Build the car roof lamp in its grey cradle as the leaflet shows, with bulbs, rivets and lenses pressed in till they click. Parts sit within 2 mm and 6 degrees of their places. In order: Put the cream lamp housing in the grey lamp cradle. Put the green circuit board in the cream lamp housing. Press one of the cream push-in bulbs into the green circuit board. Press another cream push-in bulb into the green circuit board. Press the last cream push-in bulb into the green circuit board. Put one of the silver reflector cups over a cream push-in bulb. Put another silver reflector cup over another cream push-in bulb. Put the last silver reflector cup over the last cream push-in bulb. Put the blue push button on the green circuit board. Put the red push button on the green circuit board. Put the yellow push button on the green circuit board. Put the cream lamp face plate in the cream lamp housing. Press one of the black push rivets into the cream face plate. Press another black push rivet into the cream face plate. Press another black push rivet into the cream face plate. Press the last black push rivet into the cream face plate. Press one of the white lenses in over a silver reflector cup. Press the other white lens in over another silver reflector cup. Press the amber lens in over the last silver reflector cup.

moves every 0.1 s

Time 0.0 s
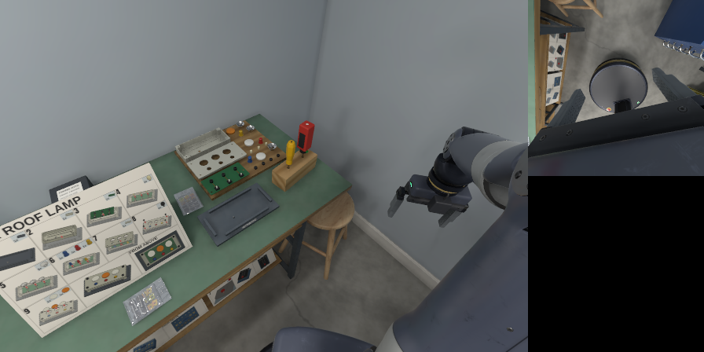C547 R599637340500600500597500476110e564532278

hold
R500495499
R500488499
R500479500
R500471500
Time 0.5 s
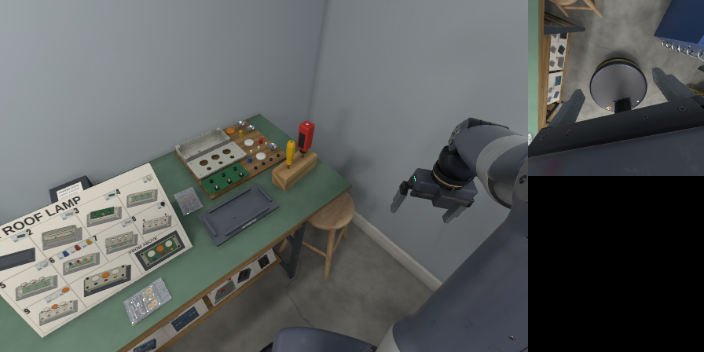C547 R599630340500600500597500476110e562531276

R500470499
R500477499
R500486500
hold
hold
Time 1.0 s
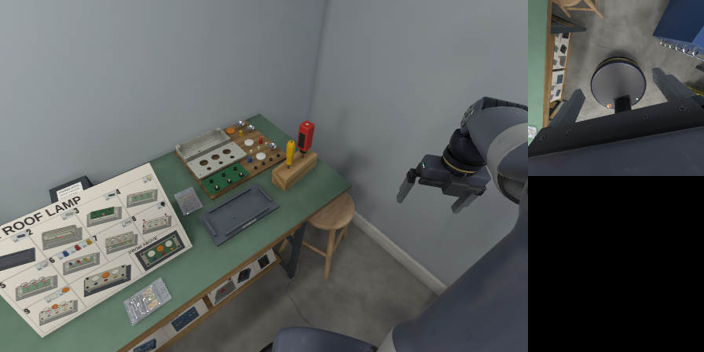C547 R599622340500600500597500476110e560529272

hold
B502500503
B506499511
B512498521
R501500500 B519497531
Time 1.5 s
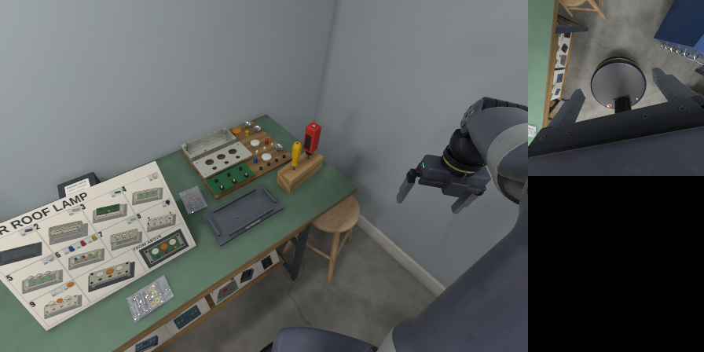C547 R599622340500600500597500476110e560529272

B525497541
B530497550
B534497558
B538496565
B542496571
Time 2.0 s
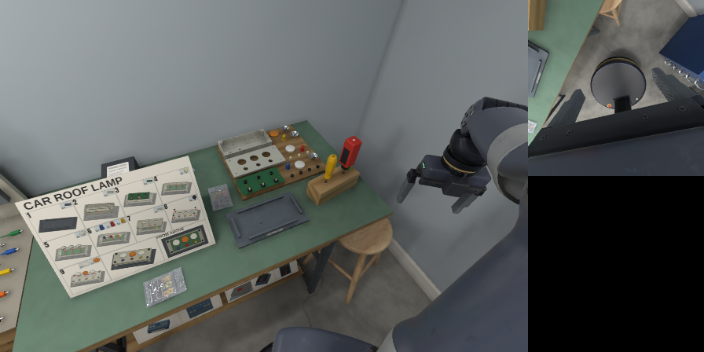C547 R599622340500600500597500476110e560529270

B544496575
B546496578
B547496580
B547496580
B546496578
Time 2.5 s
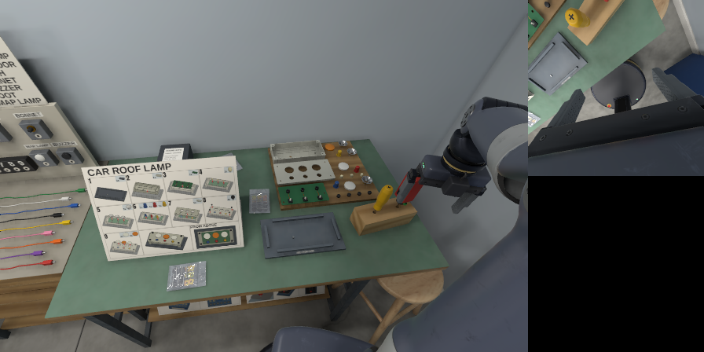C547 R599622340500600500597500476110e560529269

B544497575
B541497570
B538496565
B534496558
B529497549
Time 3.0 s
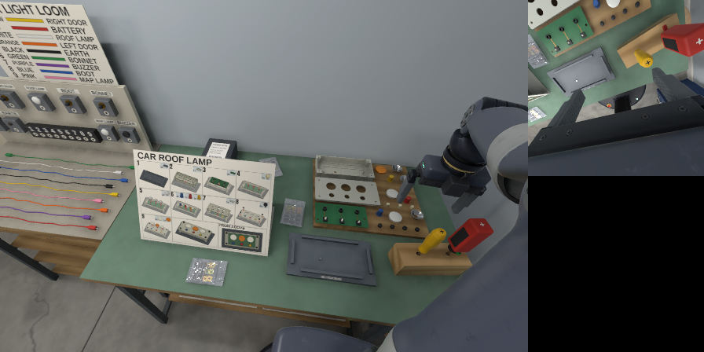C547 R599622340500600500597500476110e560529270

B524497541
B518497531
B512498521
B506499510
hold
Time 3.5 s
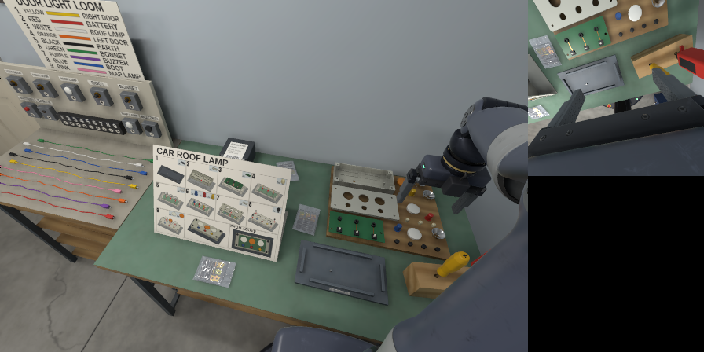C547 R599622340500600500597500476110e560529272

hold
R500497503500497500500
R500495509500494500500
R500500519500490500500
R500508526500486500500
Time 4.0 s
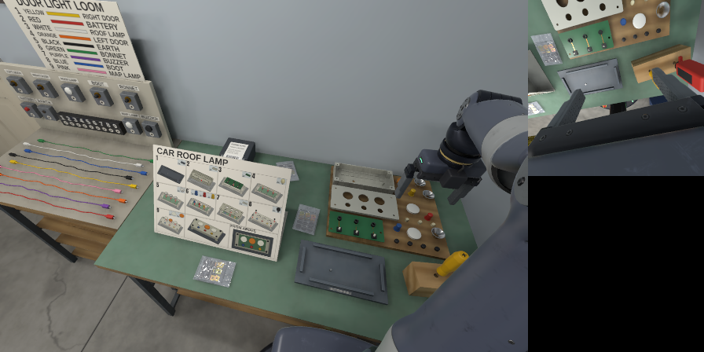C547 R599622346500600500599500487110e561530275

R500514531500484500500
R501516532500483500500
R501517532501482500500
R500518531501482500500
R500518531501482500500
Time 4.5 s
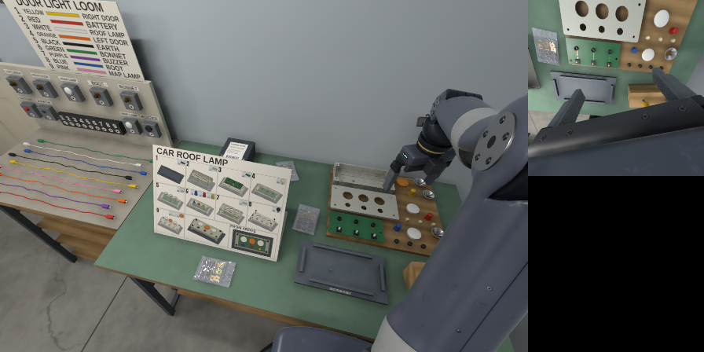C547 R599630361500600500598500517110e567537291

R500518531500482500500
R500519531500482500500
R500520530501483500500
R500519530501483500500
R500519530501482500500
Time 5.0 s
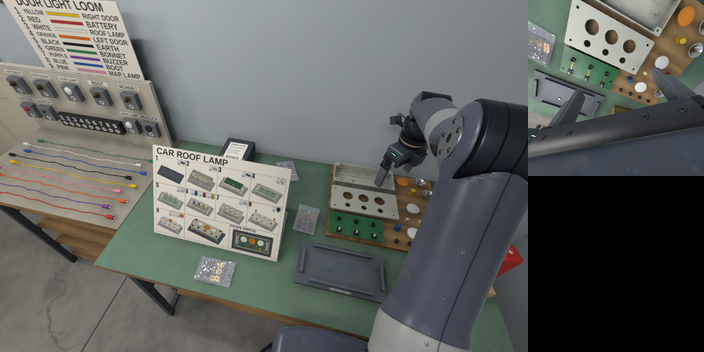C547 R599642380500600499585501552110e570548306

R500520529501482500500
R500520529501483500500
R500520529501482500500
R501520529501482499500
R500521529500483499500
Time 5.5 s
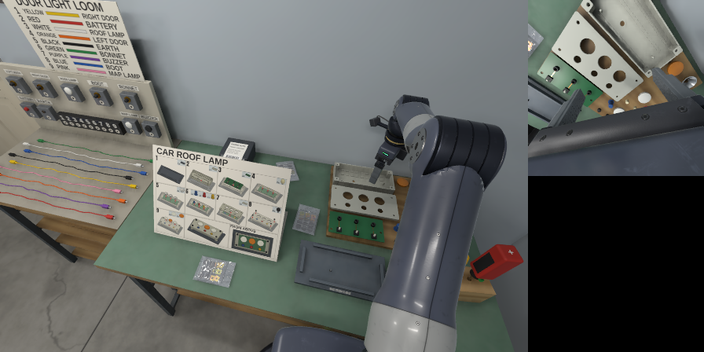C547 R599653397500600500563500578110e573563320

R500522529500483500500
R500522528501482500500
R500522527501482500500
R500523526501483500500
R500525524501483500500
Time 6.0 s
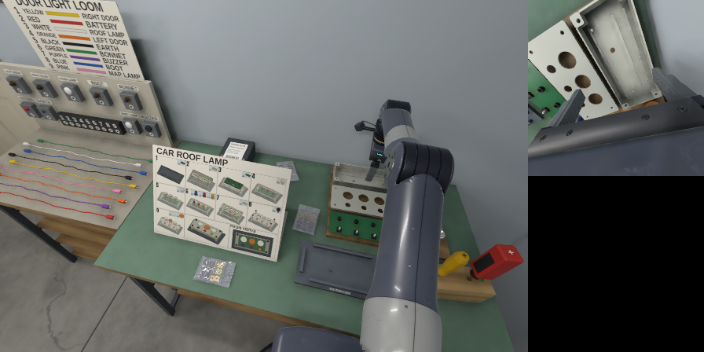C547 R599666412500600500534500594110e574585332

R500523517500486500500
R500520510500491500500
R501513504501496500500
R501505500
hold
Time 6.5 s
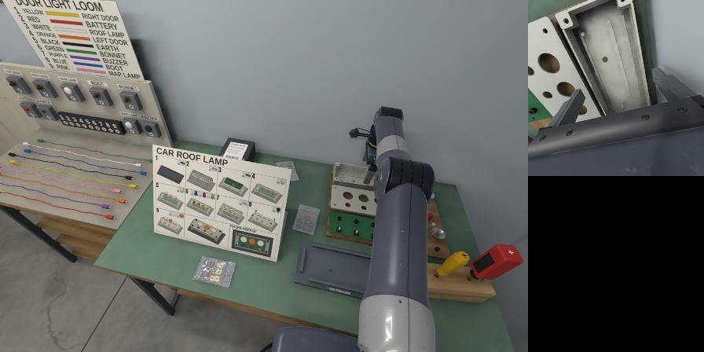C547 R599674416500600500522500597110e575598336

R500499499
hold
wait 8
R500505499500499500500
R500511499
R500516499
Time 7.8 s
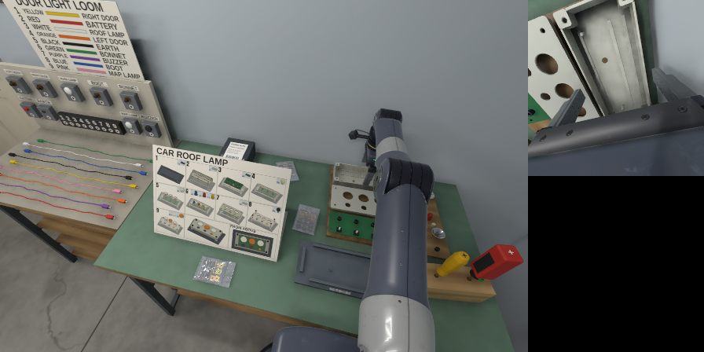C547 R599677416500600500522500598110e575600336

R500516499
R500512499
R500505499
hold
hold
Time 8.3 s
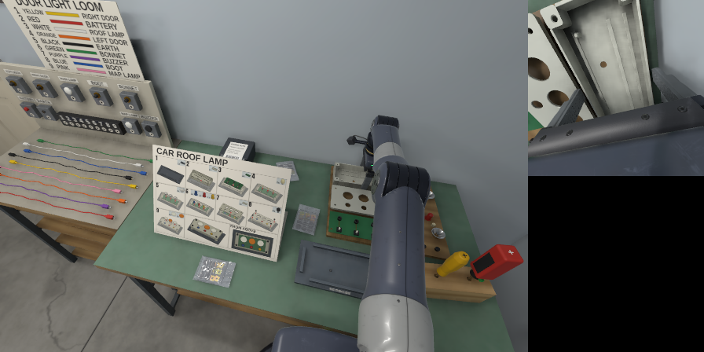C547 R599682416500600500522500598110e575602337

hold
R500499499500500500460
R500499499500500500460
R500499499500500500460
R500499499500500500490
R500499499500500500490
R500499499500500500490
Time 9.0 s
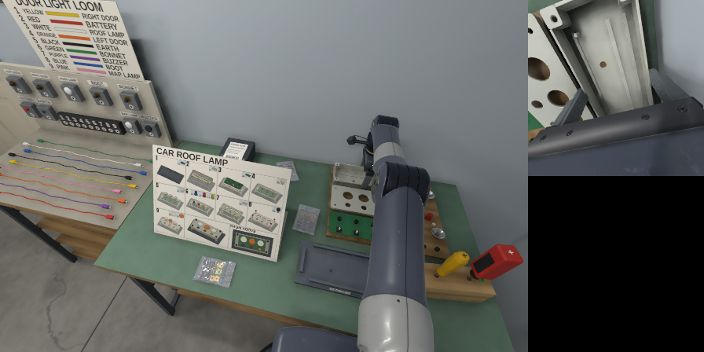C547 R599682416500600500522500598099e575603337

R500495499
R500488499
R500479499
R500473499
R497473493
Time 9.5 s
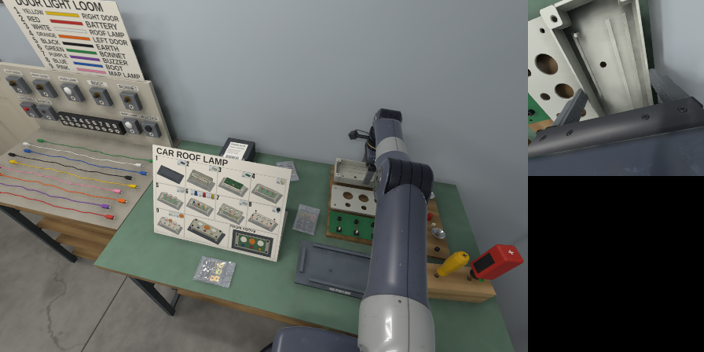C547 R599674416500600500522500598099e575598336

R493478483
R489483471
R485488460
R482492453
R480494449
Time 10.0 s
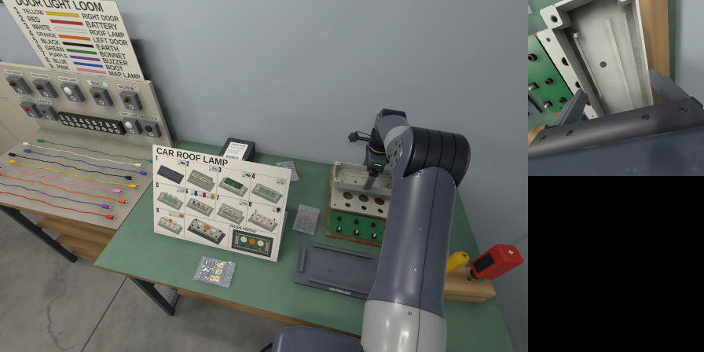C547 R592667400500600501522499598099e571570326

R479496447
R479497446
R479498447
R479499448
R479499447
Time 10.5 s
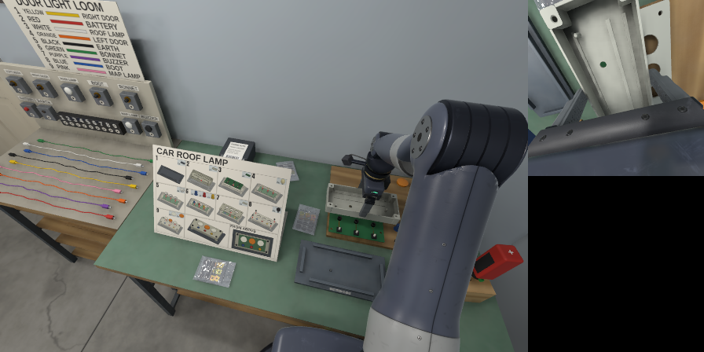C547 R582665374500600501522499598099e564550310

R479500446
R480501447
R480502448
R480503449
R480506450
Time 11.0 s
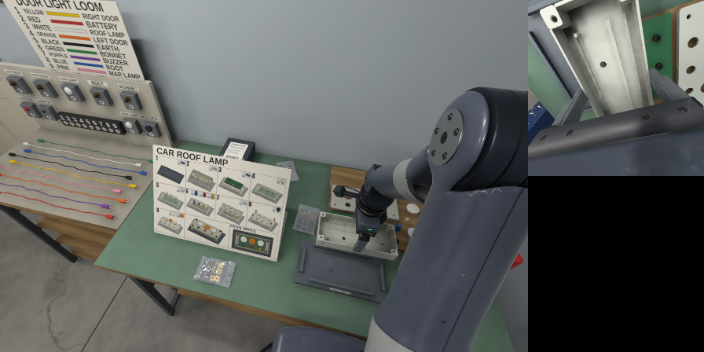C547 R570667343500600501522499598099e559538296

R483508455
R487511465
R491515477
R496518489
R499516497
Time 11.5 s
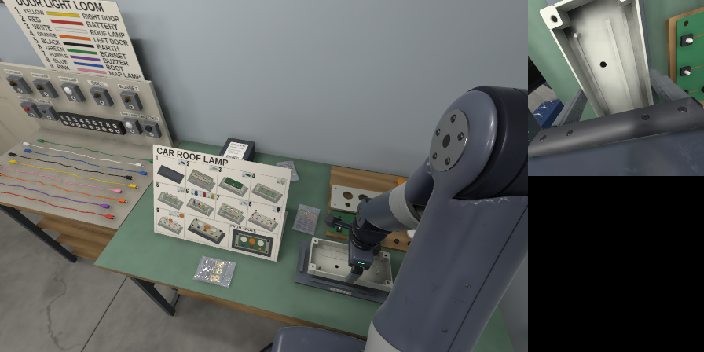C547 R564674327500600500522500598099e557537294

R500509500500501500500
R500503500
hold
hold
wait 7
R501500500
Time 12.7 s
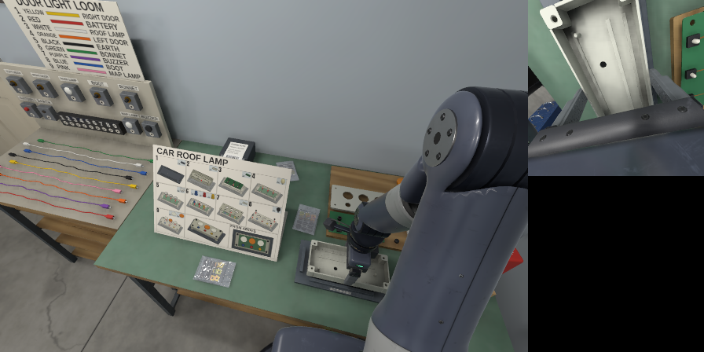C547 R564677327500600500523500597099e558539297

hold
hold
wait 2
R498500500
R496501500
R496501501
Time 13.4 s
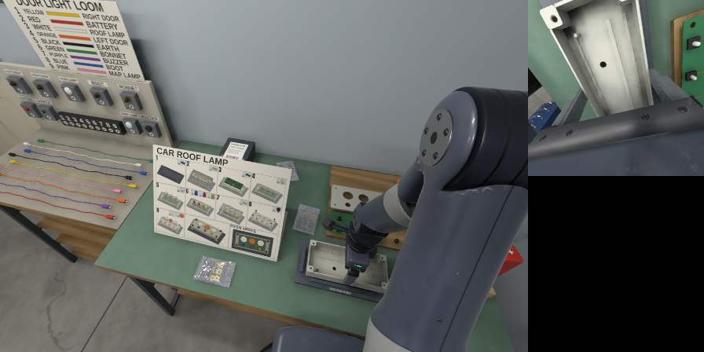C547 R563677328500600500523500597099e557539298

R496501501
R496501500501501500500
R497502500
R499503500
R500504500
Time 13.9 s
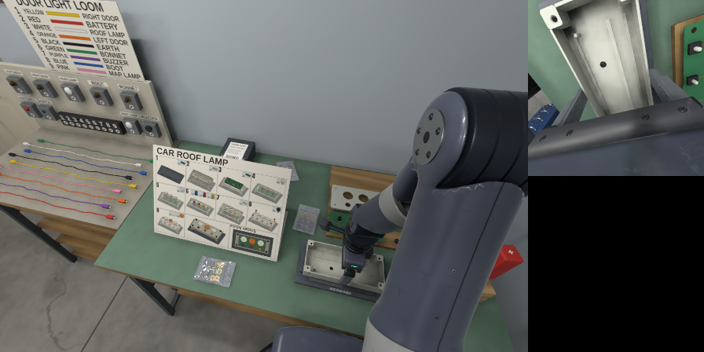C547 R561679328500600501524499597099e556540299

R500505499
R501505499
R501505500
R500505500
R500504500
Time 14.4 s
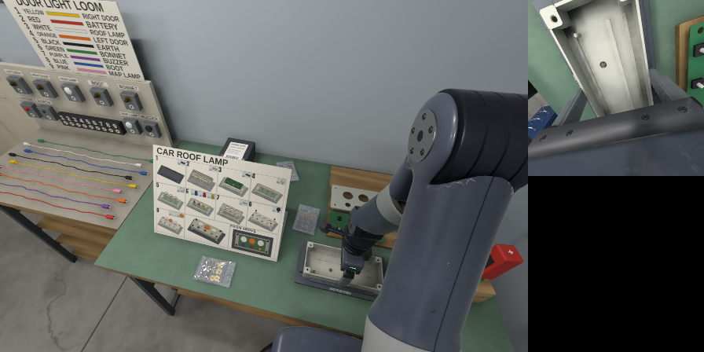C547 R561682328500600500523500597099e557542302

R500506500
R500508500
R500499500500500500500
hold
hold
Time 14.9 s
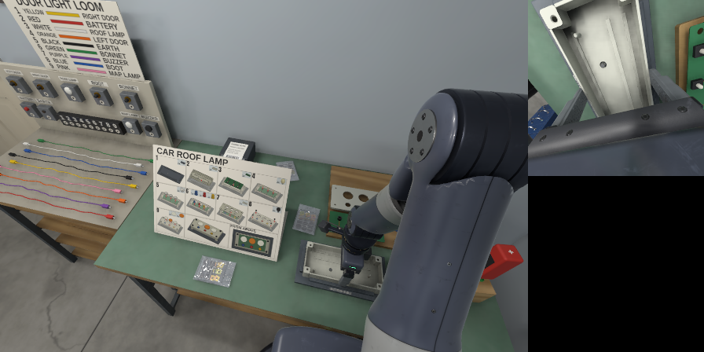C547 R561681328500600500523500597099e557542302

hold
hold
hold
R500500500501500500511
hold
hold
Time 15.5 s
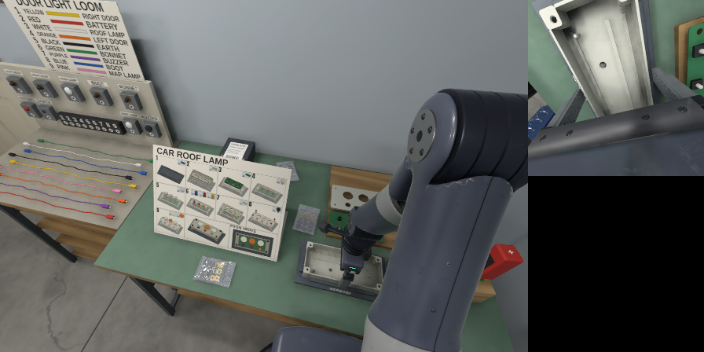C547 R561682328500600501523499597110e557542302

hold
R500498499
R500494499
R501491499
R501490499
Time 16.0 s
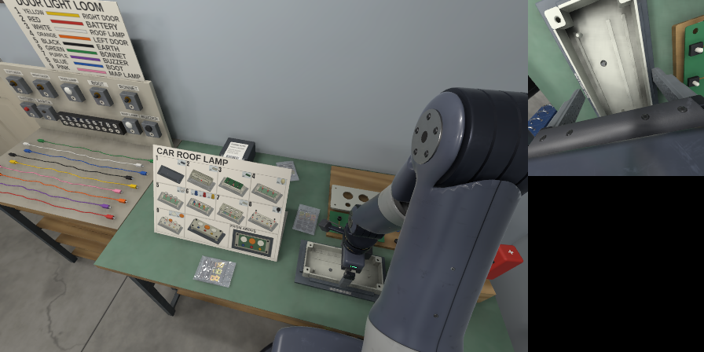C547 R561679328500600501523499597110e556541300

R500490499
hold
hold
hold
R502494502500505500460
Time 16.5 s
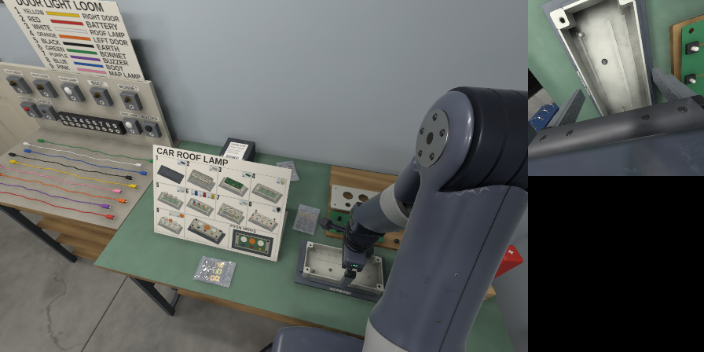C547 R561677328500600501524499597109e556539298

R503489504500511500460
R505488508500514500460
R507489512500517500460
R508491515500518500460
R509493516500518500460
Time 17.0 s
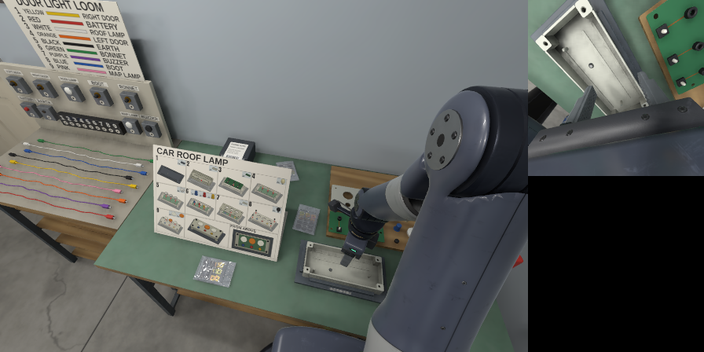C547 R564671335501600501552499586064e556537295

R509495517500518500460
R509496517500518500468
R509496516500518500500
R509497516500518500500
R509498517500518500500
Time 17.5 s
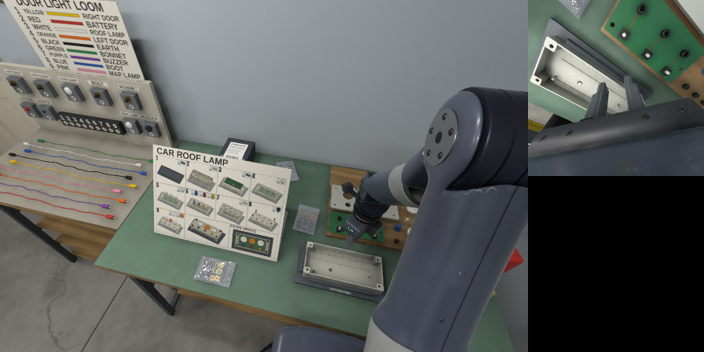C547 R569669344501600500578500563028e558539298

R509498517500518500500
R510498517500518500500
R509499516500518500500
R509499516500518500500
R509500517501518500500
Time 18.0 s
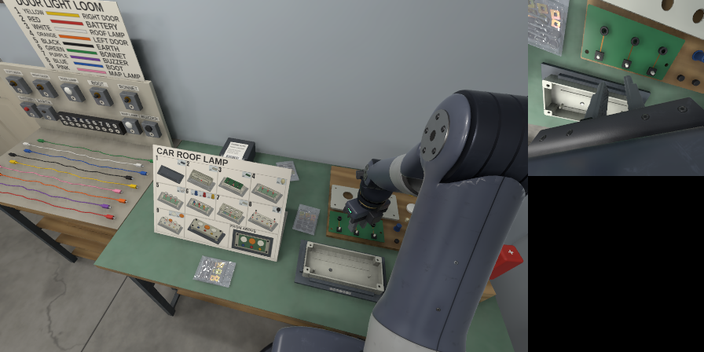C547 R574669353501600500595500533028e561543302

R509500517501518500500
R509501517500518500500
R509502517500518500500
R509503516500518500500
R509505516501518500500
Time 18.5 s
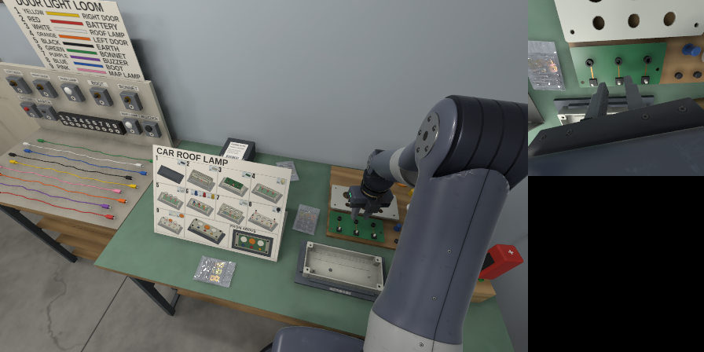C547 R579670363500600499600500499028e564547308

R508508514501517500500
R506512510500515500500
R503513506500512500500
R501510502
R501505500501502500500
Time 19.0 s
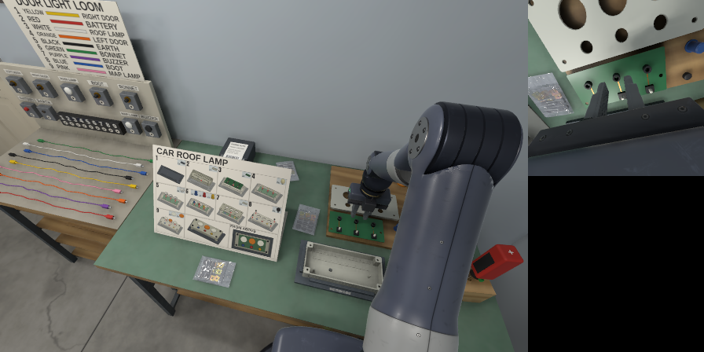C547 R581676367500600500598500478028e566553313

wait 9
R500499499
hold
hold
R500505498
R500511498
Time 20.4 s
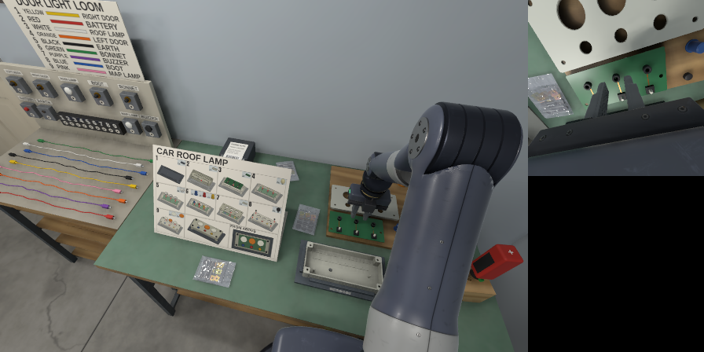C547 R581677367500600500598500478028e566553314

R500515499
R500516499
R500511499
R500505499
hold
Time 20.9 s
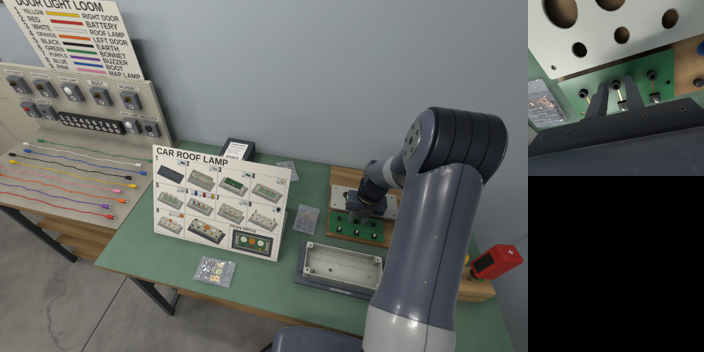C547 R581684367500600500598500478028e567557317

hold
hold
R501499500500500500472
hold
hold
hold
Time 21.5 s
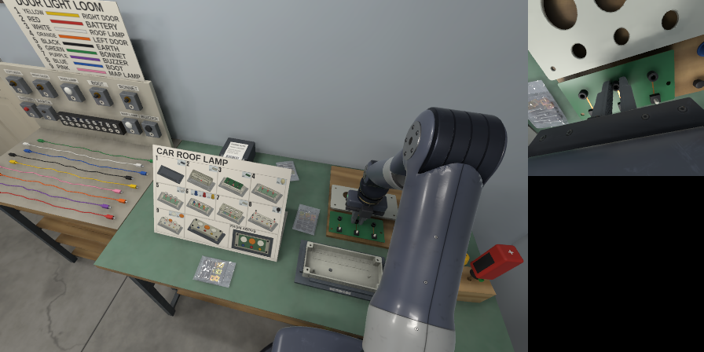C547 R581684367500600500598500478013e567557317

hold
hold
R500496499
R500489499
R499481498
R499474498
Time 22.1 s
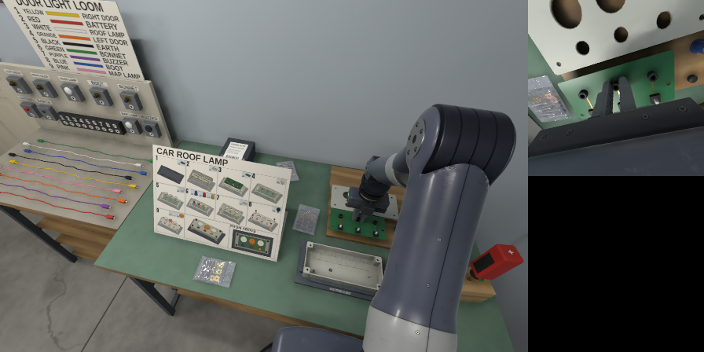C547 R581678367500600500598500478013e566555315

R496472492
R491476481
R484483470
R479489461
R477495456
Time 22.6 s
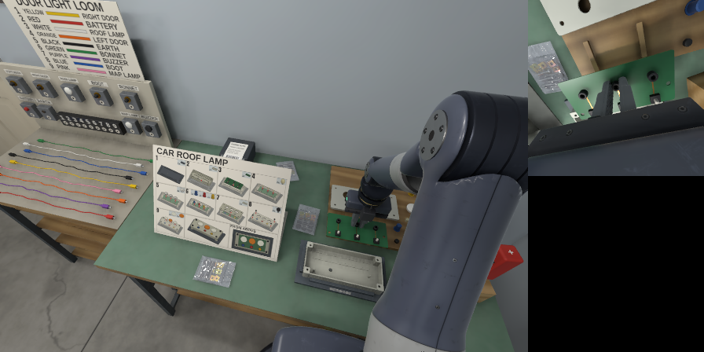C547 R573669353501600500598500478013e561544303

R476499454500501501500
R477503455
R479508460500500500500
R483514469500500500500
R491517482
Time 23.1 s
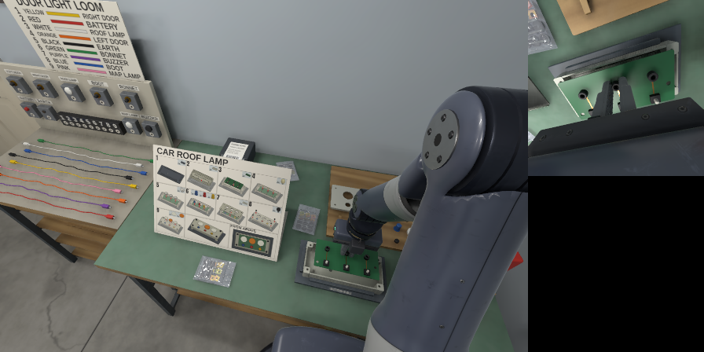C547 R562673332500600501597500477013e556538295

R497515492
R499509498
hold
hold
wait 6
R501501499
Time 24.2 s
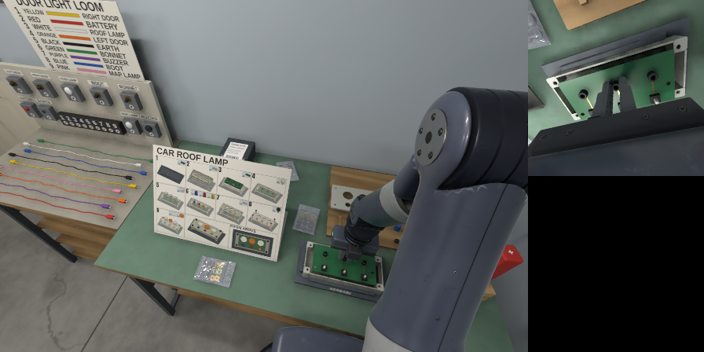C547 R562677332500600501597500477013e556540299

R501503499
R500504500
R500504500
R500504500
R501504500
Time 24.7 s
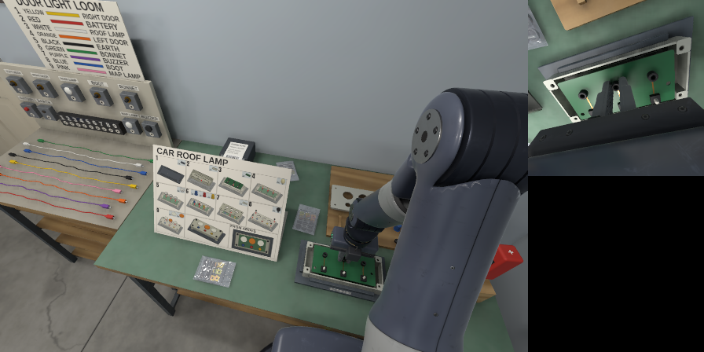C547 R562679332500600500597500477013e557541301

R500504500
R500504499
R500504499
R501504499
R501504500
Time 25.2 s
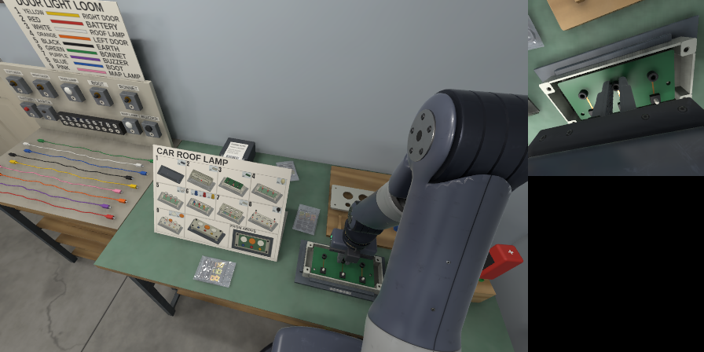C547 R562681332500600500597500477013e557543303

R500504500
R500504500
R500504499
R500504499
R500504499
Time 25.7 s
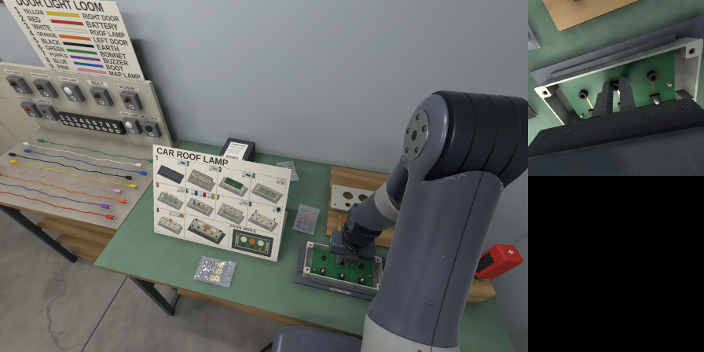C547 R562684332500600500597500477013e558545306

R501504500
R501504500
R500505500
R500500500
hold
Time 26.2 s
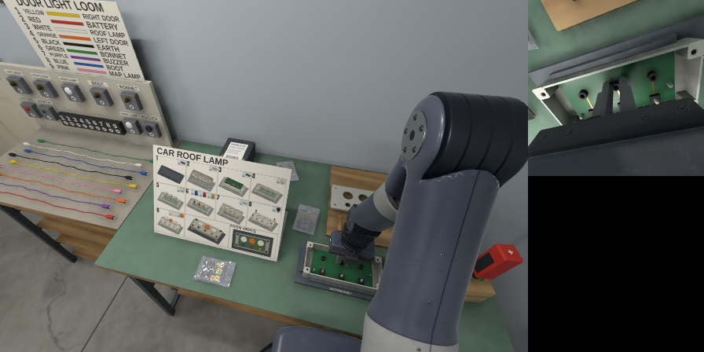C547 R562685332500600500597500477013e558545306

hold
hold
hold
R501500499
R500499500
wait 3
R501500499500500500511
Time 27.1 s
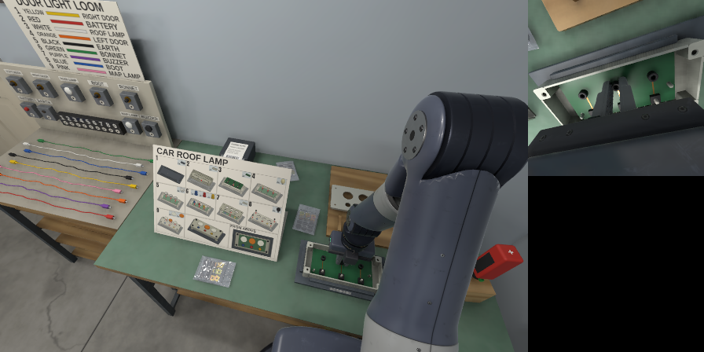C547 R562685332500600500597500477014e558545306

hold
hold
hold
R500499500
R500494499
R500487499
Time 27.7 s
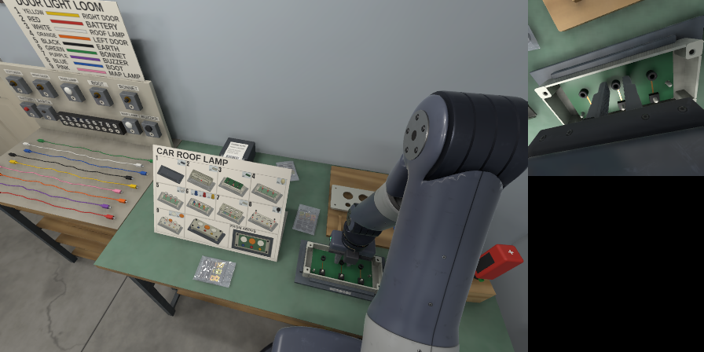C547 R562684332500600500597500477024e558544305

R501480499
R503477501
R512479506
R523483513
R533488519
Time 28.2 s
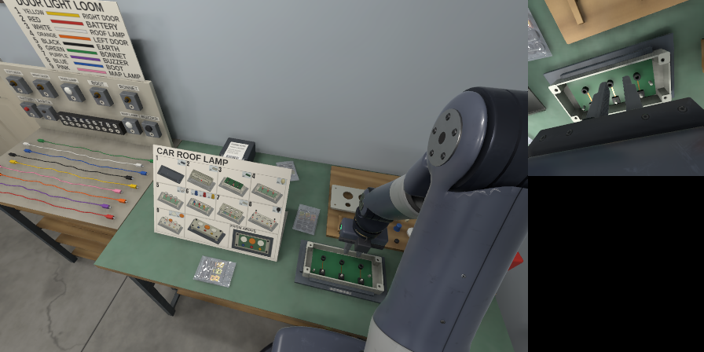C547 R569673336500600501597500477024e559539297

R541491524
R545494526
R546496526
R546498527500500499500
R545499527
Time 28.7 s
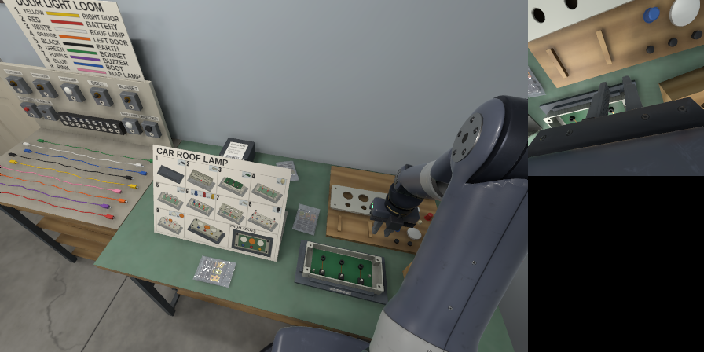C547 R593670351500600500597500477024e570544301

R545500527
R546501526
R545503526
R545505526
R541508524
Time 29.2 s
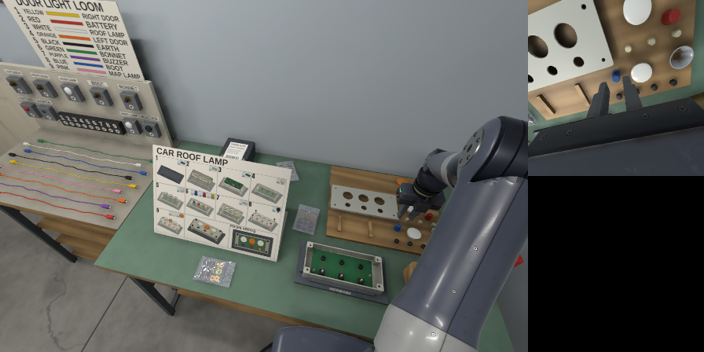C547 R618672365500600500597500477024e583557309

R534510520
R522514512
R510516505
R503512501
R500506500
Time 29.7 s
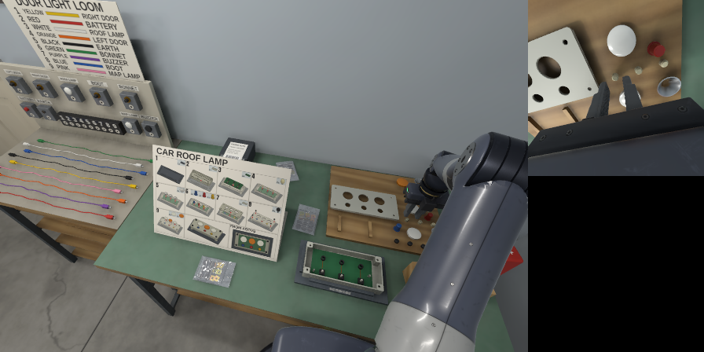C547 R626679370500600500597500477024e590567315

hold
hold
hold
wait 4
R500505499
R500511500
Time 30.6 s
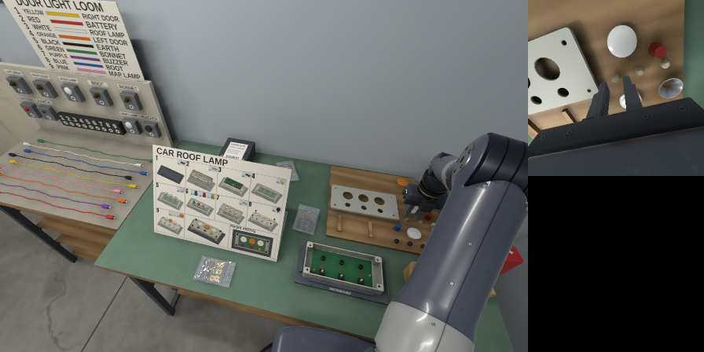C547 R626681370500600500597500477024e590568315

R500515500499500500500
R500515500
R500510499
R499505499
R499501499
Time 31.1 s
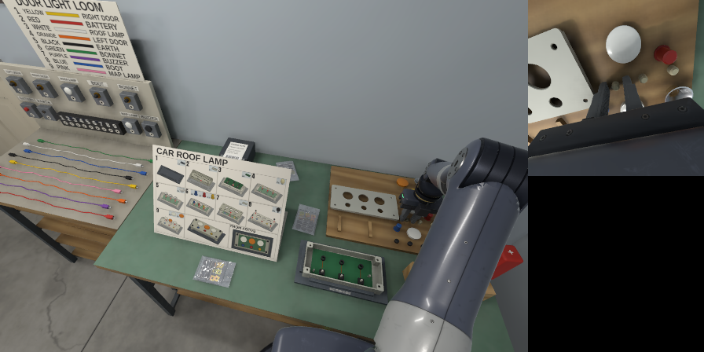C547 R626687370500600499597500477024e591572317

hold
hold
R500499499500500500476
hold
hold
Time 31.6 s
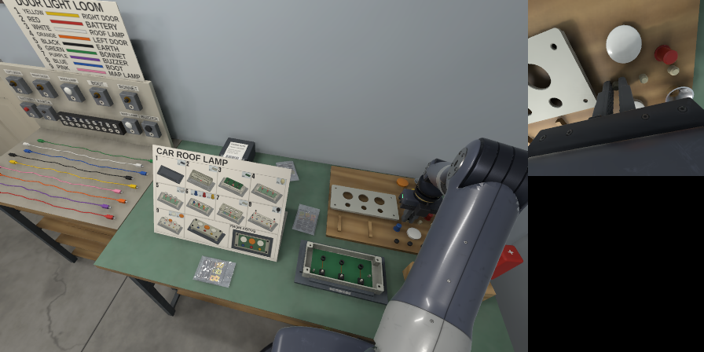C547 R626687370500600499597500477011e591572317

hold
R500498499
R500492499
R500484499
R500475499
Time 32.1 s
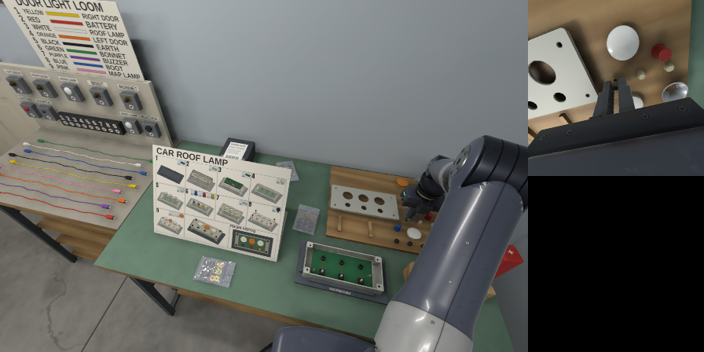C547 R626683370500600499597500477010e591570316

R499470499
R496472497
R490478495
R479484490
R467487485
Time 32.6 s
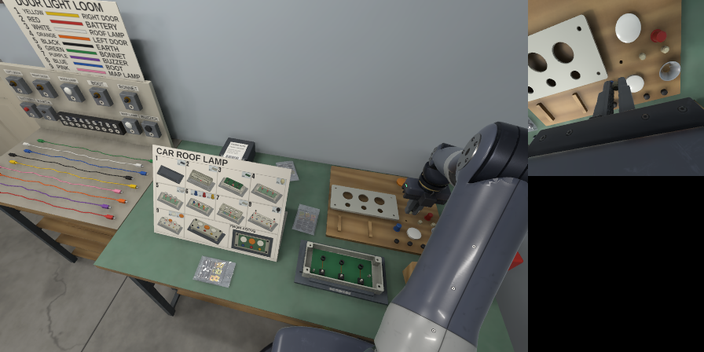C547 R619671367500600499597499477010e586560311

R458490481
R455493479
R453496478
R453497478
R452498477
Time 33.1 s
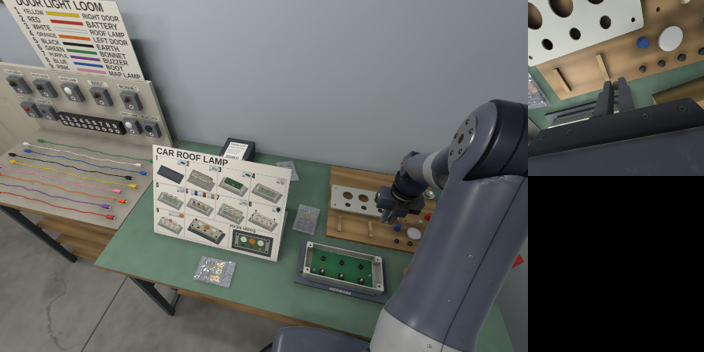C547 R594668356501600499597499477010e572547305

R453499477
R453500478
R453501478
R453502478
R453503478501500501500
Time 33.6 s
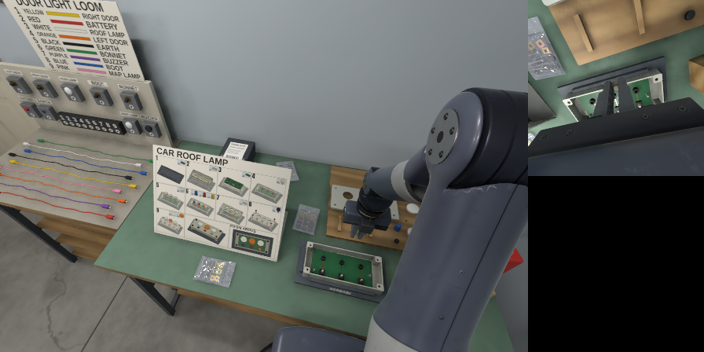C547 R568669344501600500597499477010e560540298

R454504479
R457506480
R463510483
R472513487
R484516492
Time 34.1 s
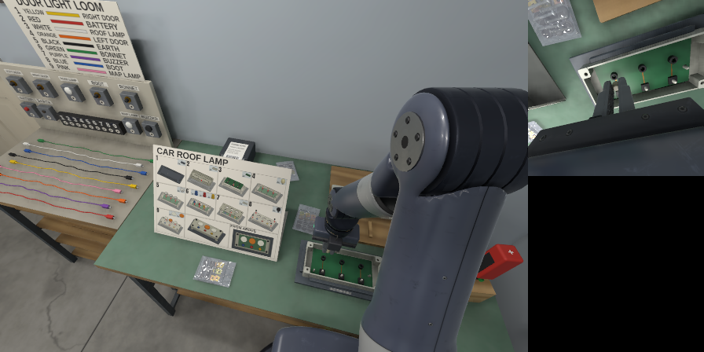C547 R549674335501600500597499477010e549538297

R495516497
R500511499
R501505499
R500501499
hold
R500500500
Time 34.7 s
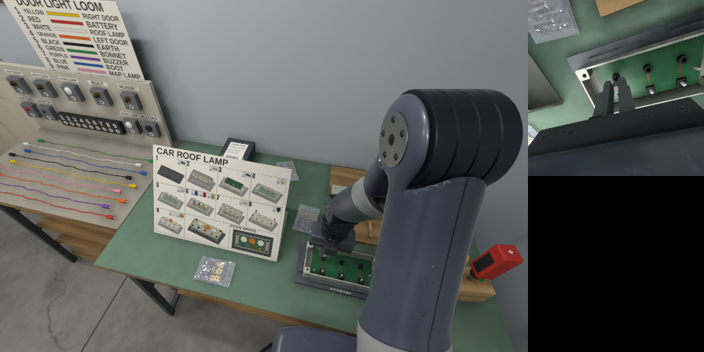C547 R548678335500600500597500477010e548541302

R501500500
hold
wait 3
R500501499
R500503499
R501503500
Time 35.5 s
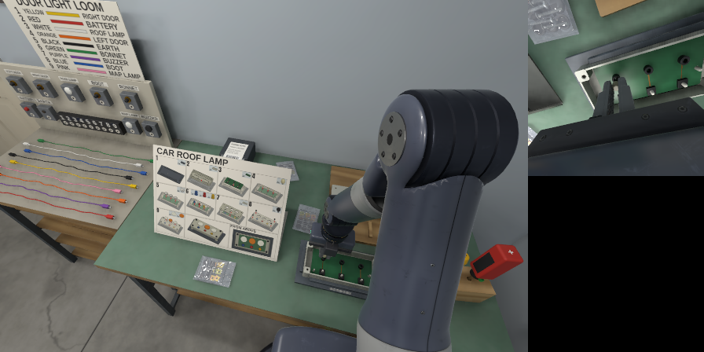C547 R548679335500600500597500477010e548542302

R501503500
R501503500
R500503499
R500503499
R500503499
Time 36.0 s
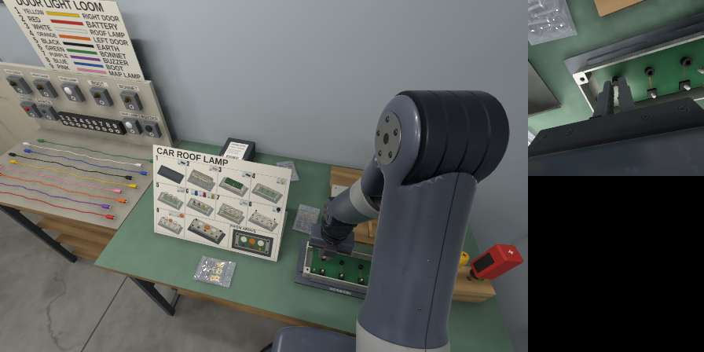C547 R548681335500600500597500477010e548543304

R501504499
R501504499
R500504499
R500504499
R500506499
R500508499
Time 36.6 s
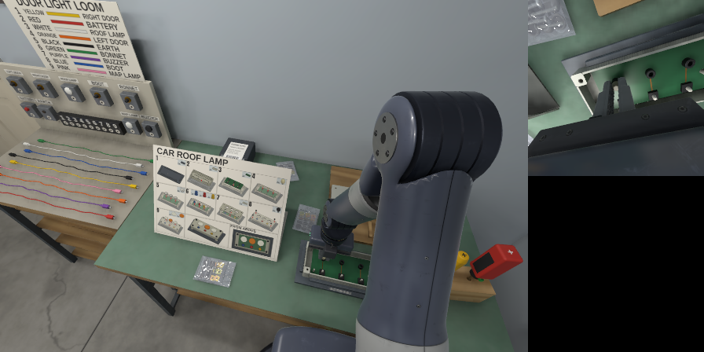C547 R549682335500600500597500477010e549544306

R500500500
hold
hold
R501500499
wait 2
R500500499500500500514
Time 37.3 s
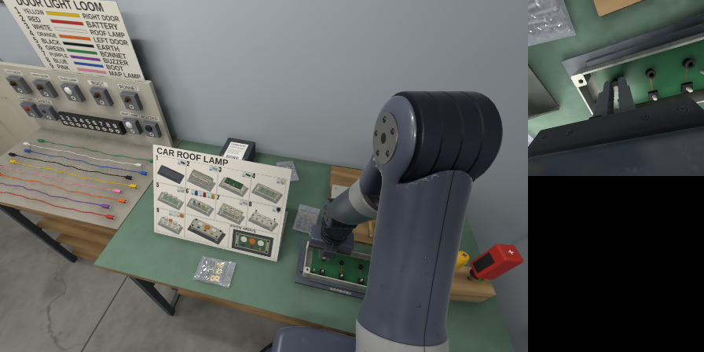C547 R549682335500600500597500477010e549544306

hold
hold
hold
hold
R501494499
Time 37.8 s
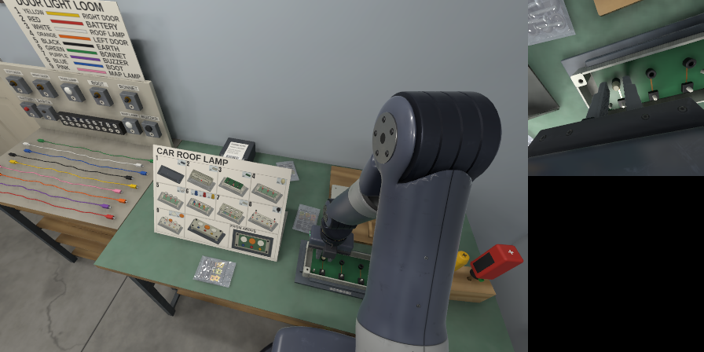C547 R548683335500600500597500477024e548544306

R501487499
R504482501
R508481502
R520483507
R533487512
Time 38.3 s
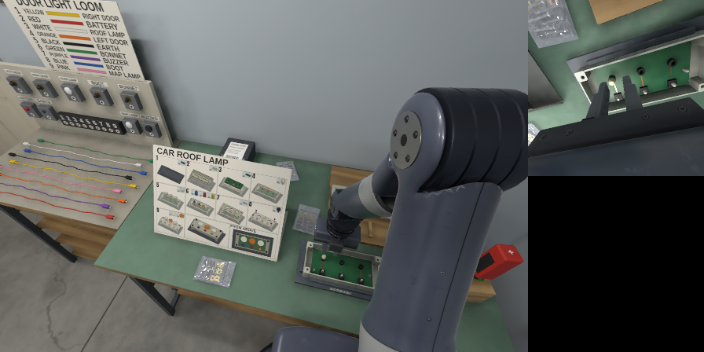C547 R553674336500600500597500477024e551539299

R544491516
R550493518
R551495518
R551497518
R552498518
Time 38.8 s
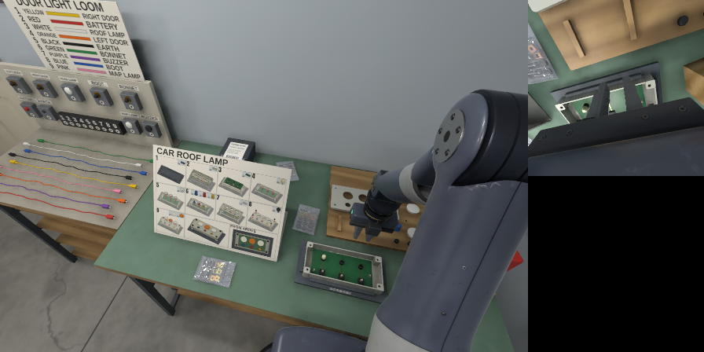C547 R579671346500600500597500477024e564542300

R552499518
R552499519
R552500519
R551501518
R551502518
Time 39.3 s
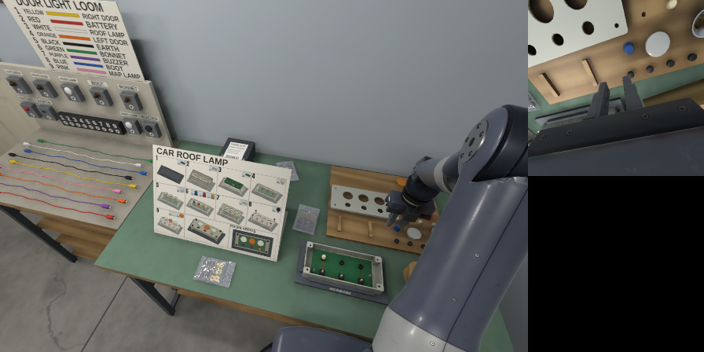C547 R607671357500600500597500477024e579551305

R551503519
R552505519
R546507516
R539510514
R527513509
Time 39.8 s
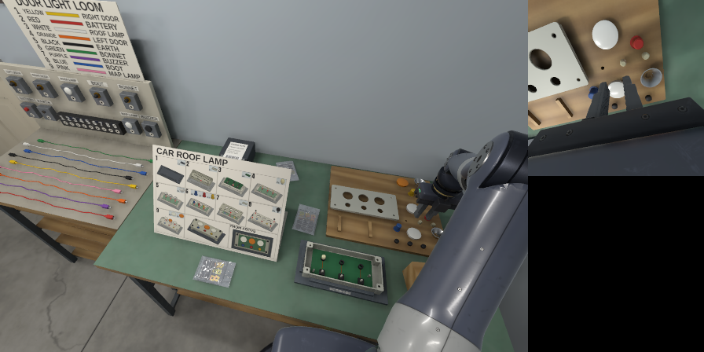C547 R632674366499600500597500477024e592565311

R513516504
R504512501
R501506500
R500502499
R499500499
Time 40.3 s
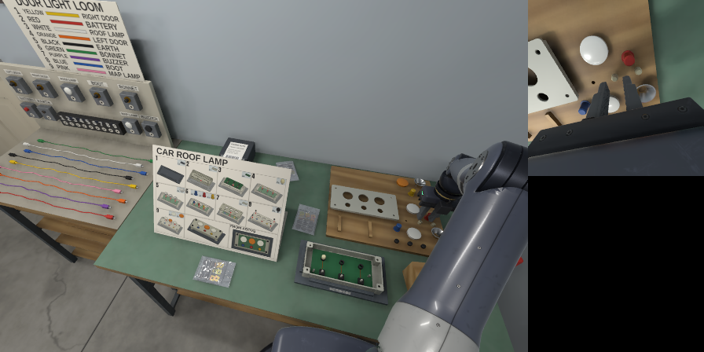C547 R636680368500600500597500477024e595570313

hold
hold
hold
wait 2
R499505500
R499511500
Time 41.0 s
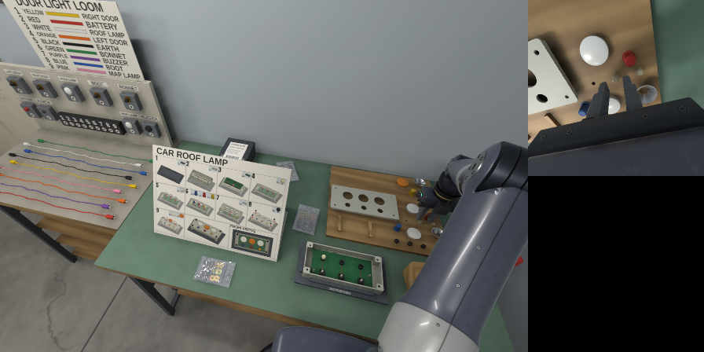C547 R636682368500600500597500477024e595571314

R499514500
R500514500
R500510500
R500505499
hold
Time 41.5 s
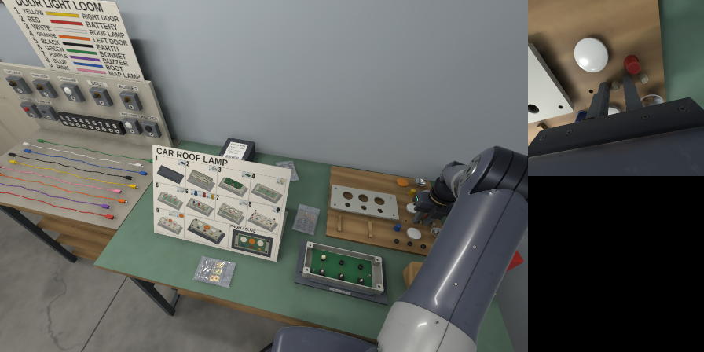C547 R636687368500600500597500477024e597574315

hold
hold
R499499499500500500476
hold
hold
hold
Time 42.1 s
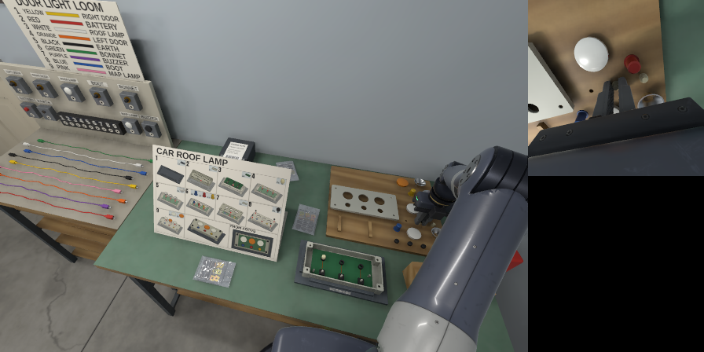C547 R636687368500600500597500477010e596574315

hold
hold
R500495500
R500487500
R500478499
R500470499
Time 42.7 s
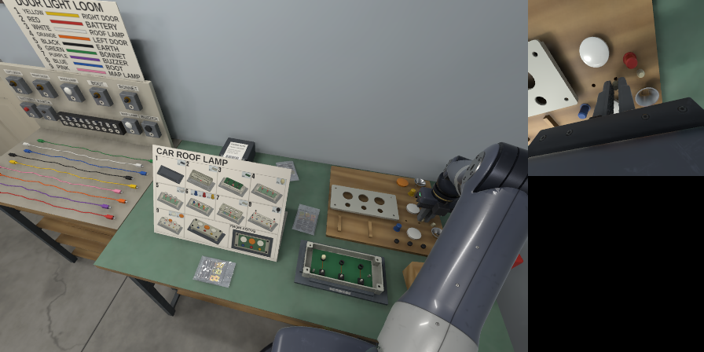C547 R636680368500600500597500477010e595571314

R496469497
R490475494
R479481489
R466486483
R456490479
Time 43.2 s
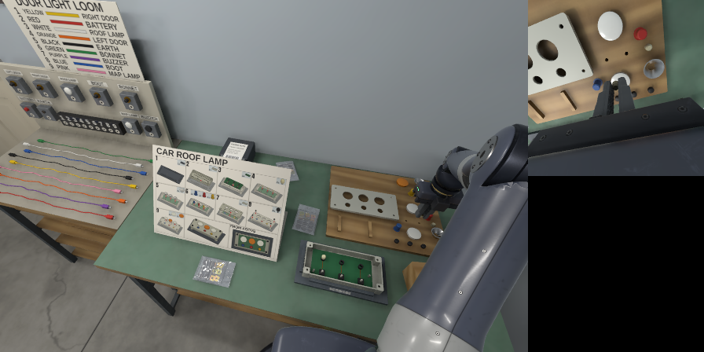C547 R627670364500600500597500477010e588559309

R452493476
R450495475
R450497475
R450499475
R450500475
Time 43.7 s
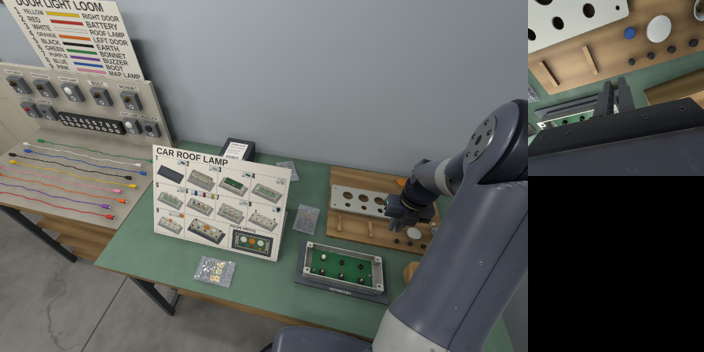C547 R598668349501600500597500477010e574545301

R450500475
R450501475
R451503475
R451505476
R455508478
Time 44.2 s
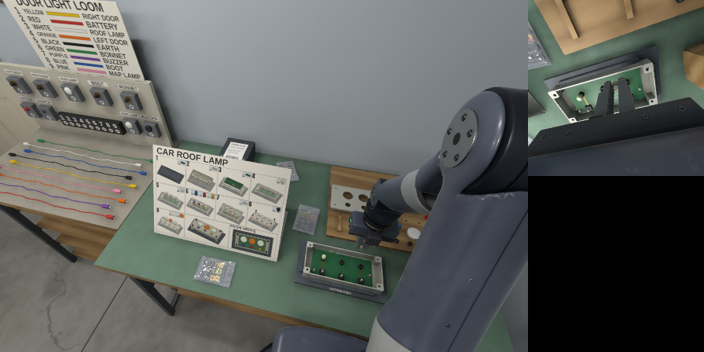C547 R571670336501600500597499477010e561538295

R463511481
R475515487
R488518494
R497516499
R500509500
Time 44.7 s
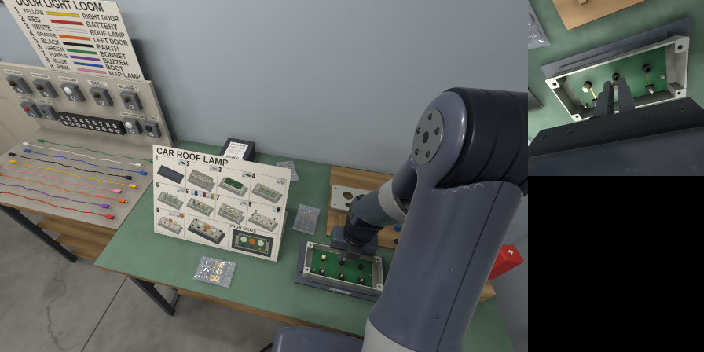C547 R562678332500600500597500477010e556540299

hold
hold
hold
R501500499
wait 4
R500500500
R500502500
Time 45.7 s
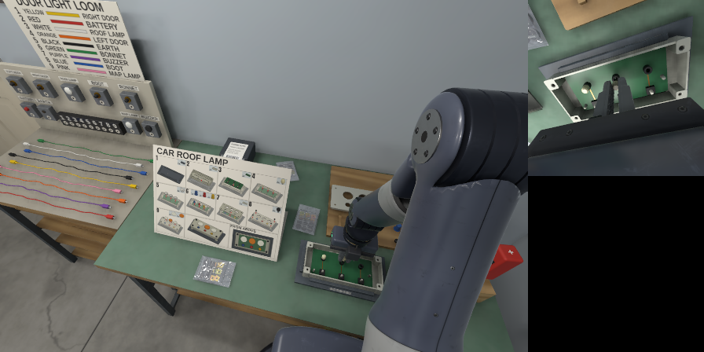C547 R562678332500600500597500477010e557541300

R500503499
R500503499
R500503499
R500504499
R500504499
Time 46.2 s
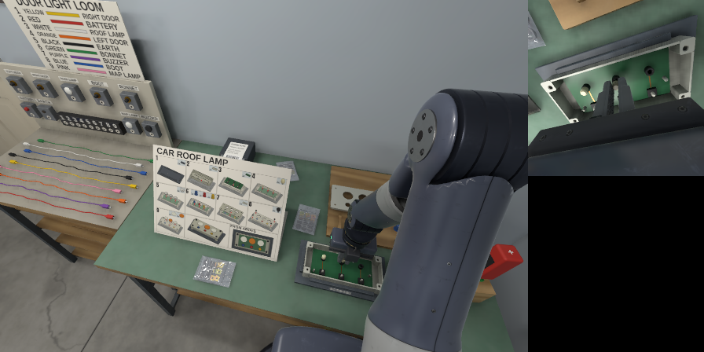C547 R562681332500600500597500477010e557542302

R500505500
R500505500
R500504499
R500504499
R501506499
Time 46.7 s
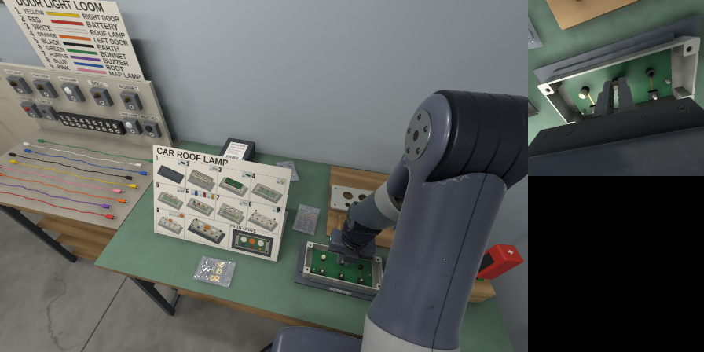C547 R562682332500600500597500477010e557543304

R501508499
R500499500
hold
hold
hold
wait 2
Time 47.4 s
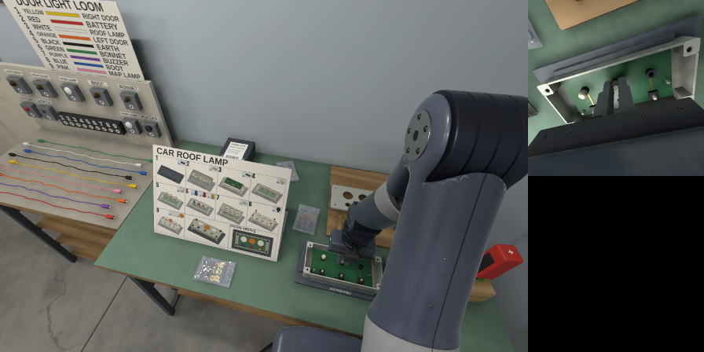C547 R562682332500600500597500477010e557543304

R500499499500500500514
hold
hold
hold
R501499499
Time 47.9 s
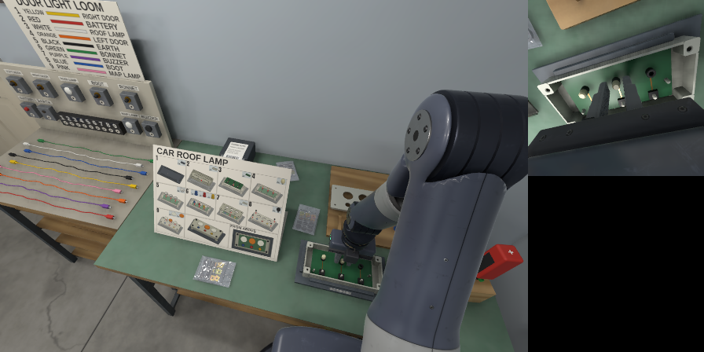C547 R562682332500600500597500477024e557543304

R501493499
R501486500
R504482501
R511481504
R524484509
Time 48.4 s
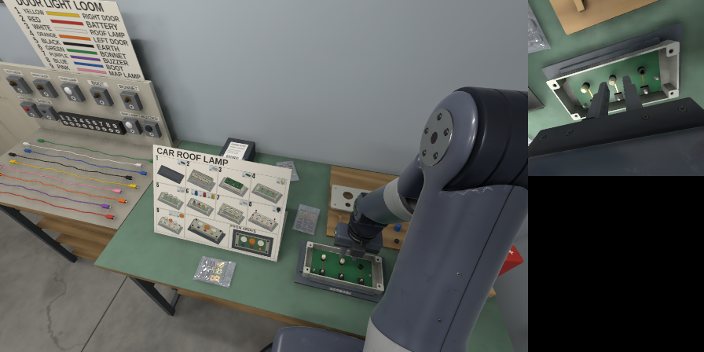C547 R565674333500600500597500477024e557539298

R535488514
R544492517
R549494518
R550496519
R550497519
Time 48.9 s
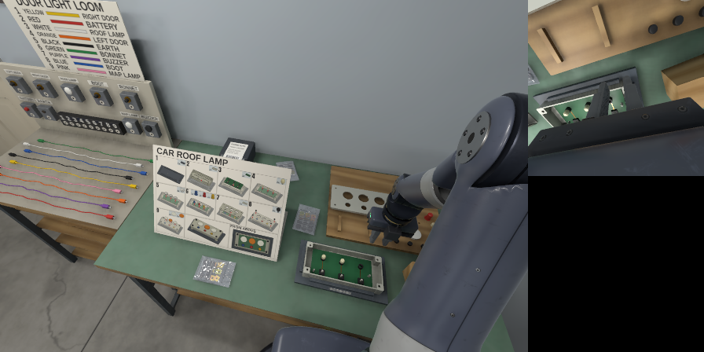C547 R587671342500600500597500477024e569542298

R551498519
R550499519
R551499520
R550500520
R550501519
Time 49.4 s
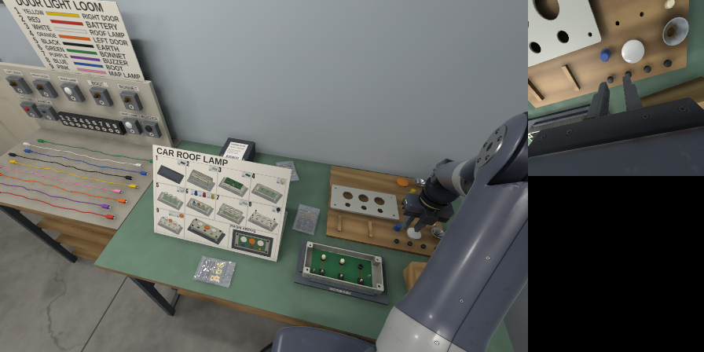C547 R615670353500600500597500477024e583551303

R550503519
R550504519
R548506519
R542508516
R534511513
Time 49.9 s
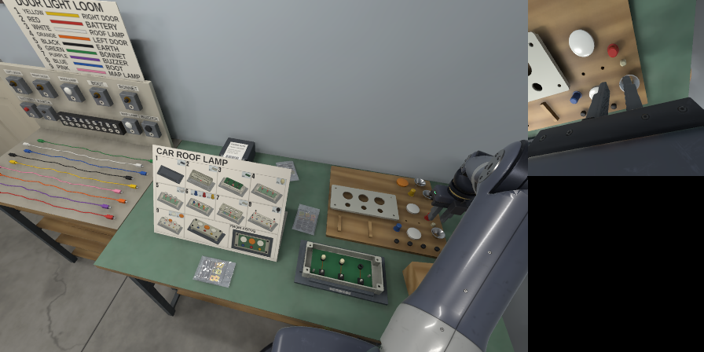C547 R643674364499600499597500477024e596567309

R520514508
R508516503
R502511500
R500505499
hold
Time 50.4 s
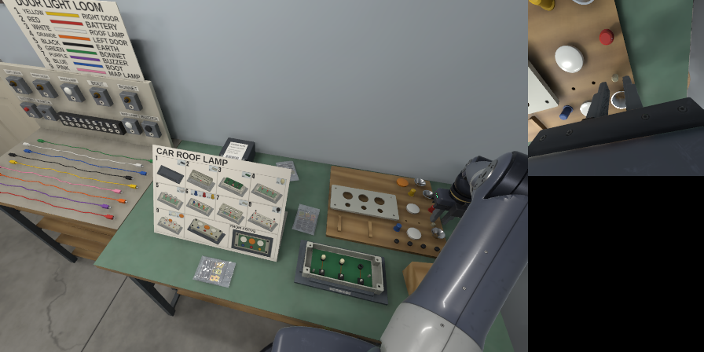C547 R646680365500600500597500477024e600574312

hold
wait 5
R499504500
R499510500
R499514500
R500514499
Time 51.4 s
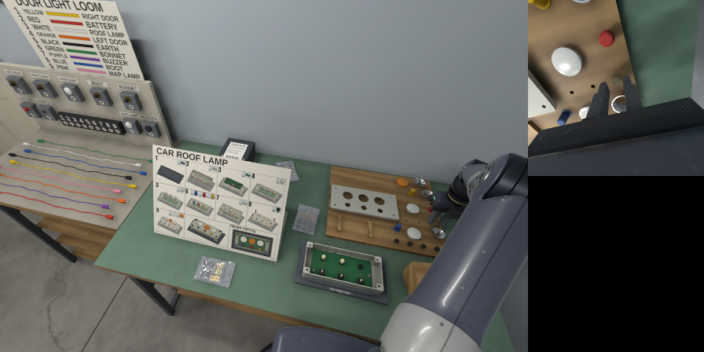C547 R646684366500600500597500477024e601576313

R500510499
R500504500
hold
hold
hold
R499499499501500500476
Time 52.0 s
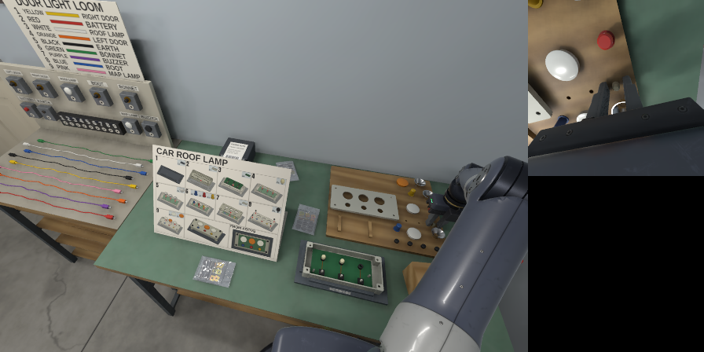C547 R646687366500600500597500477024e602578314

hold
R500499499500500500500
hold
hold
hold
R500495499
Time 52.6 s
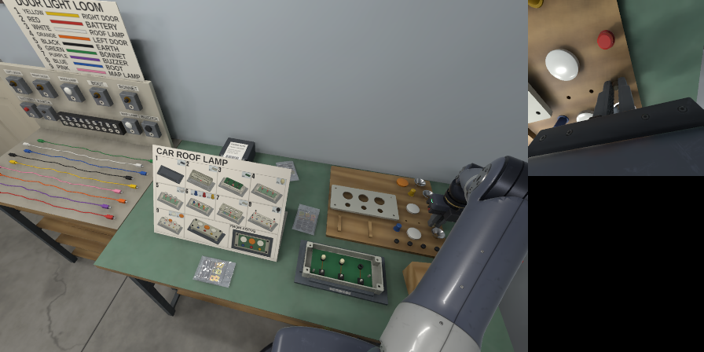C547 R646687366500600500597500477010e602578314

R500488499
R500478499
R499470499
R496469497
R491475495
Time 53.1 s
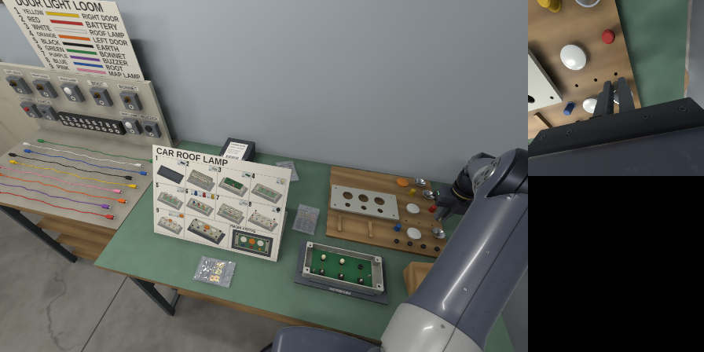C547 R646675365500600500597500477010e599571311

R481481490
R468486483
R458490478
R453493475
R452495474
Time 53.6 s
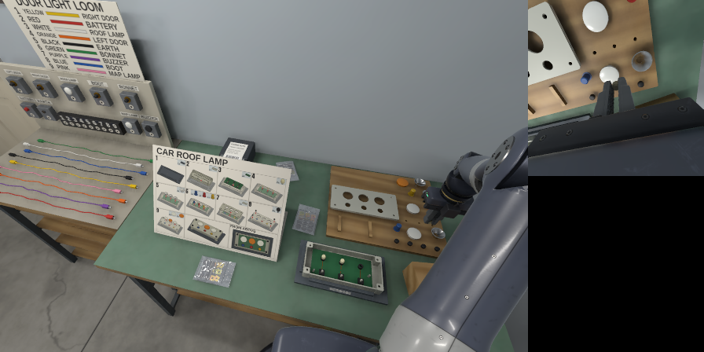C547 R628669356500600500597500477010e589555304

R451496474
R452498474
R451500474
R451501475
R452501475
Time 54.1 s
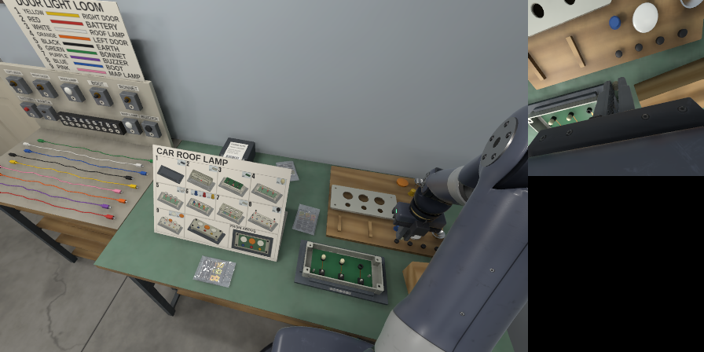C547 R602668343501600500597500477010e575543297

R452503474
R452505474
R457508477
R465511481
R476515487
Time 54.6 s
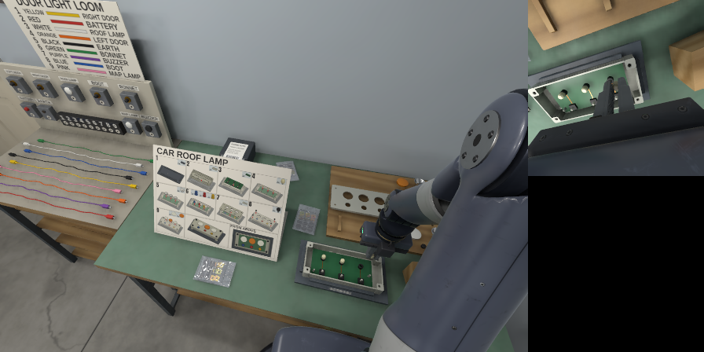C547 R578672330501600500597499477010e564538293

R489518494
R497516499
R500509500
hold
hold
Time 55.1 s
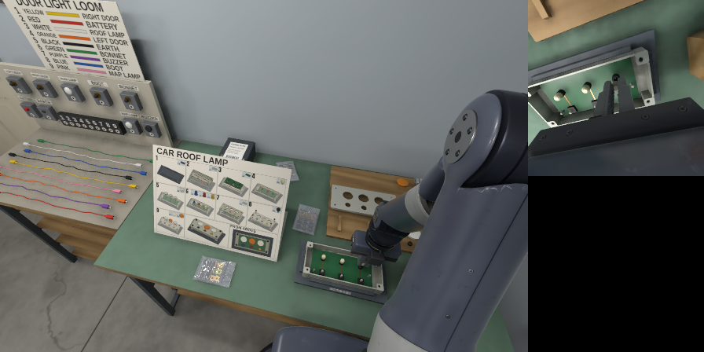C547 R575678329500600500597500477010e565541298

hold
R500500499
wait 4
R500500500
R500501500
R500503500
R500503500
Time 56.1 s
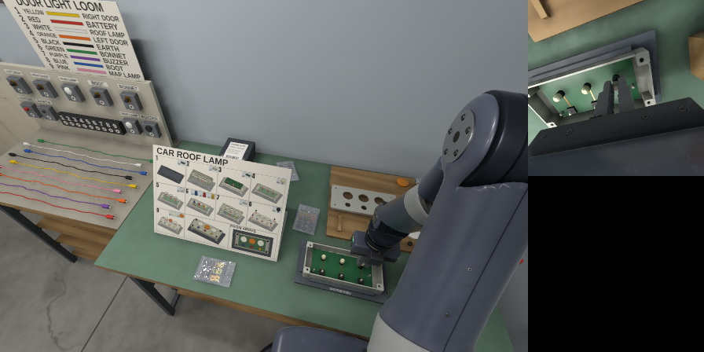C547 R575679329500600500597500477010e565541299

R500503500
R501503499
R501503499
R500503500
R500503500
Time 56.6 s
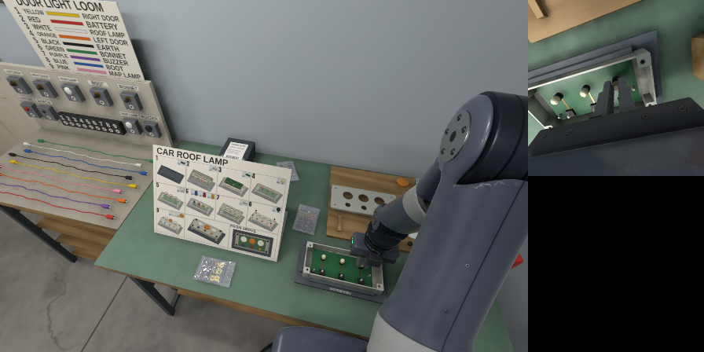C547 R575681329500600500597500477010e565543301

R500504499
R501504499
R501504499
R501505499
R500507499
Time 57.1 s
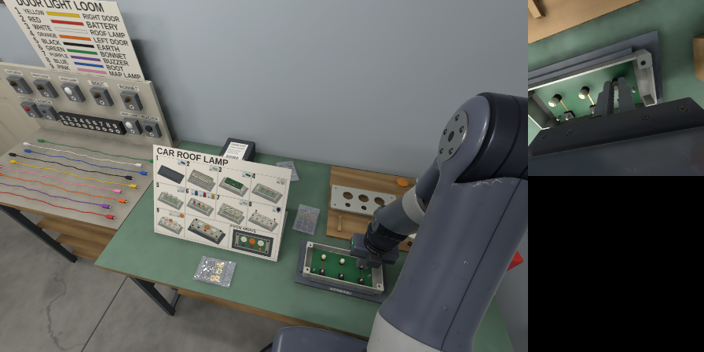C547 R575682329500600500597500477010e566543302

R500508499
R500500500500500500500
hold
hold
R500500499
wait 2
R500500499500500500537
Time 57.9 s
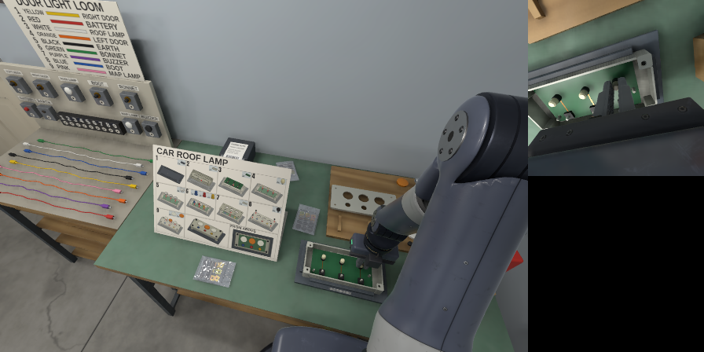C547 R575682329500600500597500477010e566543302

hold
hold
hold
hold
hold
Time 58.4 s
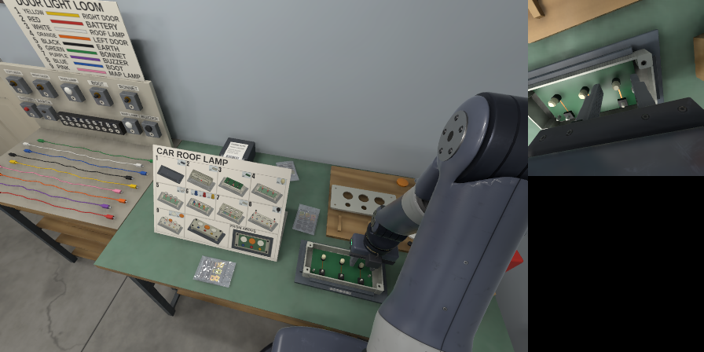C547 R575682329500600500597500477047e566544302

hold
R501494499
R501487500
R502483502500499500500
R505481506500497500500
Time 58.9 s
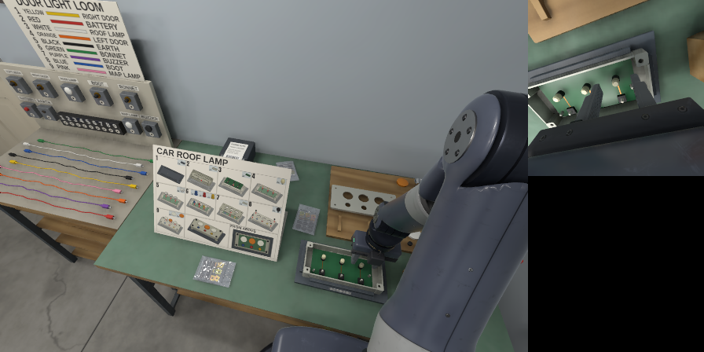C547 R576678329500600500597500478047e565541298

R514483514500495500500
R524487523500493500500
R533491529500490500500
R539494530499489500500
R543496528499489500500
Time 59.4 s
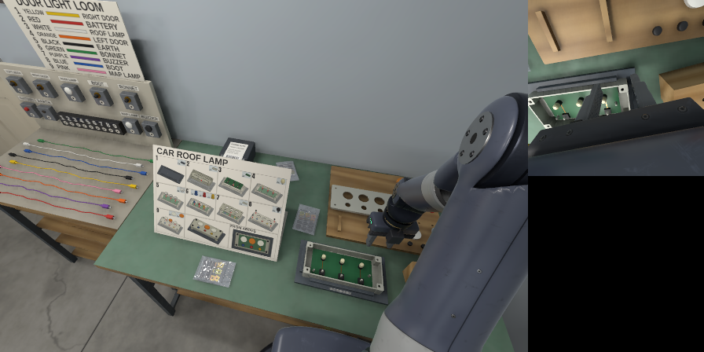C547 R589671342500600500600500492047e570542298

R545497526500489500500
R547498522501489500500
R549499519501488500500
R550501516500488499500
R550502512500489499500
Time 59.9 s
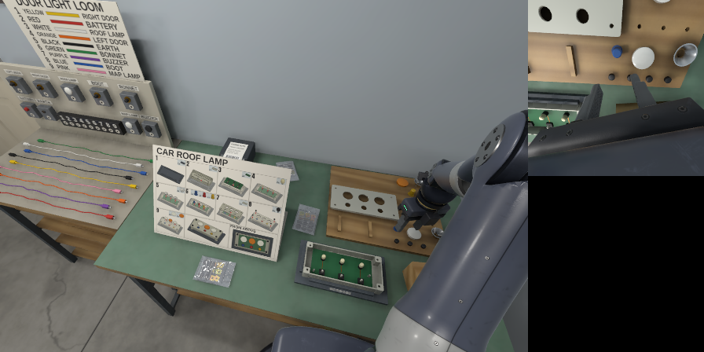C547 R615671354499600500599501515047e583552304

R551503508500489499500
R551505505500489499500
R546508501500490500500
R540510498500491500500
R526513498501494499500
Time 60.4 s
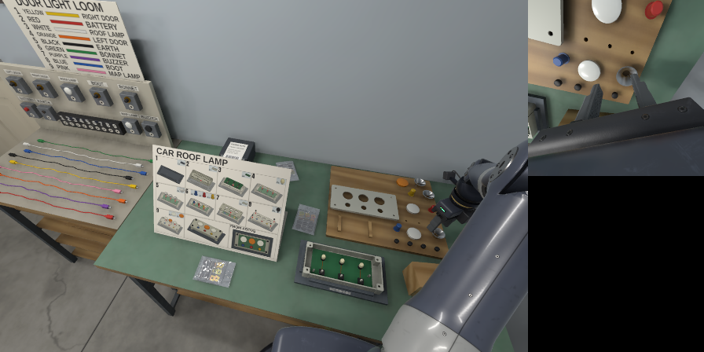C547 R641675356499600499594501534047e597564306

R512515498501497499500
R504512499
R501506499
hold
hold
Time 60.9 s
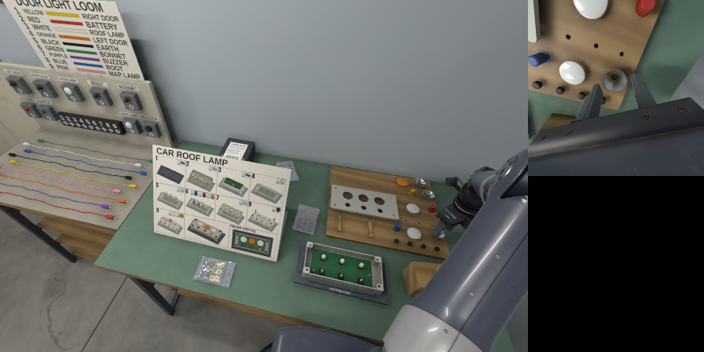C547 R644680356500600500593500536047e600568307

R499499500500499500500
hold
R499499499500500500500
hold
hold
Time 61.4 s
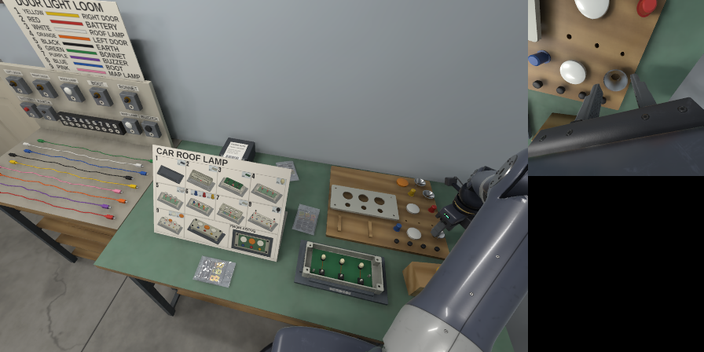C547 R644680356500600500593500537047e600567307

R500502500
R499506500
R499509500
R499509500
R500506500
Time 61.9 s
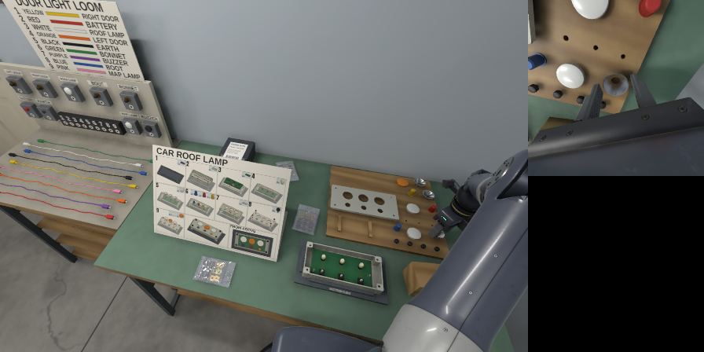C547 R644683356500600500593501537047e601570308

R500503499
hold
R499500499
hold
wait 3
R500499499500500499489
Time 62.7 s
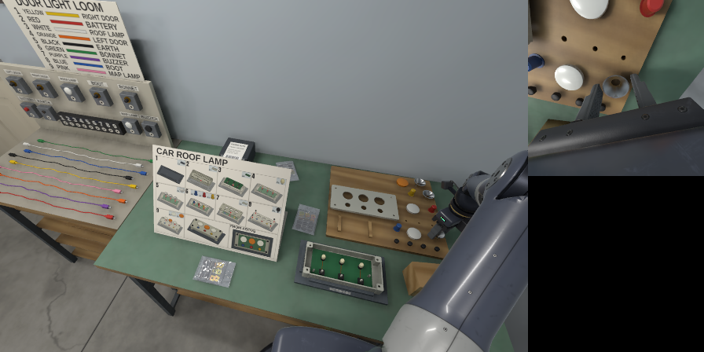C547 R644685356500600500593500537047e601570309

hold
hold
hold
R500495499
R500488499
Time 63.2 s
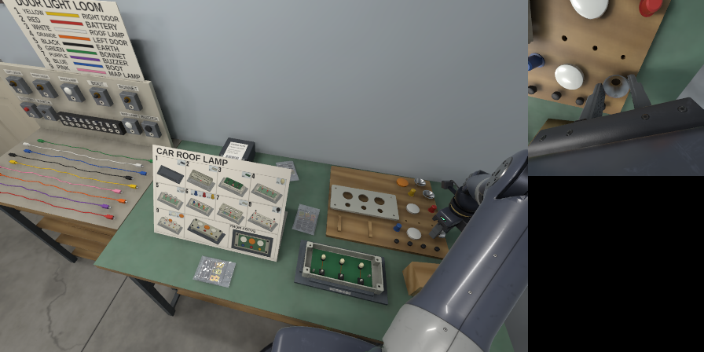C547 R644683356500600500593500537039e600570308

R499480499
R499473500
R494472500
R486478501
R473485502
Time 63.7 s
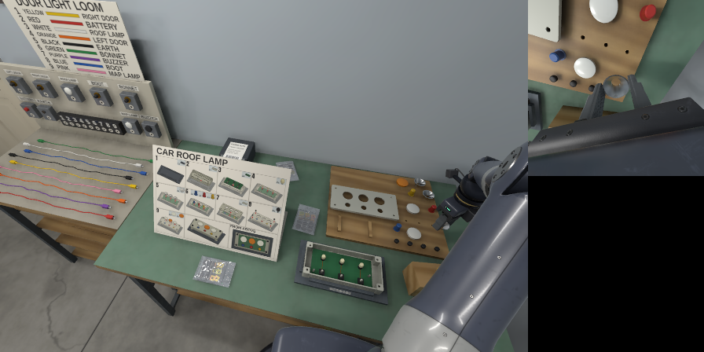C547 R640671356501600500593500537039e596562305

R460488503
R450491501
R446494497
R445496494500500501500
R445496491
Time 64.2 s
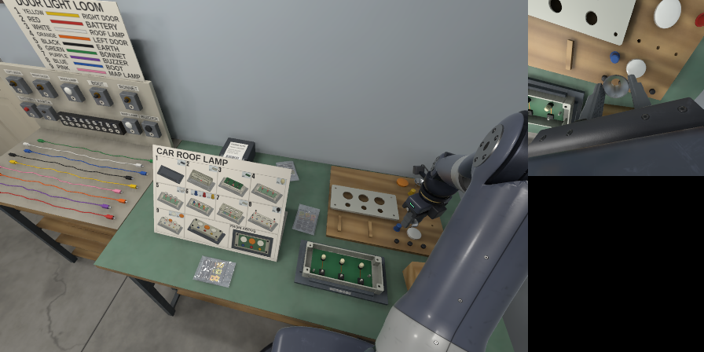C547 R612668356500600500593500537039e582551304

R447498488
R447499485
R448500482
R449501480
R450502477
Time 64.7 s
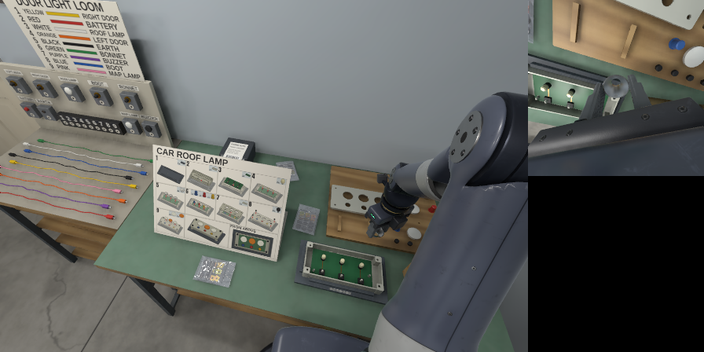C547 R584668346501600500593500537039e567542299

R451503474
R456505473
R460508472
R469511476
R480514483
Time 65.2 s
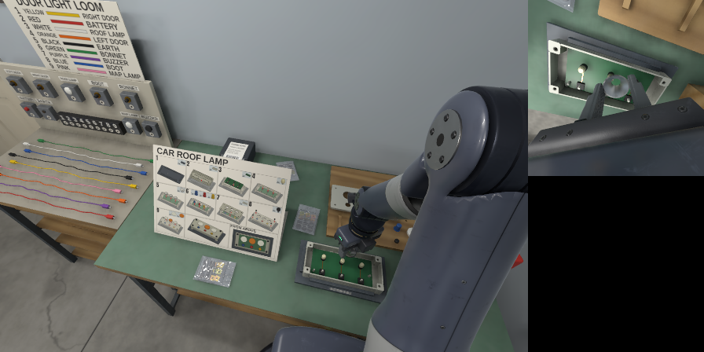C547 R563672333501600500593500537039e557538295

R491513491
R497508497
hold
hold
hold
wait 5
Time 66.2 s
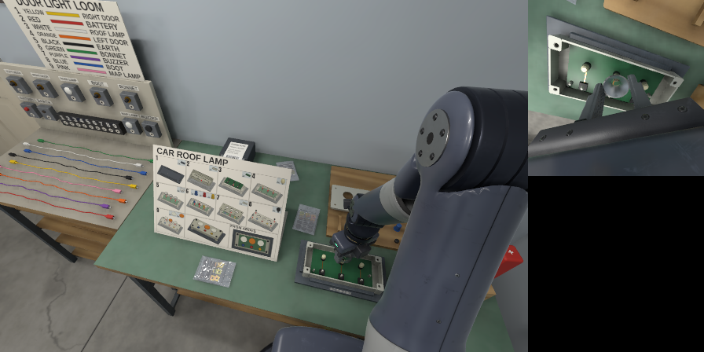C547 R562675332500600500593500537039e556539298

R500501499
R501502499
R501502499
R501502499
R501503499
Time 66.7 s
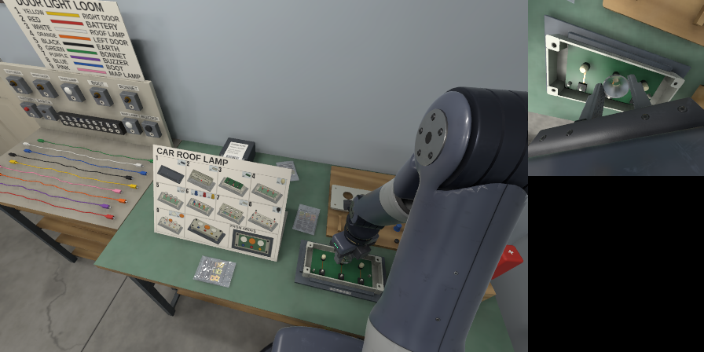C547 R562676332500600500593500537039e556540298

R500504500
R500505500
R500505499
R501504499
R501504500
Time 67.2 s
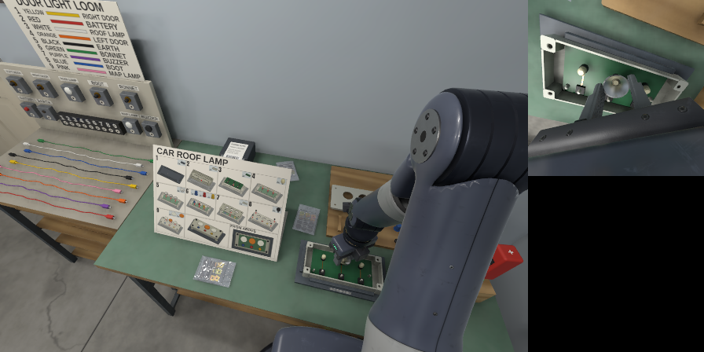C547 R562679332500600500593500537039e557541301

R500505500
R500505499
R500504499
R500504499
R500505500
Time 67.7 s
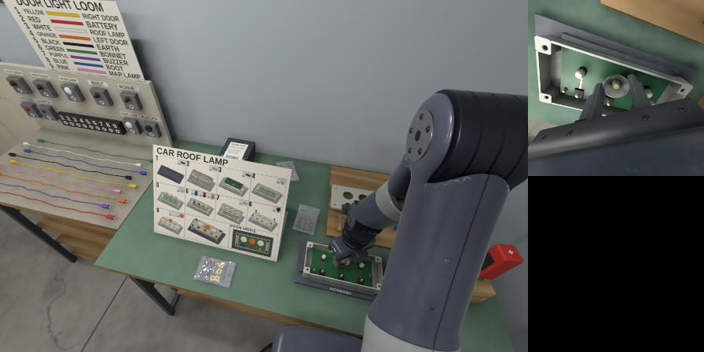C547 R562682332500600500593500537039e557543303

R500505500
R501503499
R500499499
hold
R500500500
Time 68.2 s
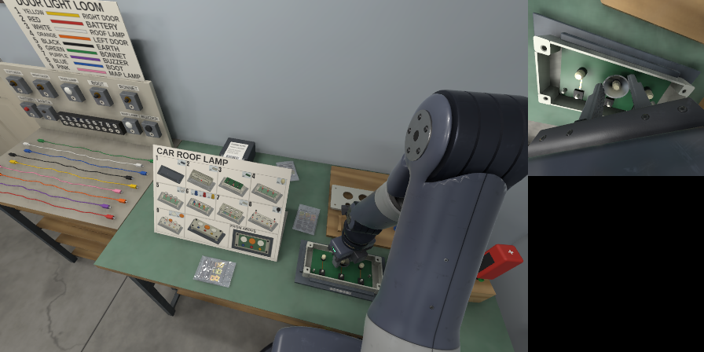C547 R562682332500600500593500537039e557543304

hold
hold
hold
R501499499500500500508
hold
hold
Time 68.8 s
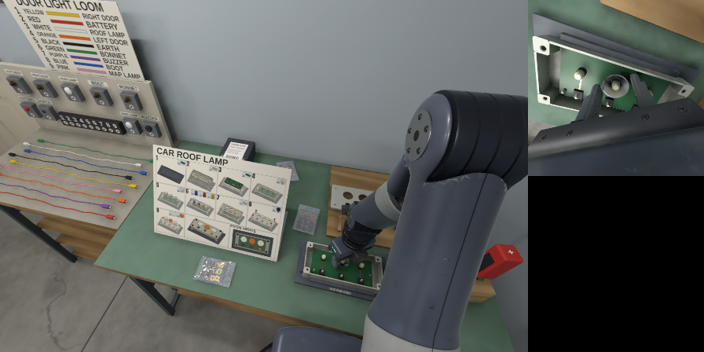C547 R562682332500600499593500537047e557543304

hold
R500497500
R500491499
R501486500501500500500
R504483502
R511483506
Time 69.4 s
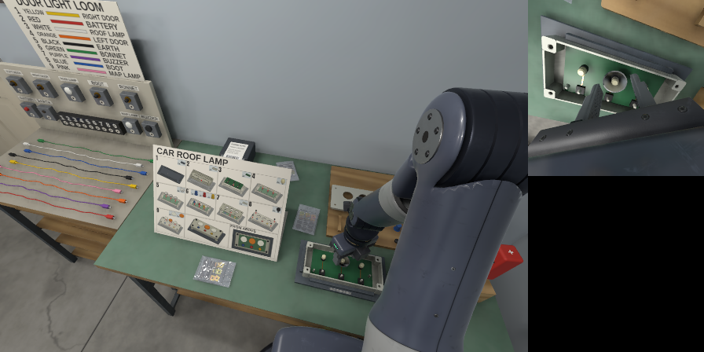C547 R562677332500600500593500537047e557540299

R521485514501501501500
R531489522502501501500
R538492526503501501500
R542494529503501501500
R543496530503501500500
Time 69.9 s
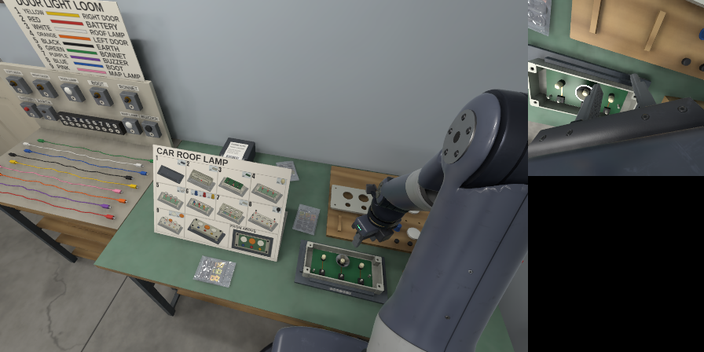C547 R579671344498600504594501535047e565541299

R544496530503501500500
R543497529503501501500
R543498530503501501500
R543499530503501500500
R544499530503502500500
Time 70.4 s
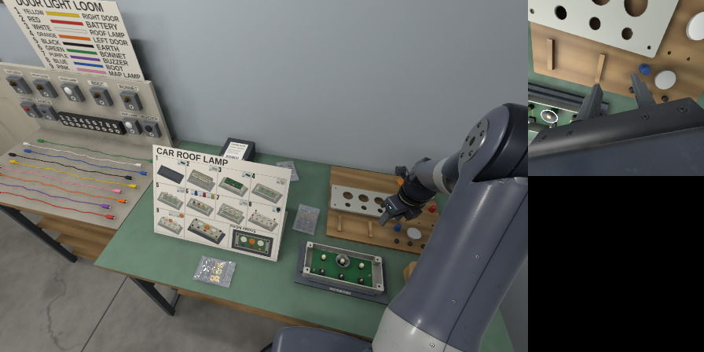C547 R603670361497600509594500533047e577550305

R543499529503502500500
R543499530503501500500
R542500530503501501500
R543501530503501501500
R543502529503501500500
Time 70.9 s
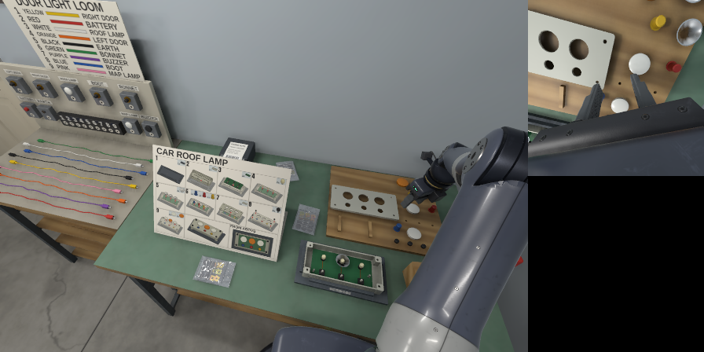C547 R627671378495599514595501531047e590564312

R543502529503502500500
R543503530503502500500
R540505529503501500500
R535507525503501500500
R528509519503501500500
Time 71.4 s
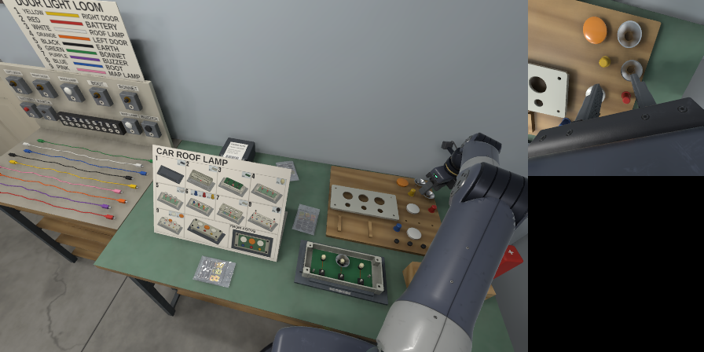C547 R648674393494598518596500529047e602589319

R516512511
R507513505502500500500
R502508502
R501503500
hold
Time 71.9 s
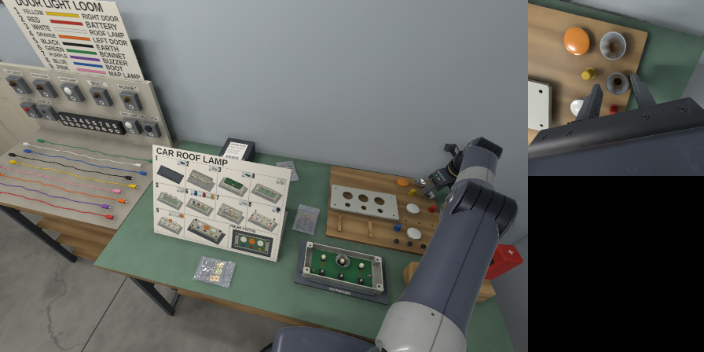C547 R653679396494598520596500528047e605601321

hold
hold
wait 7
R499499499
hold
hold
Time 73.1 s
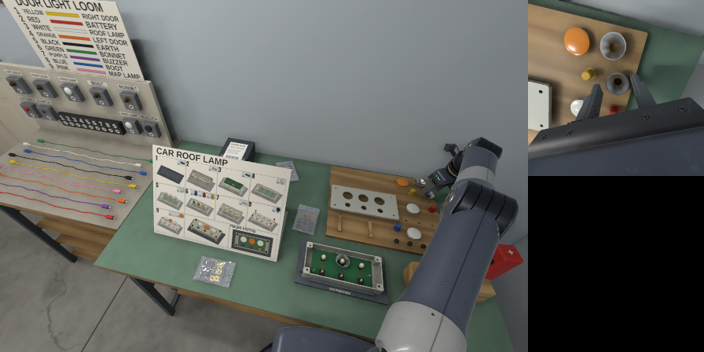C547 R653679397494598520596500528047e605601321

R499502500
R499506500
R500510499
R500510499
R500507499
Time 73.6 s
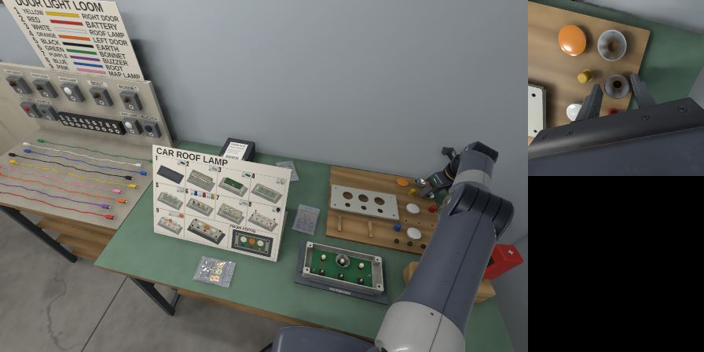C547 R653683397494598520596500528047e605603321

R499503499
R500501499
hold
hold
hold
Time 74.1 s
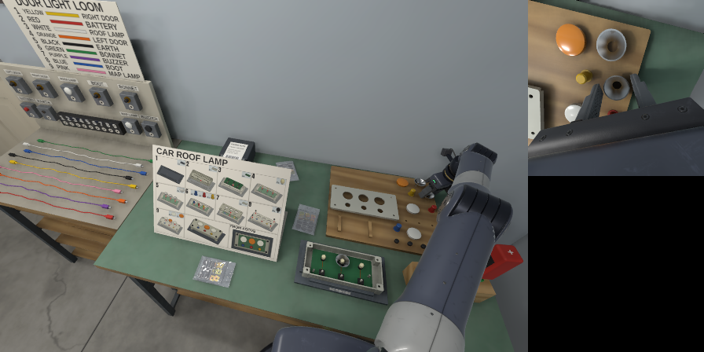C547 R653684397494598520596500528047e605604321

R499499499500501500490
hold
hold
hold
R500495500
R500487500500499500497
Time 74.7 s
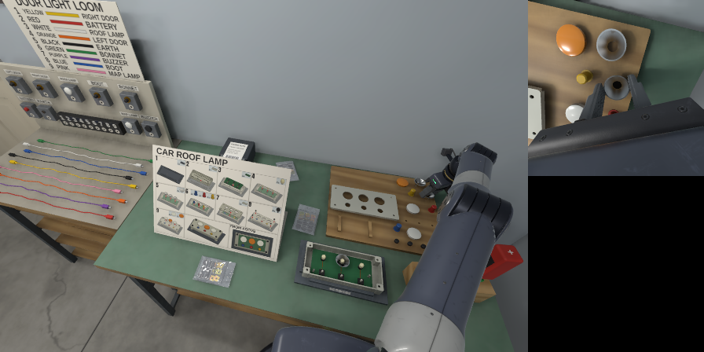C547 R653683397494598520596500528039e605604321

R499479499
R499473499
R496474497
R489479493
R479485487
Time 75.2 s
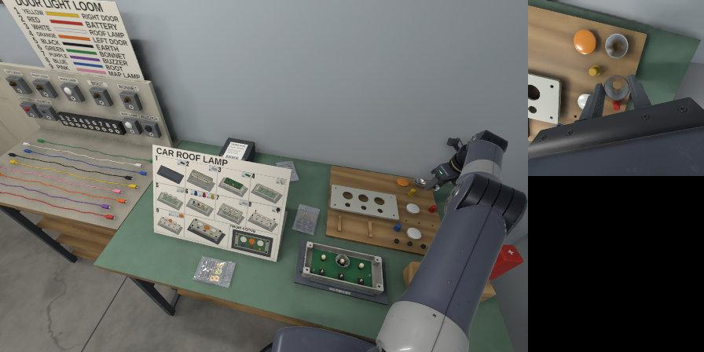C547 R651672395494598520596500528039e603593319

R467488481
R459491476500499500500
R454493473
R452496472499499500500
R453497472499499500500
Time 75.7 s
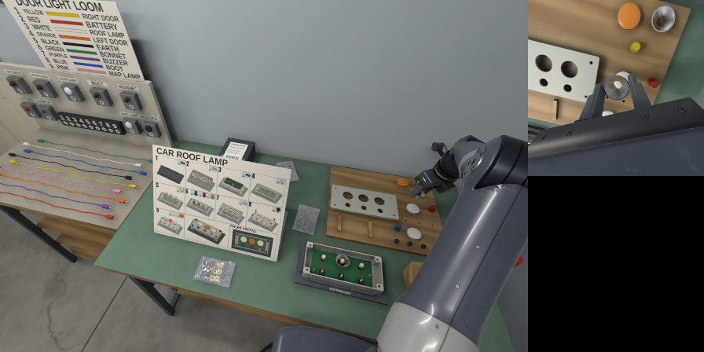C547 R629667383494598520596499529039e591565312

R453497472499498501500
R452497471
R452499472500499500500
R452499472500499500500
R453499472
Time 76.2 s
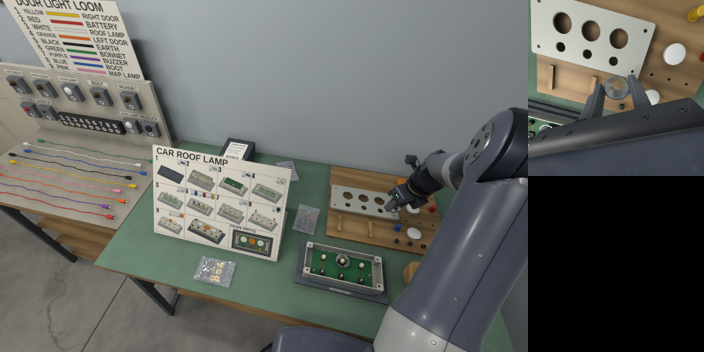C547 R604667368494598520595499532039e578549304

R453500472499499501500
R453500473499498501500
R453501473
R453501472500499500500
R453502472500499500500
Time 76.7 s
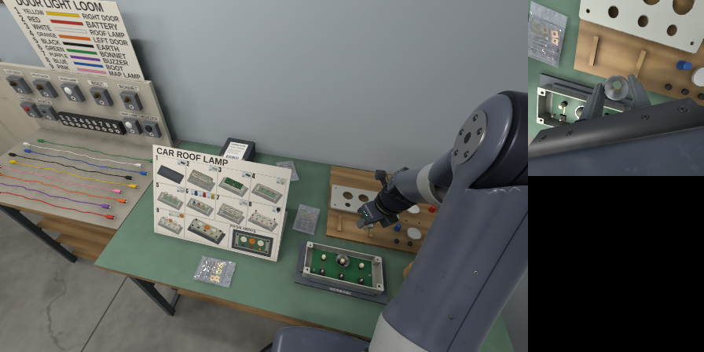C547 R578667354494598519594500533039e565540296

R453503473
R453504473500498501500
R455505474
R459507476
R468510481
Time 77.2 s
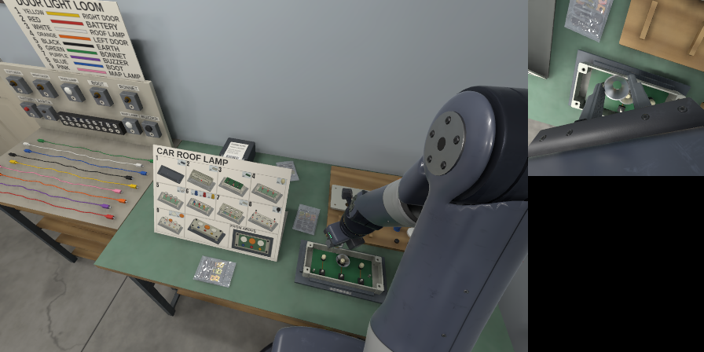C547 R556669341493598519594500535039e553536292

R480513487500499500500
R490511493
R497506498
R500503499
R500501500500500501500
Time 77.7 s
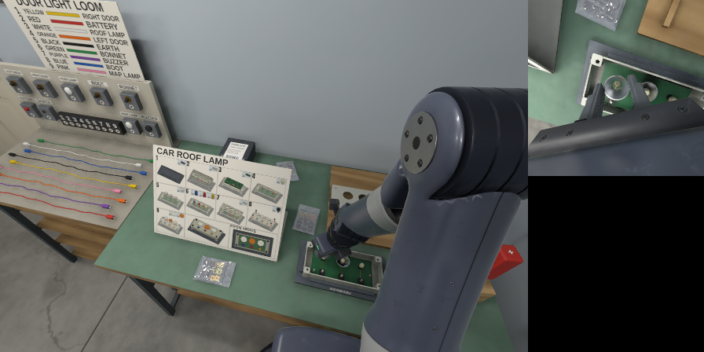C547 R548675336493598519593499536039e551537295

hold
hold
hold
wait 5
R502500500
hold
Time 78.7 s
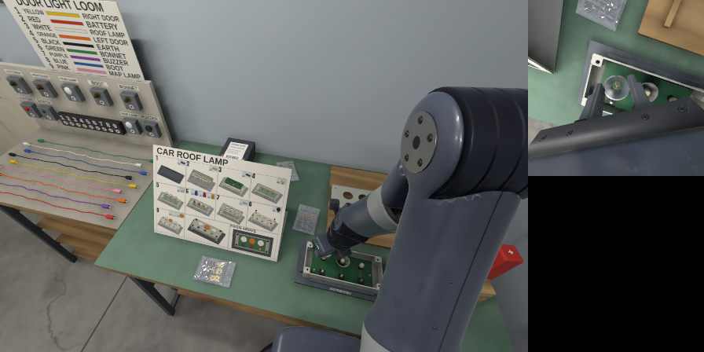C547 R548675336492598519593500536039e551538296

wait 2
R500500499
R500501499
R500502499
R501503499
R501503498
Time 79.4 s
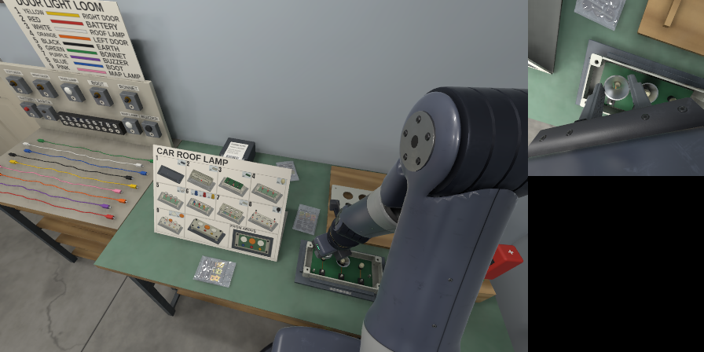C547 R548675336492598519593500536039e551538297

R500504499
R500505499
R501505500
R501504500
R500504500
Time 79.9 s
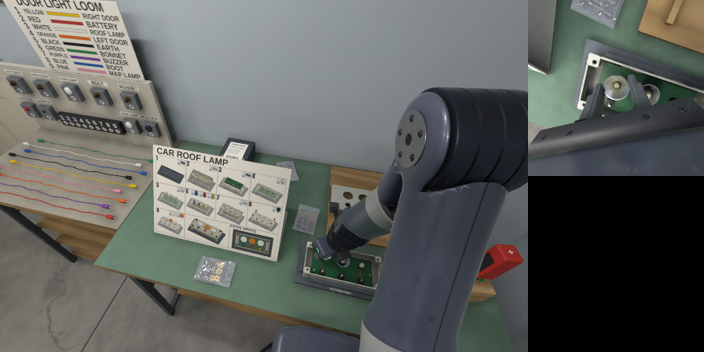C547 R548678336492598519593500536039e551540299

R500505499
R500505499
R500504499
R500504500
R501505499
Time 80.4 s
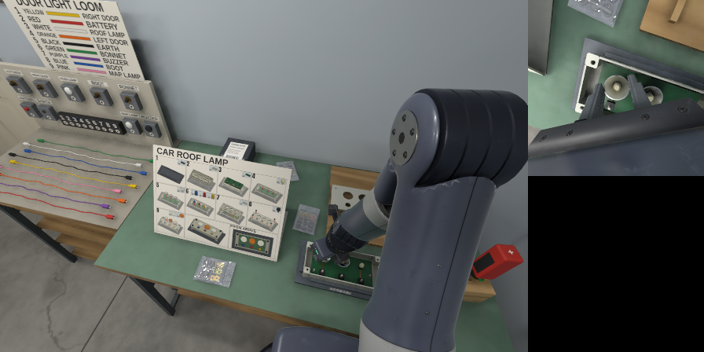C547 R548681336493598519593500536039e551542302

R501505499
R500503499
R500499500
hold
hold
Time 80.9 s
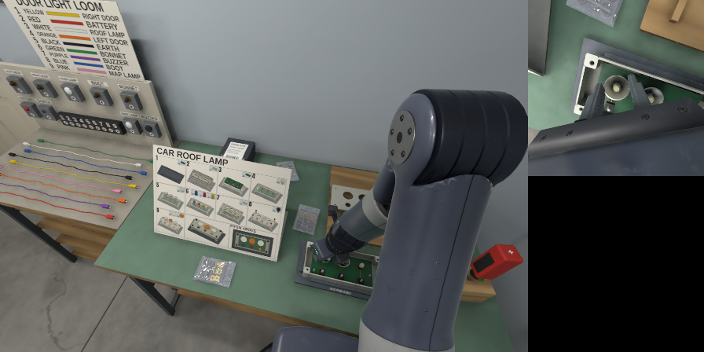C547 R548682336492598519593500536039e551542303

hold
hold
R501500499
R501500499500500500506
hold
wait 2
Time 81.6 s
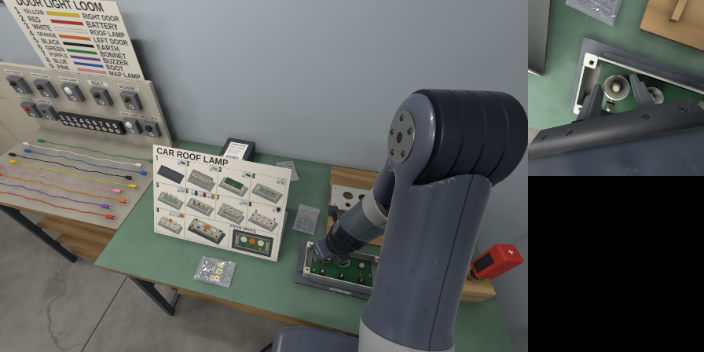C547 R548682336493598519593500536045e552542303

R500498500
R500493500
R500489499
R500488498
R500490499
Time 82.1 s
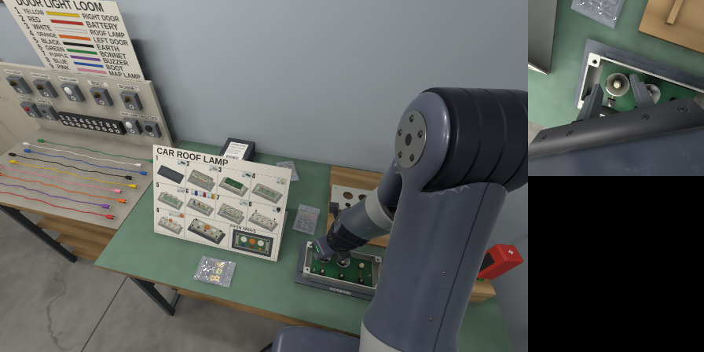C547 R548678336493598519593500536045e551540299

hold
hold
R501500500
hold
R502498501500500500503
R505494503
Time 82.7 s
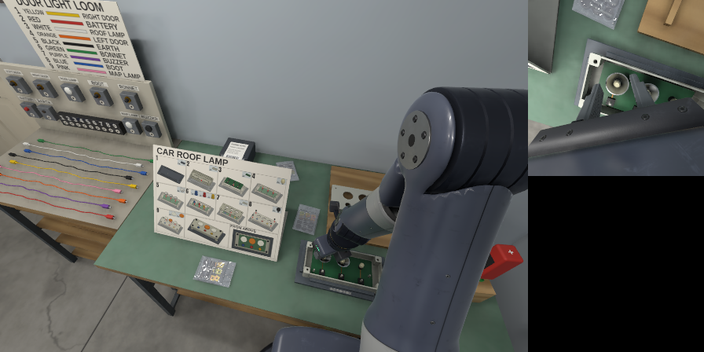C547 R548677336493598519593500536045e551539298

R511490507501501500500
R521489514502502501500
R531491522503502501500
R539493528503503501500
R543494531503503501500
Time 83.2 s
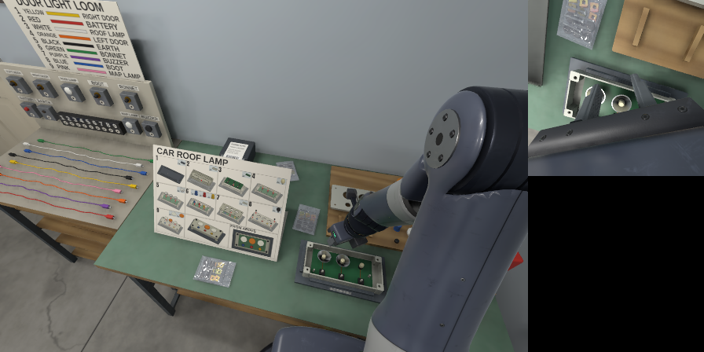C547 R561672346492597523594500533048e558538296

R545495532503503501500
R545496531503503501500
R545497532504504500500
R545498532504504500500
R544498532503503500500
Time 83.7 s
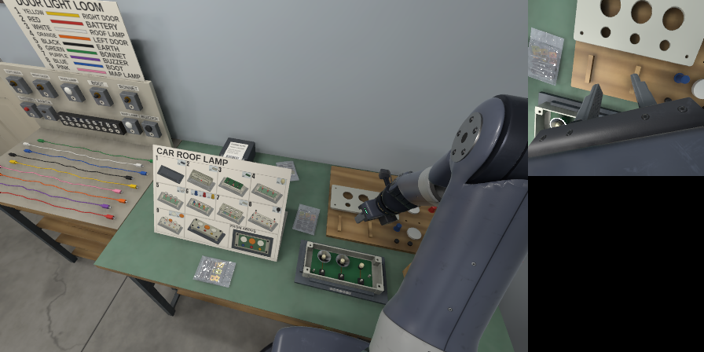C547 R586670363492595529596500527048e571545302

R544498532503503501500
R544498532504503501500
R544499531504503500500
R545499531504504500500
R545500532504504500500
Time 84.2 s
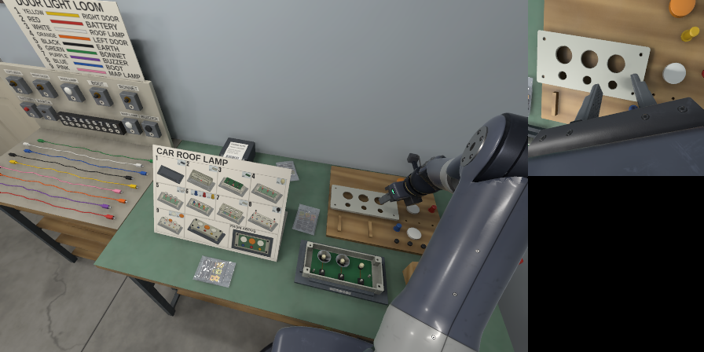C547 R610670381492593535598500521048e583556308

R544501532504503500500
R543501531504503500500
R544501531504503500500
R544502532504503500500
R544504531504504500500
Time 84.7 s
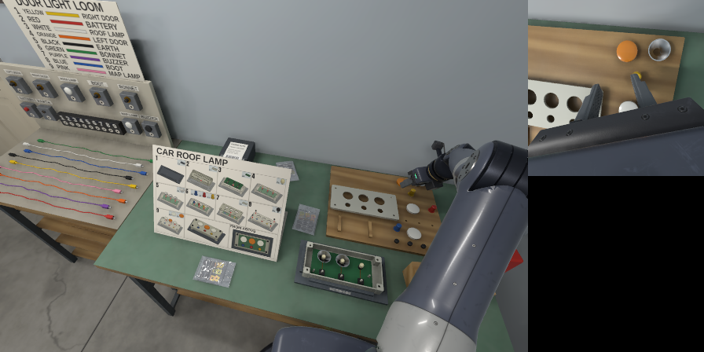C547 R634671399493591542599500516048e595574316

R542505530504504500500
R537506527503503500500
R528509520503502500500
R516512512
R508512505502501500500
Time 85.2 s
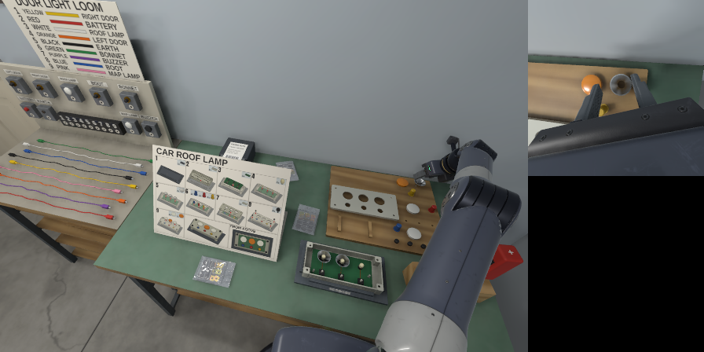C547 R651676411494589546599500512048e604599321

R502508502
R500503500
hold
R500499499
hold
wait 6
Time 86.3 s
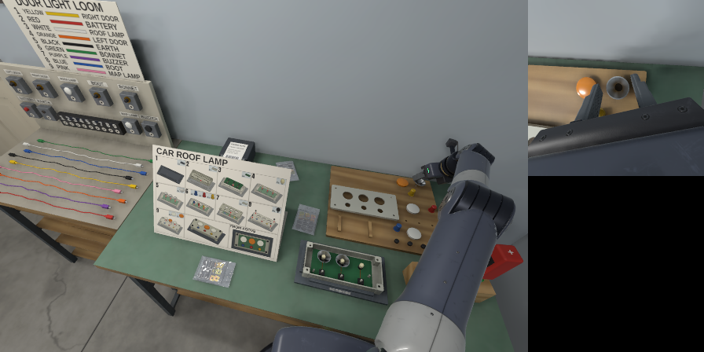C547 R652679412495588547599500511048e604601321

R499498499
hold
hold
hold
R499503499
R499506499
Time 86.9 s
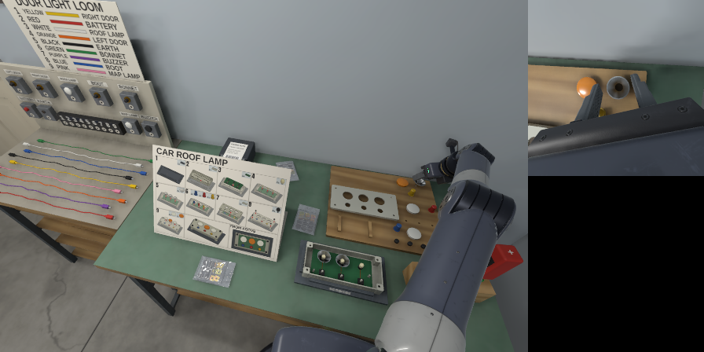C547 R652679412495588547599500511048e604601321

R499509499
R499510500
R500508500
R500504499
hold
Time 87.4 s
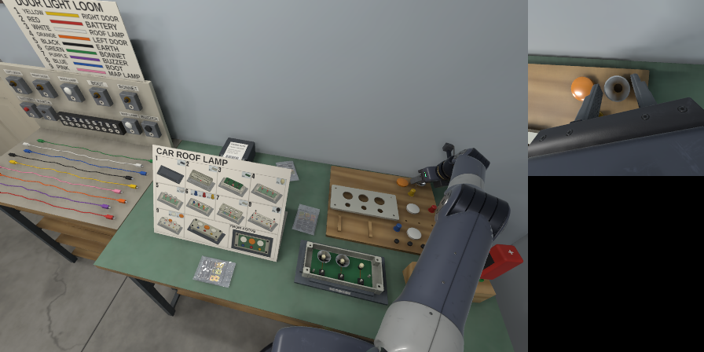C547 R651684412495588547599500511048e604604321

hold
hold
R499499500500500500489
hold
hold
R500499499
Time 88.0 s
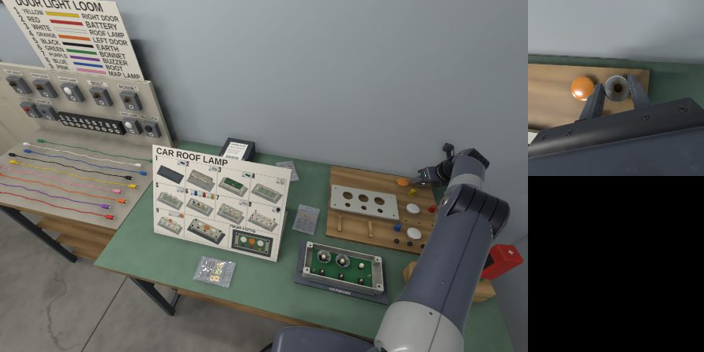C547 R651684412495588547599500511039e604604322

R500495499
R500487499500500500497
R500479499
R499473499
R495473496
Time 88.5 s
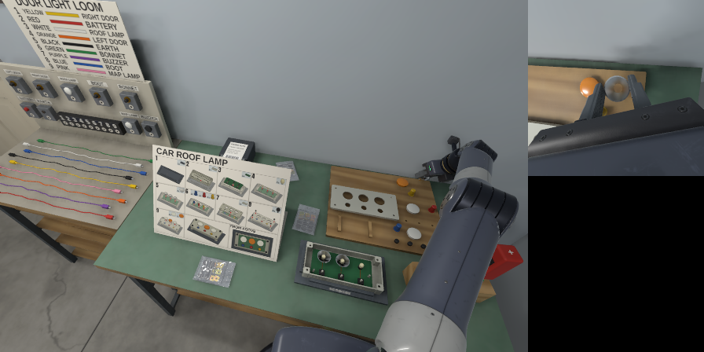C547 R651676412495588547599500511039e604599321

R489479491500499500500
R479484484500498500500
R468488475500497500500
R461491468500496500500
R459494465499496500500
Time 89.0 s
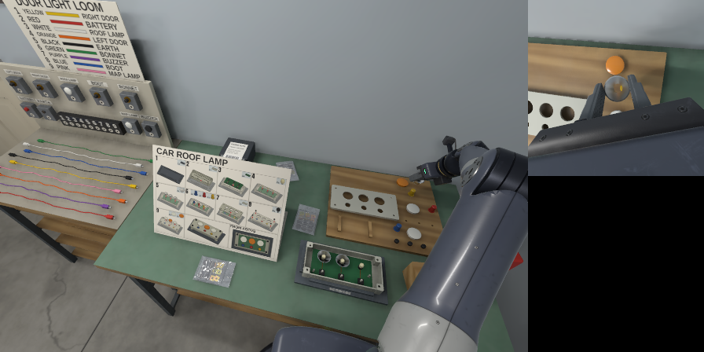C547 R637667400493588547599500516039e597575315

R458496463499496500500
R457496461500496500500
R459497460500497501500
R460499460499496501500
R460500460499496501500
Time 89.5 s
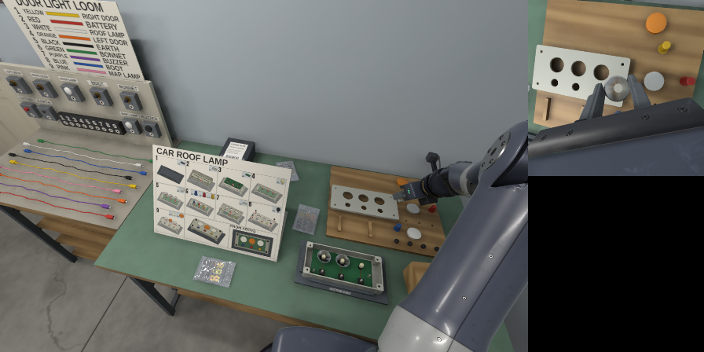C547 R614666379490588546598500522039e587555305

R461499460500496500500
R462500459500496500500
R463501458499496500500
R464501458499496501500
R464502457500496501500
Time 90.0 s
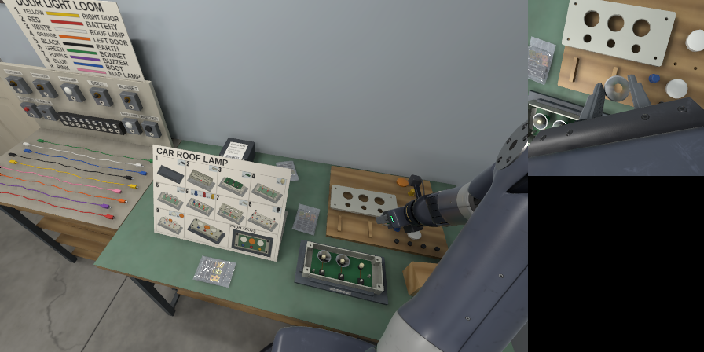C547 R594666356486588545596500529039e578543295

R465503456500496500500
R466504456500497500500
R468506457500497500500
R471508460499496501500
R478510468
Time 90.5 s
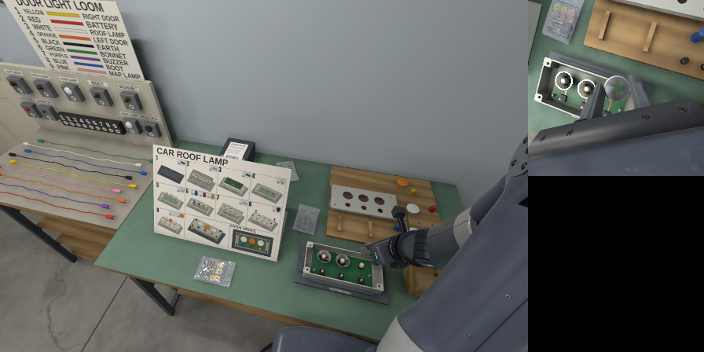C547 R577669334484588544594500535039e572537287

R486513479500498500500
R493513489
R497508495
R500503499
R500501500
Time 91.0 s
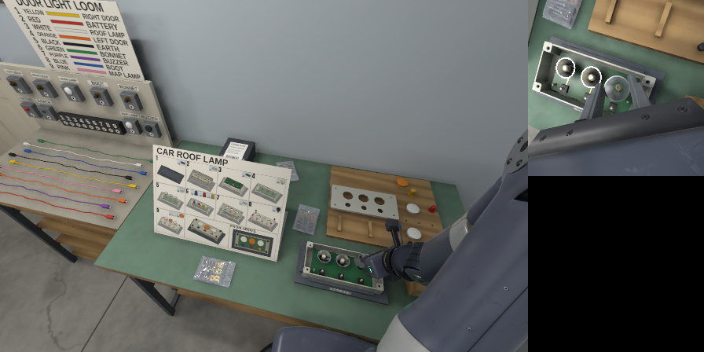C547 R575674330483588544593500536039e575539290

hold
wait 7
R501500500
hold
hold
R500500499
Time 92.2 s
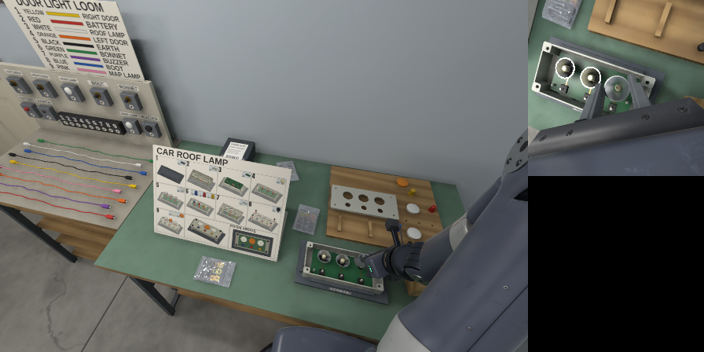C547 R575674330483588544593500536039e575539290

hold
hold
R500501500
R500503500
R500503500
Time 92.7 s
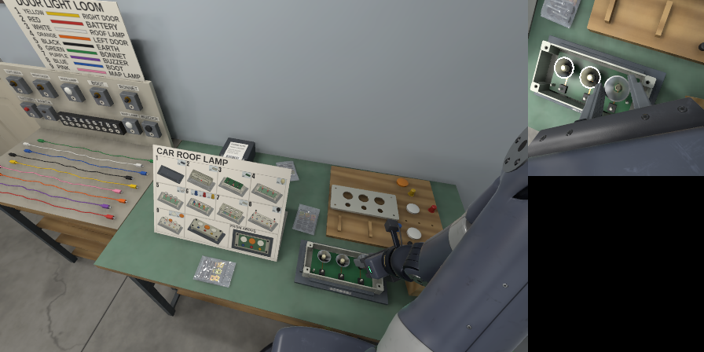C547 R575675330483588544593500536039e575540291

R500503499
R500504499
R500505500
R500504500
R500504500
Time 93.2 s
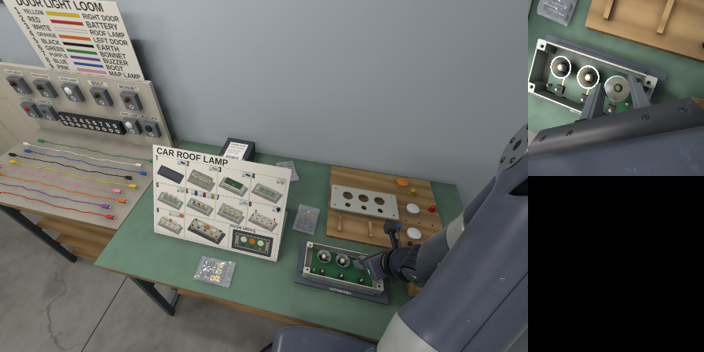C547 R575677330483588544593500536039e577541293

R500505499
R500505499
R500504500
R500504500
R500505500
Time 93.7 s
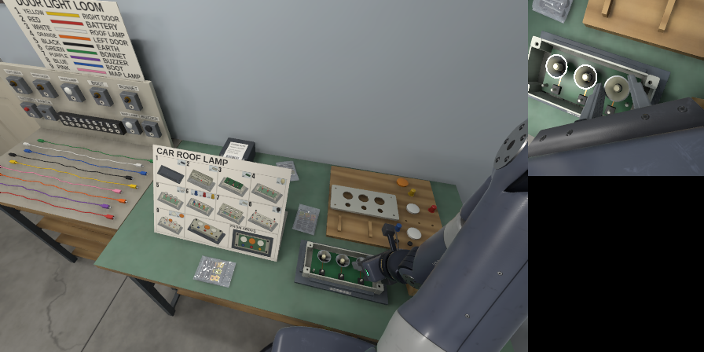C547 R575680330483588544593500536039e579544296

R501505499
R501504499
R500504499
R500500500
hold
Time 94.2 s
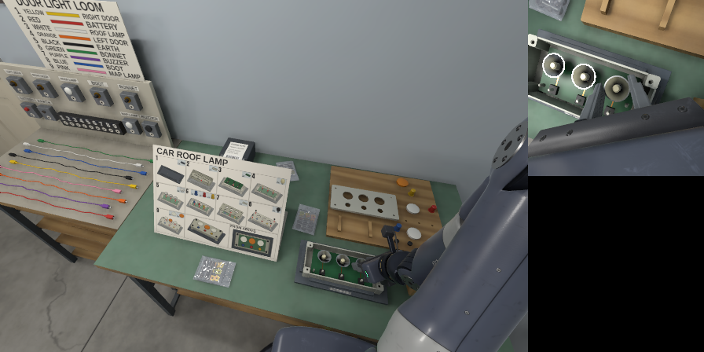C547 R575681330483588544593500536039e580545297

hold
hold
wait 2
R500499499500500500506
hold
hold
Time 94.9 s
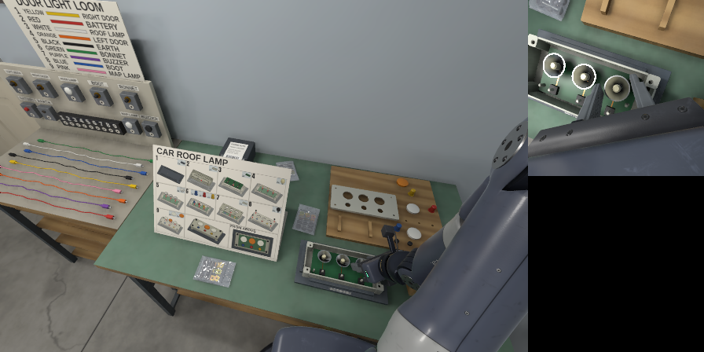C547 R575681330483588544593500536045e580545297

R500497500
R500492500
R500489499
R500488499
R500491499
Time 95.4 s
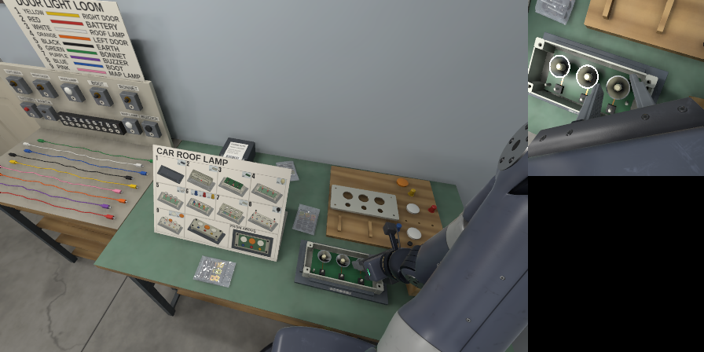C547 R575678330483588544593500536045e577542293

R500495500
hold
hold
R500499500500499500483
R501495501499500500500
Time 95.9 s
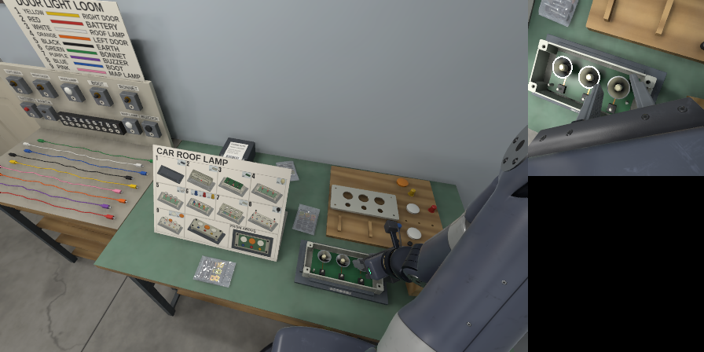C547 R575676330483588544593500536044e576541292

R505490503497501499500
R513488510495502498500
R521489517493503498500
R527491523491503497500
R531494525490503497500
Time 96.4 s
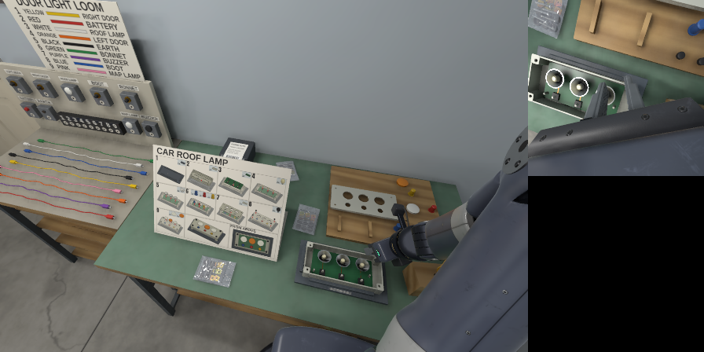C547 R583671337488593535594500533028e573538289

R534497527489504496500
R537499529488505496500
R539500530488505496500
R540502530488505496500
R537506529488505496500
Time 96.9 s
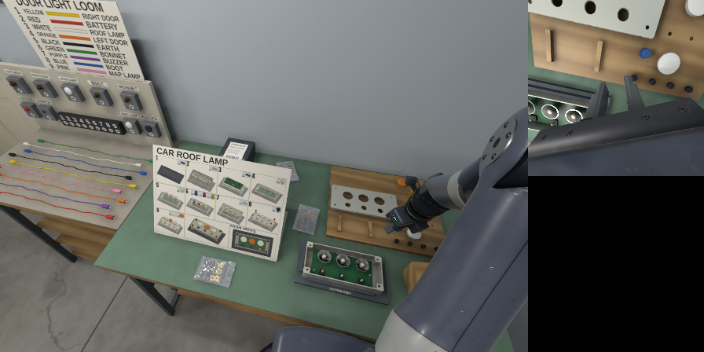C547 R603670353496599514597500525028e578546300

R533510526489504497500
R524513519491503498500
R514516511494502498500
R506514504
R502507501
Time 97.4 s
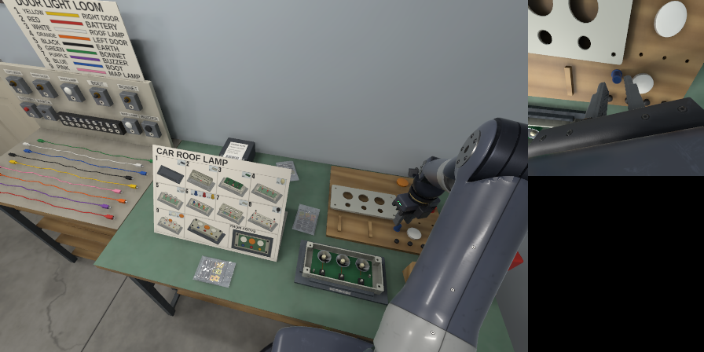C547 R614678362500600500598500521028e584558311

R500502500500500500500
R499500499
hold
hold
hold
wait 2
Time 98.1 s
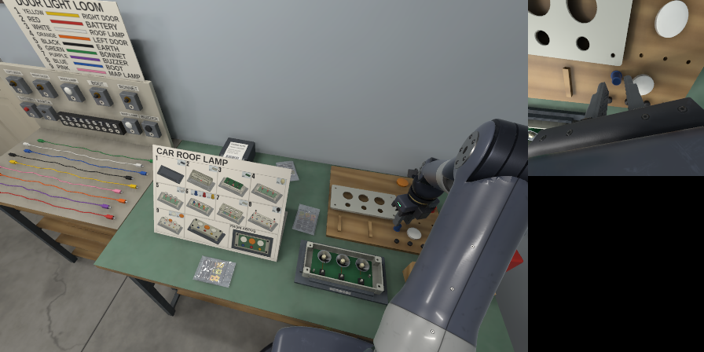C547 R614678362500600500598500521028e584559311

R500504499
R500509499500501500500
R500512499
R500512499
R500509499
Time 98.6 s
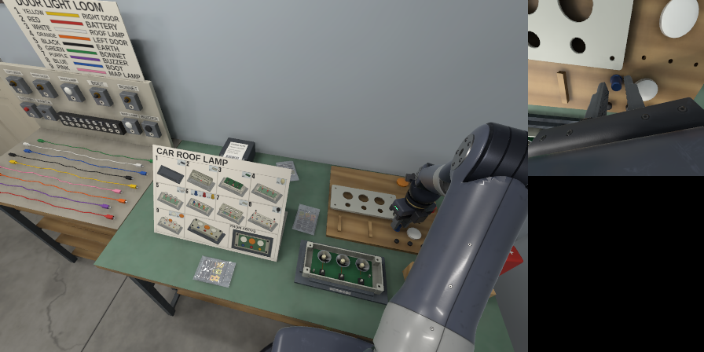C547 R614683362500600500598500520028e585562313

R500505499
hold
hold
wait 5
R500499499501500500485
hold
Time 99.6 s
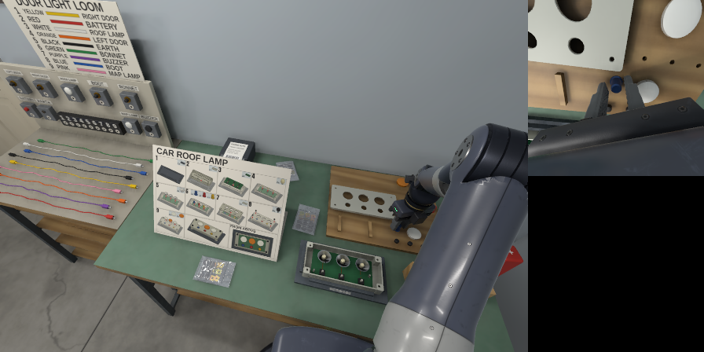C547 R614684362500600500598500520028e586562313

hold
hold
hold
hold
R500495499
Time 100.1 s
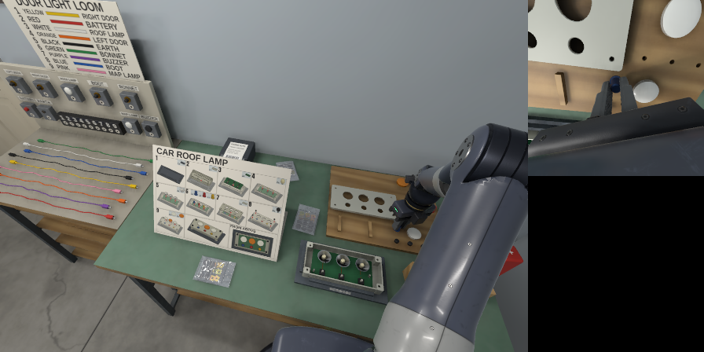C547 R614684362500600500598500520015e586562313

R500489499
R500481499500500500497
R499474499
R496473497500501500500
R490478494500502500500
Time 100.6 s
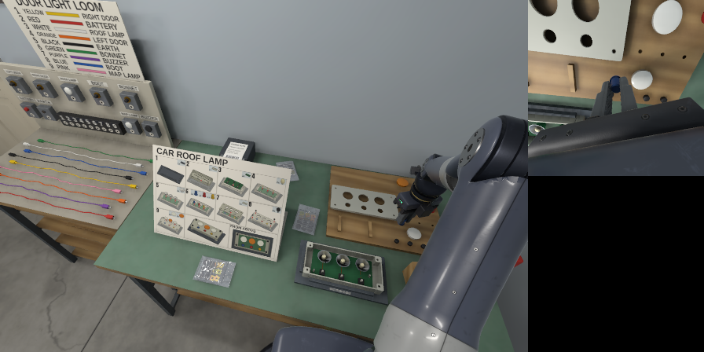C547 R613673361500600500598500519015e583556309

R481483489500504500500
R470487483500506500500
R461491478500507500500
R456494475500507500500
R456496475500507500500
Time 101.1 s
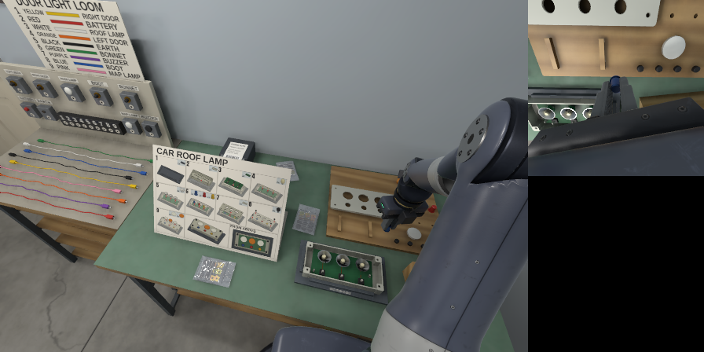C547 R594668351501600501600499507015e572545302

R456497475500508501500
R455498475500508501500
R455499475499508501500
R455501475499508500500
R455502475500508500500
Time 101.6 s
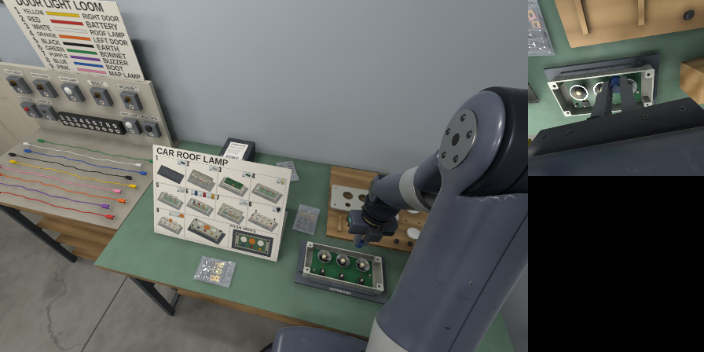C547 R570667338501600500600499492015e560538294

R455503474500508501500
R456504475500507501500
R460507477500507501500
R464510480500507501500
R474513485500505501500
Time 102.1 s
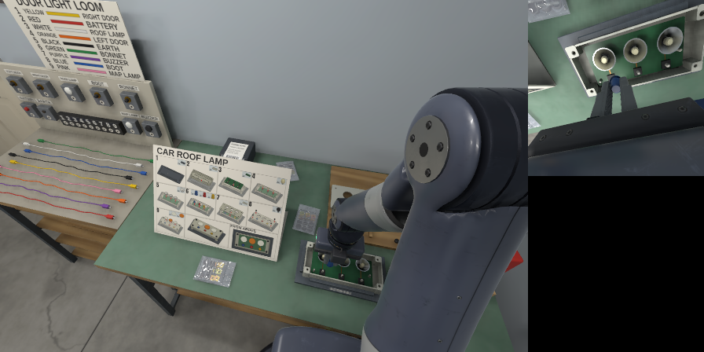C547 R550671326500600500598500479015e549535291

R486515492500503501500
R495513497
R499508499
R500503500500500500500
hold
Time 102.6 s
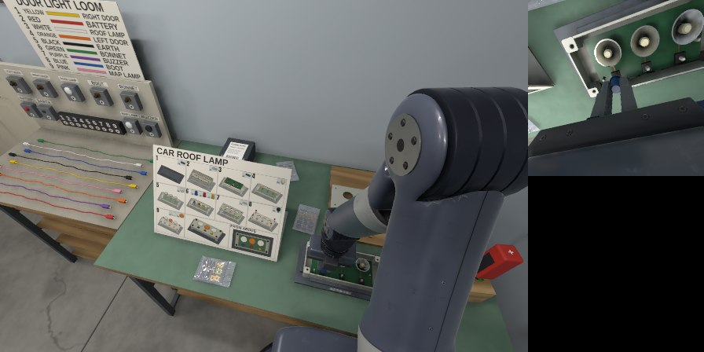C547 R546676324500600500597500476015e547538296

hold
R501500499
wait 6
R501500500
hold
hold
hold
R500500500
R500501500
R500503500
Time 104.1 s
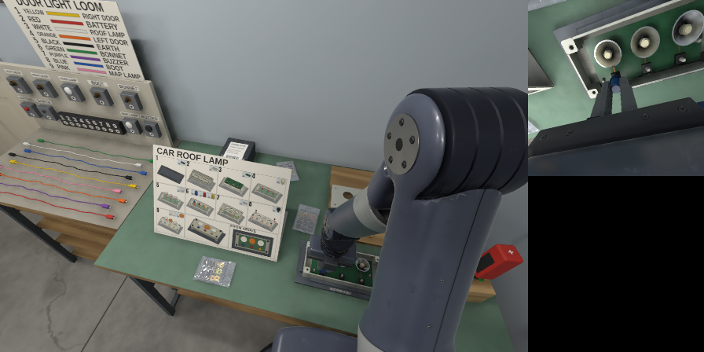C547 R546677324500600500597500476015e547538296

R501503500
R501503500
R501503499
R500504499
R500504499
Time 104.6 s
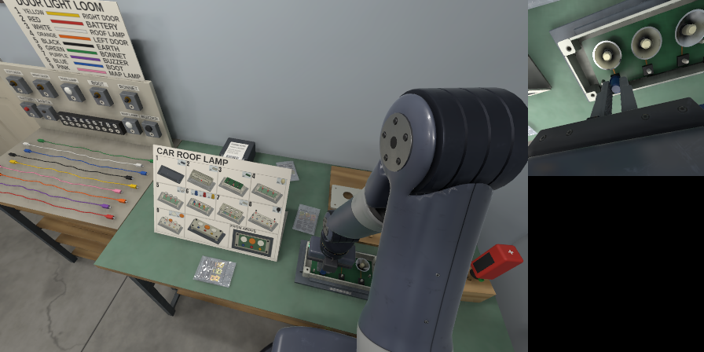C547 R546679324500600500597500476015e547539299

R500504500
R501503500
R501503499
R500504499
R500503499
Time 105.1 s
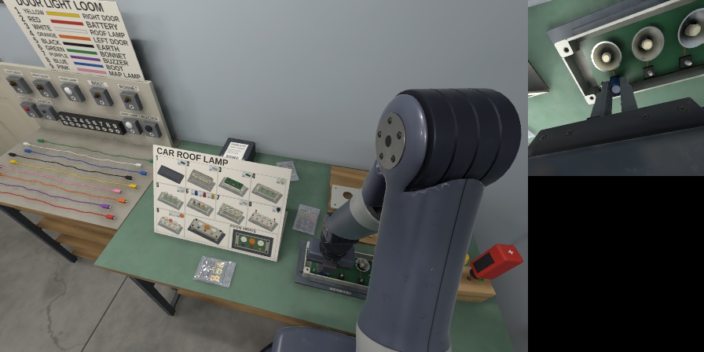C547 R546681325500600500597500476015e547541301

R500500500
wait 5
R501500499500500500513
hold
hold
hold
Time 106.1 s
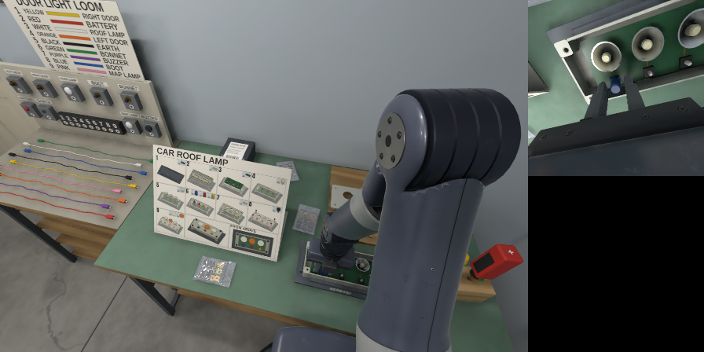C547 R546681324500600500597500476028e547541301

R500498500
R500492500
R501486500
R507485502
R515485507
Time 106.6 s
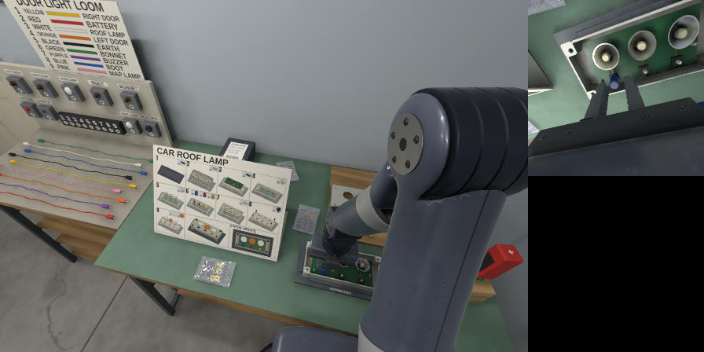C547 R548675326500600500597500476028e548538296

R527488514
R537490519
R544493522
R547494524
R549496525
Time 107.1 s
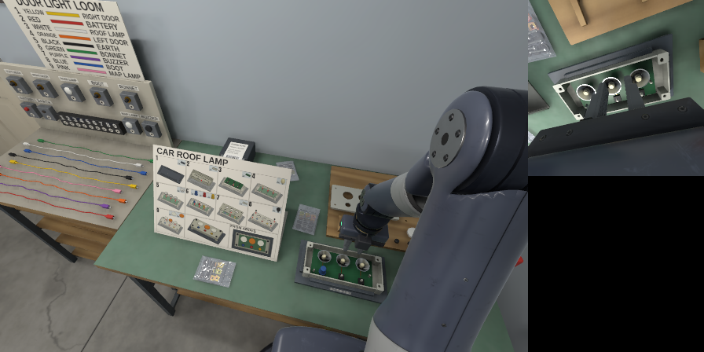C547 R570671337499600500597501476028e558538296

R549497525
R549498525
R548498525
R548498525
R548498525
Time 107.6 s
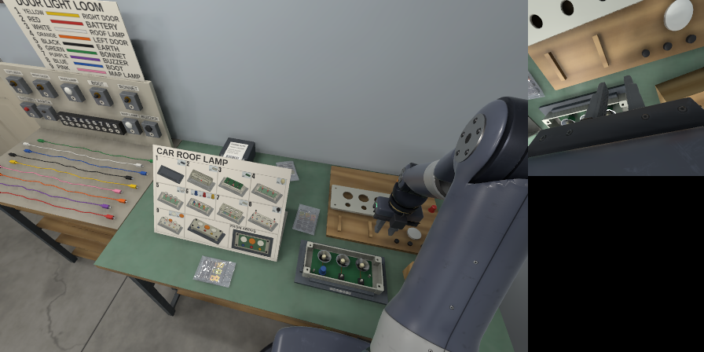C547 R593670350499600500597501477028e571545302

R549499525
R549500525
R548501525
R548501525
R548501525
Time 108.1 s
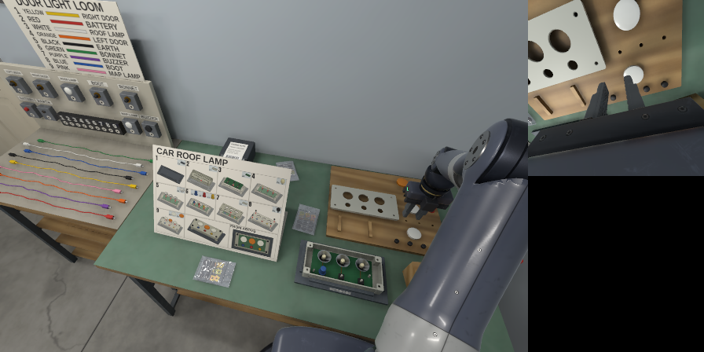C547 R622670365499600500597500476028e585557309

R548502525
R548503525
R547504524
R543506523
R536508519
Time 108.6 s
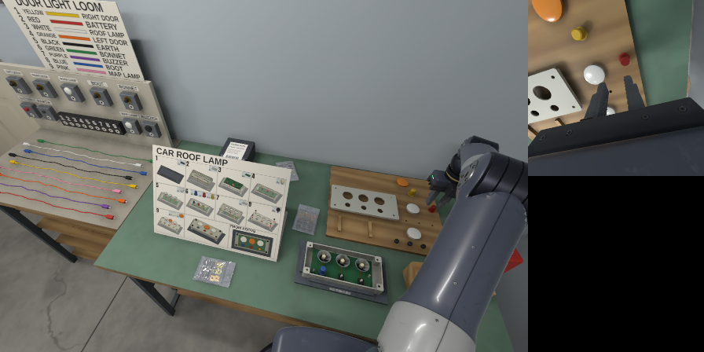C547 R645673377499600500597501477028e598578316

R524511513
R513513507
R505509502
R501504500
hold
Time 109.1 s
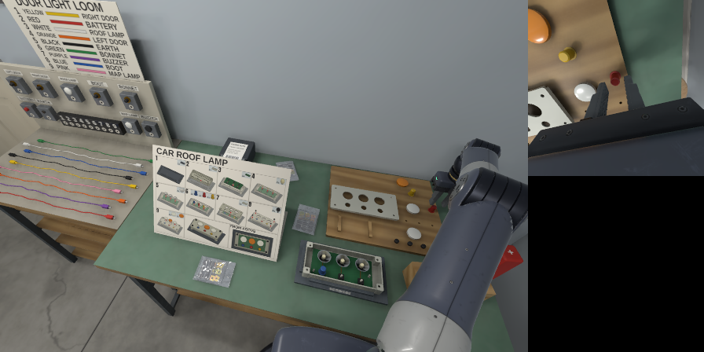C547 R652678381500600500597500477028e603590319

hold
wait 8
R499499499
hold
hold
hold
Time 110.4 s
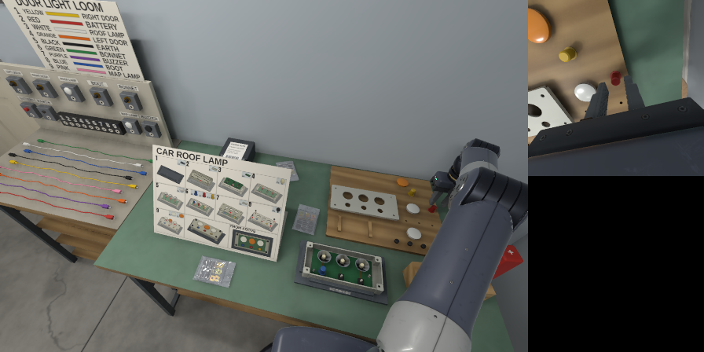C547 R652678381500600500597500477028e602590319

R499503499
R498508498
R499512499
R500513499
R500509499
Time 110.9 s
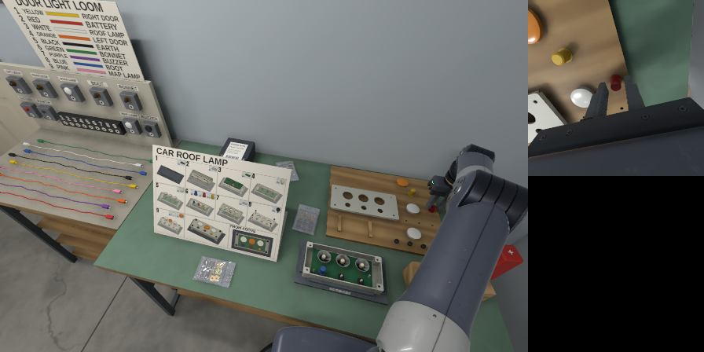C547 R652684381500600500597500477028e603592319

R499504499
hold
hold
hold
R500499499500499500485
hold
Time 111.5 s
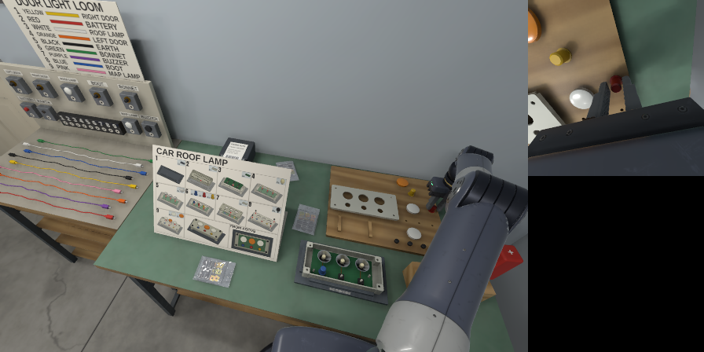C547 R651684381500600500597500477023e603593320

hold
hold
R500495500
R499488500500501500497
R499479499
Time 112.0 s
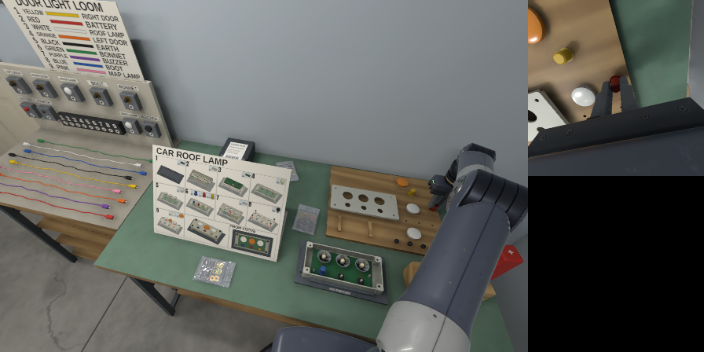C547 R651681381500600500597500477015e603591319

R499473499
R496473496
R488479491
R477484485
R466488478
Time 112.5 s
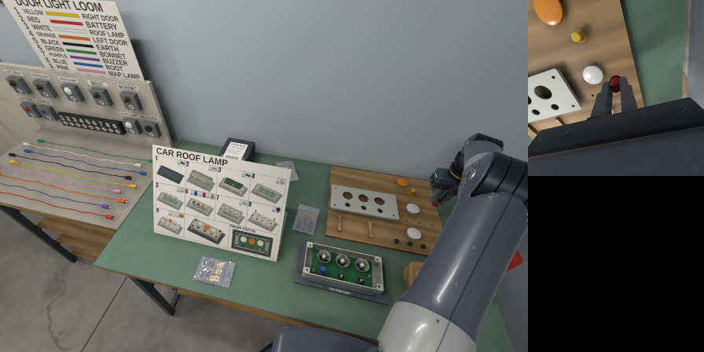C547 R645670376500600500597500477015e599578316

R458491473
R454494471
R454496470
R453496469
R453497468
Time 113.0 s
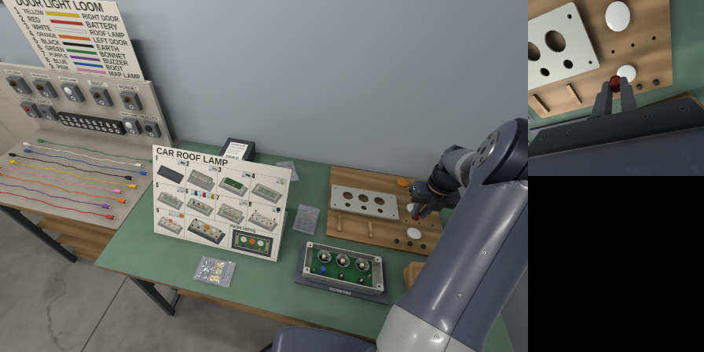C547 R620667361500600500597500476015e586556307

R453498468
R454499469
R453500470
R453500470
R454500469
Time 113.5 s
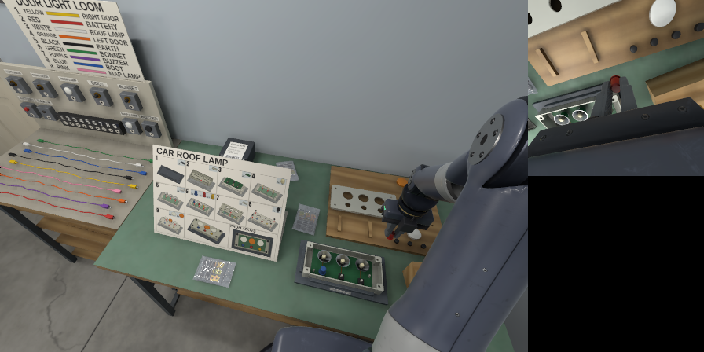C547 R597667346500600500597500477015e572543298

R455501469
R454503469
R454504470
R454505470
R457506472
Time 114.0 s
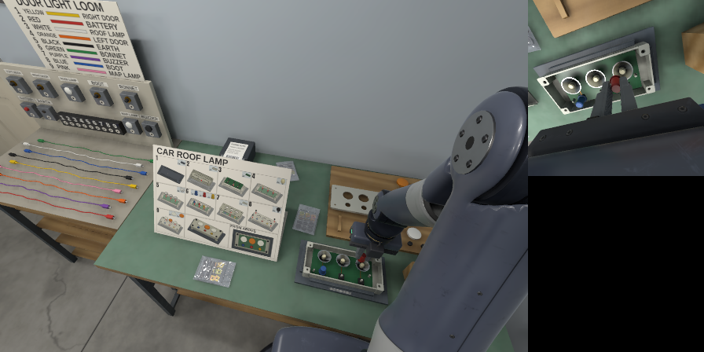C547 R572669329501600500597500476015e560536290

R462508475
R473512482
R485515490
R494513496
R499508499
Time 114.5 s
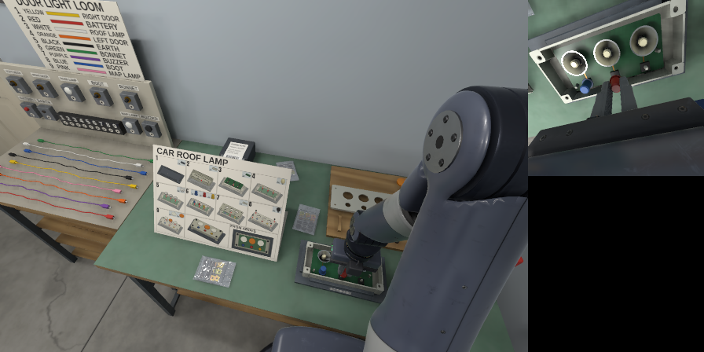C547 R559676321500600500597500476015e555537293

hold
hold
R500500499
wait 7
R501500500
hold
hold
hold
R500501500
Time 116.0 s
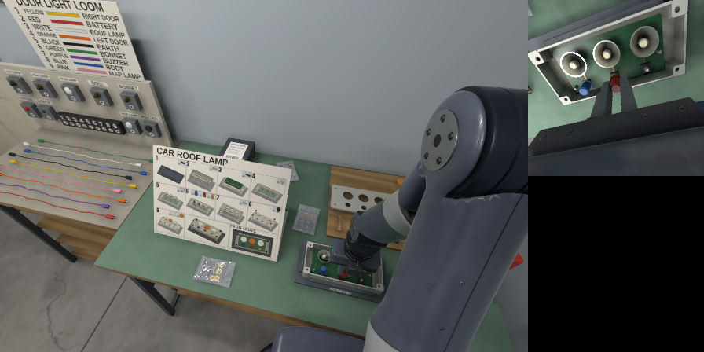C547 R560676321500600500597500476015e555537295

R500503500
R500505500
R500505500
R500504500
R500503499
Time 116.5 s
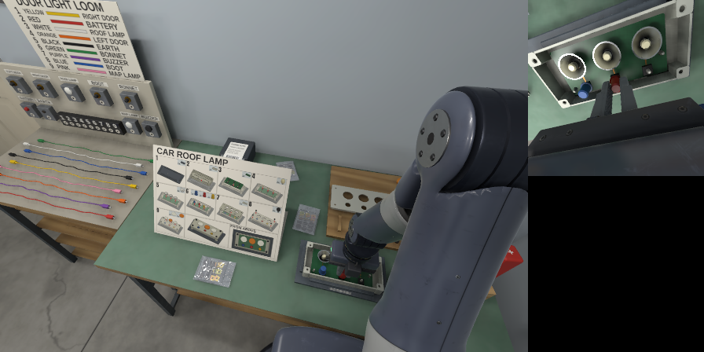C547 R559679321500600500597500477015e556539297

R501504499
R501504499
R500504500
R500504500
hold
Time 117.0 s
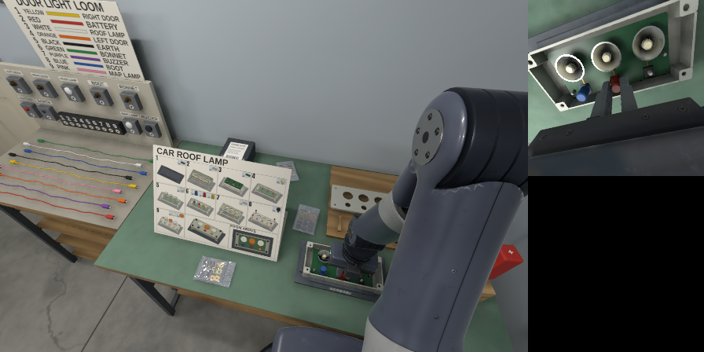C547 R559681321500600500597500477015e556540299

R500500500
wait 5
R500500499500499500513
hold
hold
hold
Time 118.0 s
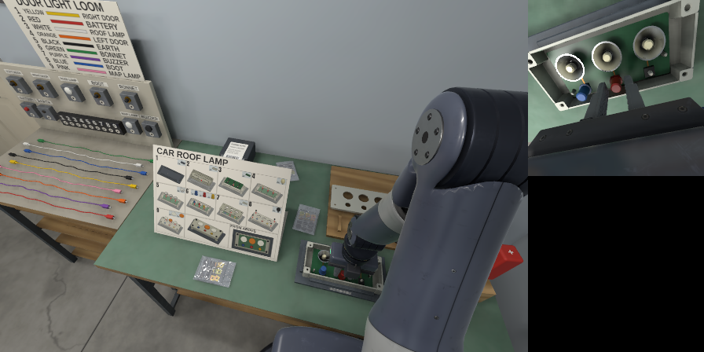C547 R559681321500600500597500477028e556540299

R501496500
R501490500
R503485502
R507484505
R514486513
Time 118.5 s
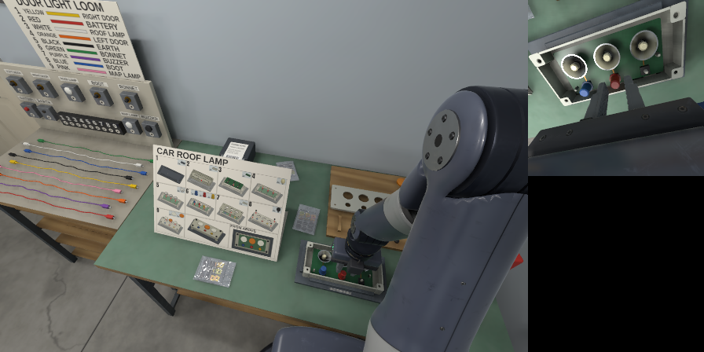C547 R561675323500600500597500477028e556537294

R524489522501501500500
R531491529
R535493533501500499500
R537495535
R538496536
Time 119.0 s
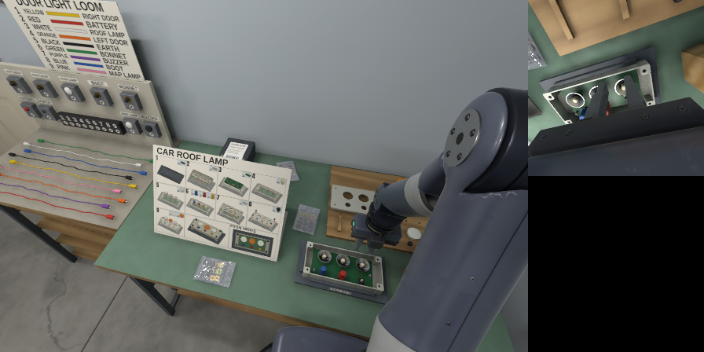C547 R577671339500600501597500477028e563539296

R537497535501500500500
R537497535
R537497535502500499500
R537498535
R537499535
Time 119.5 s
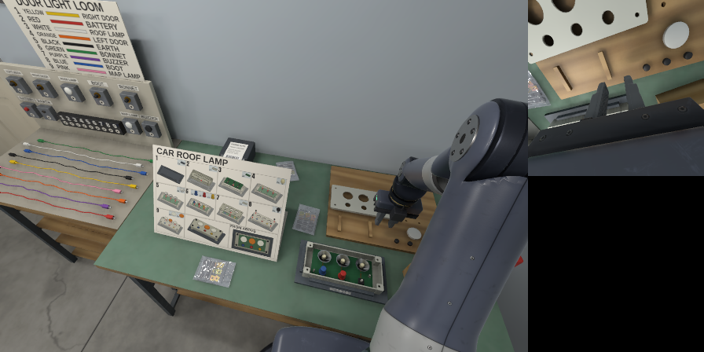C547 R597669358501600503597500477028e573548305

R538500536501500499500
R537500535
R537500535502500500500
R537501535
R537501535501500499500
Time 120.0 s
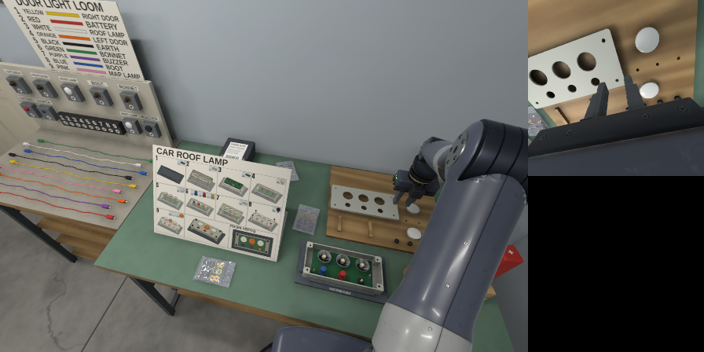C547 R618670378500600505597501477028e584562315

R537502535501500499500
R538504535502500499500
R535505533
R531507530
R524509522502500499500
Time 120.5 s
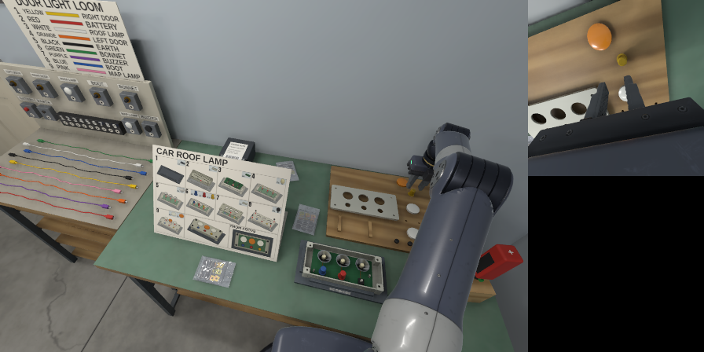C547 R637673396501600505597500477028e594588324

R514512513
R506510506
R501507502
hold
hold
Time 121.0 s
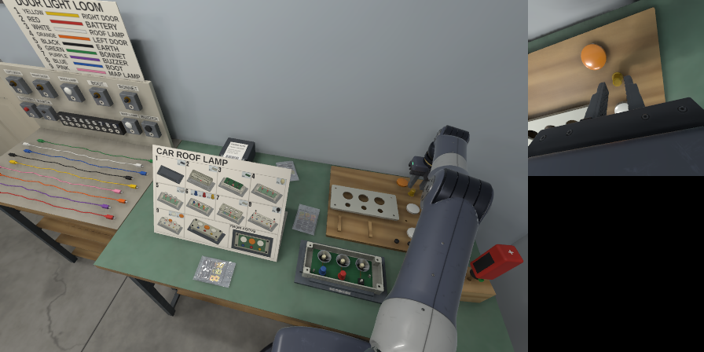C547 R641678400502600507597500477028e596598326

hold
hold
hold
R500500499
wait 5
R499498499
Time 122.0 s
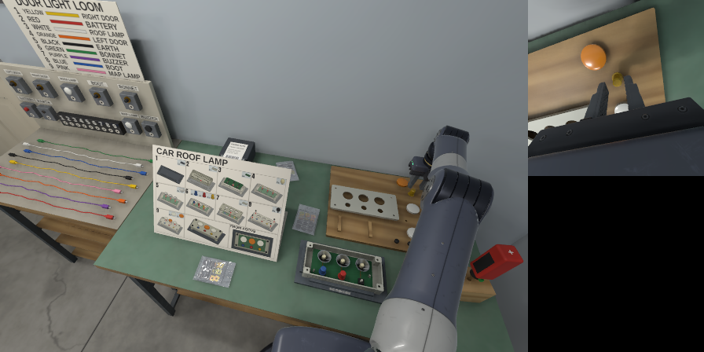C547 R641678400502600507597500477028e596598326

hold
hold
hold
R500504498
R501510498
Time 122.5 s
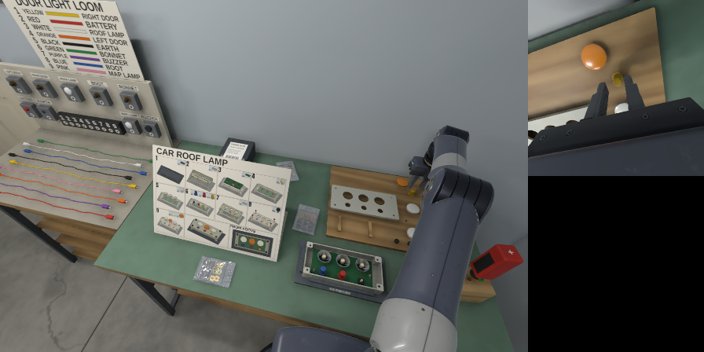C547 R640678400502600507597500477028e596598326

R501514498
R500514499
R499509499
R500504499
R500500500500500500500
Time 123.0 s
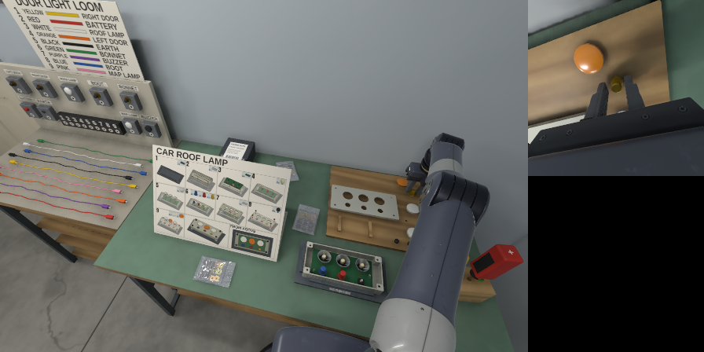C547 R641684399502600507597500477028e596601327

hold
hold
hold
R500499499500500500485
hold
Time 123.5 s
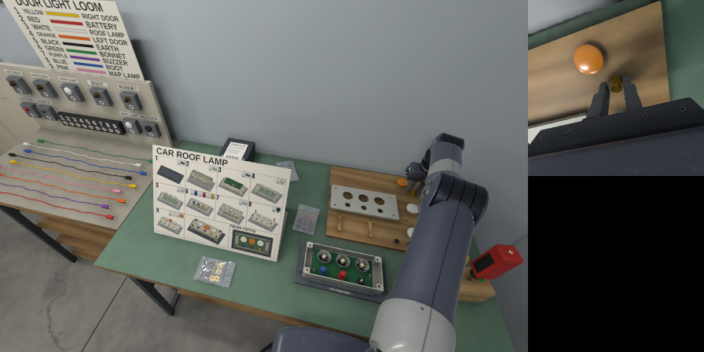C547 R641684400502600507597500477019e596602327

hold
hold
R499495499
R499488499500500500497
R499480499
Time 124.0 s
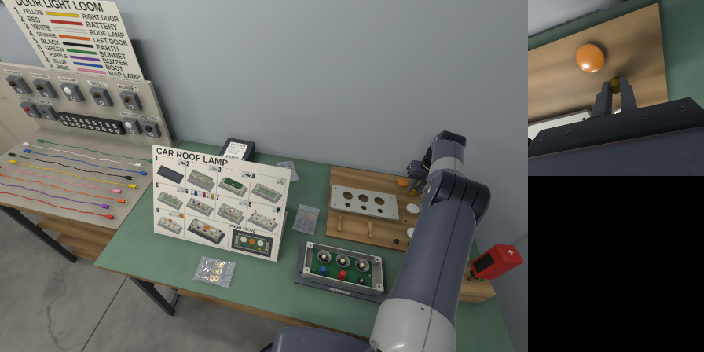C547 R641681400502600507597500477015e596600327

R500474499
R497473496
R492478490
R484484481
R476488471
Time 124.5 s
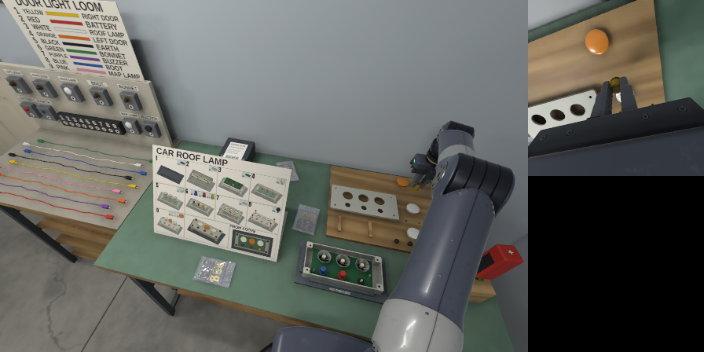C547 R636670394502600507597500477015e593585323

R469491463
R466493459
R465495458
R465497457
R464498457
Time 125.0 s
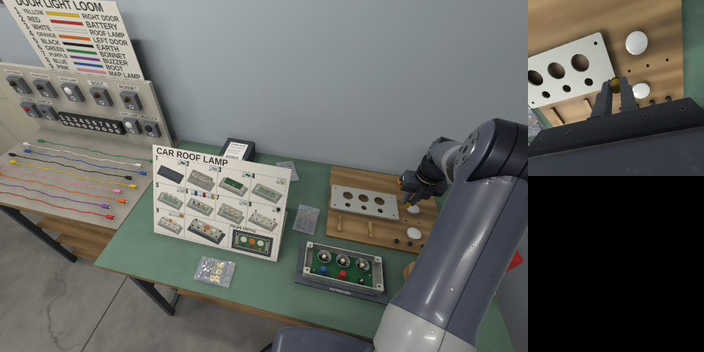C547 R618667372502600507597500477015e584558311

R465498457
R465499457
R465500458
R465500458
R465500458
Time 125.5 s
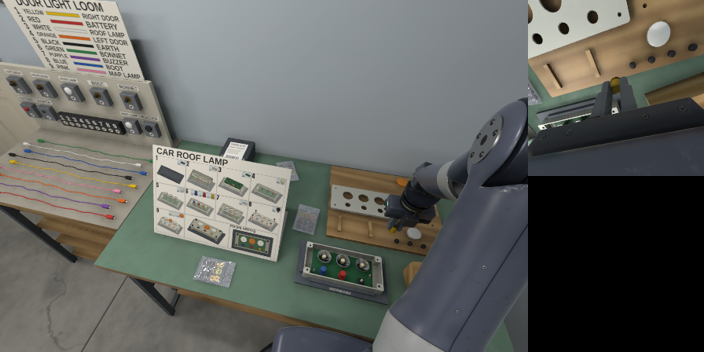C547 R599667349502600507597500477015e574544299

R466501459
R465502458
R465503458
R466505458
R468507461
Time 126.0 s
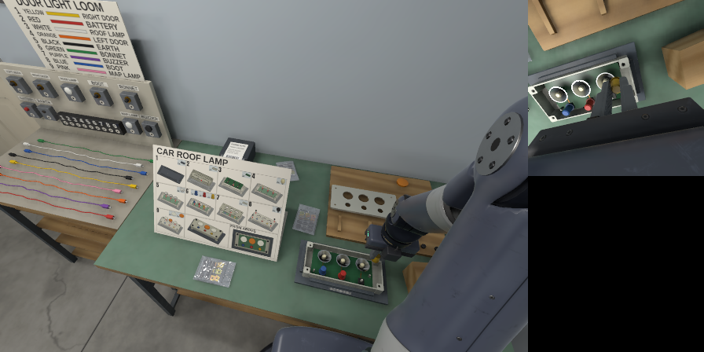C547 R580669327502600507597499477015e565535288

R473509466
R480512476
R489515487
R496513495
R499508498
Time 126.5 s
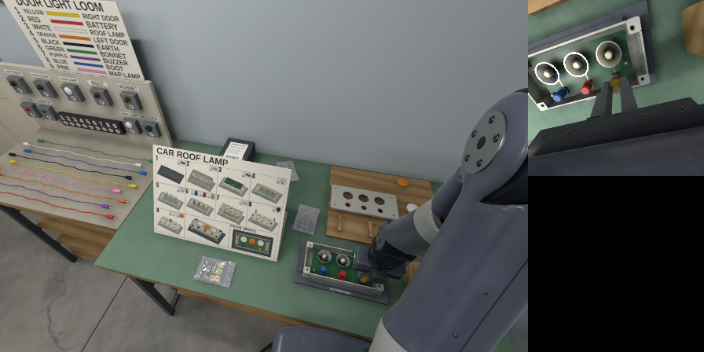C547 R573676318502600507597500477015e563536290

R500503499500500501500
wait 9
R501500500
hold
hold
R500500500
hold
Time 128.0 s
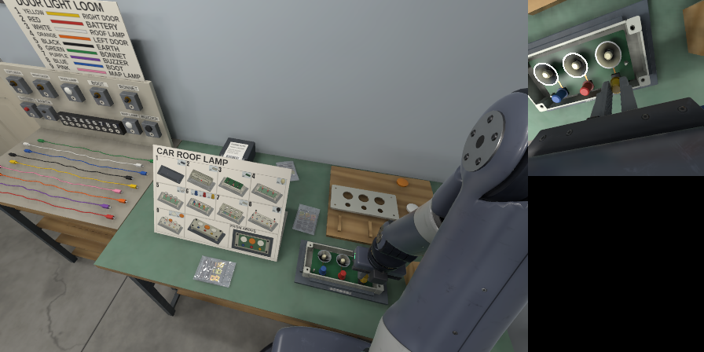C547 R573676318501600507597500477015e564537291

hold
R500501500
R500502500
R500503500
R500503500
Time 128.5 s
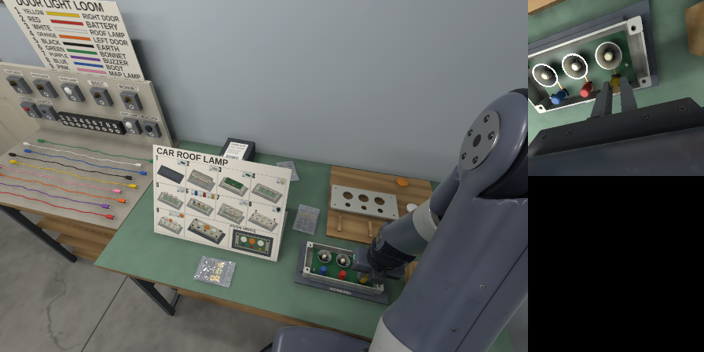C547 R573677319501600507597500477015e564537292

R500504500
R500504500
R500504500
R500503499
R500504499
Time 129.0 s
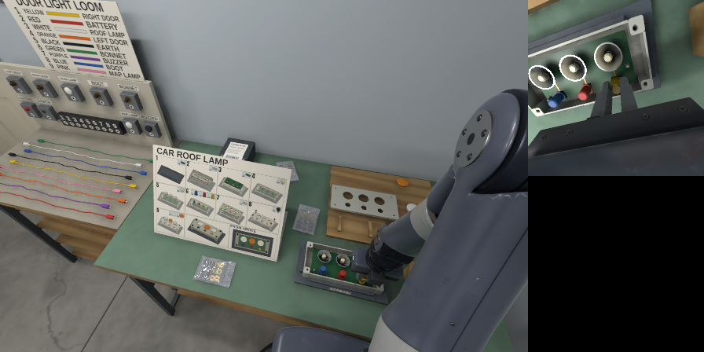C547 R573679319501600507597500477015e565539295

R500504499
R501504500
R501503500
R500500500
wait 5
R501500499500500500533
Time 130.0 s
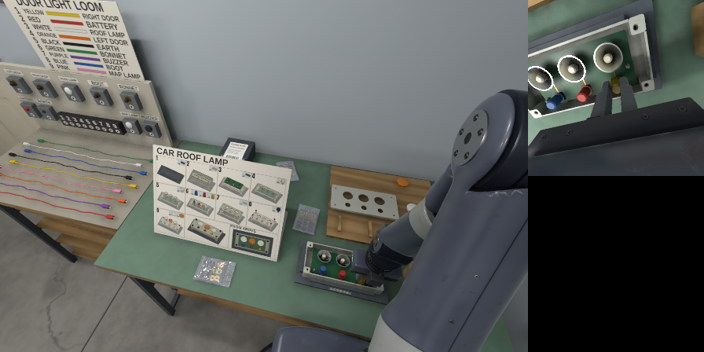C547 R573680319501600507597500477015e565540296

hold
hold
hold
hold
hold
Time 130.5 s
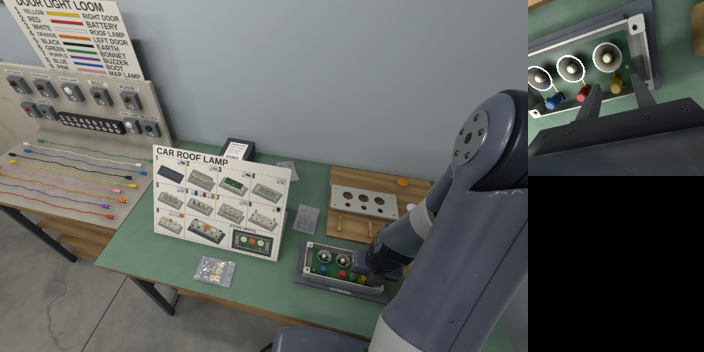C547 R573681318501600507597500477048e565540296

R500498500
R500495500
R500492499
R500491499
R500492499
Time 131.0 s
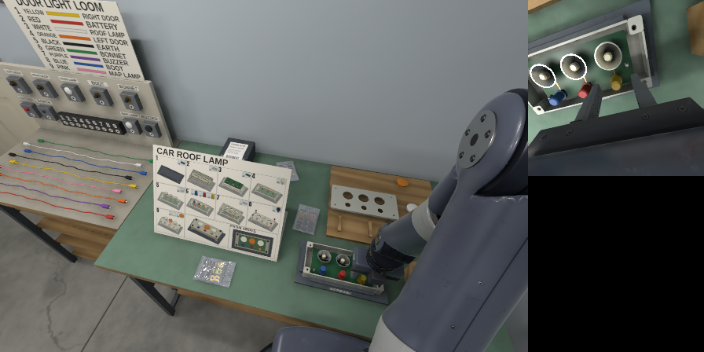C547 R573678318501600507597500477048e564538293

R500495500
hold
hold
R501495502500500500540
R503489507500500500540
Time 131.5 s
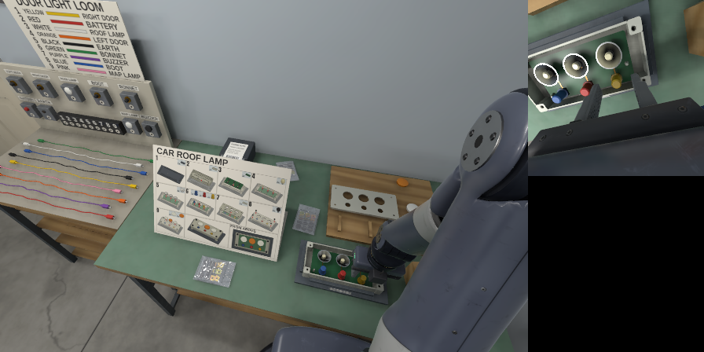C547 R573676319501600506597500477053e563536291

R506487518500500500540
R508488528499500500532
R511490538
R513492545499500500500
R514494548499500500500
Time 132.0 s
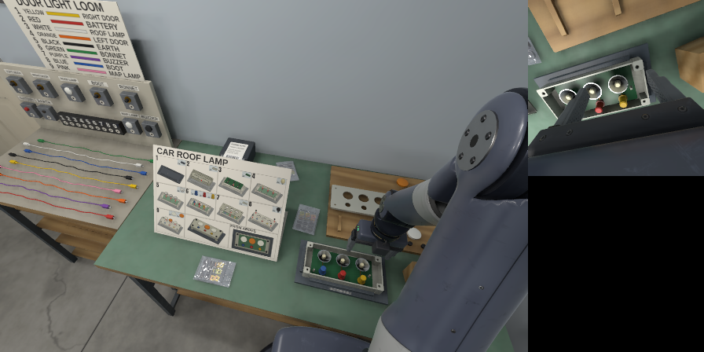C547 R578670336501600505597500477094e563538293

R514495548499500500500
R514496549499500501500
R514497549499500501500
R515499549499500500500
R515500549
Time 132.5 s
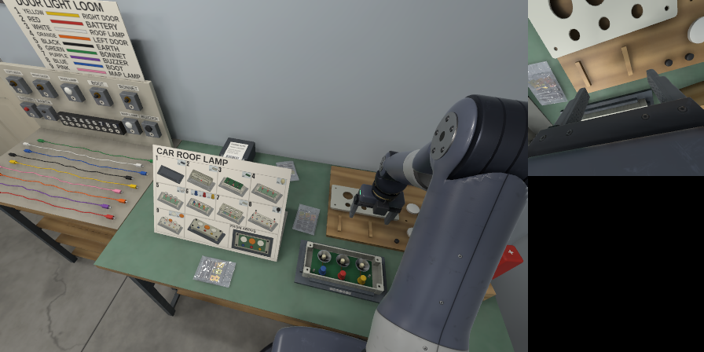C547 R585668363500600502597500477094e567547307

R514501549499500500500
R513502548
R513506544499500500500
R511509537
R507512525
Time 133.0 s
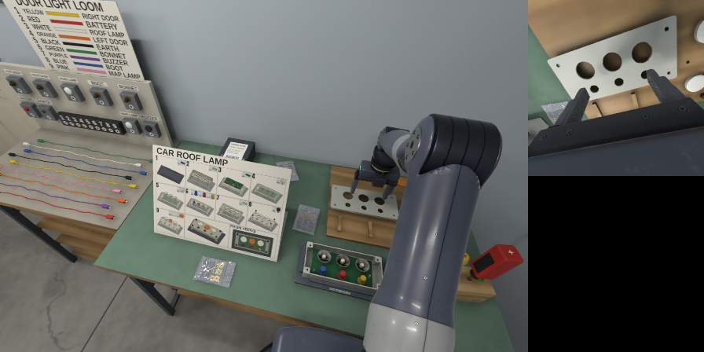C547 R592671387500600499597500477094e571564321

R504513513
R502510504
R501505500
R500501499
hold
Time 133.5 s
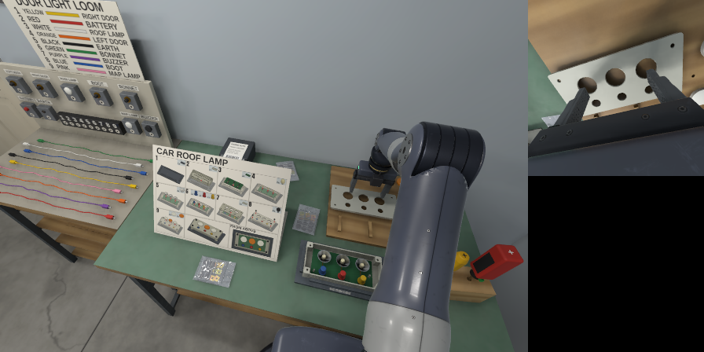C547 R593676391500600500597500477094e572568324

hold
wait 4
R500505499500499500500
R500512499
R500516499
R500515499
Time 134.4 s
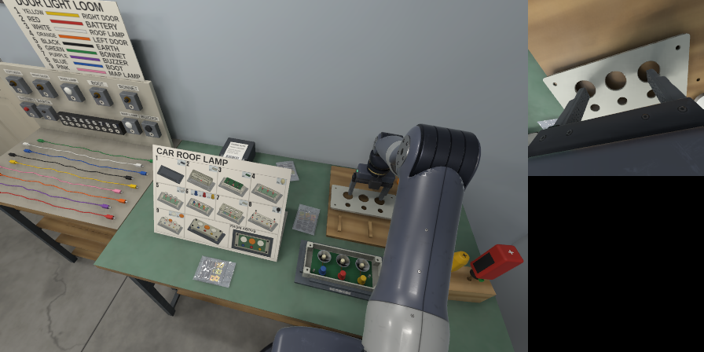C547 R593680391500600500598500478094e572571326

R500510499
R500504500
hold
R500500499
hold
hold
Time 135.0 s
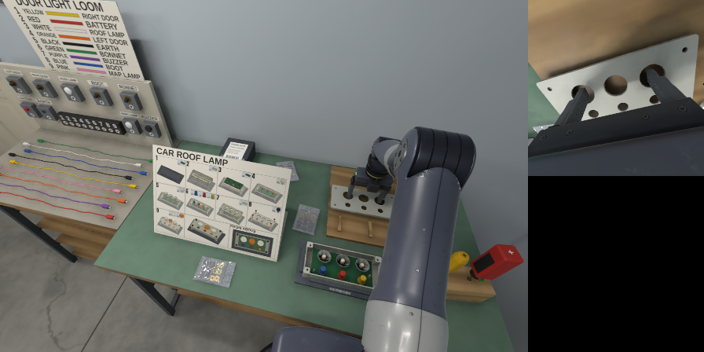C547 R593683391500600500598500478094e573573327

R500499499500500501460
R500499499500500501460
R500499499500500500460
R500500499500500500460
R500500499500500500490
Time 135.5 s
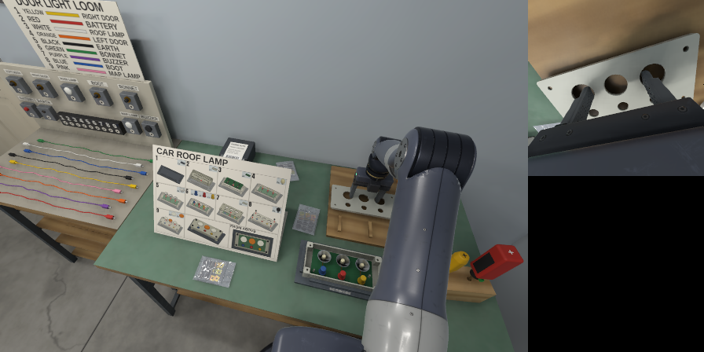C547 R593683391500600500598500478079e573573327

R500500499500500500490
R500496499500500500490
R500488499
R500480499
R499474498
R496474491
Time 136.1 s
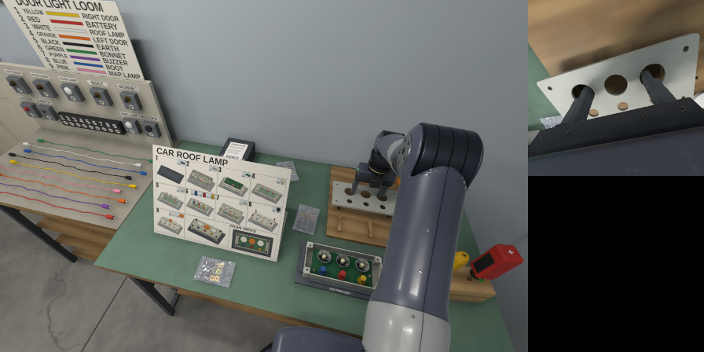C547 R593676390500600500598500478079e572568324

R490477480
R483483468
R478488459499500500500
R476491453
R475493451
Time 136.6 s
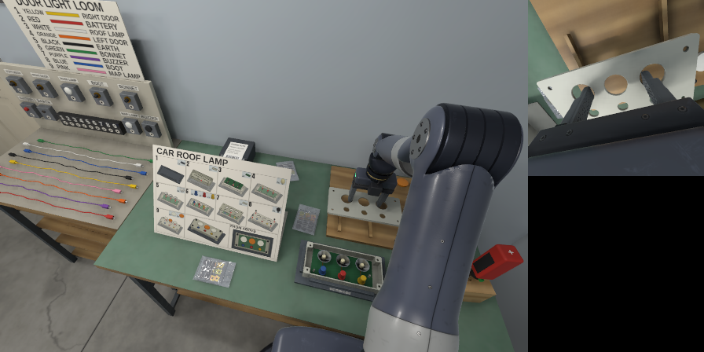C547 R584668373500600500598500478079e566552312

R474495451498501501500
R474497451
R475499451
R475501451
R476503454499500500500
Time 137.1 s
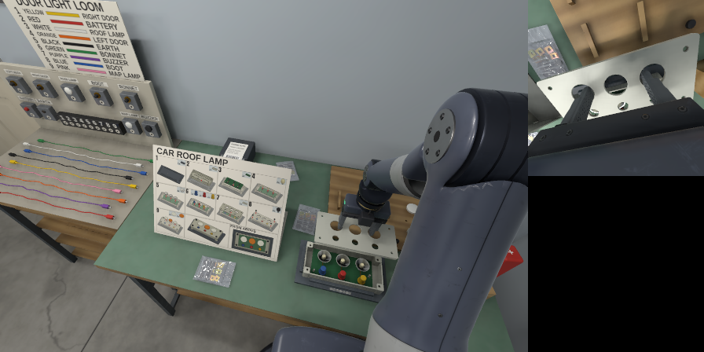C547 R570667347499600498597500477079e559540298

R478506457
R483511466499500501500
R490515480499500501500
R495514491
R499508497
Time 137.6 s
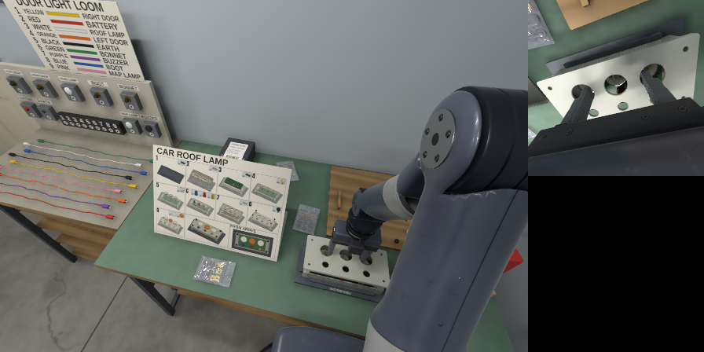C547 R562673332499600497597500477079e556538297

hold
hold
hold
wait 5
R500501499
R500503499
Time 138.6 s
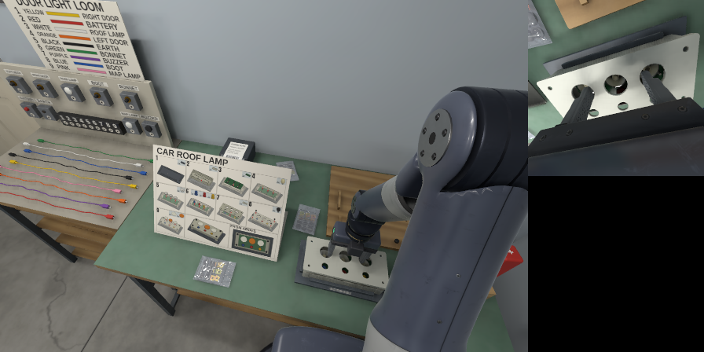C547 R562674332499600497597500477079e556539297

R500504500
R500505500
R500505499
R500504499
R500504499
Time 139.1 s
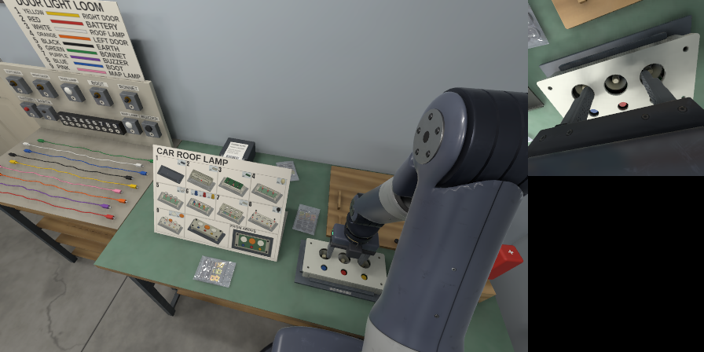C547 R562677332499600497597500477079e557541300

R500504500
R500503499
R500502499
R500502499501500500500
R501502499502500500500
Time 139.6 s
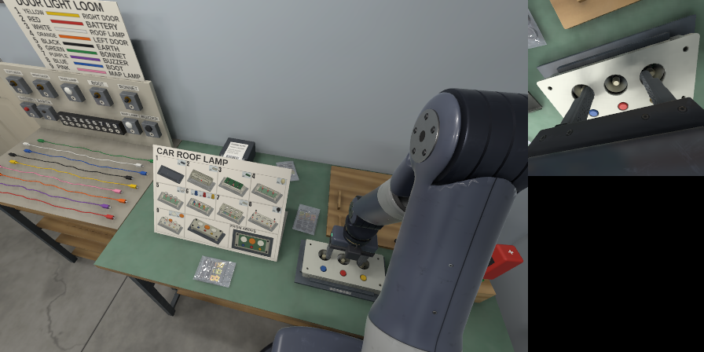C547 R562679332499600497597500477079e557542302

R501503499503500500500
R500504499
R499505499
R500507500500500500500
R500499500
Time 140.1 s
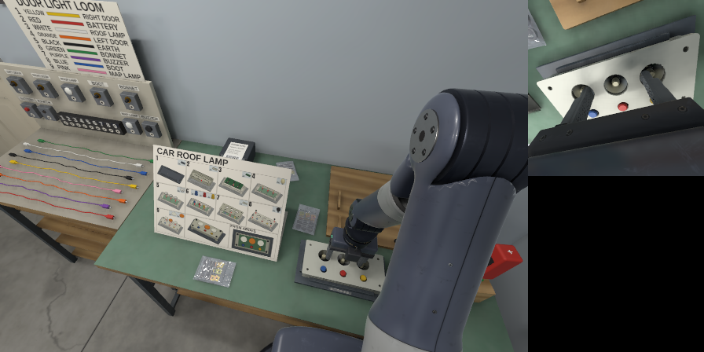C547 R562680332500600500597500477079e557542302

hold
R500500499
hold
hold
hold
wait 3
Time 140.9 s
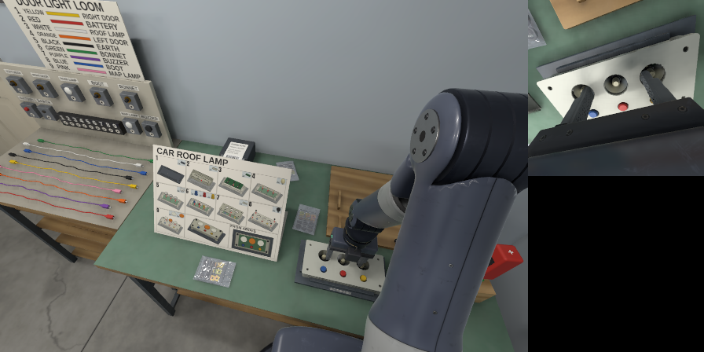C547 R562680331500600500597500477079e557542301

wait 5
R500500499500500500510
R500500499500500500504
hold
hold
R500499500
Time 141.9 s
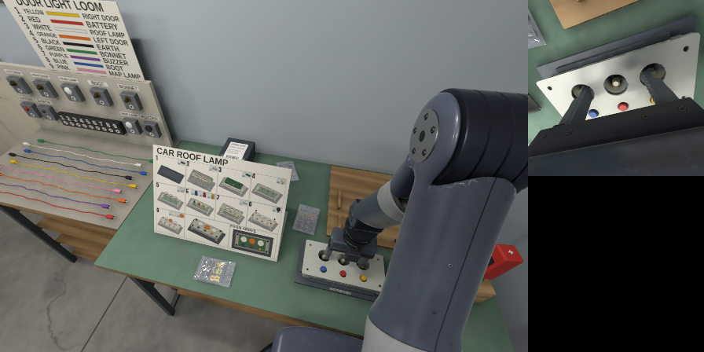C547 R562680331500600500597500477083e557542302

R501496500
R501492500
R501490499
R500491500
R500494500
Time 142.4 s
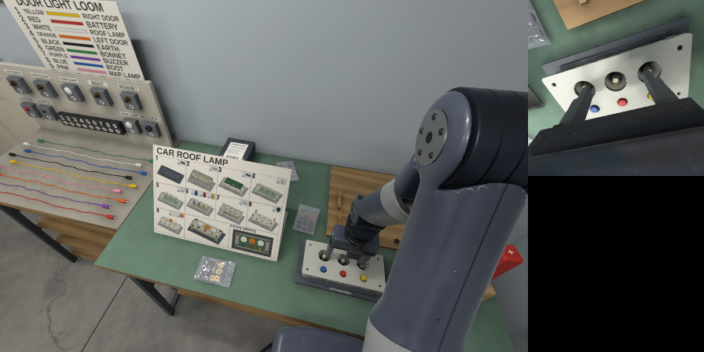C547 R562676332500600500597500477083e557540298

hold
hold
hold
R503495500500500500460
R507489502500500500460
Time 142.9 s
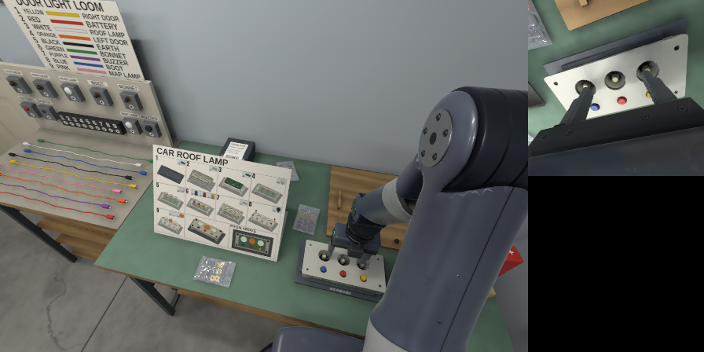C547 R563674332500600500597500477077e557539297

R518487506500500500460
R530489510500500500460
R541492514500500500461
R547495517
R550498519
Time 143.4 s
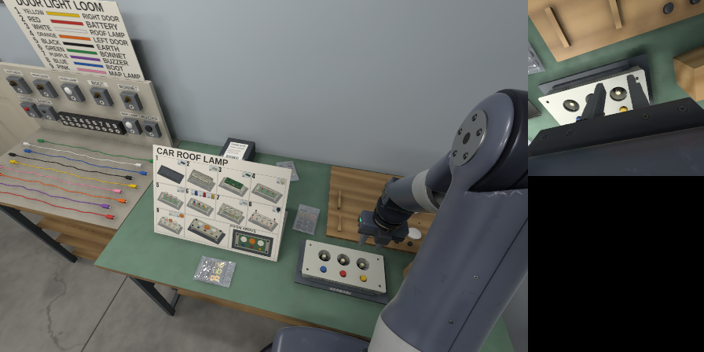C547 R582670339499600500597501477032e565539296

R550501519
R550505518
R548508517
R541512515
R531516512
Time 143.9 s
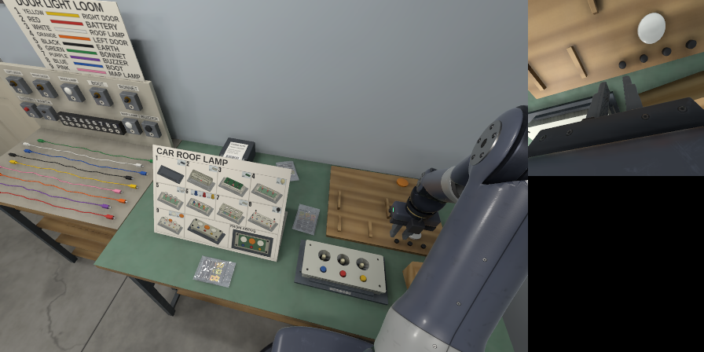C547 R607674349499600499597501477024e579548303

R517519506
R506519502501501499500
R501513500
R500506499
hold
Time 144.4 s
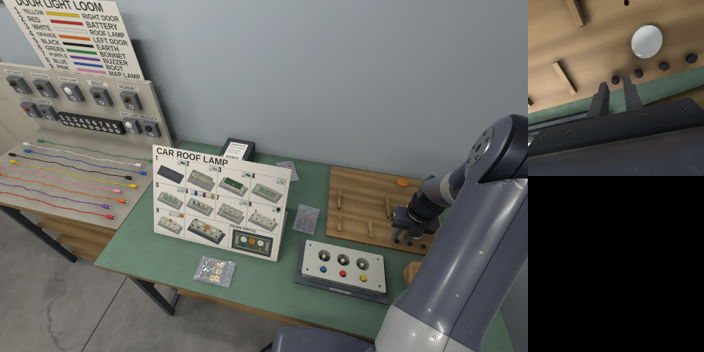C547 R610681350500600500597500477024e583554307

hold
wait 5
R499502500
R499505500
R500508500
R500509500
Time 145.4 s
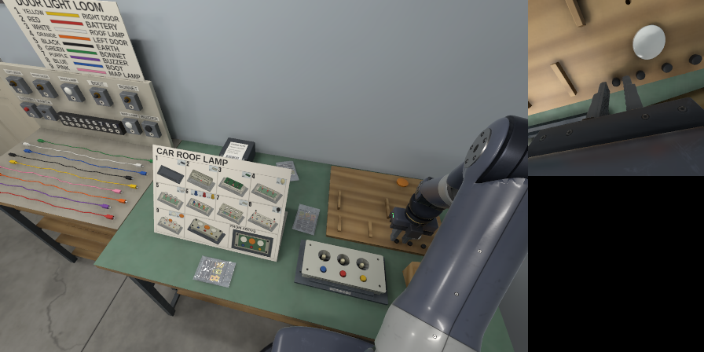C547 R609683350500600500597500477024e584556308

R500507499
R500504499
hold
hold
hold
R500500499500499500476
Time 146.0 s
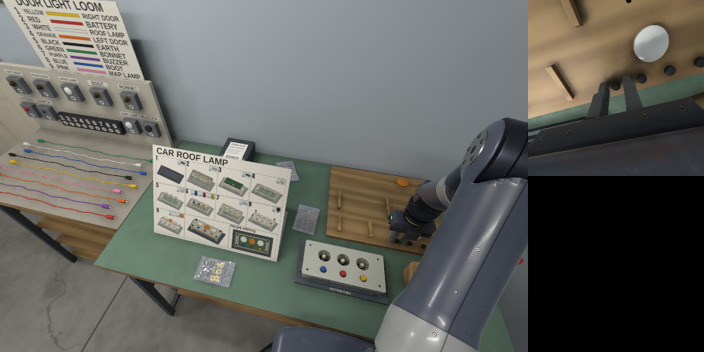C547 R610686350500600500597500477024e584557309

hold
hold
hold
hold
hold
R500495500
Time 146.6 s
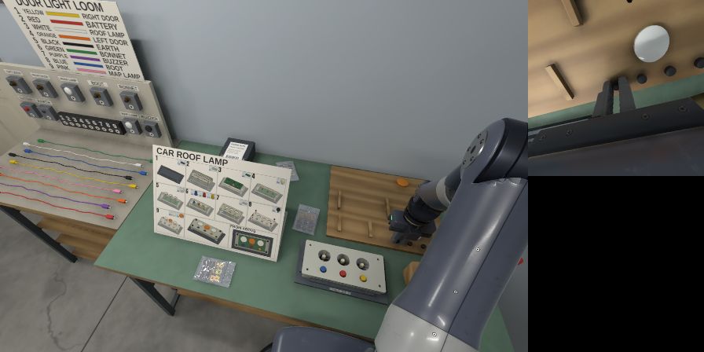C547 R610686350500600500597500477012e585557309

R499488500
R499480499
R500472499
R498471498
R494474497
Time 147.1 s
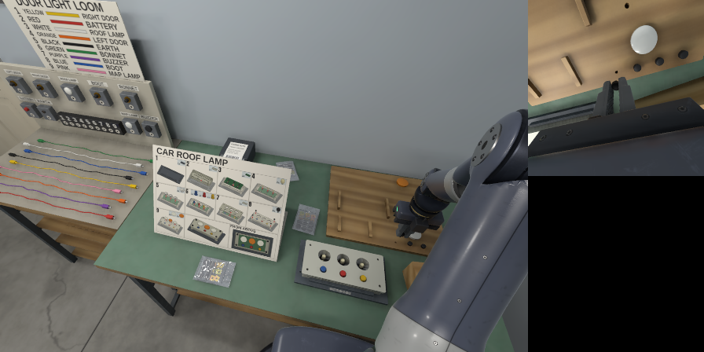C547 R609674350500600500597500477012e581550304

R484480494
R472485490
R461489486
R455491484
R452493483
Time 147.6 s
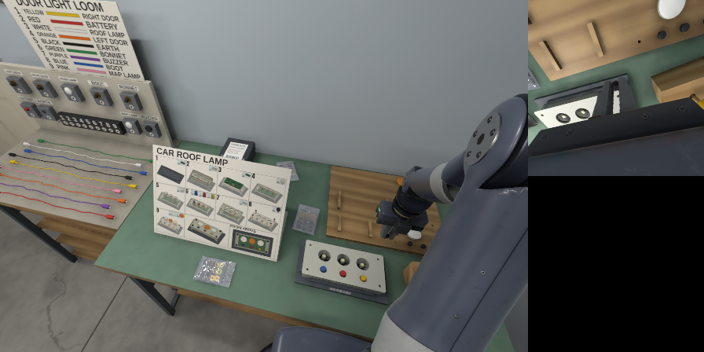C547 R590667344500600500597500477012e570541297

R451496483
R451497483
R451498482
R452499482
R452500483
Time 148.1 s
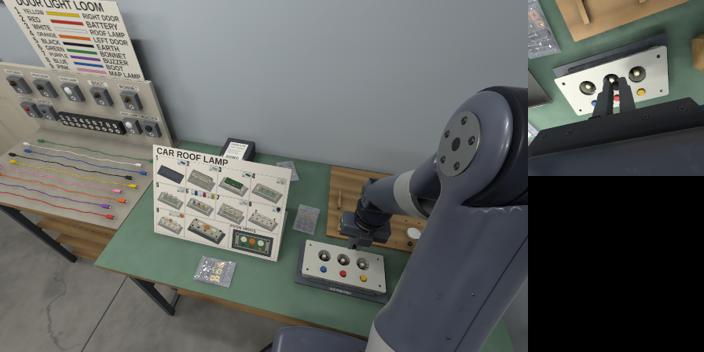C547 R564666334501600500597499477012e557535290

R451501483
R451502483
R454505484
R457507485
R466511488
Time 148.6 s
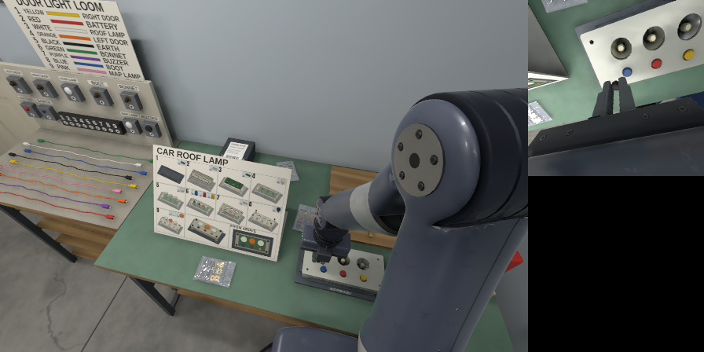C547 R539668325501600500597499477012e545534287

R478514492
R489513497
R497508499
hold
hold
R500500500
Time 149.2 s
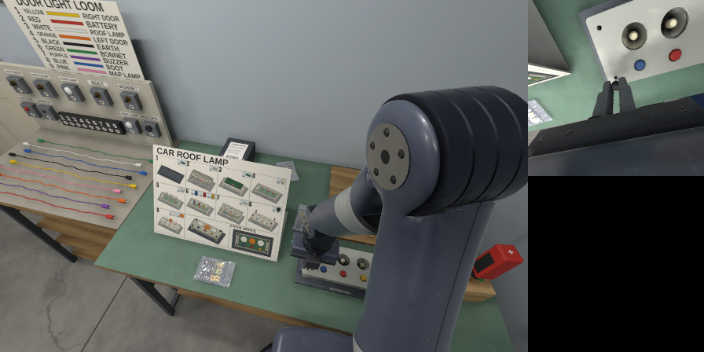C547 R535673324500600500597500477012e541536292

hold
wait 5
R501501499
R501503499
R501503500
R500503500
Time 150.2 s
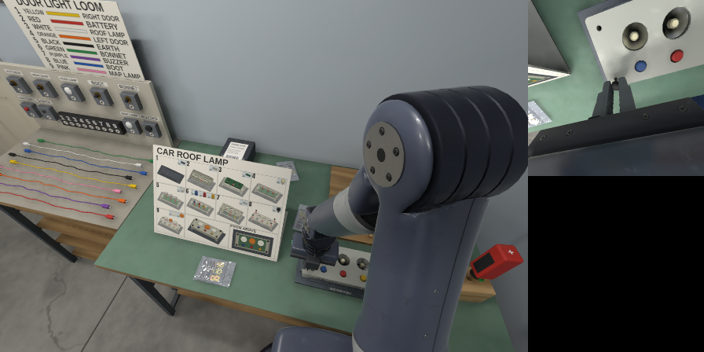C547 R535674324500600500597500477012e541537293

R500504499
R500505499
R501505500
R501504500
R501504499
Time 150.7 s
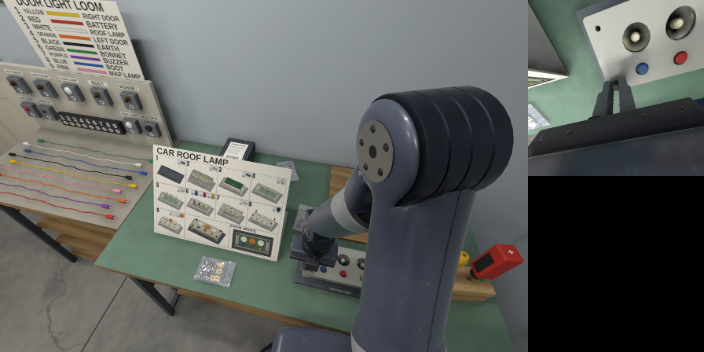C547 R535677324500600500597500477012e540538296

R501503500
R501503499
R501504500
R501504500
R501504500
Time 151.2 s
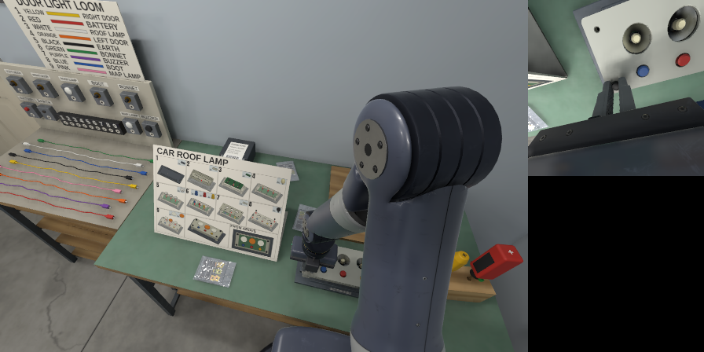C547 R535678324500600500597500477012e540539298

R501505499
R501507499
R501508499
R501500500
hold
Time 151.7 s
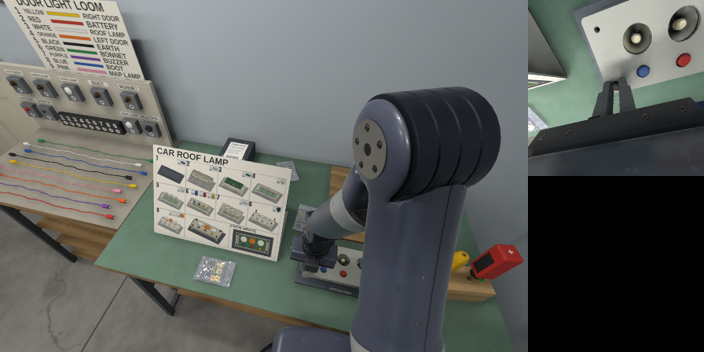C547 R535678324500600500597500477012e540539298

hold
hold
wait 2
R501500499500500500512
hold
hold
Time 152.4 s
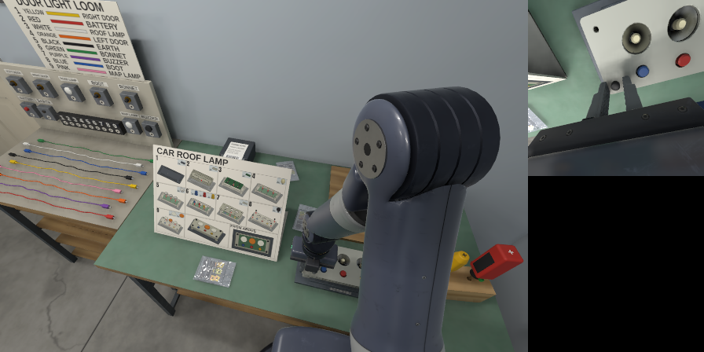C547 R535679324500600500597500477024e540539298

hold
R500498500
R500492499
R502486500
R508484501500501500500
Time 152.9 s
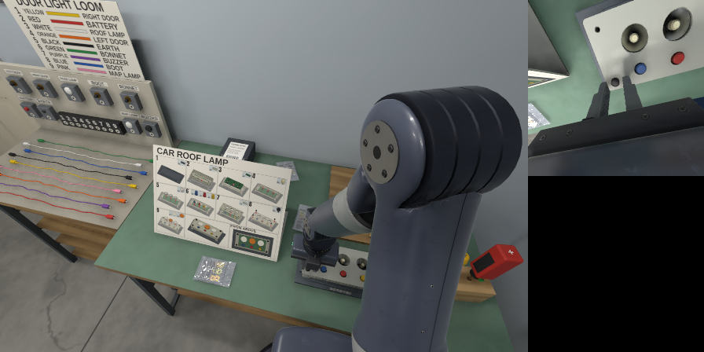C547 R535676324500600500597500477024e541537295

R516484504
R529487507500501500500
R541491510500501500500
R547494512500502500500
R550496513
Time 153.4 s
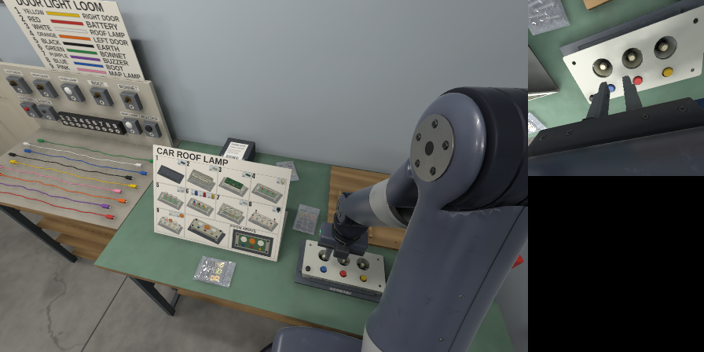C547 R555669330499600500597501474024e550535291

R552498514500501499500
R552500513500502499500
R551501513
R551501514500501499500
R552502513500502499500
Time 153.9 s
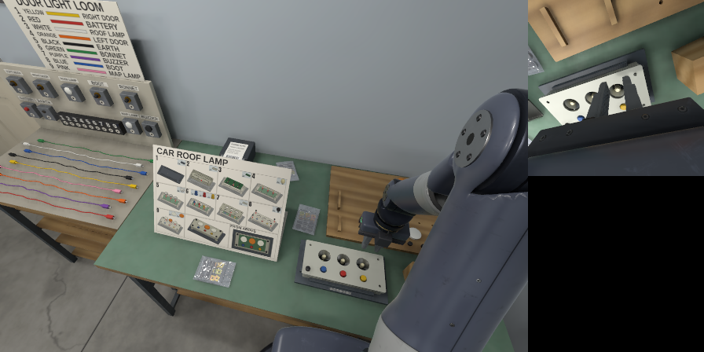C547 R582669337500600500596500472024e564539294

R552503513
R551504513
R550505513500502499500
R550506513
R547508512
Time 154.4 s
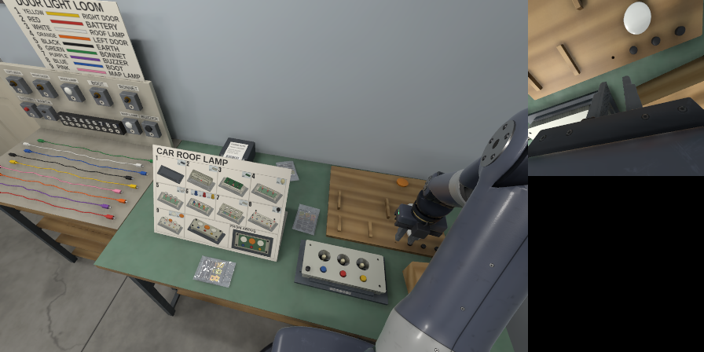C547 R609672345500600500595500469024e579546300

R538511510501501500500
R528514507
R515517504500501499500
R504517501
R500511500
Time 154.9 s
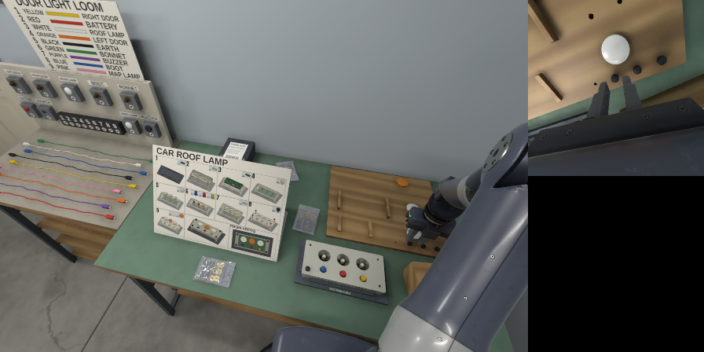C547 R619680347500600500595500468024e588555305

R500504499
R500501499
hold
hold
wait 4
R499502501
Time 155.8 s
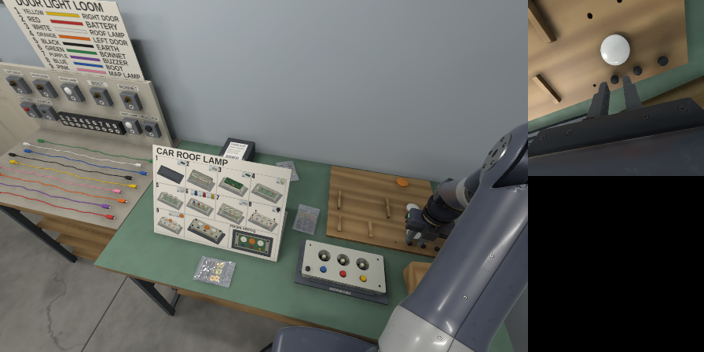C547 R620681347500600500595500468024e588556305

R499505501
R499508501
R500509500
R500507500
R500504500
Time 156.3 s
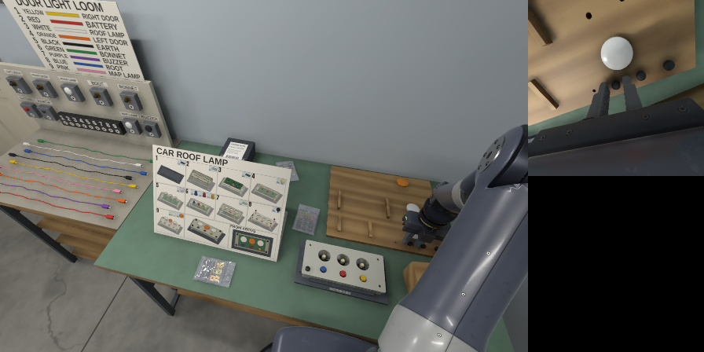C547 R619685348500600500595500468024e589558307

hold
hold
hold
R500499499500499500476
hold
hold
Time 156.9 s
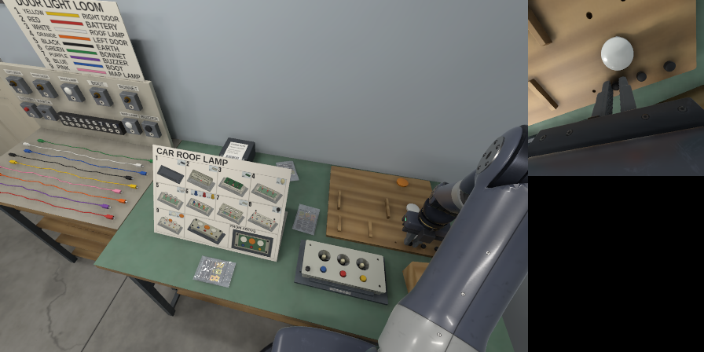C547 R619686348500600500595500469013e589559307

hold
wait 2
R500496499
R500489499
R499480499
R499472499
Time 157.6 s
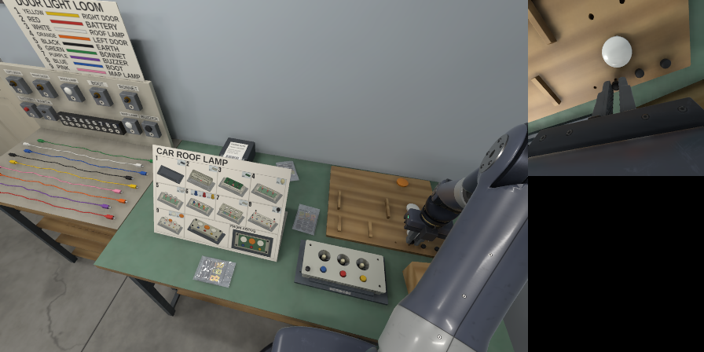C547 R619681348500600500595500469012e588556305

R497471499
R494474499
R485479497
R472484493500499500500
R462488489500498500500
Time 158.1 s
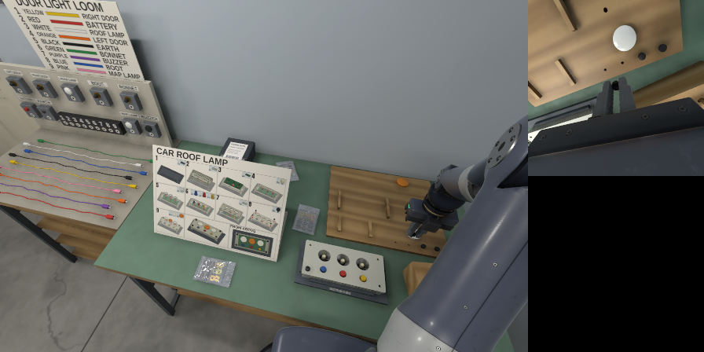C547 R614669347500600500595500469012e580547299

R457491482500498500500
R457494475500498501500
R460496469500498501500
R465499464500498501500
R471501460500497500500
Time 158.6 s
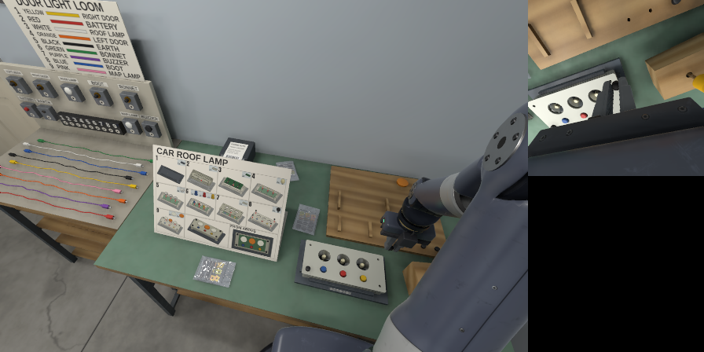C547 R591666332500600500596500473012e568537290

R477504458
R484508459500498501500
R490511467
R496514479499499500500
R499513489
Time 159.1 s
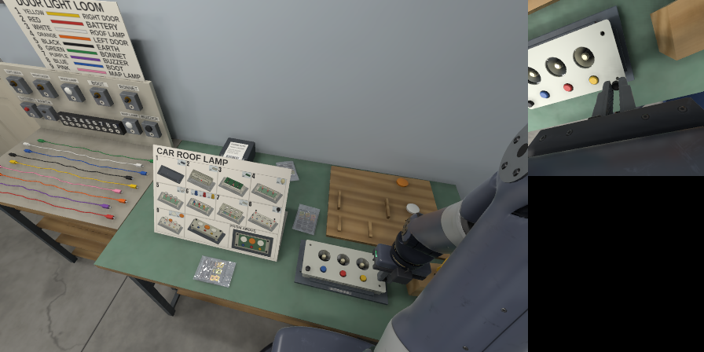C547 R583671314500600500597500476012e567534284

R500508496
R500503499
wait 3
R500500499
hold
hold
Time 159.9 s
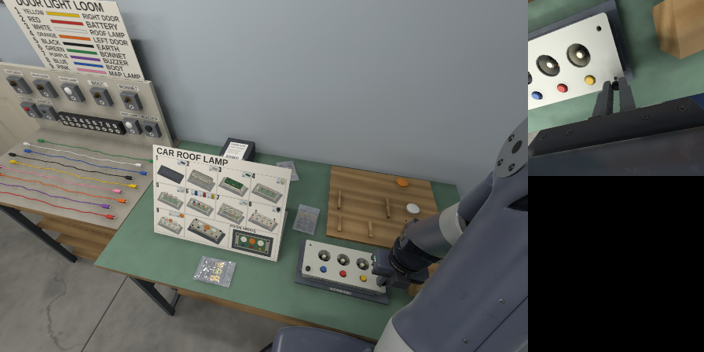C547 R583673313500600500597500477012e568535286

hold
R500500500
R500501500
R500503500
R500503500
R500503500
R500504500
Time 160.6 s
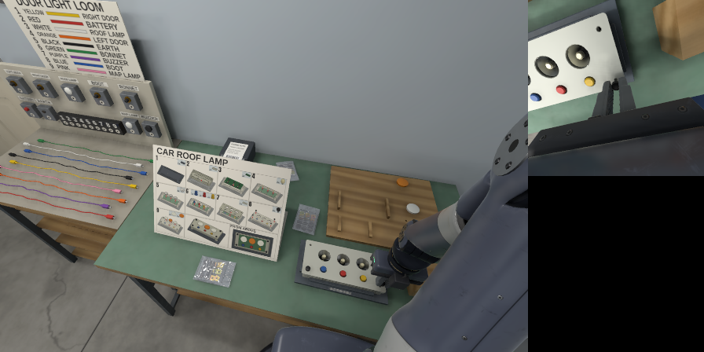C547 R583674313500600500597500477012e568536288

R500505500
R500505500
R501505499501500500500
R501504499
R500503499
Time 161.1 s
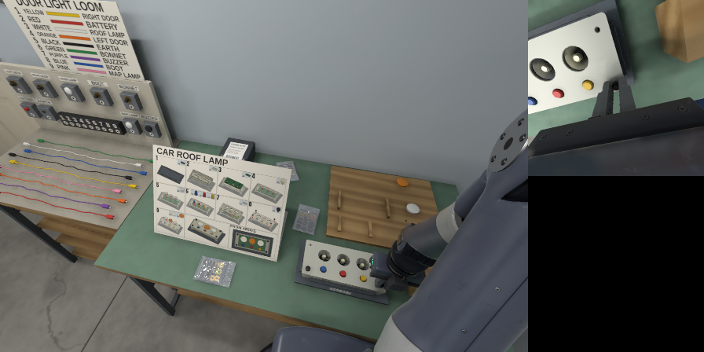C547 R583677313500600500597500477012e570538290

R500503500
R500503500
R500504500
R500505500
R500507500
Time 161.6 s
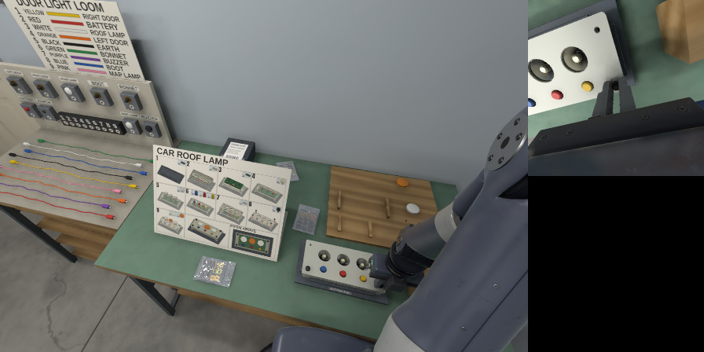C547 R583678313500600501597500477012e571539292

R500508500
R500500500
hold
hold
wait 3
R500500499500500500512
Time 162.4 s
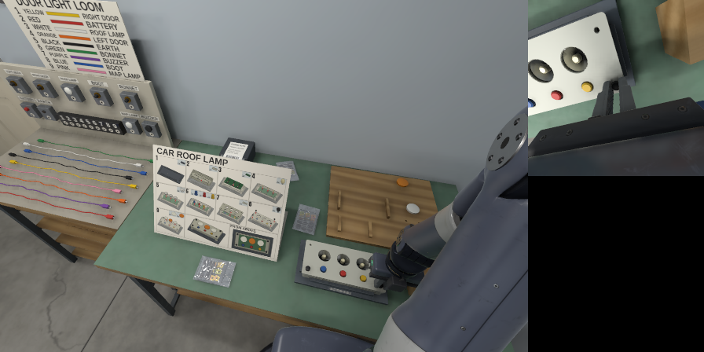C547 R583678313500600500597500477012e571538291

hold
hold
hold
R500497500
R500491500
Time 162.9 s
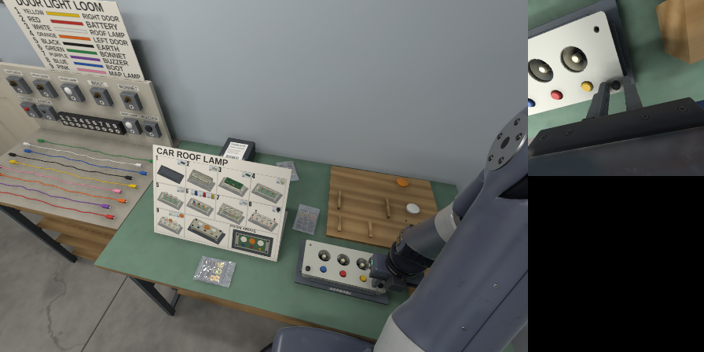C547 R583678313500600500597500477024e571538291

R501486502500501500500
R502482507500503500500
R505481516500505500500
R511481527500507500500
R518482536500510500500
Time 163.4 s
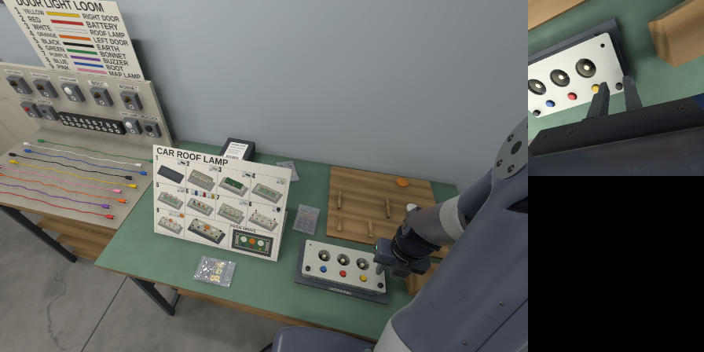C547 R585669320500600500595500470024e567535286

R524485540500511500500
R530489539500511500500
R536493536500511500500
R540497531500512500500
R544502524500512500500
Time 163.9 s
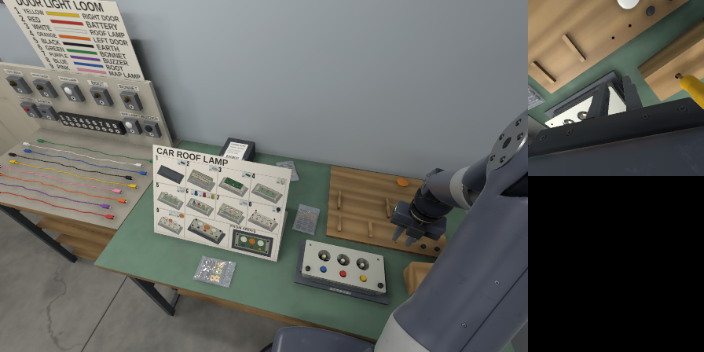C547 R602664340500600500587500450024e574540293

R547506518500511500500
R549509511501511500500
R549513504501511500500
R547516498500511500500
R542519495500511499500
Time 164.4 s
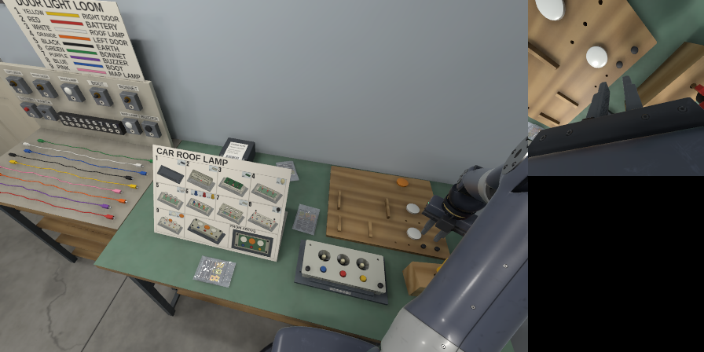C547 R628670346499600500574501433024e589552299

R533520493500509499500
R522520494500506499500
R510519496500504499500
R502516498
R499509499
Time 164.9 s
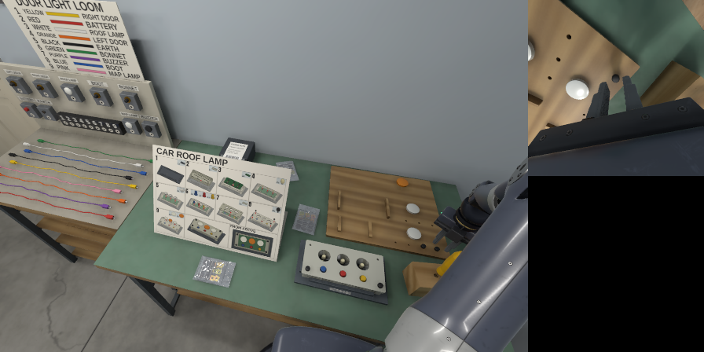C547 R639681343500600499566500425024e598560302

R500503500
hold
hold
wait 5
R499502499501500500500
R499506499
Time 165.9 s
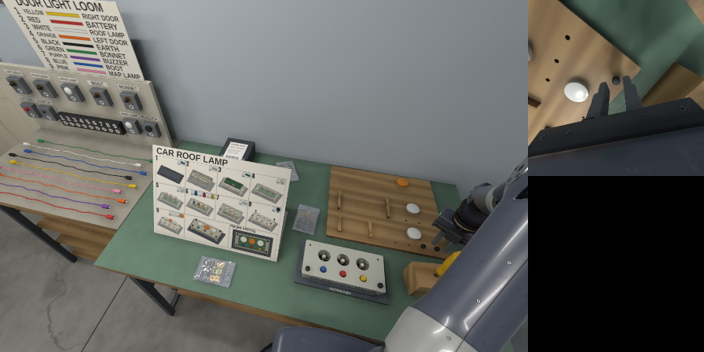C547 R639682343500600500566500425024e598561302

R499508499
R500509500
R500507500
hold
R499501499
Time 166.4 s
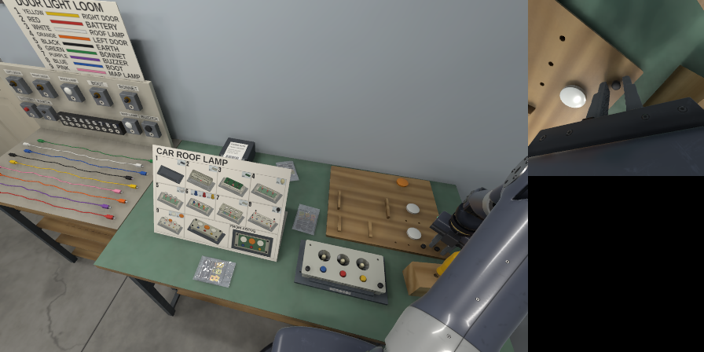C547 R639686343500600500566500425024e600563303

hold
hold
R500499500
R500499500500500500476
hold
hold
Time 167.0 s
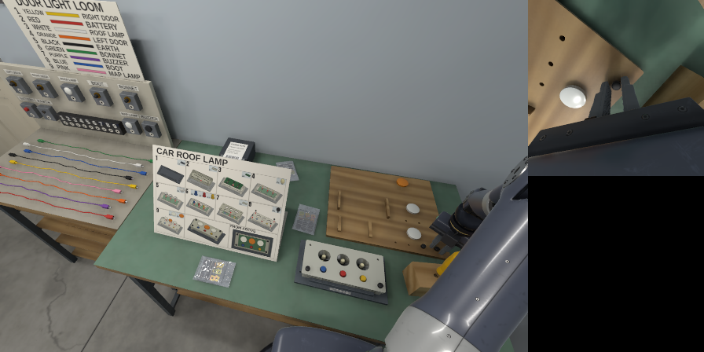C547 R639686343500600500566500425014e600563303

hold
hold
hold
R500498499
R500491499
R499483499
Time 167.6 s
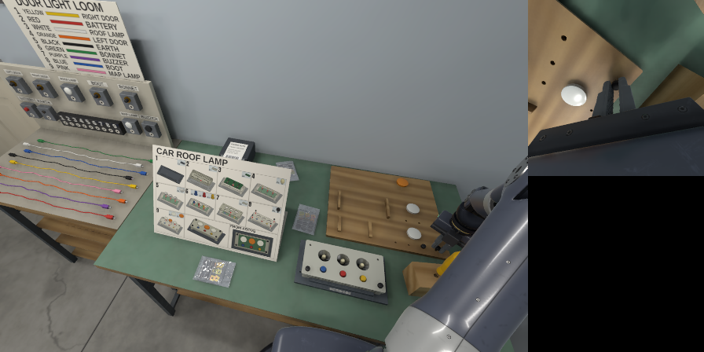C547 R639684343500600500566500425012e599562303

R499474499
R498469500
R493472501
R485479502500501500500
R471485504500503500500
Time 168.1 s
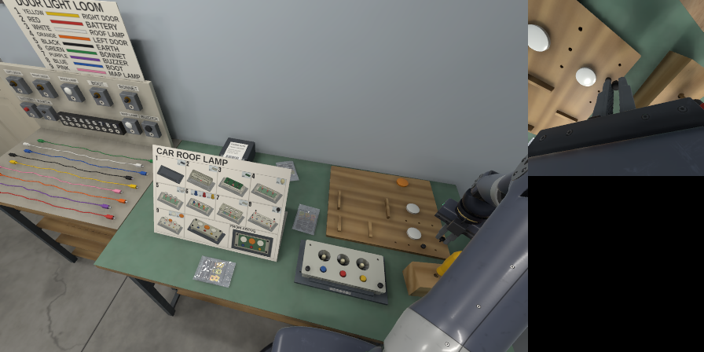C547 R634670344500600500565500424012e593554299

R458488506500504500500
R450491506500504500500
R446493505500504501500
R444494505500504501500
R444496504500504501500
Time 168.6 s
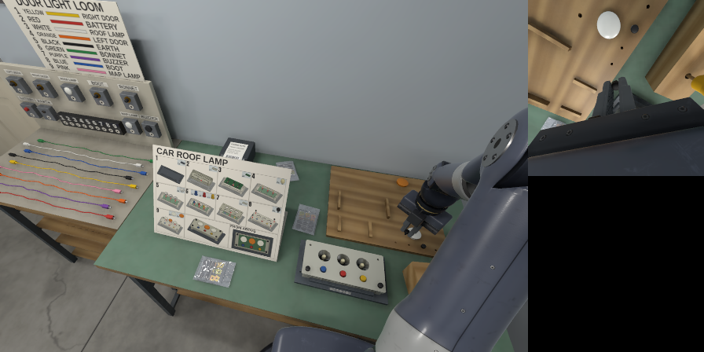C547 R609666347500600500560500420012e578545299

R445497502500504500500
R444498501500504500500
R445499499501504501500
R445499498501504501500
R444499497500504501500
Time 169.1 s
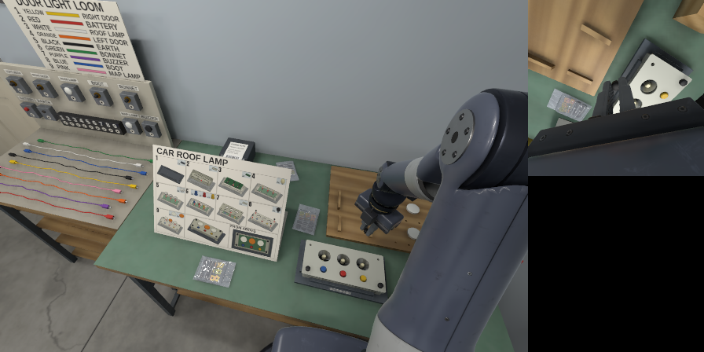C547 R575666348501600500553500415012e563540297

R444501496500504501500
R444502495500504501500
R446503494500504501500
R449506493500503501500
R455509493500503501500
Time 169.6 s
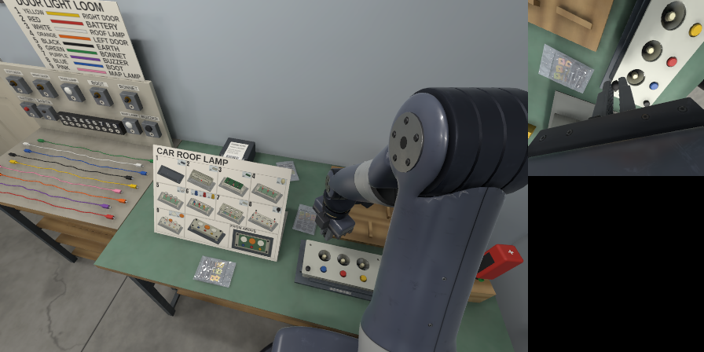C547 R546668344500600500547500412012e549538297

R468512494
R481513496500502501500
R492510498
R498505499500500500500
hold
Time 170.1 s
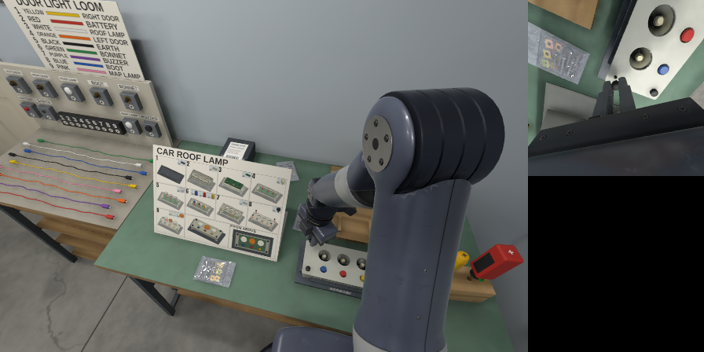C547 R539673343500600500545500411012e543541300

hold
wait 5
R501501500
R501503500
R500504500
R500504499
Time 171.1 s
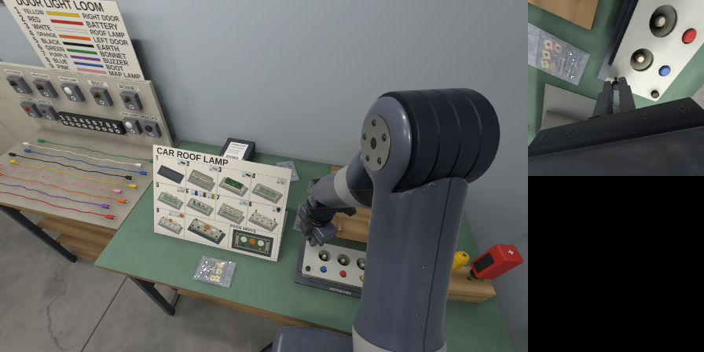C547 R539674343500600500545500411012e543541302

R500504499
R501505499
R501505499
R500504499
R500504499
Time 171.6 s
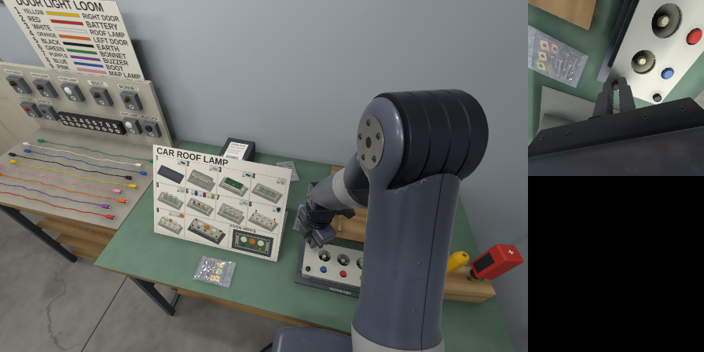C547 R539677343500600500545500411012e543543304

R500505500
R500506499
R500505499
R499505499
R499507499
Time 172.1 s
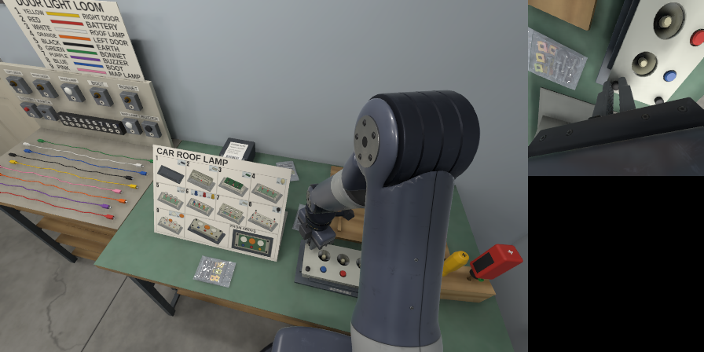C547 R539679343500600500545500411012e543544306

R499509499
R500500500
hold
R499500499
hold
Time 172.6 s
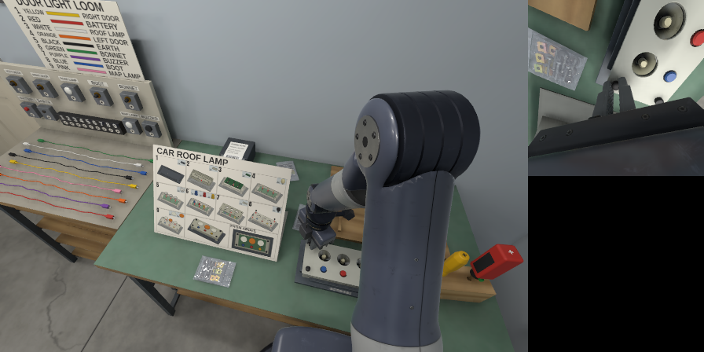C547 R539679343500600500545500411012e543544305

hold
hold
R500499499500500500500
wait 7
R500499499500500500512
hold
hold
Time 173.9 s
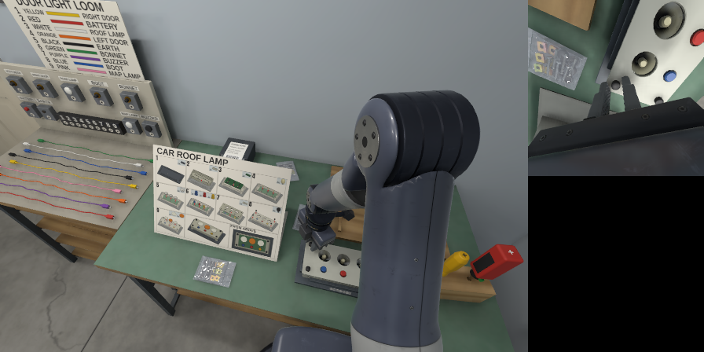C547 R539679343501600500545500411024e543544305

R501500500
hold
R500495499
R499488499
R505484500500501501500
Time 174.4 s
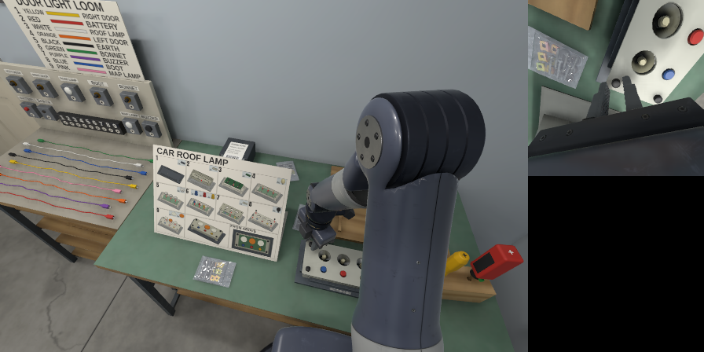C547 R539677343500600500545500411024e543543303

R513484503
R526486505500502500500
R539489507500502500500
R548493507500502500500
R552496507500503500500
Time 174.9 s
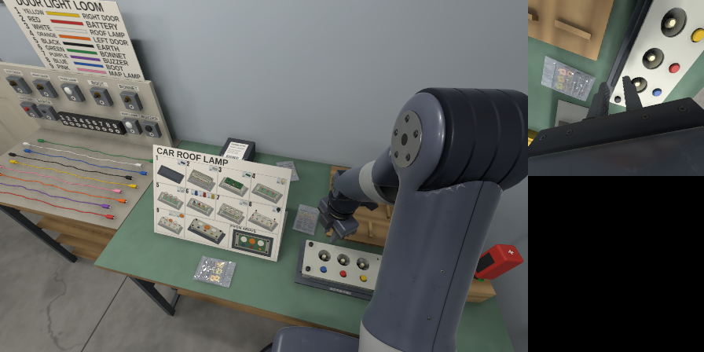C547 R552670346499600500542501409024e552540300

R554498505500503500500
R554499504500503499500
R554500503500503499500
R554500502500503499500
R554501500500503499500
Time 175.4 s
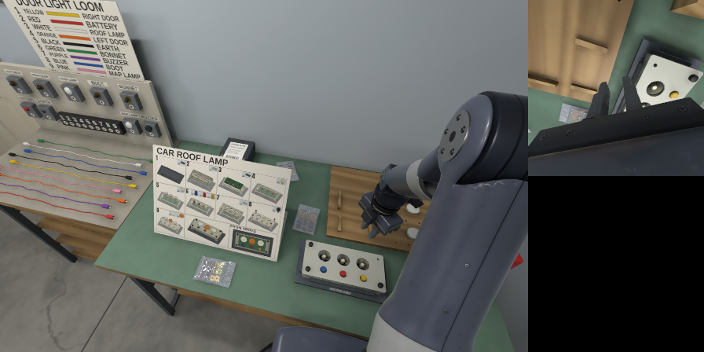C547 R584669349499600500537500407024e567543301

R554502499500503499500
R554504497500503500500
R553504496500503500500
R553506495500503499500
R551508494500503499500
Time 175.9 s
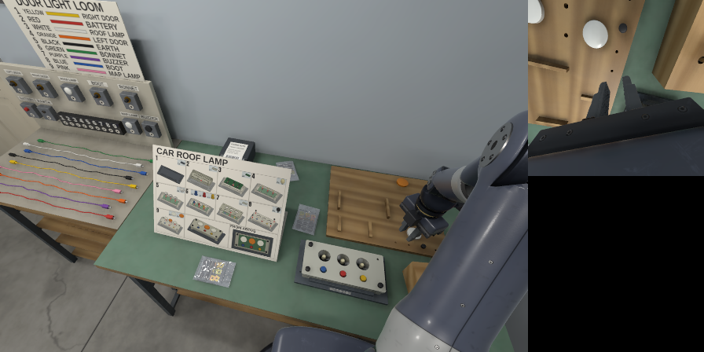C547 R613672348499600500531500405024e582549301

R544510493
R534512494500502500500
R520515496
R508518498500501499500
R502514499
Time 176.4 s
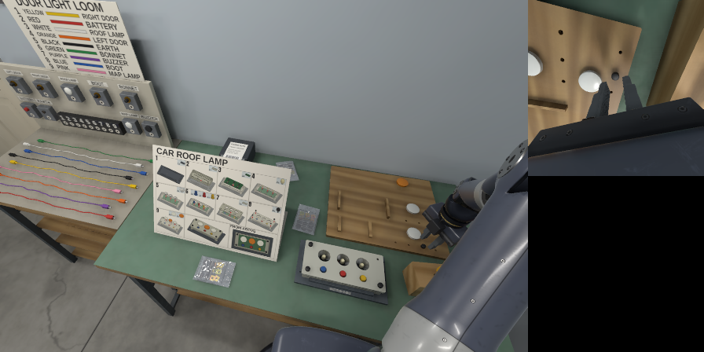C547 R629680345499600500528500404024e593557303

R500507499
hold
R499500500
hold
hold
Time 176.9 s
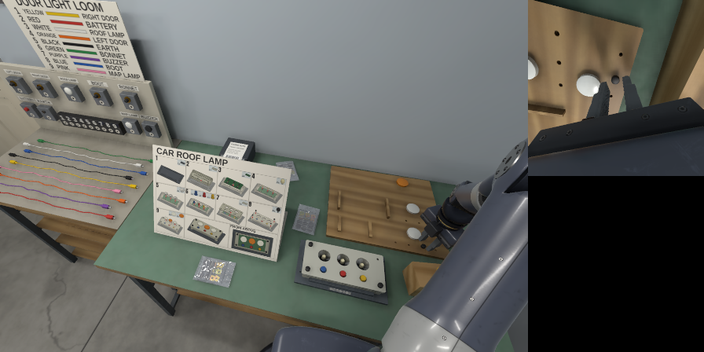C547 R629682345500600500528500404024e593558304

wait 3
R500502499
R501505500
R501507500
R500508499
R499507499
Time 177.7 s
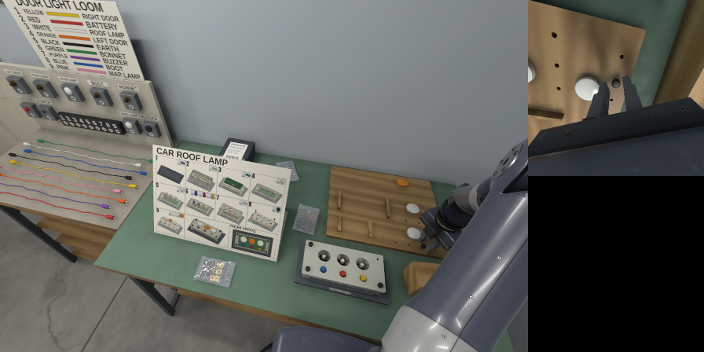C547 R629685345500600500528500404024e594560305

R500504500
R500501500
hold
hold
hold
R500499499500500500476
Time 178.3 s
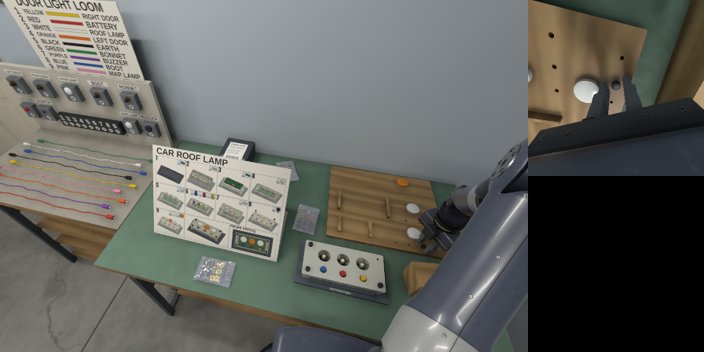C547 R629686346500600500528500404024e595561305

hold
hold
hold
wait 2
R499496500
R499488499
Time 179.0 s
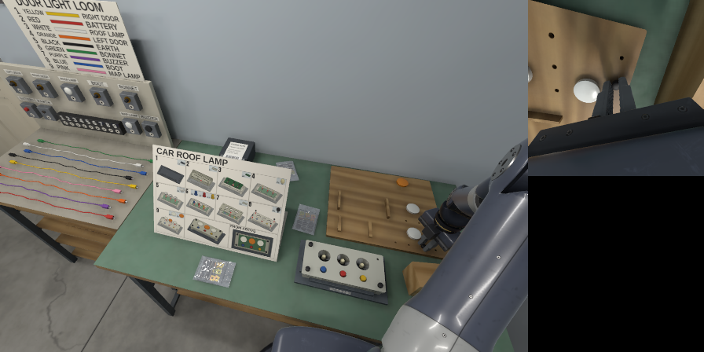C547 R629685345500600500528500404012e595560305

R500479499
R500471499
R497469501500499500500
R491473503500498500500
R479479506500498500500
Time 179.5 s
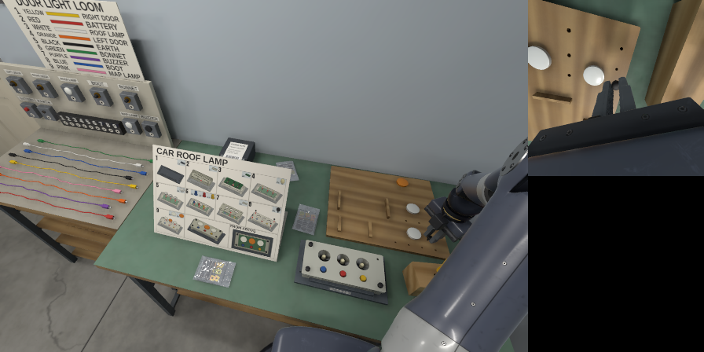C547 R627672346500600500529500404012e589552300

R466484508500497500500
R455488505500495500500
R449492498500495500500
R449496489500495500500
R452499480500495501500
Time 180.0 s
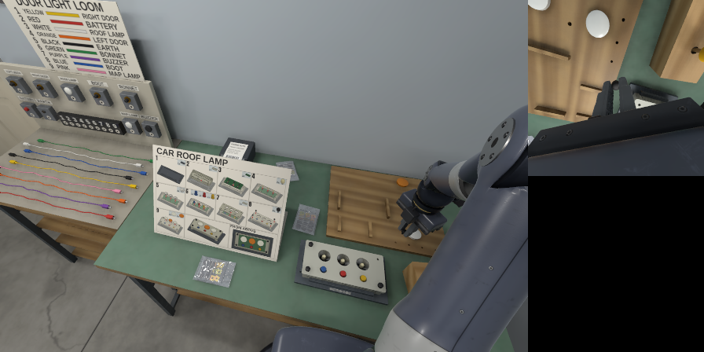C547 R604666346501600500537500407012e575544298

R458503473500495501500
R465507468500496500500
R475511471500496500500
R486515480500497501500
R494514489
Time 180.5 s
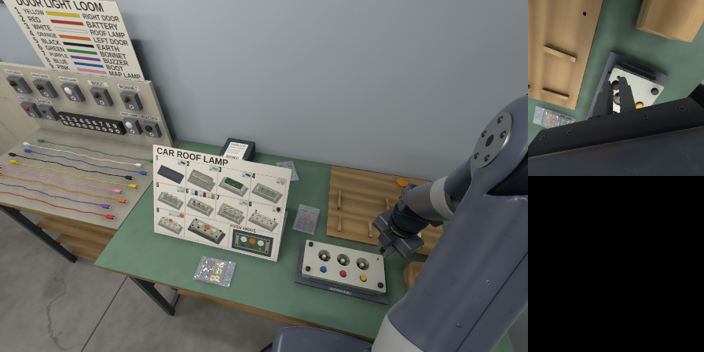C547 R588671333500600500544500410012e569539294

R498508496
R500503499
hold
hold
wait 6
R500501500
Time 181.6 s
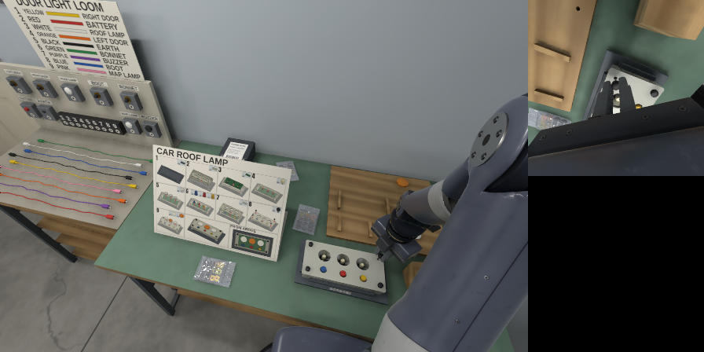C547 R587673332500600500544500410012e569540295

R500502500
R500503500
R500503500
R500504500
R500504500
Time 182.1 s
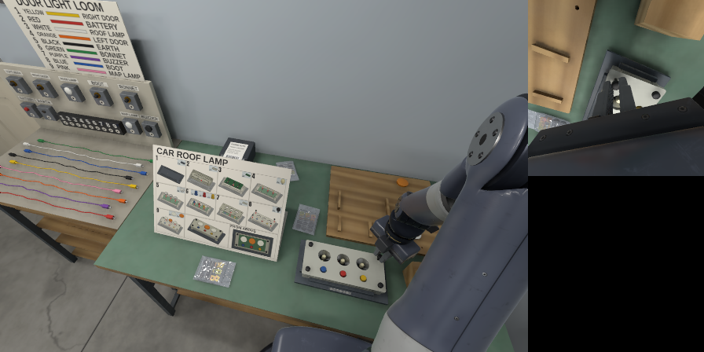C547 R587675332500600500544500410012e570541296

R500505500
R500505499
R500505499
R500505499
R500505500
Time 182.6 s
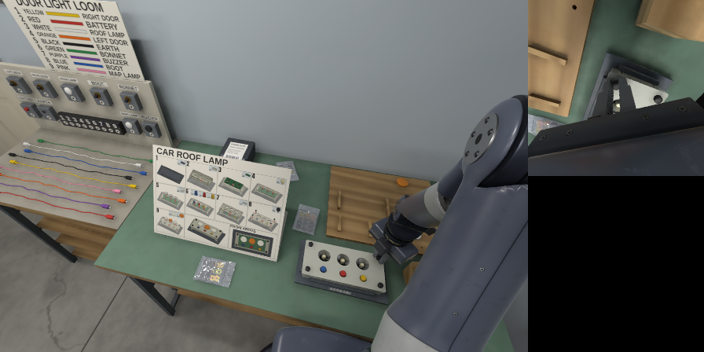C547 R587678332500600500544500410012e571543299

R499505500
R500506500
R500508500
R499509500
R500500500
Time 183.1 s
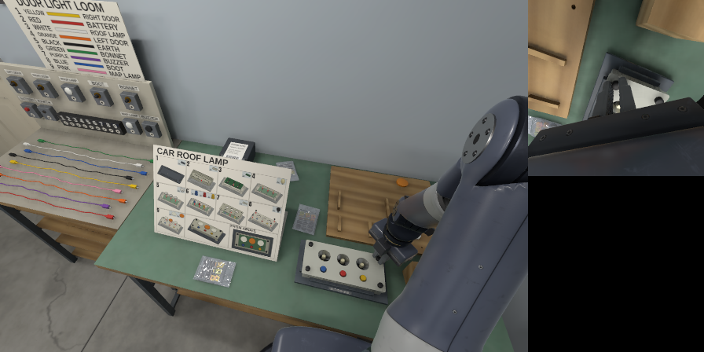C547 R587679332500600500544500410012e572543300

hold
hold
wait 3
R499500499500500500538
hold
hold
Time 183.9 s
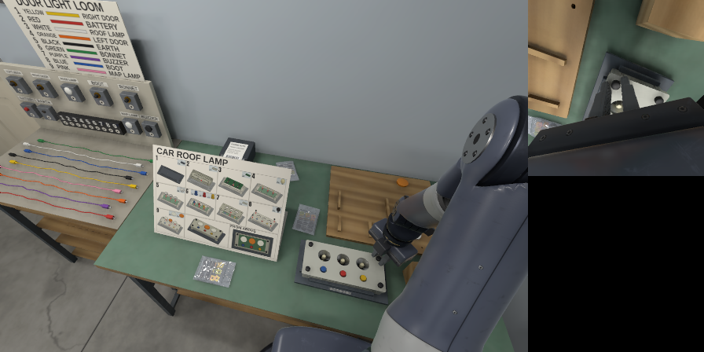C547 R587678332500600500544500410018e571543299

hold
hold
hold
hold
hold
R500496500
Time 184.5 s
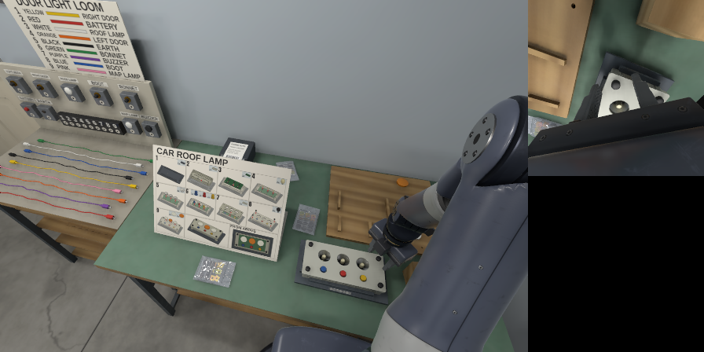C547 R587679332500600500544500410050e571543299

R500489500
R503483504
R508480510
R517483520
R528488530
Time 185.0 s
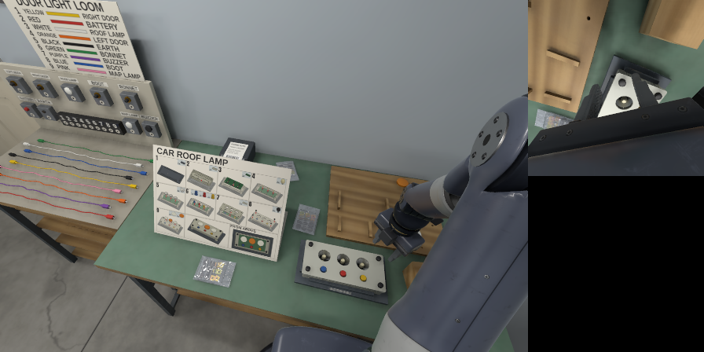C547 R591670337500600500544500410050e570541296

R537495533500499500500
R543499532
R547503529
R548506524
R545510518
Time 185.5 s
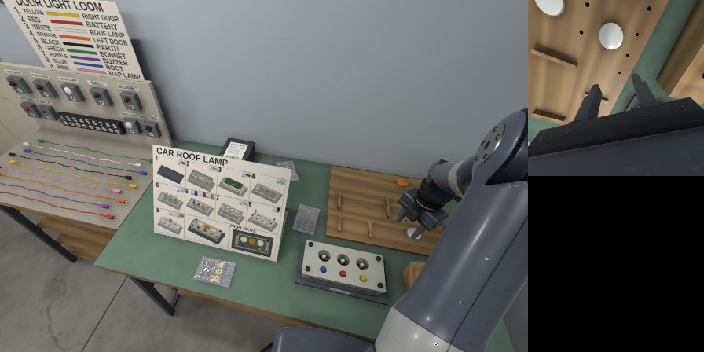C547 R614671353499600500545500411050e582551304

R539515512
R527519507
R513521502
R503517500
R500509499
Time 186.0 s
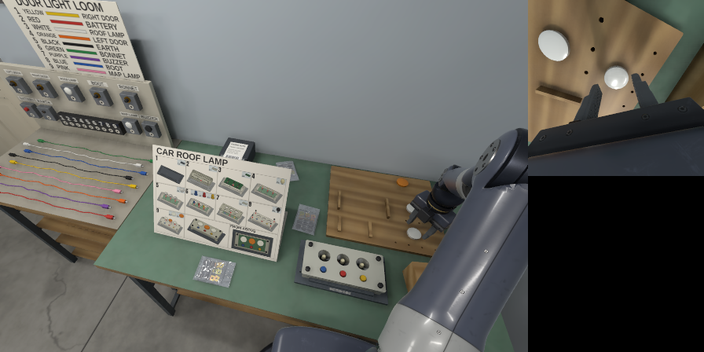C547 R626680357500600500545500411050e591561309

R499503499
hold
hold
hold
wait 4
R500502499
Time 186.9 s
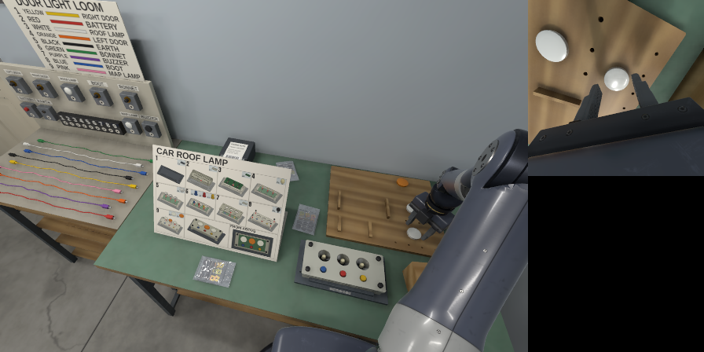C547 R626681357500600500545500411050e591562309

R501506499
R501509499
R500510499
R500507499
R500504499
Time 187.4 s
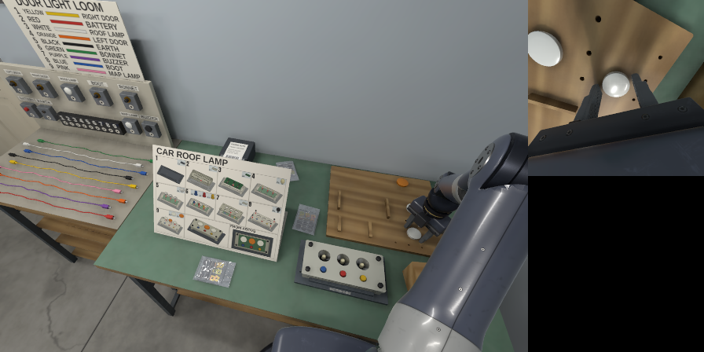C547 R626686357500600500545500411050e592564311

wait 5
R499499499
hold
hold
hold
R500499499500500499460
R500499499500500499460
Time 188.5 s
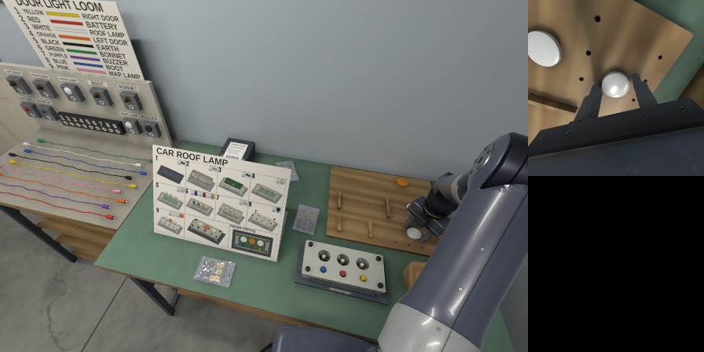C547 R626686357500600500545500411050e592564311

R500499500500500500460
R500499500500500500460
hold
R499499499
R499496499
R500489499
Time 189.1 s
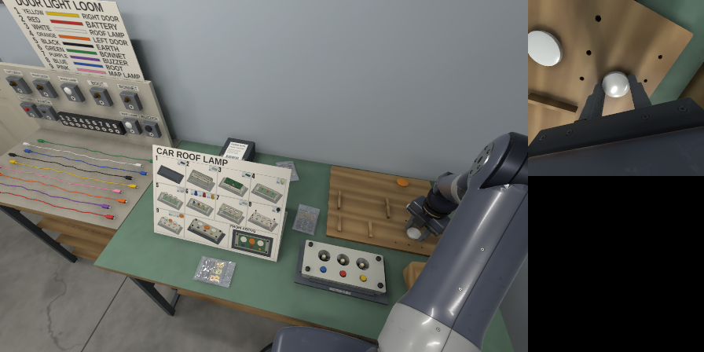C547 R626685357501600500545500411039e592564311

R500481499
R500474499
R496473498
R489477496
R478483493
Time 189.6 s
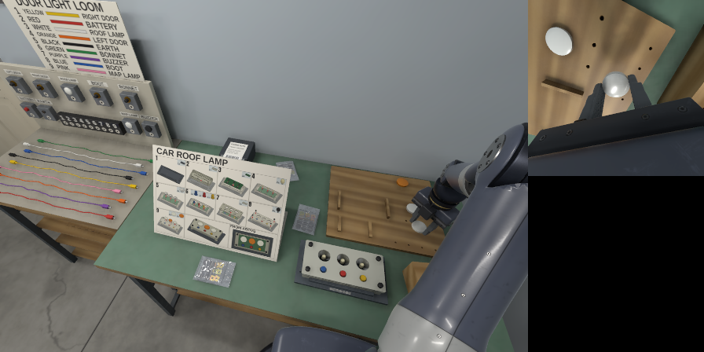C547 R624674356501600500545500411039e588556306

R466487490
R457490487
R452492486
R451494485500500501500
R451496485
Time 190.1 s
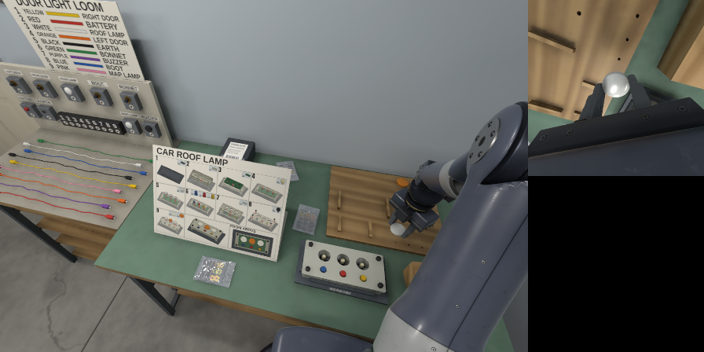C547 R602669350501600500545500411039e575545301

R451497486
R450498486
R451499485
R451500485
R451501486
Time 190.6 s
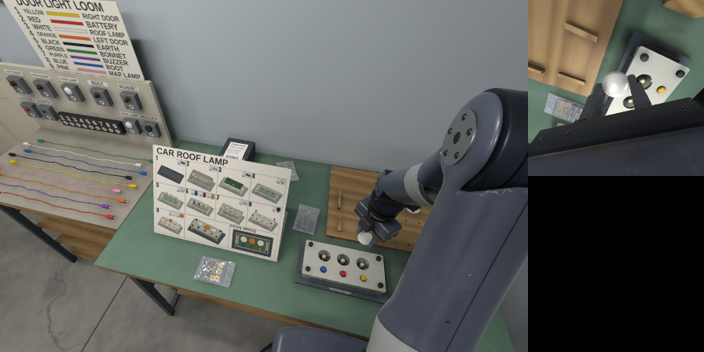C547 R575668342501600500545500411039e561539296

R451503486
R453505486
R457507487
R465510489
R478514493
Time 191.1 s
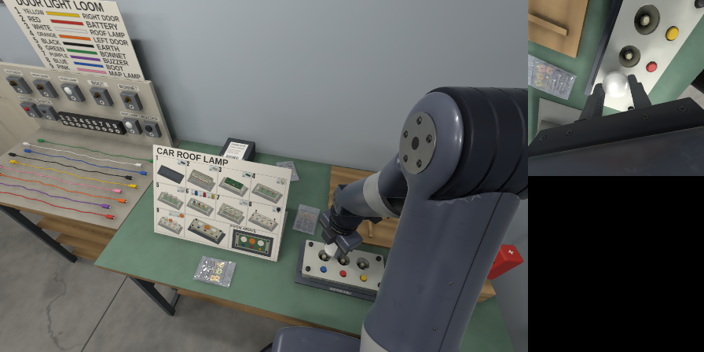C547 R551671335501600500545500411039e550537296

R490513497
R497507499
hold
R500500500
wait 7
R501500499
hold
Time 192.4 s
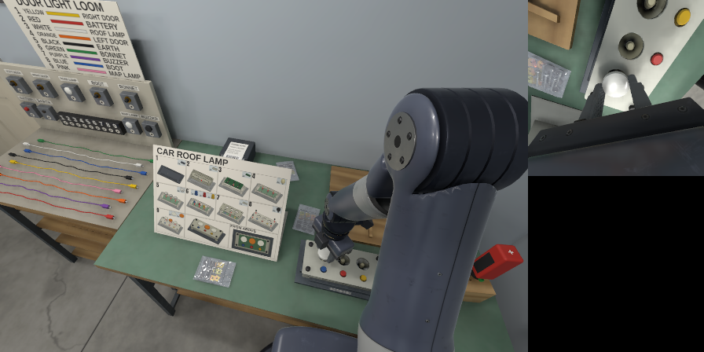C547 R548675335500600500545500411039e548539299

hold
R501500500
hold
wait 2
R500501499
R500502499
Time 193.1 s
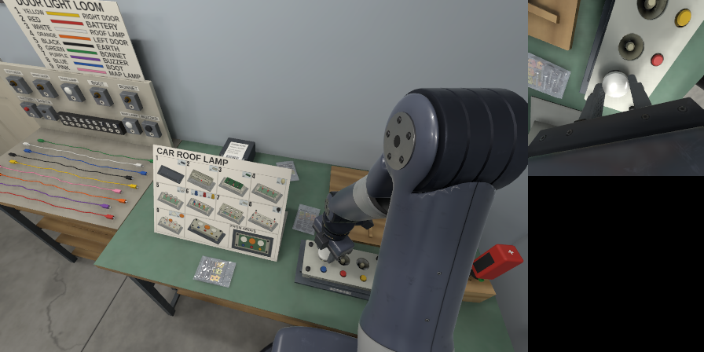C547 R548676335500600500545500411039e548540299

R501503499
R501503500
R501503500
R500504499
R501503499
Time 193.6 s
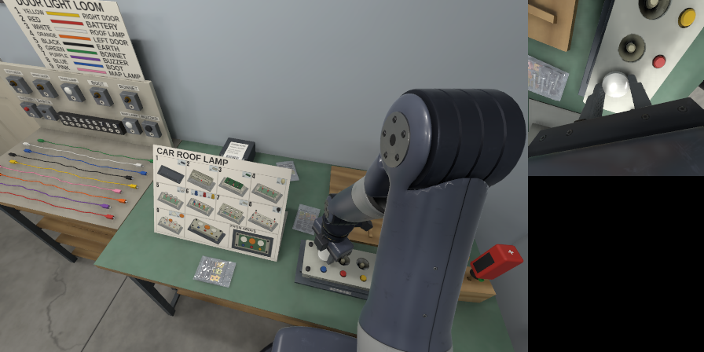C547 R548678334500600500545500411039e548541301

R502502499
R502502500
R501504499
R501506499
R501508499
R501500500
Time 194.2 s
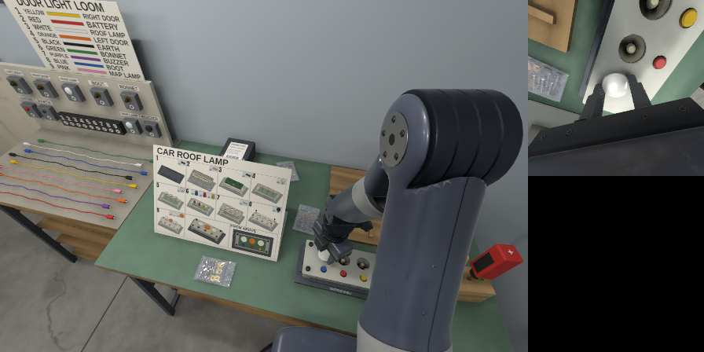C547 R549678335500600500545500411039e549541302

hold
hold
R500499499
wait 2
R501499499500500500511
hold
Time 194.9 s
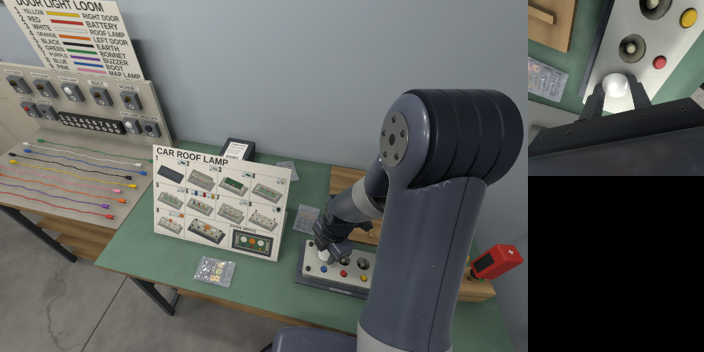C547 R549678335500600500545500411044e549541302

hold
hold
R500499500
R500494499
R501487499
R506484502
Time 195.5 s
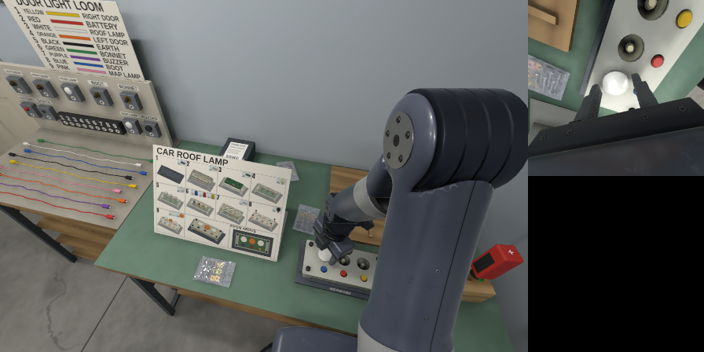C547 R549676334500600500545500411050e549540299

R513485506
R524487512
R534490518
R542493522
R545496523
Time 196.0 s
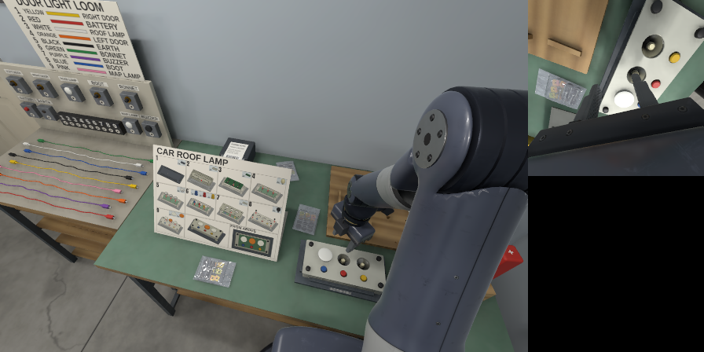C547 R563669343500600500545500411050e556539297

R546498524
R547498524
R547499524
R547500524
R546501524
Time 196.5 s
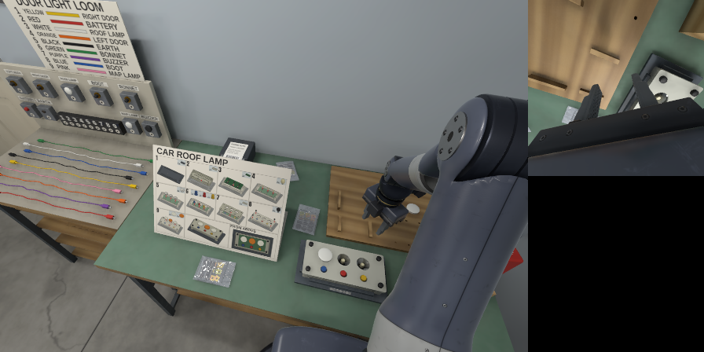C547 R588669356500600500545500411050e569546304

R546501524
R547502525
R546502524
R545503524
R546504524
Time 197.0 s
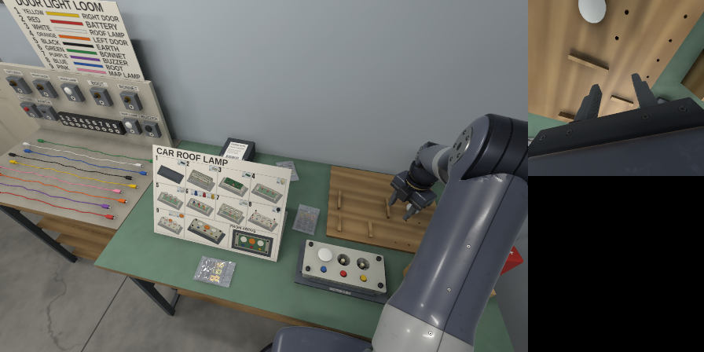C547 R611670368500600500545500411050e582558312

R545506523
R543508522501501500500
R535511518
R525513513
R514515507
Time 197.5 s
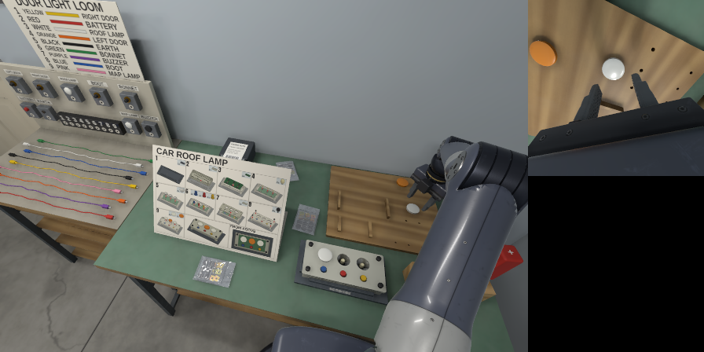C547 R634676381499600500544500410050e593576318

R505517502
R500512500
R499506500
hold
hold
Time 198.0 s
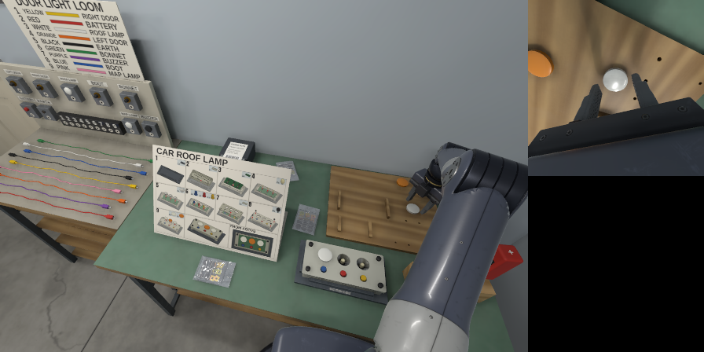C547 R635681381500600500544501410050e595580320

hold
R500499499
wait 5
R499499499
hold
R499499500
hold
hold
R499502499
R499506499
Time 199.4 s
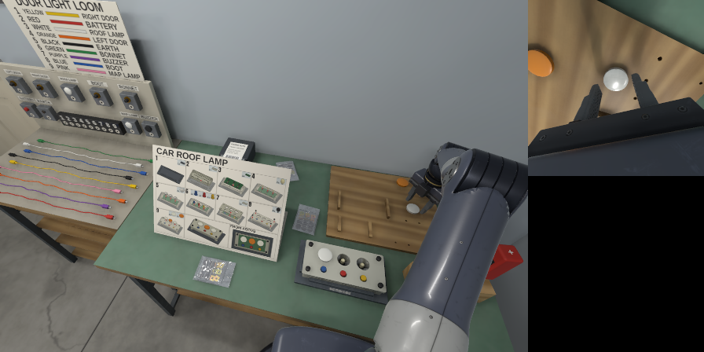C547 R635682381500600500544501410050e594580320

R500510499
R500510500
R500507500
R500503499
R500501499
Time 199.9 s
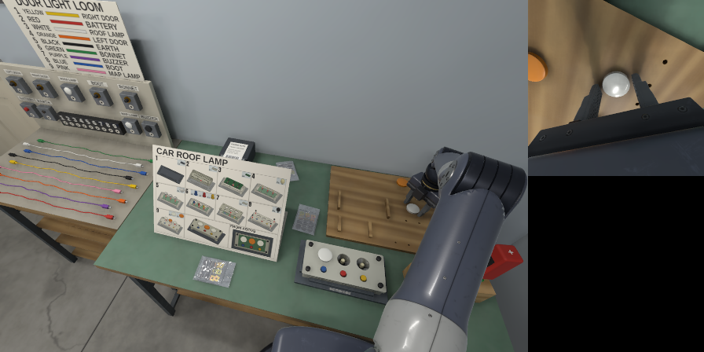C547 R635686382500600500544501410050e595582321

hold
hold
hold
R499499499500499500460
R499499499500499500460
R500499499500500500460
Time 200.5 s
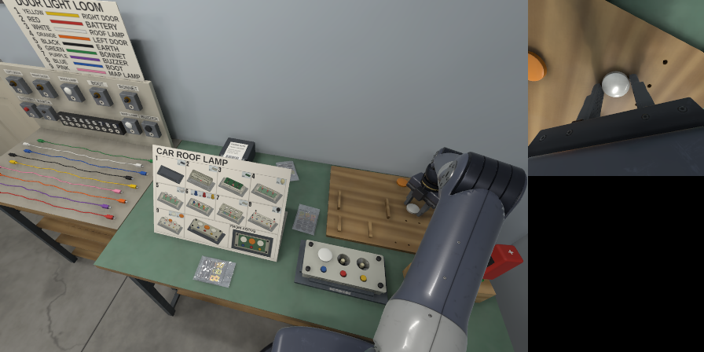C547 R635686381500600500545500411041e595583321

R500499499500500500460
hold
hold
R500496500
R500489500
R500481499
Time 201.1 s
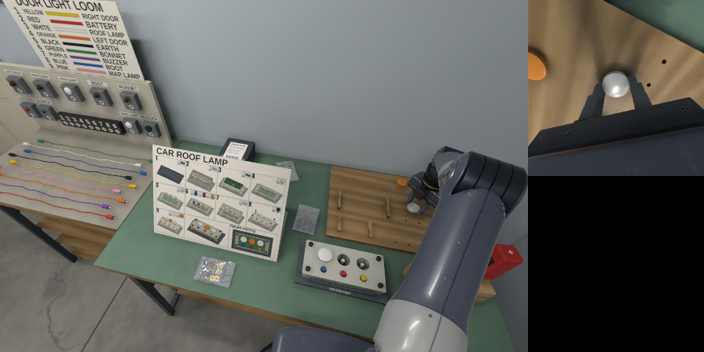C547 R635684382500600500545500411040e595582321

R499474499
R497473497
R492477493
R484482485
R474486477
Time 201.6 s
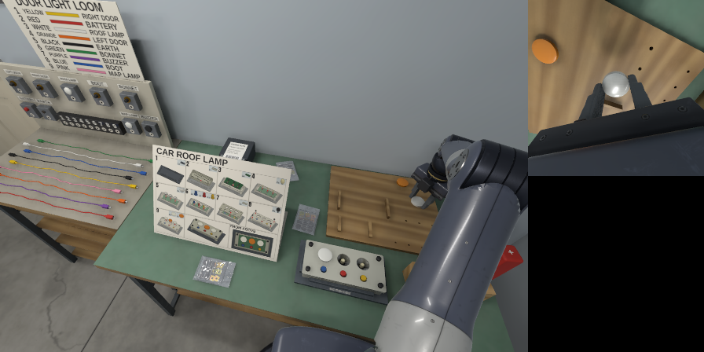C547 R631672378500600500545500411040e591571317

R467489470
R463492467
R462494466499500500500
R462496466
R462496465
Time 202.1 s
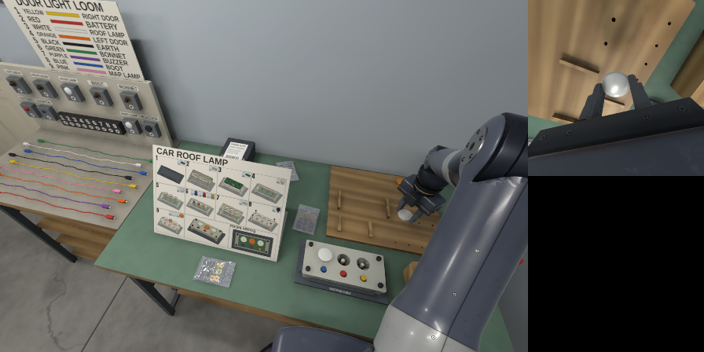C547 R612668361500600500545500411040e581553307

R461497465
R462499466
R462500466
R461501465
R462502466
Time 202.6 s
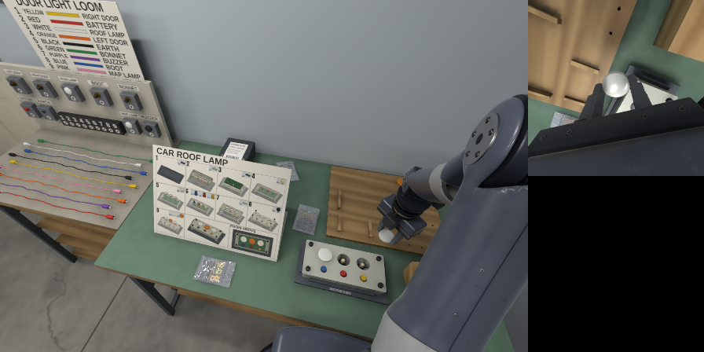C547 R591668343500600500545500411040e570541297

R464504467
R467507470
R474510477
R484513485
R492512492
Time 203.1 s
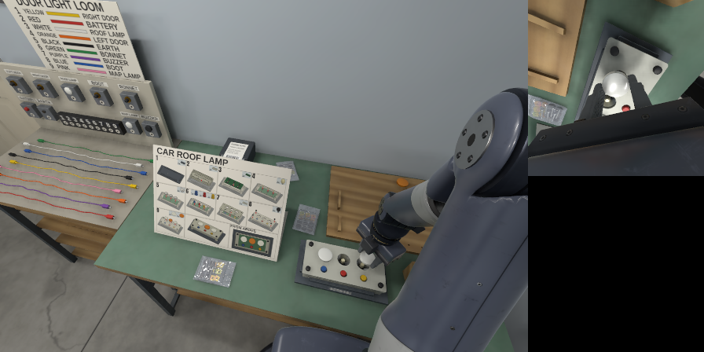C547 R576673329500600500545500411040e563538294

R497507497
R499503499
hold
hold
R501499500
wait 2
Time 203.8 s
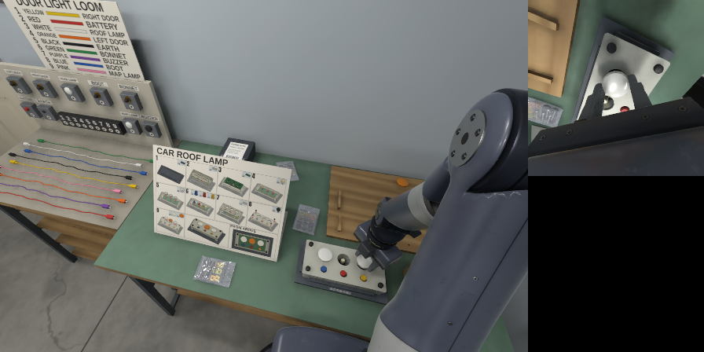C547 R575675328500600500545500411040e564539295

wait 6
R501501499
R501503499
R500504499
R500504500
R500504500
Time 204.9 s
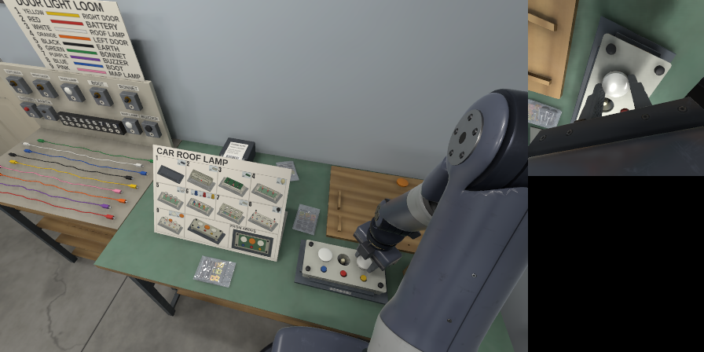C547 R575676328500600500545500411040e564540297

R500504499
R500503499
R500502499
R500503499
R500504499
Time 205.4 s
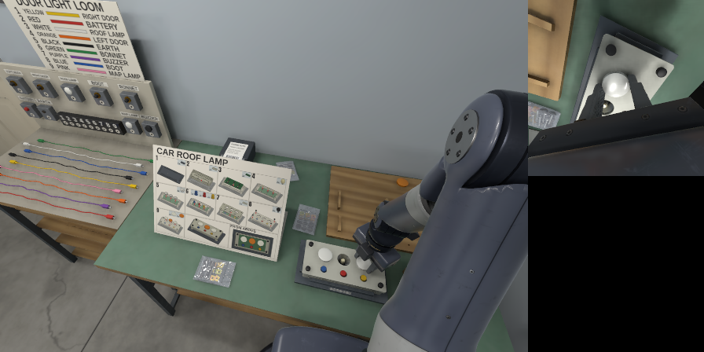C547 R575678328500600500545500411040e565541298

R500505499
R500507499
R500509499
R500499499
hold
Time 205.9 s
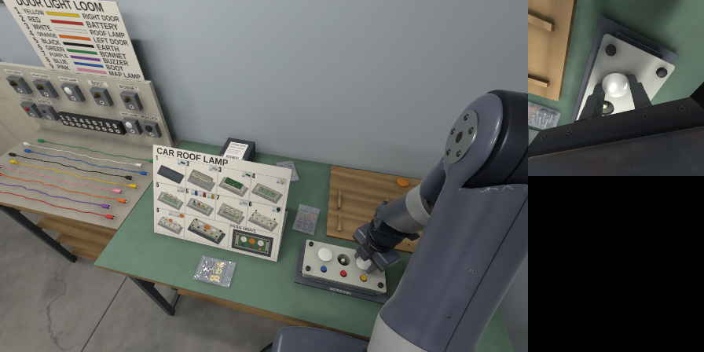C547 R575678328500600500545500411040e565541298

hold
hold
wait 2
R500499499500500500510
hold
hold
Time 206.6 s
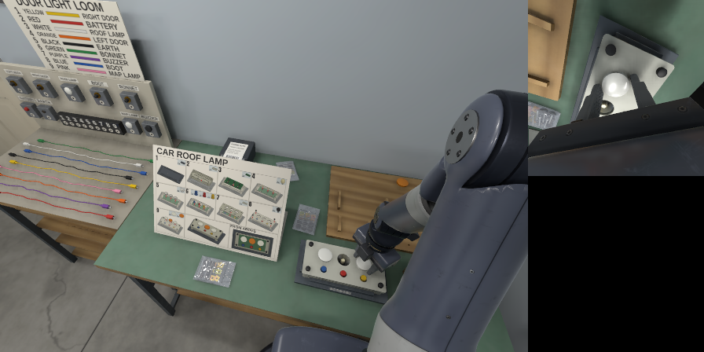C547 R575678328500600500545500411050e565541298

hold
R501497500
R501491499
R502486502
R506484507500499499500
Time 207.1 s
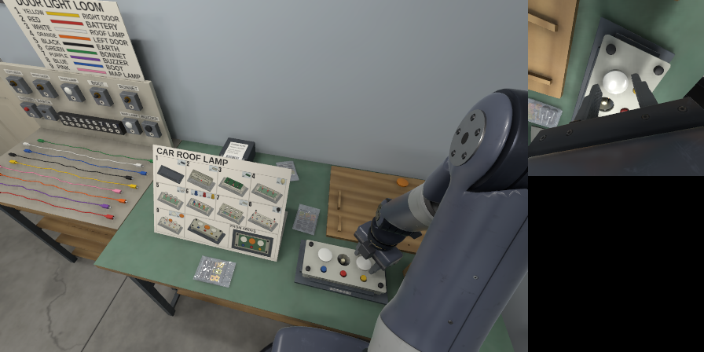C547 R576675329500600500545500411050e564539295

R513485517501498498500
R521489528502497497500
R528492536502497496500
R532495541502497495500
R534497544503496495500
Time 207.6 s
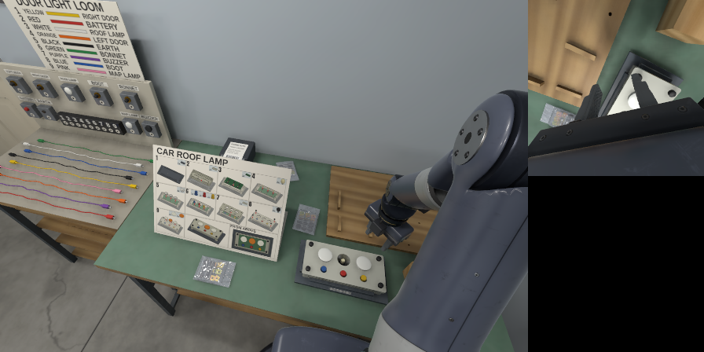C547 R587669345506600503549500413050e566541298

R533498544503496495500
R533498544503496495500
R533499544503496496500
R534500544503496496500
R534500544504496495500
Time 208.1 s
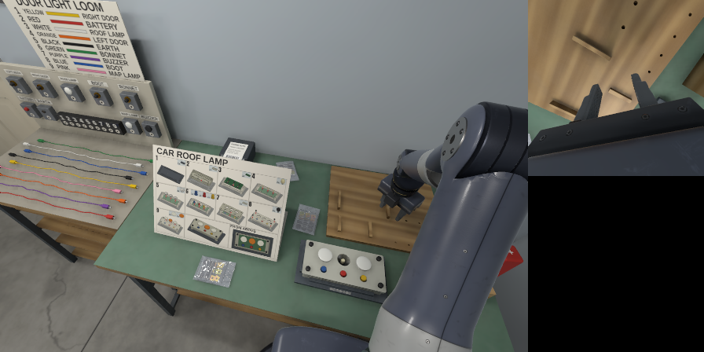C547 R606669369513599508556500417050e574551309

R533501543504497495500
R533502544504497495500
R533502544503496496500
R533503544503496496500
R533504544504496495500
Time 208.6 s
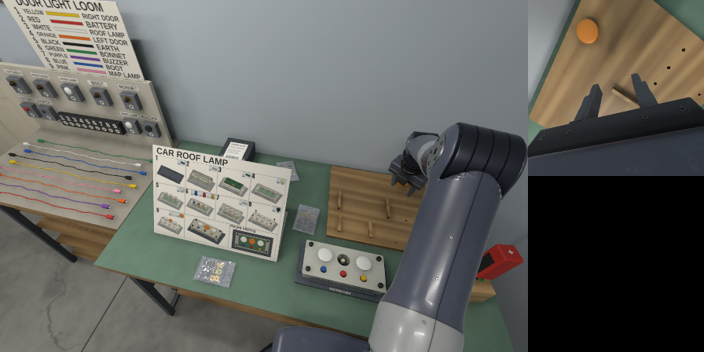C547 R622670391519597514561499421050e581567320

R531506543504496495500
R529508539504496496500
R524511532504497497500
R517513522503498498500
R508516511502499498500
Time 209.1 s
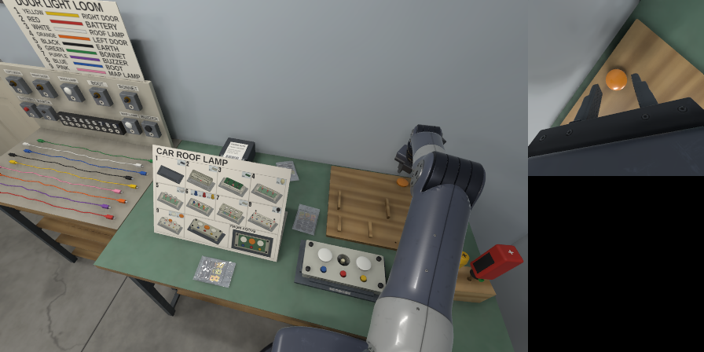C547 R637676412525594521566500425050e587590329

R502515503
R499509500
R500504500
hold
hold
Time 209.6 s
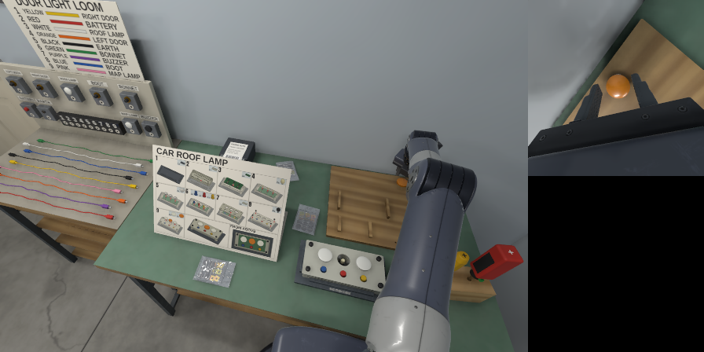C547 R638681413526594522566500425050e588594330

hold
hold
R499499499
hold
hold
R500499499
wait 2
R500502499
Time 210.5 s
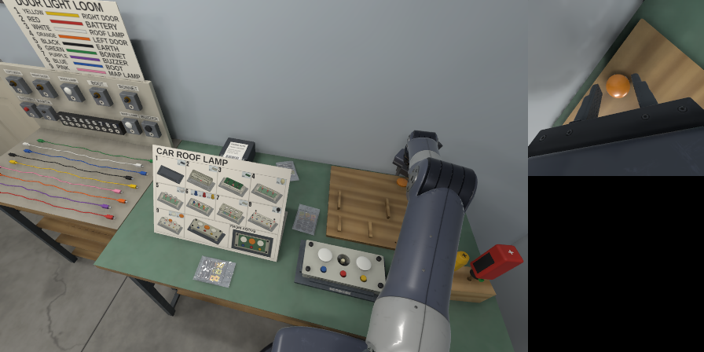C547 R638681413526594523566500425050e588593330

R500505499
R500508499
R500509499
R500507499
R500504500
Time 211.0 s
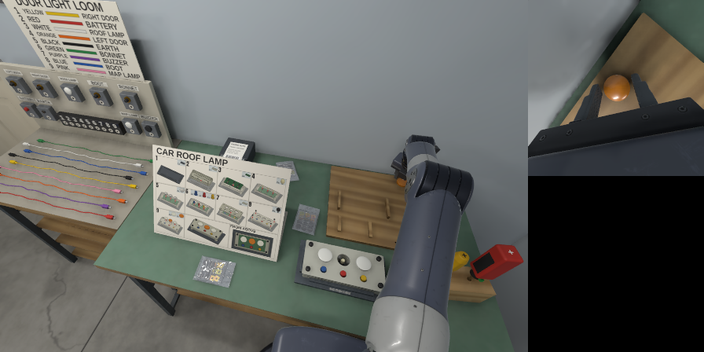C547 R638685413526594522566500425050e588596330

hold
hold
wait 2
R500499499500499500460
R500499499500499500460
R500499499500500500460
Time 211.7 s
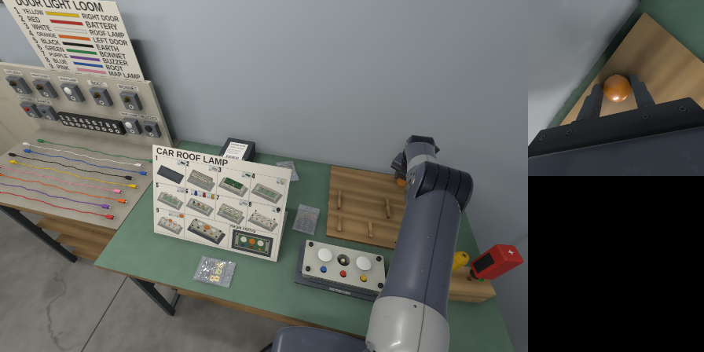C547 R638685413526594523567500426041e588597330

R499499499500500500460
R499498499
R500491499
R500483499
R500476499
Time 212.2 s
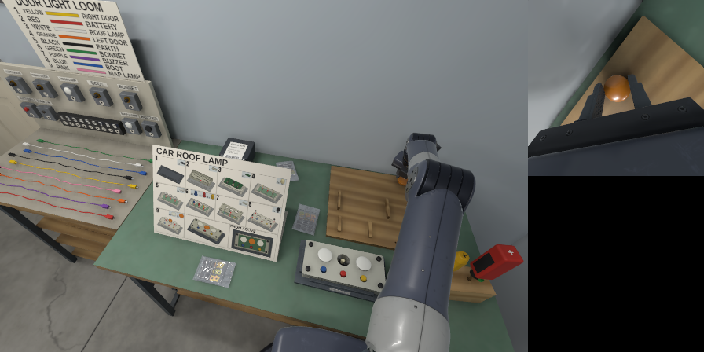C547 R638682413526594523567500426040e588594330

R499473498
R494475493500501500500
R487481486500502500500
R478486476500503500500
R471489468500503501500
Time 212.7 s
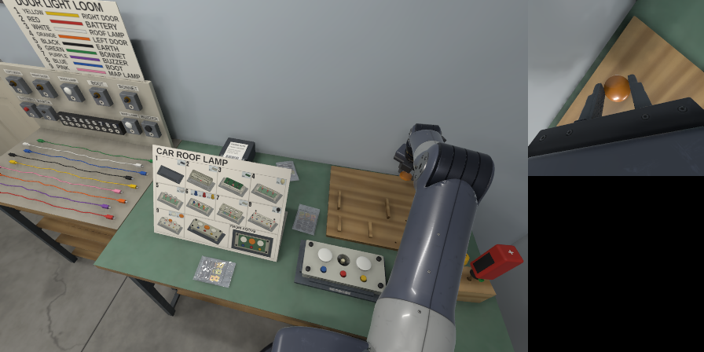C547 R633671407526594522565500424040e584579325

R466491462500503501500
R464494460500503500500
R463495459499504500500
R463496459499504500500
R463497460499504500500
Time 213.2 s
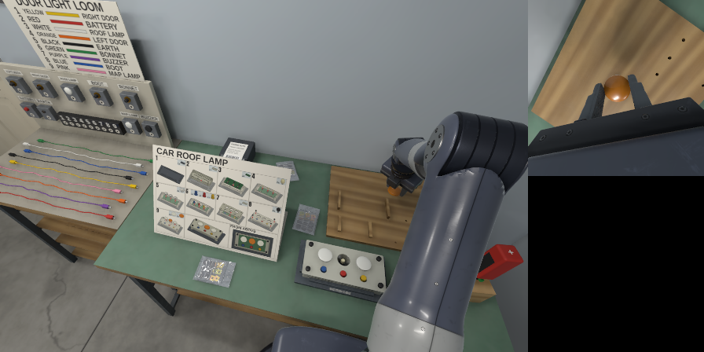C547 R613667387528594521560500420040e573557314

R463498459500504501500
R463498459500503501500
R463499459500503500500
R464500460499504500500
R464500460499504501500
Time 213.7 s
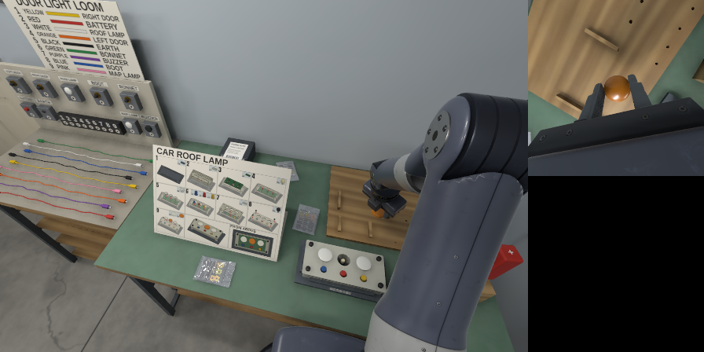C547 R595667367529594519555500416040e563544304

R463501460500504501500
R463501459500503500500
R463502459499503500500
R464504460499504500500
R466507463500504501500
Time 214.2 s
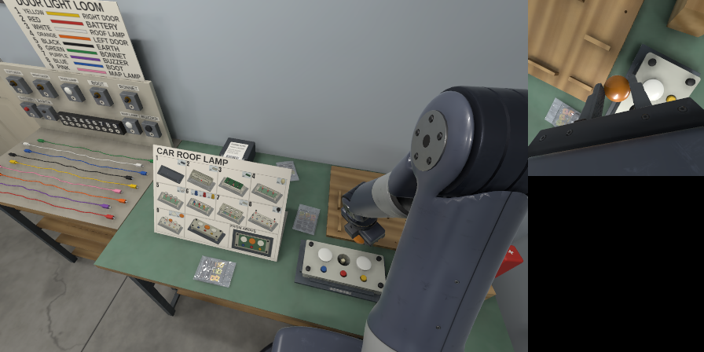C547 R573668343530594517548500412040e552537295

R470509467500503501500
R479511477500502501500
R489513487500502500500
R495510494
R499505498
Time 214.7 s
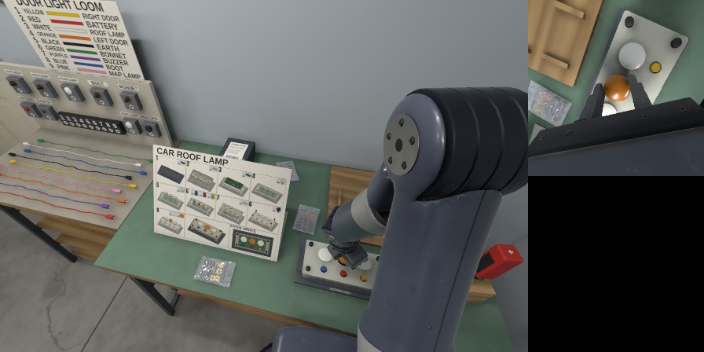C547 R563673332531594516545500411040e547538296

hold
hold
R500500500
hold
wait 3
R501501499
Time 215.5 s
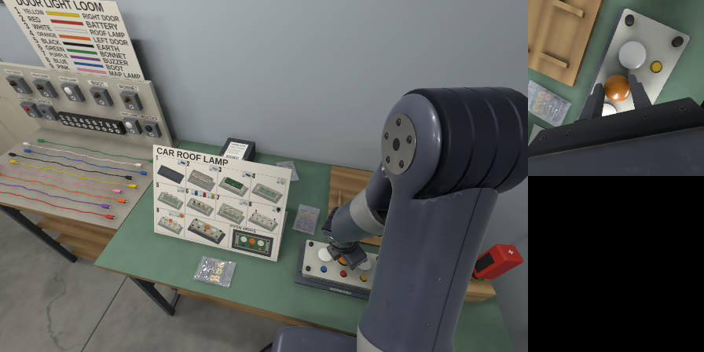C547 R563674332531594516545500411040e547538297

R501502499
R500503499
R500504499
R500504500
R500504500
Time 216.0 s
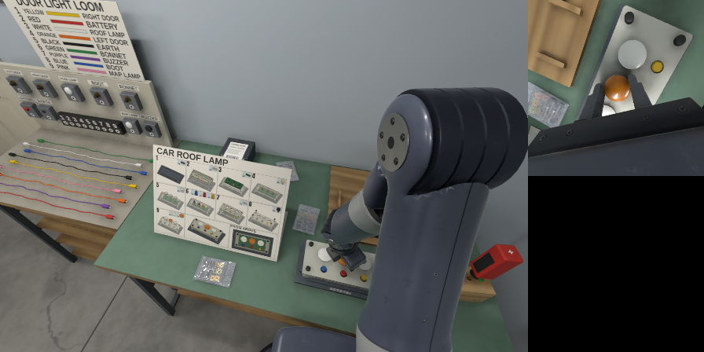C547 R563676332531594515545500411040e546539299

R500504500
R501505499
R501505499
R501506499
R501508499
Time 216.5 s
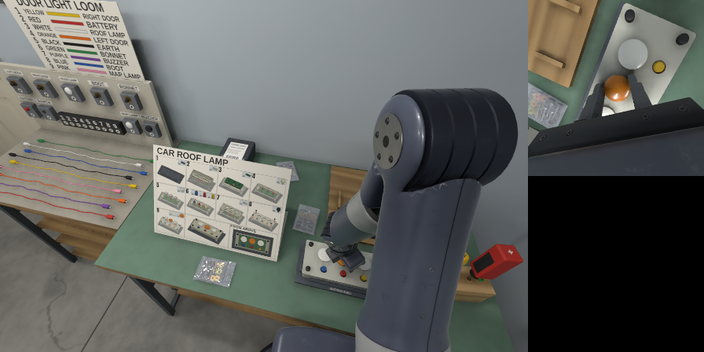C547 R563678332531594516545500411040e546541301

R500499500
hold
R501500500
R501499499
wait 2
R501499498
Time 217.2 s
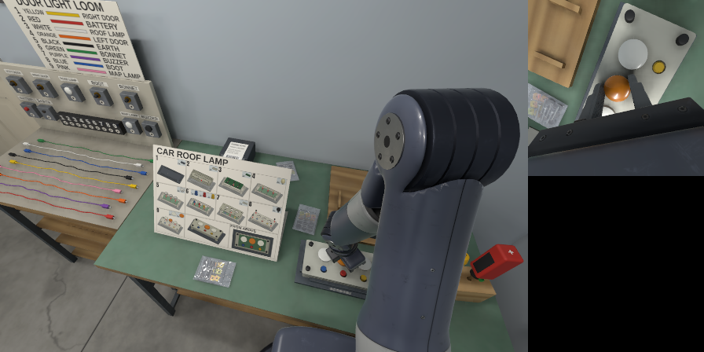C547 R563677332531594515545500411040e546541301

hold
R501499498
hold
hold
R500500499500500500513
hold
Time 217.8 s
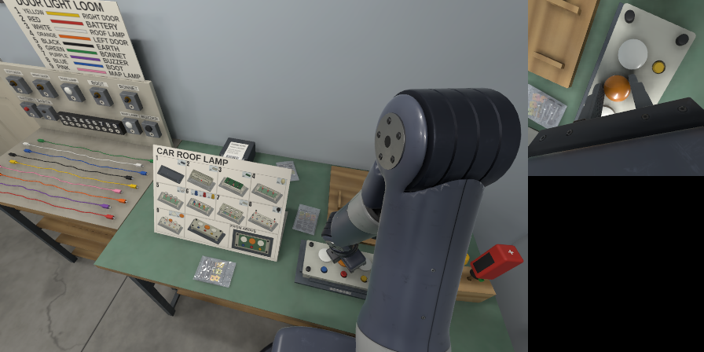C547 R564677332531594516545500411046e547540301

hold
R501499499
R501498499500500501500
R500493499499500502500
R499487499498500503500
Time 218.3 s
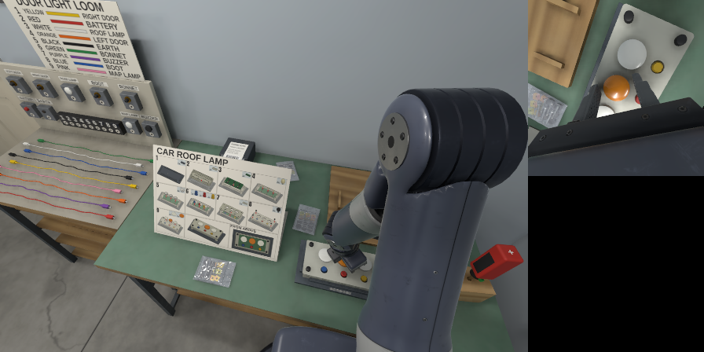C547 R564676331530594515545500411053e547539299

R498477498497500506500
R496468496496500508500
R491461492495500510500
R484457488494500512500
R479459485494499512500
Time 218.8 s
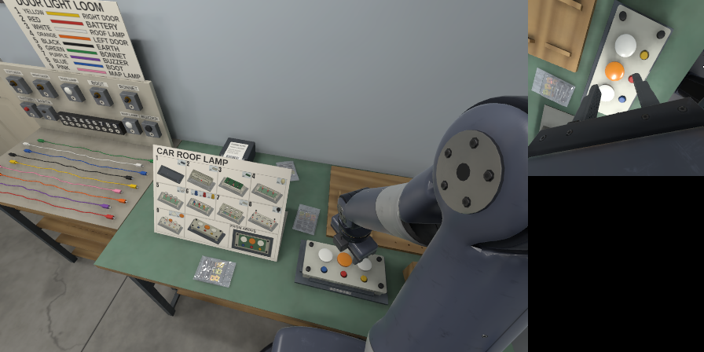C547 R559658328515599507544500410053e549530277

R478464485495499511500
R481473487495500509500
R486482489496500507500
R492490493
R497495497499500502500
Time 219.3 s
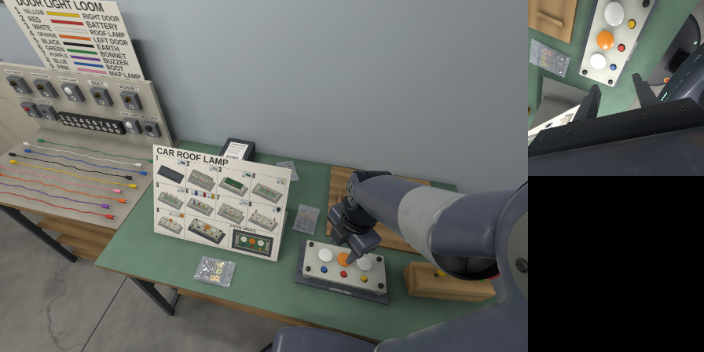C547 R550645323500600501545501411053e549527262

R499499499
hold
hold
hold
hold
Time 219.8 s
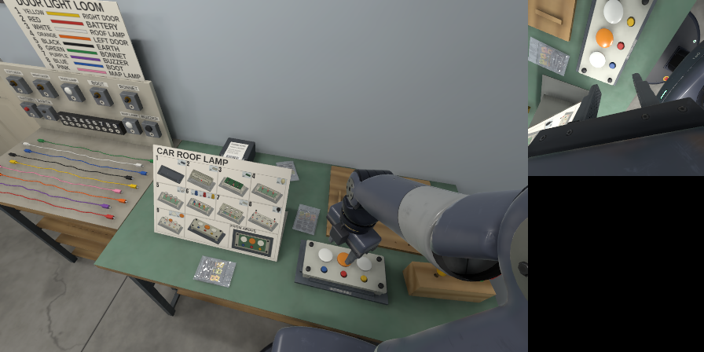C547 R550645322499600500545500411053e549527262

hold
hold
hold
hold
hold
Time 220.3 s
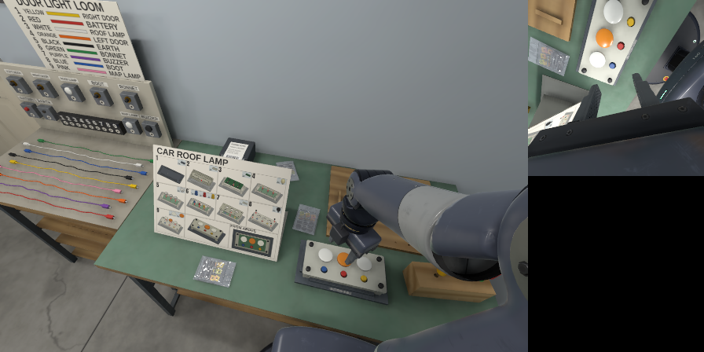C547 R550645322499600500545500411053e549527262

done
